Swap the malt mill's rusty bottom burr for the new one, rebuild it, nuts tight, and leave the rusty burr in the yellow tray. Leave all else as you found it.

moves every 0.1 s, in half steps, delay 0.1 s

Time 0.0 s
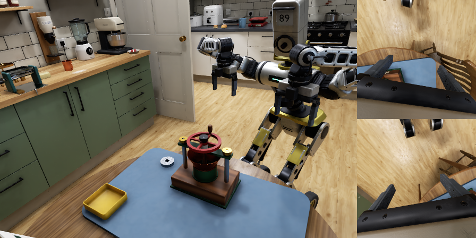C527 R547605517500600500559500419110e535563587 L591602434500600500559500419110e662558440

hold
R500496500 L500496500
R500484500e500484500 L500484500e500484500
R500468500e500466500 L500468500e500466500
R500454500e500456500 L500454500e500456500
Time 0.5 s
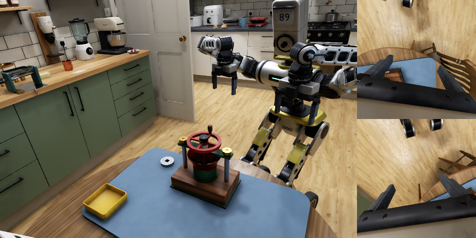C527 R547603517500600500559500419110e535562587 L591599434500600500559500419110e662557440

R500446500e502454498 L500446500e498454502
R500450500e502456500 L500450500e498456502
R500458500e500458500 L500458500e500458500
R500460500e500458500 L500460500e500458500
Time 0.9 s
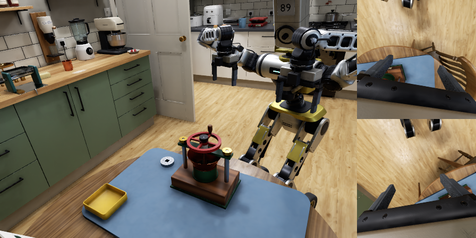C527 R547592517500600500559500419110e535553587 L591588434500600500559500419110e662548440

R500458500e500458500 L500460500e500458500
R500458500e500458500 L500458500e500460500
R500460500e500460500 L500460500e500460500
R500466500e498462500 L500466500e502462498
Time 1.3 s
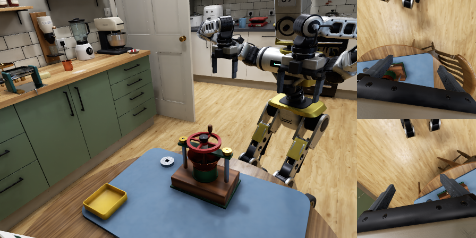C527 R547583517500600500559500419110e535544587 L591579434500600500559500419110e662539440

R500478500e496468502 L500478500e502468496
hold
hold
hold
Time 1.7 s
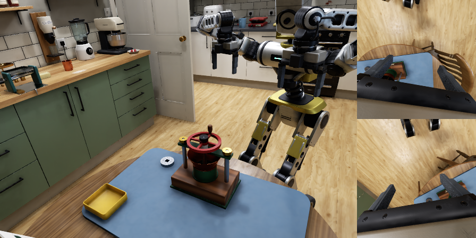C527 R547579517500600500559500419110e535537587 L591576434500600500559500419110e662532440

hold
hold
hold
L498502500
L492506501500502502500
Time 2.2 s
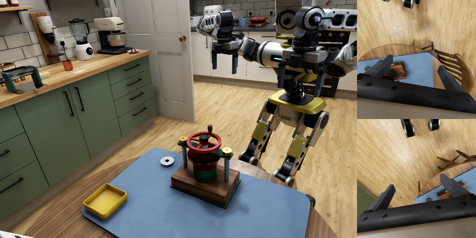C527 R547579517500600500559500419110e535537587 L591576434500600500559500419110e662533440

L486514503501504506500
L480522504499506510500e501520486
L476526504499508512500e500530480
L471530507501510514500e498534480
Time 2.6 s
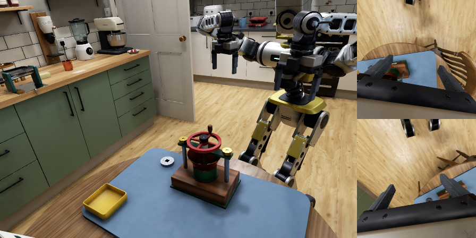C527 R547579517500600500559500419110e535537587 L588579434496600500557502418110e662535438

L465532509500510518500e500536480
L461534512500512522500e504542478
L459534512500512526500e506548475
L457532512501512530500e510554475
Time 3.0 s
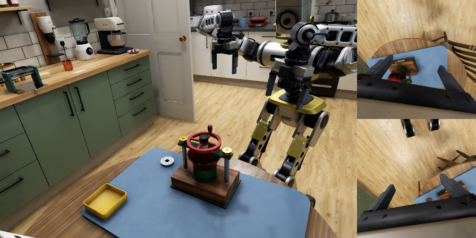C527 R547579517500600500559500419110e535537587 L580586437481598501548510413110e661542434

L457524514501510534500e514558477
L457516514500510538500e518560480
L459508512498508540500e520564482
L463500510498506544500e529564485
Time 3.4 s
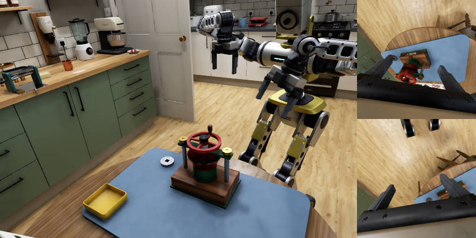C527 R547579517500600500559500419110e535537587 L571591439457590503537521409110e664554429

L468488505496506547500e535562489
L476476502495504549500e540558494
L482466498491504551500e548552499
L485456489485504554500e546552502
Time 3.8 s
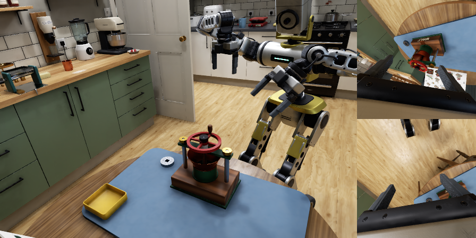C527 R547579517500600500559500419110e535537587 L564588440429570502525528407110e671567427

Re500496502 L482448478473504557500e541548504
Re500496502 L475446468458508560500e535540507
Re500502500 L471448467443512560500e525536506
L475452474435514554500e517534506
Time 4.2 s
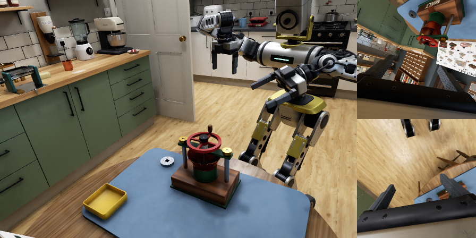C527 R547579517500600500559500419110e535537587 L560577435406534494510512401110e679577427

L485462489430518549500e515532507
L495472507428520545500
L504484524428522541500
L514496539429524537500
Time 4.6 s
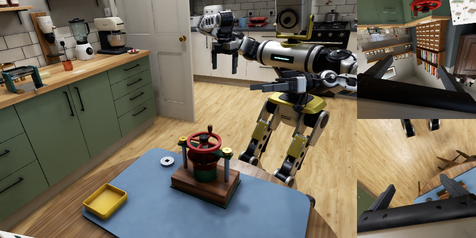C527 R547579517500600500559500419110e534537587 L557570434400497500501463407110e683584429

L521510550431526531500
L526524560432528527500e515522507
L530536565436530524500
L535548567442530520500
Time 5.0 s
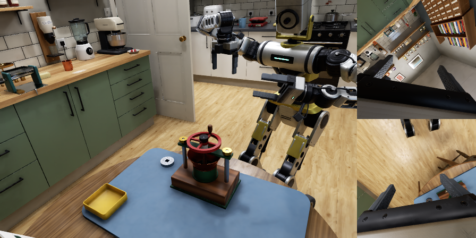C527 R547579517500600500559500419110e535537587 L562573446405482525498422437110e686588430

L538552565447530517500e513512507
L542558560451530513500e513518509
L541560552457528510500
L539560547463526508500
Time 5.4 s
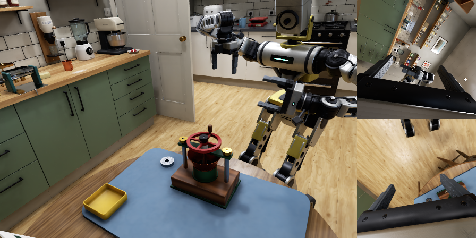C527 R547579517500600500559500419110e535537587 L569583458414485549498405468110e689592432

L536554541468524505500
L533548531474522502500e506506503
L528538523480518502500e509512505
L522530518486514501500e504508504
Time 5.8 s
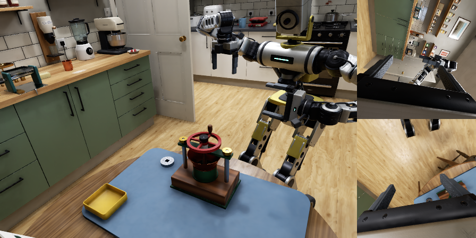C527 R547579517500600500559500419110e535537587 L577594466425495565499400492110e691593433

L515518513490508501500
L507510505494504501500
hold
hold
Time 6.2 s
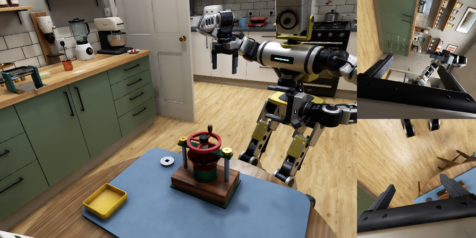C527 R547579517500600500559500419110e535537587 L581599469429500571500400500110e692593433

hold
B500500499
B501500491
B502500477
B503500460
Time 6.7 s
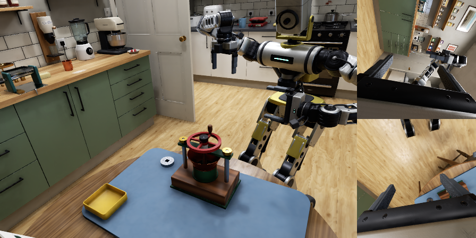C527 R546579519500600500557500418110e535537588 L579599470431500572500400500110e690593433

R498500502 L498500502 B505500446
B506500437
B506499432
R500500502 B506499431
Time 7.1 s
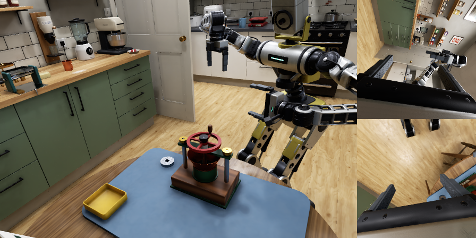C527 R541579531500600500545500411110e540537602 L567599478441500581500400500110e671594426

B506500435
B505500444
B503500456
R502500498 B502500471
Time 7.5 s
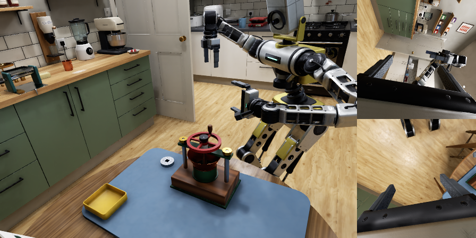C527 R536579552500600500526500403110e549537620 L550599494459500591500400500110e644594421

B502500488
R500500496 L502500496 B510500498
B523500501
B533500500
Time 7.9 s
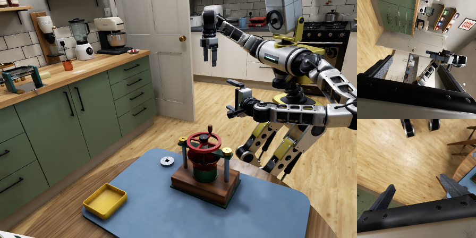C527 R534579554500600500523500403110e551537624 L547599496462500593500400500110e635593421

L494502501 B533500500
B521500500
hold
hold
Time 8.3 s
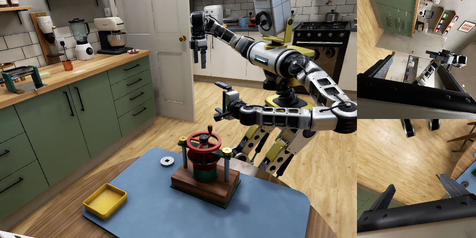C527 R522580552500600500523500403110e539537621 L534599494462500593500400500110e623593418

B500500500
B503500500
B505500500
B505500500
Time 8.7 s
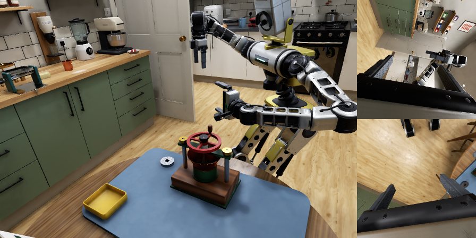C527 R522579552500600500523500403110e538537621 L534599494462500593500400500110e623593418

B506500500
B507500500
B508500500
B509500500
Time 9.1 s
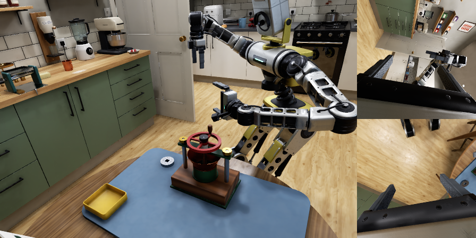C527 R519579551500600500523500403110e536537620 L532599493462500593500400500110e621593417

B509500500
B510500500
B510500500
B511500500
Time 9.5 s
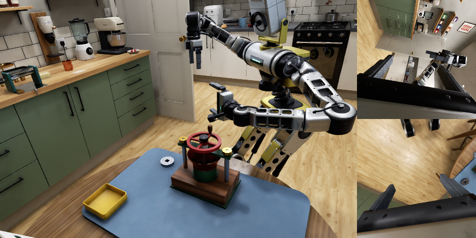C527 R516579550500600500523500403110e532537619 L528599492462500593500400500110e617593416

B511500500
B511500500
B511500500
B511500500
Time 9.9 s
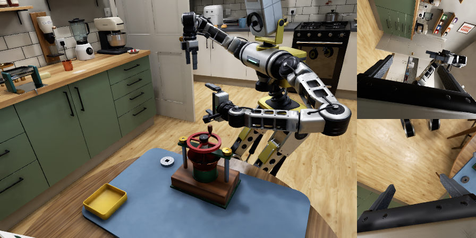C527 R511579549500600500523500403110e528537618 L523599491462500593500400500110e612593415

B510500500
B510500500
B510500499
B510500499
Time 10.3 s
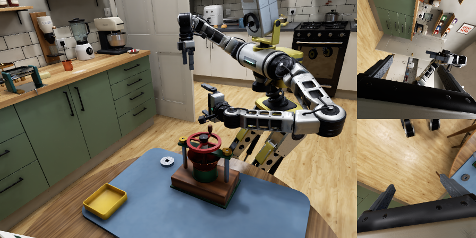C527 R507579548500600500523500403110e523537617 L519599490462500593500400500110e608593414

B509500500
B508500501
B507500500
B507500500
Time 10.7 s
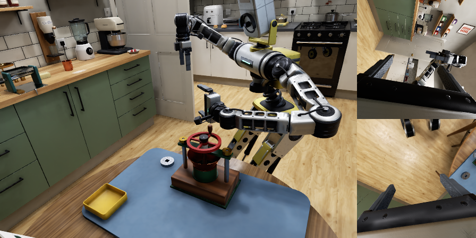C527 R503579547500600500523500403110e519537616 L515599489462500593500400500110e604593414

B506500500
B505500500
B504500500
B503500500
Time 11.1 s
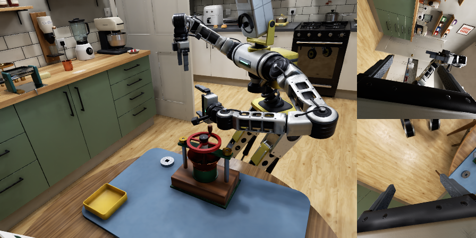C527 R501579547500600500523500403110e517537616 L513599489462500593500400500110e601593413

hold
B501500500
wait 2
B501500500
hold
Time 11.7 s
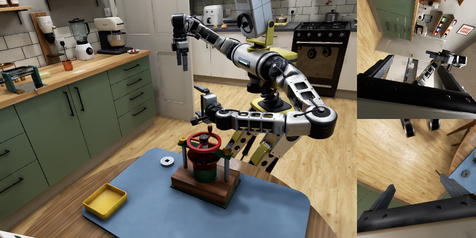C527 R500579546500600500523500403110e516537616 L512599489462500593500400500110e600593413

B502500500
hold
B503500500
hold
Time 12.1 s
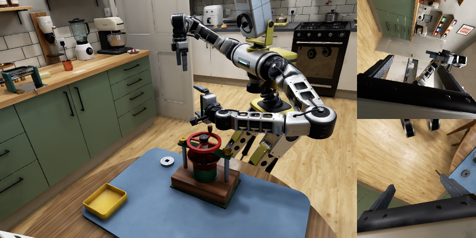C527 R499579546500600500523500403110e515537615 L512599488462500593500400500110e600593413

B503500500
B503500500
B504500500
B504500500
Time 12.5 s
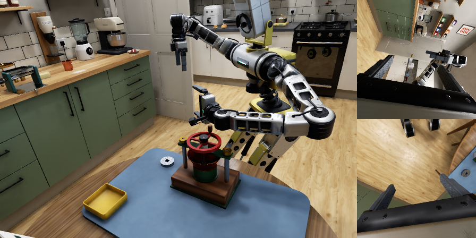C527 R498579546500600500523500403110e514537615 L510599488462500593500400500110e599593412

B504500500
B505500500
B505500500
B505500500
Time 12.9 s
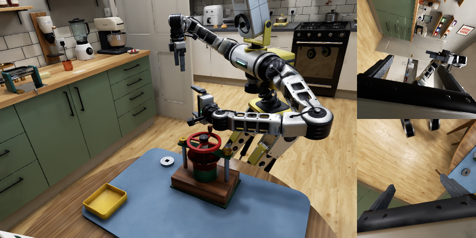C527 R496579546500600500523500403110e512537615 L509599488462500593500400500110e597593412

B505500500
B505500500
B505500500
B505500500
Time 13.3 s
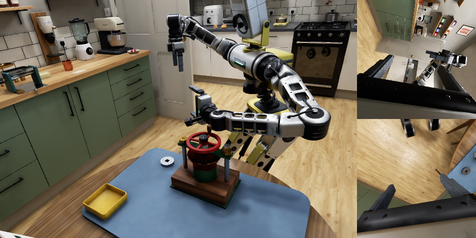C527 R494579545500600500523500403110e510537614 L507599487462500593500400500110e595593411

B506500500
L498502498 B495500500
B486500501
B487500501
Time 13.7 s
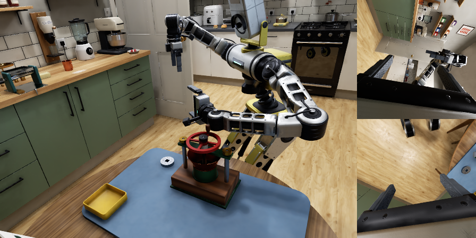C527 R493580545500600500523500403110e509537614 L505599488463500593500400500110e594593411

hold
hold
hold
L502498500
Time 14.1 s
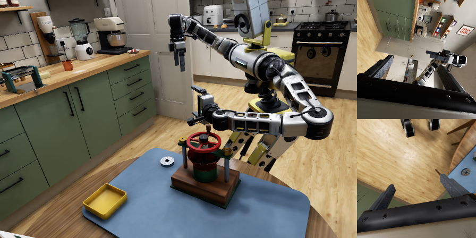C527 R496579546500600500523500403110e512537615 L509599488462500593500400500110e597593412

hold
hold
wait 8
L509488513
L516470523
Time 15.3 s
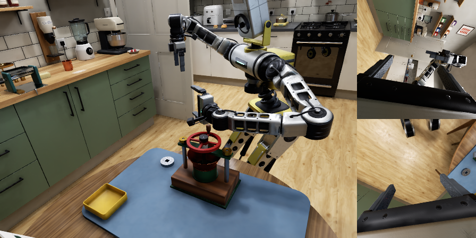C527 R496579546500600500523500403110e512537615 L509599488462500593500400500110e597593412

L516448521
L511432513
L505420508
L502416504
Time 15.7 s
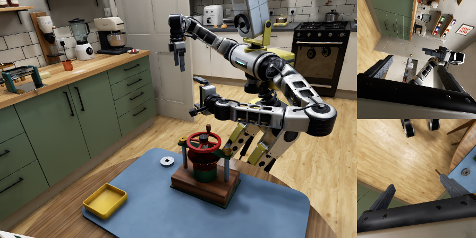C527 R496579546500600500523500403110e512537615 L512591491462500593500400500110e598589411

L502426502
L500442500
L500468500
hold
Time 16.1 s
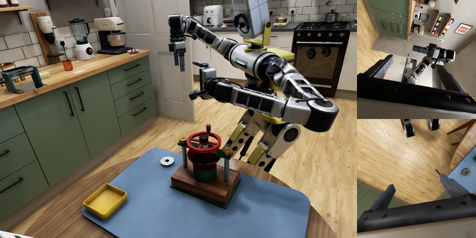C527 R496579546500600500523500403110e512537615 L512575492462501593500400501110e597586411

hold
hold
hold
B504500500
B514500500
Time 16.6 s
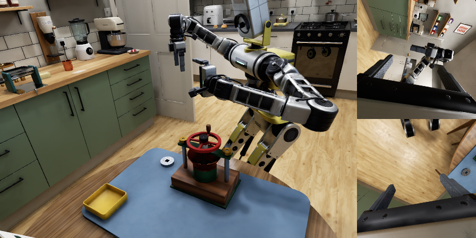C527 R496579546500600500523500403110e512537615 L512572492462500593500400500110e597586410

B529500500
B543500500
B553500500
B558500500
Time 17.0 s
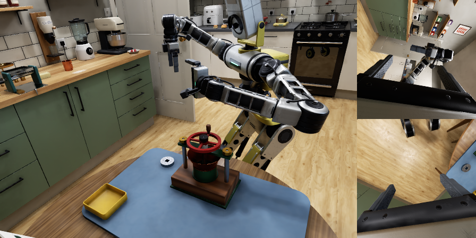C527 R486579543500600500523500403110e502537612 L502572490462500593500400500110e586586408

B559500500
B555500500
B546500500
B534500500
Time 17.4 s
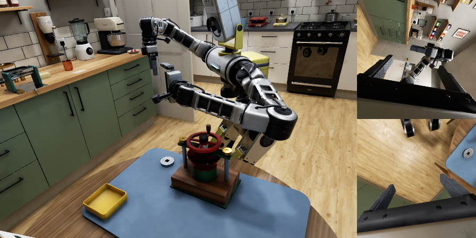C527 R461579537500600500523500403110e478537607 L477572484462500593500400500110e562586402

B519500500
B506500502
B500500507
B500500516
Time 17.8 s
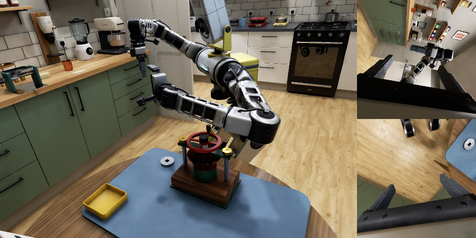C527 R452579535500600500523500403110e468537604 L468572482462500593500400500110e553586400

B502500527
B504500536
R500500498 L502500498 B505500545
R500500498 B505500553
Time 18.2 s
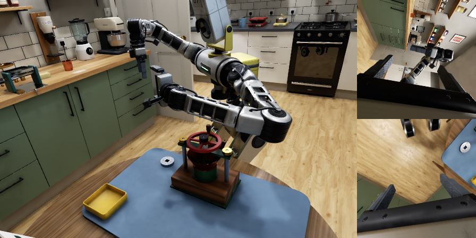C527 R452579529500600500528500404110e463537598 L471572477457500590500400500110e562586400

B505500560
B506501566
B507501571
R500500498 L500500498 B507500576
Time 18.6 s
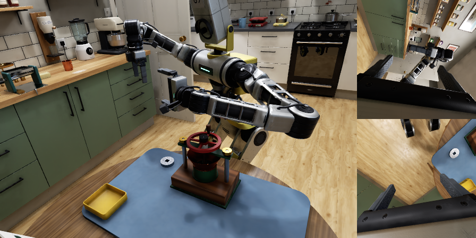C527 R452579509500600500546500411110e450537580 L480572462441500580500400500110e583585403

B507500579
B507501582
B507501583
B507500583
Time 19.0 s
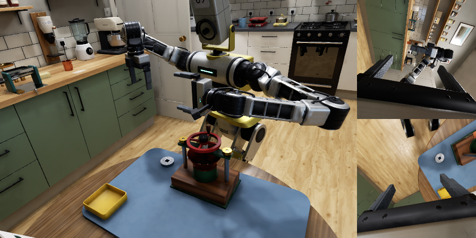C527 R457579485500600500565500424110e439537554 L496572445424500565500400500110e609585412

B507500582
B507501579
B507501576
B507500572
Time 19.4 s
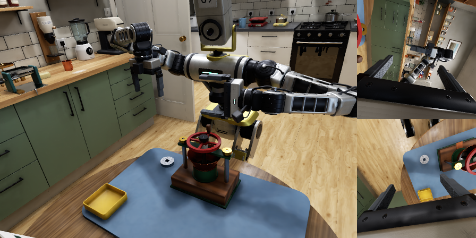C527 R468579462500600500582500442110e434537524 L515572433410500544500400500110e633585428

B506500567
B505500560
B504500552
B504500544
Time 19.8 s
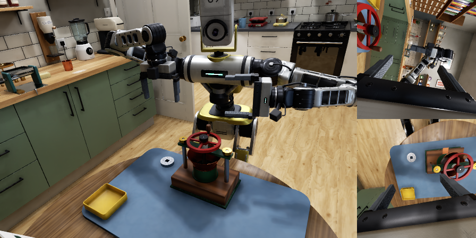C527 R481579445500600500592500460110e435537500 L533572426403500525500400500110e649585445

L498500500 B503500536
B503500528
R498500502 L498500500 B502500518
B501500508
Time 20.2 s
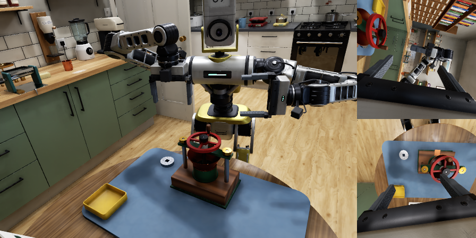C527 R490579438500600500595500470110e438537486 L544572424401500514500400500110e657585456

hold
hold
hold
R507506493500542500460 L500522498500500500460
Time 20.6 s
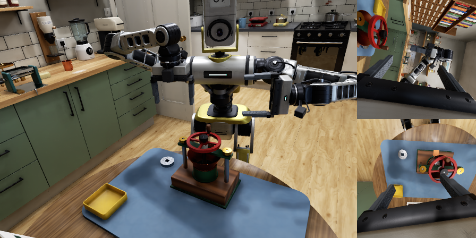C527 R490579437500600500596500472110e438537485 L545572424401500513500400500110e658586457

R515510489500586500460 L497544494500500500460
R521512486500606500460e524476498 L497566490500500500460
R521512486500606500472e526472500 L495582488500500500466
R519514486500608500500e526474498 L495590490
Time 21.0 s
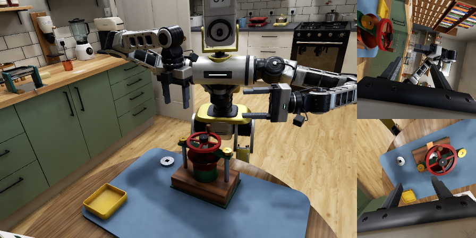C527 R493581435500600500571500429070e441535484 L544580423401500513500400500068e657588458

R519514486500608500500e526476498 L495590490
R519512486500608500500e528478497 L495584490500500500500
R519512488500606500500e530478499 L497572490
R521512486498606500500e532476499 L497550494
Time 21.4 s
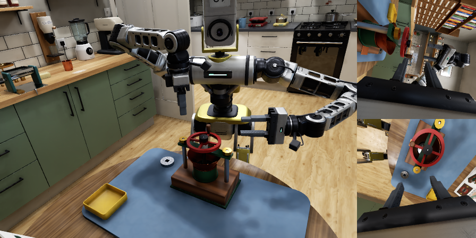C527 R497584432500600501499501400049e447529484 L543599421401500513500400500040e655596457

R521512486498608500500e534476499 L500528496
R519512486500608500500e536476499 L500510498
R519514486500606500500e538478498
R519514486500606500500e540478498 L500500500
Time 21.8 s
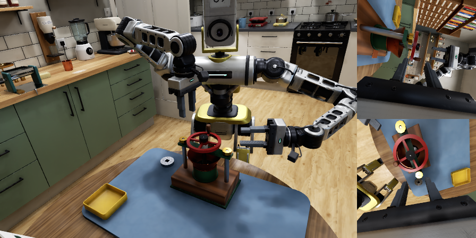C527 R501586429500600500436500424042e455524483 L543606420401500513500400500040e654599457

R519512486500608500500
R519512486498608500500
R519512486498606500500
R519512488500606500500e533494493
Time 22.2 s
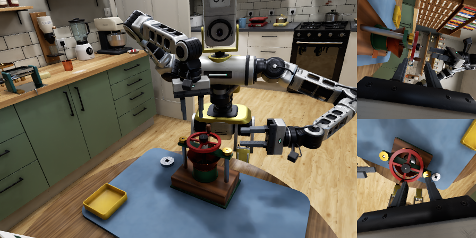C527 R505589426500600500400500502042e463520483 L543606420401500513500400500040e654599457

R521514486500608500500e521504486
R519514486500608500500e516510482
R519512486500606500500e517508484
R519512488500604500500e519506484
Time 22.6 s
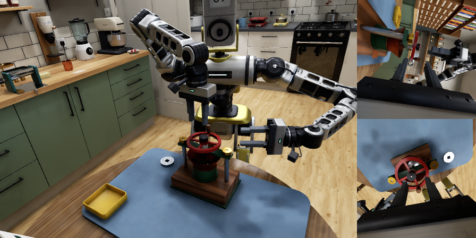C527 R510592423500600500431500572042e469520480 L543607420401500513500400500040e654599457

R519512488500596500500e519504486
R511508493500560500500e511504493
R504502498500522500500
R500500500500504500500
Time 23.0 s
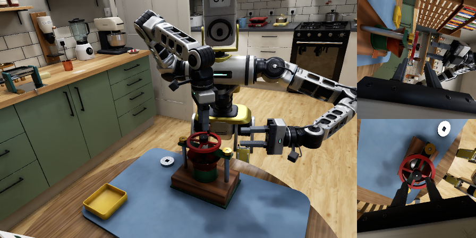C527 R513594421500600500487500599042e473521478 L543607420401500513500400500040e654599457

hold
hold
R498520502 L473508507500498500500
R498538502 L447516511500496500500
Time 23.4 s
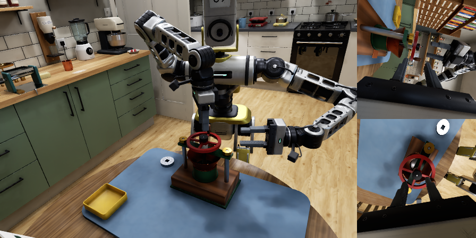C527 R513594421500600500489500599042e473521478 L543606420401500513500400500040e654599457

R498546502 L435516514
R498542502 L439510510500498500500
R500538500e491516485 L445504509
R500532500e484520483 L454502506
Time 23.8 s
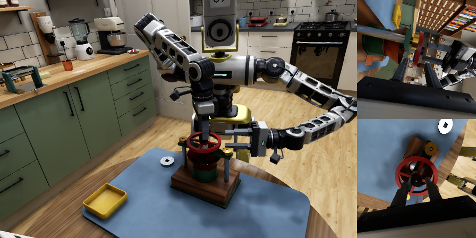C527 R513604421500600500489500599042e472523475 L529609422401500511500400500040e648605452

R500520500e487514489 L474500502
hold
hold
L500500500
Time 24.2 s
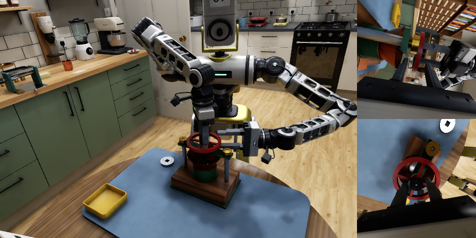C527 R513607421500600500489500599042e470526473 L525609423401500511500400500040e644607449

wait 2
R500500500
hold
R500500500500500500460 L500500500500500500460
R500500500500500500460
R500500500500500500471
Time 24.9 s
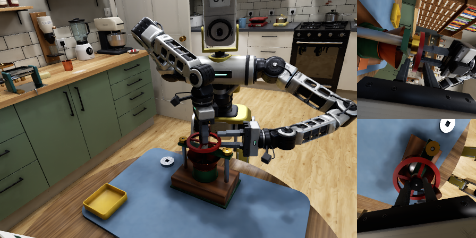C527 R513607421500600500489500599029e470526473 L524609423401500511500400500016e644607449

hold
R500500500500492500500
R500500500500454500500
R500500500500412500500
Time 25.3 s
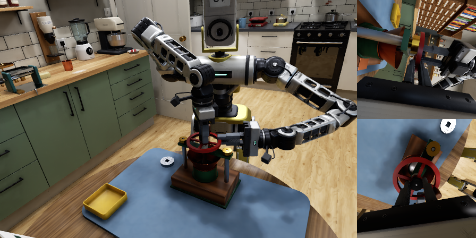C527 R513607421500600500483500599029e470526473 L524609423401500511500400500010e644607449

R498500500500390500500
R500500500500386500500
R500500500500386500500
R500500500500386500500
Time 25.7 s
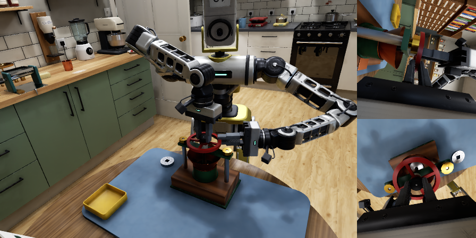C527 R513607421500600500418500558029e465532470 L524609423401500511500400500010e644607449

R500500500500386500500e481526492
R500500500500386500500
R500500500500386500500
R500500500500386500500
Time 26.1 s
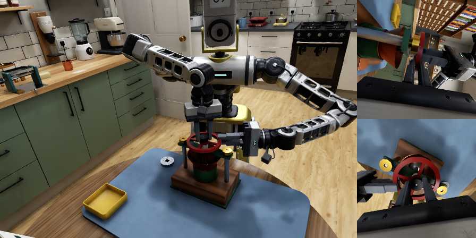C527 R513607421500600500403500478029e460538468 L524609423401500511500400500010e644607449

R500500500500386500500e489522491
R500500500500386500500
R500500500500386500500
R500500500500386500500
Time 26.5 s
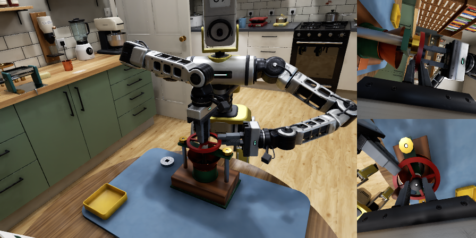C527 R513607421500600500442500418029e457543466 L524609423401500511500400500010e644607449

R500500500500386500500e495520492
R500500500500386500500
R500500500500386500500
R500500500500386500500
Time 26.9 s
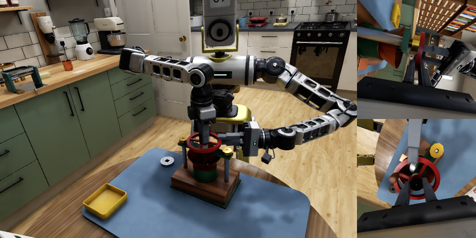C527 R513607421500600500532500405029e455548465 L524609423401500511500400500010e644607449

R500500500500386500500e497516494
R500500500500386500500
R500500500500386500500
R500500500500386500500
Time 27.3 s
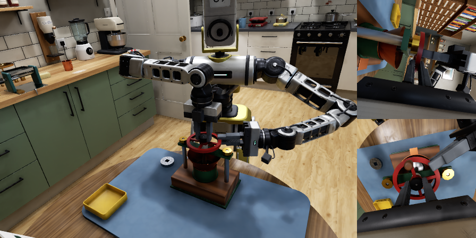C527 R513607421500600500592500461029e454552464 L524609423401500511500400500010e644607449

R500500500500386500500
R500500500500392500500e498510498
R500500500500432500500
R500500500500474500500
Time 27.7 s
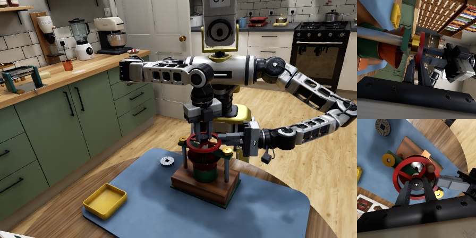C527 R513607421500600500593500537029e454556463 L524609423401500511500400500010e644607449

hold
hold
R500500500498500500510
R500500500500500500509
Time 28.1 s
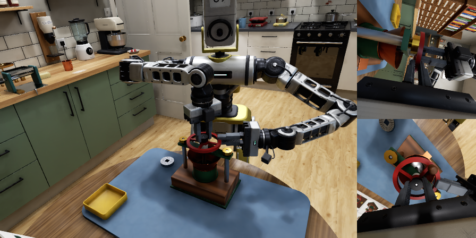C527 R513607421500600500591500541029e454556463 L524609423401500511500400500010e644607449

hold
R500500500500500500500
R500500500500508500500
R500500500500550500500
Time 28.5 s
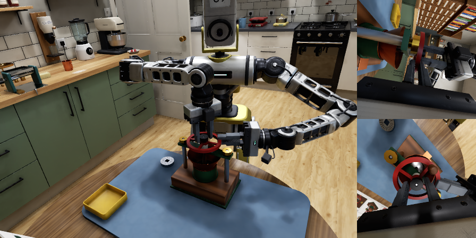C527 R513607421500600500591500541038e454556463 L524609423401500511500400500010e644607449

R500500500500594500500
R500500502500614500500
R500500502500618500500e505478506
R500500500500620500500
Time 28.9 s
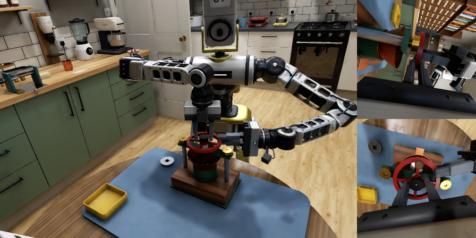C527 R513607421500600500597500476038e454554463 L524609423401500511500400500010e644607449

R500500500500620500500
R500500500500620500500
R500500500500620500500e507474507
R500498500500620500500
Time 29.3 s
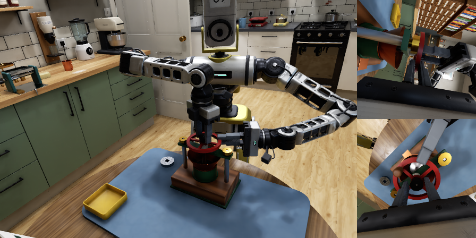C527 R513607421500600500553500415038e455550464 L524609423401500511500400500010e644607449

R500498500500620500500
R500500500500620500500
R500500500500620500500
R500500500500620500500e511472509
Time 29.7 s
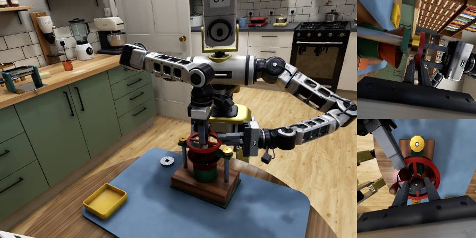C527 R513607421500600500468500405038e457545466 L524609423401500511500400500010e644607449

R500500500500620500500
R500500500500620500500
R500500500500618500500
R500500500500618500500e519470512
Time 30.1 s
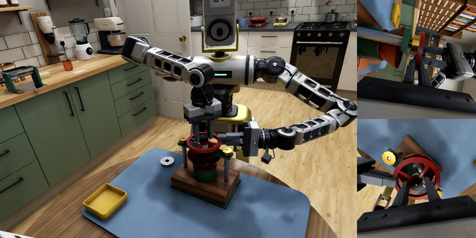C527 R513607421500600500403500475038e459539467 L524609423401500511500400500010e644607449

R500500500500620500500
R500500500500620500500
R500498500500612500500
R500500500500570500500
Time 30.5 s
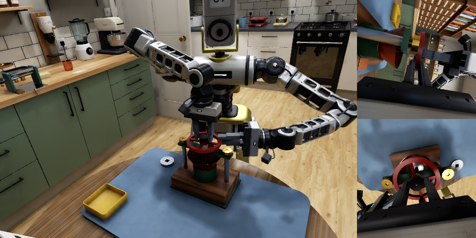C527 R513607421501600500419501558038e463533470 L524609423401500511500400500010e644607449

R500500500500526500500
hold
hold
R500500500500500500462
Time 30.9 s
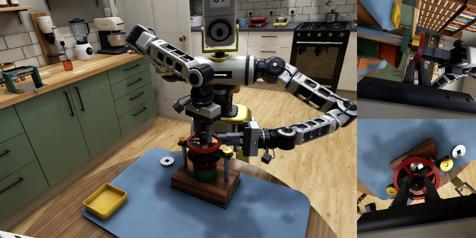C527 R513607421500600500433500574038e464531471 L524609423401500511500400500010e644607449

hold
hold
hold
R500500500500492500500
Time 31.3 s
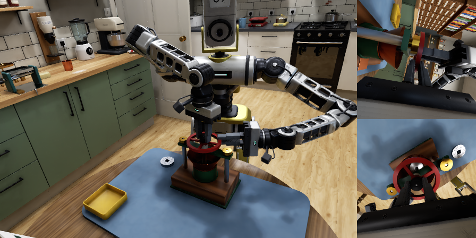C527 R513607421500600500433500574029e464531471 L524609423401500511500400500010e644607449

R500500500500454500500
R500500500500414500500
R500500502500394500500
R500500502500390500500e485522491
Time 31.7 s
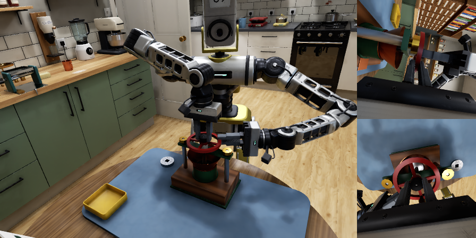C527 R513607421500600500408500540029e462534470 L524609423401500511500400500010e644607449

R500500502500388500500
R500500500500388500500
R500500500500390500500
R500500500500390500500
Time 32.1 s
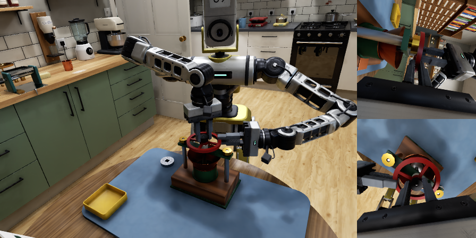C527 R513607421500600500408500460029e459539468 L524609423401500511500400500010e644607449

R500500500500388500500e491520493
R500500500500388500500
R500500500500390500500
R500500500500390500500
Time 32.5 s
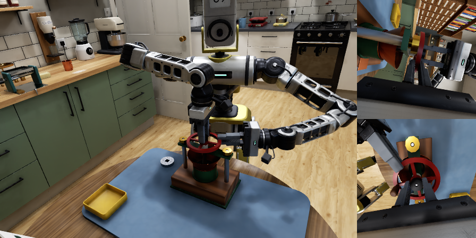C527 R513607421500600500466500406029e457544466 L524609423401500511500400500010e644607449

R500500500500390500500
R500500500500388500500e494516497
R500500500500388500500
R500500500500388500500
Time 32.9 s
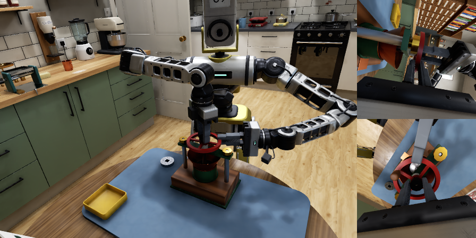C527 R513607421500600500545500411029e455549464 L524609423401500511500400500010e644607449

R500500500500390498500
R500500500500390500500
R500500500500388500500e498512496
R500500500500388500500
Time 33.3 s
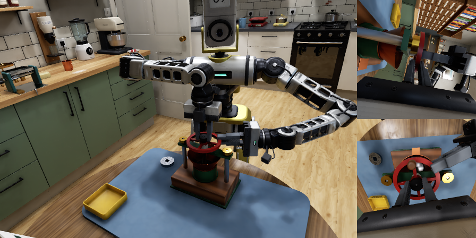C527 R513607421500600500596500471029e454553463 L524609423401500511500400500010e644607449

R500500500500390500500
R500500500500396500500
R500500500500434500500
R500500500500476500500
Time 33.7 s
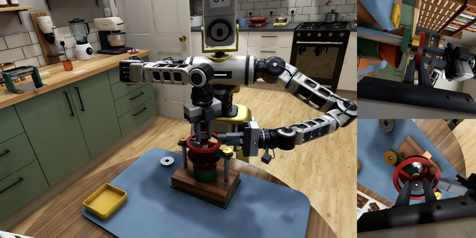C527 R513607421500600500589500545029e454556462 L524609423401500511500400500010e644607449

hold
hold
R500500500500500500510
hold
hold
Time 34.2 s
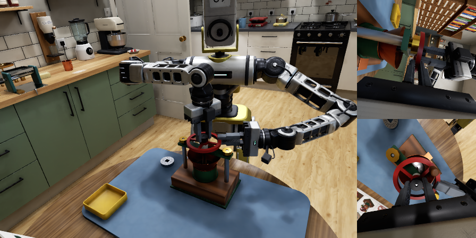C527 R513607421500600500587500549037e454557462 L524609423401500511500400500010e644607449

hold
R500500500500524500500
R500500500500570500500e502484504
R502500500500602500500
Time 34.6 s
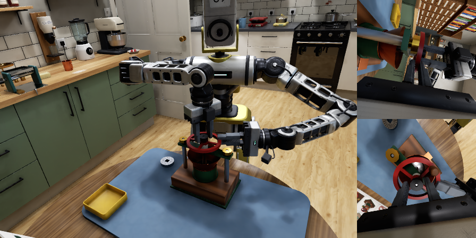C527 R513607421500600500590500543039e454557462 L524609423401500511500400500010e644607449

R500500500500612500500
R500500500500614498500
R500498500500614500500
R500500500500614500500e505478506
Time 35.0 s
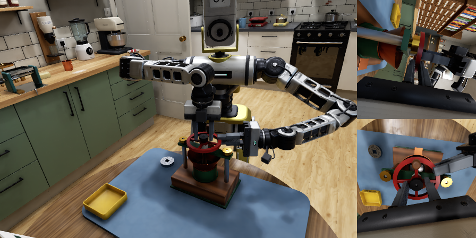C527 R513607421500600500594500467039e454553463 L524609423401500511500400500010e644607449

R500500500500614500500
R500500500500614500500
R500500500500614500500
R500500500500614500500e505476510
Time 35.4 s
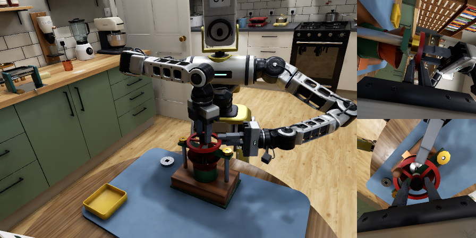C527 R513607421500600500539500408039e455549464 L524609423401500511500400500010e644607449

R500498500500614500500
R500500500500614500500
R500500500500614500500
R500500500500614500500e509474509
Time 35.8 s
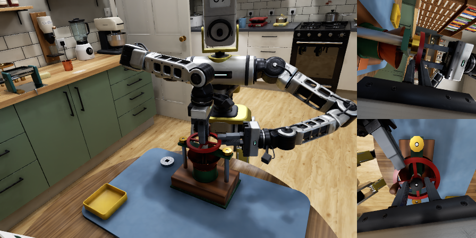C527 R513607421500600500457500410039e457545466 L524609423401500511500400500010e644607449

R500500500498614500500
R500500500498614500500
R500500502500614500500
R500500500500614500500e519472510
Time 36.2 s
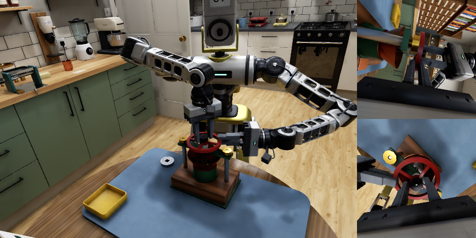C527 R513607421500600500404500471039e459539468 L524609423401500511500400500010e644607449

R500500500500614500500
R500498500500614500500
R500498500500614500500
R500500500500614500500e525470514
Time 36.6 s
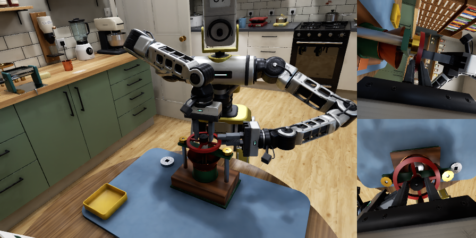C527 R513607421500600500415500552039e463534470 L524609423401500511500400500010e644607449

R500500500500614500500
R500500500500588500500
R500500500500544500500
hold
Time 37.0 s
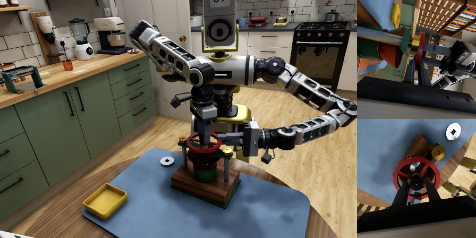C527 R513607421500600500475500597039e468528472 L524609423401500511500400500010e644607449

hold
R500500500500498500461
hold
hold
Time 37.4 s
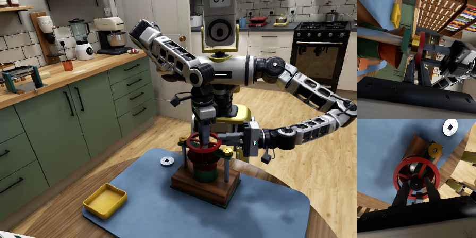C527 R513607421500600500481500598039e468528472 L524609423401500511500400500010e644607449

hold
R500500500500492500500
R500500500500454500500
R500500500500412500500
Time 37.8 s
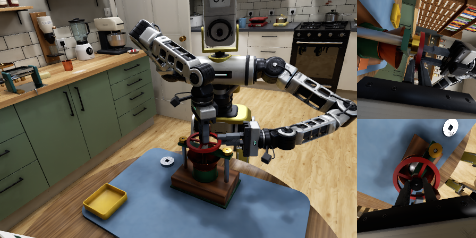C527 R513607421500600500478500598029e468528472 L524609423401500511500400500010e644607449

R500500500500392500500
R500500500500388500500
R500500500500388500500e479524490
R500500500500388500500
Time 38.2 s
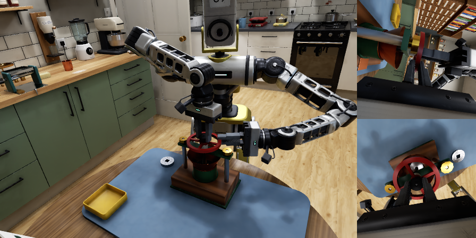C527 R513607421500600500426500567029e463533470 L524609423401500511500400500010e644607449

R500500500500386500500
R500500500500386500500
R500500500500388500500
R500500500500388500500e489522493
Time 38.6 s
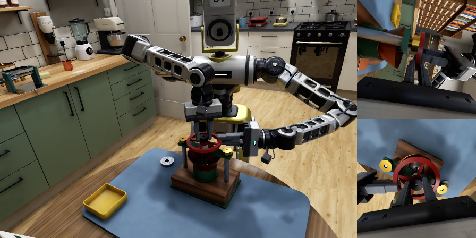C527 R513607421500600500402500480029e459539468 L524609423401500511500400500010e644607449

R500500500500388500500
R500500500500386500500
R500500500500386500500
R500500500500388500500e495518492
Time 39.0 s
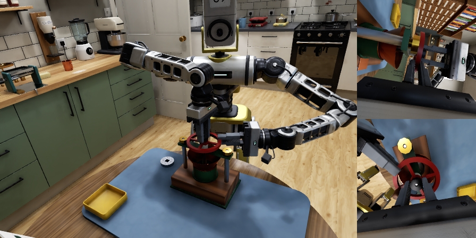C527 R513607421500600500448500414029e456544466 L524609423401500511500400500010e644607449

R500500500500388500500
R500500500500386500500
R500500500500386500500
R500500500500388500500
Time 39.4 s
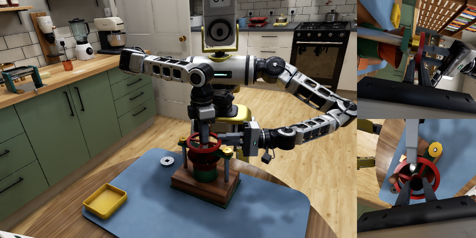C527 R513607421500600500528500404029e455549464 L524609423401500511500400500010e644607449

R500500500500388500500e498514496
R500500500500386500500
R500500500500386500500
R500500500500388500500
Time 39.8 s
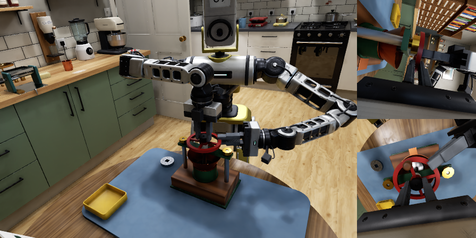C527 R513607421500600500585500447029e454553463 L524609423401500511500400500010e644607449

R500500500500388500500
R500500500500394500500e498510498
R500500500500432500500
hold
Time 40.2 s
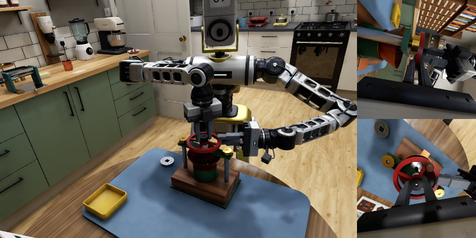C527 R513607421500600500594500535029e454556462 L524609423401500511500400500010e644607449

R500500500500496500500
hold
R500500500500500500510
R500500500500500500509
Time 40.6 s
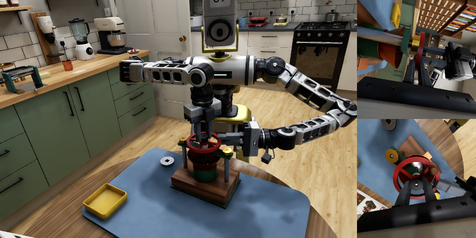C527 R513607421500600500589500545029e454556462 L524609423401500511500400500010e644607449

hold
hold
R500500500500508500500
R500500500500546500500
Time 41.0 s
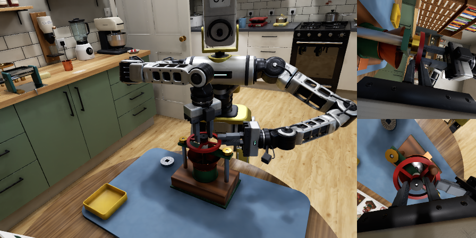C527 R513607421500600500590500545038e454556462 L524609423401500511500400500010e644607449

R500500500500588500500
R500500502500610500500
R500500502500614500500e503480506
R500500500500614500500
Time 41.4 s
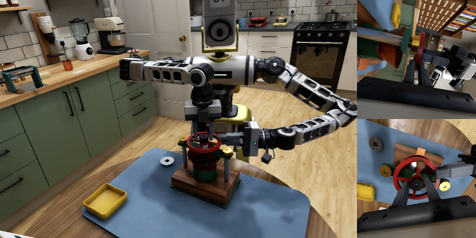C527 R513607421500600500600500493038e454555463 L524609423401500511500400500010e644607449

R500500500500614500500
R500500500500614500500
R500498500500614500500e505478506
R500500500500614500500
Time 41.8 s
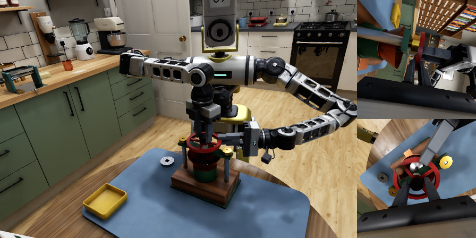C527 R513607421500600500553500415038e455551464 L524609423401500511500400500010e644607449

R500500500500614500500
R500500500500614500500
R500498500500614500500e509474509
R500500500500614500500
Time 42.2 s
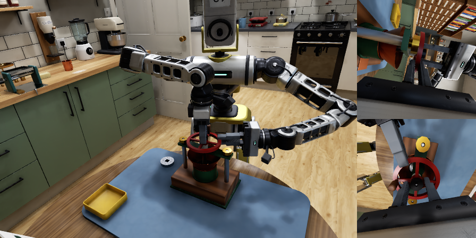C527 R513607421500600500473500404038e456547465 L524609423401500511500400500010e644607449

R500500500500614500500
R500500500500614500500
R500500500500614500500
R500500500500614500500e515470511
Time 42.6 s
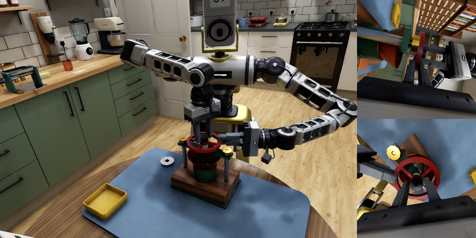C527 R513607421500600500410500456038e458542467 L524609423401500511500400500010e644607449

R500500500500614500500
R500498500500614500500
R500500500500614500500
R500500500500614502500
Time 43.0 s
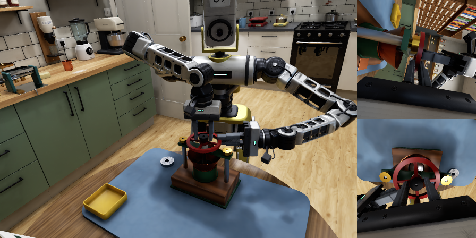C527 R513607421501600500407500538038e461536469 L524609423401500511500400500010e644607449

R500500500500614502500
R500500500500614500500e527468513
R500500500500606500500
R500498500500566500500
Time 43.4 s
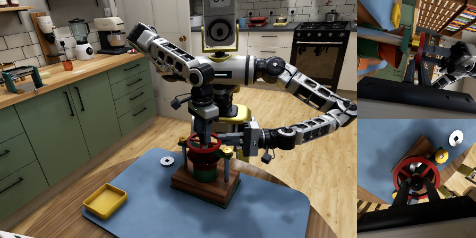C527 R513607421500600500466500594038e466530471 L524609423401500511500400500010e644607449

R500498500500524500500
R500500500500504500500
hold
R500500500500500500462
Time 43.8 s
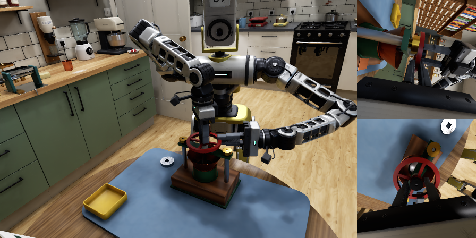C527 R513607421500600500485500599038e468528472 L524609423401500511500400500010e644607449

hold
hold
R500500500
R500500500500492500500
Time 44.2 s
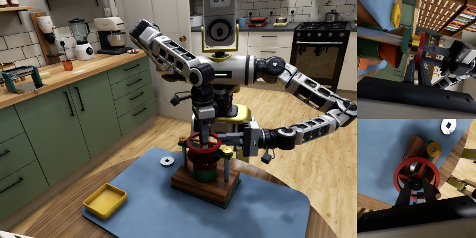C527 R513607421500600500485500599028e468528472 L524609423401500511500400500010e644607449

R500500500500452500500
R500500500500410500500
R500500500500390500500
R500500500500388500500
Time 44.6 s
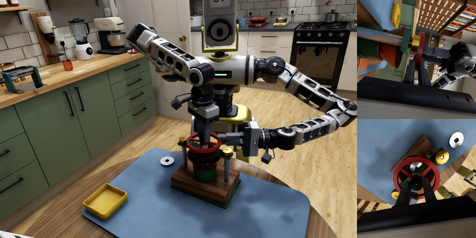C527 R513607421500600500445500583028e466530471 L524609423401500511500400500010e644607449

R500500500500388500500
R500500500500386500500
R500500500500386500500e485524491
R500500500500386500500
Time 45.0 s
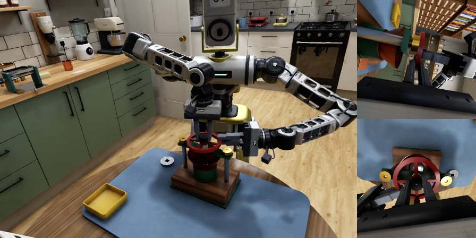C527 R513607421500600500401500515028e460537469 L524609423401500511500400500010e644607449

R500500500500386500500
R500500500500386500500
R500500500500386500500e491520493
R500500500500386500500
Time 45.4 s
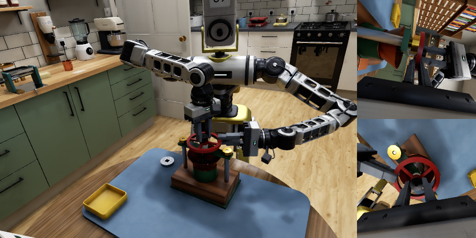C527 R513607421500600500423500437028e457542467 L524609423401500511500400500010e644607449

R500500500500386500500
R500500500500386500500
R500500500500386500500
R500500500500386500500e495516494
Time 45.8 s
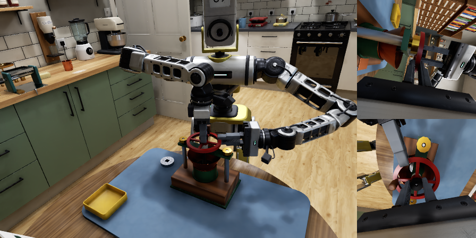C527 R513607421500600500495500400028e456547465 L524609423401500511500400500010e644607449

R500500500500386500500
R500500500500386500500
R500500500500386500500
R500500500500386500500
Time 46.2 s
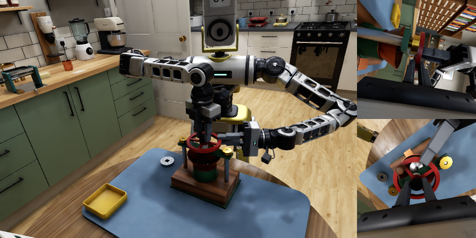C527 R513607421500600500571500430028e455551464 L524609423401500511500400500010e644607449

R500500500500386500500
R500500500500386500500e498512498
R500500500500386500500
R500500500500394500500
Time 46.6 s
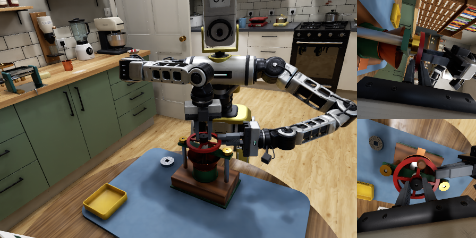C527 R513607421500600500600500505028e454555463 L524609423401500511500400500010e644607449

R500500500500432500500
hold
hold
hold
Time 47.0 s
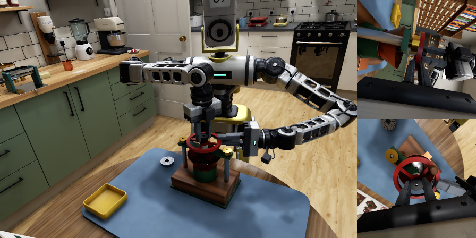C527 R513607421500600500590500544028e454557462 L524609423401500511500400500010e644607449

R500498502500476500500
R500494502500456500500
R500494500500468500500
R500498500500488500500
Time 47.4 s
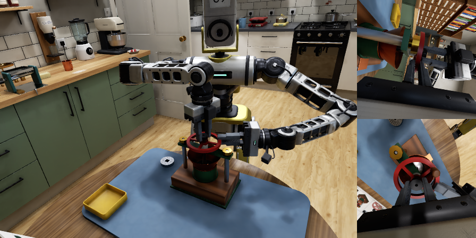C527 R513606421500600500580500561028e454557462 L524609423401500511500400500010e644607449

hold
hold
L500500500500500500536
hold
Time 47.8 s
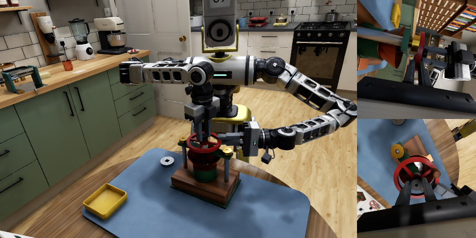C527 R513606421500600500578500562028e454557462 L524609423401500511500400500010e644607449

hold
hold
R500496500500506500500 L504500500
R500476500500538500500 L524500498
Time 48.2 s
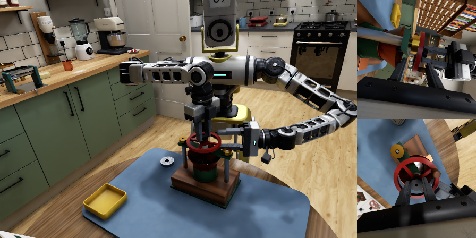C527 R513606421500600500578500562028e454557462 L524609423401500511500400500046e644607449

R498454500500572500500e505462510 L544498496
R480446506500580500500 L558494494499498494500
R459456514500568500500 L558488496499498486500
R436476522500542500500 L536476503497496472500
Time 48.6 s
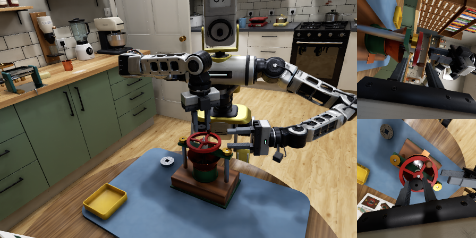C527 R511598422500600500597500526028e453552464 L533609422401502510498400500046e649603453

R420494526 L513464507496492460500e522428496
R416502526 L501460506498490454500
R422506524 L492466505500490454500
R430508523 L490468505500490454500
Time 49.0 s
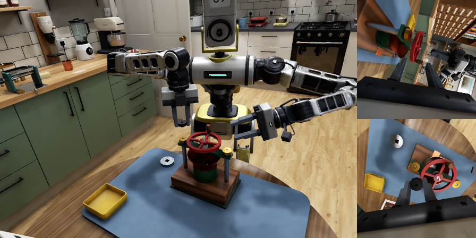C527 R494595427500600499600500507028e441551473 L537601423405531504469405502046e654589453

R432512523 L486470503499490452500
R424532523e450520549 L474472500502488440500
R418560526e447532555 L459478496505484427500
R430588521e454542549 L445486491504480421500
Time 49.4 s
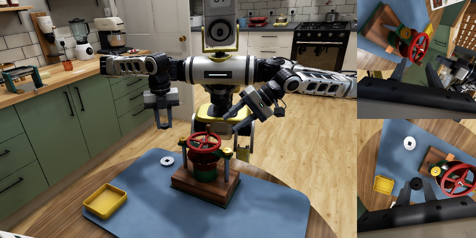C527 R478601432500600499600500507028e430555483 L533595424425566498434425498046e646579441

R451604515 L437496490506482419500e319398417
R469614511 L435504490508482421500e308398450
R475618508 L435508492511484425500
R478622506500500500500 L447520495510488441500
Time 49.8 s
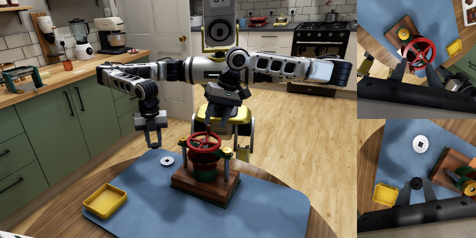C527 R468623436500600500600500508028e423565491 L520595422475597496405474484046e609560424

R482620506 L464536497508492461500
R488608505 L484552498504496482500
R494590503 L494556501501498494500
R500566500 L498550500
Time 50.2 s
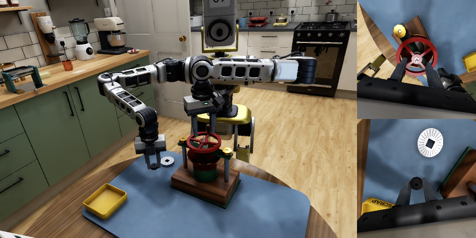C527 R465648437500600500600500507028e421576492 L513603421500600500403500478046e585556423

R500546500 L500540500
R500524498 L500524500
hold
R500508500
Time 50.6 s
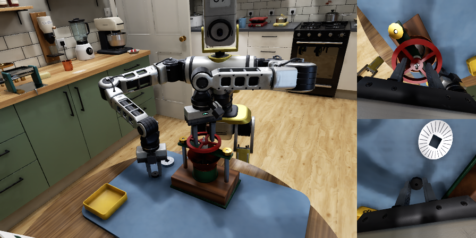C527 R465655437500600500600500507028e422580491 L513610421500600500403500478046e585560422

hold
hold
R500500500
hold
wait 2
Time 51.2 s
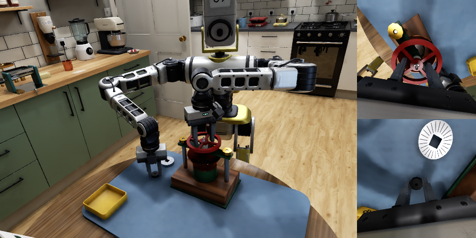C527 R465655437500600500600500508028e422580491 L513610421500600500403500478046e585560422

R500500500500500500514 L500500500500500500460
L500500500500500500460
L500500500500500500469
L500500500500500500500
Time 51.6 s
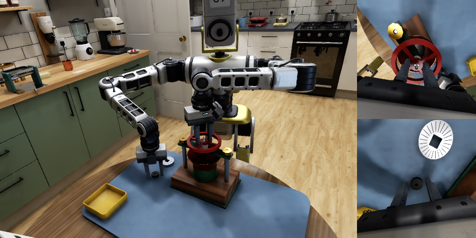C527 R465655437500600500600500508042e422580491 L513610421500600500403500478031e585560422

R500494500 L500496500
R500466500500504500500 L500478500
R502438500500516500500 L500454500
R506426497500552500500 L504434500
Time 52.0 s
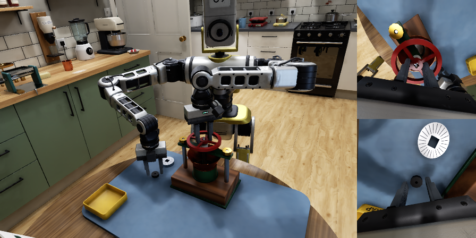C527 R465651437500600500600500505042e421579491 L513607421500600500403500478031e585559422

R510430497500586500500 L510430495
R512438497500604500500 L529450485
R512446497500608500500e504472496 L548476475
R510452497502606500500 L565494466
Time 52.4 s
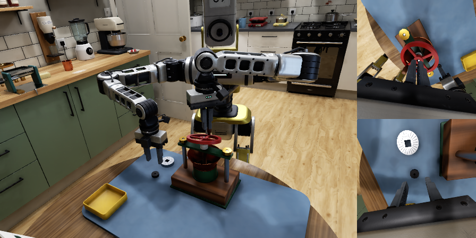C527 R466638436500600499589500454042e421574492 L516596420500600500403500478005e587553424

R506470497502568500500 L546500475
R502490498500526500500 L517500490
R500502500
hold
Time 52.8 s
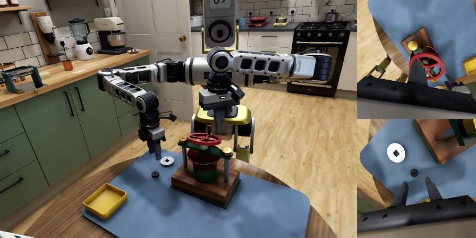C527 R468631436500600500555500417042e422571491 L524595415500600500402500478000e595555423

hold
R500500500 L484494518487496507540
L465486535473492515540
L456482546466490519540
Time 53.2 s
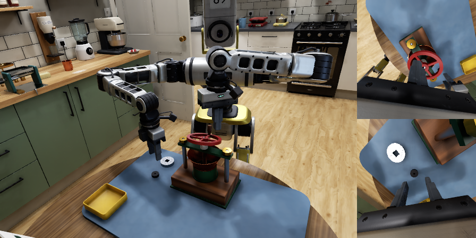C527 R468631436500600500556500417042e422571491 L522594417497600494403495476013e595554424

L458490544468492519518
L468516525477496512500
L482544504490498505500
L491558489
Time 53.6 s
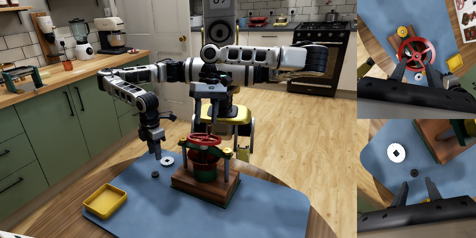C527 R468631436500600500556500417042e422571491 L515595424487595473406480474046e593549425

L493556487
L493546489
L495536490
L497520492
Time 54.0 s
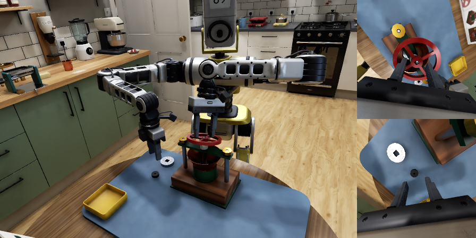C527 R468631436500600500556500417042e422571491 L513605422487596474406480474046e591555423

hold
L500500500
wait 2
L500500500500500500460
L500500500500500500460
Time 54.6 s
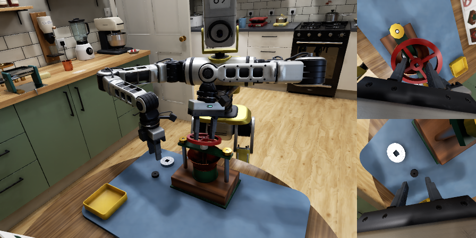C527 R468631436500600500556500417042e422571491 L513608421487596474406480474046e591556423

L500500500500500500460
L500500502500500500490
R500500500500502500500 L500498502504500498490
R500498500500506500500 L500490500529498485490
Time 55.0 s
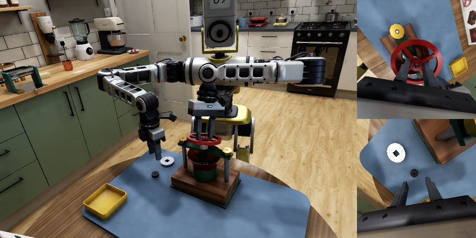C527 R468631436500600500556500417042e422571491 L513608421487596474406480474031e591556423

R502492500500514500500 L500476502554496475500
R504480498500540500500 L502446500542496480500
R506470497500566500500 L512426495
R508464499500578500500 L538438482
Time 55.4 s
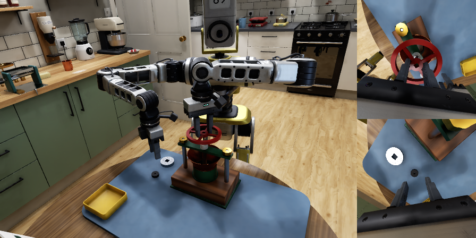C527 R468629435500600500537500407042e422570490 L513600421500600501405501469031e585557423

R510464499500580500500 L569466465
R510464497500580500500e506478495 L595488447
R510464497500580500500e508474495 L609498441
R510466497500580500500 L615508441
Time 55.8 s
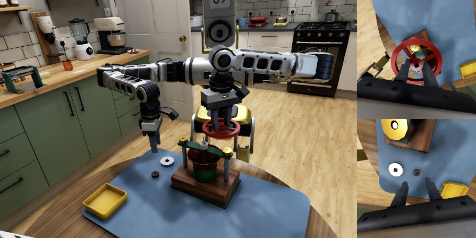C527 R470621435500600500479500402042e423567490 L529594413500600500405500469031e596554424

R512470497500580500500 L613518441
R514470497500580500500 L605540444
R516472498500582500500 L594566451
R516474498500582500500 L575590461
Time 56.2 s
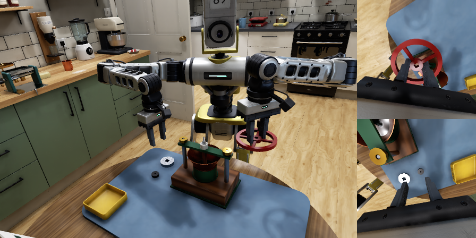C527 R473614434500600500428500430042e425562488 L552601400500600500405500469031e616560426

R518476498500580500500e511478491 L559606468
R520478496500580500500e513474491 L550614473
R522480498500580500500e513476491 L548616475
R522482498500580500500e515476491 L544618478
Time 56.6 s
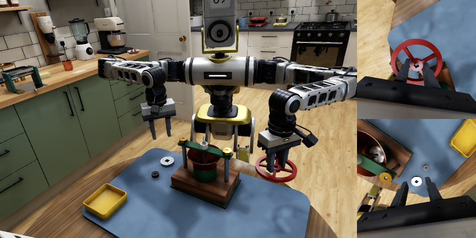C527 R477609434500600500401500483042e427558486 L565624394500600500405500469031e627570428

R524484498500580500500e515480489 L536618482
R528484497500580500500e517482486 L523606488
R530486497500580500500e519480486 L509588493
R530490497500582500500e519478488 L502564500
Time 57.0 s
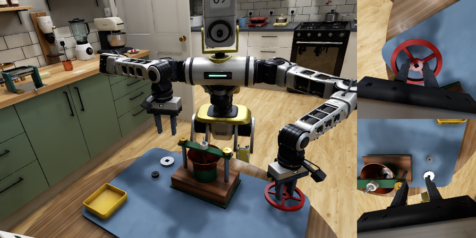C527 R483605433500600500408500540042e430553484 L572648390500600500405500469031e631580430

R532492499500582500500 L500542500
R534494499500580500500 L500518500
R536498499500580500500
R536506497500578500500
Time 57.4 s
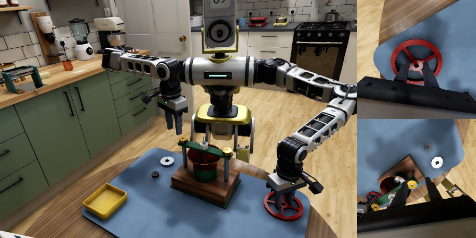C527 R490604433500600500447500585042e435549481 L572656390500600500405500469031e630584430

R532516497500572500500
R522530498500550498500
R510540501500524498500
R502542502500508500500
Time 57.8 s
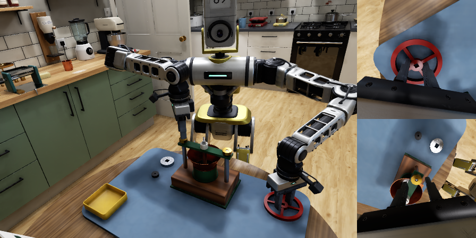C527 R495609432500600500488500599042e439547477 L572656390500600500405500469031e630584430

R500534500
R502518500
hold
hold
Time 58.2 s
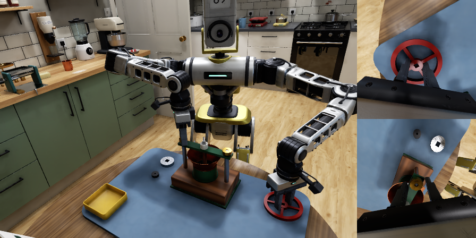C527 R496614432500600500490500599042e439550476 L572656390500600500405500469031e630584430

hold
hold
R498500500 L500500500
L500502500
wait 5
R500500500500500500460 L500502500500500500515
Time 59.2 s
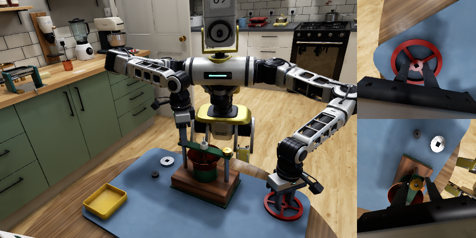C527 R495614432500600500490500599042e439550476 L572656390500600500405500469031e630584430

R500500500500500500460
R500500500500500500470
hold
R500500500500474500500e502498500 L500482500
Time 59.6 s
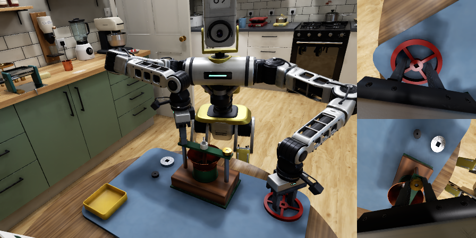C527 R495614432500600500490500599029e439550476 L572657390500600500405500469046e629584430

R500500500500428500500 L500450500
R502500500500392500500 L498426500500518500500
R502500500500382500500 L494420503500550500500e504462500
R502500500500380500500 L490430503500580500500
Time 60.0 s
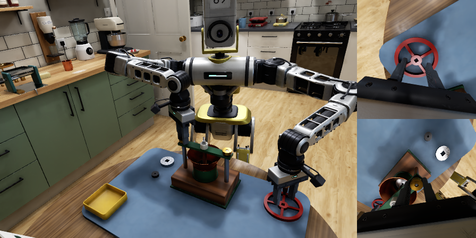C527 R496614432500600500447500585029e439552476 L572648390500600500404500473046e631581430

R502500500500380500500 L488448503500598500500
R500500500500380500500e498514496 L486462503500606500500
R500500500500380500500 L486468503500610500500
R500500500500380500500 L486468503500610500500
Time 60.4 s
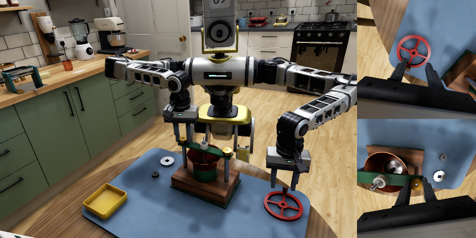C527 R496614432500600500401500514029e438555475 L569636391500600500408500539046e630576430

R500500500500380500500 L486468503500608500500
R500500500500380500500 L486468503500608500500
R500500500500380500500e502510496 L486470503500610500500
R500500500500380500500 L486470503500610500500e492484497
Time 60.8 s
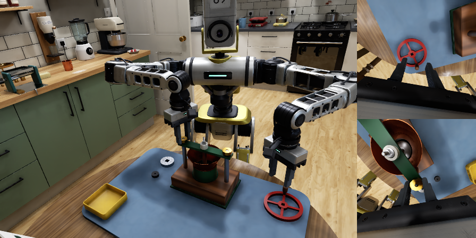C527 R496614432500600500426500432029e437559474 L566629392500600500464500593046e628574429

R500500500500380500500 L486468503500610500500e487480495
R500500500500380500500 L486468501500608500500
R500500500500380500500 L486468503500608500500
R500500500500380500500 L486468503500610500500
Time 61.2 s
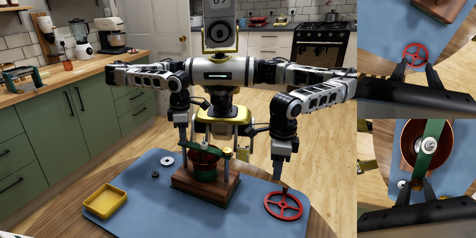C527 R496614432500600500505500400029e437562473 L563622392500600500542500591046e626571428

R500500500500380500500e500508498 L486468503500610500500
R500500500500380500500 L486470503500608500500
R500500500500380500500 L488470503500608498500
R500500500500380500500 L486468501500610498500
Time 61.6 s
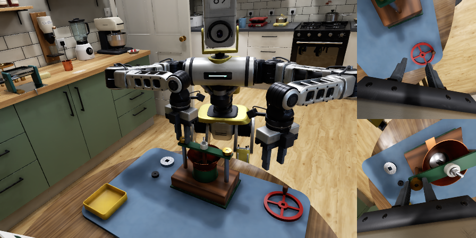C527 R496614432500600500580500440029e436564473 L560615393500600500595500533046e624569427

R500500500500380500500 L486468503500610500500
R500500500500380500500e500506498 L486468503500608500500e488486497
R502500500500380500500 L488470503500606500500e488484497
R502500500500406500500 L490478503500582500500
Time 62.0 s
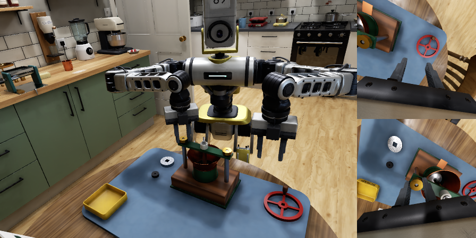C527 R496614432500600500597500524029e436567473 L558608394500600500589500455046e621567426

R502500500500454500500 L496490500500540500500
R502500500500488500500
L500500500
hold
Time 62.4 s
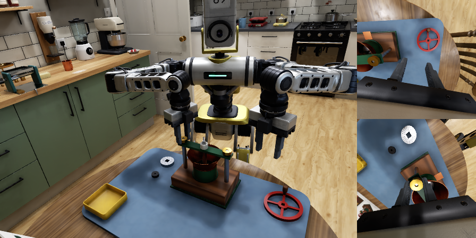C527 R496614432500600500579500562029e436567472 L556605394500600500566500425046e619566426

R502500500500500500510
hold
hold
hold
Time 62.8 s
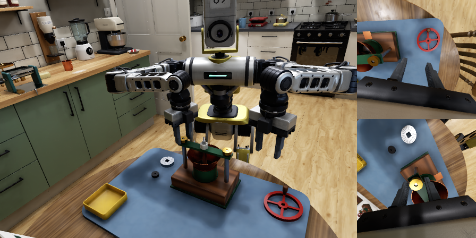C527 R496614432500600500578500562039e436568472 L556605394500600500567500426046e620566426

R498500500500528500500
R500500500500574500500
R500500500500606500500
R500500500500618500500e498486504
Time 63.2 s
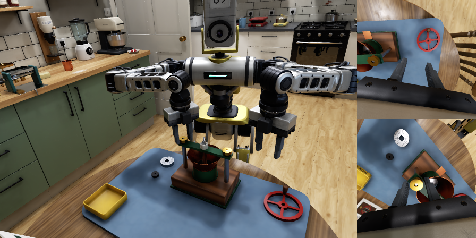C527 R496614432500600500595500532039e436567472 L556605394500600500567500426046e620566426

R500500500500620500500
R500498500500620500500
R500500500500620500500
R500500500500620500500
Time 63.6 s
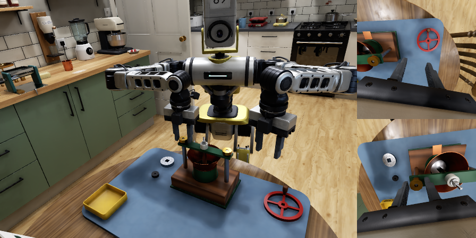C527 R496614432500600500585500447039e437565473 L556605394500600500567500426046e620566426

R500500500500620500500e500482504
R500500500500620500500
R500500500500620500500
R500500500500620500500
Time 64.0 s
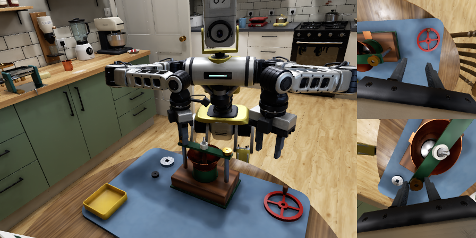C527 R496614432500600500524500403039e437562473 L556605394500600500567500426046e619566426

R500500500500620500500
R500500500500620500500
R500500500500620500500e502482504
R500500500500620500500
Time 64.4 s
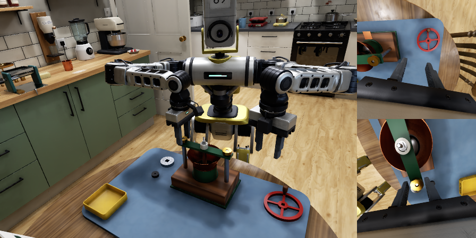C527 R496614432500600501432501427039e437560474 L556605394500600500567500426046e619566426

R500498500500618500500
R500500500500618500500
R500500500500620502500e504480504
R500500500500620500500
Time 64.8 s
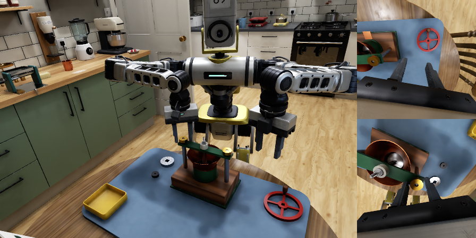C527 R496614432500600500400500505039e437557475 L556605394500600500567500426046e619566426

R500500500500594500500
R500500500500548500500
hold
hold
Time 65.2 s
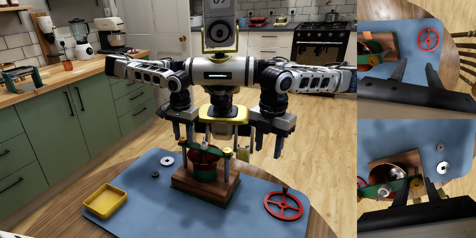C527 R496614432500600500417500556039e438554475 L556605394500600500567500426046e620566426

hold
R498500500500500500461
hold
hold
hold
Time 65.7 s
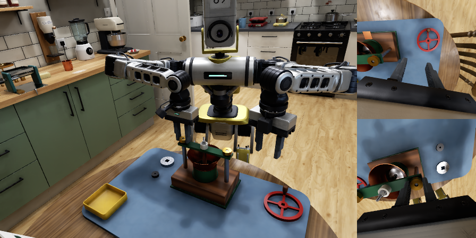C527 R496614432500600500417500556029e438554475 L556605394500600500567500426046e620566426

R500500500500476500500
R500500500500432500500
R500500500500402500500
R500500500500392500500e498510498
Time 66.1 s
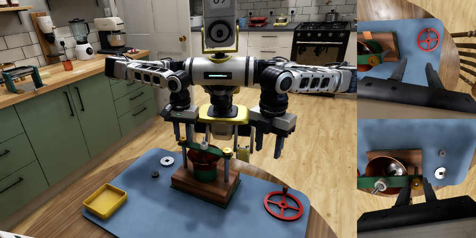C527 R496614432500600500404500527029e438555475 L556605394500600500567500426046e620566426

R500500500500390500500
R500500500500390500500
R500500500500390500500
R500500500500390500500
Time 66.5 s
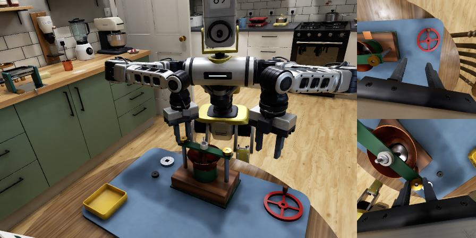C527 R496614432500600500414500450029e437558474 L556605394500600500567500426046e620566426

R500500500500390500500e498510498
R500500500500390500500
R500500500500392500500
R500500500500392500500
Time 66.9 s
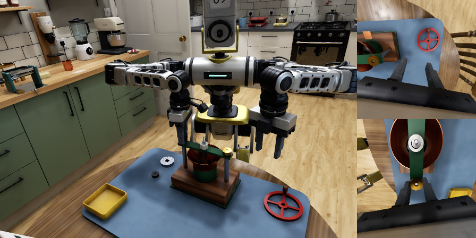C527 R495614432500600500476500403029e437560474 L556605394500600500567500426046e619566426

R500500500500390500500
R500500500500390500500e498506500
R500500500500390500500
R500500500500390500500
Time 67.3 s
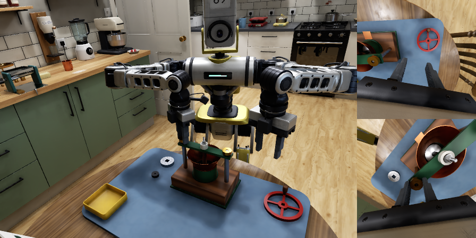C527 R495614432500600500553500415029e436563473 L556606394500600500567500426046e620566426

R500500500500390500500
R500500500500390500500
R500500500500390500500
R500500500500390500500e502504498
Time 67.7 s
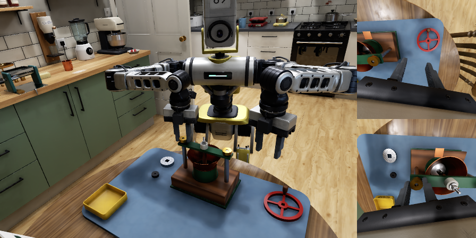C527 R496614432500600500598500480029e436566473 L556605394500600500567500426046e620566426

R500500502500392500500
R500500502500392500500
R500500500500414500500
R500500500500456500500
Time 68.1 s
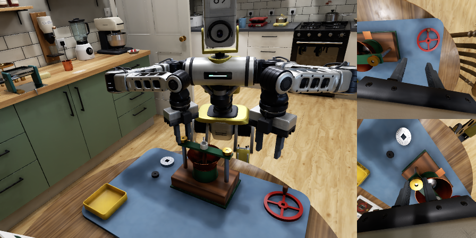C527 R496614432500600500588500548029e436567472 L556605394500600500567500426046e620566426

hold
hold
R500500500500500500510
R500500500500500500509
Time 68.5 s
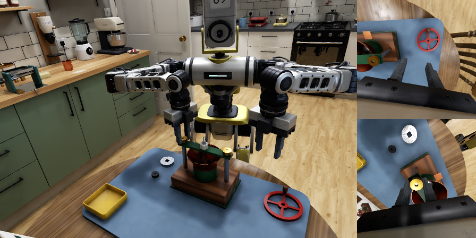C527 R496614432500600500577500564029e436568472 L556605394500600500567500426046e620566426

hold
hold
R500500500500508500500
R500500500500546500500
R500500500500588500500
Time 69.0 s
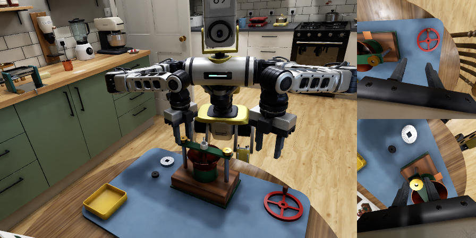C527 R496614432500600500577500563038e436568472 L556605394500600500567500426046e619566426

R500500500500610500500e500488502
R500500500500614500500
R500500500500614500500
R500500500500614500500e498486504
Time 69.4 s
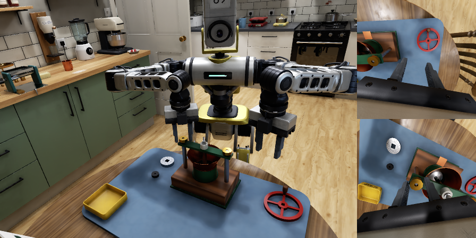C527 R496614432500600500600500505038e436566473 L556605394500600500567500426046e619566426

R500500500500614500500
R500500500500614500500
R500500500500614500500
R500500500500614500500
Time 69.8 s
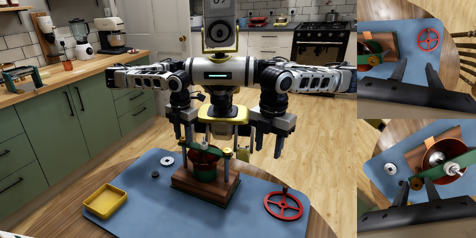C527 R496614432500600500563500422038e437564473 L556605394500600500567500426046e620566426

R500500500500614500500e500484504
R500500500500614500500
R500498500500614500500
R500500500500614500500
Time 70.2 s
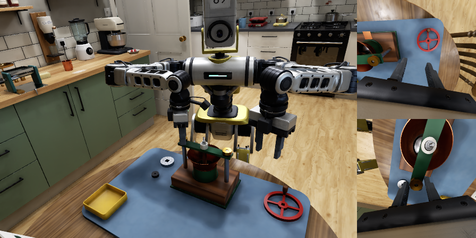C527 R496614432500600500484500401038e437561473 L556605394500600500567500426046e620566426

R500500500498614500500
R500500500498614500500e501482506
R500500500500614500500
R500500500500614500500
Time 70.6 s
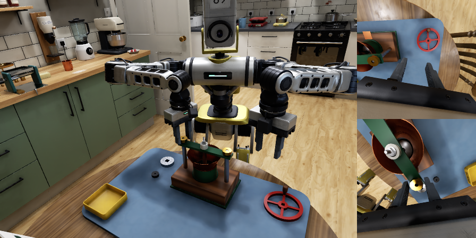C527 R496614432500600500416500446038e437558474 L556605394500600500567500426046e620566426

R500500500500614500500
R500500502500614500500e504480504
R500500500500614500500
R500500500500614500500
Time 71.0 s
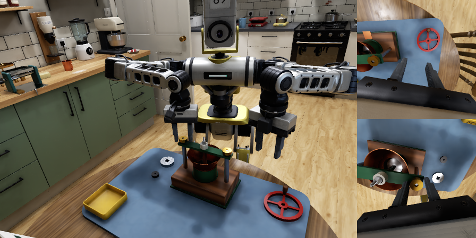C527 R496614432500600500403500526038e438555475 L556605394500600500567500426046e619566426

R500500500500614500500
R500498500500606500500
R500500500500568500500
R500500500500526500500
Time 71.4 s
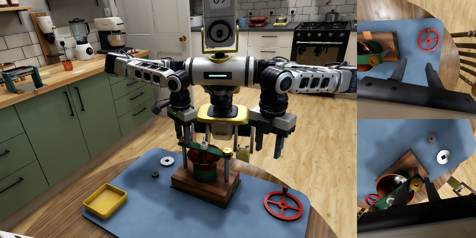C527 R496614432500600500453500588038e438552476 L556605394500600500567500426046e619566426

hold
hold
R500500500500500500462
hold
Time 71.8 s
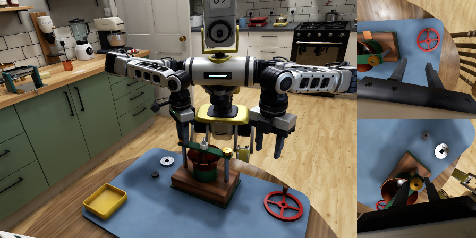C527 R496614432500600500463500593038e439551476 L556605394500600500567500426046e620566426

hold
hold
R500500500500492500500
R500500500500452500500e498502500
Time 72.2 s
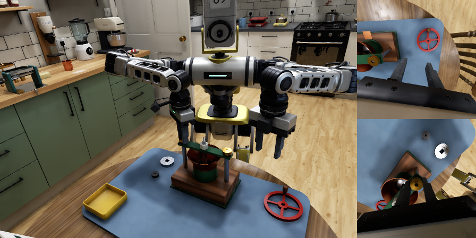C527 R496614432500600500463500593029e439551476 L556605394500600500567500426046e620566426

R500500500500410500500
R500500500500390500500
R500500500500388500500
R500500500500388500500
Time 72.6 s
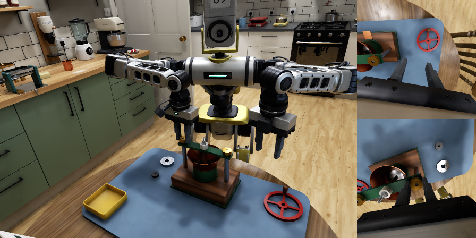C527 R496614432500600500421500561029e438553475 L556605394500600500567500426046e620566426

R500500500500386500500e498512498
R500500500500386500500
R500500500500386500500
R500500500500386500500
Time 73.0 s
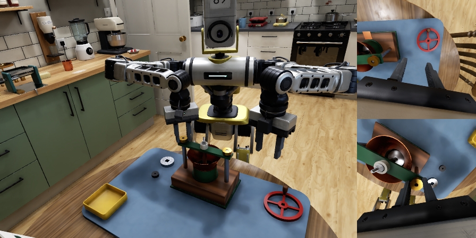C527 R496614432500600500404500473029e437557475 L556606394500600500567500426046e620566426

R500500500500386500500
R500500500500386500500e498510498
R500500500500386500500
R500500500500386500500
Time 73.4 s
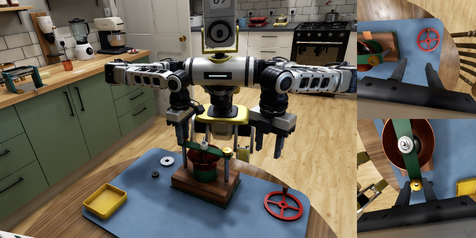C527 R495614432500600500456500410029e437560474 L556605394500600500567500426046e619566426

R500500500500386500500
R500500500500386500500
R500500500500386500500e500508498
R500500500500386500500
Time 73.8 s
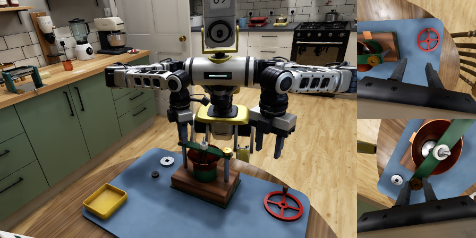C527 R495614432500600500527500404029e436563473 L556605394500600500567500426046e619566426

R500500500500386500500
R500500500500386500500
R500500500500386500500
R500500500500386500500e502504498
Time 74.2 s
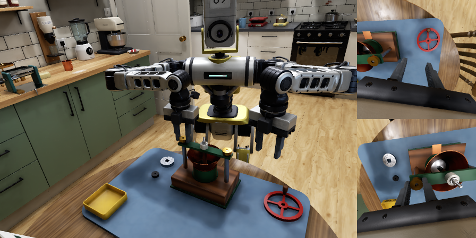C527 R496614432500600500594500465029e436565473 L556605394500600500567500426046e620566426

R500500500500386500500
R500500500500386500500
R500500500500394500500
R500500500500432500500
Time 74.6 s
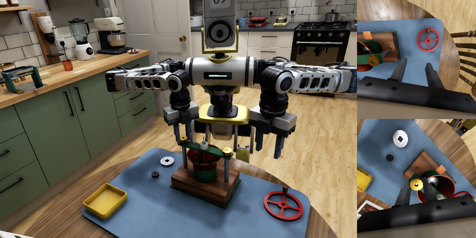C527 R496614432500600500589500546029e436567472 L556605394500600500567500426046e620566426

hold
R500500500500496500500
hold
R500500500500500500510
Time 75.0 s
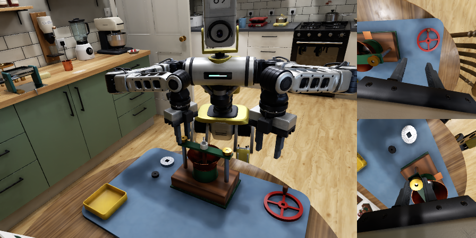C527 R496614432500600500578500563029e436568472 L556605394500600500567500426046e620566426

hold
hold
hold
R500500500500508500500
R500500500500546500500
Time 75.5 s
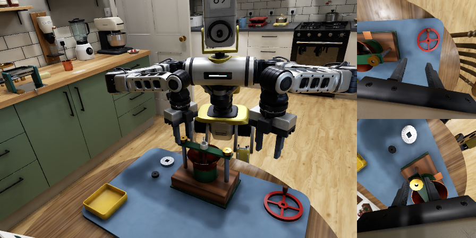C527 R496614432500600500578500563039e436568472 L556605394500600500567500426046e620566426

R500500500500588500500e500488502
R500500500500610500500
R500500500500614500500
R500500500500614500500
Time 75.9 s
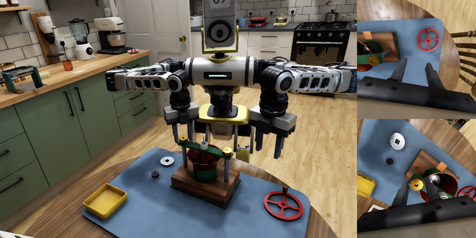C527 R496614432500600500597500524039e436566472 L556605394500600500567500426046e619566426

R500500500500614500500
R500500500500614500500e497484506
R500500500500614500500
R500498500500614500500
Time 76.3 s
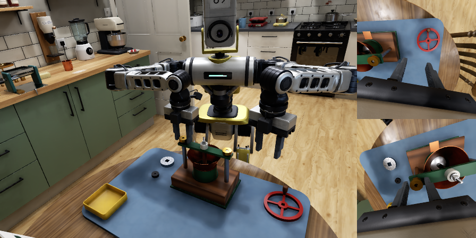C527 R496614432500600500577500436039e437564473 L556606394500600500567500426046e619566426

R500500500500614500500
R500500500500614500500
R500500500500614500500
R500500500500614500500e499482506
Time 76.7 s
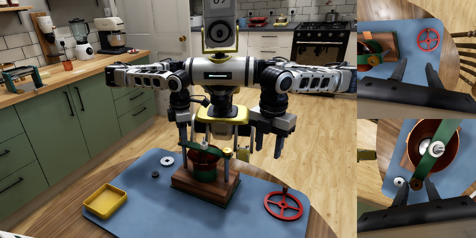C527 R496614432500600500504500400039e437562473 L556605394500600500567500426046e619566426

R500500500500614500500
R500500500498614500500
R500500500500614500500
R500500500500614500500
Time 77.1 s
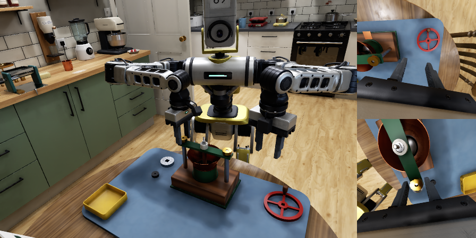C527 R496614432500600500428500430039e437559474 L556605394500600500567500426046e620566426

R500500500500614500500e504482504
R500500500500614500500
R500500500500614500500
R500500500500614500500
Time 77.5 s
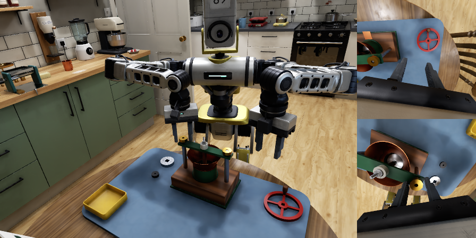C527 R496614432500600500400500507039e437556475 L556606394500600500567500426046e619566426

R500500500500614500500
R500498500500614500500e506478503
R500500500500606500500
R500500500500568500500
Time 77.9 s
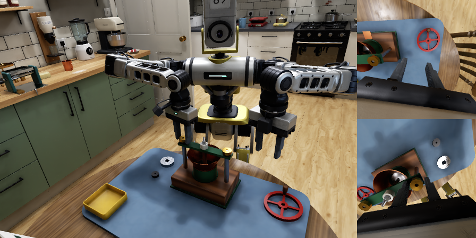C527 R495614432500600500438500579039e438552476 L556605394500600500567500426046e619566426

hold
R500500500500504500500
hold
hold
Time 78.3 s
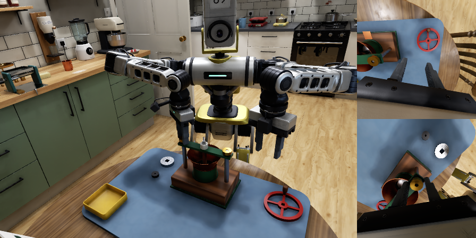C527 R496614432500600500465500594039e439551476 L556605394500600500567500426046e619566426

R500500500500500500461
hold
hold
hold
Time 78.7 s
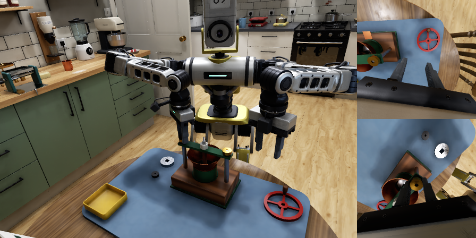C527 R496614432500600500465500594029e439551476 L556605394500600500567500426046e620566426

R500500500500492500500
R500500500500452500500
R500500500500410500500
R500500500500390500500
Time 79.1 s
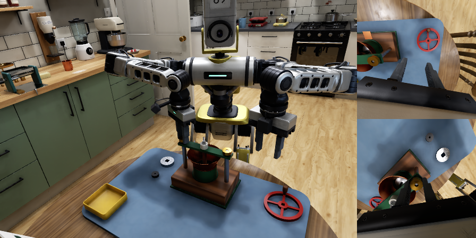C527 R496614432500600500444500583029e438552476 L556605394500600500567500426046e620566426

R500500500500386500500e498514496
R500500500500386500500
R500500500500386500500
R500500500500386500500
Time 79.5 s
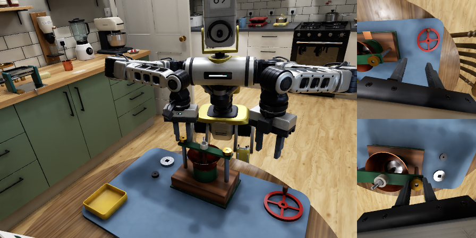C527 R496614432500600500401500515029e437555475 L556605394500600500567500426046e620566426

R500500500500386500500
R500500500500384500500e498510498
R500500500500384500500
R500500500500386500500
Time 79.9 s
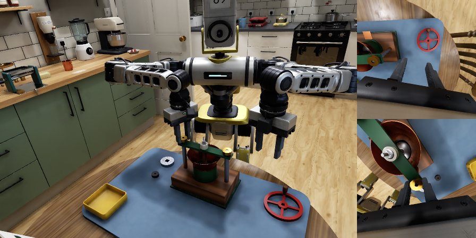C527 R496614432500600500423500436029e437559474 L556605394500600500567500426046e620566426

R500500500500386500500
R500500500500386500500
R500500500500384500500e500508498
R500500500500384500500
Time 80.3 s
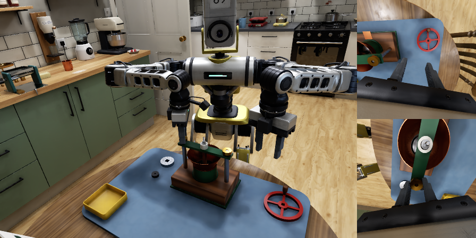C527 R496614432500600500496500400029e437562473 L556605394500600500567500426046e620566426

R500500500500386500500
R500500500500386500500
R500500500500384500500
R500498500500384500500e498506500
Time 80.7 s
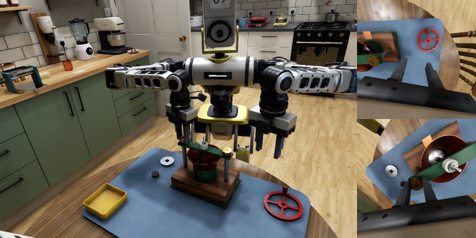C527 R496614432500600500572500431029e437564473 L556605394500600500567500426046e620566426

R500496500500386500500
R500494500500386500500
R500494500500392498500
R500498500500432500500
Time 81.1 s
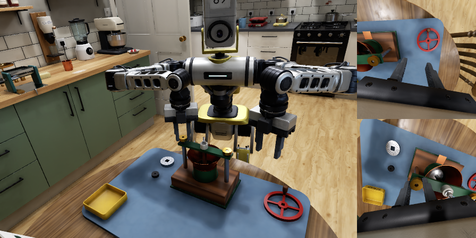C527 R496613432500600500600500508029e437566472 L556605394500600500567500426046e619566426

R500500500500476500500
R500498500500496500500
hold
hold
R500500500 L500500500500500500496
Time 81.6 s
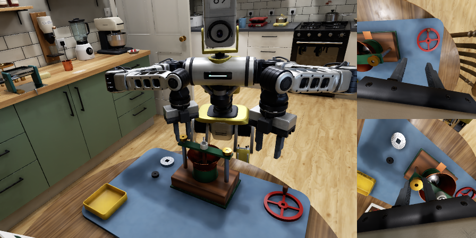C527 R496613432500600500596500528029e436567472 L556605394500600500567500426046e619566426

hold
R500496500500504500500
R498470502500528500500
R490446505500550500500
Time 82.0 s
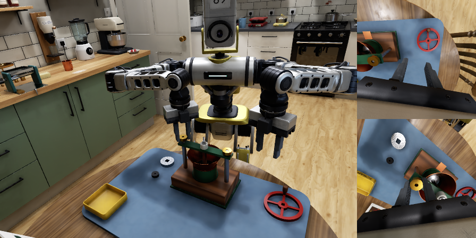C527 R495612432500600500596500527029e436567472 L556605394500600500567500426042e619566426

R463454516500546500500e477472530
R432480527500528500500e455488553 L496500502
R407514537500514500500 L481498512
R398542544 L462496524
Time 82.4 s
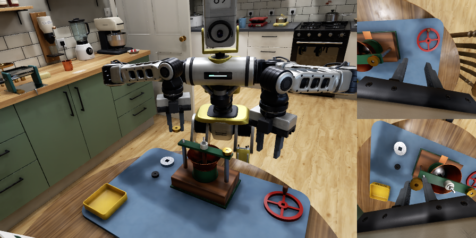C527 R488604435500600500600500497029e432562479 L556605394500600500567500426042e619566426

R402568546 L441494536
R412586543 L428494545
R421598538 L422496548
R429602535 L424496547
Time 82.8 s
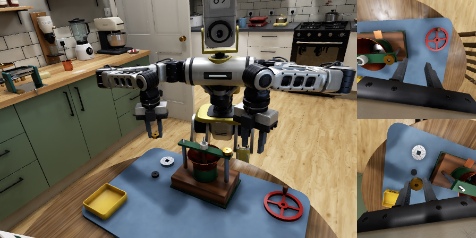C527 R468617444500600500600500495029e419571497 L545604401500600500567500426042e612565423

R435604534 L438504540
R445604529e487528555 L457516528
R464598520e493524535 L477532514
R483588508e499522510 L491542507
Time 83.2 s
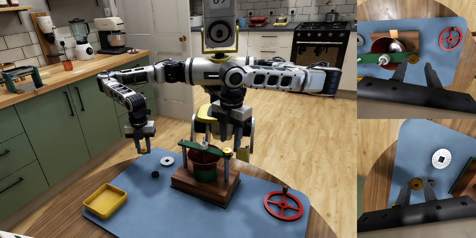C527 R454640451500600500600500495029e414579511 L532606409500600500567500426042e602564422

R494570503e502520498 L496542502
R500546500e501510494 L500534500
R500522500e502506496 L500518500
hold
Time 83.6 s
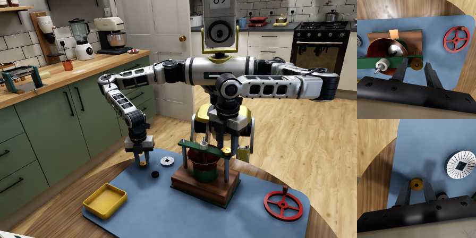C527 R451655453500600500600500495029e414583512 L530614410500600500567500426042e601568421

hold
hold
hold
R500502500500500500518 L500500500500500500460
L500500500500500500460
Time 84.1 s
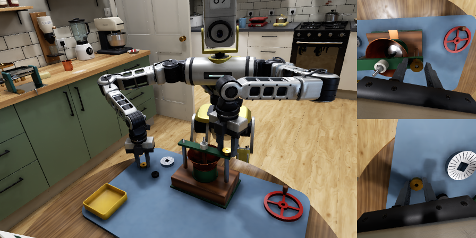C527 R451656453500600500600500495029e414583512 L530614410500600500567500426042e601568421

L500500500500500500460
hold
hold
L498500502500500500472
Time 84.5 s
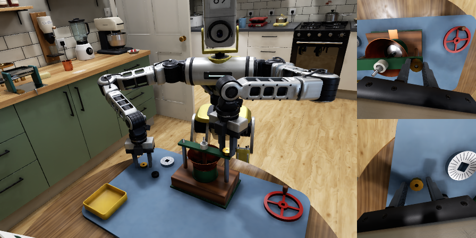C527 R451656453500600500600500495047e414583512 L530614410500600500567500426028e601568421

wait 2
R500488500 L500500500500476500500
R500470500 L500500500500432500500e502488502
R502448500500508500500 L500500500500400500500
R508432499500526500500 L500500498500390500500
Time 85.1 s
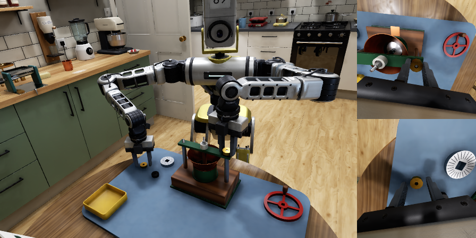C527 R451654452500600500600500495047e414583513 L530614410500600500576500435028e601567421

R516428496500546500500 L500500498500390500500
R522436494502564500500 L500500498500388500500
R524446494502574500500 L500500498500388500500
R525450494500576500500 L500500498500388500500
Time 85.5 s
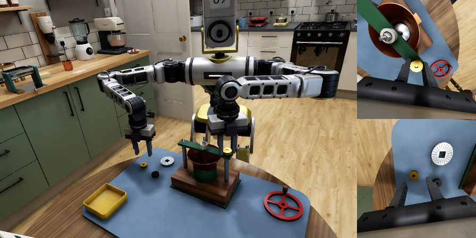C527 R454640452500600499596500472047e414579512 L530614410500600500600500509028e601566421

R525450494500578500500e504480480 L502500498500388500500e502490502
R525450494500578500500e506480477 L502500498500388500500
R524450494500578500500e506478479 L502500498500388500500
R525452494500578498500 L502500498500388500500
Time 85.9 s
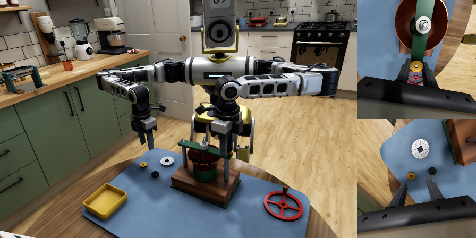C527 R459628451500600500560500420047e415575507 L530614410500600500553500585028e601564422

R525450494500578500500 L502500500500388500500
R525450494500578500500 L502500500500388500500e504484504
R524450494500578500500 L502500500500390500500
R524450494500576500500 L502500500500390500500
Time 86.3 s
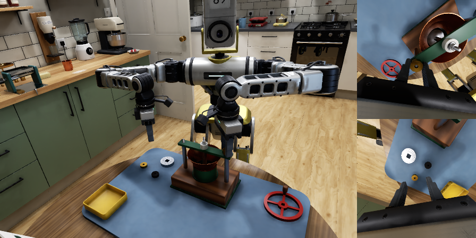C527 R465617449500600500507500400047e417571502 L530614410500600500474500597028e601562422

R524452494500572500500 L502500500500388500500
R522458494500566498500 L502500502500388500500
R516470496500548498500 L502500502500388500500
R508486499500524500500 L502500502500388500500
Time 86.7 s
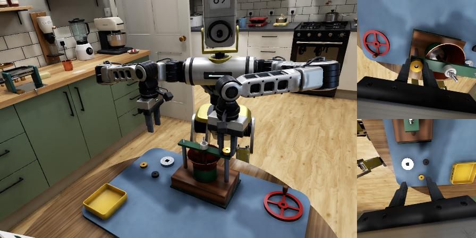C527 R470607448500600500456500410047e419566498 L530614410500600500412500547028e601560422

L500500502500390500500e498482504
L500500502500390500500
L500500502500388500500
L500500502500388500500
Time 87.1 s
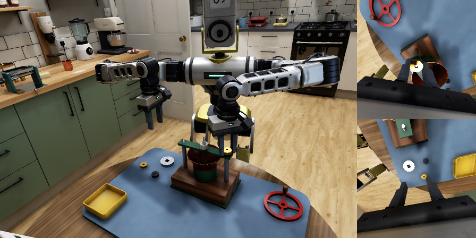C527 R471605448500600500447500415047e420565497 L530614410500600500405500468028e601556423

L500500502500390500500
L498500502500390500500
L498500500500412500500
L498500500500456500500
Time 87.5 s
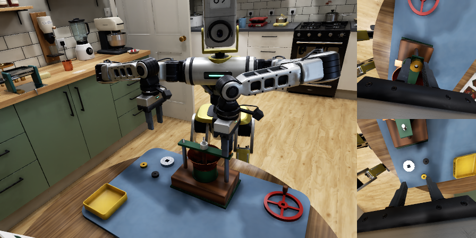C527 R471605448500600500447500415047e420565497 L530614410500600500458500409028e601554424

L498500500500488500500
hold
hold
L498500500500502500510
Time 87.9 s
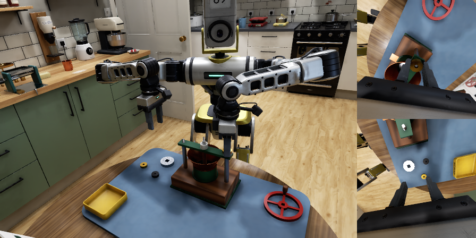C527 R471605448500600500447500415047e420565497 L530614410500600500477500403028e601553424

hold
hold
hold
L500500500500526500500
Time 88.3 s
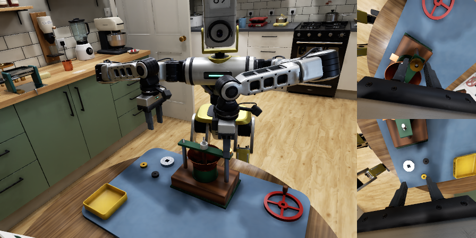C527 R471605448500600500447500415047e419565497 L530614410500600500476500403038e601553424

L500500500500572500500e502504500
Re500494502 L502500500500606500500
L502500500500618500500
L500500500500620500500
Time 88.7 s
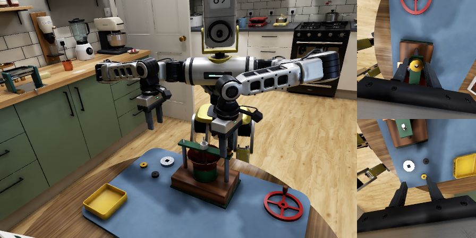C527 R471606448500600500447500415047e420565497 L530614410500600500437500423038e601554424

L498500500500620500500
L500500500500620500500
L500500498500620500500
L500500500500620500500
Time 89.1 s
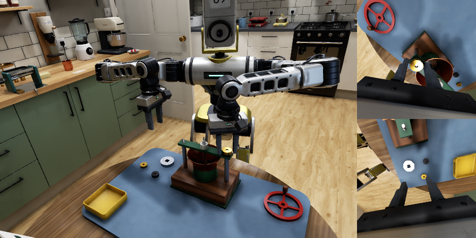C527 R471605448500600500447500415047e420564497 L530614410500600500401500511038e601558423

L500500500500620500500
L500500500500620500500
L500500500500620500500e502504500
L500500500500620500500
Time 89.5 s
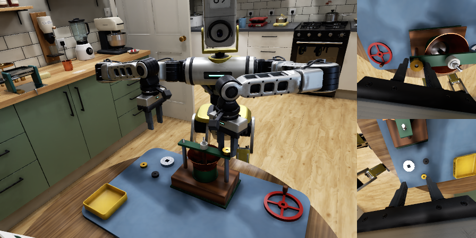C527 R471605448500600500447500415047e420564497 L530614410500600500436500577038e601561422

L500500500500620500500
L500500500500620500500
L500500500500620500500
L500500500500620500500
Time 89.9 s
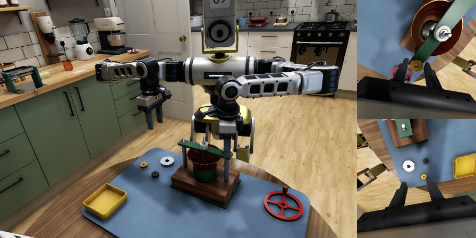C527 R471605448500600500447500415047e420564497 L530614410500600500529500596038e601563422

L500502500500620500500
L500500500500620500500
L500500500500620500500
L500500500500592500500e500500500
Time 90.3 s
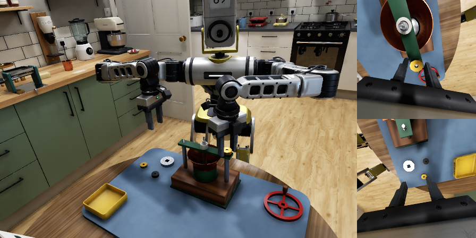C527 R471605448500600500447500415047e420564497 L530614410500600500588500548038e601566421

L500500500500546500500
hold
hold
L500502500500500500462
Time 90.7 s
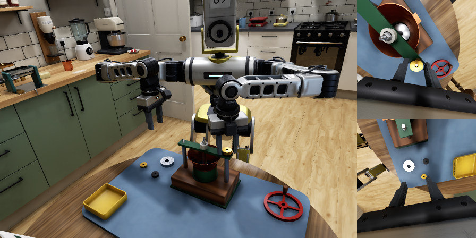C527 R471605448500600500447500415047e420565497 L530614410500600500600500508038e601566421

hold
hold
hold
L500500500500492500500
L500500500500450500500
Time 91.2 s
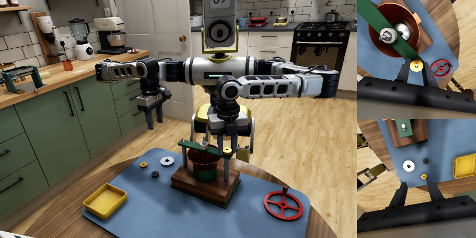C527 R471605448500600500447500415047e420564497 L530614410500600500600500507029e601566421

L500500500500406500500
L500500500500384500500
L500500500500380500500
L500500500500380500500
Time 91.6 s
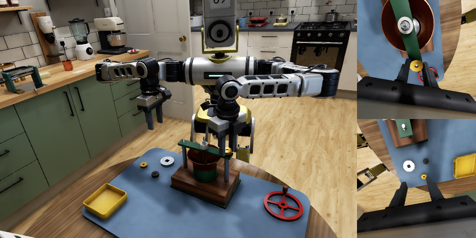C527 R471605448500600500447500415047e420565497 L530614410500600500580500560029e601565421

L500500500500380500500e498486502
L500500500500380500500
L500500500500380500500
L500500500500380500500
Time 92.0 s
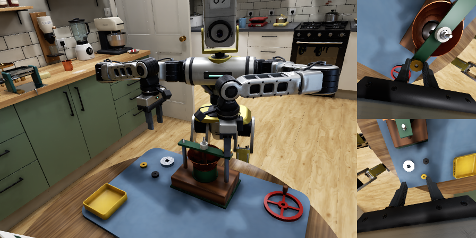C527 R471605448500600500447500415047e420564497 L530614410500600500505500600029e601563422

L500500500500380500500
L500500500500380500500e500484504
L500500500500378500500
L500500500500378500500
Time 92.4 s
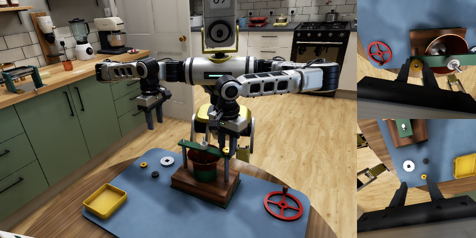C527 R471606448500600500447500415047e420565497 L530614410500600500426500567029e601560422

L500500500500380500500
L500500500500380500500
L500500500500380500500
L500500500500380500500e499478506
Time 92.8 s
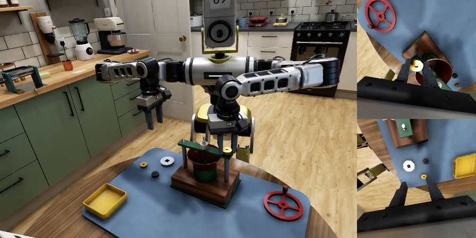C527 R471605448500600500447500415047e420565497 L530614410500600500401500485029e601558423

L500500500500380500500
L500500500500380500500
L500500500500388500500
L500500500500428500500
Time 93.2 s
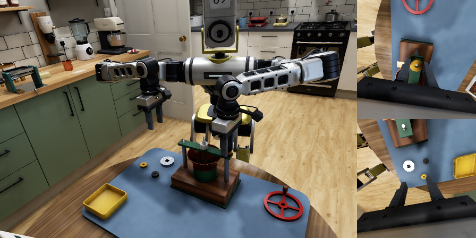C527 R471605448500600500447500415047e420565497 L530614410500600500448500414029e601554424

L500500500500472500500
hold
hold
L500500500500500500510
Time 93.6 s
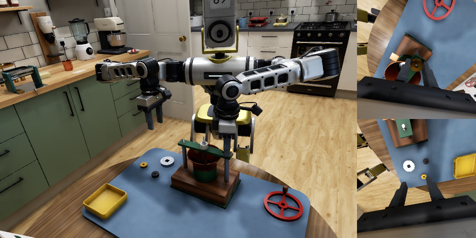C527 R471605448500600500447500415047e420565497 L530614410500600500478500402029e601553425

L500500500500500500509
hold
hold
L500500500500508500500
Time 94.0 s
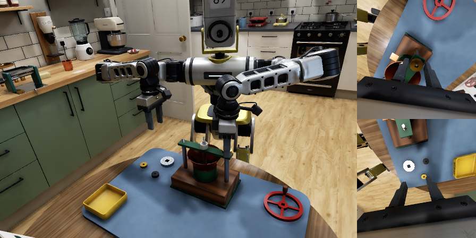C527 R471605448500600500447500415047e420565497 L530614410500600500478500402038e601553425

L500500500500548500500
L500500500500590500500
L500500498500610500500
L500502500500612500500
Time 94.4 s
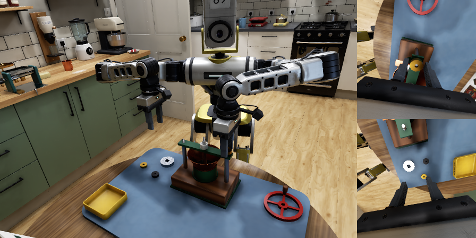C527 R471605448500600500447500415047e420565497 L530614410500600500447500415038e601554424

L500500500500614500500
L500500500500614500500
L500500500500614500500e502508498
L500502500500614500500
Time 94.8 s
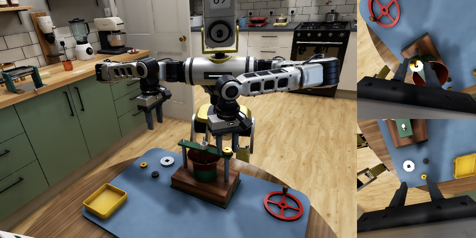C527 R471605448500600500447500415047e420565497 L530614410500600500400500492038e601558423

L500500500500614500500
L500500500500614500500
L500500500500614502500
L500500500500614502500
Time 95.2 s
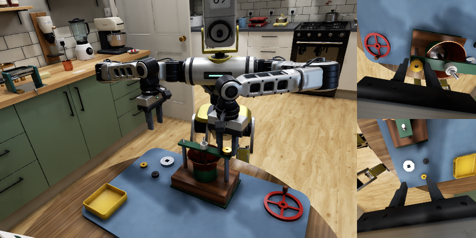C527 R471605448500600500447500415047e420564497 L530614410500600500427500569038e601560422

L500500500500614500500
L500500500500614500500e502504500
L500500500500614500500
L500500500500614500500
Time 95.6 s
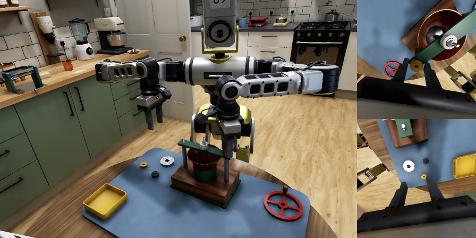C527 R471606448500600500447500415047e420565497 L530614410500600500502500600038e601563422

L500500500500614500500
L500500500500614500500
L500500500500614500500
L500500500500614500500
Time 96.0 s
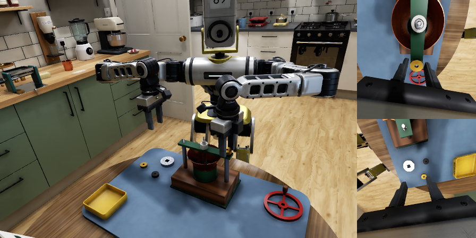C527 R471605448500600500447500415047e420565497 L530614410500600500576500565038e601565421

L500500500500614500500
L500500500500614500500e500502500
L500500500500614500500
L500500500500606500500
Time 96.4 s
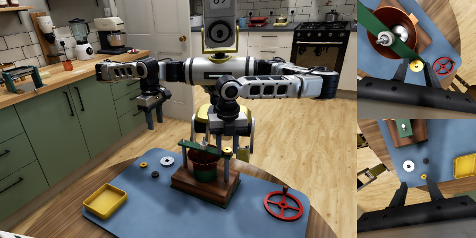C527 R471606448500600500447500415047e420565497 L530614410500600500599500487038e601566421

L500500500500568500500
L500500500500526500500
hold
hold
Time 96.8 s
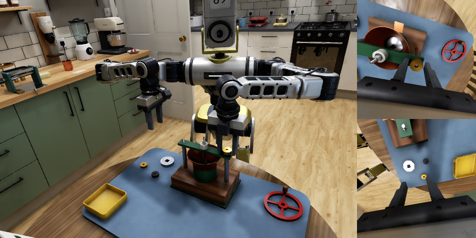C527 R471605448500600500447500415047e420565497 L530614410500600500586500449038e601567421

L500500500500500500462
hold
hold
hold
L500500500500492500500
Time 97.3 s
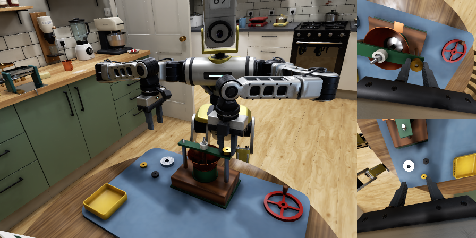C527 R471605448500600500447500415047e420565497 L530614410500600500586500448028e601567421

L500500500500452500500
L500500500500410500500
L500500500500390500500
L500500500500386500500e502488502
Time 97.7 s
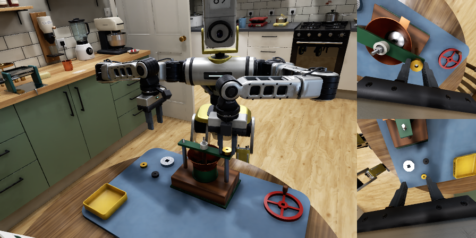C527 R471605448500600500447500415047e420565497 L530614410500600500598500480028e601567421

L500500500500386500500
L500500500500386500500
L500500500500386500500
L500500500500386500500
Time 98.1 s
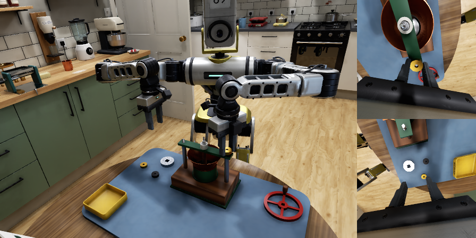C527 R471605448500600500447500415047e420564497 L530614410500600500581500559028e601565421

L500500500500386500500e498486502
L500500500500386500500
L500500500500386500500
L500500500500386500500
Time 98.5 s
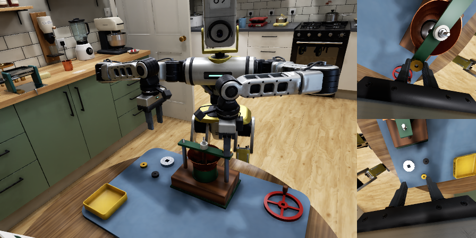C527 R471605448500600500447500415047e420565497 L530614410500600500511500599028e601563422

L500500500500386500500
L500500500500386500500
L500500500500386500500e500484504
L500500500500386500500
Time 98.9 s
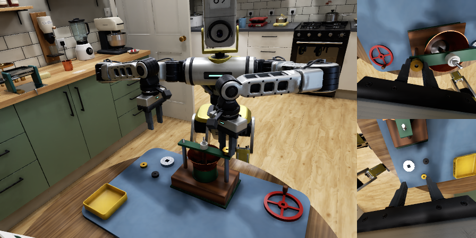C527 R471605448500600500447500415047e420565497 L530614410500600500433500575028e601561422

L500500500500386500500
L500500500500386500500
L500500500500386500500
L500500500500384500500
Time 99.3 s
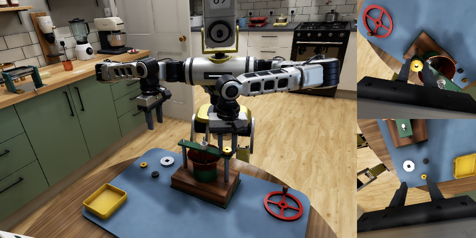C527 R471605448500600500447500415047e420565497 L530614410500600500400500501028e601558423

L500500500500386500500e496482504
L500500500500386500500
L500500500500386500500
L500500500500394500500
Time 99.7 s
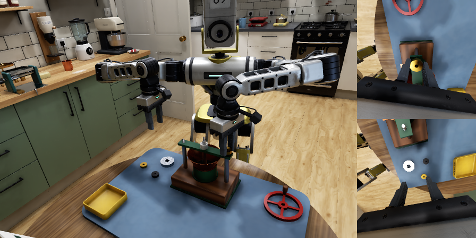C527 R471605448500600500447500415047e420564497 L530614410500600500433500426028e601555424

L500500500500432500500
L500500500500474500500
hold
hold
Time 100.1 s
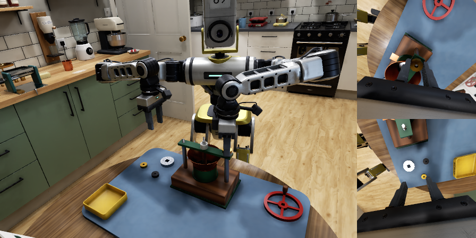C527 R471605448500600500447500415047e420565497 L530614410500600500478500402028e601553424

L500500500500500500510
hold
hold
hold
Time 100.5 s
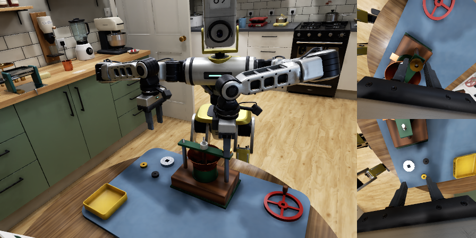C527 R471605448500600500447500415047e420565497 L530614410500600500478500402038e601553424

L500500500500508500500
L500500500500546500500
L500500500500588500500
L500500500500610500500
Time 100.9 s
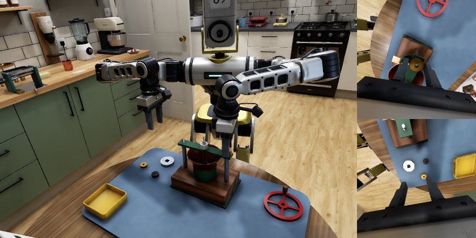C527 R471605448500600500447500415047e420565497 L530614410500600500465500406038e601554424

L500500500500614500500e502508498
L500500500500614500500
L500500500500614500500
L500502500500614500500
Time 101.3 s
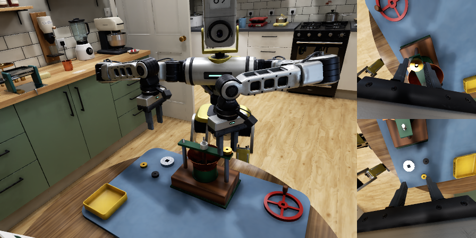C527 R471605448500600500447500415047e420565497 L530614410500600500404500472038e601556423

L500500498500614500500
L500500500500614500500
L500500500500614500500
L500500500500614500500
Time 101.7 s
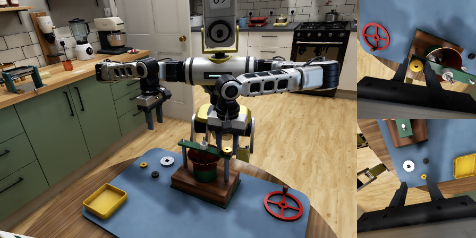C527 R471605448500600500447500415047e420565497 L530614410500600500415500552038e601560422

L500500500500614500500
L500500500500614500500e504506500
L500500500500614500500
L500500500500614500500
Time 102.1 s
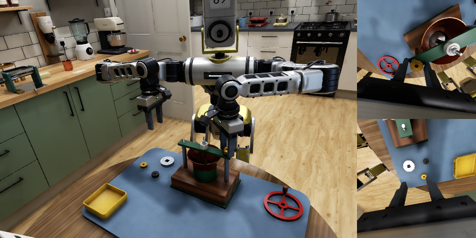C527 R471606448500600500447500415047e420565497 L530614410500600500482500598038e601562422

L500500500500614500500
L500500500500614500500
L500500500500614500500
L500502500500614500500
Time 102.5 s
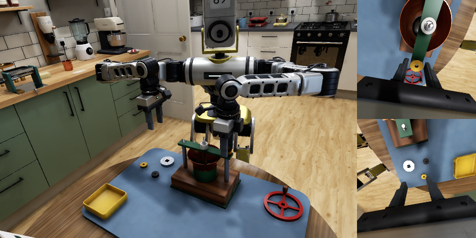C527 R471605448500600500447500415047e420565497 L530614410500600500552500585038e601564422

L500500500500614500500e502502500
L500500500500614500500
L500500500500614500500
L500500500500614500500
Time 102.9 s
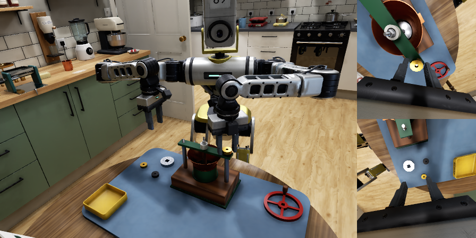C527 R471605448500600500447500415047e420565497 L530614410500600500600500508038e601566421

L500500500500606500500
L500500500500568500500
hold
L500500500500504498500
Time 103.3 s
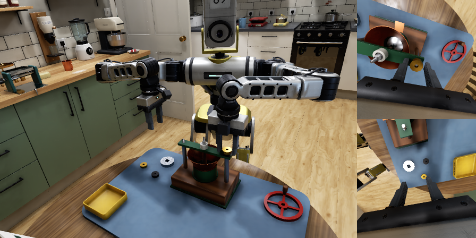C527 R471605448500600500447500415047e420565497 L530614410499600500586500449038e601568421

hold
hold
L500500500500500500462
hold
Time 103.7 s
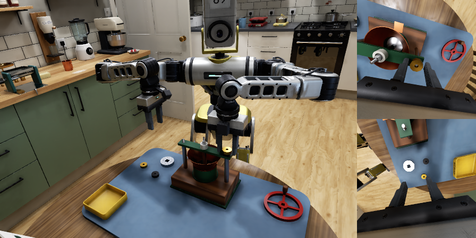C527 R471605448500600500447500415047e420565497 L530614410500600500586500449038e601567421

hold
hold
L500500500500492500500
L500500500500452500500
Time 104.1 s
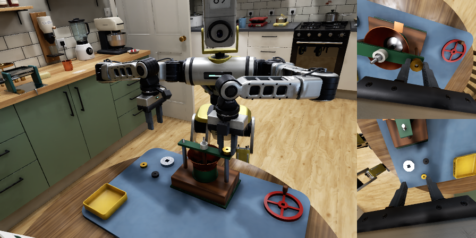C527 R471605448500600500447500415047e420565497 L530614410500600500586500449029e601567421

L500500500500412500500
L500500500500392500500e502488502
L500500500500386500500
L500500500500386500500
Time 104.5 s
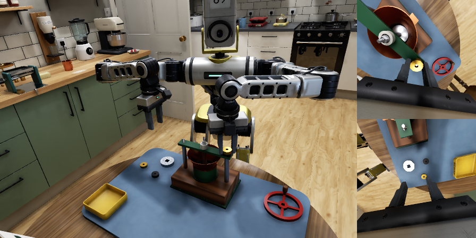C527 R471605448500600500447500415047e420564497 L530614410500600500600500510029e601566421

L500500500500386500500
L500500500500386500500
L500500500500386500500
L500500500500386500500e504484504
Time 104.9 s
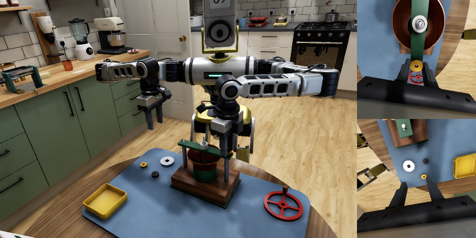C527 R471605448500600500447500415047e420564497 L530614410500600500559500580029e601565421

L500500500500386500500
L500500500500388500500
L500500500500388500500
L500500500500386500500
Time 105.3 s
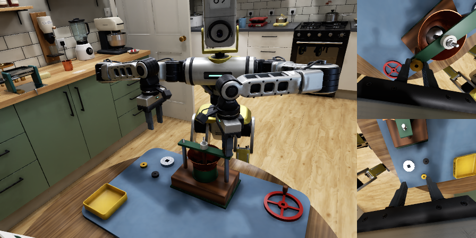C527 R471605448500600500447500415047e420565497 L530614410500600500481500598029e601562422

L500500500500386500500
L500500500500386500500
L500500500500386500500
L500500500500386498500e498482504
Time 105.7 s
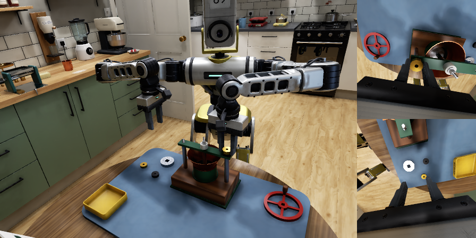C527 R471605448500600500447500415047e420564497 L530614410500600500414500552029e601560422

L500500500500386498500
L500498500500386500500
L500496500500386500500
L500494500500386500500
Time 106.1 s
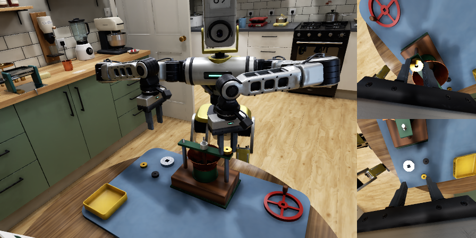C527 R471605448500600500447500415047e420564497 L530613410500600500404500471029e601557423

L500494500500394500500
L500496500500434500500
L500498500500476500500
hold
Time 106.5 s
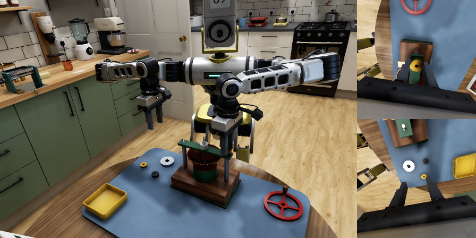C527 R471605448500600500447500415047e420564497 L530613410500600500438500422029e601555424

L500500500
R500500500500500500497
hold
R504500498 L500496500
R521496486 L502474500
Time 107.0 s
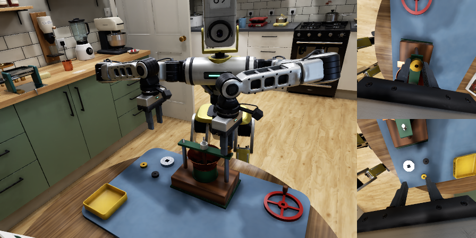C527 R471605448500600500447500415044e420564497 L530613410500600500438500421029e601555424

R543492472 L508450499
R568488457 L530452501
R583488448 L557472505e552484515
R589486445 L583506506
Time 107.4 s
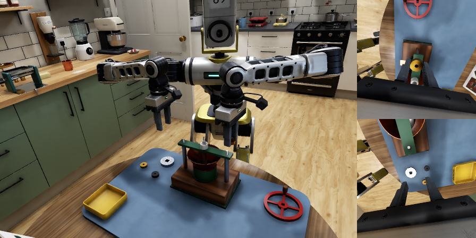C527 R481604441500600500447500415044e425562488 L534604410499600499438499422029e604552425

R589486445e571476427 L595534507
R589486443 L581568506
R589488445 L558594502502500498500
R582492450 L534610501
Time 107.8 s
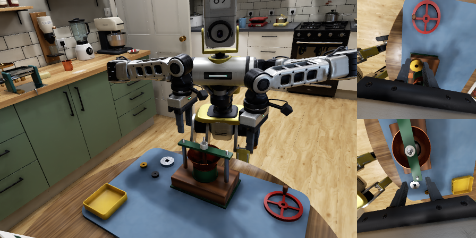C527 R500601429500600500447500415044e440558472 L552614412499600500438499421029e621555429

R570502455 L518614498
R547524469 L510616499
R526548481 L506614499e495544490
R511560493 L504598500e489534491
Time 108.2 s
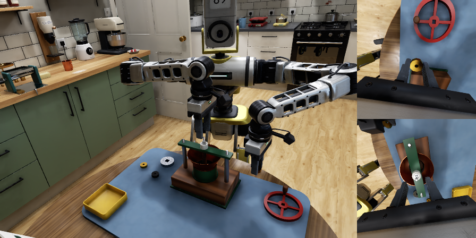C527 R513603421500600500447500415044e454558462 L556639411500600501438501422029e624566427

R502562498 L502576500e491532493
R498552500 L500556500e493526495
R500538500 L500540500
R500520502 L500520500
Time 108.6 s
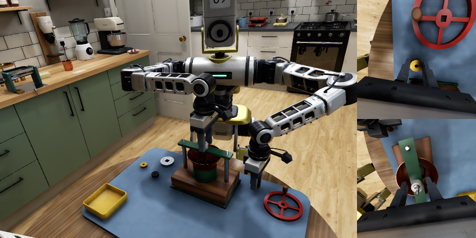C527 R514615420500600500447500415044e454563461 L556654411500600500438500422029e622573426

R500508502
hold
hold
hold
R500500500500500500460 L500500500500500500512
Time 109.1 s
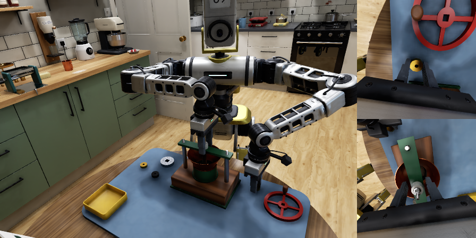C527 R514617421500600500447500415044e454565460 L556656411500600500438500422029e622574426

R500500500500500500460
R500500500500500500460
R500500500500500500490
R500482500500500500490
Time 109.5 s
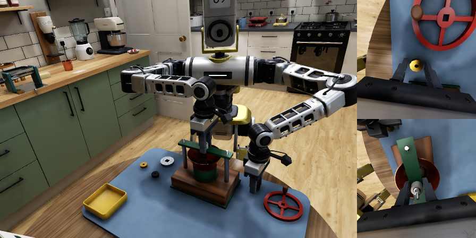C527 R514617421500600500447500415030e454565460 L556656411500600500438500422041e622574426

R500454500500500500490
R500422498 L500490500
R498400496500500500500 L500470500
R486410483 L498444500498502502500
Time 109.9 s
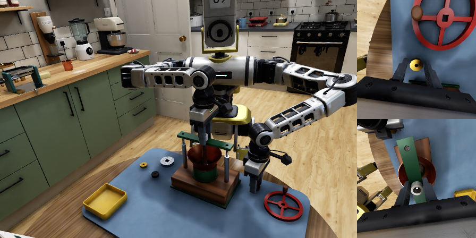C527 R514606420500600500447500415030e455561461 L556654411500600500438500422041e622574426

R470442465 L500422498494508505500
R452474440 L498410498493516507500
R436492420 L496404496489524511500
R425502409 L494404499485530515500
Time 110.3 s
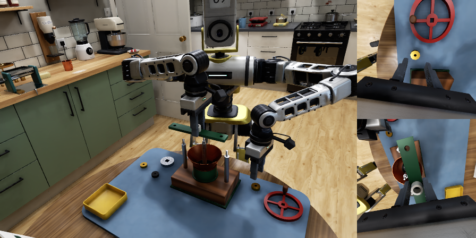C527 R506595411500600500447500415030e457555461 L556637411496600496432494427041e626568428

R423508405 L492404499484532518500e539470528
R432524416 L481410508484534520500e531474525
R446550435 L464418520484538524500e522480520
R466580459 L447438535486540525500
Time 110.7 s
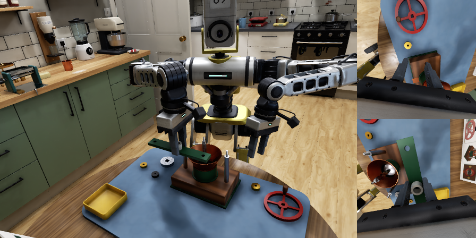C527 R491599393500600501447501415030e463558458 L553617412480597487419476447041e634562434

R484606481 L430460547488540525500
R495620494 L425486551490536523500
R500622498 L424508549494528521500
R500620500 L435530536498520516500
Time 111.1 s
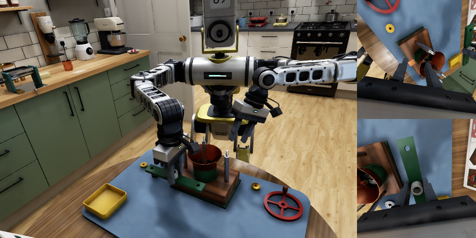C527 R488622389500600500447500415030e463569456 L538611421460591487413458474041e633561433

R500620502 L445550517499512508500e461518474
R500608502 L458558502e459516476
R502590500 L470550497e468516481
R502568500 L480540496500500502500e479516488
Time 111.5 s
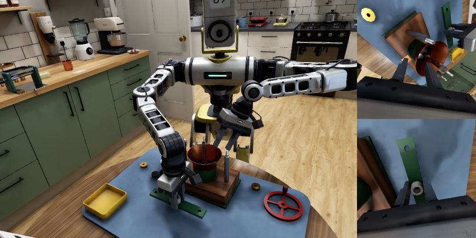C527 R488647389500600500447500415030e463581456 L527621425454588490414453481041e625564428

R500548500 L485532495
R500528500 L490522497
R500510500
hold
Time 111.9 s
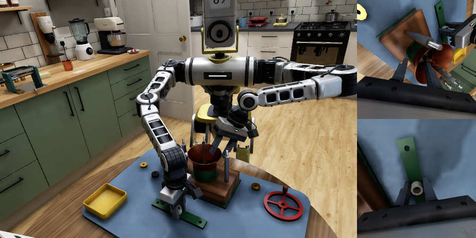C527 R488656389500600500447500415030e465588456 L524626424453588490414452481041e621567426

L500500500
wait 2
R500500500500500500540 L500500500500500500460
R500500500500500500540
R500502500500500500540
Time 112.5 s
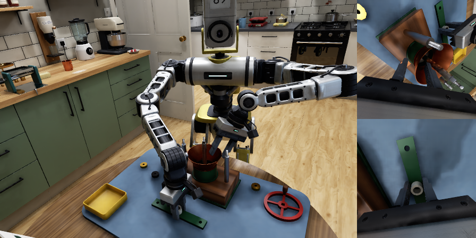C527 R488656389500600500447500415039e465588456 L524627424453588490414452481029e621567426

R500502500500500500528
hold
hold
L500482500
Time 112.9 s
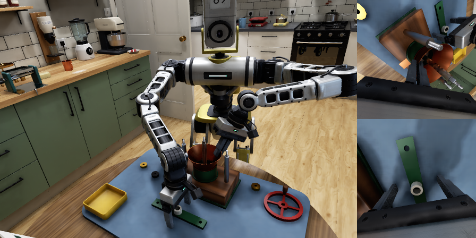C527 R488656389500600500447500415097e465588456 L524627424453588490414452480004e621567426

L500448500
R500490502 L498408500
R500472502 L500380500
R500448500500502498500 L502372498
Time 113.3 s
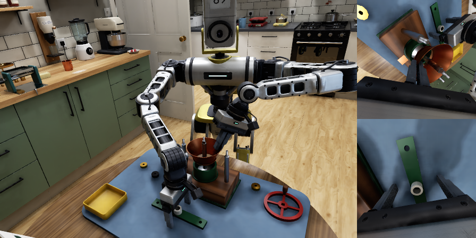C527 R488656389500600500447500415097e465588456 L524620424454588490414453481004e621563427

R502428500498506496500 L502376496e502448516
R502412498495518492500 L510404479e508462515
R504406496489532485500 L525442449
R504404496484540481500 L544476419
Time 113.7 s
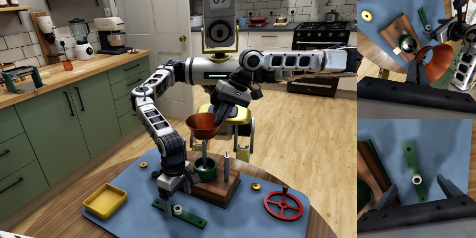C527 R488641389503600498442500419097e460580457 L525592422454588490414453481004e622553430

R503402494482544480500 L557496398
R506402495478548482500 L564506389
R508402497476550482500 L566512387
R513408509472554485500e453456537 L558534396
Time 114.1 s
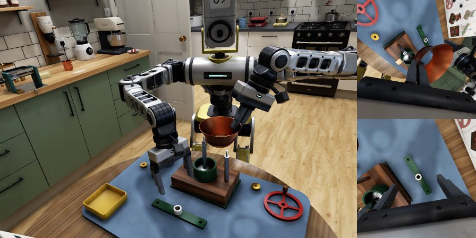C527 R489621387513597481419499442097e449572462 L536590402454588491414453481004e628558431

R520416524468558485500e454454541 L550564411
R532434541467560489500 L538596432
R542454556467558493500 L524616458
R551472565467554495500 L514626477
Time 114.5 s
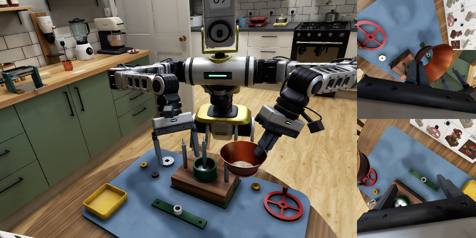C527 R494603392509589455402499480097e440563470 L547603383454588490414453481004e630565431

R551486571470552499500 L510628483e504546498
R549492574472548503500 L507626487e500544496
R549492574474548504500 L503622492e496542498
R543498568476544504500 L502602498
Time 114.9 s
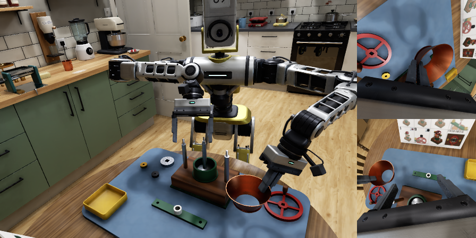C527 R504599407488576436402499517097e444555469 L550630379454588490414453480004e631576430

R536512557482536506500e575480465 L500572500
R524536540488524505500e566480474 L498544502
R512560521494512503500e546500479 L498524502
R503580508498506502500e526526479 L498510500
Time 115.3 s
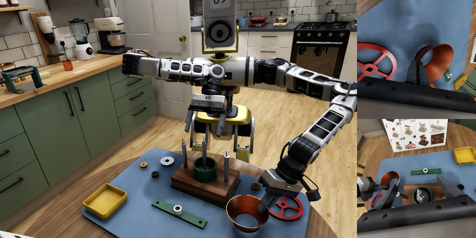C527 R512601419468565431409500542097e459551462 L550647378454588490414453480004e629582429

R500594502e518548476
R502596500e518550478
R500596500
R500586502
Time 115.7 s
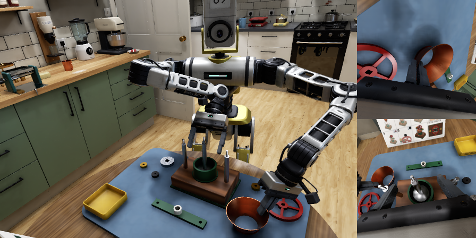C527 R512620420466564431410500544097e464558458 L550649378453588490414452481004e629583429

R500568502
R500552500
R500540500
R500526502
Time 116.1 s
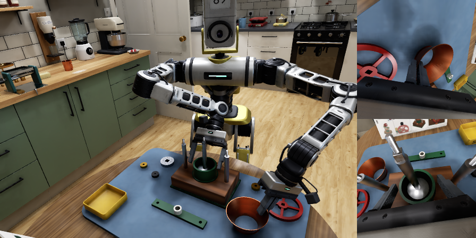C527 R512635420466564431410500544097e466568455 L550649378453588490414452481004e629583429

R500512500
hold
R500500500
hold
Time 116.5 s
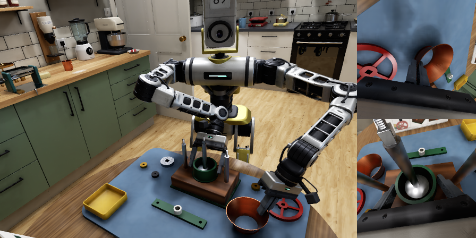C527 R512639420466564431410500544097e467570455 L550649378453588490414452481004e629583429

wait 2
R500498500500500500460 L500502500500500500532
R500498500500500500460
R500500500500500500460
R500500500500500500490
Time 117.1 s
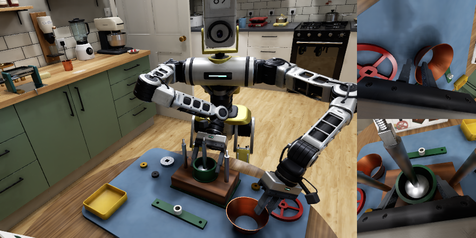C527 R512639420466564431410500544083e467570455 L550649378453588490414452481036e629583429

R500480500500500500490 L506490501
R500446500500500500490 L517470504
R500406498e481440514 L523446508
R500380500e482422522 L525428510500500498500
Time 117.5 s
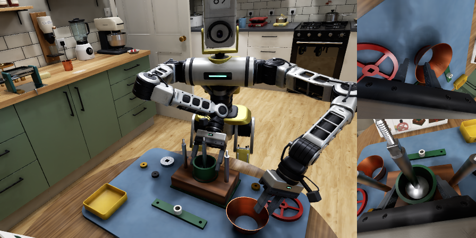C527 R512634420466565432410500544083e466568455 L551646378453588490414452481036e631582430

R500368500e480424526 L511418513501500494500
R502366502e481428530 L490414517503500488500
R496376496e481436532 L474410519503500486500
R485394491e477450532 L468410519504500483500
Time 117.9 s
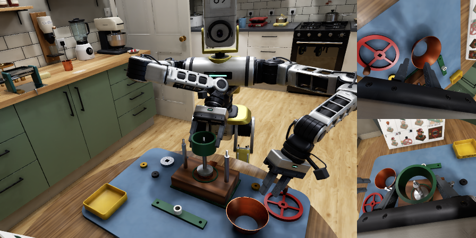C527 R512608420466565432410500544083e462552461 L554630381457590490412456480036e633574431

R462426478e459472532 L466414521504500483500
R430464461e435494536 L460418526504500483500
R404492445e423514540 L453426537504500482500
R392500438e422520544 L446436547504500482500
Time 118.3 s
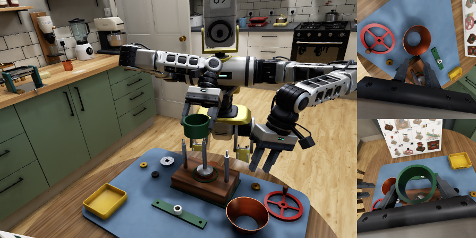C527 R504592415466565432410500544083e453546468 L546611386468595493408468479036e625564428

R388508438 L441454556504500482500
R390520438 L438470564504500482500
R398542442 L436484570504500483500
R411568448 L435492573504500483500
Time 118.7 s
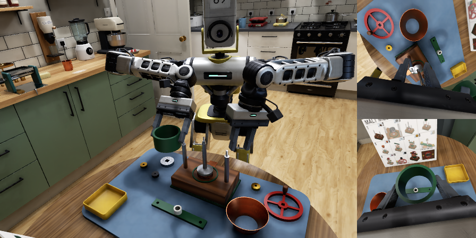C527 R481594402466565432410500544083e438552476 L534600398482598496404481478036e611555426

R426590459e473554509 L435496573504500483500
R441608468e482554502 L437496572504500483500
R451616471e491554495 L444502566505500487500
R457618472e495560492 L455512551503500490500
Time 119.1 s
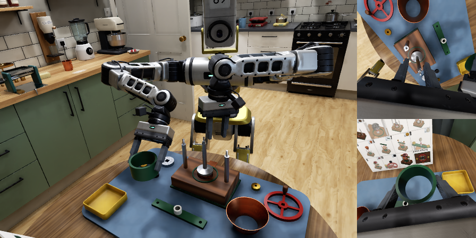C527 R463613392466565432410500545083e431563479 L520599413494600499403494478036e594549425

R464618477e501560490 L471534533
R472618485e505562487 L484558520502502496500
R487604491e509556487 L495568509e491518493
R498576496e511542489 L498562502500500500500e497522490
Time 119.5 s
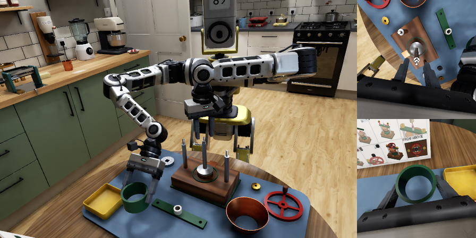C527 R455635388466565432410500545083e431576477 L513604421500600500403500478036e585551425

R504550502e509528491 L500552502
R506528501 L500542500
R506512499 L500528500
R502502500
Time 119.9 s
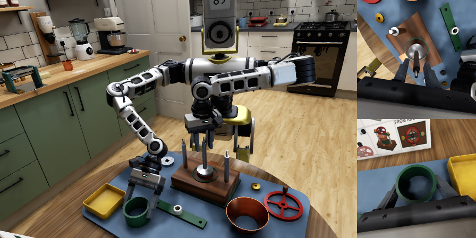C527 R454651387466565432410500544083e433582475 L513618421500600500403500478036e584556424

hold
hold
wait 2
R500502500500500500512 L502500500500500500464
hold
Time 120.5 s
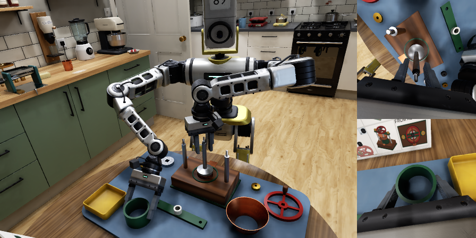C527 R454651387466564431410500544083e433583475 L513619421500600500402500478036e584557424

L500500500
hold
R500484502 L500490500
R500452502 L500470500
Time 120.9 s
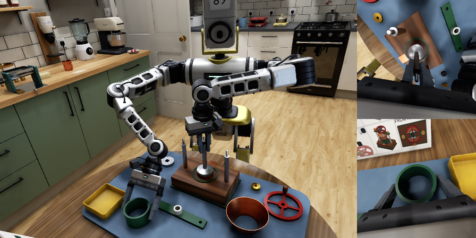C527 R454651387466564431410500544095e433583475 L513619421500600500402500478015e585557424

R508418503504494498500 L500452496
R523398510512486495500e484432520 L501446490
R538392516521474492500e486418523 L505460471
R553394527531462489500 L511476449
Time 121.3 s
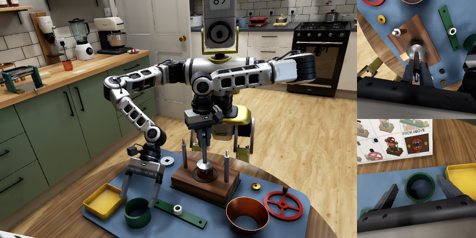C527 R456636388470567432408500540095e430574478 L513612420500600500402500478015e585553425

R568402536537454490500 L517490430
R583410544541450492500 L524494419
R594430553544448496500 L538496418
R604450560544448500500 L553494427
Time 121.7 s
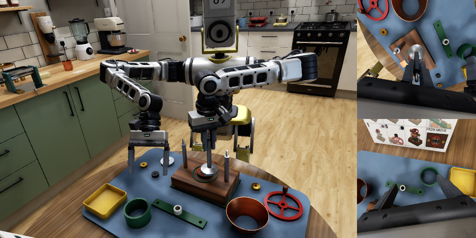C527 R470615395494584446401500510095e430559482 L516608407500600501402500478015e586554424

R613470566545450504500 L566494439
R615486569543452508500 L578494450
R613496567539454512500 L582496458
R609500566538454514500 L585496462
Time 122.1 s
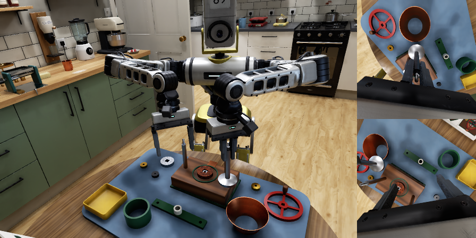C527 R492608409507597475404500473095e439553474 L530608393500600500402500478015e595556423

R590514558531462513500 L583494462
R562540540521474510500 L581494462
R532572523511486505500 L569496467
R513602509504494502500e510540481 L554496475
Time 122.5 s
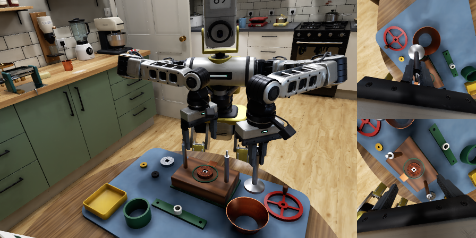C527 R511611420501600498414500448095e453553464 L548607385500600500402500478015e608557424

R502612502 L533496485
R500606500 L514496495
R498586500 L502498500
R500564500
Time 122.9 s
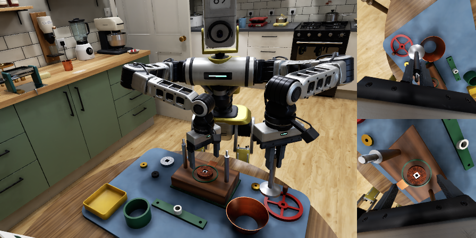C527 R513633421500600500416500446095e455562461 L556607381500600500403500478015e612558425

R500538500
hold
hold
hold
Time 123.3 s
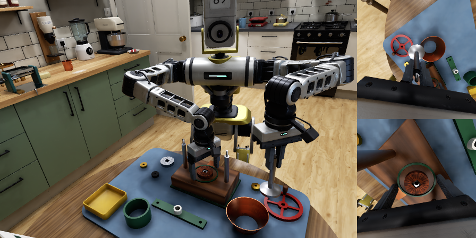C527 R513643421500600500416500446095e455567459 L556607381500600500402500478015e612558425

R500500500
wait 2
R500500500500500500460
R500500500500500500460
R500500502500500500460
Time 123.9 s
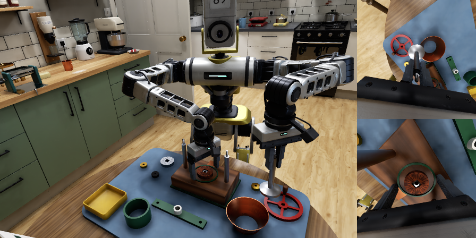C527 R513643421500600500416500446093e455567459 L556607381500600500402500478015e612558425

R500500502500500500460
R500500502500500500490
R500500500500500500490
R500480500500500500490
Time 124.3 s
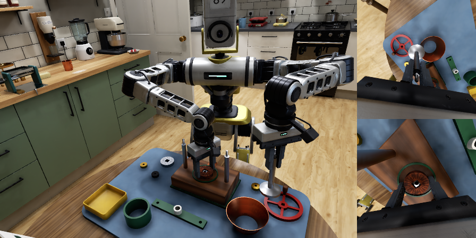C527 R513643421500600500416500446057e455567459 L556607381500600500402500478015e612558425

R500448500
R495420494
R484410483
R460426462
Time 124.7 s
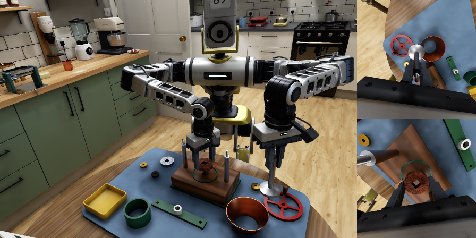C527 R513634421500600500416500446057e454563461 L556607381500600500402500478015e612558425

R434458438
R411486426500502500500
R393498432500506500500
R381504453498510500500
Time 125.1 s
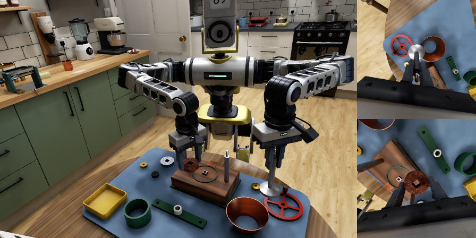C527 R497624408500600501415500447057e452561463 L556607381500600500402500478015e612558425

R373510478498514500500e453506529
R371514494500516500500
R372514502500518500500
R370516504500520502500
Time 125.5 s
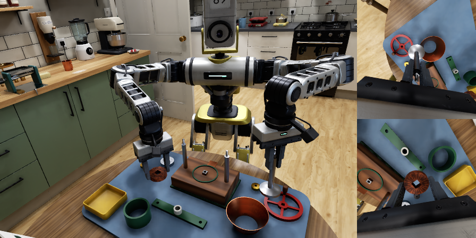C527 R473626403501600500411501454057e443563468 L555607381500600500402500478015e612558425

R370514504500520502500
R370514504500518500500
R370516504498518500500
R386524505498516502500
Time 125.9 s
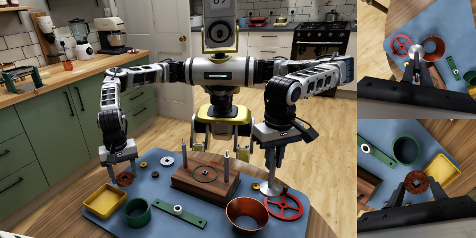C527 R442630404501600501405501469057e434567475 L556607381500600500402500478015e612558425

R414536504500512502500
R446548501500508500500
R472556501
R490544501500502500500
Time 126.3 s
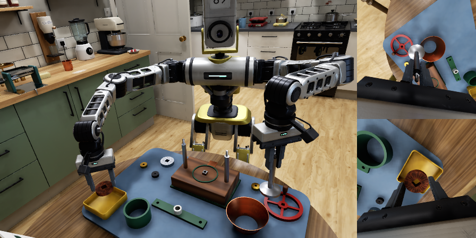C527 R425639405501600500403501477057e432573476 L555607381500600500402500478015e612558425

R498520500
hold
R502498500
hold
hold
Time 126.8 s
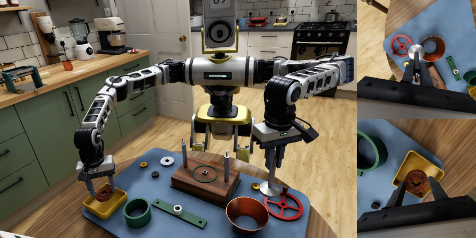C527 R425643405500600500403500478057e433576475 L555607381500600500402500478015e612558425

hold
R498524502
R494548505
R496554504
R498540500
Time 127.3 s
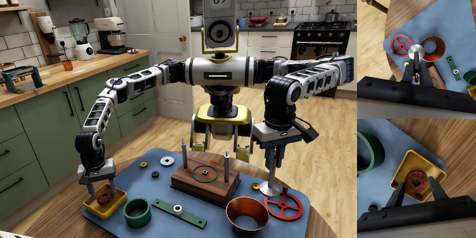C527 R424649405501600501403501477057e433578475 L555607381500600500402500478015e612558425

R500522500
hold
hold
hold
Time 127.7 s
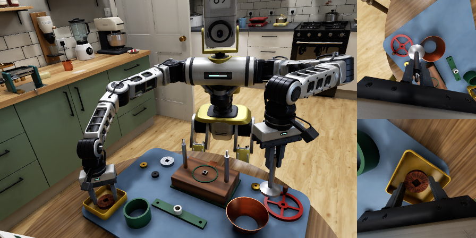C527 R424653405501600500403501478057e434581474 L556607381500600500402500478015e612558425

hold
R500500500500500500500
hold
hold
hold
R500498500
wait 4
R500500500500500500511
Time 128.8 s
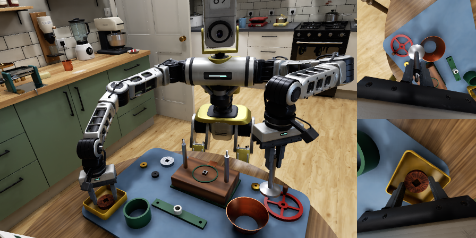C527 R424653405501600500403501478057e434581474 L555607381500600500402500478015e612558425

hold
hold
hold
R500488502
R500466502500500502500
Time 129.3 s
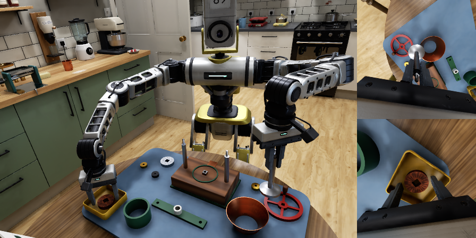C527 R424653405501600500403501478068e434581474 L555607381500600500402500478015e612558425

R505450510
R518444522500498500500
R540454540500492500500
R564468562500488500500
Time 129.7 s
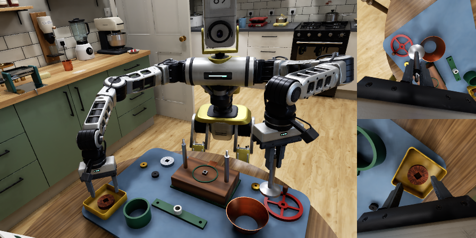C527 R426644407500600500403500477068e430575478 L556607381500600500402500478015e612558425

R578482577502486500500
R582488583502484498500
R584494584502484498500
R584498584500484498500
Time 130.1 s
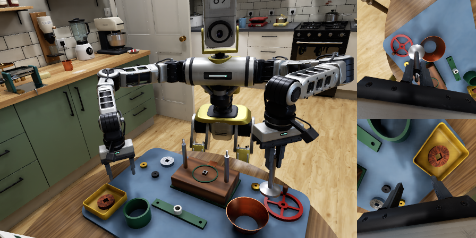C527 R441639422500600500406499467068e422570490 L556607381500600500402500478015e612558425

R584506584502484500500e487494529
R584512582502484500500e492496519
R584518582502484498500e495500513
R582522583502484498500e498504504
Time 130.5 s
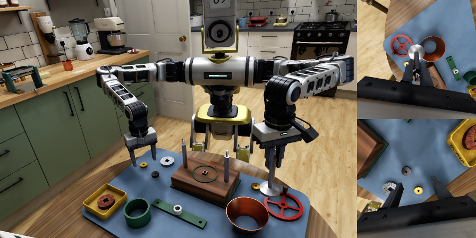C527 R459639439499600500410499456068e419569497 L555607381500600500402500478015e612558425

R573520573502486500500
R560516557500488500500
R538512537500492498500
R516506517
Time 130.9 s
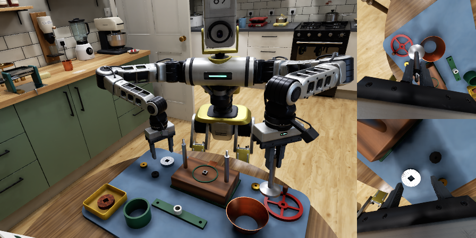C527 R474643454499600500415499447068e419570497 L556607381500600500402500478015e612558425

hold
hold
hold
hold
R500522502500500500506
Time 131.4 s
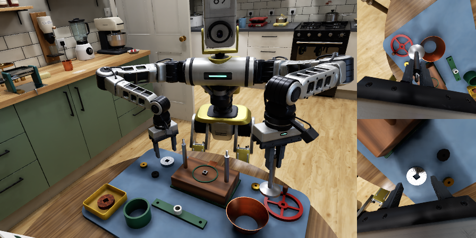C527 R476644456500600500416500446068e419571497 L555607381500600500402500478015e612558425

R500546502
R500556502502502500500
R500546500
R500528500
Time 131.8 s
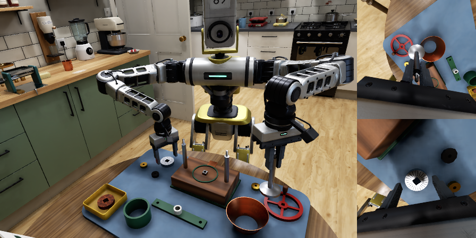C527 R476653457500600501415501447074e419574495 L555607381500600500402500478015e612558425

hold
hold
hold
hold
R500500500498500500460
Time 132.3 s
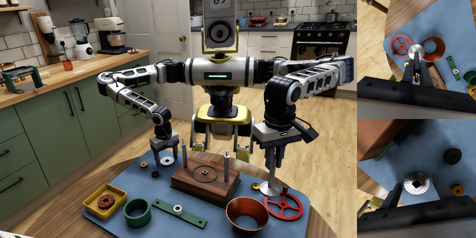C527 R476655457500600501415501447074e420576494 L556607381500600500402500478015e612558425

R500500500498500500460
R500500502500500500460
R500500502500500500490
R500482500500500500490
R500450500500500500490e497470508
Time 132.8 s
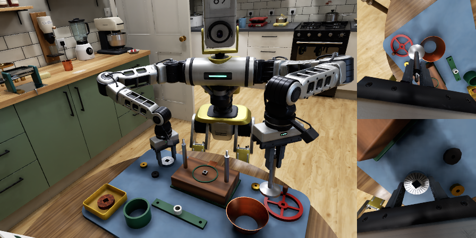C527 R476655457500600500415500447057e419576495 L556607381500600500402500478015e612558425

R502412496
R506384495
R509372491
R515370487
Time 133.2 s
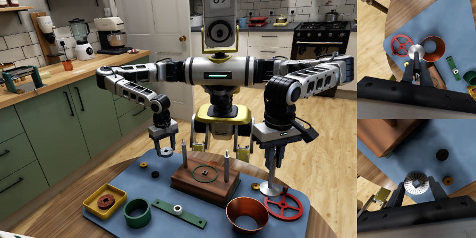C527 R476642456500600500415500447057e419568497 L555607381500600500402500478015e612558425

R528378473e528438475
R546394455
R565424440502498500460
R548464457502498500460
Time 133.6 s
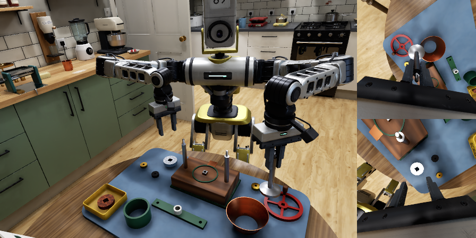C527 R481616452500600500415500447047e424556493 L555607381500600500402500478015e612558425

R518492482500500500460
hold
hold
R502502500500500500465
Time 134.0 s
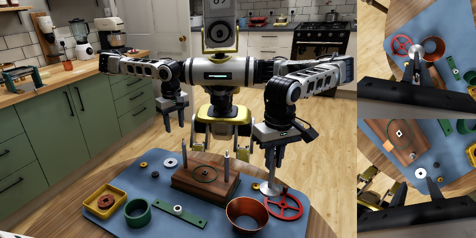C527 R488609445500600500416500446036e429553486 L555607381500600500402500478015e612558425

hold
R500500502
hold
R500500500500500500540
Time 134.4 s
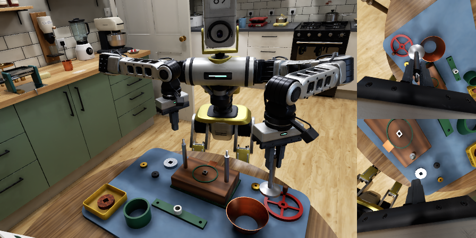C527 R489609445500600500416500446000e429553486 L556607381500600500402500478015e612558425

R494518505500500500540
R489546511500502500540
R480574520500504500534
R476594524500504500500
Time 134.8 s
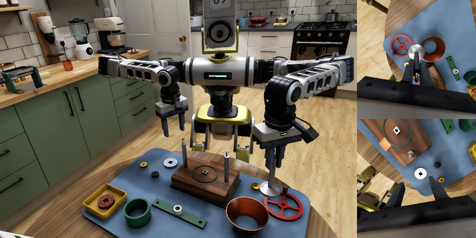C527 R487615446500600500415500447072e428556486 L556607381500600500402500478015e612558425

R474602527500504500500
R474602527500504500500e480544518
R476588524498504500500e482536520
R482568518
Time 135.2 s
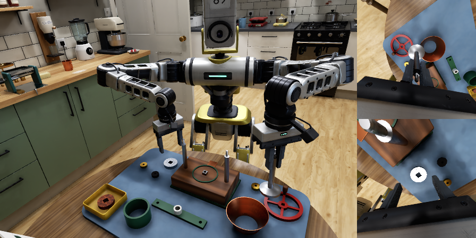C527 R482637452500600501414500450074e423565490 L556607381500600500402500478015e612558425

R489540511500502500500
hold
hold
hold
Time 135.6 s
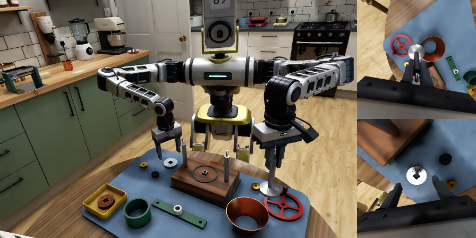C527 R480644454500600500413500451074e421570492 L556607381500600500402500478015e612558425

hold
R500524500
R500546498
R500554500500502500500
R502546500
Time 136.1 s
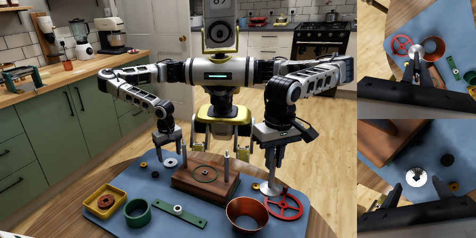C527 R480649453500600500413500451074e422572491 L556607381500600500402500478015e612558425

R500528502
R500510500
R500500500
hold
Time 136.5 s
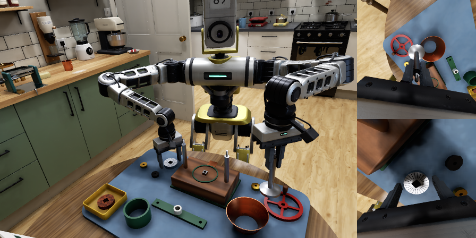C527 R480655453500600500413500452074e422576489 L555607381500600500402500478015e612558425

hold
R500500500500500500460
R500500500500500500460
R500500500500500500460
R500500500500500500490
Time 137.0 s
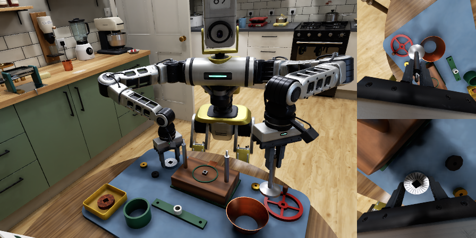C527 R480655453500600500413500452057e422576489 L556607381500600500402500478015e612558425

R500482500500500500490
R500450500500500500490
R500414500e494454517
R500386500500498500500e498442518
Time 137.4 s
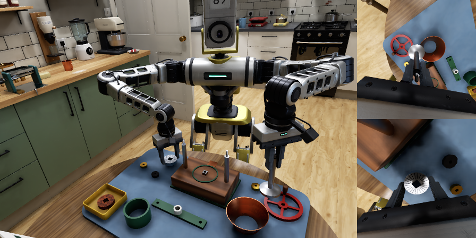C527 R480648453500600500412500452057e422574490 L555607381500600500402500478015e612558425

R502372500e498440520
R504368498500498500500e502444518
R517378484500496500500e516444496
R537392464
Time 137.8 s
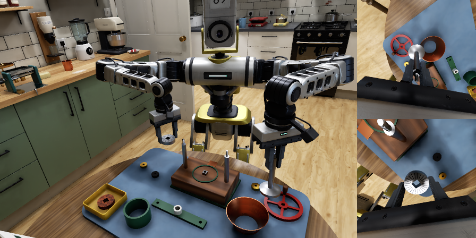C527 R480622453500600500413500450057e421562495 L555607381500600500402500478015e612558425

R561418442
R579452424500496500500
R590478413
R594490411
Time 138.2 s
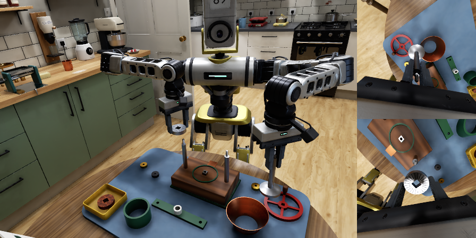C527 R491608442500600500414500448057e432552483 L556607381500600500402500478015e612558425

R586500417498498500500e591494427
R572510429e581502442
R550538451498498500500e554518459
R524576476e523538472
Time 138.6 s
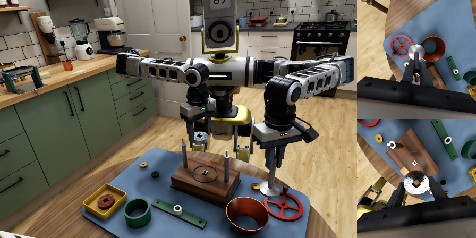C527 R511608423500600500415500447057e451551466 L556607381500600500402500478015e612558425

R505606491e504548482
R500618498
R500604500
R498578502
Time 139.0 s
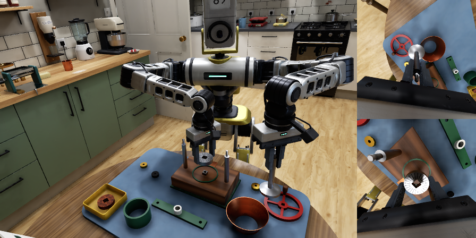C527 R513631421500600500416500446057e454560461 L555607381500600500402500478015e612558425

R498546500
R500518500
R500502500
hold
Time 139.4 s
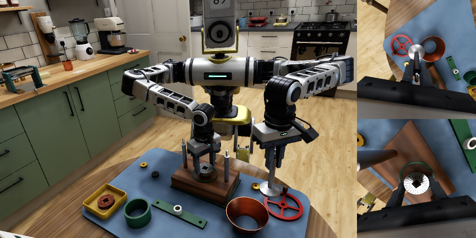C527 R513639421500600500416500446057e455566460 L556607381500600500402500478015e612558425

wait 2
R498502500
R498506500
R500508500
R500506500
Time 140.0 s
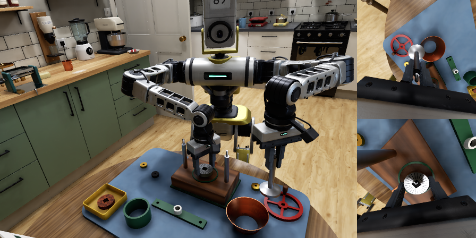C527 R513640421500600500416500446057e454567460 L555607381500600500402500478015e612558425

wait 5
R500498500
R500492500
hold
R502494502
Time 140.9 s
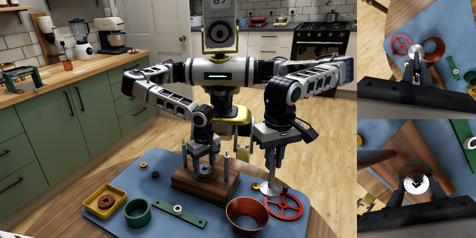C527 R513640421500600500416500447057e454567460 L556607381500600500402500478015e612558425

R500496502
hold
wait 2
R500502500500498500500
R500508500
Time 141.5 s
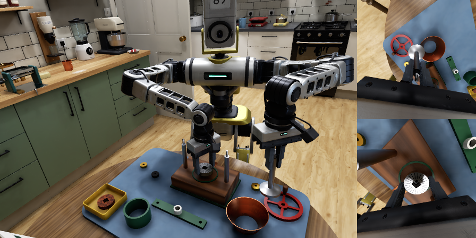C527 R513639421500600500416500446057e454567460 L556607381500600500402500478015e612558425

R500508500
R500506500
hold
hold
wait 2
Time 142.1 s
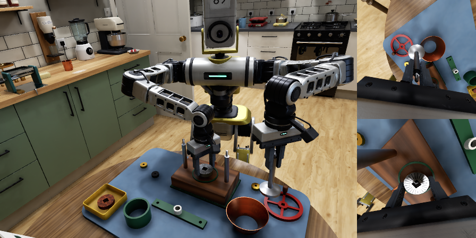C527 R513640421500600500416500446057e454567460 L555607381500600500402500478015e612558425

hold
R500498500
R500492500
hold
R502494502
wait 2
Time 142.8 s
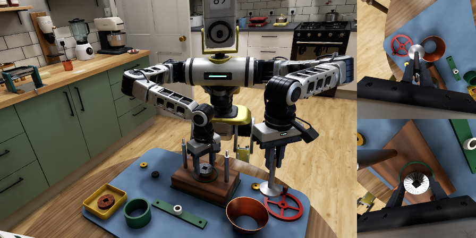C527 R513639421500600500416500446057e454567460 L556607381500600500402500478015e612558425

hold
R500502500
R500506500
R500508500
R500506500
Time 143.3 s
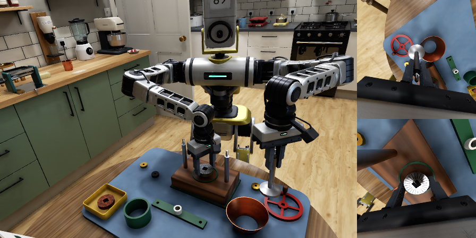C527 R513640421500600500416500446057e455567460 L555607381500600500402500478015e612558425

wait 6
R500508500
R500506500
hold
hold
R502506500
R500506498
R498504498
R498504500
R498506502
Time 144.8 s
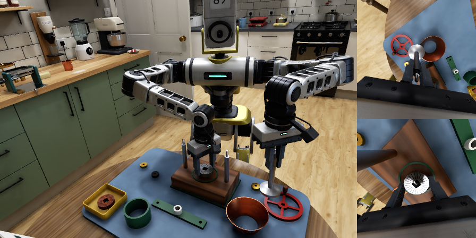C527 R513640421500600500416500446057e455567460 L556607381500600500402500478015e612558425

R500500500
R500500498
R500504498500500498500
R500508500
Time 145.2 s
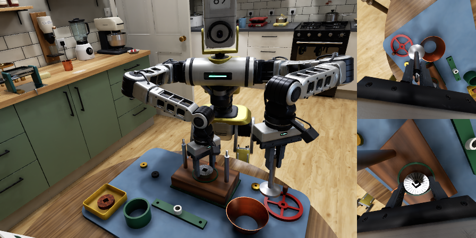C527 R513642421500600500416500446057e455568460 L556607381500600500402500478015e612558425

R500508500
R500508500
R500508500500500498500
R500510500
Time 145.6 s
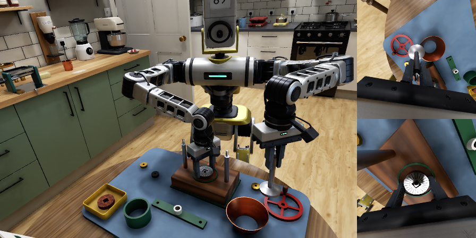C527 R513643421500600500416500446057e455569460 L556607381500600500402500478015e612558425

hold
R500510502
R498510502500500500500
R498508502
R498508502500500502500
R500498500500500500500
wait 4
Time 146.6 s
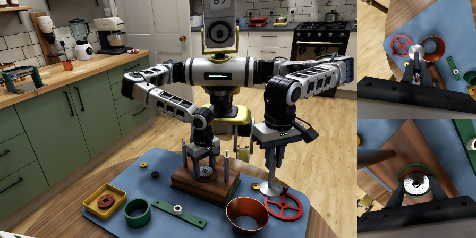C527 R513643421501600499416500446057e454569460 L556607381500600500402500478015e612558425

R500500500
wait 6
R500502500500500500513
hold
hold
hold
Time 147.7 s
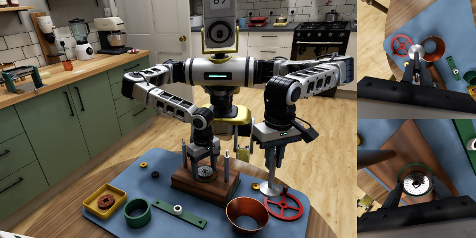C527 R513643421501600499416500446070e454569460 L556607381500600500402500478015e612558425

R500480500
R500446500
R500412500 L498498502
R500386502 L492498505
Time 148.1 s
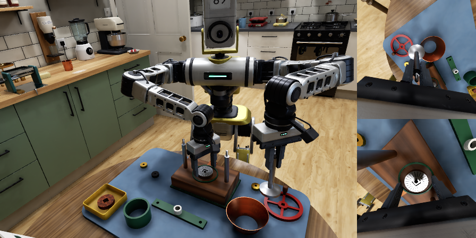C527 R513638421501600499416500446070e454566460 L555607381500600500402500478015e612558425

R496378498500502500500 L477498512
R487384493498504498500 L454498523
R466412479489514495500 L433498531
R434450462479528490500 L419500536
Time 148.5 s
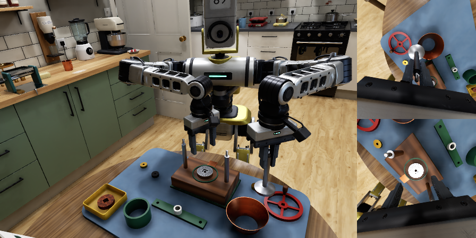C527 R512613420501600498415500447070e453555464 L551607384500600500402500478015e610558424

R406480445470540485500 L413500540
R389498434464546485500e427508555 L412500543
R385510431461548490500 L414498544
R385522433457550494500 L418500550
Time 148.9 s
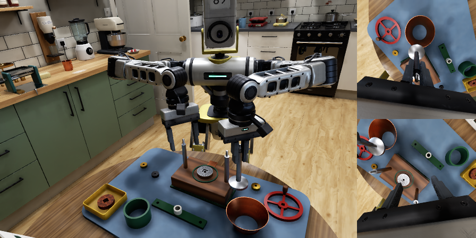C527 R494607409507597477404500471070e439554474 L533608392500600500402500478015e598557423

R391542436455552496500 L428500561
R400566441454554500500 L443502574
R412584446456552504500 L460500582
R423596453459550508500 L474500585
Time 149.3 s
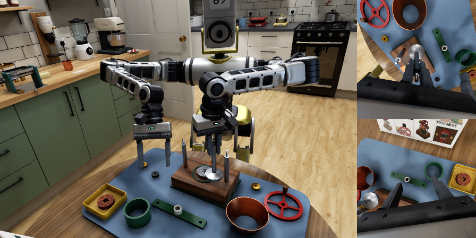C527 R470615396495585447400500509070e430561482 L517609405500600500403500478015e587556424

R434590462463544510500 L485506574
R451574473471534511500 L491514553
R468548483481522508500 L495522529
R487522493490510505500 L499528512
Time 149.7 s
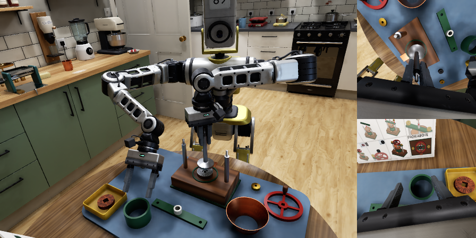C527 R456633387471568432408500540070e430573479 L513610420500600500403500478015e585555424

R498504498 L500524504
L502510500
hold
hold
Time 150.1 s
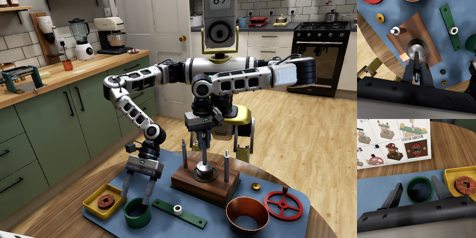C527 R454636387467564431410500544070e431576478 L513615421500600500403500478015e585557424

hold
R500500500
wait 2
R500520500500502500526 L498500500
R500542500e507514491 L498504500
R500552502 L498508500e496500500
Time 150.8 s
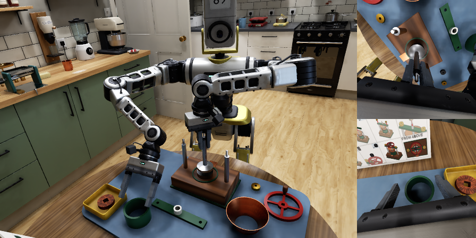C527 R454639386466564431410500544096e431577477 L513616421500600500402500478015e585557423

R500548500 L500506500e496498500
R500544500 L500506500e498498500
R500540500 L500508500
R500524502
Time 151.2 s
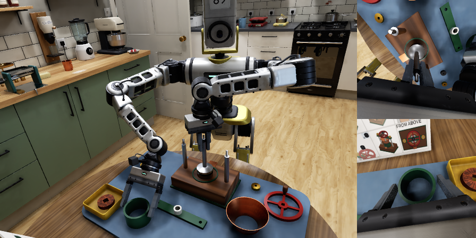C527 R454649386466564431410500545096e433581475 L513618421500600500402500478015e585557423

R500508502
hold
R500500500
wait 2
R500500500500500500460 L500502500
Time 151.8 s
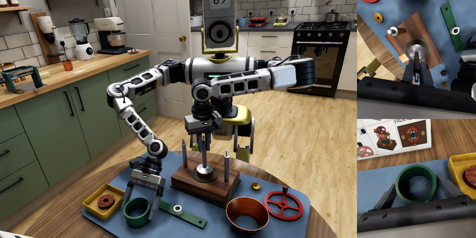C527 R454651387466564431410500544096e433583475 L513618421500600500402500478015e585557423

R500500500500500500460 L500506500
R500500500500500500460 L500506500
R500500500500500500490
R500500500500500500490
R500500500500500500490
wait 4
L500502500500500500513
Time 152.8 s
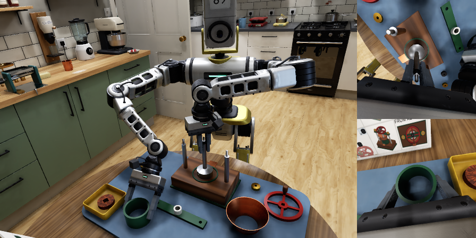C527 R454651387466564431410500545083e433583475 L513619421500600500402500478015e585558423

hold
hold
hold
R500482500 L500482500
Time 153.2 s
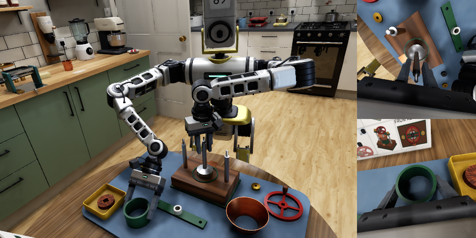C527 R454651387466564431410500545083e433583475 L513619421500600500402500478028e585558423

R500448500 L500448500
R506408501 L502418498
R521380510e489438513 L504404496e503476508
R534374519e493432511 L514420475498500504500e517468510
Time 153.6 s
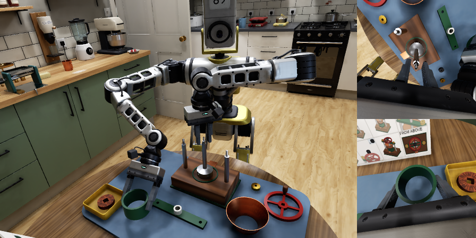C527 R455639387466565432410500544083e431578476 L513607421500600500402500478028e585554424

R544372522e499434510 L531456443497500510500
R549376527e505438508 L546484415497500514500
R551378527e511438505 L554500396498500518500
R559386532e518438500 L558506388496500520500
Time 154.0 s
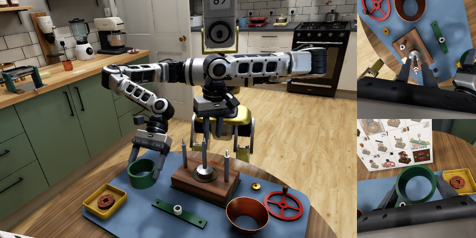C527 R464613393466565432410500544083e431565479 L520599407492600499403492478028e592551425

R576400541 L564514389494500521500
R593422549 L569532401494500523500
R604450558 L573556421494500523500
R612472562 L573578447494498523500
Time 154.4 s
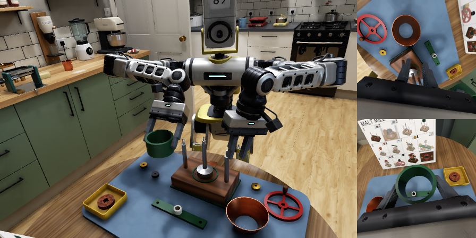C527 R481594402466565432410500544083e436553477 L534604385476597495405476479028e607558424

R615486563e572468457 L570596473494498523500
R610496562e578472458 L567604490494500521500
R600502557e579480462 L566606498494500519500
R576526543e567496465 L556590499496500517500
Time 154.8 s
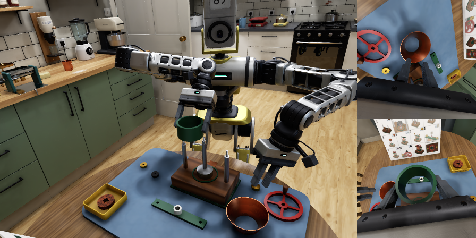C527 R504592415466564431410500544083e451547469 L548624380461592491411460480028e625572427

R544562524 L540566498497500512500
R517596510 L522538500497500508500
R504618504 L508516501
R500624502 L504502500
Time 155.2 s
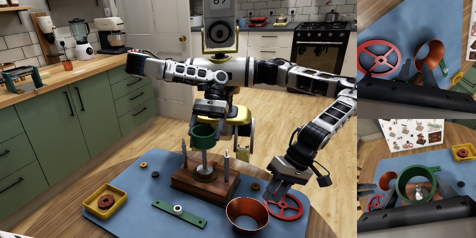C527 R512608419466564431410500545083e461551462 L556637379454588489414452481028e635580433

R500624502
R502606502e520558480
R500578502e515542487
R500546502e509526493
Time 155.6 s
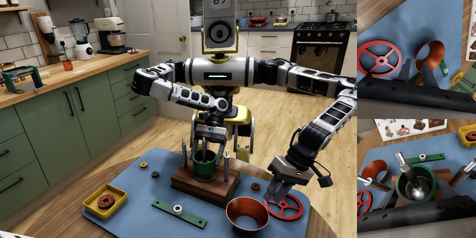C527 R512632419466564431410500544083e465565456 L556637379454588489414452481028e636580433

R500518502
hold
hold
hold
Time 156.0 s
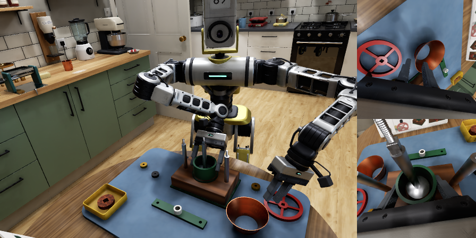C527 R512637420466564431410500544083e466569455 L556637379454588489414452481028e635580433

R500498500
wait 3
R500502500 L490518499500500500503
R500506500 L482534498
R500510500 L478542498
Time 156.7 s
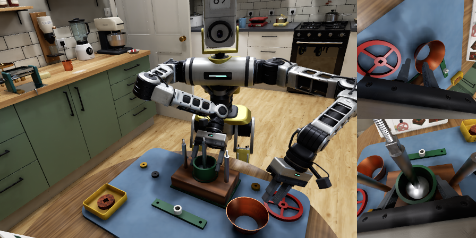C527 R512637419466564431410500544083e466569455 L555639379454588489414452481031e635580433

R502508502 L480538496
R502504502 L482536496
L485532495
L490520499
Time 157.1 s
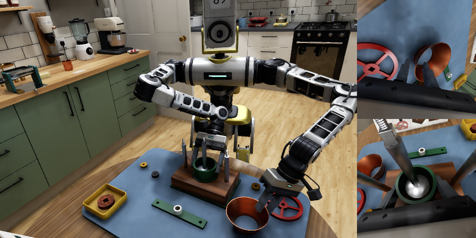C527 R512639420466564431410500545083e467570455 L551647378454588489414452481031e631584430

hold
hold
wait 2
R498502500500500500513 L500500500500500500469
hold
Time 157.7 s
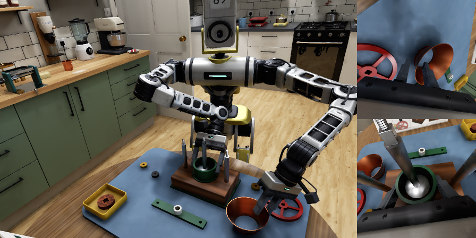C527 R512639420466564431410500544083e467570455 L550649378454588489414452481031e629585430

R500502500
L500500500
R500480500 L500488500
R500446500 L500466500
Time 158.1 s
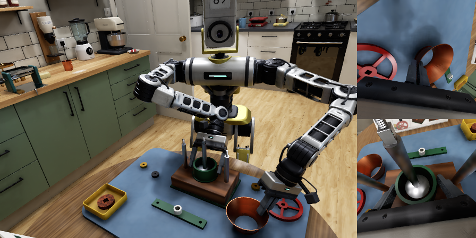C527 R512639419466564431410500544096e467570455 L550649378454588489414452480004e629585430

R500410500 L498434500
R500386502e480430520 L498410502500500502500
R500374500e478424526 L496400504
R500370498502498500500e479426532 L495396509e506456503
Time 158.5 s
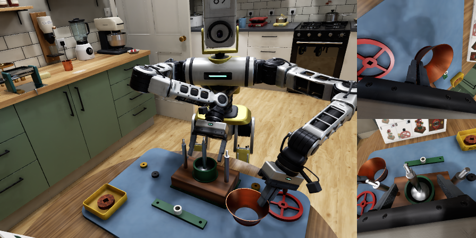C527 R512622419466564431410500544096e463560457 L550637379454588490414453481004e630580430

R493392487510484497500 L493398511e504458504
R481424468523460492500 L493396511e498456502
R471460453535442491500e401500560 L491406513
R467488449540432494500e416522548 L489416515
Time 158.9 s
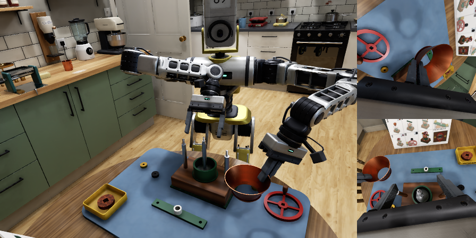C527 R511599416477571433405499532096e453549466 L549616380454588490414453480004e631571430

R467502451540430498500e443528530 L490422517
R463510451538430502500e471534509 L486434525
R459506452539430508500e499530488 L479442536
R460508456537430512500 L474448545
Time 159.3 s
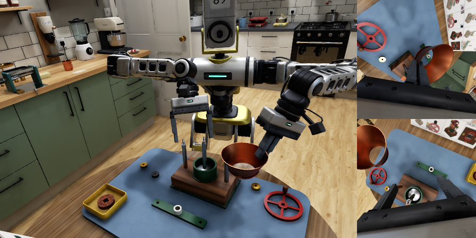C527 R503598406508588454402499483096e440554473 L546599385454588490414453480004e630564431

R460510458534432519500 L471462551
R458510456530434523500 L467478555
R456520456528436523500 L464486562
R458552460524442524500 L459490574
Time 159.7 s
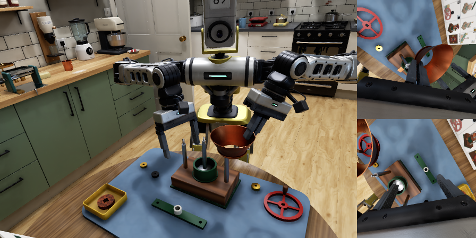C527 R494600396512598484422499438096e449558465 L540591395454588490414453480004e629560431

R467586467518454522500 L452492583
R482612480508474515500 L450494587
R495626490 L452498583
R500630496 L461506570
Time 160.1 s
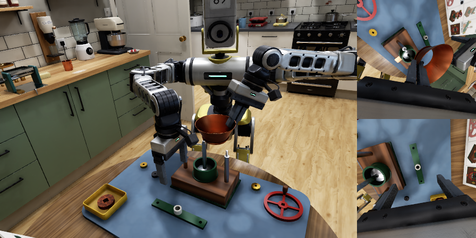C527 R488616389501600501446501416096e462566457 L531590412454588489414453480004e625556431

R502618498 L471522551
R504588498 L485548528
R502554498 L495572513
R502524498500500500500 L500588502
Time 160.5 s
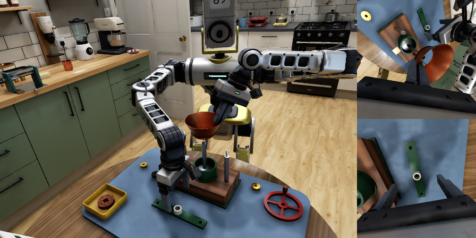C527 R488640389500600500447500415096e462578456 L524595423454588489414453480004e621555429

R500506500 L500594500
L500590500
L502578502e497532494
L502558500e498522496
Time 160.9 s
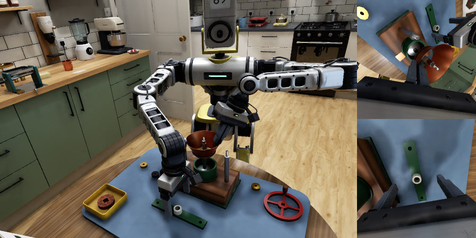C527 R488644389500600500447500415096e463580456 L524615424454588490414453480004e621564427

L500536500e500512498
L500516500e502508500
hold
hold
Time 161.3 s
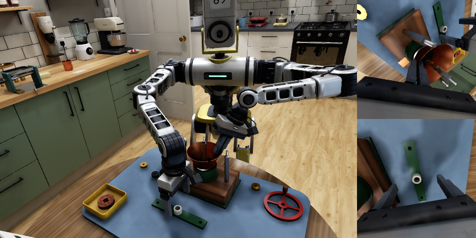C527 R488644389500600500447500415096e463580456 L524624424454588490414453480004e621568426

hold
hold
R500518500500500500460 L500502500
R500536500500500500460 L500506500
R500544502500500500460 L500508500
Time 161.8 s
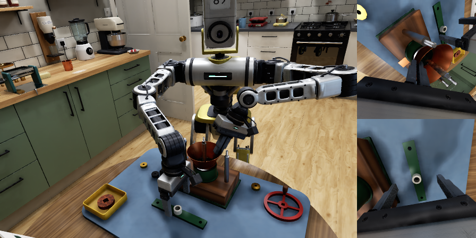C527 R488645389500600500447500415088e463580456 L524624424454588490414453480004e621568426

R500540500500500500487 L500506500
R500538500 L500502502
R500532500
R500520500
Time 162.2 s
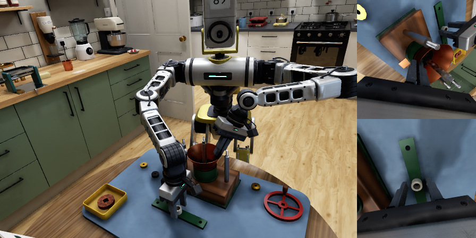C527 R488654389500600501446501416045e465585455 L524626424454588490414453480004e621569426

R500506500
hold
hold
hold
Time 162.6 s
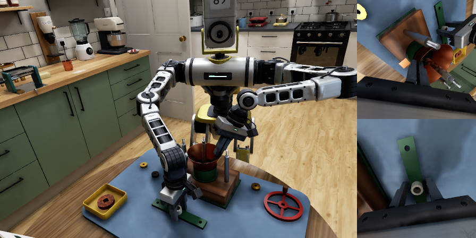C527 R488656389500600500447501415045e465587455 L524626424454588490414453480004e621569426

R500500500500500500460 L500504500
R500500500500500500460 L500508500
R500500500500500500470
hold
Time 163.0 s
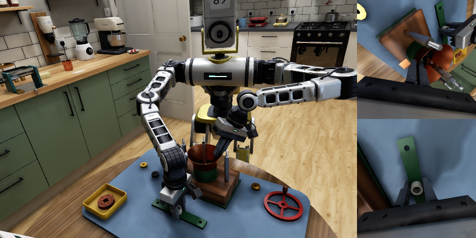C527 R488656389500600500447500415030e465586455 L524627424454588490414452480004e621569426

hold
hold
hold
L500502500500500500522
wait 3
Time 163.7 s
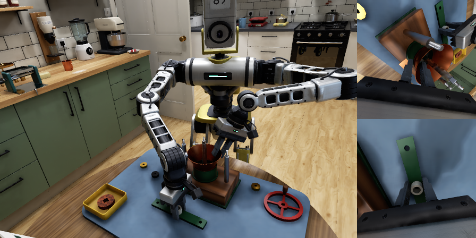C527 R488656389500600500447500415030e465587455 L524627424453588490414452480019e621569426

R500482500 L506490501
R500448500 L514474503
R500408500 L524456504500498498500
R502378500 L534446503500496498500
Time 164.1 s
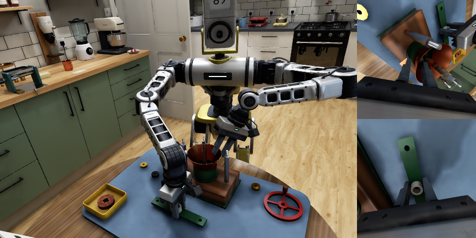C527 R488652389500600501446501416030e464584456 L525625424453588490414452480026e623568427

R500366500 L545456492501488494500
R500362500 L558476474505478487500
R500366500 L567500461508464479500e521484514
R502366502 L576520453512452475500e513486511
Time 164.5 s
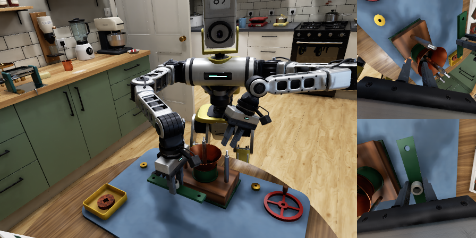C527 R488625389500600500446500416030e462571456 L535616422459590487414457472026e630565431

R513378515 L574540455515446472500e506496503
R530402537 L567560463519442472500e495506494
R552434563 L552576475520442476500
R569466586 L535584487520446478500
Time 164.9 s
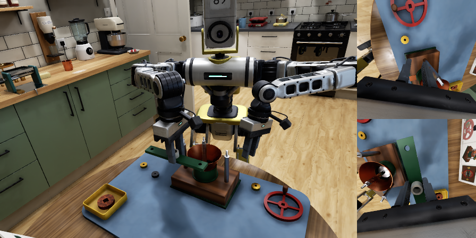C527 R490602391500600500447500416030e464558458 L548622413479597485423474442026e631564431

R580486599e466474523 L524582496518454482500
R582494601 L514570501517464488500
R571508586 L510550503511474493500
R548530560 L504528502506486495500
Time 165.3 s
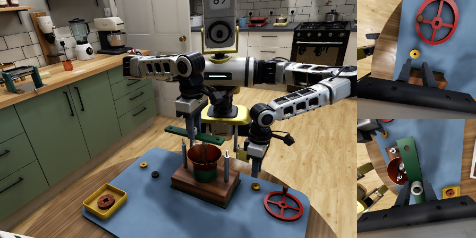C527 R507595412500600500447500415030e457552463 L556641411498600497450496413026e626569428

R525550534 L500512500502494498500
R509556513
R502542504
R502520500
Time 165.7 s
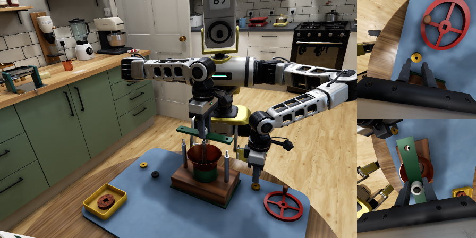C527 R514604420500600500447500415030e456555462 L556645411500600500456500410026e624571427

hold
hold
hold
hold
R498506500 L500524500500500500516
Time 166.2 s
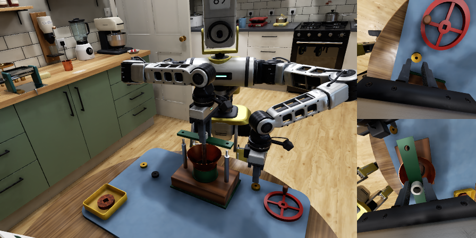C527 R514607420500600500447500415030e455557462 L556645411500600500456500410026e624571427

R498512500 L500546500
R498510500 L500556502
R500504500 L500546500
L500528500
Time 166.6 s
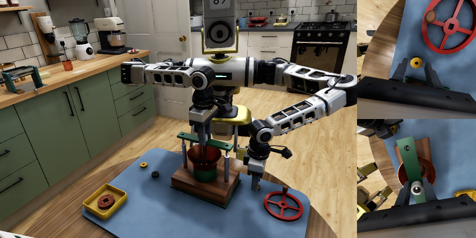C527 R514609420500600501447501415030e455558462 L556652411500600500456500410042e623575426

hold
hold
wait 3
R500500502
R500504502
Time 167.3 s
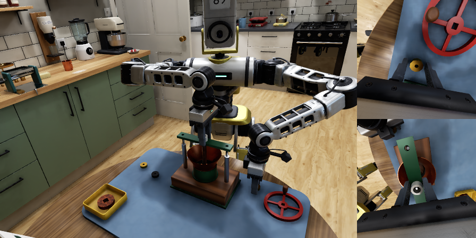C527 R514609420500600500447500415030e455558462 L556656411500600500456500410042e623576426

R500508500
R500510500
R500510500
R500506500
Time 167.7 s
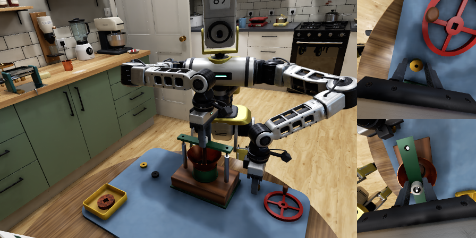C527 R514611420500600500447500415030e455559462 L556656411500600500456500410042e623576426

hold
hold
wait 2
R500510500 L500500500500500500460
R500522500 L500500500500500500460
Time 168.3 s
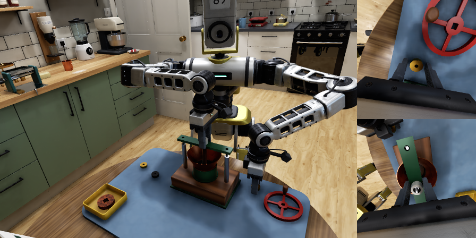C527 R514612420500600500447500415030e455559462 L556656411500600500456500410042e623576426

R500524502 L500500500500500500471
R500516500
R500508500
hold
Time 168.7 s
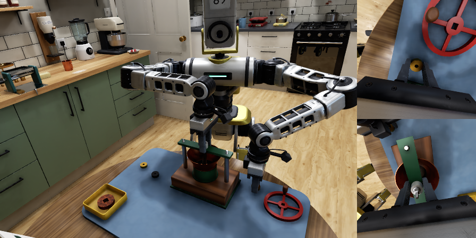C527 R514617420500600500446500416030e454562461 L556656411500600500456500410029e623576426

hold
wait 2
R500502502500500500513
hold
hold
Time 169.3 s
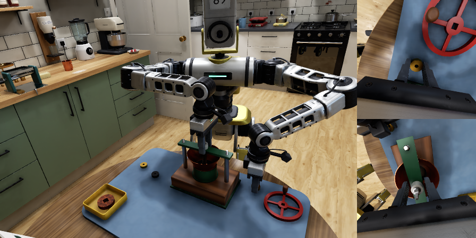C527 R514617420500600500446500416043e454562461 L556656411500600500456500410029e623576426

hold
R500482500 L500494500
R500448500 L500484500
R496422502500496500500 L500462500e506476503
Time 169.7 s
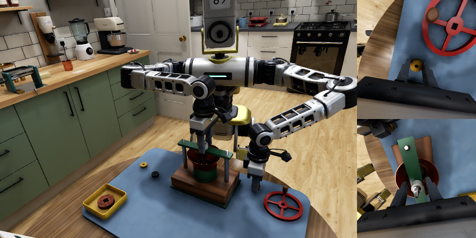C527 R514615420500600500446501416043e454561461 L556655411500600500456500410029e623576426

R488416505500490500500 L500438500e509466505
R464434518500474500500 L498420502502502500500e509460507
R431466535500452500500 L496408502
R404492549500434500500 L494404501500502500500
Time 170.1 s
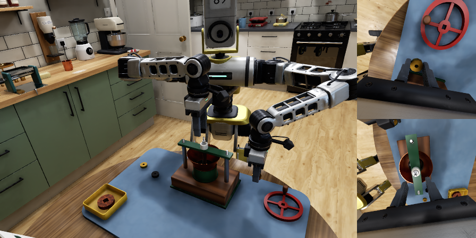C527 R509599423500600500459500409043e452554464 L556641411500600500455500410029e624570427

R389504557500422500500 L492402501500504500500
R387514559500416500500 L490404503
R387528557500412502500e416532584 L488404501
R395550554500408502500 L480408500500504500500
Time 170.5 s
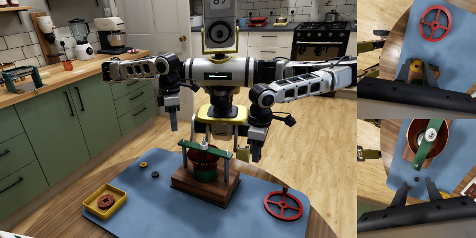C527 R486601435501600499515499401043e433559478 L554620412500600500454500411029e625562429

R406574549502408502500 L468414499
R418594542502410502500 L447428497500504498500
R429604535502414500500 L429444495500504498500
R437610532500416500500 L421466494500504500500
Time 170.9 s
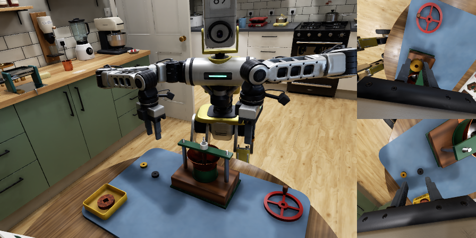C527 R466617445500600500573500432043e419570496 L546603411500600500451500413029e618554428

R439610532500416500500 L423484495500504502500
R445600529500424502500 L439502496
R454582523500438502500 L461516496
R469552515500458500500 L484520498
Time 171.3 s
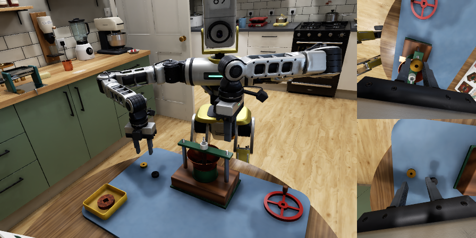C527 R455638451500600500597500476043e414580510 L532600411500600501449501414029e603551425

R487522507500480500500
L500502500
R500500500
hold
hold
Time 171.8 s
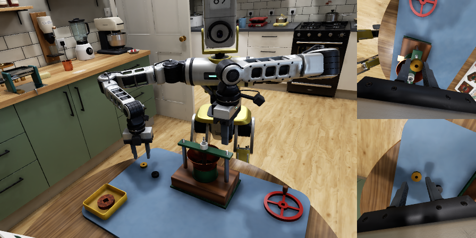C527 R451644453500600500600500496043e414581514 L530603410500600500449500414029e601552425

hold
R500518500e500498498 L500520500
R500534500 L500538500e500506498
R500542498 L500540500e500510496
R502540500 L500528500
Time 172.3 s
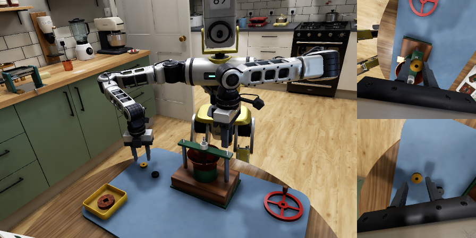C527 R451648453500600500600500496043e414582513 L530607410500600501449500414029e601553424

R500534500 L500522500
R500524500 L500516500
R500512500
hold
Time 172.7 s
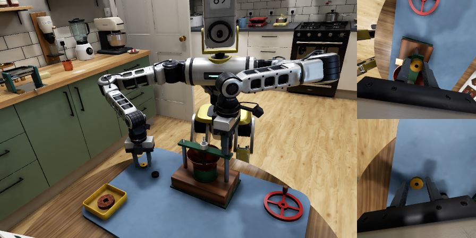C527 R451655453500600500600500496043e414584512 L530612410500600500449500414029e601555424

hold
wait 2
L500506500
L500512500
hold
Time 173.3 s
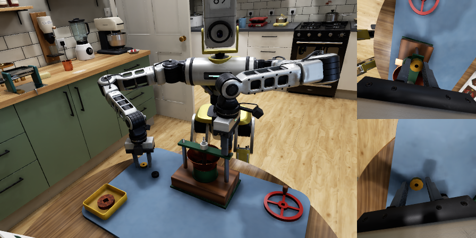C527 R451656453500600500600500496043e414584512 L530613410500600500449500414029e601555424

hold
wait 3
R500500500500500500460
R500500500500500500460
R500500500500500500462
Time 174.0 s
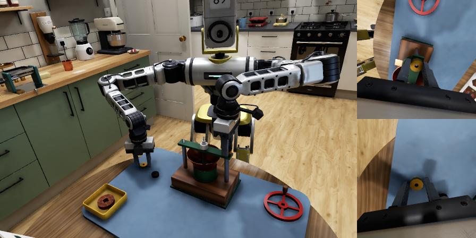C527 R451656453500600500600500495029e414584512 L530614410500600500449500414029e601556424

hold
R500490500 L500502500500526500500
R500470500 L500502500500568500500
R502446498 L500502500500600500500
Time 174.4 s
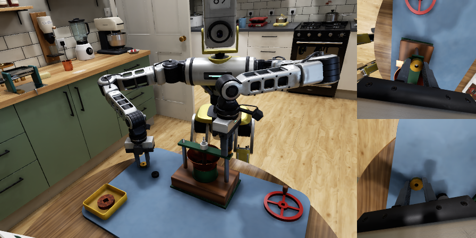C527 R451654453500600500600500495029e414584512 L530614410500600500438500421029e601556423

R506426497 L500502500500610500500
R516416496 L500502500500612500500
R528412495 L500502500500612500500
R535414493 L500502500500612500500
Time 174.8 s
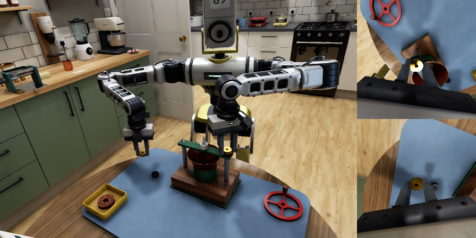C527 R454638452500600500600500495029e414580513 L530614410500600500401500489029e601559423

R539416492 L500502500500612500500
R541418490e510466463 L500502500500612500500e498508498
R543418490e512464461 L500502500500612500500
R539422490e514464462 L498502500500612500500
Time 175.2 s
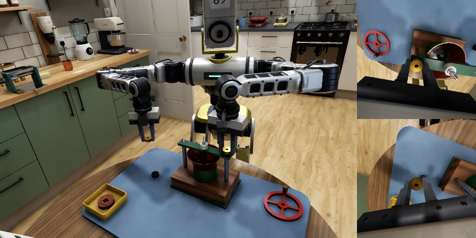C527 R462620450500600500600500496029e415574506 L530614410500600500424500565029e601562422

R535430493 L498502500500612500500
R527448493 L498502500500612500500
R516468496 L498502500500612500500
R508484497 L498502500500612500500
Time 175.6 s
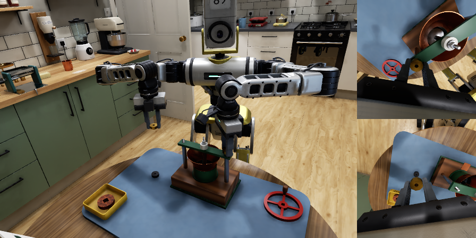C527 R469607449500600500600500496029e419567499 L530614410501600500496500600029e601564422

L498502500500612502500e504504500
L498502500500612502500
R498500500 L498502500500612500500
L498502500500612500500
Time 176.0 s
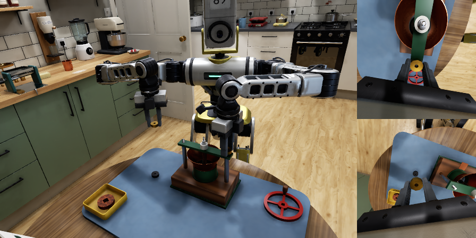C527 R470606448500600500600500495029e419566497 L530614410500600500563500578029e601565421

L498502502500610500500
R500500500 L498502502500610500500
L498502502500612500500
L498502502500612500500
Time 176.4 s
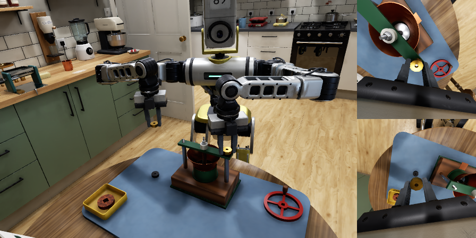C527 R469606449500600500600500495029e419566498 L530614410500600499600500508029e601567421

L500502502500612500500
L500502502500612500500
L500502502500612500500e500500500
L500502502500588500500
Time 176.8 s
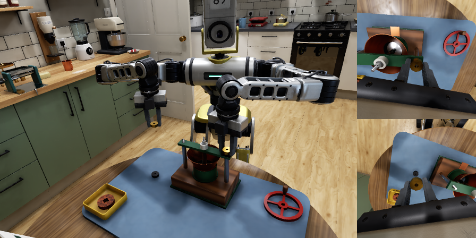C527 R469606449500600500600500495029e419566498 L530614410499600500567500426029e601569421

L500502502500544500500
hold
hold
L500500500
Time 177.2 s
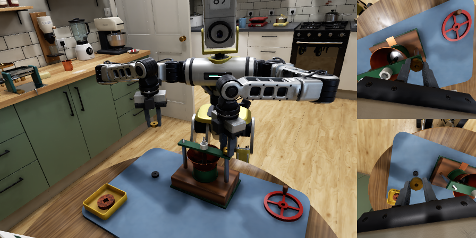C527 R469606449500600500600500495029e419566498 L530614410499600500542500409029e601569421

hold
hold
hold
L500500500500500500510
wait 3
L500500500500496500500
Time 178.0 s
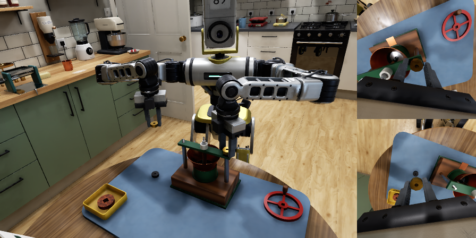C527 R469606449500600500600500495029e419566498 L530614410499600500542500409039e601569421

L500500500500462500500
L500502500500418500500
L500502500500394500500
L500500500500388500500
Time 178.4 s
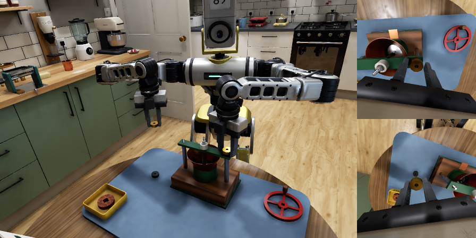C527 R469606449500600500600500495029e419566498 L530614410500600500573500432039e601569421

L500500500500386500500
L500500500502384500500
L500500500502386500500e500488502
L500500500500386500500
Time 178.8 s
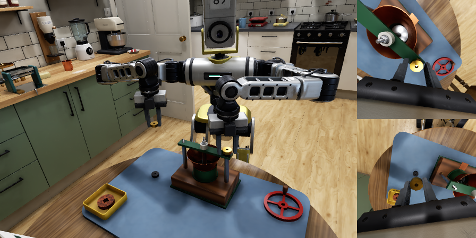C527 R469606449500600500600500495029e419566498 L530614410500600500600500509039e601568421

L500500500498386500500
L500500502500386500500
L500500500500386500500
L500500500500386500500
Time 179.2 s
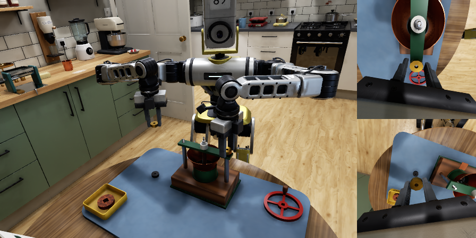C527 R469606449500600500600500495029e419567498 L530614410500600500560500580039e601566421

L500500500500386500500
L500500500500386500500e500488502
L500500500500386500500
L500500500500386500500
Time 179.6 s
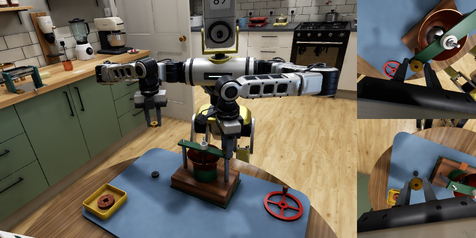C527 R469606449500600500600500495029e419566498 L530614410500600500491500600039e601564422

L500500500500386500500
L500500500500386500500
L500500500498386500500e500482504
L500500500500386500500
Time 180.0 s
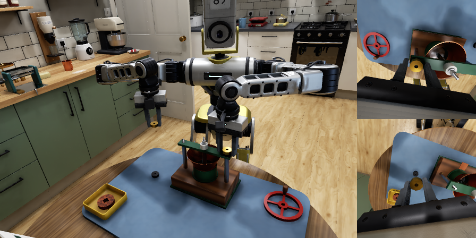C527 R469606449500600500600500496029e419566498 L530614410500600500414500551039e601562422

L500498500500386500500
L500500500500386500500
L500500500500386500500
L500500502500388500500
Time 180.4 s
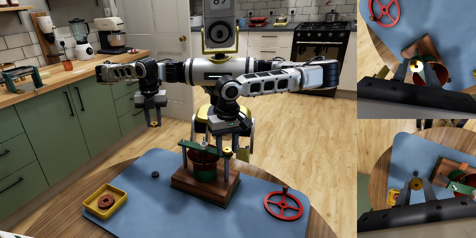C527 R469606449500600500600500495029e419566498 L530614410500600500404500471039e601559423

L500500500500424500500
L500500500500468500500
L500500500
hold
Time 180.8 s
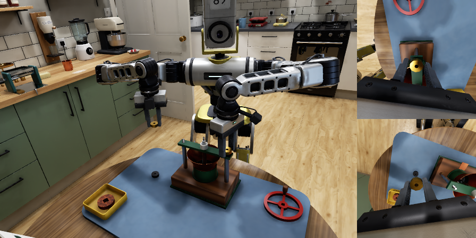C527 R469606449500600500600500495029e419566498 L530614410500600500427500432039e601558423

L500500500500502500461
hold
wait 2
L500500500500502500500
L500500500500538500500
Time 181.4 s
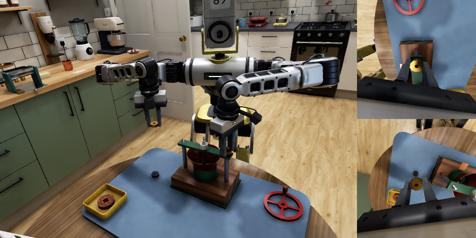C527 R469606449500600500600500495029e419566498 L530614410500600500427500432029e601558423

L500500500500582500500
L500500500500608500500e500506498
L500500500500614500500
L500500500500614500500
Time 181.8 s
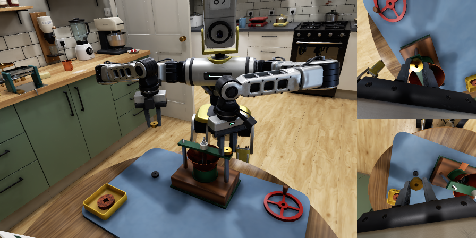C527 R469606449500600500600500495029e419566498 L530614410500600500406500465029e601559423

L500500500500614500500
L500500500500614500500
L500500500500614500500
L498500500500614500500
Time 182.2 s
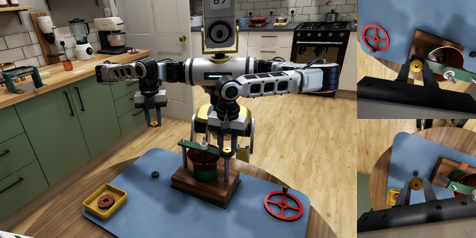C527 R469606449500600500600500496029e419566498 L530614410500600500411500546029e601562422

L498500500500616500500
L498500500500616500500
L498500500500614500500e502504500
L498500500500614500500
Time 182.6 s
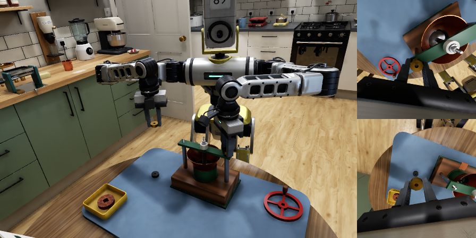C527 R469606449500600500600500495029e419566498 L530614410500600500486500599029e601565422

L498500500500614500500
L498500500500614500500
L498500500500616500500
L498500502500616500500
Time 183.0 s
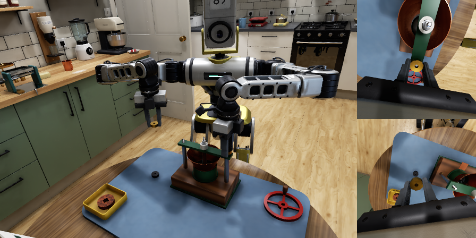C527 R469606449500600500600500495029e419566498 L530614410500600500564500577029e601566421

L498500502500614500500
L498500502500614500500
L498500502500616500500e500502500
L498500502500616500500
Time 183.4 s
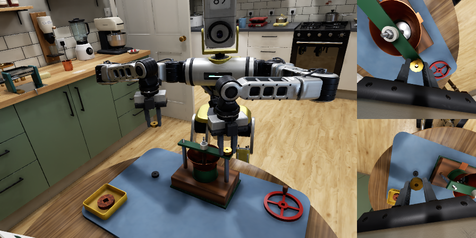C527 R469606449500600500600500495029e419566498 L530614410500600500600500504029e601568421

L500500502500614500500
L500500502502614500500
L500500502502612500500
L500500502500578500500
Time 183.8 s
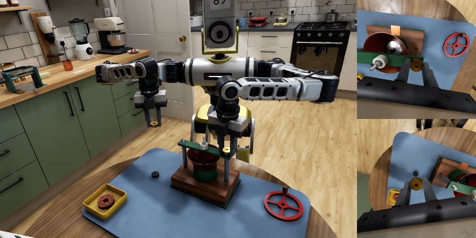C527 R469606449500600500600500495029e419567498 L530614410500600500569500428029e601569421

L500500502500532500500
hold
hold
L500500502500500500510
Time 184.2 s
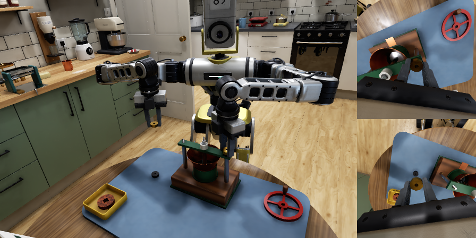C527 R469606449500600500600500495029e419567498 L530614410500600500541500409029e601570421

L500500502500500500509
L500500500
hold
L500500498500482500500
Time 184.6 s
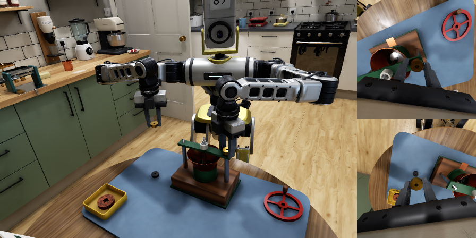C527 R469606449500600500600500496029e419567498 L530614410500600500541500409038e601570421

L500500500500440500500
L500500500500404500500e504490502
L500500500500388500500
L500500500500386500500
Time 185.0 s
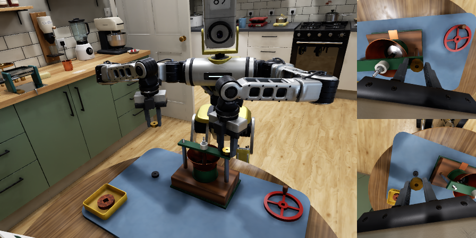C527 R469606449500600500600500495029e419567498 L530614410500600500572500431038e601569421

L500500500500386500500
L500500500500386500500
L500500500500386500500
L500500500500386500500e502488502
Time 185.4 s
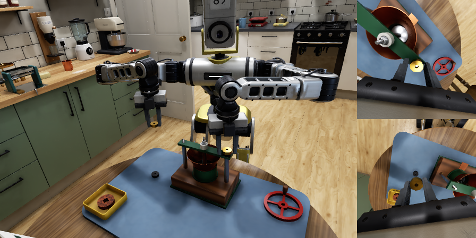C527 R469606449500600500600500495029e419566498 L530614410500600500600500507038e601568421

L500500500500386500500
L500498500500386500500
L500500500500386500500
L500500500500386500500
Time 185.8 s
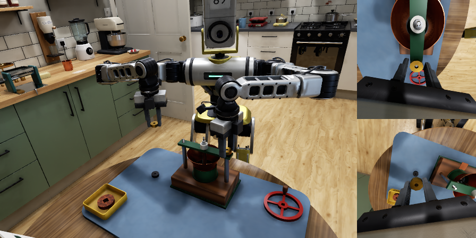C527 R469606449500600500600500495029e419566498 L530614410500600500561500579038e601566421

L500500500498386500500
L500500500498386500500e504484504
L500500500500386500500
L500500500500386500500
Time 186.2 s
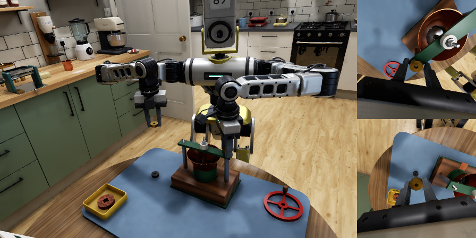C527 R469606449500600500600500495029e419566498 L530614410500600500482500598038e601564422

L500500500500386500500
L500500500500386500500
L500500500500386500500
L500500500500386500500
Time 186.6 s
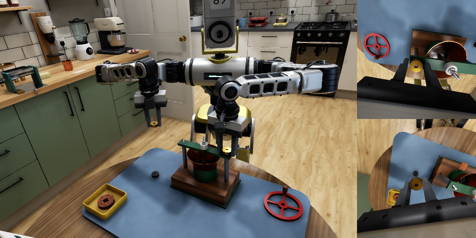C527 R469606449500600500600500495029e419566498 L530614410500600500421500561038e601562422

L500500500500386500500
L500500500500386500500e500482504
L500500500500386500500
L500498500500402500500
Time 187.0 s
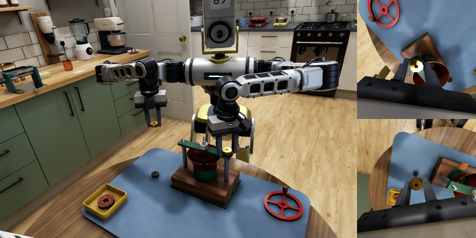C527 R469606449500600500600500495029e419566498 L530615410500600500404500472038e601559423

L500500502500446500500
hold
L500500500500498500500
hold
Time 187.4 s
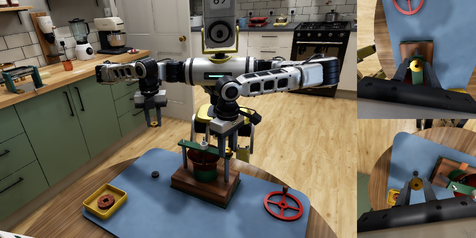C527 R469606449500600500600500496029e419566498 L530614410500600500426500433038e601558423

hold
L500500500500502500462
hold
hold
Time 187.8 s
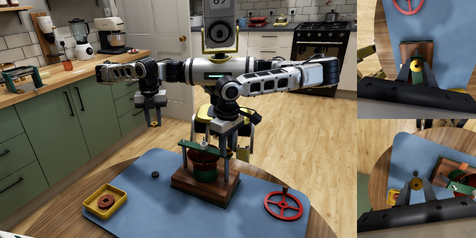C527 R469606449500600500600500495029e419566498 L530614410500600500426500433028e601558423

hold
L500500500500516500500
L500500500500560500500
L500500500500598500500
L500500498500612500500
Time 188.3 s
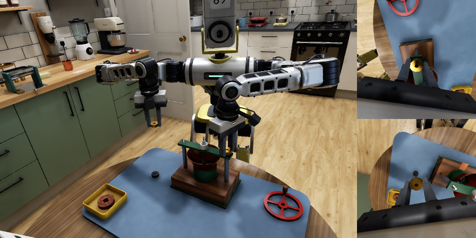C527 R469606449500600500600500495029e419566498 L530614410500600500414500448028e601558423

L500500498500612500500
L500500498500614500500
L500500498500614500500
L500500498500614500500e500502500
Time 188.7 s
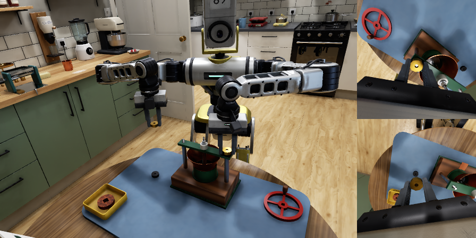C527 R469606449500600500600500495029e419566498 L530614410500600500404500528028e601562422

L500500498500614500500
L500500498500614500500
L500500498500614500500
L498500500500614500500
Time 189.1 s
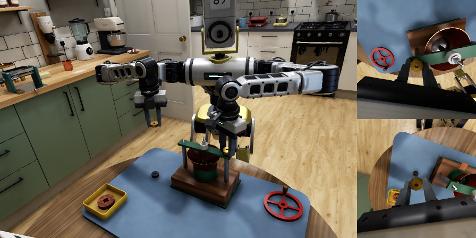C527 R469606449500600500600500495029e419566498 L530614410500600500456500590028e601563422

L498500500500614500500
L498500500500614500500
L498500500500614500500
L498500500500614500500
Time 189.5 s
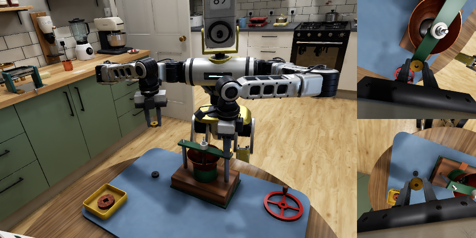C527 R469606449500600500600500495029e419566498 L530614410500600500537500593028e601566421

L498500500500614500500
L498500500500616500500e500502500
L500500502500616500500
L500500502500614500500
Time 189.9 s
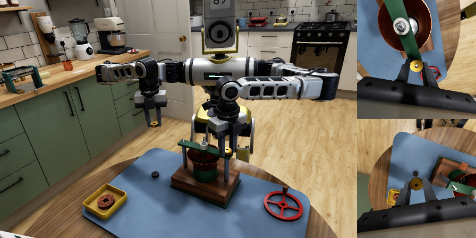C527 R469606449500600500600500495029e419567498 L530615410500600499590500544028e601567421

L500500502500614500500
L500500502500614500500
L500500502500614500500
L500500502500614500500
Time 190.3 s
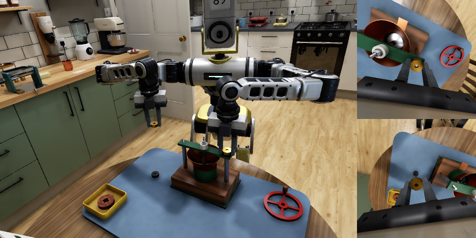C527 R469606449500600500600500495029e419567498 L530615410500600500588500453028e601569421

L500500502500598500500
L500500502500554500500
hold
L502500500500502500500
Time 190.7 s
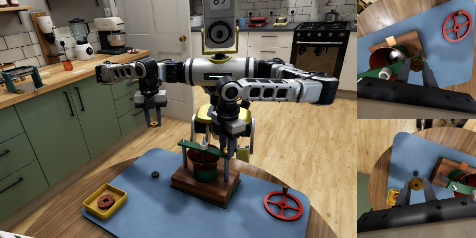C527 R469606449500600500600500495029e419567498 L530615410499600500542500409028e601570421

hold
hold
L502500500500500500510
hold
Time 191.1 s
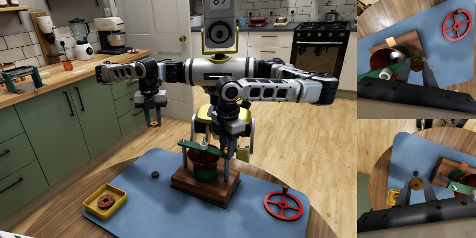C527 R469606449500600500600500495029e419567498 L530615410499600500541500409028e601570421

hold
hold
L498500500500482500500
L500500500500440500500e498492500
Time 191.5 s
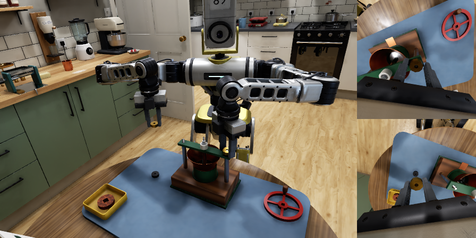C527 R469606449500600500600500495029e419567498 L530615410500600500542500409038e601570421

L500500500500402500500
L500500500500388500500
L500500500500386500500
L500500500500386500500e502488502
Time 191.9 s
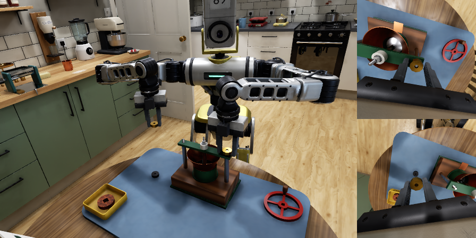C527 R469606449500600500600500495029e419566498 L530615410500600500590500457038e601569421

L500500500500386500500
L500500500500386500500
L500500500500386500500
L500500500500386500500
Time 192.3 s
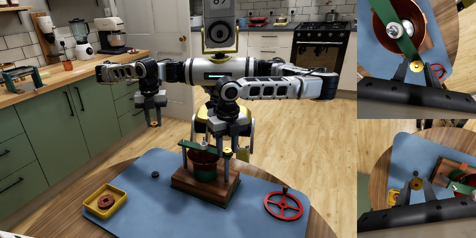C527 R469606449500600500600500495029e419566498 L530615410500600500592500538038e601567421

L500500500500386502500
L500500500500386502500
L500500500500386500500e500488502
L500500500500386500500
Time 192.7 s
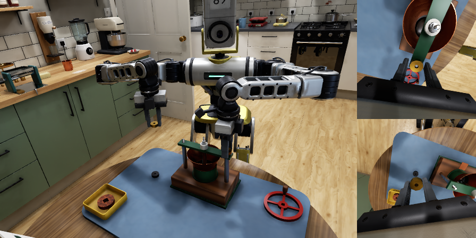C527 R469606449500600500600500495029e419566498 L530615410500600500543500590038e601566421

L500500500500386500500
L502500500500386500500
L500498500500386500500
L500500500500386500500e502484504
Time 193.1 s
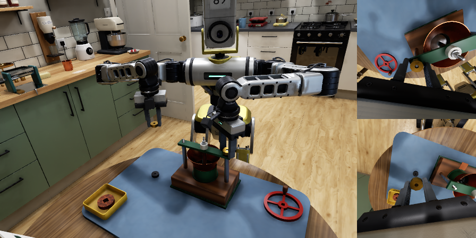C527 R469606449500600500600500495029e419566498 L530615410500600500452500588038e601564422

L500500500500386500500
L500500500500386500500
L500500500500386500500
L500500500500386500500
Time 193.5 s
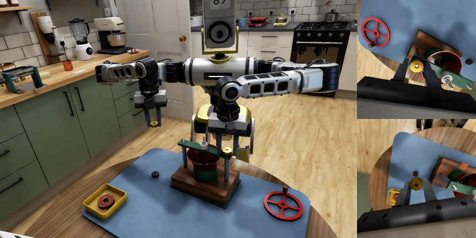C527 R469606449500600500600500495029e419566498 L530615410500600500403500523038e601561422

L500500502500386500500
L500500502500386500500
L500500500500404500500
L500500500500446500500
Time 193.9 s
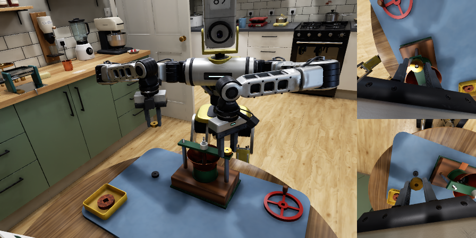C527 R469606449500600500600500495029e419566498 L530615410500600500417500444038e601559423

hold
hold
L500500500500500500462
hold
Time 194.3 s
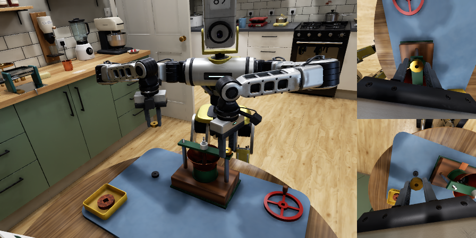C527 R469606449500600500600500496029e419566498 L530615410500600500426500433038e601559423

hold
hold
L500500500502504500500
L500500500500536500500e498498500
L500500500500578500500
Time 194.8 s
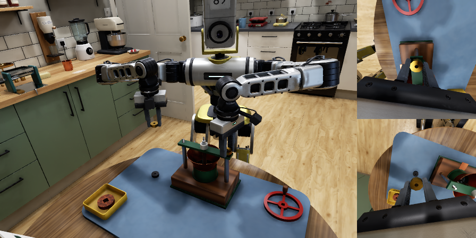C527 R469606449500600500600500495029e419566498 L530615410500600500426500433029e601559423

L500500500500604500500
L500500500500610500500
L500500500500610500500
L500500500500610500500
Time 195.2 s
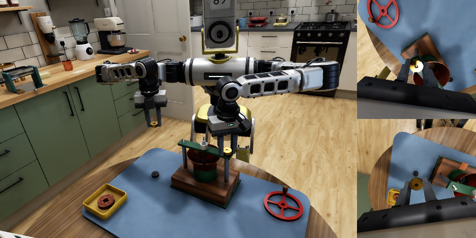C527 R469606449500600500600500495029e419566498 L530615410500600500401500484029e601561422

L500500500500610500500
L500500500500610500500
L500500500500610500500e502502500
L500500500500612500500
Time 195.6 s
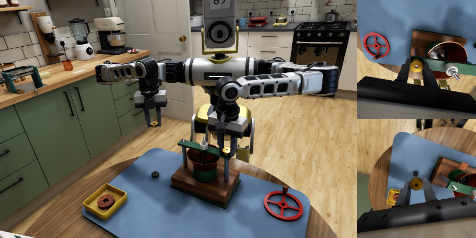C527 R469606449500600500600500495029e419566498 L530615410500600500427500568029e601563422

L500500500500612500500
L500500500500610500500
L500500500500610500500
L500500500500610500500
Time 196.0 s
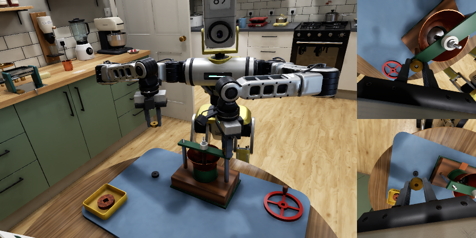C527 R469606449500600500600500495029e419566498 L530615410500600500499500600029e601565422

L500500500500610500500
L500500500500610500500
L500500500500610500500
L500500500500610500500
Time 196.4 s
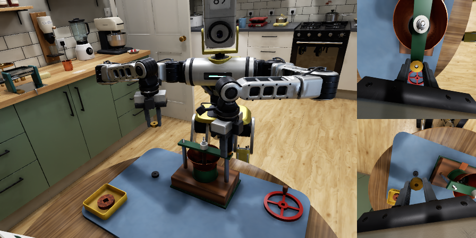C527 R469606449500600500600500495029e419566498 L530615410500600500564500577029e601567421

L500500500500594500500e500500500
L500500500500572500500
L500500500500560500500
L500500500500558500500
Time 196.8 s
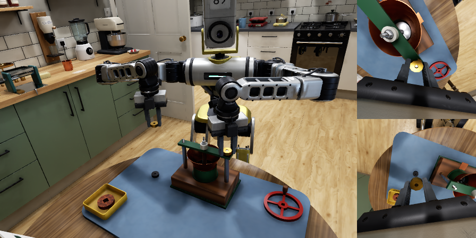C527 R469606449500600500600500495029e419566498 L530615410500600500600500510029e601568421

L500500500500560500500
L500500500500558500500
L500500500500546500500
L500500500500530500500
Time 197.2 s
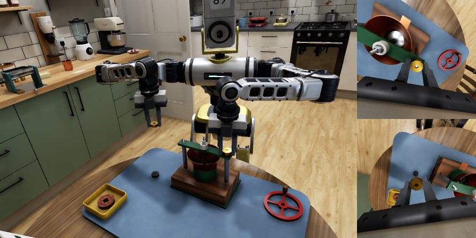C527 R469606449500600500600500495029e419566498 L530615410500600500595500469029e601569421

L500500500500494500500
hold
hold
hold
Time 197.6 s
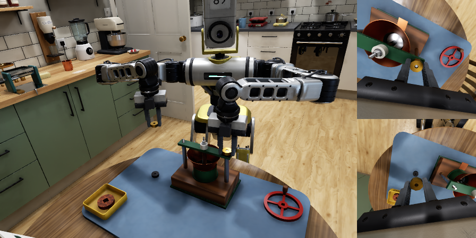C527 R469606449500600500600500495029e419566498 L530615410500600500593500464029e601569421

hold
L500500500500498500514
hold
hold
hold
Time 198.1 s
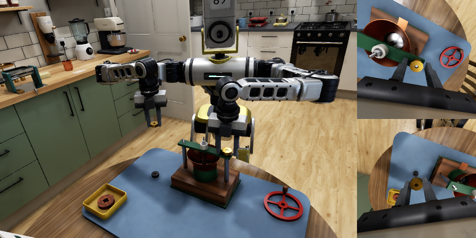C527 R469606449500600500600500495029e419566498 L530615410500600500593500464042e601569421

L500494500
L500470500500498500500
L504446498500492500500
L521446492500464500500
L540464482500432500500
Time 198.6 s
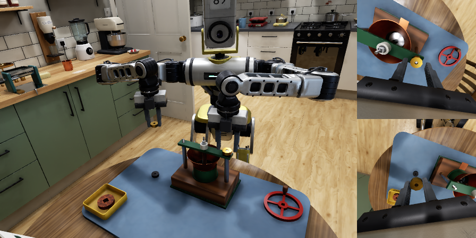C527 R469606449500600500600500495029e419566498 L530609410500600500594500467042e601566421

L552484477500410500500
L556500475500400500500
L556510477500396500500
L554516477500396500500e545498512
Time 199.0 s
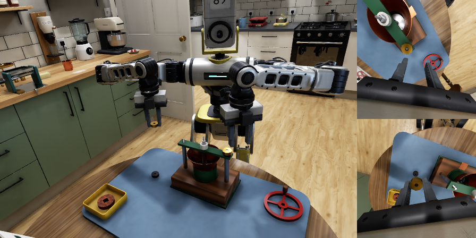C527 R469606449500600500600500496029e419566498 L540604405500600500597500526042e609564423

L550520477500396500500
L546524477500396500500
L544530480502396500500
R502500500 L540536482500396500500
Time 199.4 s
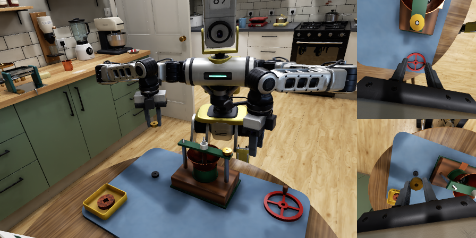C527 R469606449500600500600500495029e419566498 L550608401500600499559500581042e618565425

R510498495500496500500 L536540482500396500500
R521494488500490500500 L534544483500396500500
R540488474500482500500 L533550483500396500500e521512508
R559484462500474500500 L531554485500396500500
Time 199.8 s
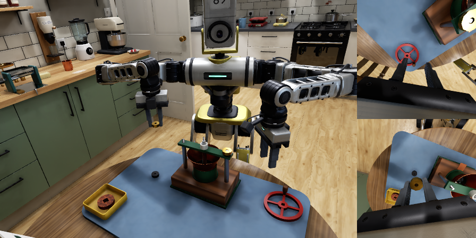C527 R471605447500600500600500499029e420566495 L559617397500600500477500597042e624568427

R572482453500466500500 L529554485500396500500
R578482450500464500500 L529556485500396500500
R572484455498466500500 L529556485500396500500
R561490462498472500500 L529556485500396500500
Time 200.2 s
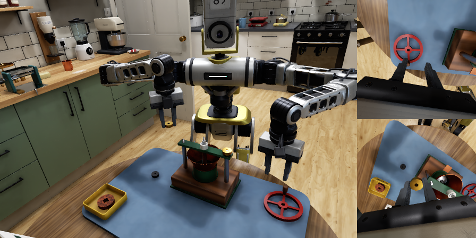C527 R486602438500600501598500521029e430563480 L565629393500600501416500555042e628572429

R542504474498480498500 L527552487500402500500
R525516486500488498500e517500484 L523546488500412498500e508512503
R510514495 L513528493500446498500e504506502
R502504498 L504510498498480500500e502502502
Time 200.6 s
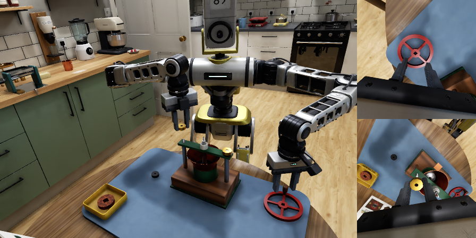C527 R495602432500600500593500537029e438562473 L571640391500600501401500486042e631577430

Le500498500
hold
hold
L500500500
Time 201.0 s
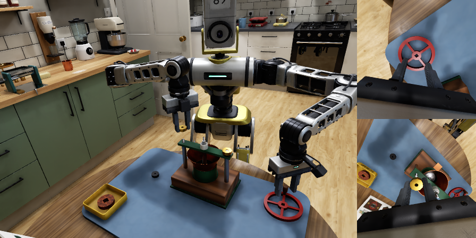C527 R496603432500600500593500537029e438562472 L572641390500600500403500477042e631577430

hold
hold
R500520500 L500520500500500500504
R500538500 L500542500
R500540500 L500552500
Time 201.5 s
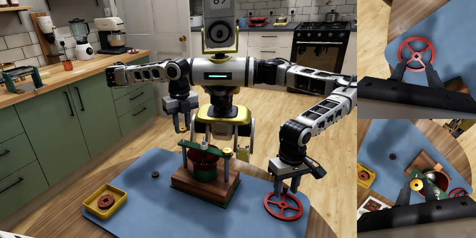C527 R496605432500600500593500537029e437563472 L572644390500600500403500477046e631577430

R500530500 L500548500
R500520500 L500544500
R500514500 L500540500
R500508500 L500524500
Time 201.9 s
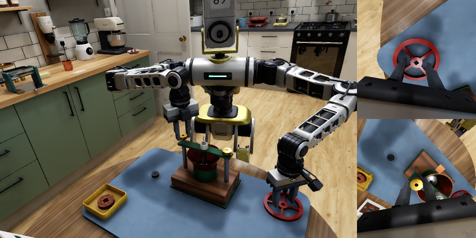C527 R496611432500600500593500537029e437566472 L572654390500600500403500477046e630581430

L500508500
hold
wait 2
R500506500
R500510500
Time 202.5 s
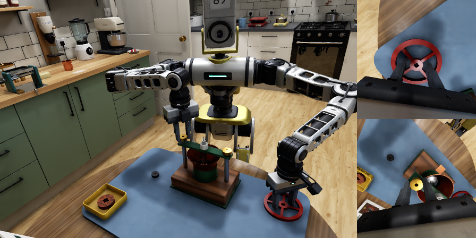C527 R496612432500600500593500537029e437567472 L572656390500600500403500477046e630583429

R500508500
hold
R500502500
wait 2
L500500500500500500460
L500500500500500500460
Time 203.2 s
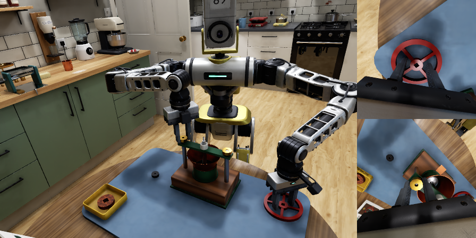C527 R496613432500600500593500537029e436568472 L572656390500600500403500477046e630583430

L500500500500500500467
hold
R500502500500524500500 L500490500
R500502500500568500500 L500470500
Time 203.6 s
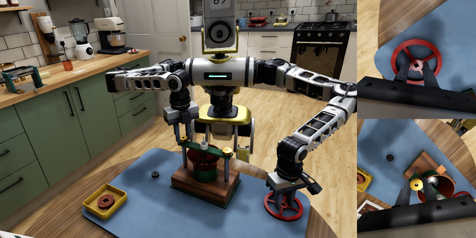C527 R496613432500600500594500535029e436568472 L572656390500600500403500477031e630583429

R500502500500600500500 L498442498
R500502500500610500500 L496420498
R500502500500612500500e502484502 L494408499
R500502500500614500500 L492406499
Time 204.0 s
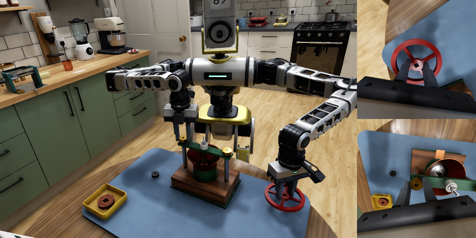C527 R496613432500600500594500467029e436567472 L571643390500600500403500477031e631579430

R500502500500612500500 L488406497
R500502500500612500500 L485406495e483458494
R500502500500612500500 L483406496e481458494
R500502500500612500500 L484406498e482460496
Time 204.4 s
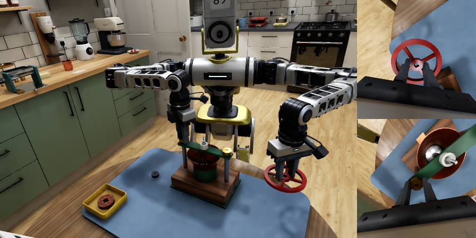C527 R496614432500600500539500408029e436564473 L569623389500600500403500477031e630571430

R500502500500610500500 L486408497e480460496
R500502500500610500500 L486410497
R500502500500612500500 L488422497
R500502500500612500500 L490440497
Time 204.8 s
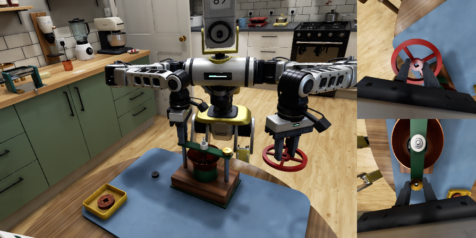C527 R496614432500600500460500408029e437562474 L566604389500600500403500477031e626563429

R500502500500612500500e502482504 L494462499
R500502500500610500500
R500502500500610500500 L500496500
R500502500500612500500 L500498498
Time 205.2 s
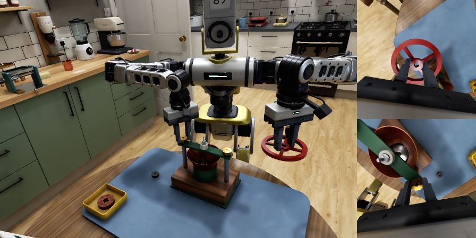C527 R496614432500600500406500466029e437558474 L565598389500600500403500477031e623559428

R500502500500612500500
R500502500500612500500e504482504
R500502500500612500500
R500502500500610500500
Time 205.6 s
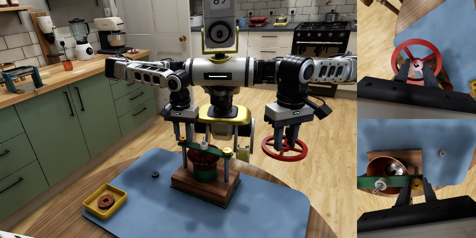C527 R496614432500600500411500546029e437556475 L565598389500600500403500477031e623559428

R500502500500610500500
R500502500500612500500
R500502500500612500500e508478503
R500502500500612500500
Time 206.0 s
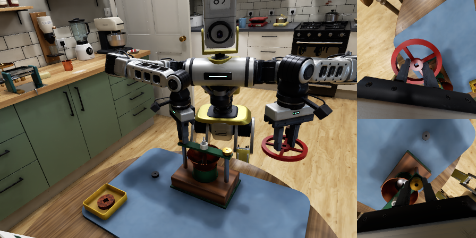C527 R496614432500600500463500593029e438552476 L565598388500600500403500477031e623559428

R500502500500586500500
R500502500500544500500
hold
hold
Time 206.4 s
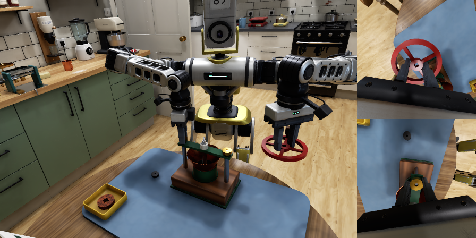C527 R496614432500600500522500597029e440549476 L565598388500600500403500477031e623559428

hold
R500500500500500500500
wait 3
R500500500500500500510
hold
hold
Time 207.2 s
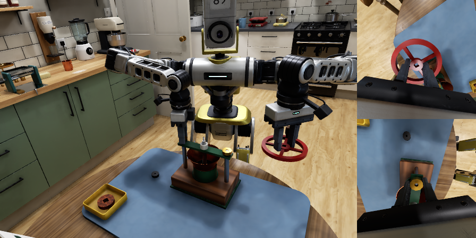C527 R496614432500600500523500597039e440549476 L565598388500600500403500477031e623559428

hold
R500500500500480500500
R500500500500438500500
R500502500500402500500
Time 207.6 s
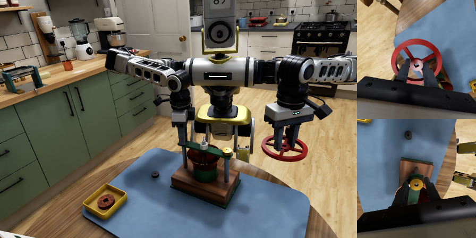C527 R496614432500600500512500599039e440549476 L565598388500600500403500477031e623559428

R500502500500388500500
R500500500500386500500
R500500500500386500500
R498500500500386500500e496512498
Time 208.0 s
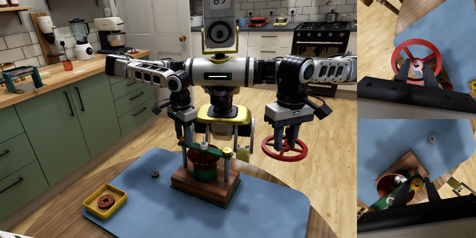C527 R496614432500600500445500583039e438554475 L565598388500600500403500477031e623559428

R500500500500386500500
R500500500500386500500
R500500500500386500500
R500500500500386498500
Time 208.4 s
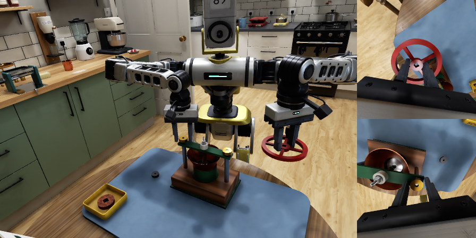C527 R496614432500600500400500504039e438557474 L565598388500600500403500477031e623559428

R500500502500386500500
R500500502500386500500e498510498
R500500500500386500500
R500500500500386500500
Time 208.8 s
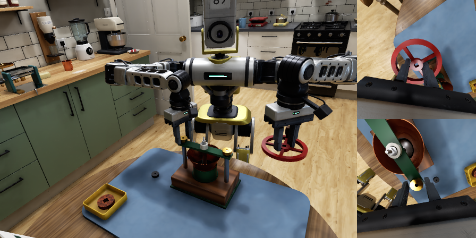C527 R496614432500600500423500436039e437560474 L565598388500600500403500477031e623559428

R500500500500386500500
R500500500500386500500
R500500500500386500500e500510498
R500500500500386500500
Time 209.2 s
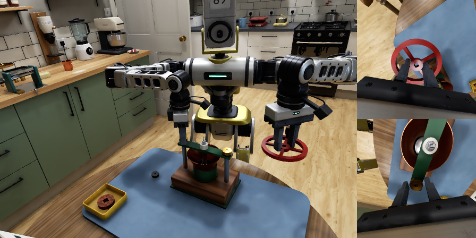C527 R496614432500600500506500400039e437563473 L565598388500600500403500477031e623559428

R500500500500386500500
R500500500500386500500
R500500500500386500500e498506500
R500500500500386500500
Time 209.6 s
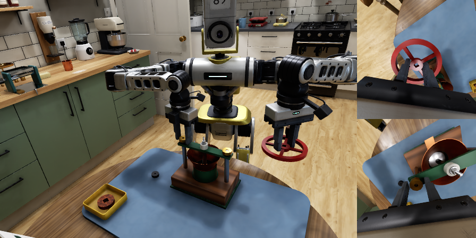C527 R496614432500600500578500438039e436566473 L565598388500600500403500477031e623559428

R500500502500386500500
R500500502500402500500
R500500500500446500500
hold
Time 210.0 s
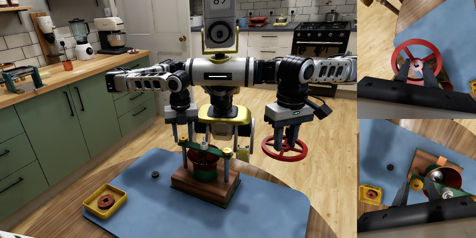C527 R496614432500600500600500507039e436568472 L565598388500600500403500477031e623559428

hold
R500500500500500500462
hold
hold
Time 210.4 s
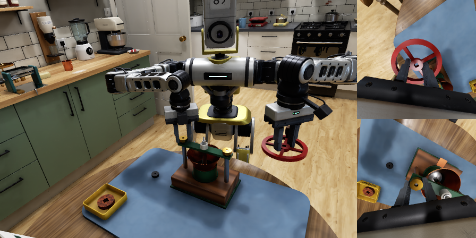C527 R496614432500600500600500510030e436568472 L565598388500600500403500477031e623559428

hold
R500500502500504500500
R500500502500538500500
R500500502500582500500e500488502
R500500502500606500500 L500498502
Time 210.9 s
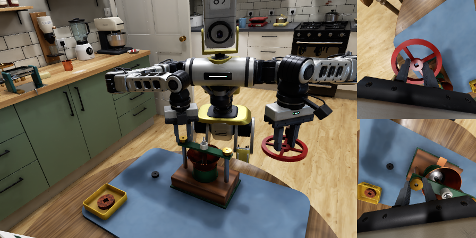C527 R496614432500600500600500499029e436568472 L565598388500600500403500477031e623559428

R500500502500612500500
R500500502500614500500
R500500502500614500500
R500500502500614500500e502486502
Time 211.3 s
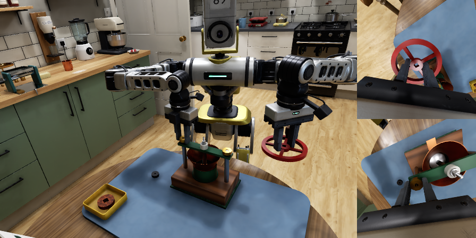C527 R495614432500600500576500435029e436566473 L565598389500600500403500477031e623559428

R502500502500614500500
R502500500500614500500
R502500500500614500500e500484504
R502500500500614500500
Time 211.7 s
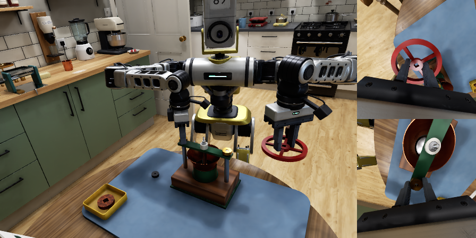C527 R495614432500600500492500400029e436563473 L565598389500600500403500477031e623559428

R502500500500614500500
R502500500500614498500
R502500500500614498500
R500500500500616500500e502482504
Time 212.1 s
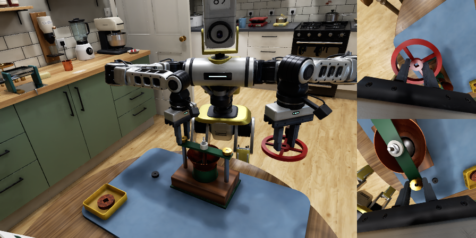C527 R495614432500600500421500439029e437560474 L565598389500600500403500477031e623559428

R500500498500616500500
R500500498500614500500
R500500498500614500500
R500500498500614500500
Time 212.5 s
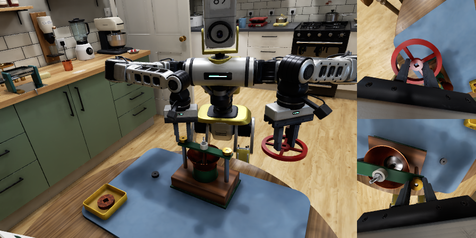C527 R496614432500600500402500519029e437557475 L565598389500600500403500477031e623559428

R500500498500614500500e505478506
R500500498500614500500
R498500498500614500500
R498500500500614500500
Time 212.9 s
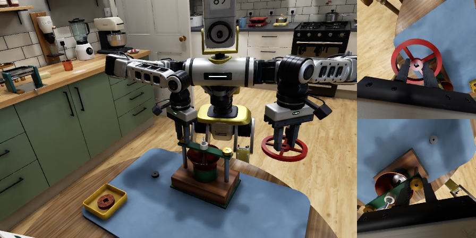C527 R496614432500600500448500585029e438553475 L565598389500600500403500477031e623559428

R498500500500612500500
R498500500500578500500
R498500500500532500500
hold
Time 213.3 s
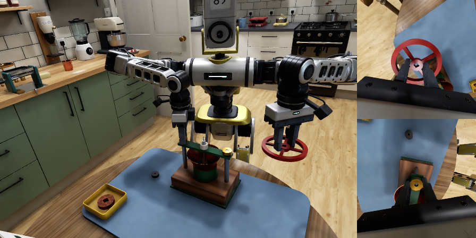C527 R496614432500600500519500598029e439550476 L565598389500600500403500477031e623559428

hold
R498500500500500502510
R498500500500500500509
hold
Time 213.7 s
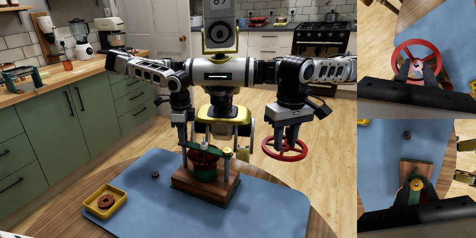C527 R496614432500600500522500598034e439550476 L565598389500600500403500477031e623559428

hold
R500500500500482500500
R500500500500440500500
R500500500500404500500
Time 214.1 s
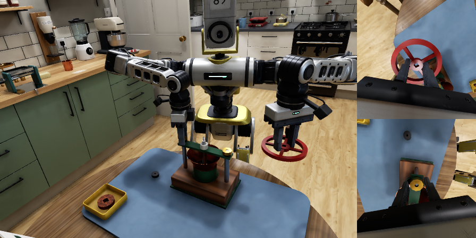C527 R495614432500600500517500599038e439550476 L565598389500600500403500477031e623559428

R500500500500388500500e496514496
R500500500498386500500
R500500500498386500500
R500500502500386500500
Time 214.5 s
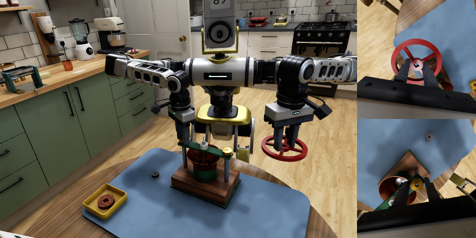C527 R496614432500600500445500583038e438554475 L565598389500600500403500477031e623559428

R500500500500386500500
R500500500500386500500e498510498
R500500500500386500500
R500500502500386500500
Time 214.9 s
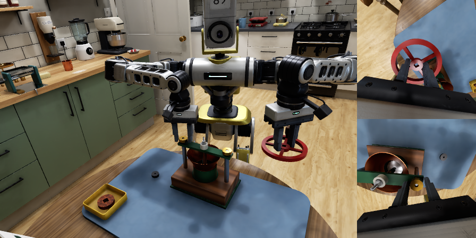C527 R496614432500600500403500525038e437557475 L565598389500600500403500477031e623559428

R500500502500386500500
R500500500498386500500
R500500500500386500500
R500500500500386500500e500508498
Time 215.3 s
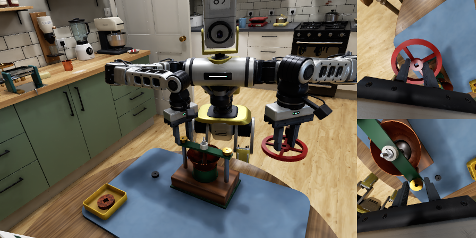C527 R496614432500600500423500436038e437561474 L565598389500600500403500477031e623559428

R500500500500386500500
R500500500500386500500
R500500500500386500500
R500500500500386500500
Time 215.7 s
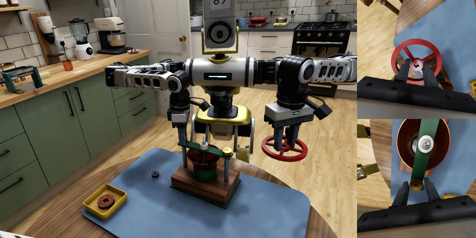C527 R495614432500600500496500400038e436563473 L565598389500600500403500477031e623559428

R500500502500386500500
R500500502500386500500e500508498
R500500500500386500500
R500498500500386500500
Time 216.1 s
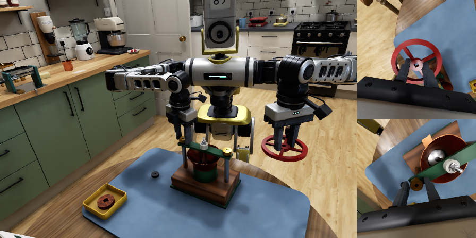C527 R496614432500600500571500430038e436566473 L565598389500600500403500477031e623559428

R500500500500386500500
R500500500500402500500
R500500500500446500500e500500500
hold
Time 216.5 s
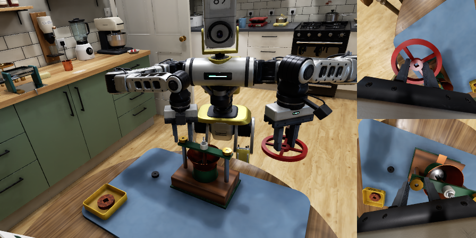C527 R496614432500600500600500502038e436568472 L565598389500600500403500477031e623559428

R500500500500498500500
hold
hold
R500500500500502500462
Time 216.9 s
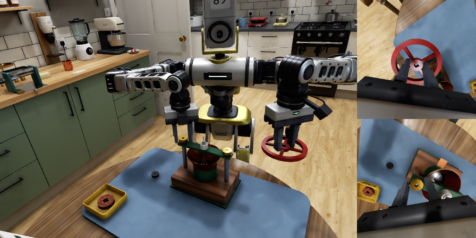C527 R496614432500600500599500510038e436568472 L565598389500600500403500477031e623559428

hold
hold
hold
R500500500500516500500
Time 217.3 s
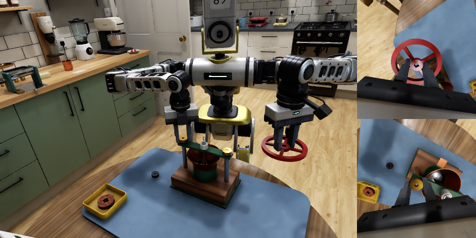C527 R496614432500600500600500509029e436568472 L565598389500600500403500477031e623559428

R500500502500560500500
R500500502500598500500
R500500502500612500500
R500500500500614500500e502484502
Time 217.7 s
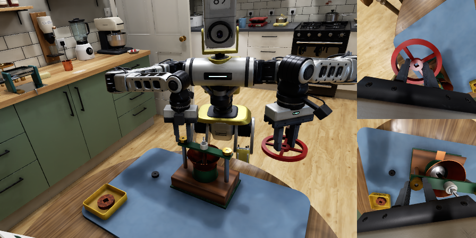C527 R496614432500600500596500471029e436567473 L565598389500600500403500477031e623559428

R500500500500614500500
R500500500500614500500
R500500500500614500500
R500500500500614500500
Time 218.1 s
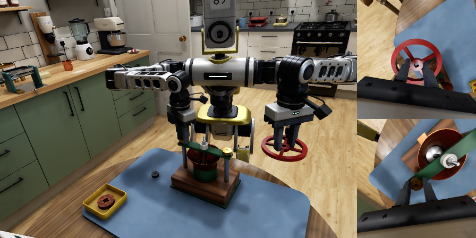C527 R495614432500600500542500409029e436565473 L565598389500600500403500477031e623559428

R500500500500614500500e502484502
R500500500500614500500
R500500500500614500500
R500500500500614500500
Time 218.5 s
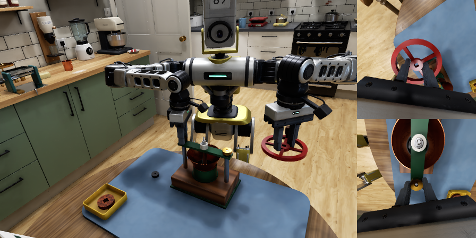C527 R495614432500600500461500408029e436562474 L565598389500600500403500477031e623559428

R500500500500614500500e502484504
R500500500500614500500
R500500500500616500500
R500500500500616500500
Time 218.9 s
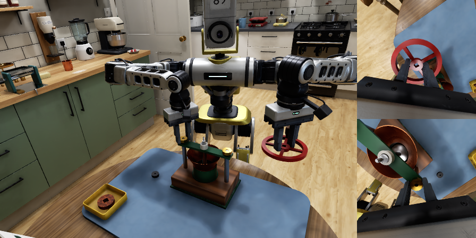C527 R496614432500600500406500467029e437559474 L565598389500600500403500477031e623559428

R500500500500614500500
R500500500500614500500e504480504
R500500500500614500500
R500500500500614500500
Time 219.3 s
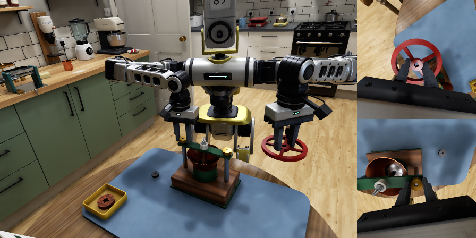C527 R496614432500600500413500548029e437556475 L565598389500600500403500477031e623559428

R500500500500614500500
R500500500500614500500
R500500500500614500500e507478505
R498500500500598500500
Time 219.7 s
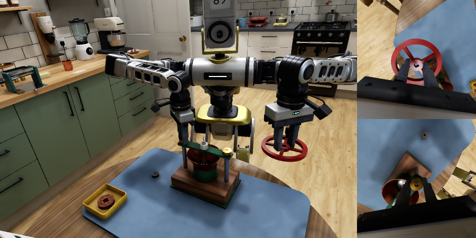C527 R496614432500600500467500594029e438553475 L565598389500600500403500477031e623559428

R498500500500554500500
R498500500500518500500
hold
hold
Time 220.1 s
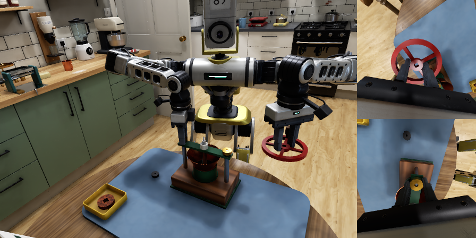C527 R496614432500600500522500597029e439550476 L565598389500600500403500477031e623559428

R500500500500498500510
R500500500500498500509
hold
hold
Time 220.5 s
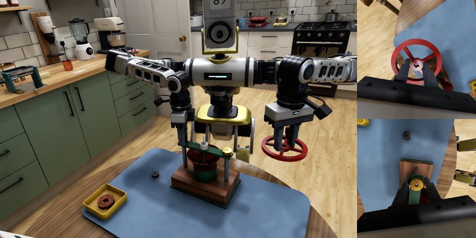C527 R496615432500600500522500598039e439550476 L565598389500600500403500477031e623559428

R500500500500482500500
R500500500500440500500
R500500500500404500500
R500500500500388500500
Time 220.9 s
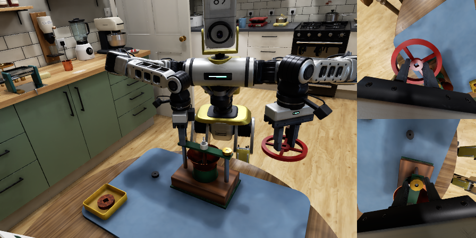C527 R496615432500600500503500600038e439551476 L565598389500600500403500477031e623559428

R500500500500386500500
R498500502500386500500e494514499
R498500502500386500500
R500498500500386500500
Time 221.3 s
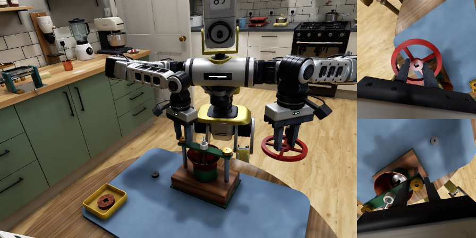C527 R496615432500600500429500570038e438555475 L565598389500600500403500477031e623559428

R500500500500386500500
R500500500500386498500
R500500500500386500500e498510498
R502500500500386500500
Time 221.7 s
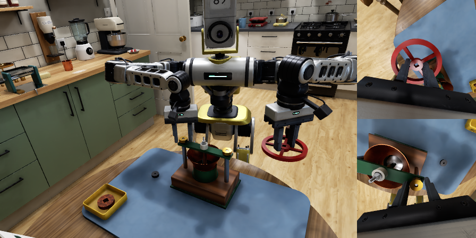C527 R495614432500600500400500504038e437559474 L565598389500600500403500477031e623559428

R502500500500386500500
R500500500500386500500
R498500500500386500500
R500500502500386500500e498506500
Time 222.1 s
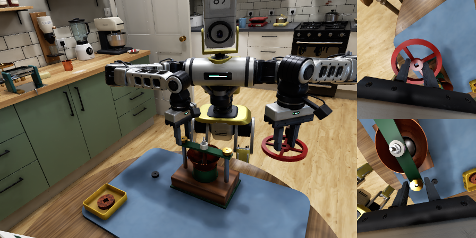C527 R496614432500600500438500422038e437562473 L565598389500600500403500477031e623559428

R500500502500386500500
R500500500500386500500
R500500500500386500500
R500500500500386500500
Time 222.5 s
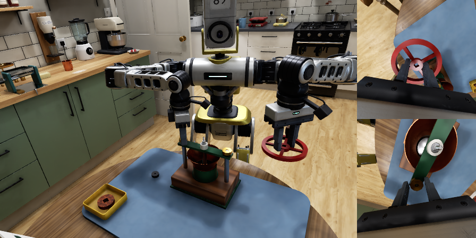C527 R496614432500600500517500401038e436564473 L565598389500600500403500477031e623559428

R500500500500386500500
R500500500500386500500
R500500500500386500500e502504498
R500500502500386500500
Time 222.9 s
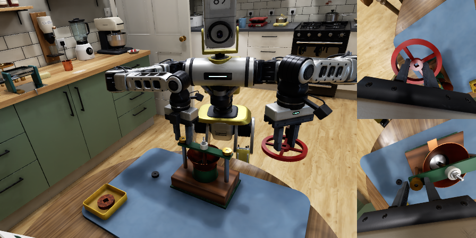C527 R496614432500600500584500446038e436567473 L565598389500600500403500477031e623559428

R500500500500404500500
R498500500500446500500
hold
hold
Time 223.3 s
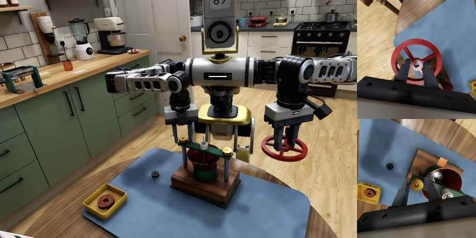C527 R495615432500600500600500506038e436568472 L565598389500600500403500477031e623559428

R502500500500500500462
hold
R500500500
hold
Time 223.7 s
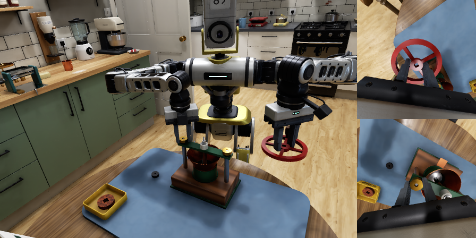C527 R496614432500600500600500509029e436568472 L565598389500600500403500477031e623559428

R500500500500504500500
R500500500500538500500
R500500502500580500500
R500500502500604500500
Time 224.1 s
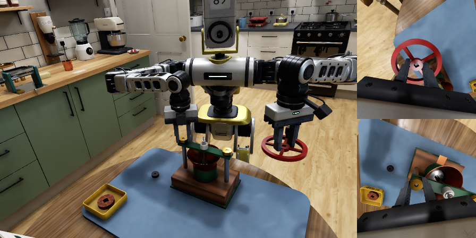C527 R496614432500600500600500499028e436568472 L565598389500600500403500477031e623559428

R500500502502610500500e504486500
R500500502502610500500
R502500502500610500500
R502500500500610500500
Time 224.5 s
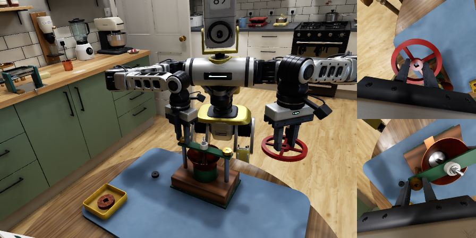C527 R495614432500600500562500422028e436566473 L565598389500600500403500477031e623559428

R502500500500610500500
R502500500500612500500e502484502
R502500500500612500500
R502500500500610500500
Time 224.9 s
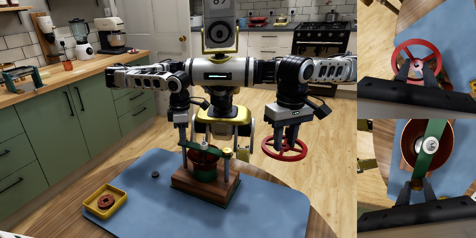C527 R495615432500600500486500401028e436564473 L565598389500600500403500477031e623559428

R502500500500610500500
R502500500500610500500
R502500500500612500500e502482504
R502500500500612500500
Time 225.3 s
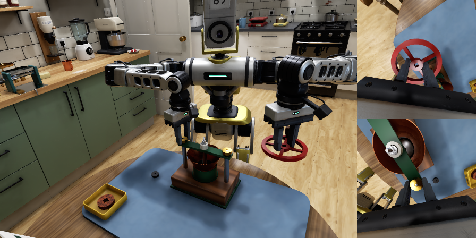C527 R496615432500600500419500442028e437561474 L565598389500600500403500477031e623559428

R502500500500610500500
R502500500500610500500
R500500500500610500500
R500500500500594500500
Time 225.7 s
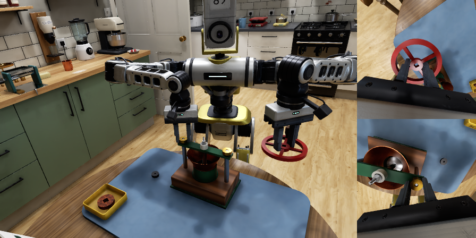C527 R496615432500600500400500509028e437558474 L565598389500600500403500477031e623559428

R500500500500572500500e502484504
R500500500500560500500
R500500500500558500500
R500500500500560500500
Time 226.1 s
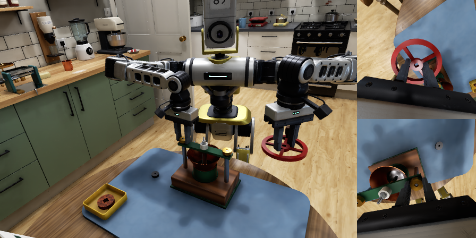C527 R496615432500600500424500565029e438555475 L565598389500600500403500477031e623559428

R500500500500490500500
hold
hold
hold
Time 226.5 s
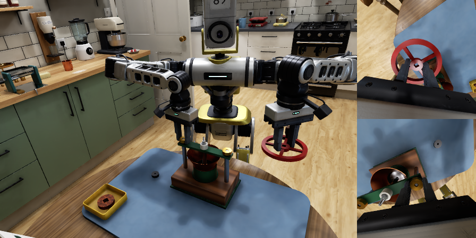C527 R496615432500600500425500567029e438556475 L565598389500600500403500477031e623559428

hold
R500500500500498500514
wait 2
R500500500500500500500
R500494500
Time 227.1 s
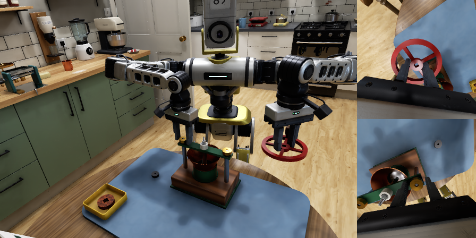C527 R496615432500600500425500566043e438556475 L565598389500600500403500477031e623559428

R498468500500498500500
R494444501500490500500
R476446502500458500500
R458466504500424500500 L498498502
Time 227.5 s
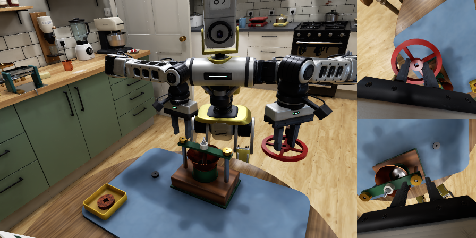C527 R495607432500600500421500561043e438553476 L565598389500600500403500477031e623559428

R446488505500402500500 L487496507
R446504505500394500500e468520527 L471496517500498500500
R448514505500390500500e470522527 L451494531
R454520506500390500500e472526525 L434494543500496500500
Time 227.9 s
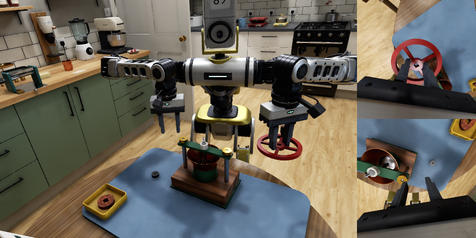C527 R484605433500600500400500494043e432556481 L561598391500600500403500476031e622559428

R458526506500390500500e476530520 L422492548500494500500
R462530504500392500500e478528520 L418492550
R466536503500392500500 L419494552500496500500
R470540505500390500500 L419494552500494500500
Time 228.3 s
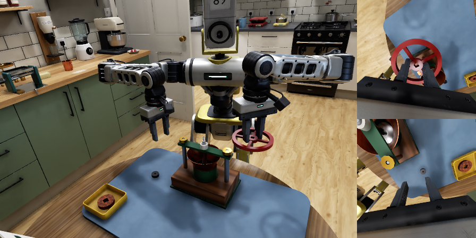C527 R475611434500600500435500424043e426562486 L544597401500600500404500474031e612557426

R476544504498390500500 L419492552
R480548504498390500500 L419492552500496500500
R484554506500390500500e489522513 L419492552500494500500
R486556505500390500500 L420494550
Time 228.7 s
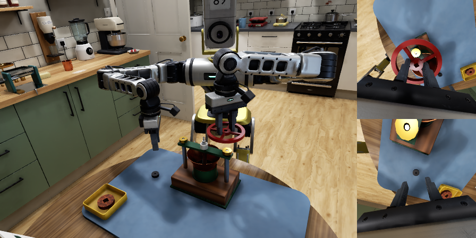C527 R470621435500600500510500400043e423569489 L527596412500600499405500470031e599554424

R486556505500392500500 L434502543500496502500
R486558503500392500500 L449514531
R486558503500390500500 L471532517
R486558503500392500500 L487548507
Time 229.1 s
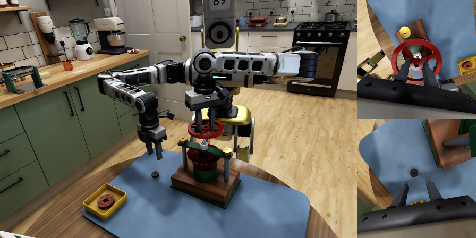C527 R467633436500600500578500438043e421574491 L514597420500600499405499467031e586553425

R488556505500396500500e497514506 L496546504
R490550505498406500500e499510506 L500534502
R492530503498440500500e500510502 L500518500
hold
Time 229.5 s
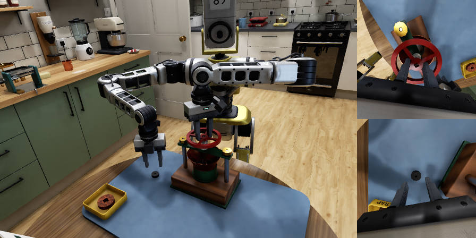C527 R465644437500600500600500504043e421578493 L513606421500600499405499467031e585556424

hold
L502496500500498500500
R500498500500500500500
hold
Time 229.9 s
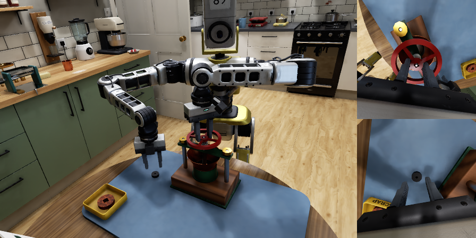C527 R465645437500600500600500508043e420579493 L513607421500600499406499467031e585557423

hold
hold
R502524500 L500500502
R502548500 L500504502500502500500
R500556500
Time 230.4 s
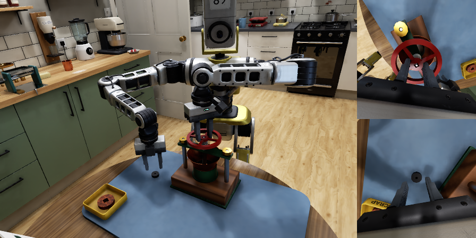C527 R465648437500600500600500508043e421580493 L513607421499600499406499467031e585557424

R500546500
R500528500
R500510500
hold
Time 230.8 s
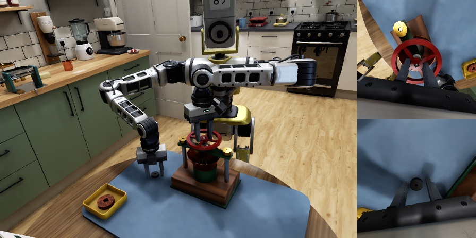C527 R465656437500600500600500508043e421584492 L513607421500600500405499467031e585557423

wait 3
L498498500500498500500
L498504500
L500508500
L502512500
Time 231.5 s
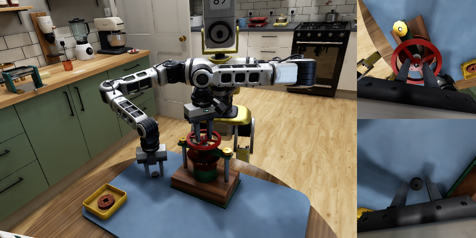C527 R465656437500600500600500508043e421584492 L513608421499600499406499466031e585557423

L500516500
L500518500
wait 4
L502504500
L502492500
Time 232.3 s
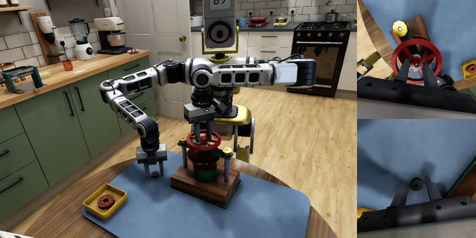C527 R465656437500600500600500508043e421584492 L513608421499600499406499466031e585557423

L500490500
hold
hold
hold
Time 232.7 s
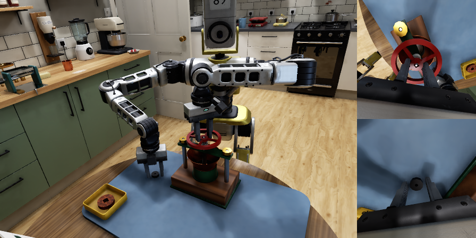C527 R465656437500600500600500508043e421584492 L513607421500600500406499466031e585557424

hold
L502498500
L502500500
L502506500
L500510500
L500508500
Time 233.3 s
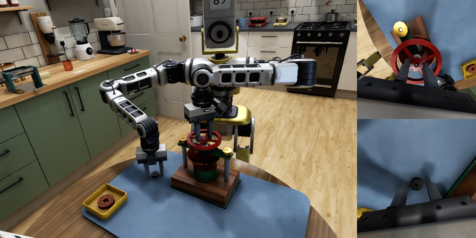C527 R465656437500600500600500508043e421584492 L513608421500600499406499467031e585557423

hold
hold
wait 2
R500500500500500500460 L500504500
R500500500500500500460 L500510500
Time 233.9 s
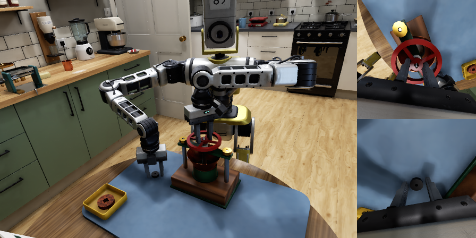C527 R465656437500600500600500508042e421584492 L513609421500600499406499467031e585558423

R500500500500500500472
hold
hold
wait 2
L500502500500502500511
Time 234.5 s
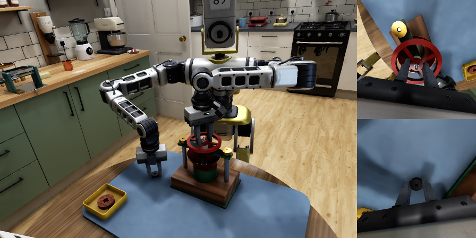C527 R465656437500600500600500508028e421584492 L513610421500600499406499467031e585559423

hold
hold
hold
R500484500 L500488500
R500454500 L500464500
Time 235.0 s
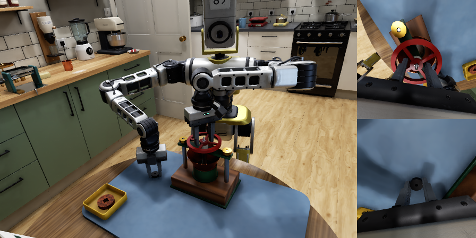C527 R465656437500600500600500508028e421584492 L513610421499600499405499467042e585559423

R502422500500498500500 L502444502500500502500
R508398499500496500500 L506434501499502506500
R514384497500494500500 L518444502494506519500
R518380494500490500500e509448487 L537464505488510539500
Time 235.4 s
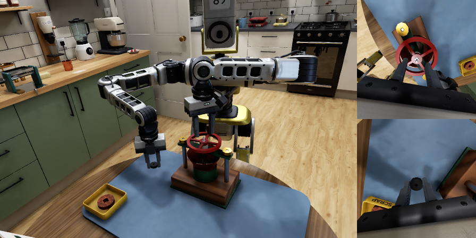C527 R465641436500600500600500509028e420578493 L513600421498600499405498468042e586554424

R522382494502488502500e512448483 L553484505485516558500
R523384492502488502500e516448480 L563492508485520570500
R525388492502490500500e522450478 L565500510485520576500e687606544
R535388489500488500500 L563506510490522579500
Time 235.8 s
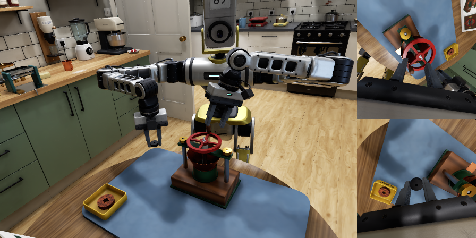C527 R469619435500600500599500516028e423568490 L522595422466594492409465478042e616560426

R547406485500488500500 L555514507493522573500
R556436481500490500500 L540518500494518563500
R560460480500492500500 L528522497497514555500
R560472480500492500500 L524524496499512550500
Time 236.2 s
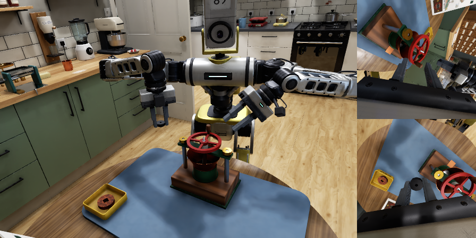C527 R477597433500600500597500524028e430558482 L534597424421562495439421494042e648581444

R562482480500492500500 L522524494498512546500
R564492478500492500500 L517528492500512542500
R564496478500494500500e547484465 L515532491502512540500
R572498475500494498500 L505532493502510540500
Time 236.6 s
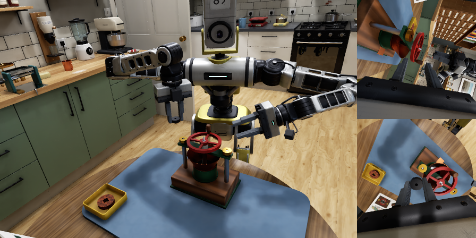C527 R491592429499600500595500530028e440555473 L539602423405530502470405499042e656588455

R588498471498492498500 L488528497502510538500
R584508474498492500500 L472522501501506528500
R557518483500494500500 L462512504
R527520491 L466504505
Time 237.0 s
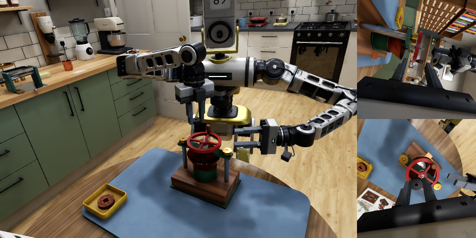C527 R509592422499600500593500536028e453553465 L538609422401501510499400498042e652601455

L480500504500502500500
L496500500
R500500500
hold
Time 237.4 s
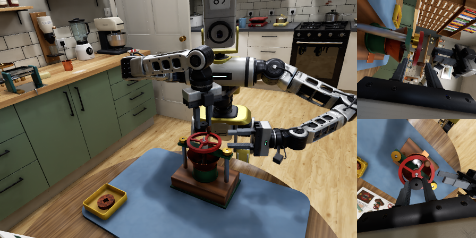C527 R513594421500600500593500537028e456554463 L533609422401500511500400498042e650604453

hold
R500516500 L486500501
R500530500 L472500503
R500540498 L464500503
R500536498 L464500503
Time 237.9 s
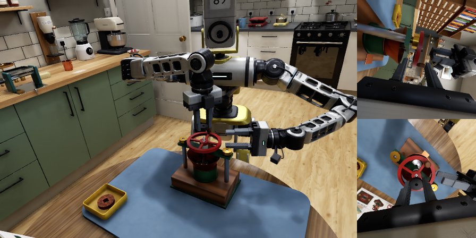C527 R513598421500600501593500537028e455555462 L530609423401500511500400498042e648605451

R500530500 L474500502
R500518500 L486500501
R500508500
hold
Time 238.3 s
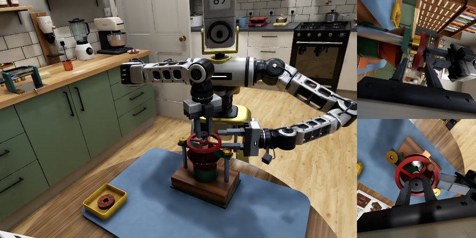C527 R513604421500600500593500537028e454559462 L525609423401500511500400498042e644607448

hold
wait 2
R500508502 L498500500
R500514500
R500512500
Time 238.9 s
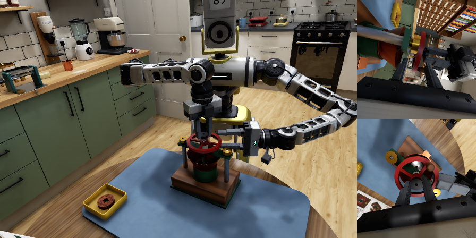C527 R513605421500600500593500537028e454559462 L525609423401500511500400498042e644607448

hold
hold
hold
hold
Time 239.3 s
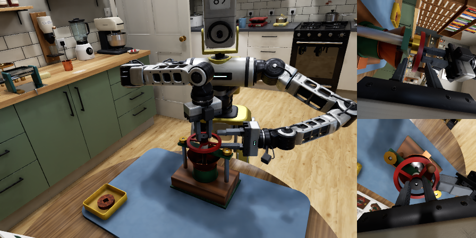C527 R513606421500600500593500537028e454560462 L524609423401500511500400498042e644607448

L500500500500500500460
L500500500500500500460
L500500500500500500476
hold
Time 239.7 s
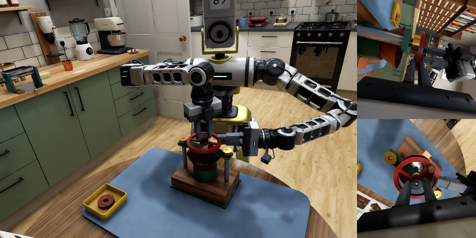C527 R513606421500600500593500537028e454560462 L524609423401500511500400498010e644607448

R500500500500524500500
R500500500500566500500e500486504
R500500500500598500500
R500500500500610500500
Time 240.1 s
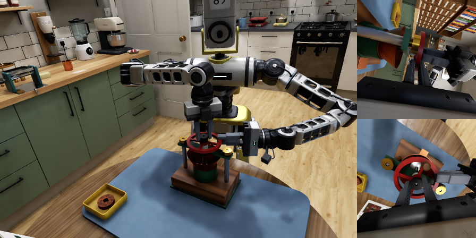C527 R513606421500600500600500506028e454559462 L524609423401500511500400499010e644607448

R500500500500612500500
R500500500500612500500
R500500500500610500500e503480506
R500500500500610500500
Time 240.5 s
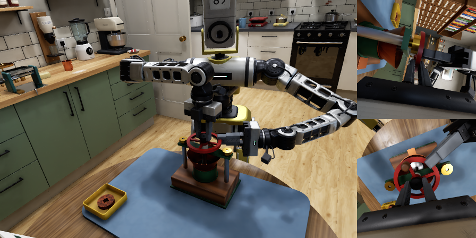C527 R513606421500600500579500439028e454556463 L524609423401500511500400499010e644607448

R500500500500612500500
R500500500500612500500
R502500500500612500500
R502500500500610500500e507476507
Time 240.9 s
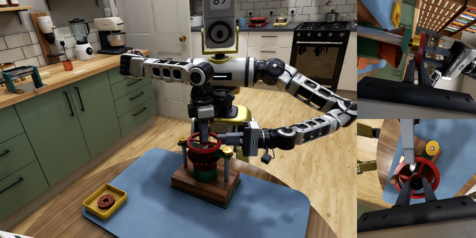C527 R513606421500600500500500400028e455552464 L524609423401500511500400499010e644607448

R500500500500610500500
R500500500500612500500
R500500498500612500500
R500500498500612500500
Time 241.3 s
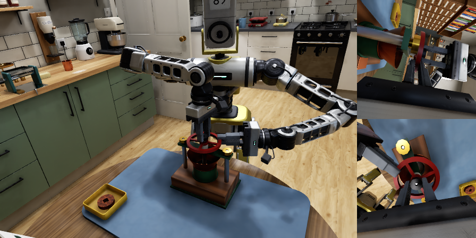C527 R513606421500600500427500432028e456547466 L524609423401500511500400499010e644607448

R500500500500612500500e511474509
R500500500500612500500
R500502500500610500500
R500500500500610500500
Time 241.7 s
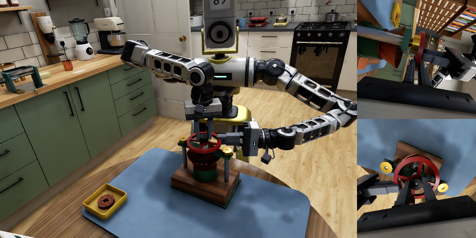C527 R513606421500600500400500507028e458542467 L524609423401500511500400499010e644607448

R500500500500612500500
R500500500500612500500e517470510
R500500498500612500500
R500500500500610500500
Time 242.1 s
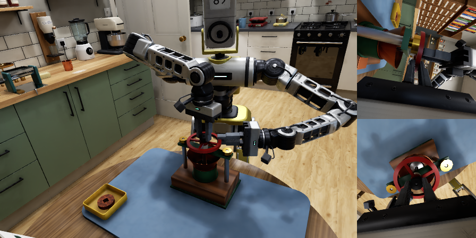C527 R513606421500600500437500577028e461537469 L524609423401500511500400498010e644607448

R498500500500610500500
R498500500500612500500
R500500500500588500500
R500500500500544500500
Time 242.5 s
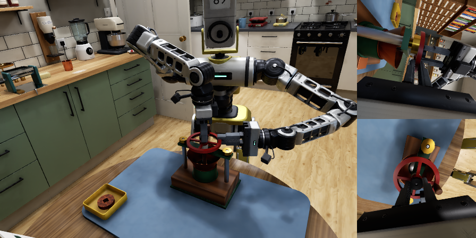C527 R513606421500600500511500599028e465532471 L524609423401500511500400499010e644607448

hold
hold
R500500500500500500510
hold
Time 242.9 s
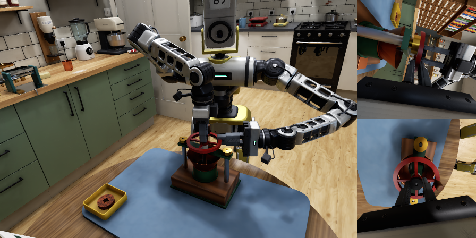C527 R513606421500600500522500598028e466530472 L524609423401500511500400499010e644607448

hold
hold
R500500500500492500500
R500500500500450500500
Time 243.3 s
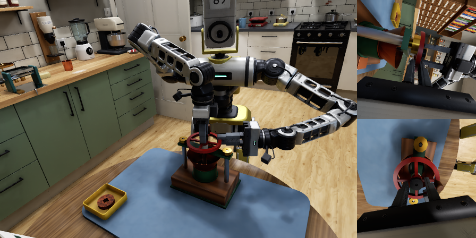C527 R513606421500600500522500598038e466530472 L524609423401500511500400499010e644606448

R500500500500406500500
R500500500500386500500e479524490
R500500500500382500500
R500500500500380500500
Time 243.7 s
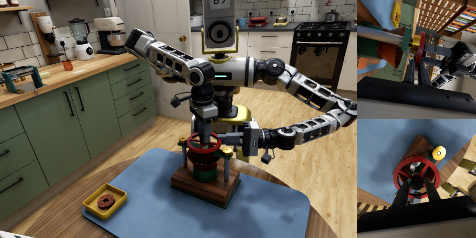C527 R513606421500600500467500594038e463534470 L524609423401500511500400499010e644607448

R500502500500380500500
R500500500500380500500
R500500500500380500500
R500500498500380500500e487522493
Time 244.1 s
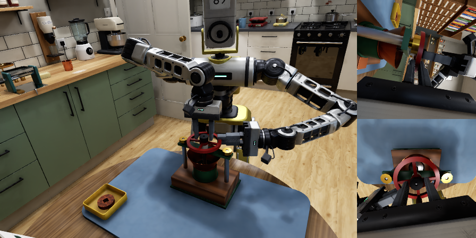C527 R513606421500600500403500524038e459541468 L524609423401500511500400499010e644607448

R500500500500380500500
R500500500500380500500
R500500500500380500500
R500500500500380500500
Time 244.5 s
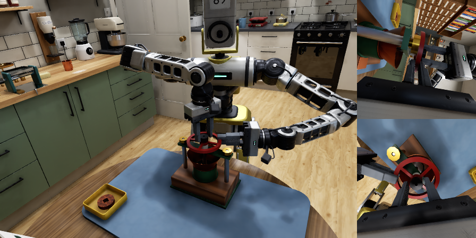C527 R513606421500600500420500440038e457546466 L524609423401500511500400499010e644606448

R500500500500382500500e495518494
R500502500500382500500
R500500500500380500500
R500500500502380500500
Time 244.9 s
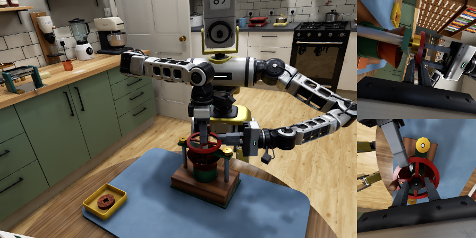C527 R513606421500600500495500400038e455550464 L524609423401500511500400498010e644607448

R500500500500380500500
R500502500500380500500e498514496
R500500500500388500500
R500500500500430500500
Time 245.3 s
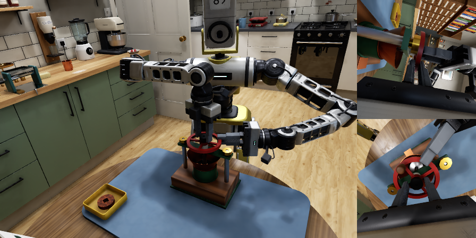C527 R513606421500600500566500425038e454555463 L524609423401500511500400499010e644607448

R500500500500474500500
hold
hold
R500500500500500500462
hold
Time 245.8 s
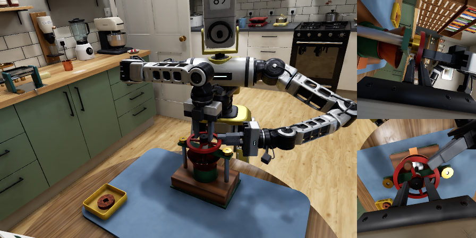C527 R513606421500600500586500449038e454556463 L524609423401500511500400499010e644607448

hold
hold
R500500500500508500500
R500500500500544500500
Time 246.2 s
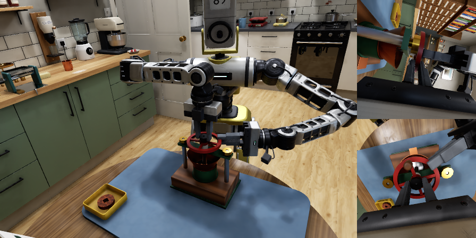C527 R513606421500600500586500449029e454556463 L524609423401500511500400499010e644607448

R502500502500584500500 L500500500
R502500502500606500500
R502500500500610500500e503480506
R502500500500608500500
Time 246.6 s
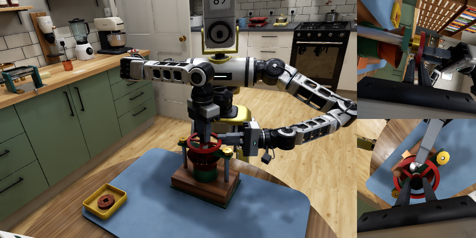C527 R513606421500600500541500409029e455554463 L524609423401500511500400499010e644607448

R502500500500608500500
R500500500500610498500
R500500500500610498500e505478508
R502500500500610500500
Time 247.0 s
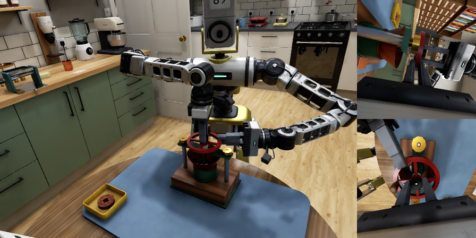C527 R513606421500600500463501407029e455550464 L524609423401500511500400499010e644607448

R502500500500610500500
R500500500500608500500
R500500500500608500500
R500500498500610500500
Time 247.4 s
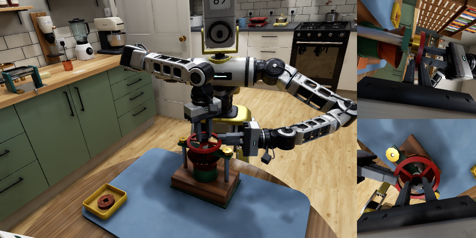C527 R513606421500600500407500462029e457546466 L524609423401500511500400499010e644607448

R500500498500610500500e513472511
R500500498500610500500
R500500500500610502500
R500500500500610502500
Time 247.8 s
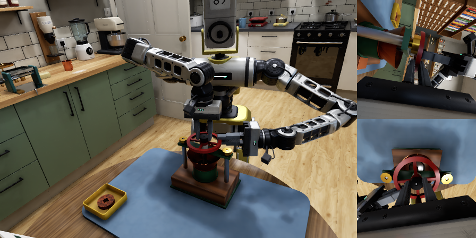C527 R513606421500600500409500541029e459541468 L524609423401500511500400499010e644607448

R500500500500608500500
R500500500500608500500
R498500500500610500500
R498500500500610500500e525468514
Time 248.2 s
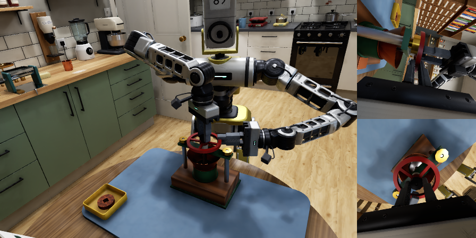C527 R513607421500600500466500594029e462536470 L524609423401500511500400499010e644607448

R498500500500602502500
R500500500500564502500
R498500500500524500500
R498500500
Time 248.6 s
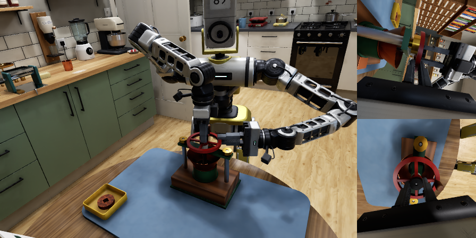C527 R513607421500600500523500597029e467530472 L524609423401500511500400499010e644607448

hold
R500500500500500502510
R500500500500500502509
hold
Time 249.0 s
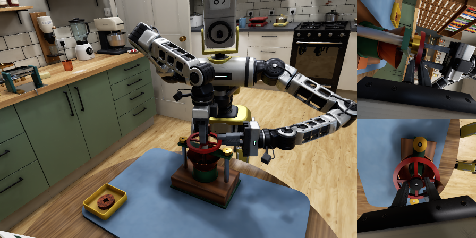C527 R513607421500600500524500597039e467530472 L524609423401500511500400499010e644607448

hold
R500500500500492500500
R500500500500454500500
R500500500500412500500
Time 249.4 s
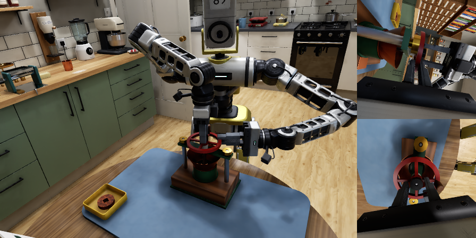C527 R513606421499600500518500598038e467530472 L524609423401500511500400499010e644607448

R500500500500390500500
R500500500502386500500
R500502500500386500500
R500502500500386500500
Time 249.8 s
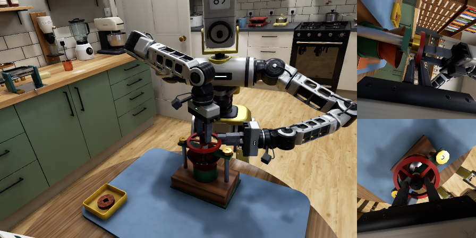C527 R513606421500600500452500588038e462536470 L524609423401500511500400499010e644607448

R500500500500386500500
R500500500500386500500
R500500500500386500500e489520493
R500500500500386500500
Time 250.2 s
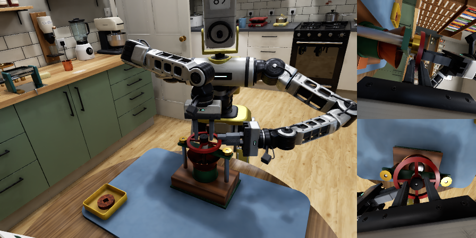C527 R513607421500600500401500512038e458542467 L524609423401500511500400499010e644607448

R500500500500386500500
R500500500500386500500
R500500500500386500500
R500500500500386500500
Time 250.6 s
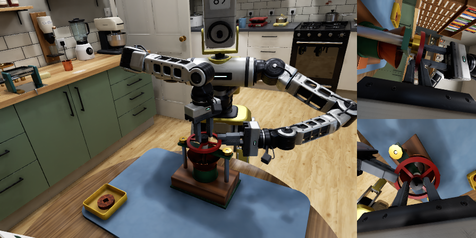C527 R513606421500600500425500434038e456547466 L524609423401500511500400499010e644607448

R500500500500386500500e495516494
R500500500500386500500
R500500500500386500500
R500502500500386500500
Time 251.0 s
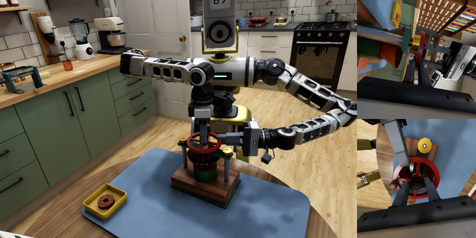C527 R513606421500600500498500400038e455551464 L524609423401500511500400499010e644606448

R502500500500386500500
R500500500500386500500
R500500500500386500500e498510498
R500500500500386500500
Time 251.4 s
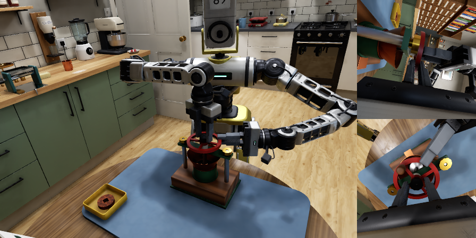C527 R513607421500600500573500432038e454556463 L524609423401500511500400499010e644607448

R500500500500386502500
R500500500500394500500
R500500500500434500500
R500500500500476500500
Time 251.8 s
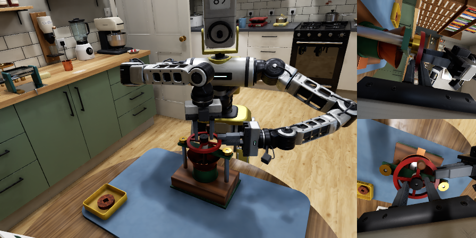C527 R513606421500600500600500503038e454558462 L524609423401500511500400499010e644607448

hold
hold
R500500500500500500462
hold
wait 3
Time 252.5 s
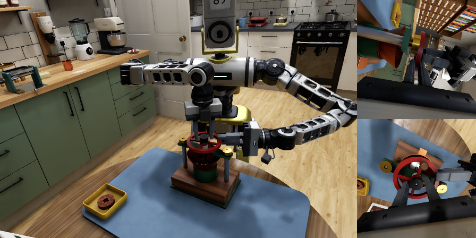C527 R513606421500600500600500507038e454559462 L524609423401500511500400499010e644607448

hold
hold
hold
R500500500500508500500
R500500500500546500500
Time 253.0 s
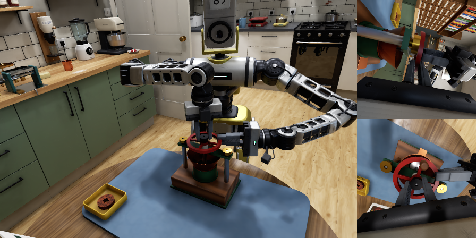C527 R513606421500600500600500507028e454559462 L524609423401500511500400499010e644607448

R500500500500588500500
R500500500500610500500e502482504
R500500500500614500500
R500500500500614500500
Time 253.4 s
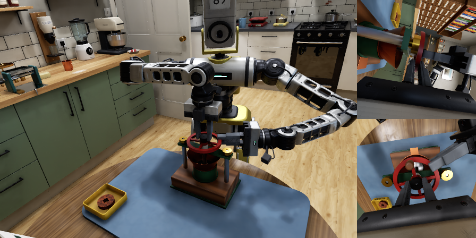C527 R513606421500600500584500446028e454557462 L524609423401500511500400498010e644607448

R500500500500612500500
R500500500500612500500e505480506
R500502500500614500500
R500500500500614500500
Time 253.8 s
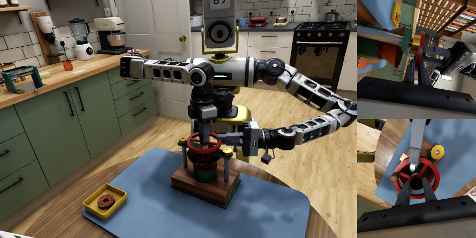C527 R513607421500600500517500401028e455553463 L524609423401500511500400499010e644607448

R500500500500614500500
R500500500500614500500e505476508
R500500500500614500500
R500502500500614500500
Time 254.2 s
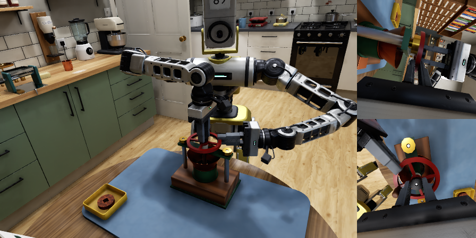C527 R513607421500600500438500421028e456549465 L524609423401500511500400499010e644607448

R500502500500614500500
R500500500500614500500e509476509
R500500500500614500500
R500500500500614500500
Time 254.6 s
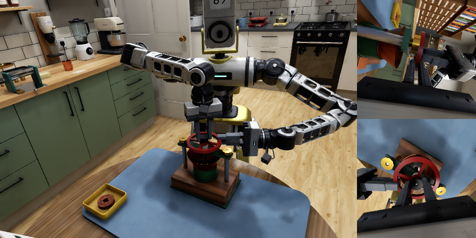C527 R513607421500600500400500493028e457544466 L524609423401500511500400499010e644607448

R500500500500614500500
R500502500500614500500e515470513
R500502500500614500500
R500502500500614500500
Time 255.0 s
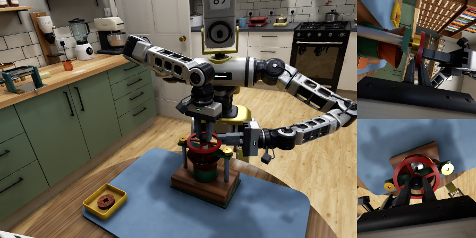C527 R513607421500600500421500562028e460539468 L524609423401500511500400499010e644607448

R500500500500612500500
R500500500500612500500
R500500500500606500500
R500500500500568500500
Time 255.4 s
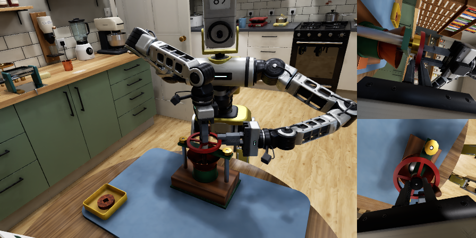C527 R513607421500600500502500600028e464533471 L524609423401500511500400499010e644607448

R500500500500526500500
hold
hold
R500500500500500500510
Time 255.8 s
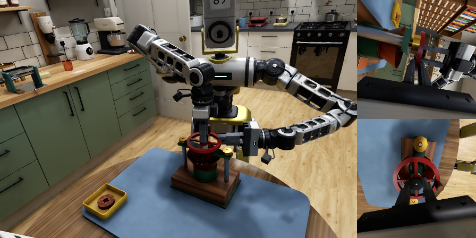C527 R513607421500600500523500597028e466531472 L524609423401500511500400499010e644607448

hold
hold
hold
R500500500500492500500
R500500500500452500500
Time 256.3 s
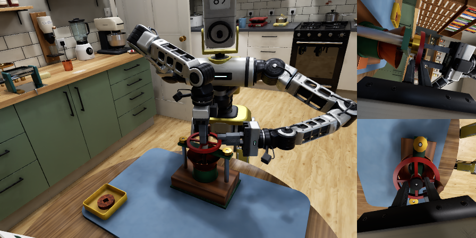C527 R513607421500600500523500597038e466531472 L524609423401500511500400499010e644607448

R500500500500410500500
R498502500500390500500
R500500500498388500500
R500500500498386500500e485522491
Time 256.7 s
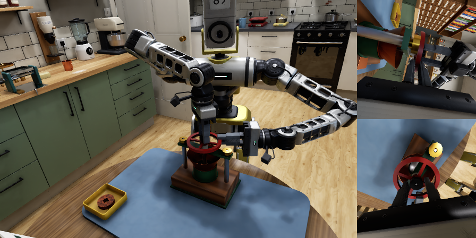C527 R513607421500600500469500595038e462536470 L524609423401500511500400499010e644607448

R500500500500386500500
R500502500500386500500
R500500498500386500500
R500500500500386500500
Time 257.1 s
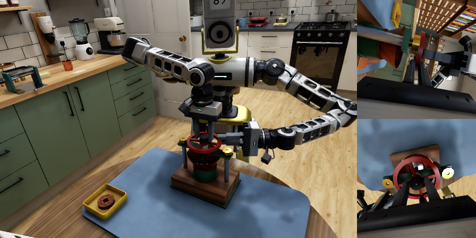C527 R513607421500600500409500541038e459541468 L524609423401500511500400498010e644607448

R500500500500386500500
R500500500500386500500e493518493
R500500500500386500500
R500500500498386500500
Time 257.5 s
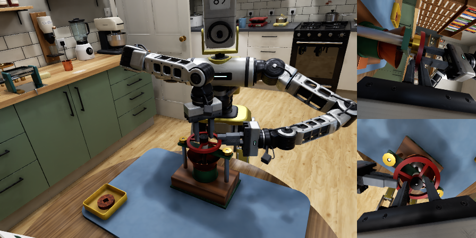C527 R513607421500600500409500459038e457546466 L524609423401500511500400499010e644607448

R500502500500386500500
R500500500500388500500
R500500500500388500500
R500500500500386500500e498514496
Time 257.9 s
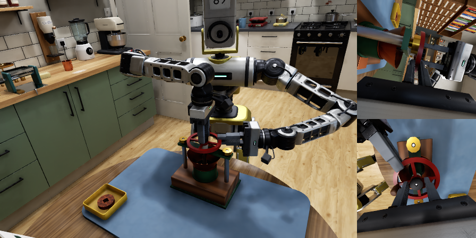C527 R513607421500600500469500405038e455551464 L524609423401500511500400498010e644607448

R500500500500386500500
R500500500500386500500
R500500500500386500500
R500500500500386500500
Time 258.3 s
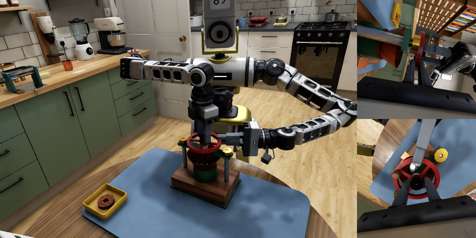C527 R513607421500600500540500408038e454555463 L524609423401500511500400499010e644607448

R500500500500386500500
R500502500500386500500e500512496
R500502500500394500500
R500500500500432500500
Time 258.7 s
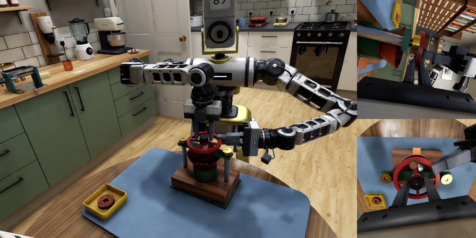C527 R513607421500600500595500468038e454558462 L524609423401500511500400499010e644607448

R500500500500474500500
R500500500
hold
R500500500500500500462
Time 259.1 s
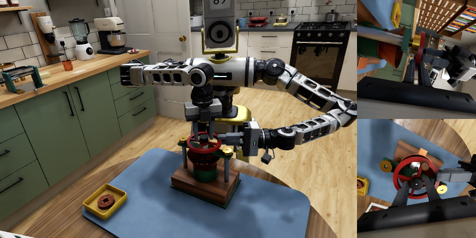C527 R513607421500600500600500509038e454559462 L524609423401500511500400499010e644607448

hold
hold
hold
R500500500500508502500
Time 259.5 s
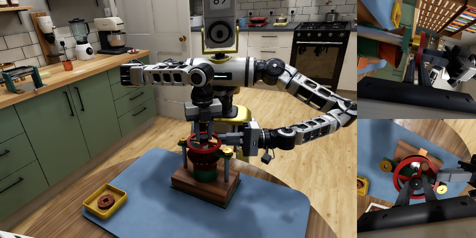C527 R513607421500600500600500509029e454559462 L524609423401500511500400499010e644607448

R500500500500544502500
R500500500500584500500
R500500502500604500500e501482506
R500500502500608500500
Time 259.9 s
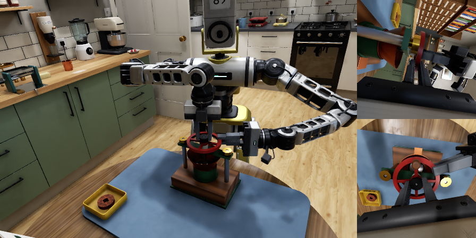C527 R513607421500600500595500468029e454559462 L524609423401500511500400499010e644607448

R500500500500608500500
R500500500500610500500
R500500500500610500500
R500500500500608500500
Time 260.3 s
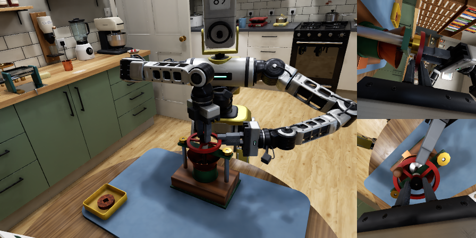C527 R513607421500600500552500415029e454555463 L524609423401500511500400499010e644607448

R502500500500608500500e505478506
R502500500500608500500
R500500500500608500500
R500500500500608500500
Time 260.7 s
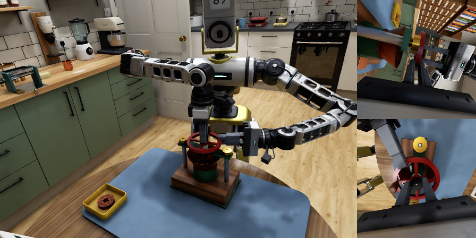C527 R513607421500600500466500406029e455551464 L524609423401500511500400499010e644606448

R500500500500608500500e507476507
R500500500500608500500
R500500500500610500500
R500500500500610500500
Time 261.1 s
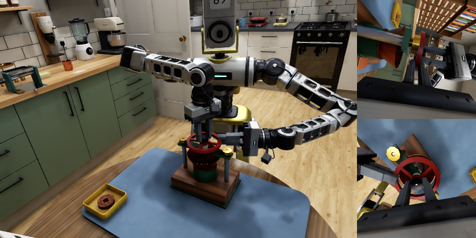C527 R513607421500600500414500449029e456547466 L524609423401500511500400499010e644606448

R500500500500608500500
R500500500500608500500e511474511
R500500500500608500500
R500500500500606500500
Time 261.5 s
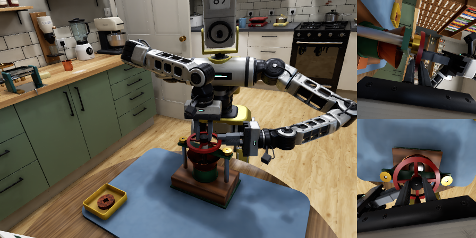C527 R513607421500600500404500526029e458542467 L524609423401500511500400499010e644607448

R500500500500588500500
R500500500500568500500
R502500500500558500500
R500500500500556500500
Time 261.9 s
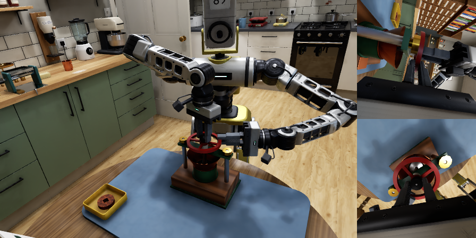C527 R513607421500600500443500582029e461538469 L524609423401500511500400499010e644607448

R500500500500544500500 L500500500
R500500500500500500500 L500500500500500500500
hold
hold
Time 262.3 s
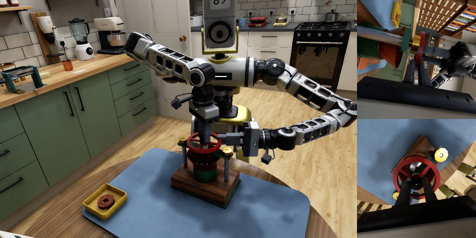C527 R513607421500600500456500590029e462537469 L525609423401500511500400499010e644607448

hold
hold
R500500500500500500515 L500500500500500500534
hold
hold
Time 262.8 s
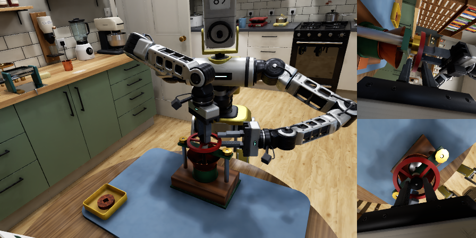C527 R513607421500600500456500590031e461537469 L524609423401500511500400499025e644607448

hold
hold
R500478500 L514500499
R500444500 L536498497
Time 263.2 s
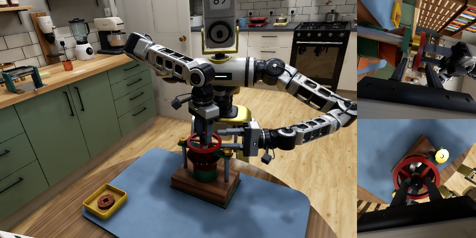C527 R513607421500600500456500590044e461537469 L524609423401500511500400499044e644607448

R489424509 L560492494
R468426525 L578482493
R440442546 L582468492
R416462564 L578454493
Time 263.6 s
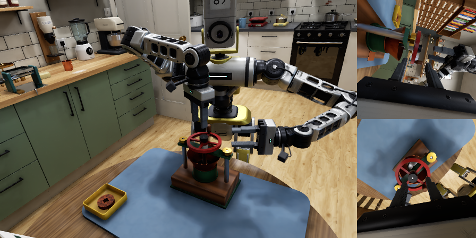C527 R509592425500600500456500590044e459532474 L538607422401500511500400499044e652602454

R412476567 L564454494
R425484555 L546464496
R453490535 L528478495
R481498516
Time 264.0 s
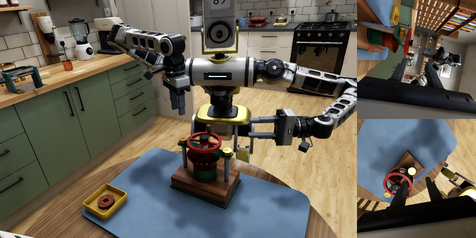C527 R493587436500600499456501590044e443531488 L550599421401500511500400499044e659591461

R496500502
L500500500
hold
hold
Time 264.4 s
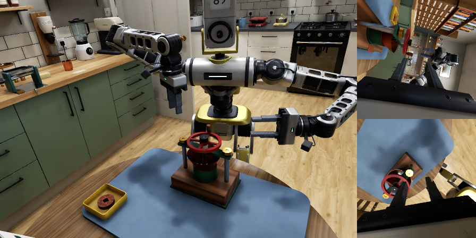C527 R491587438500600500456500590044e441531490 L551598420401500511500400499044e659590462

hold
hold
hold
hold
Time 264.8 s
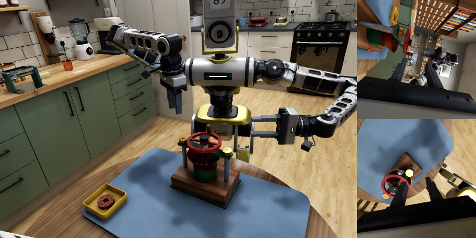C527 R491587438500600500456500590044e441531490 L551598420401500511500400499044e659590462

hold
hold
hold
hold
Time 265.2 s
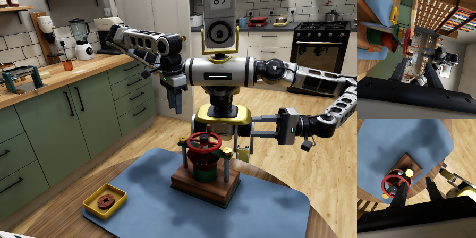C527 R491587438500600500456500590044e441531490 L551598420401500511500400499044e659590462

done
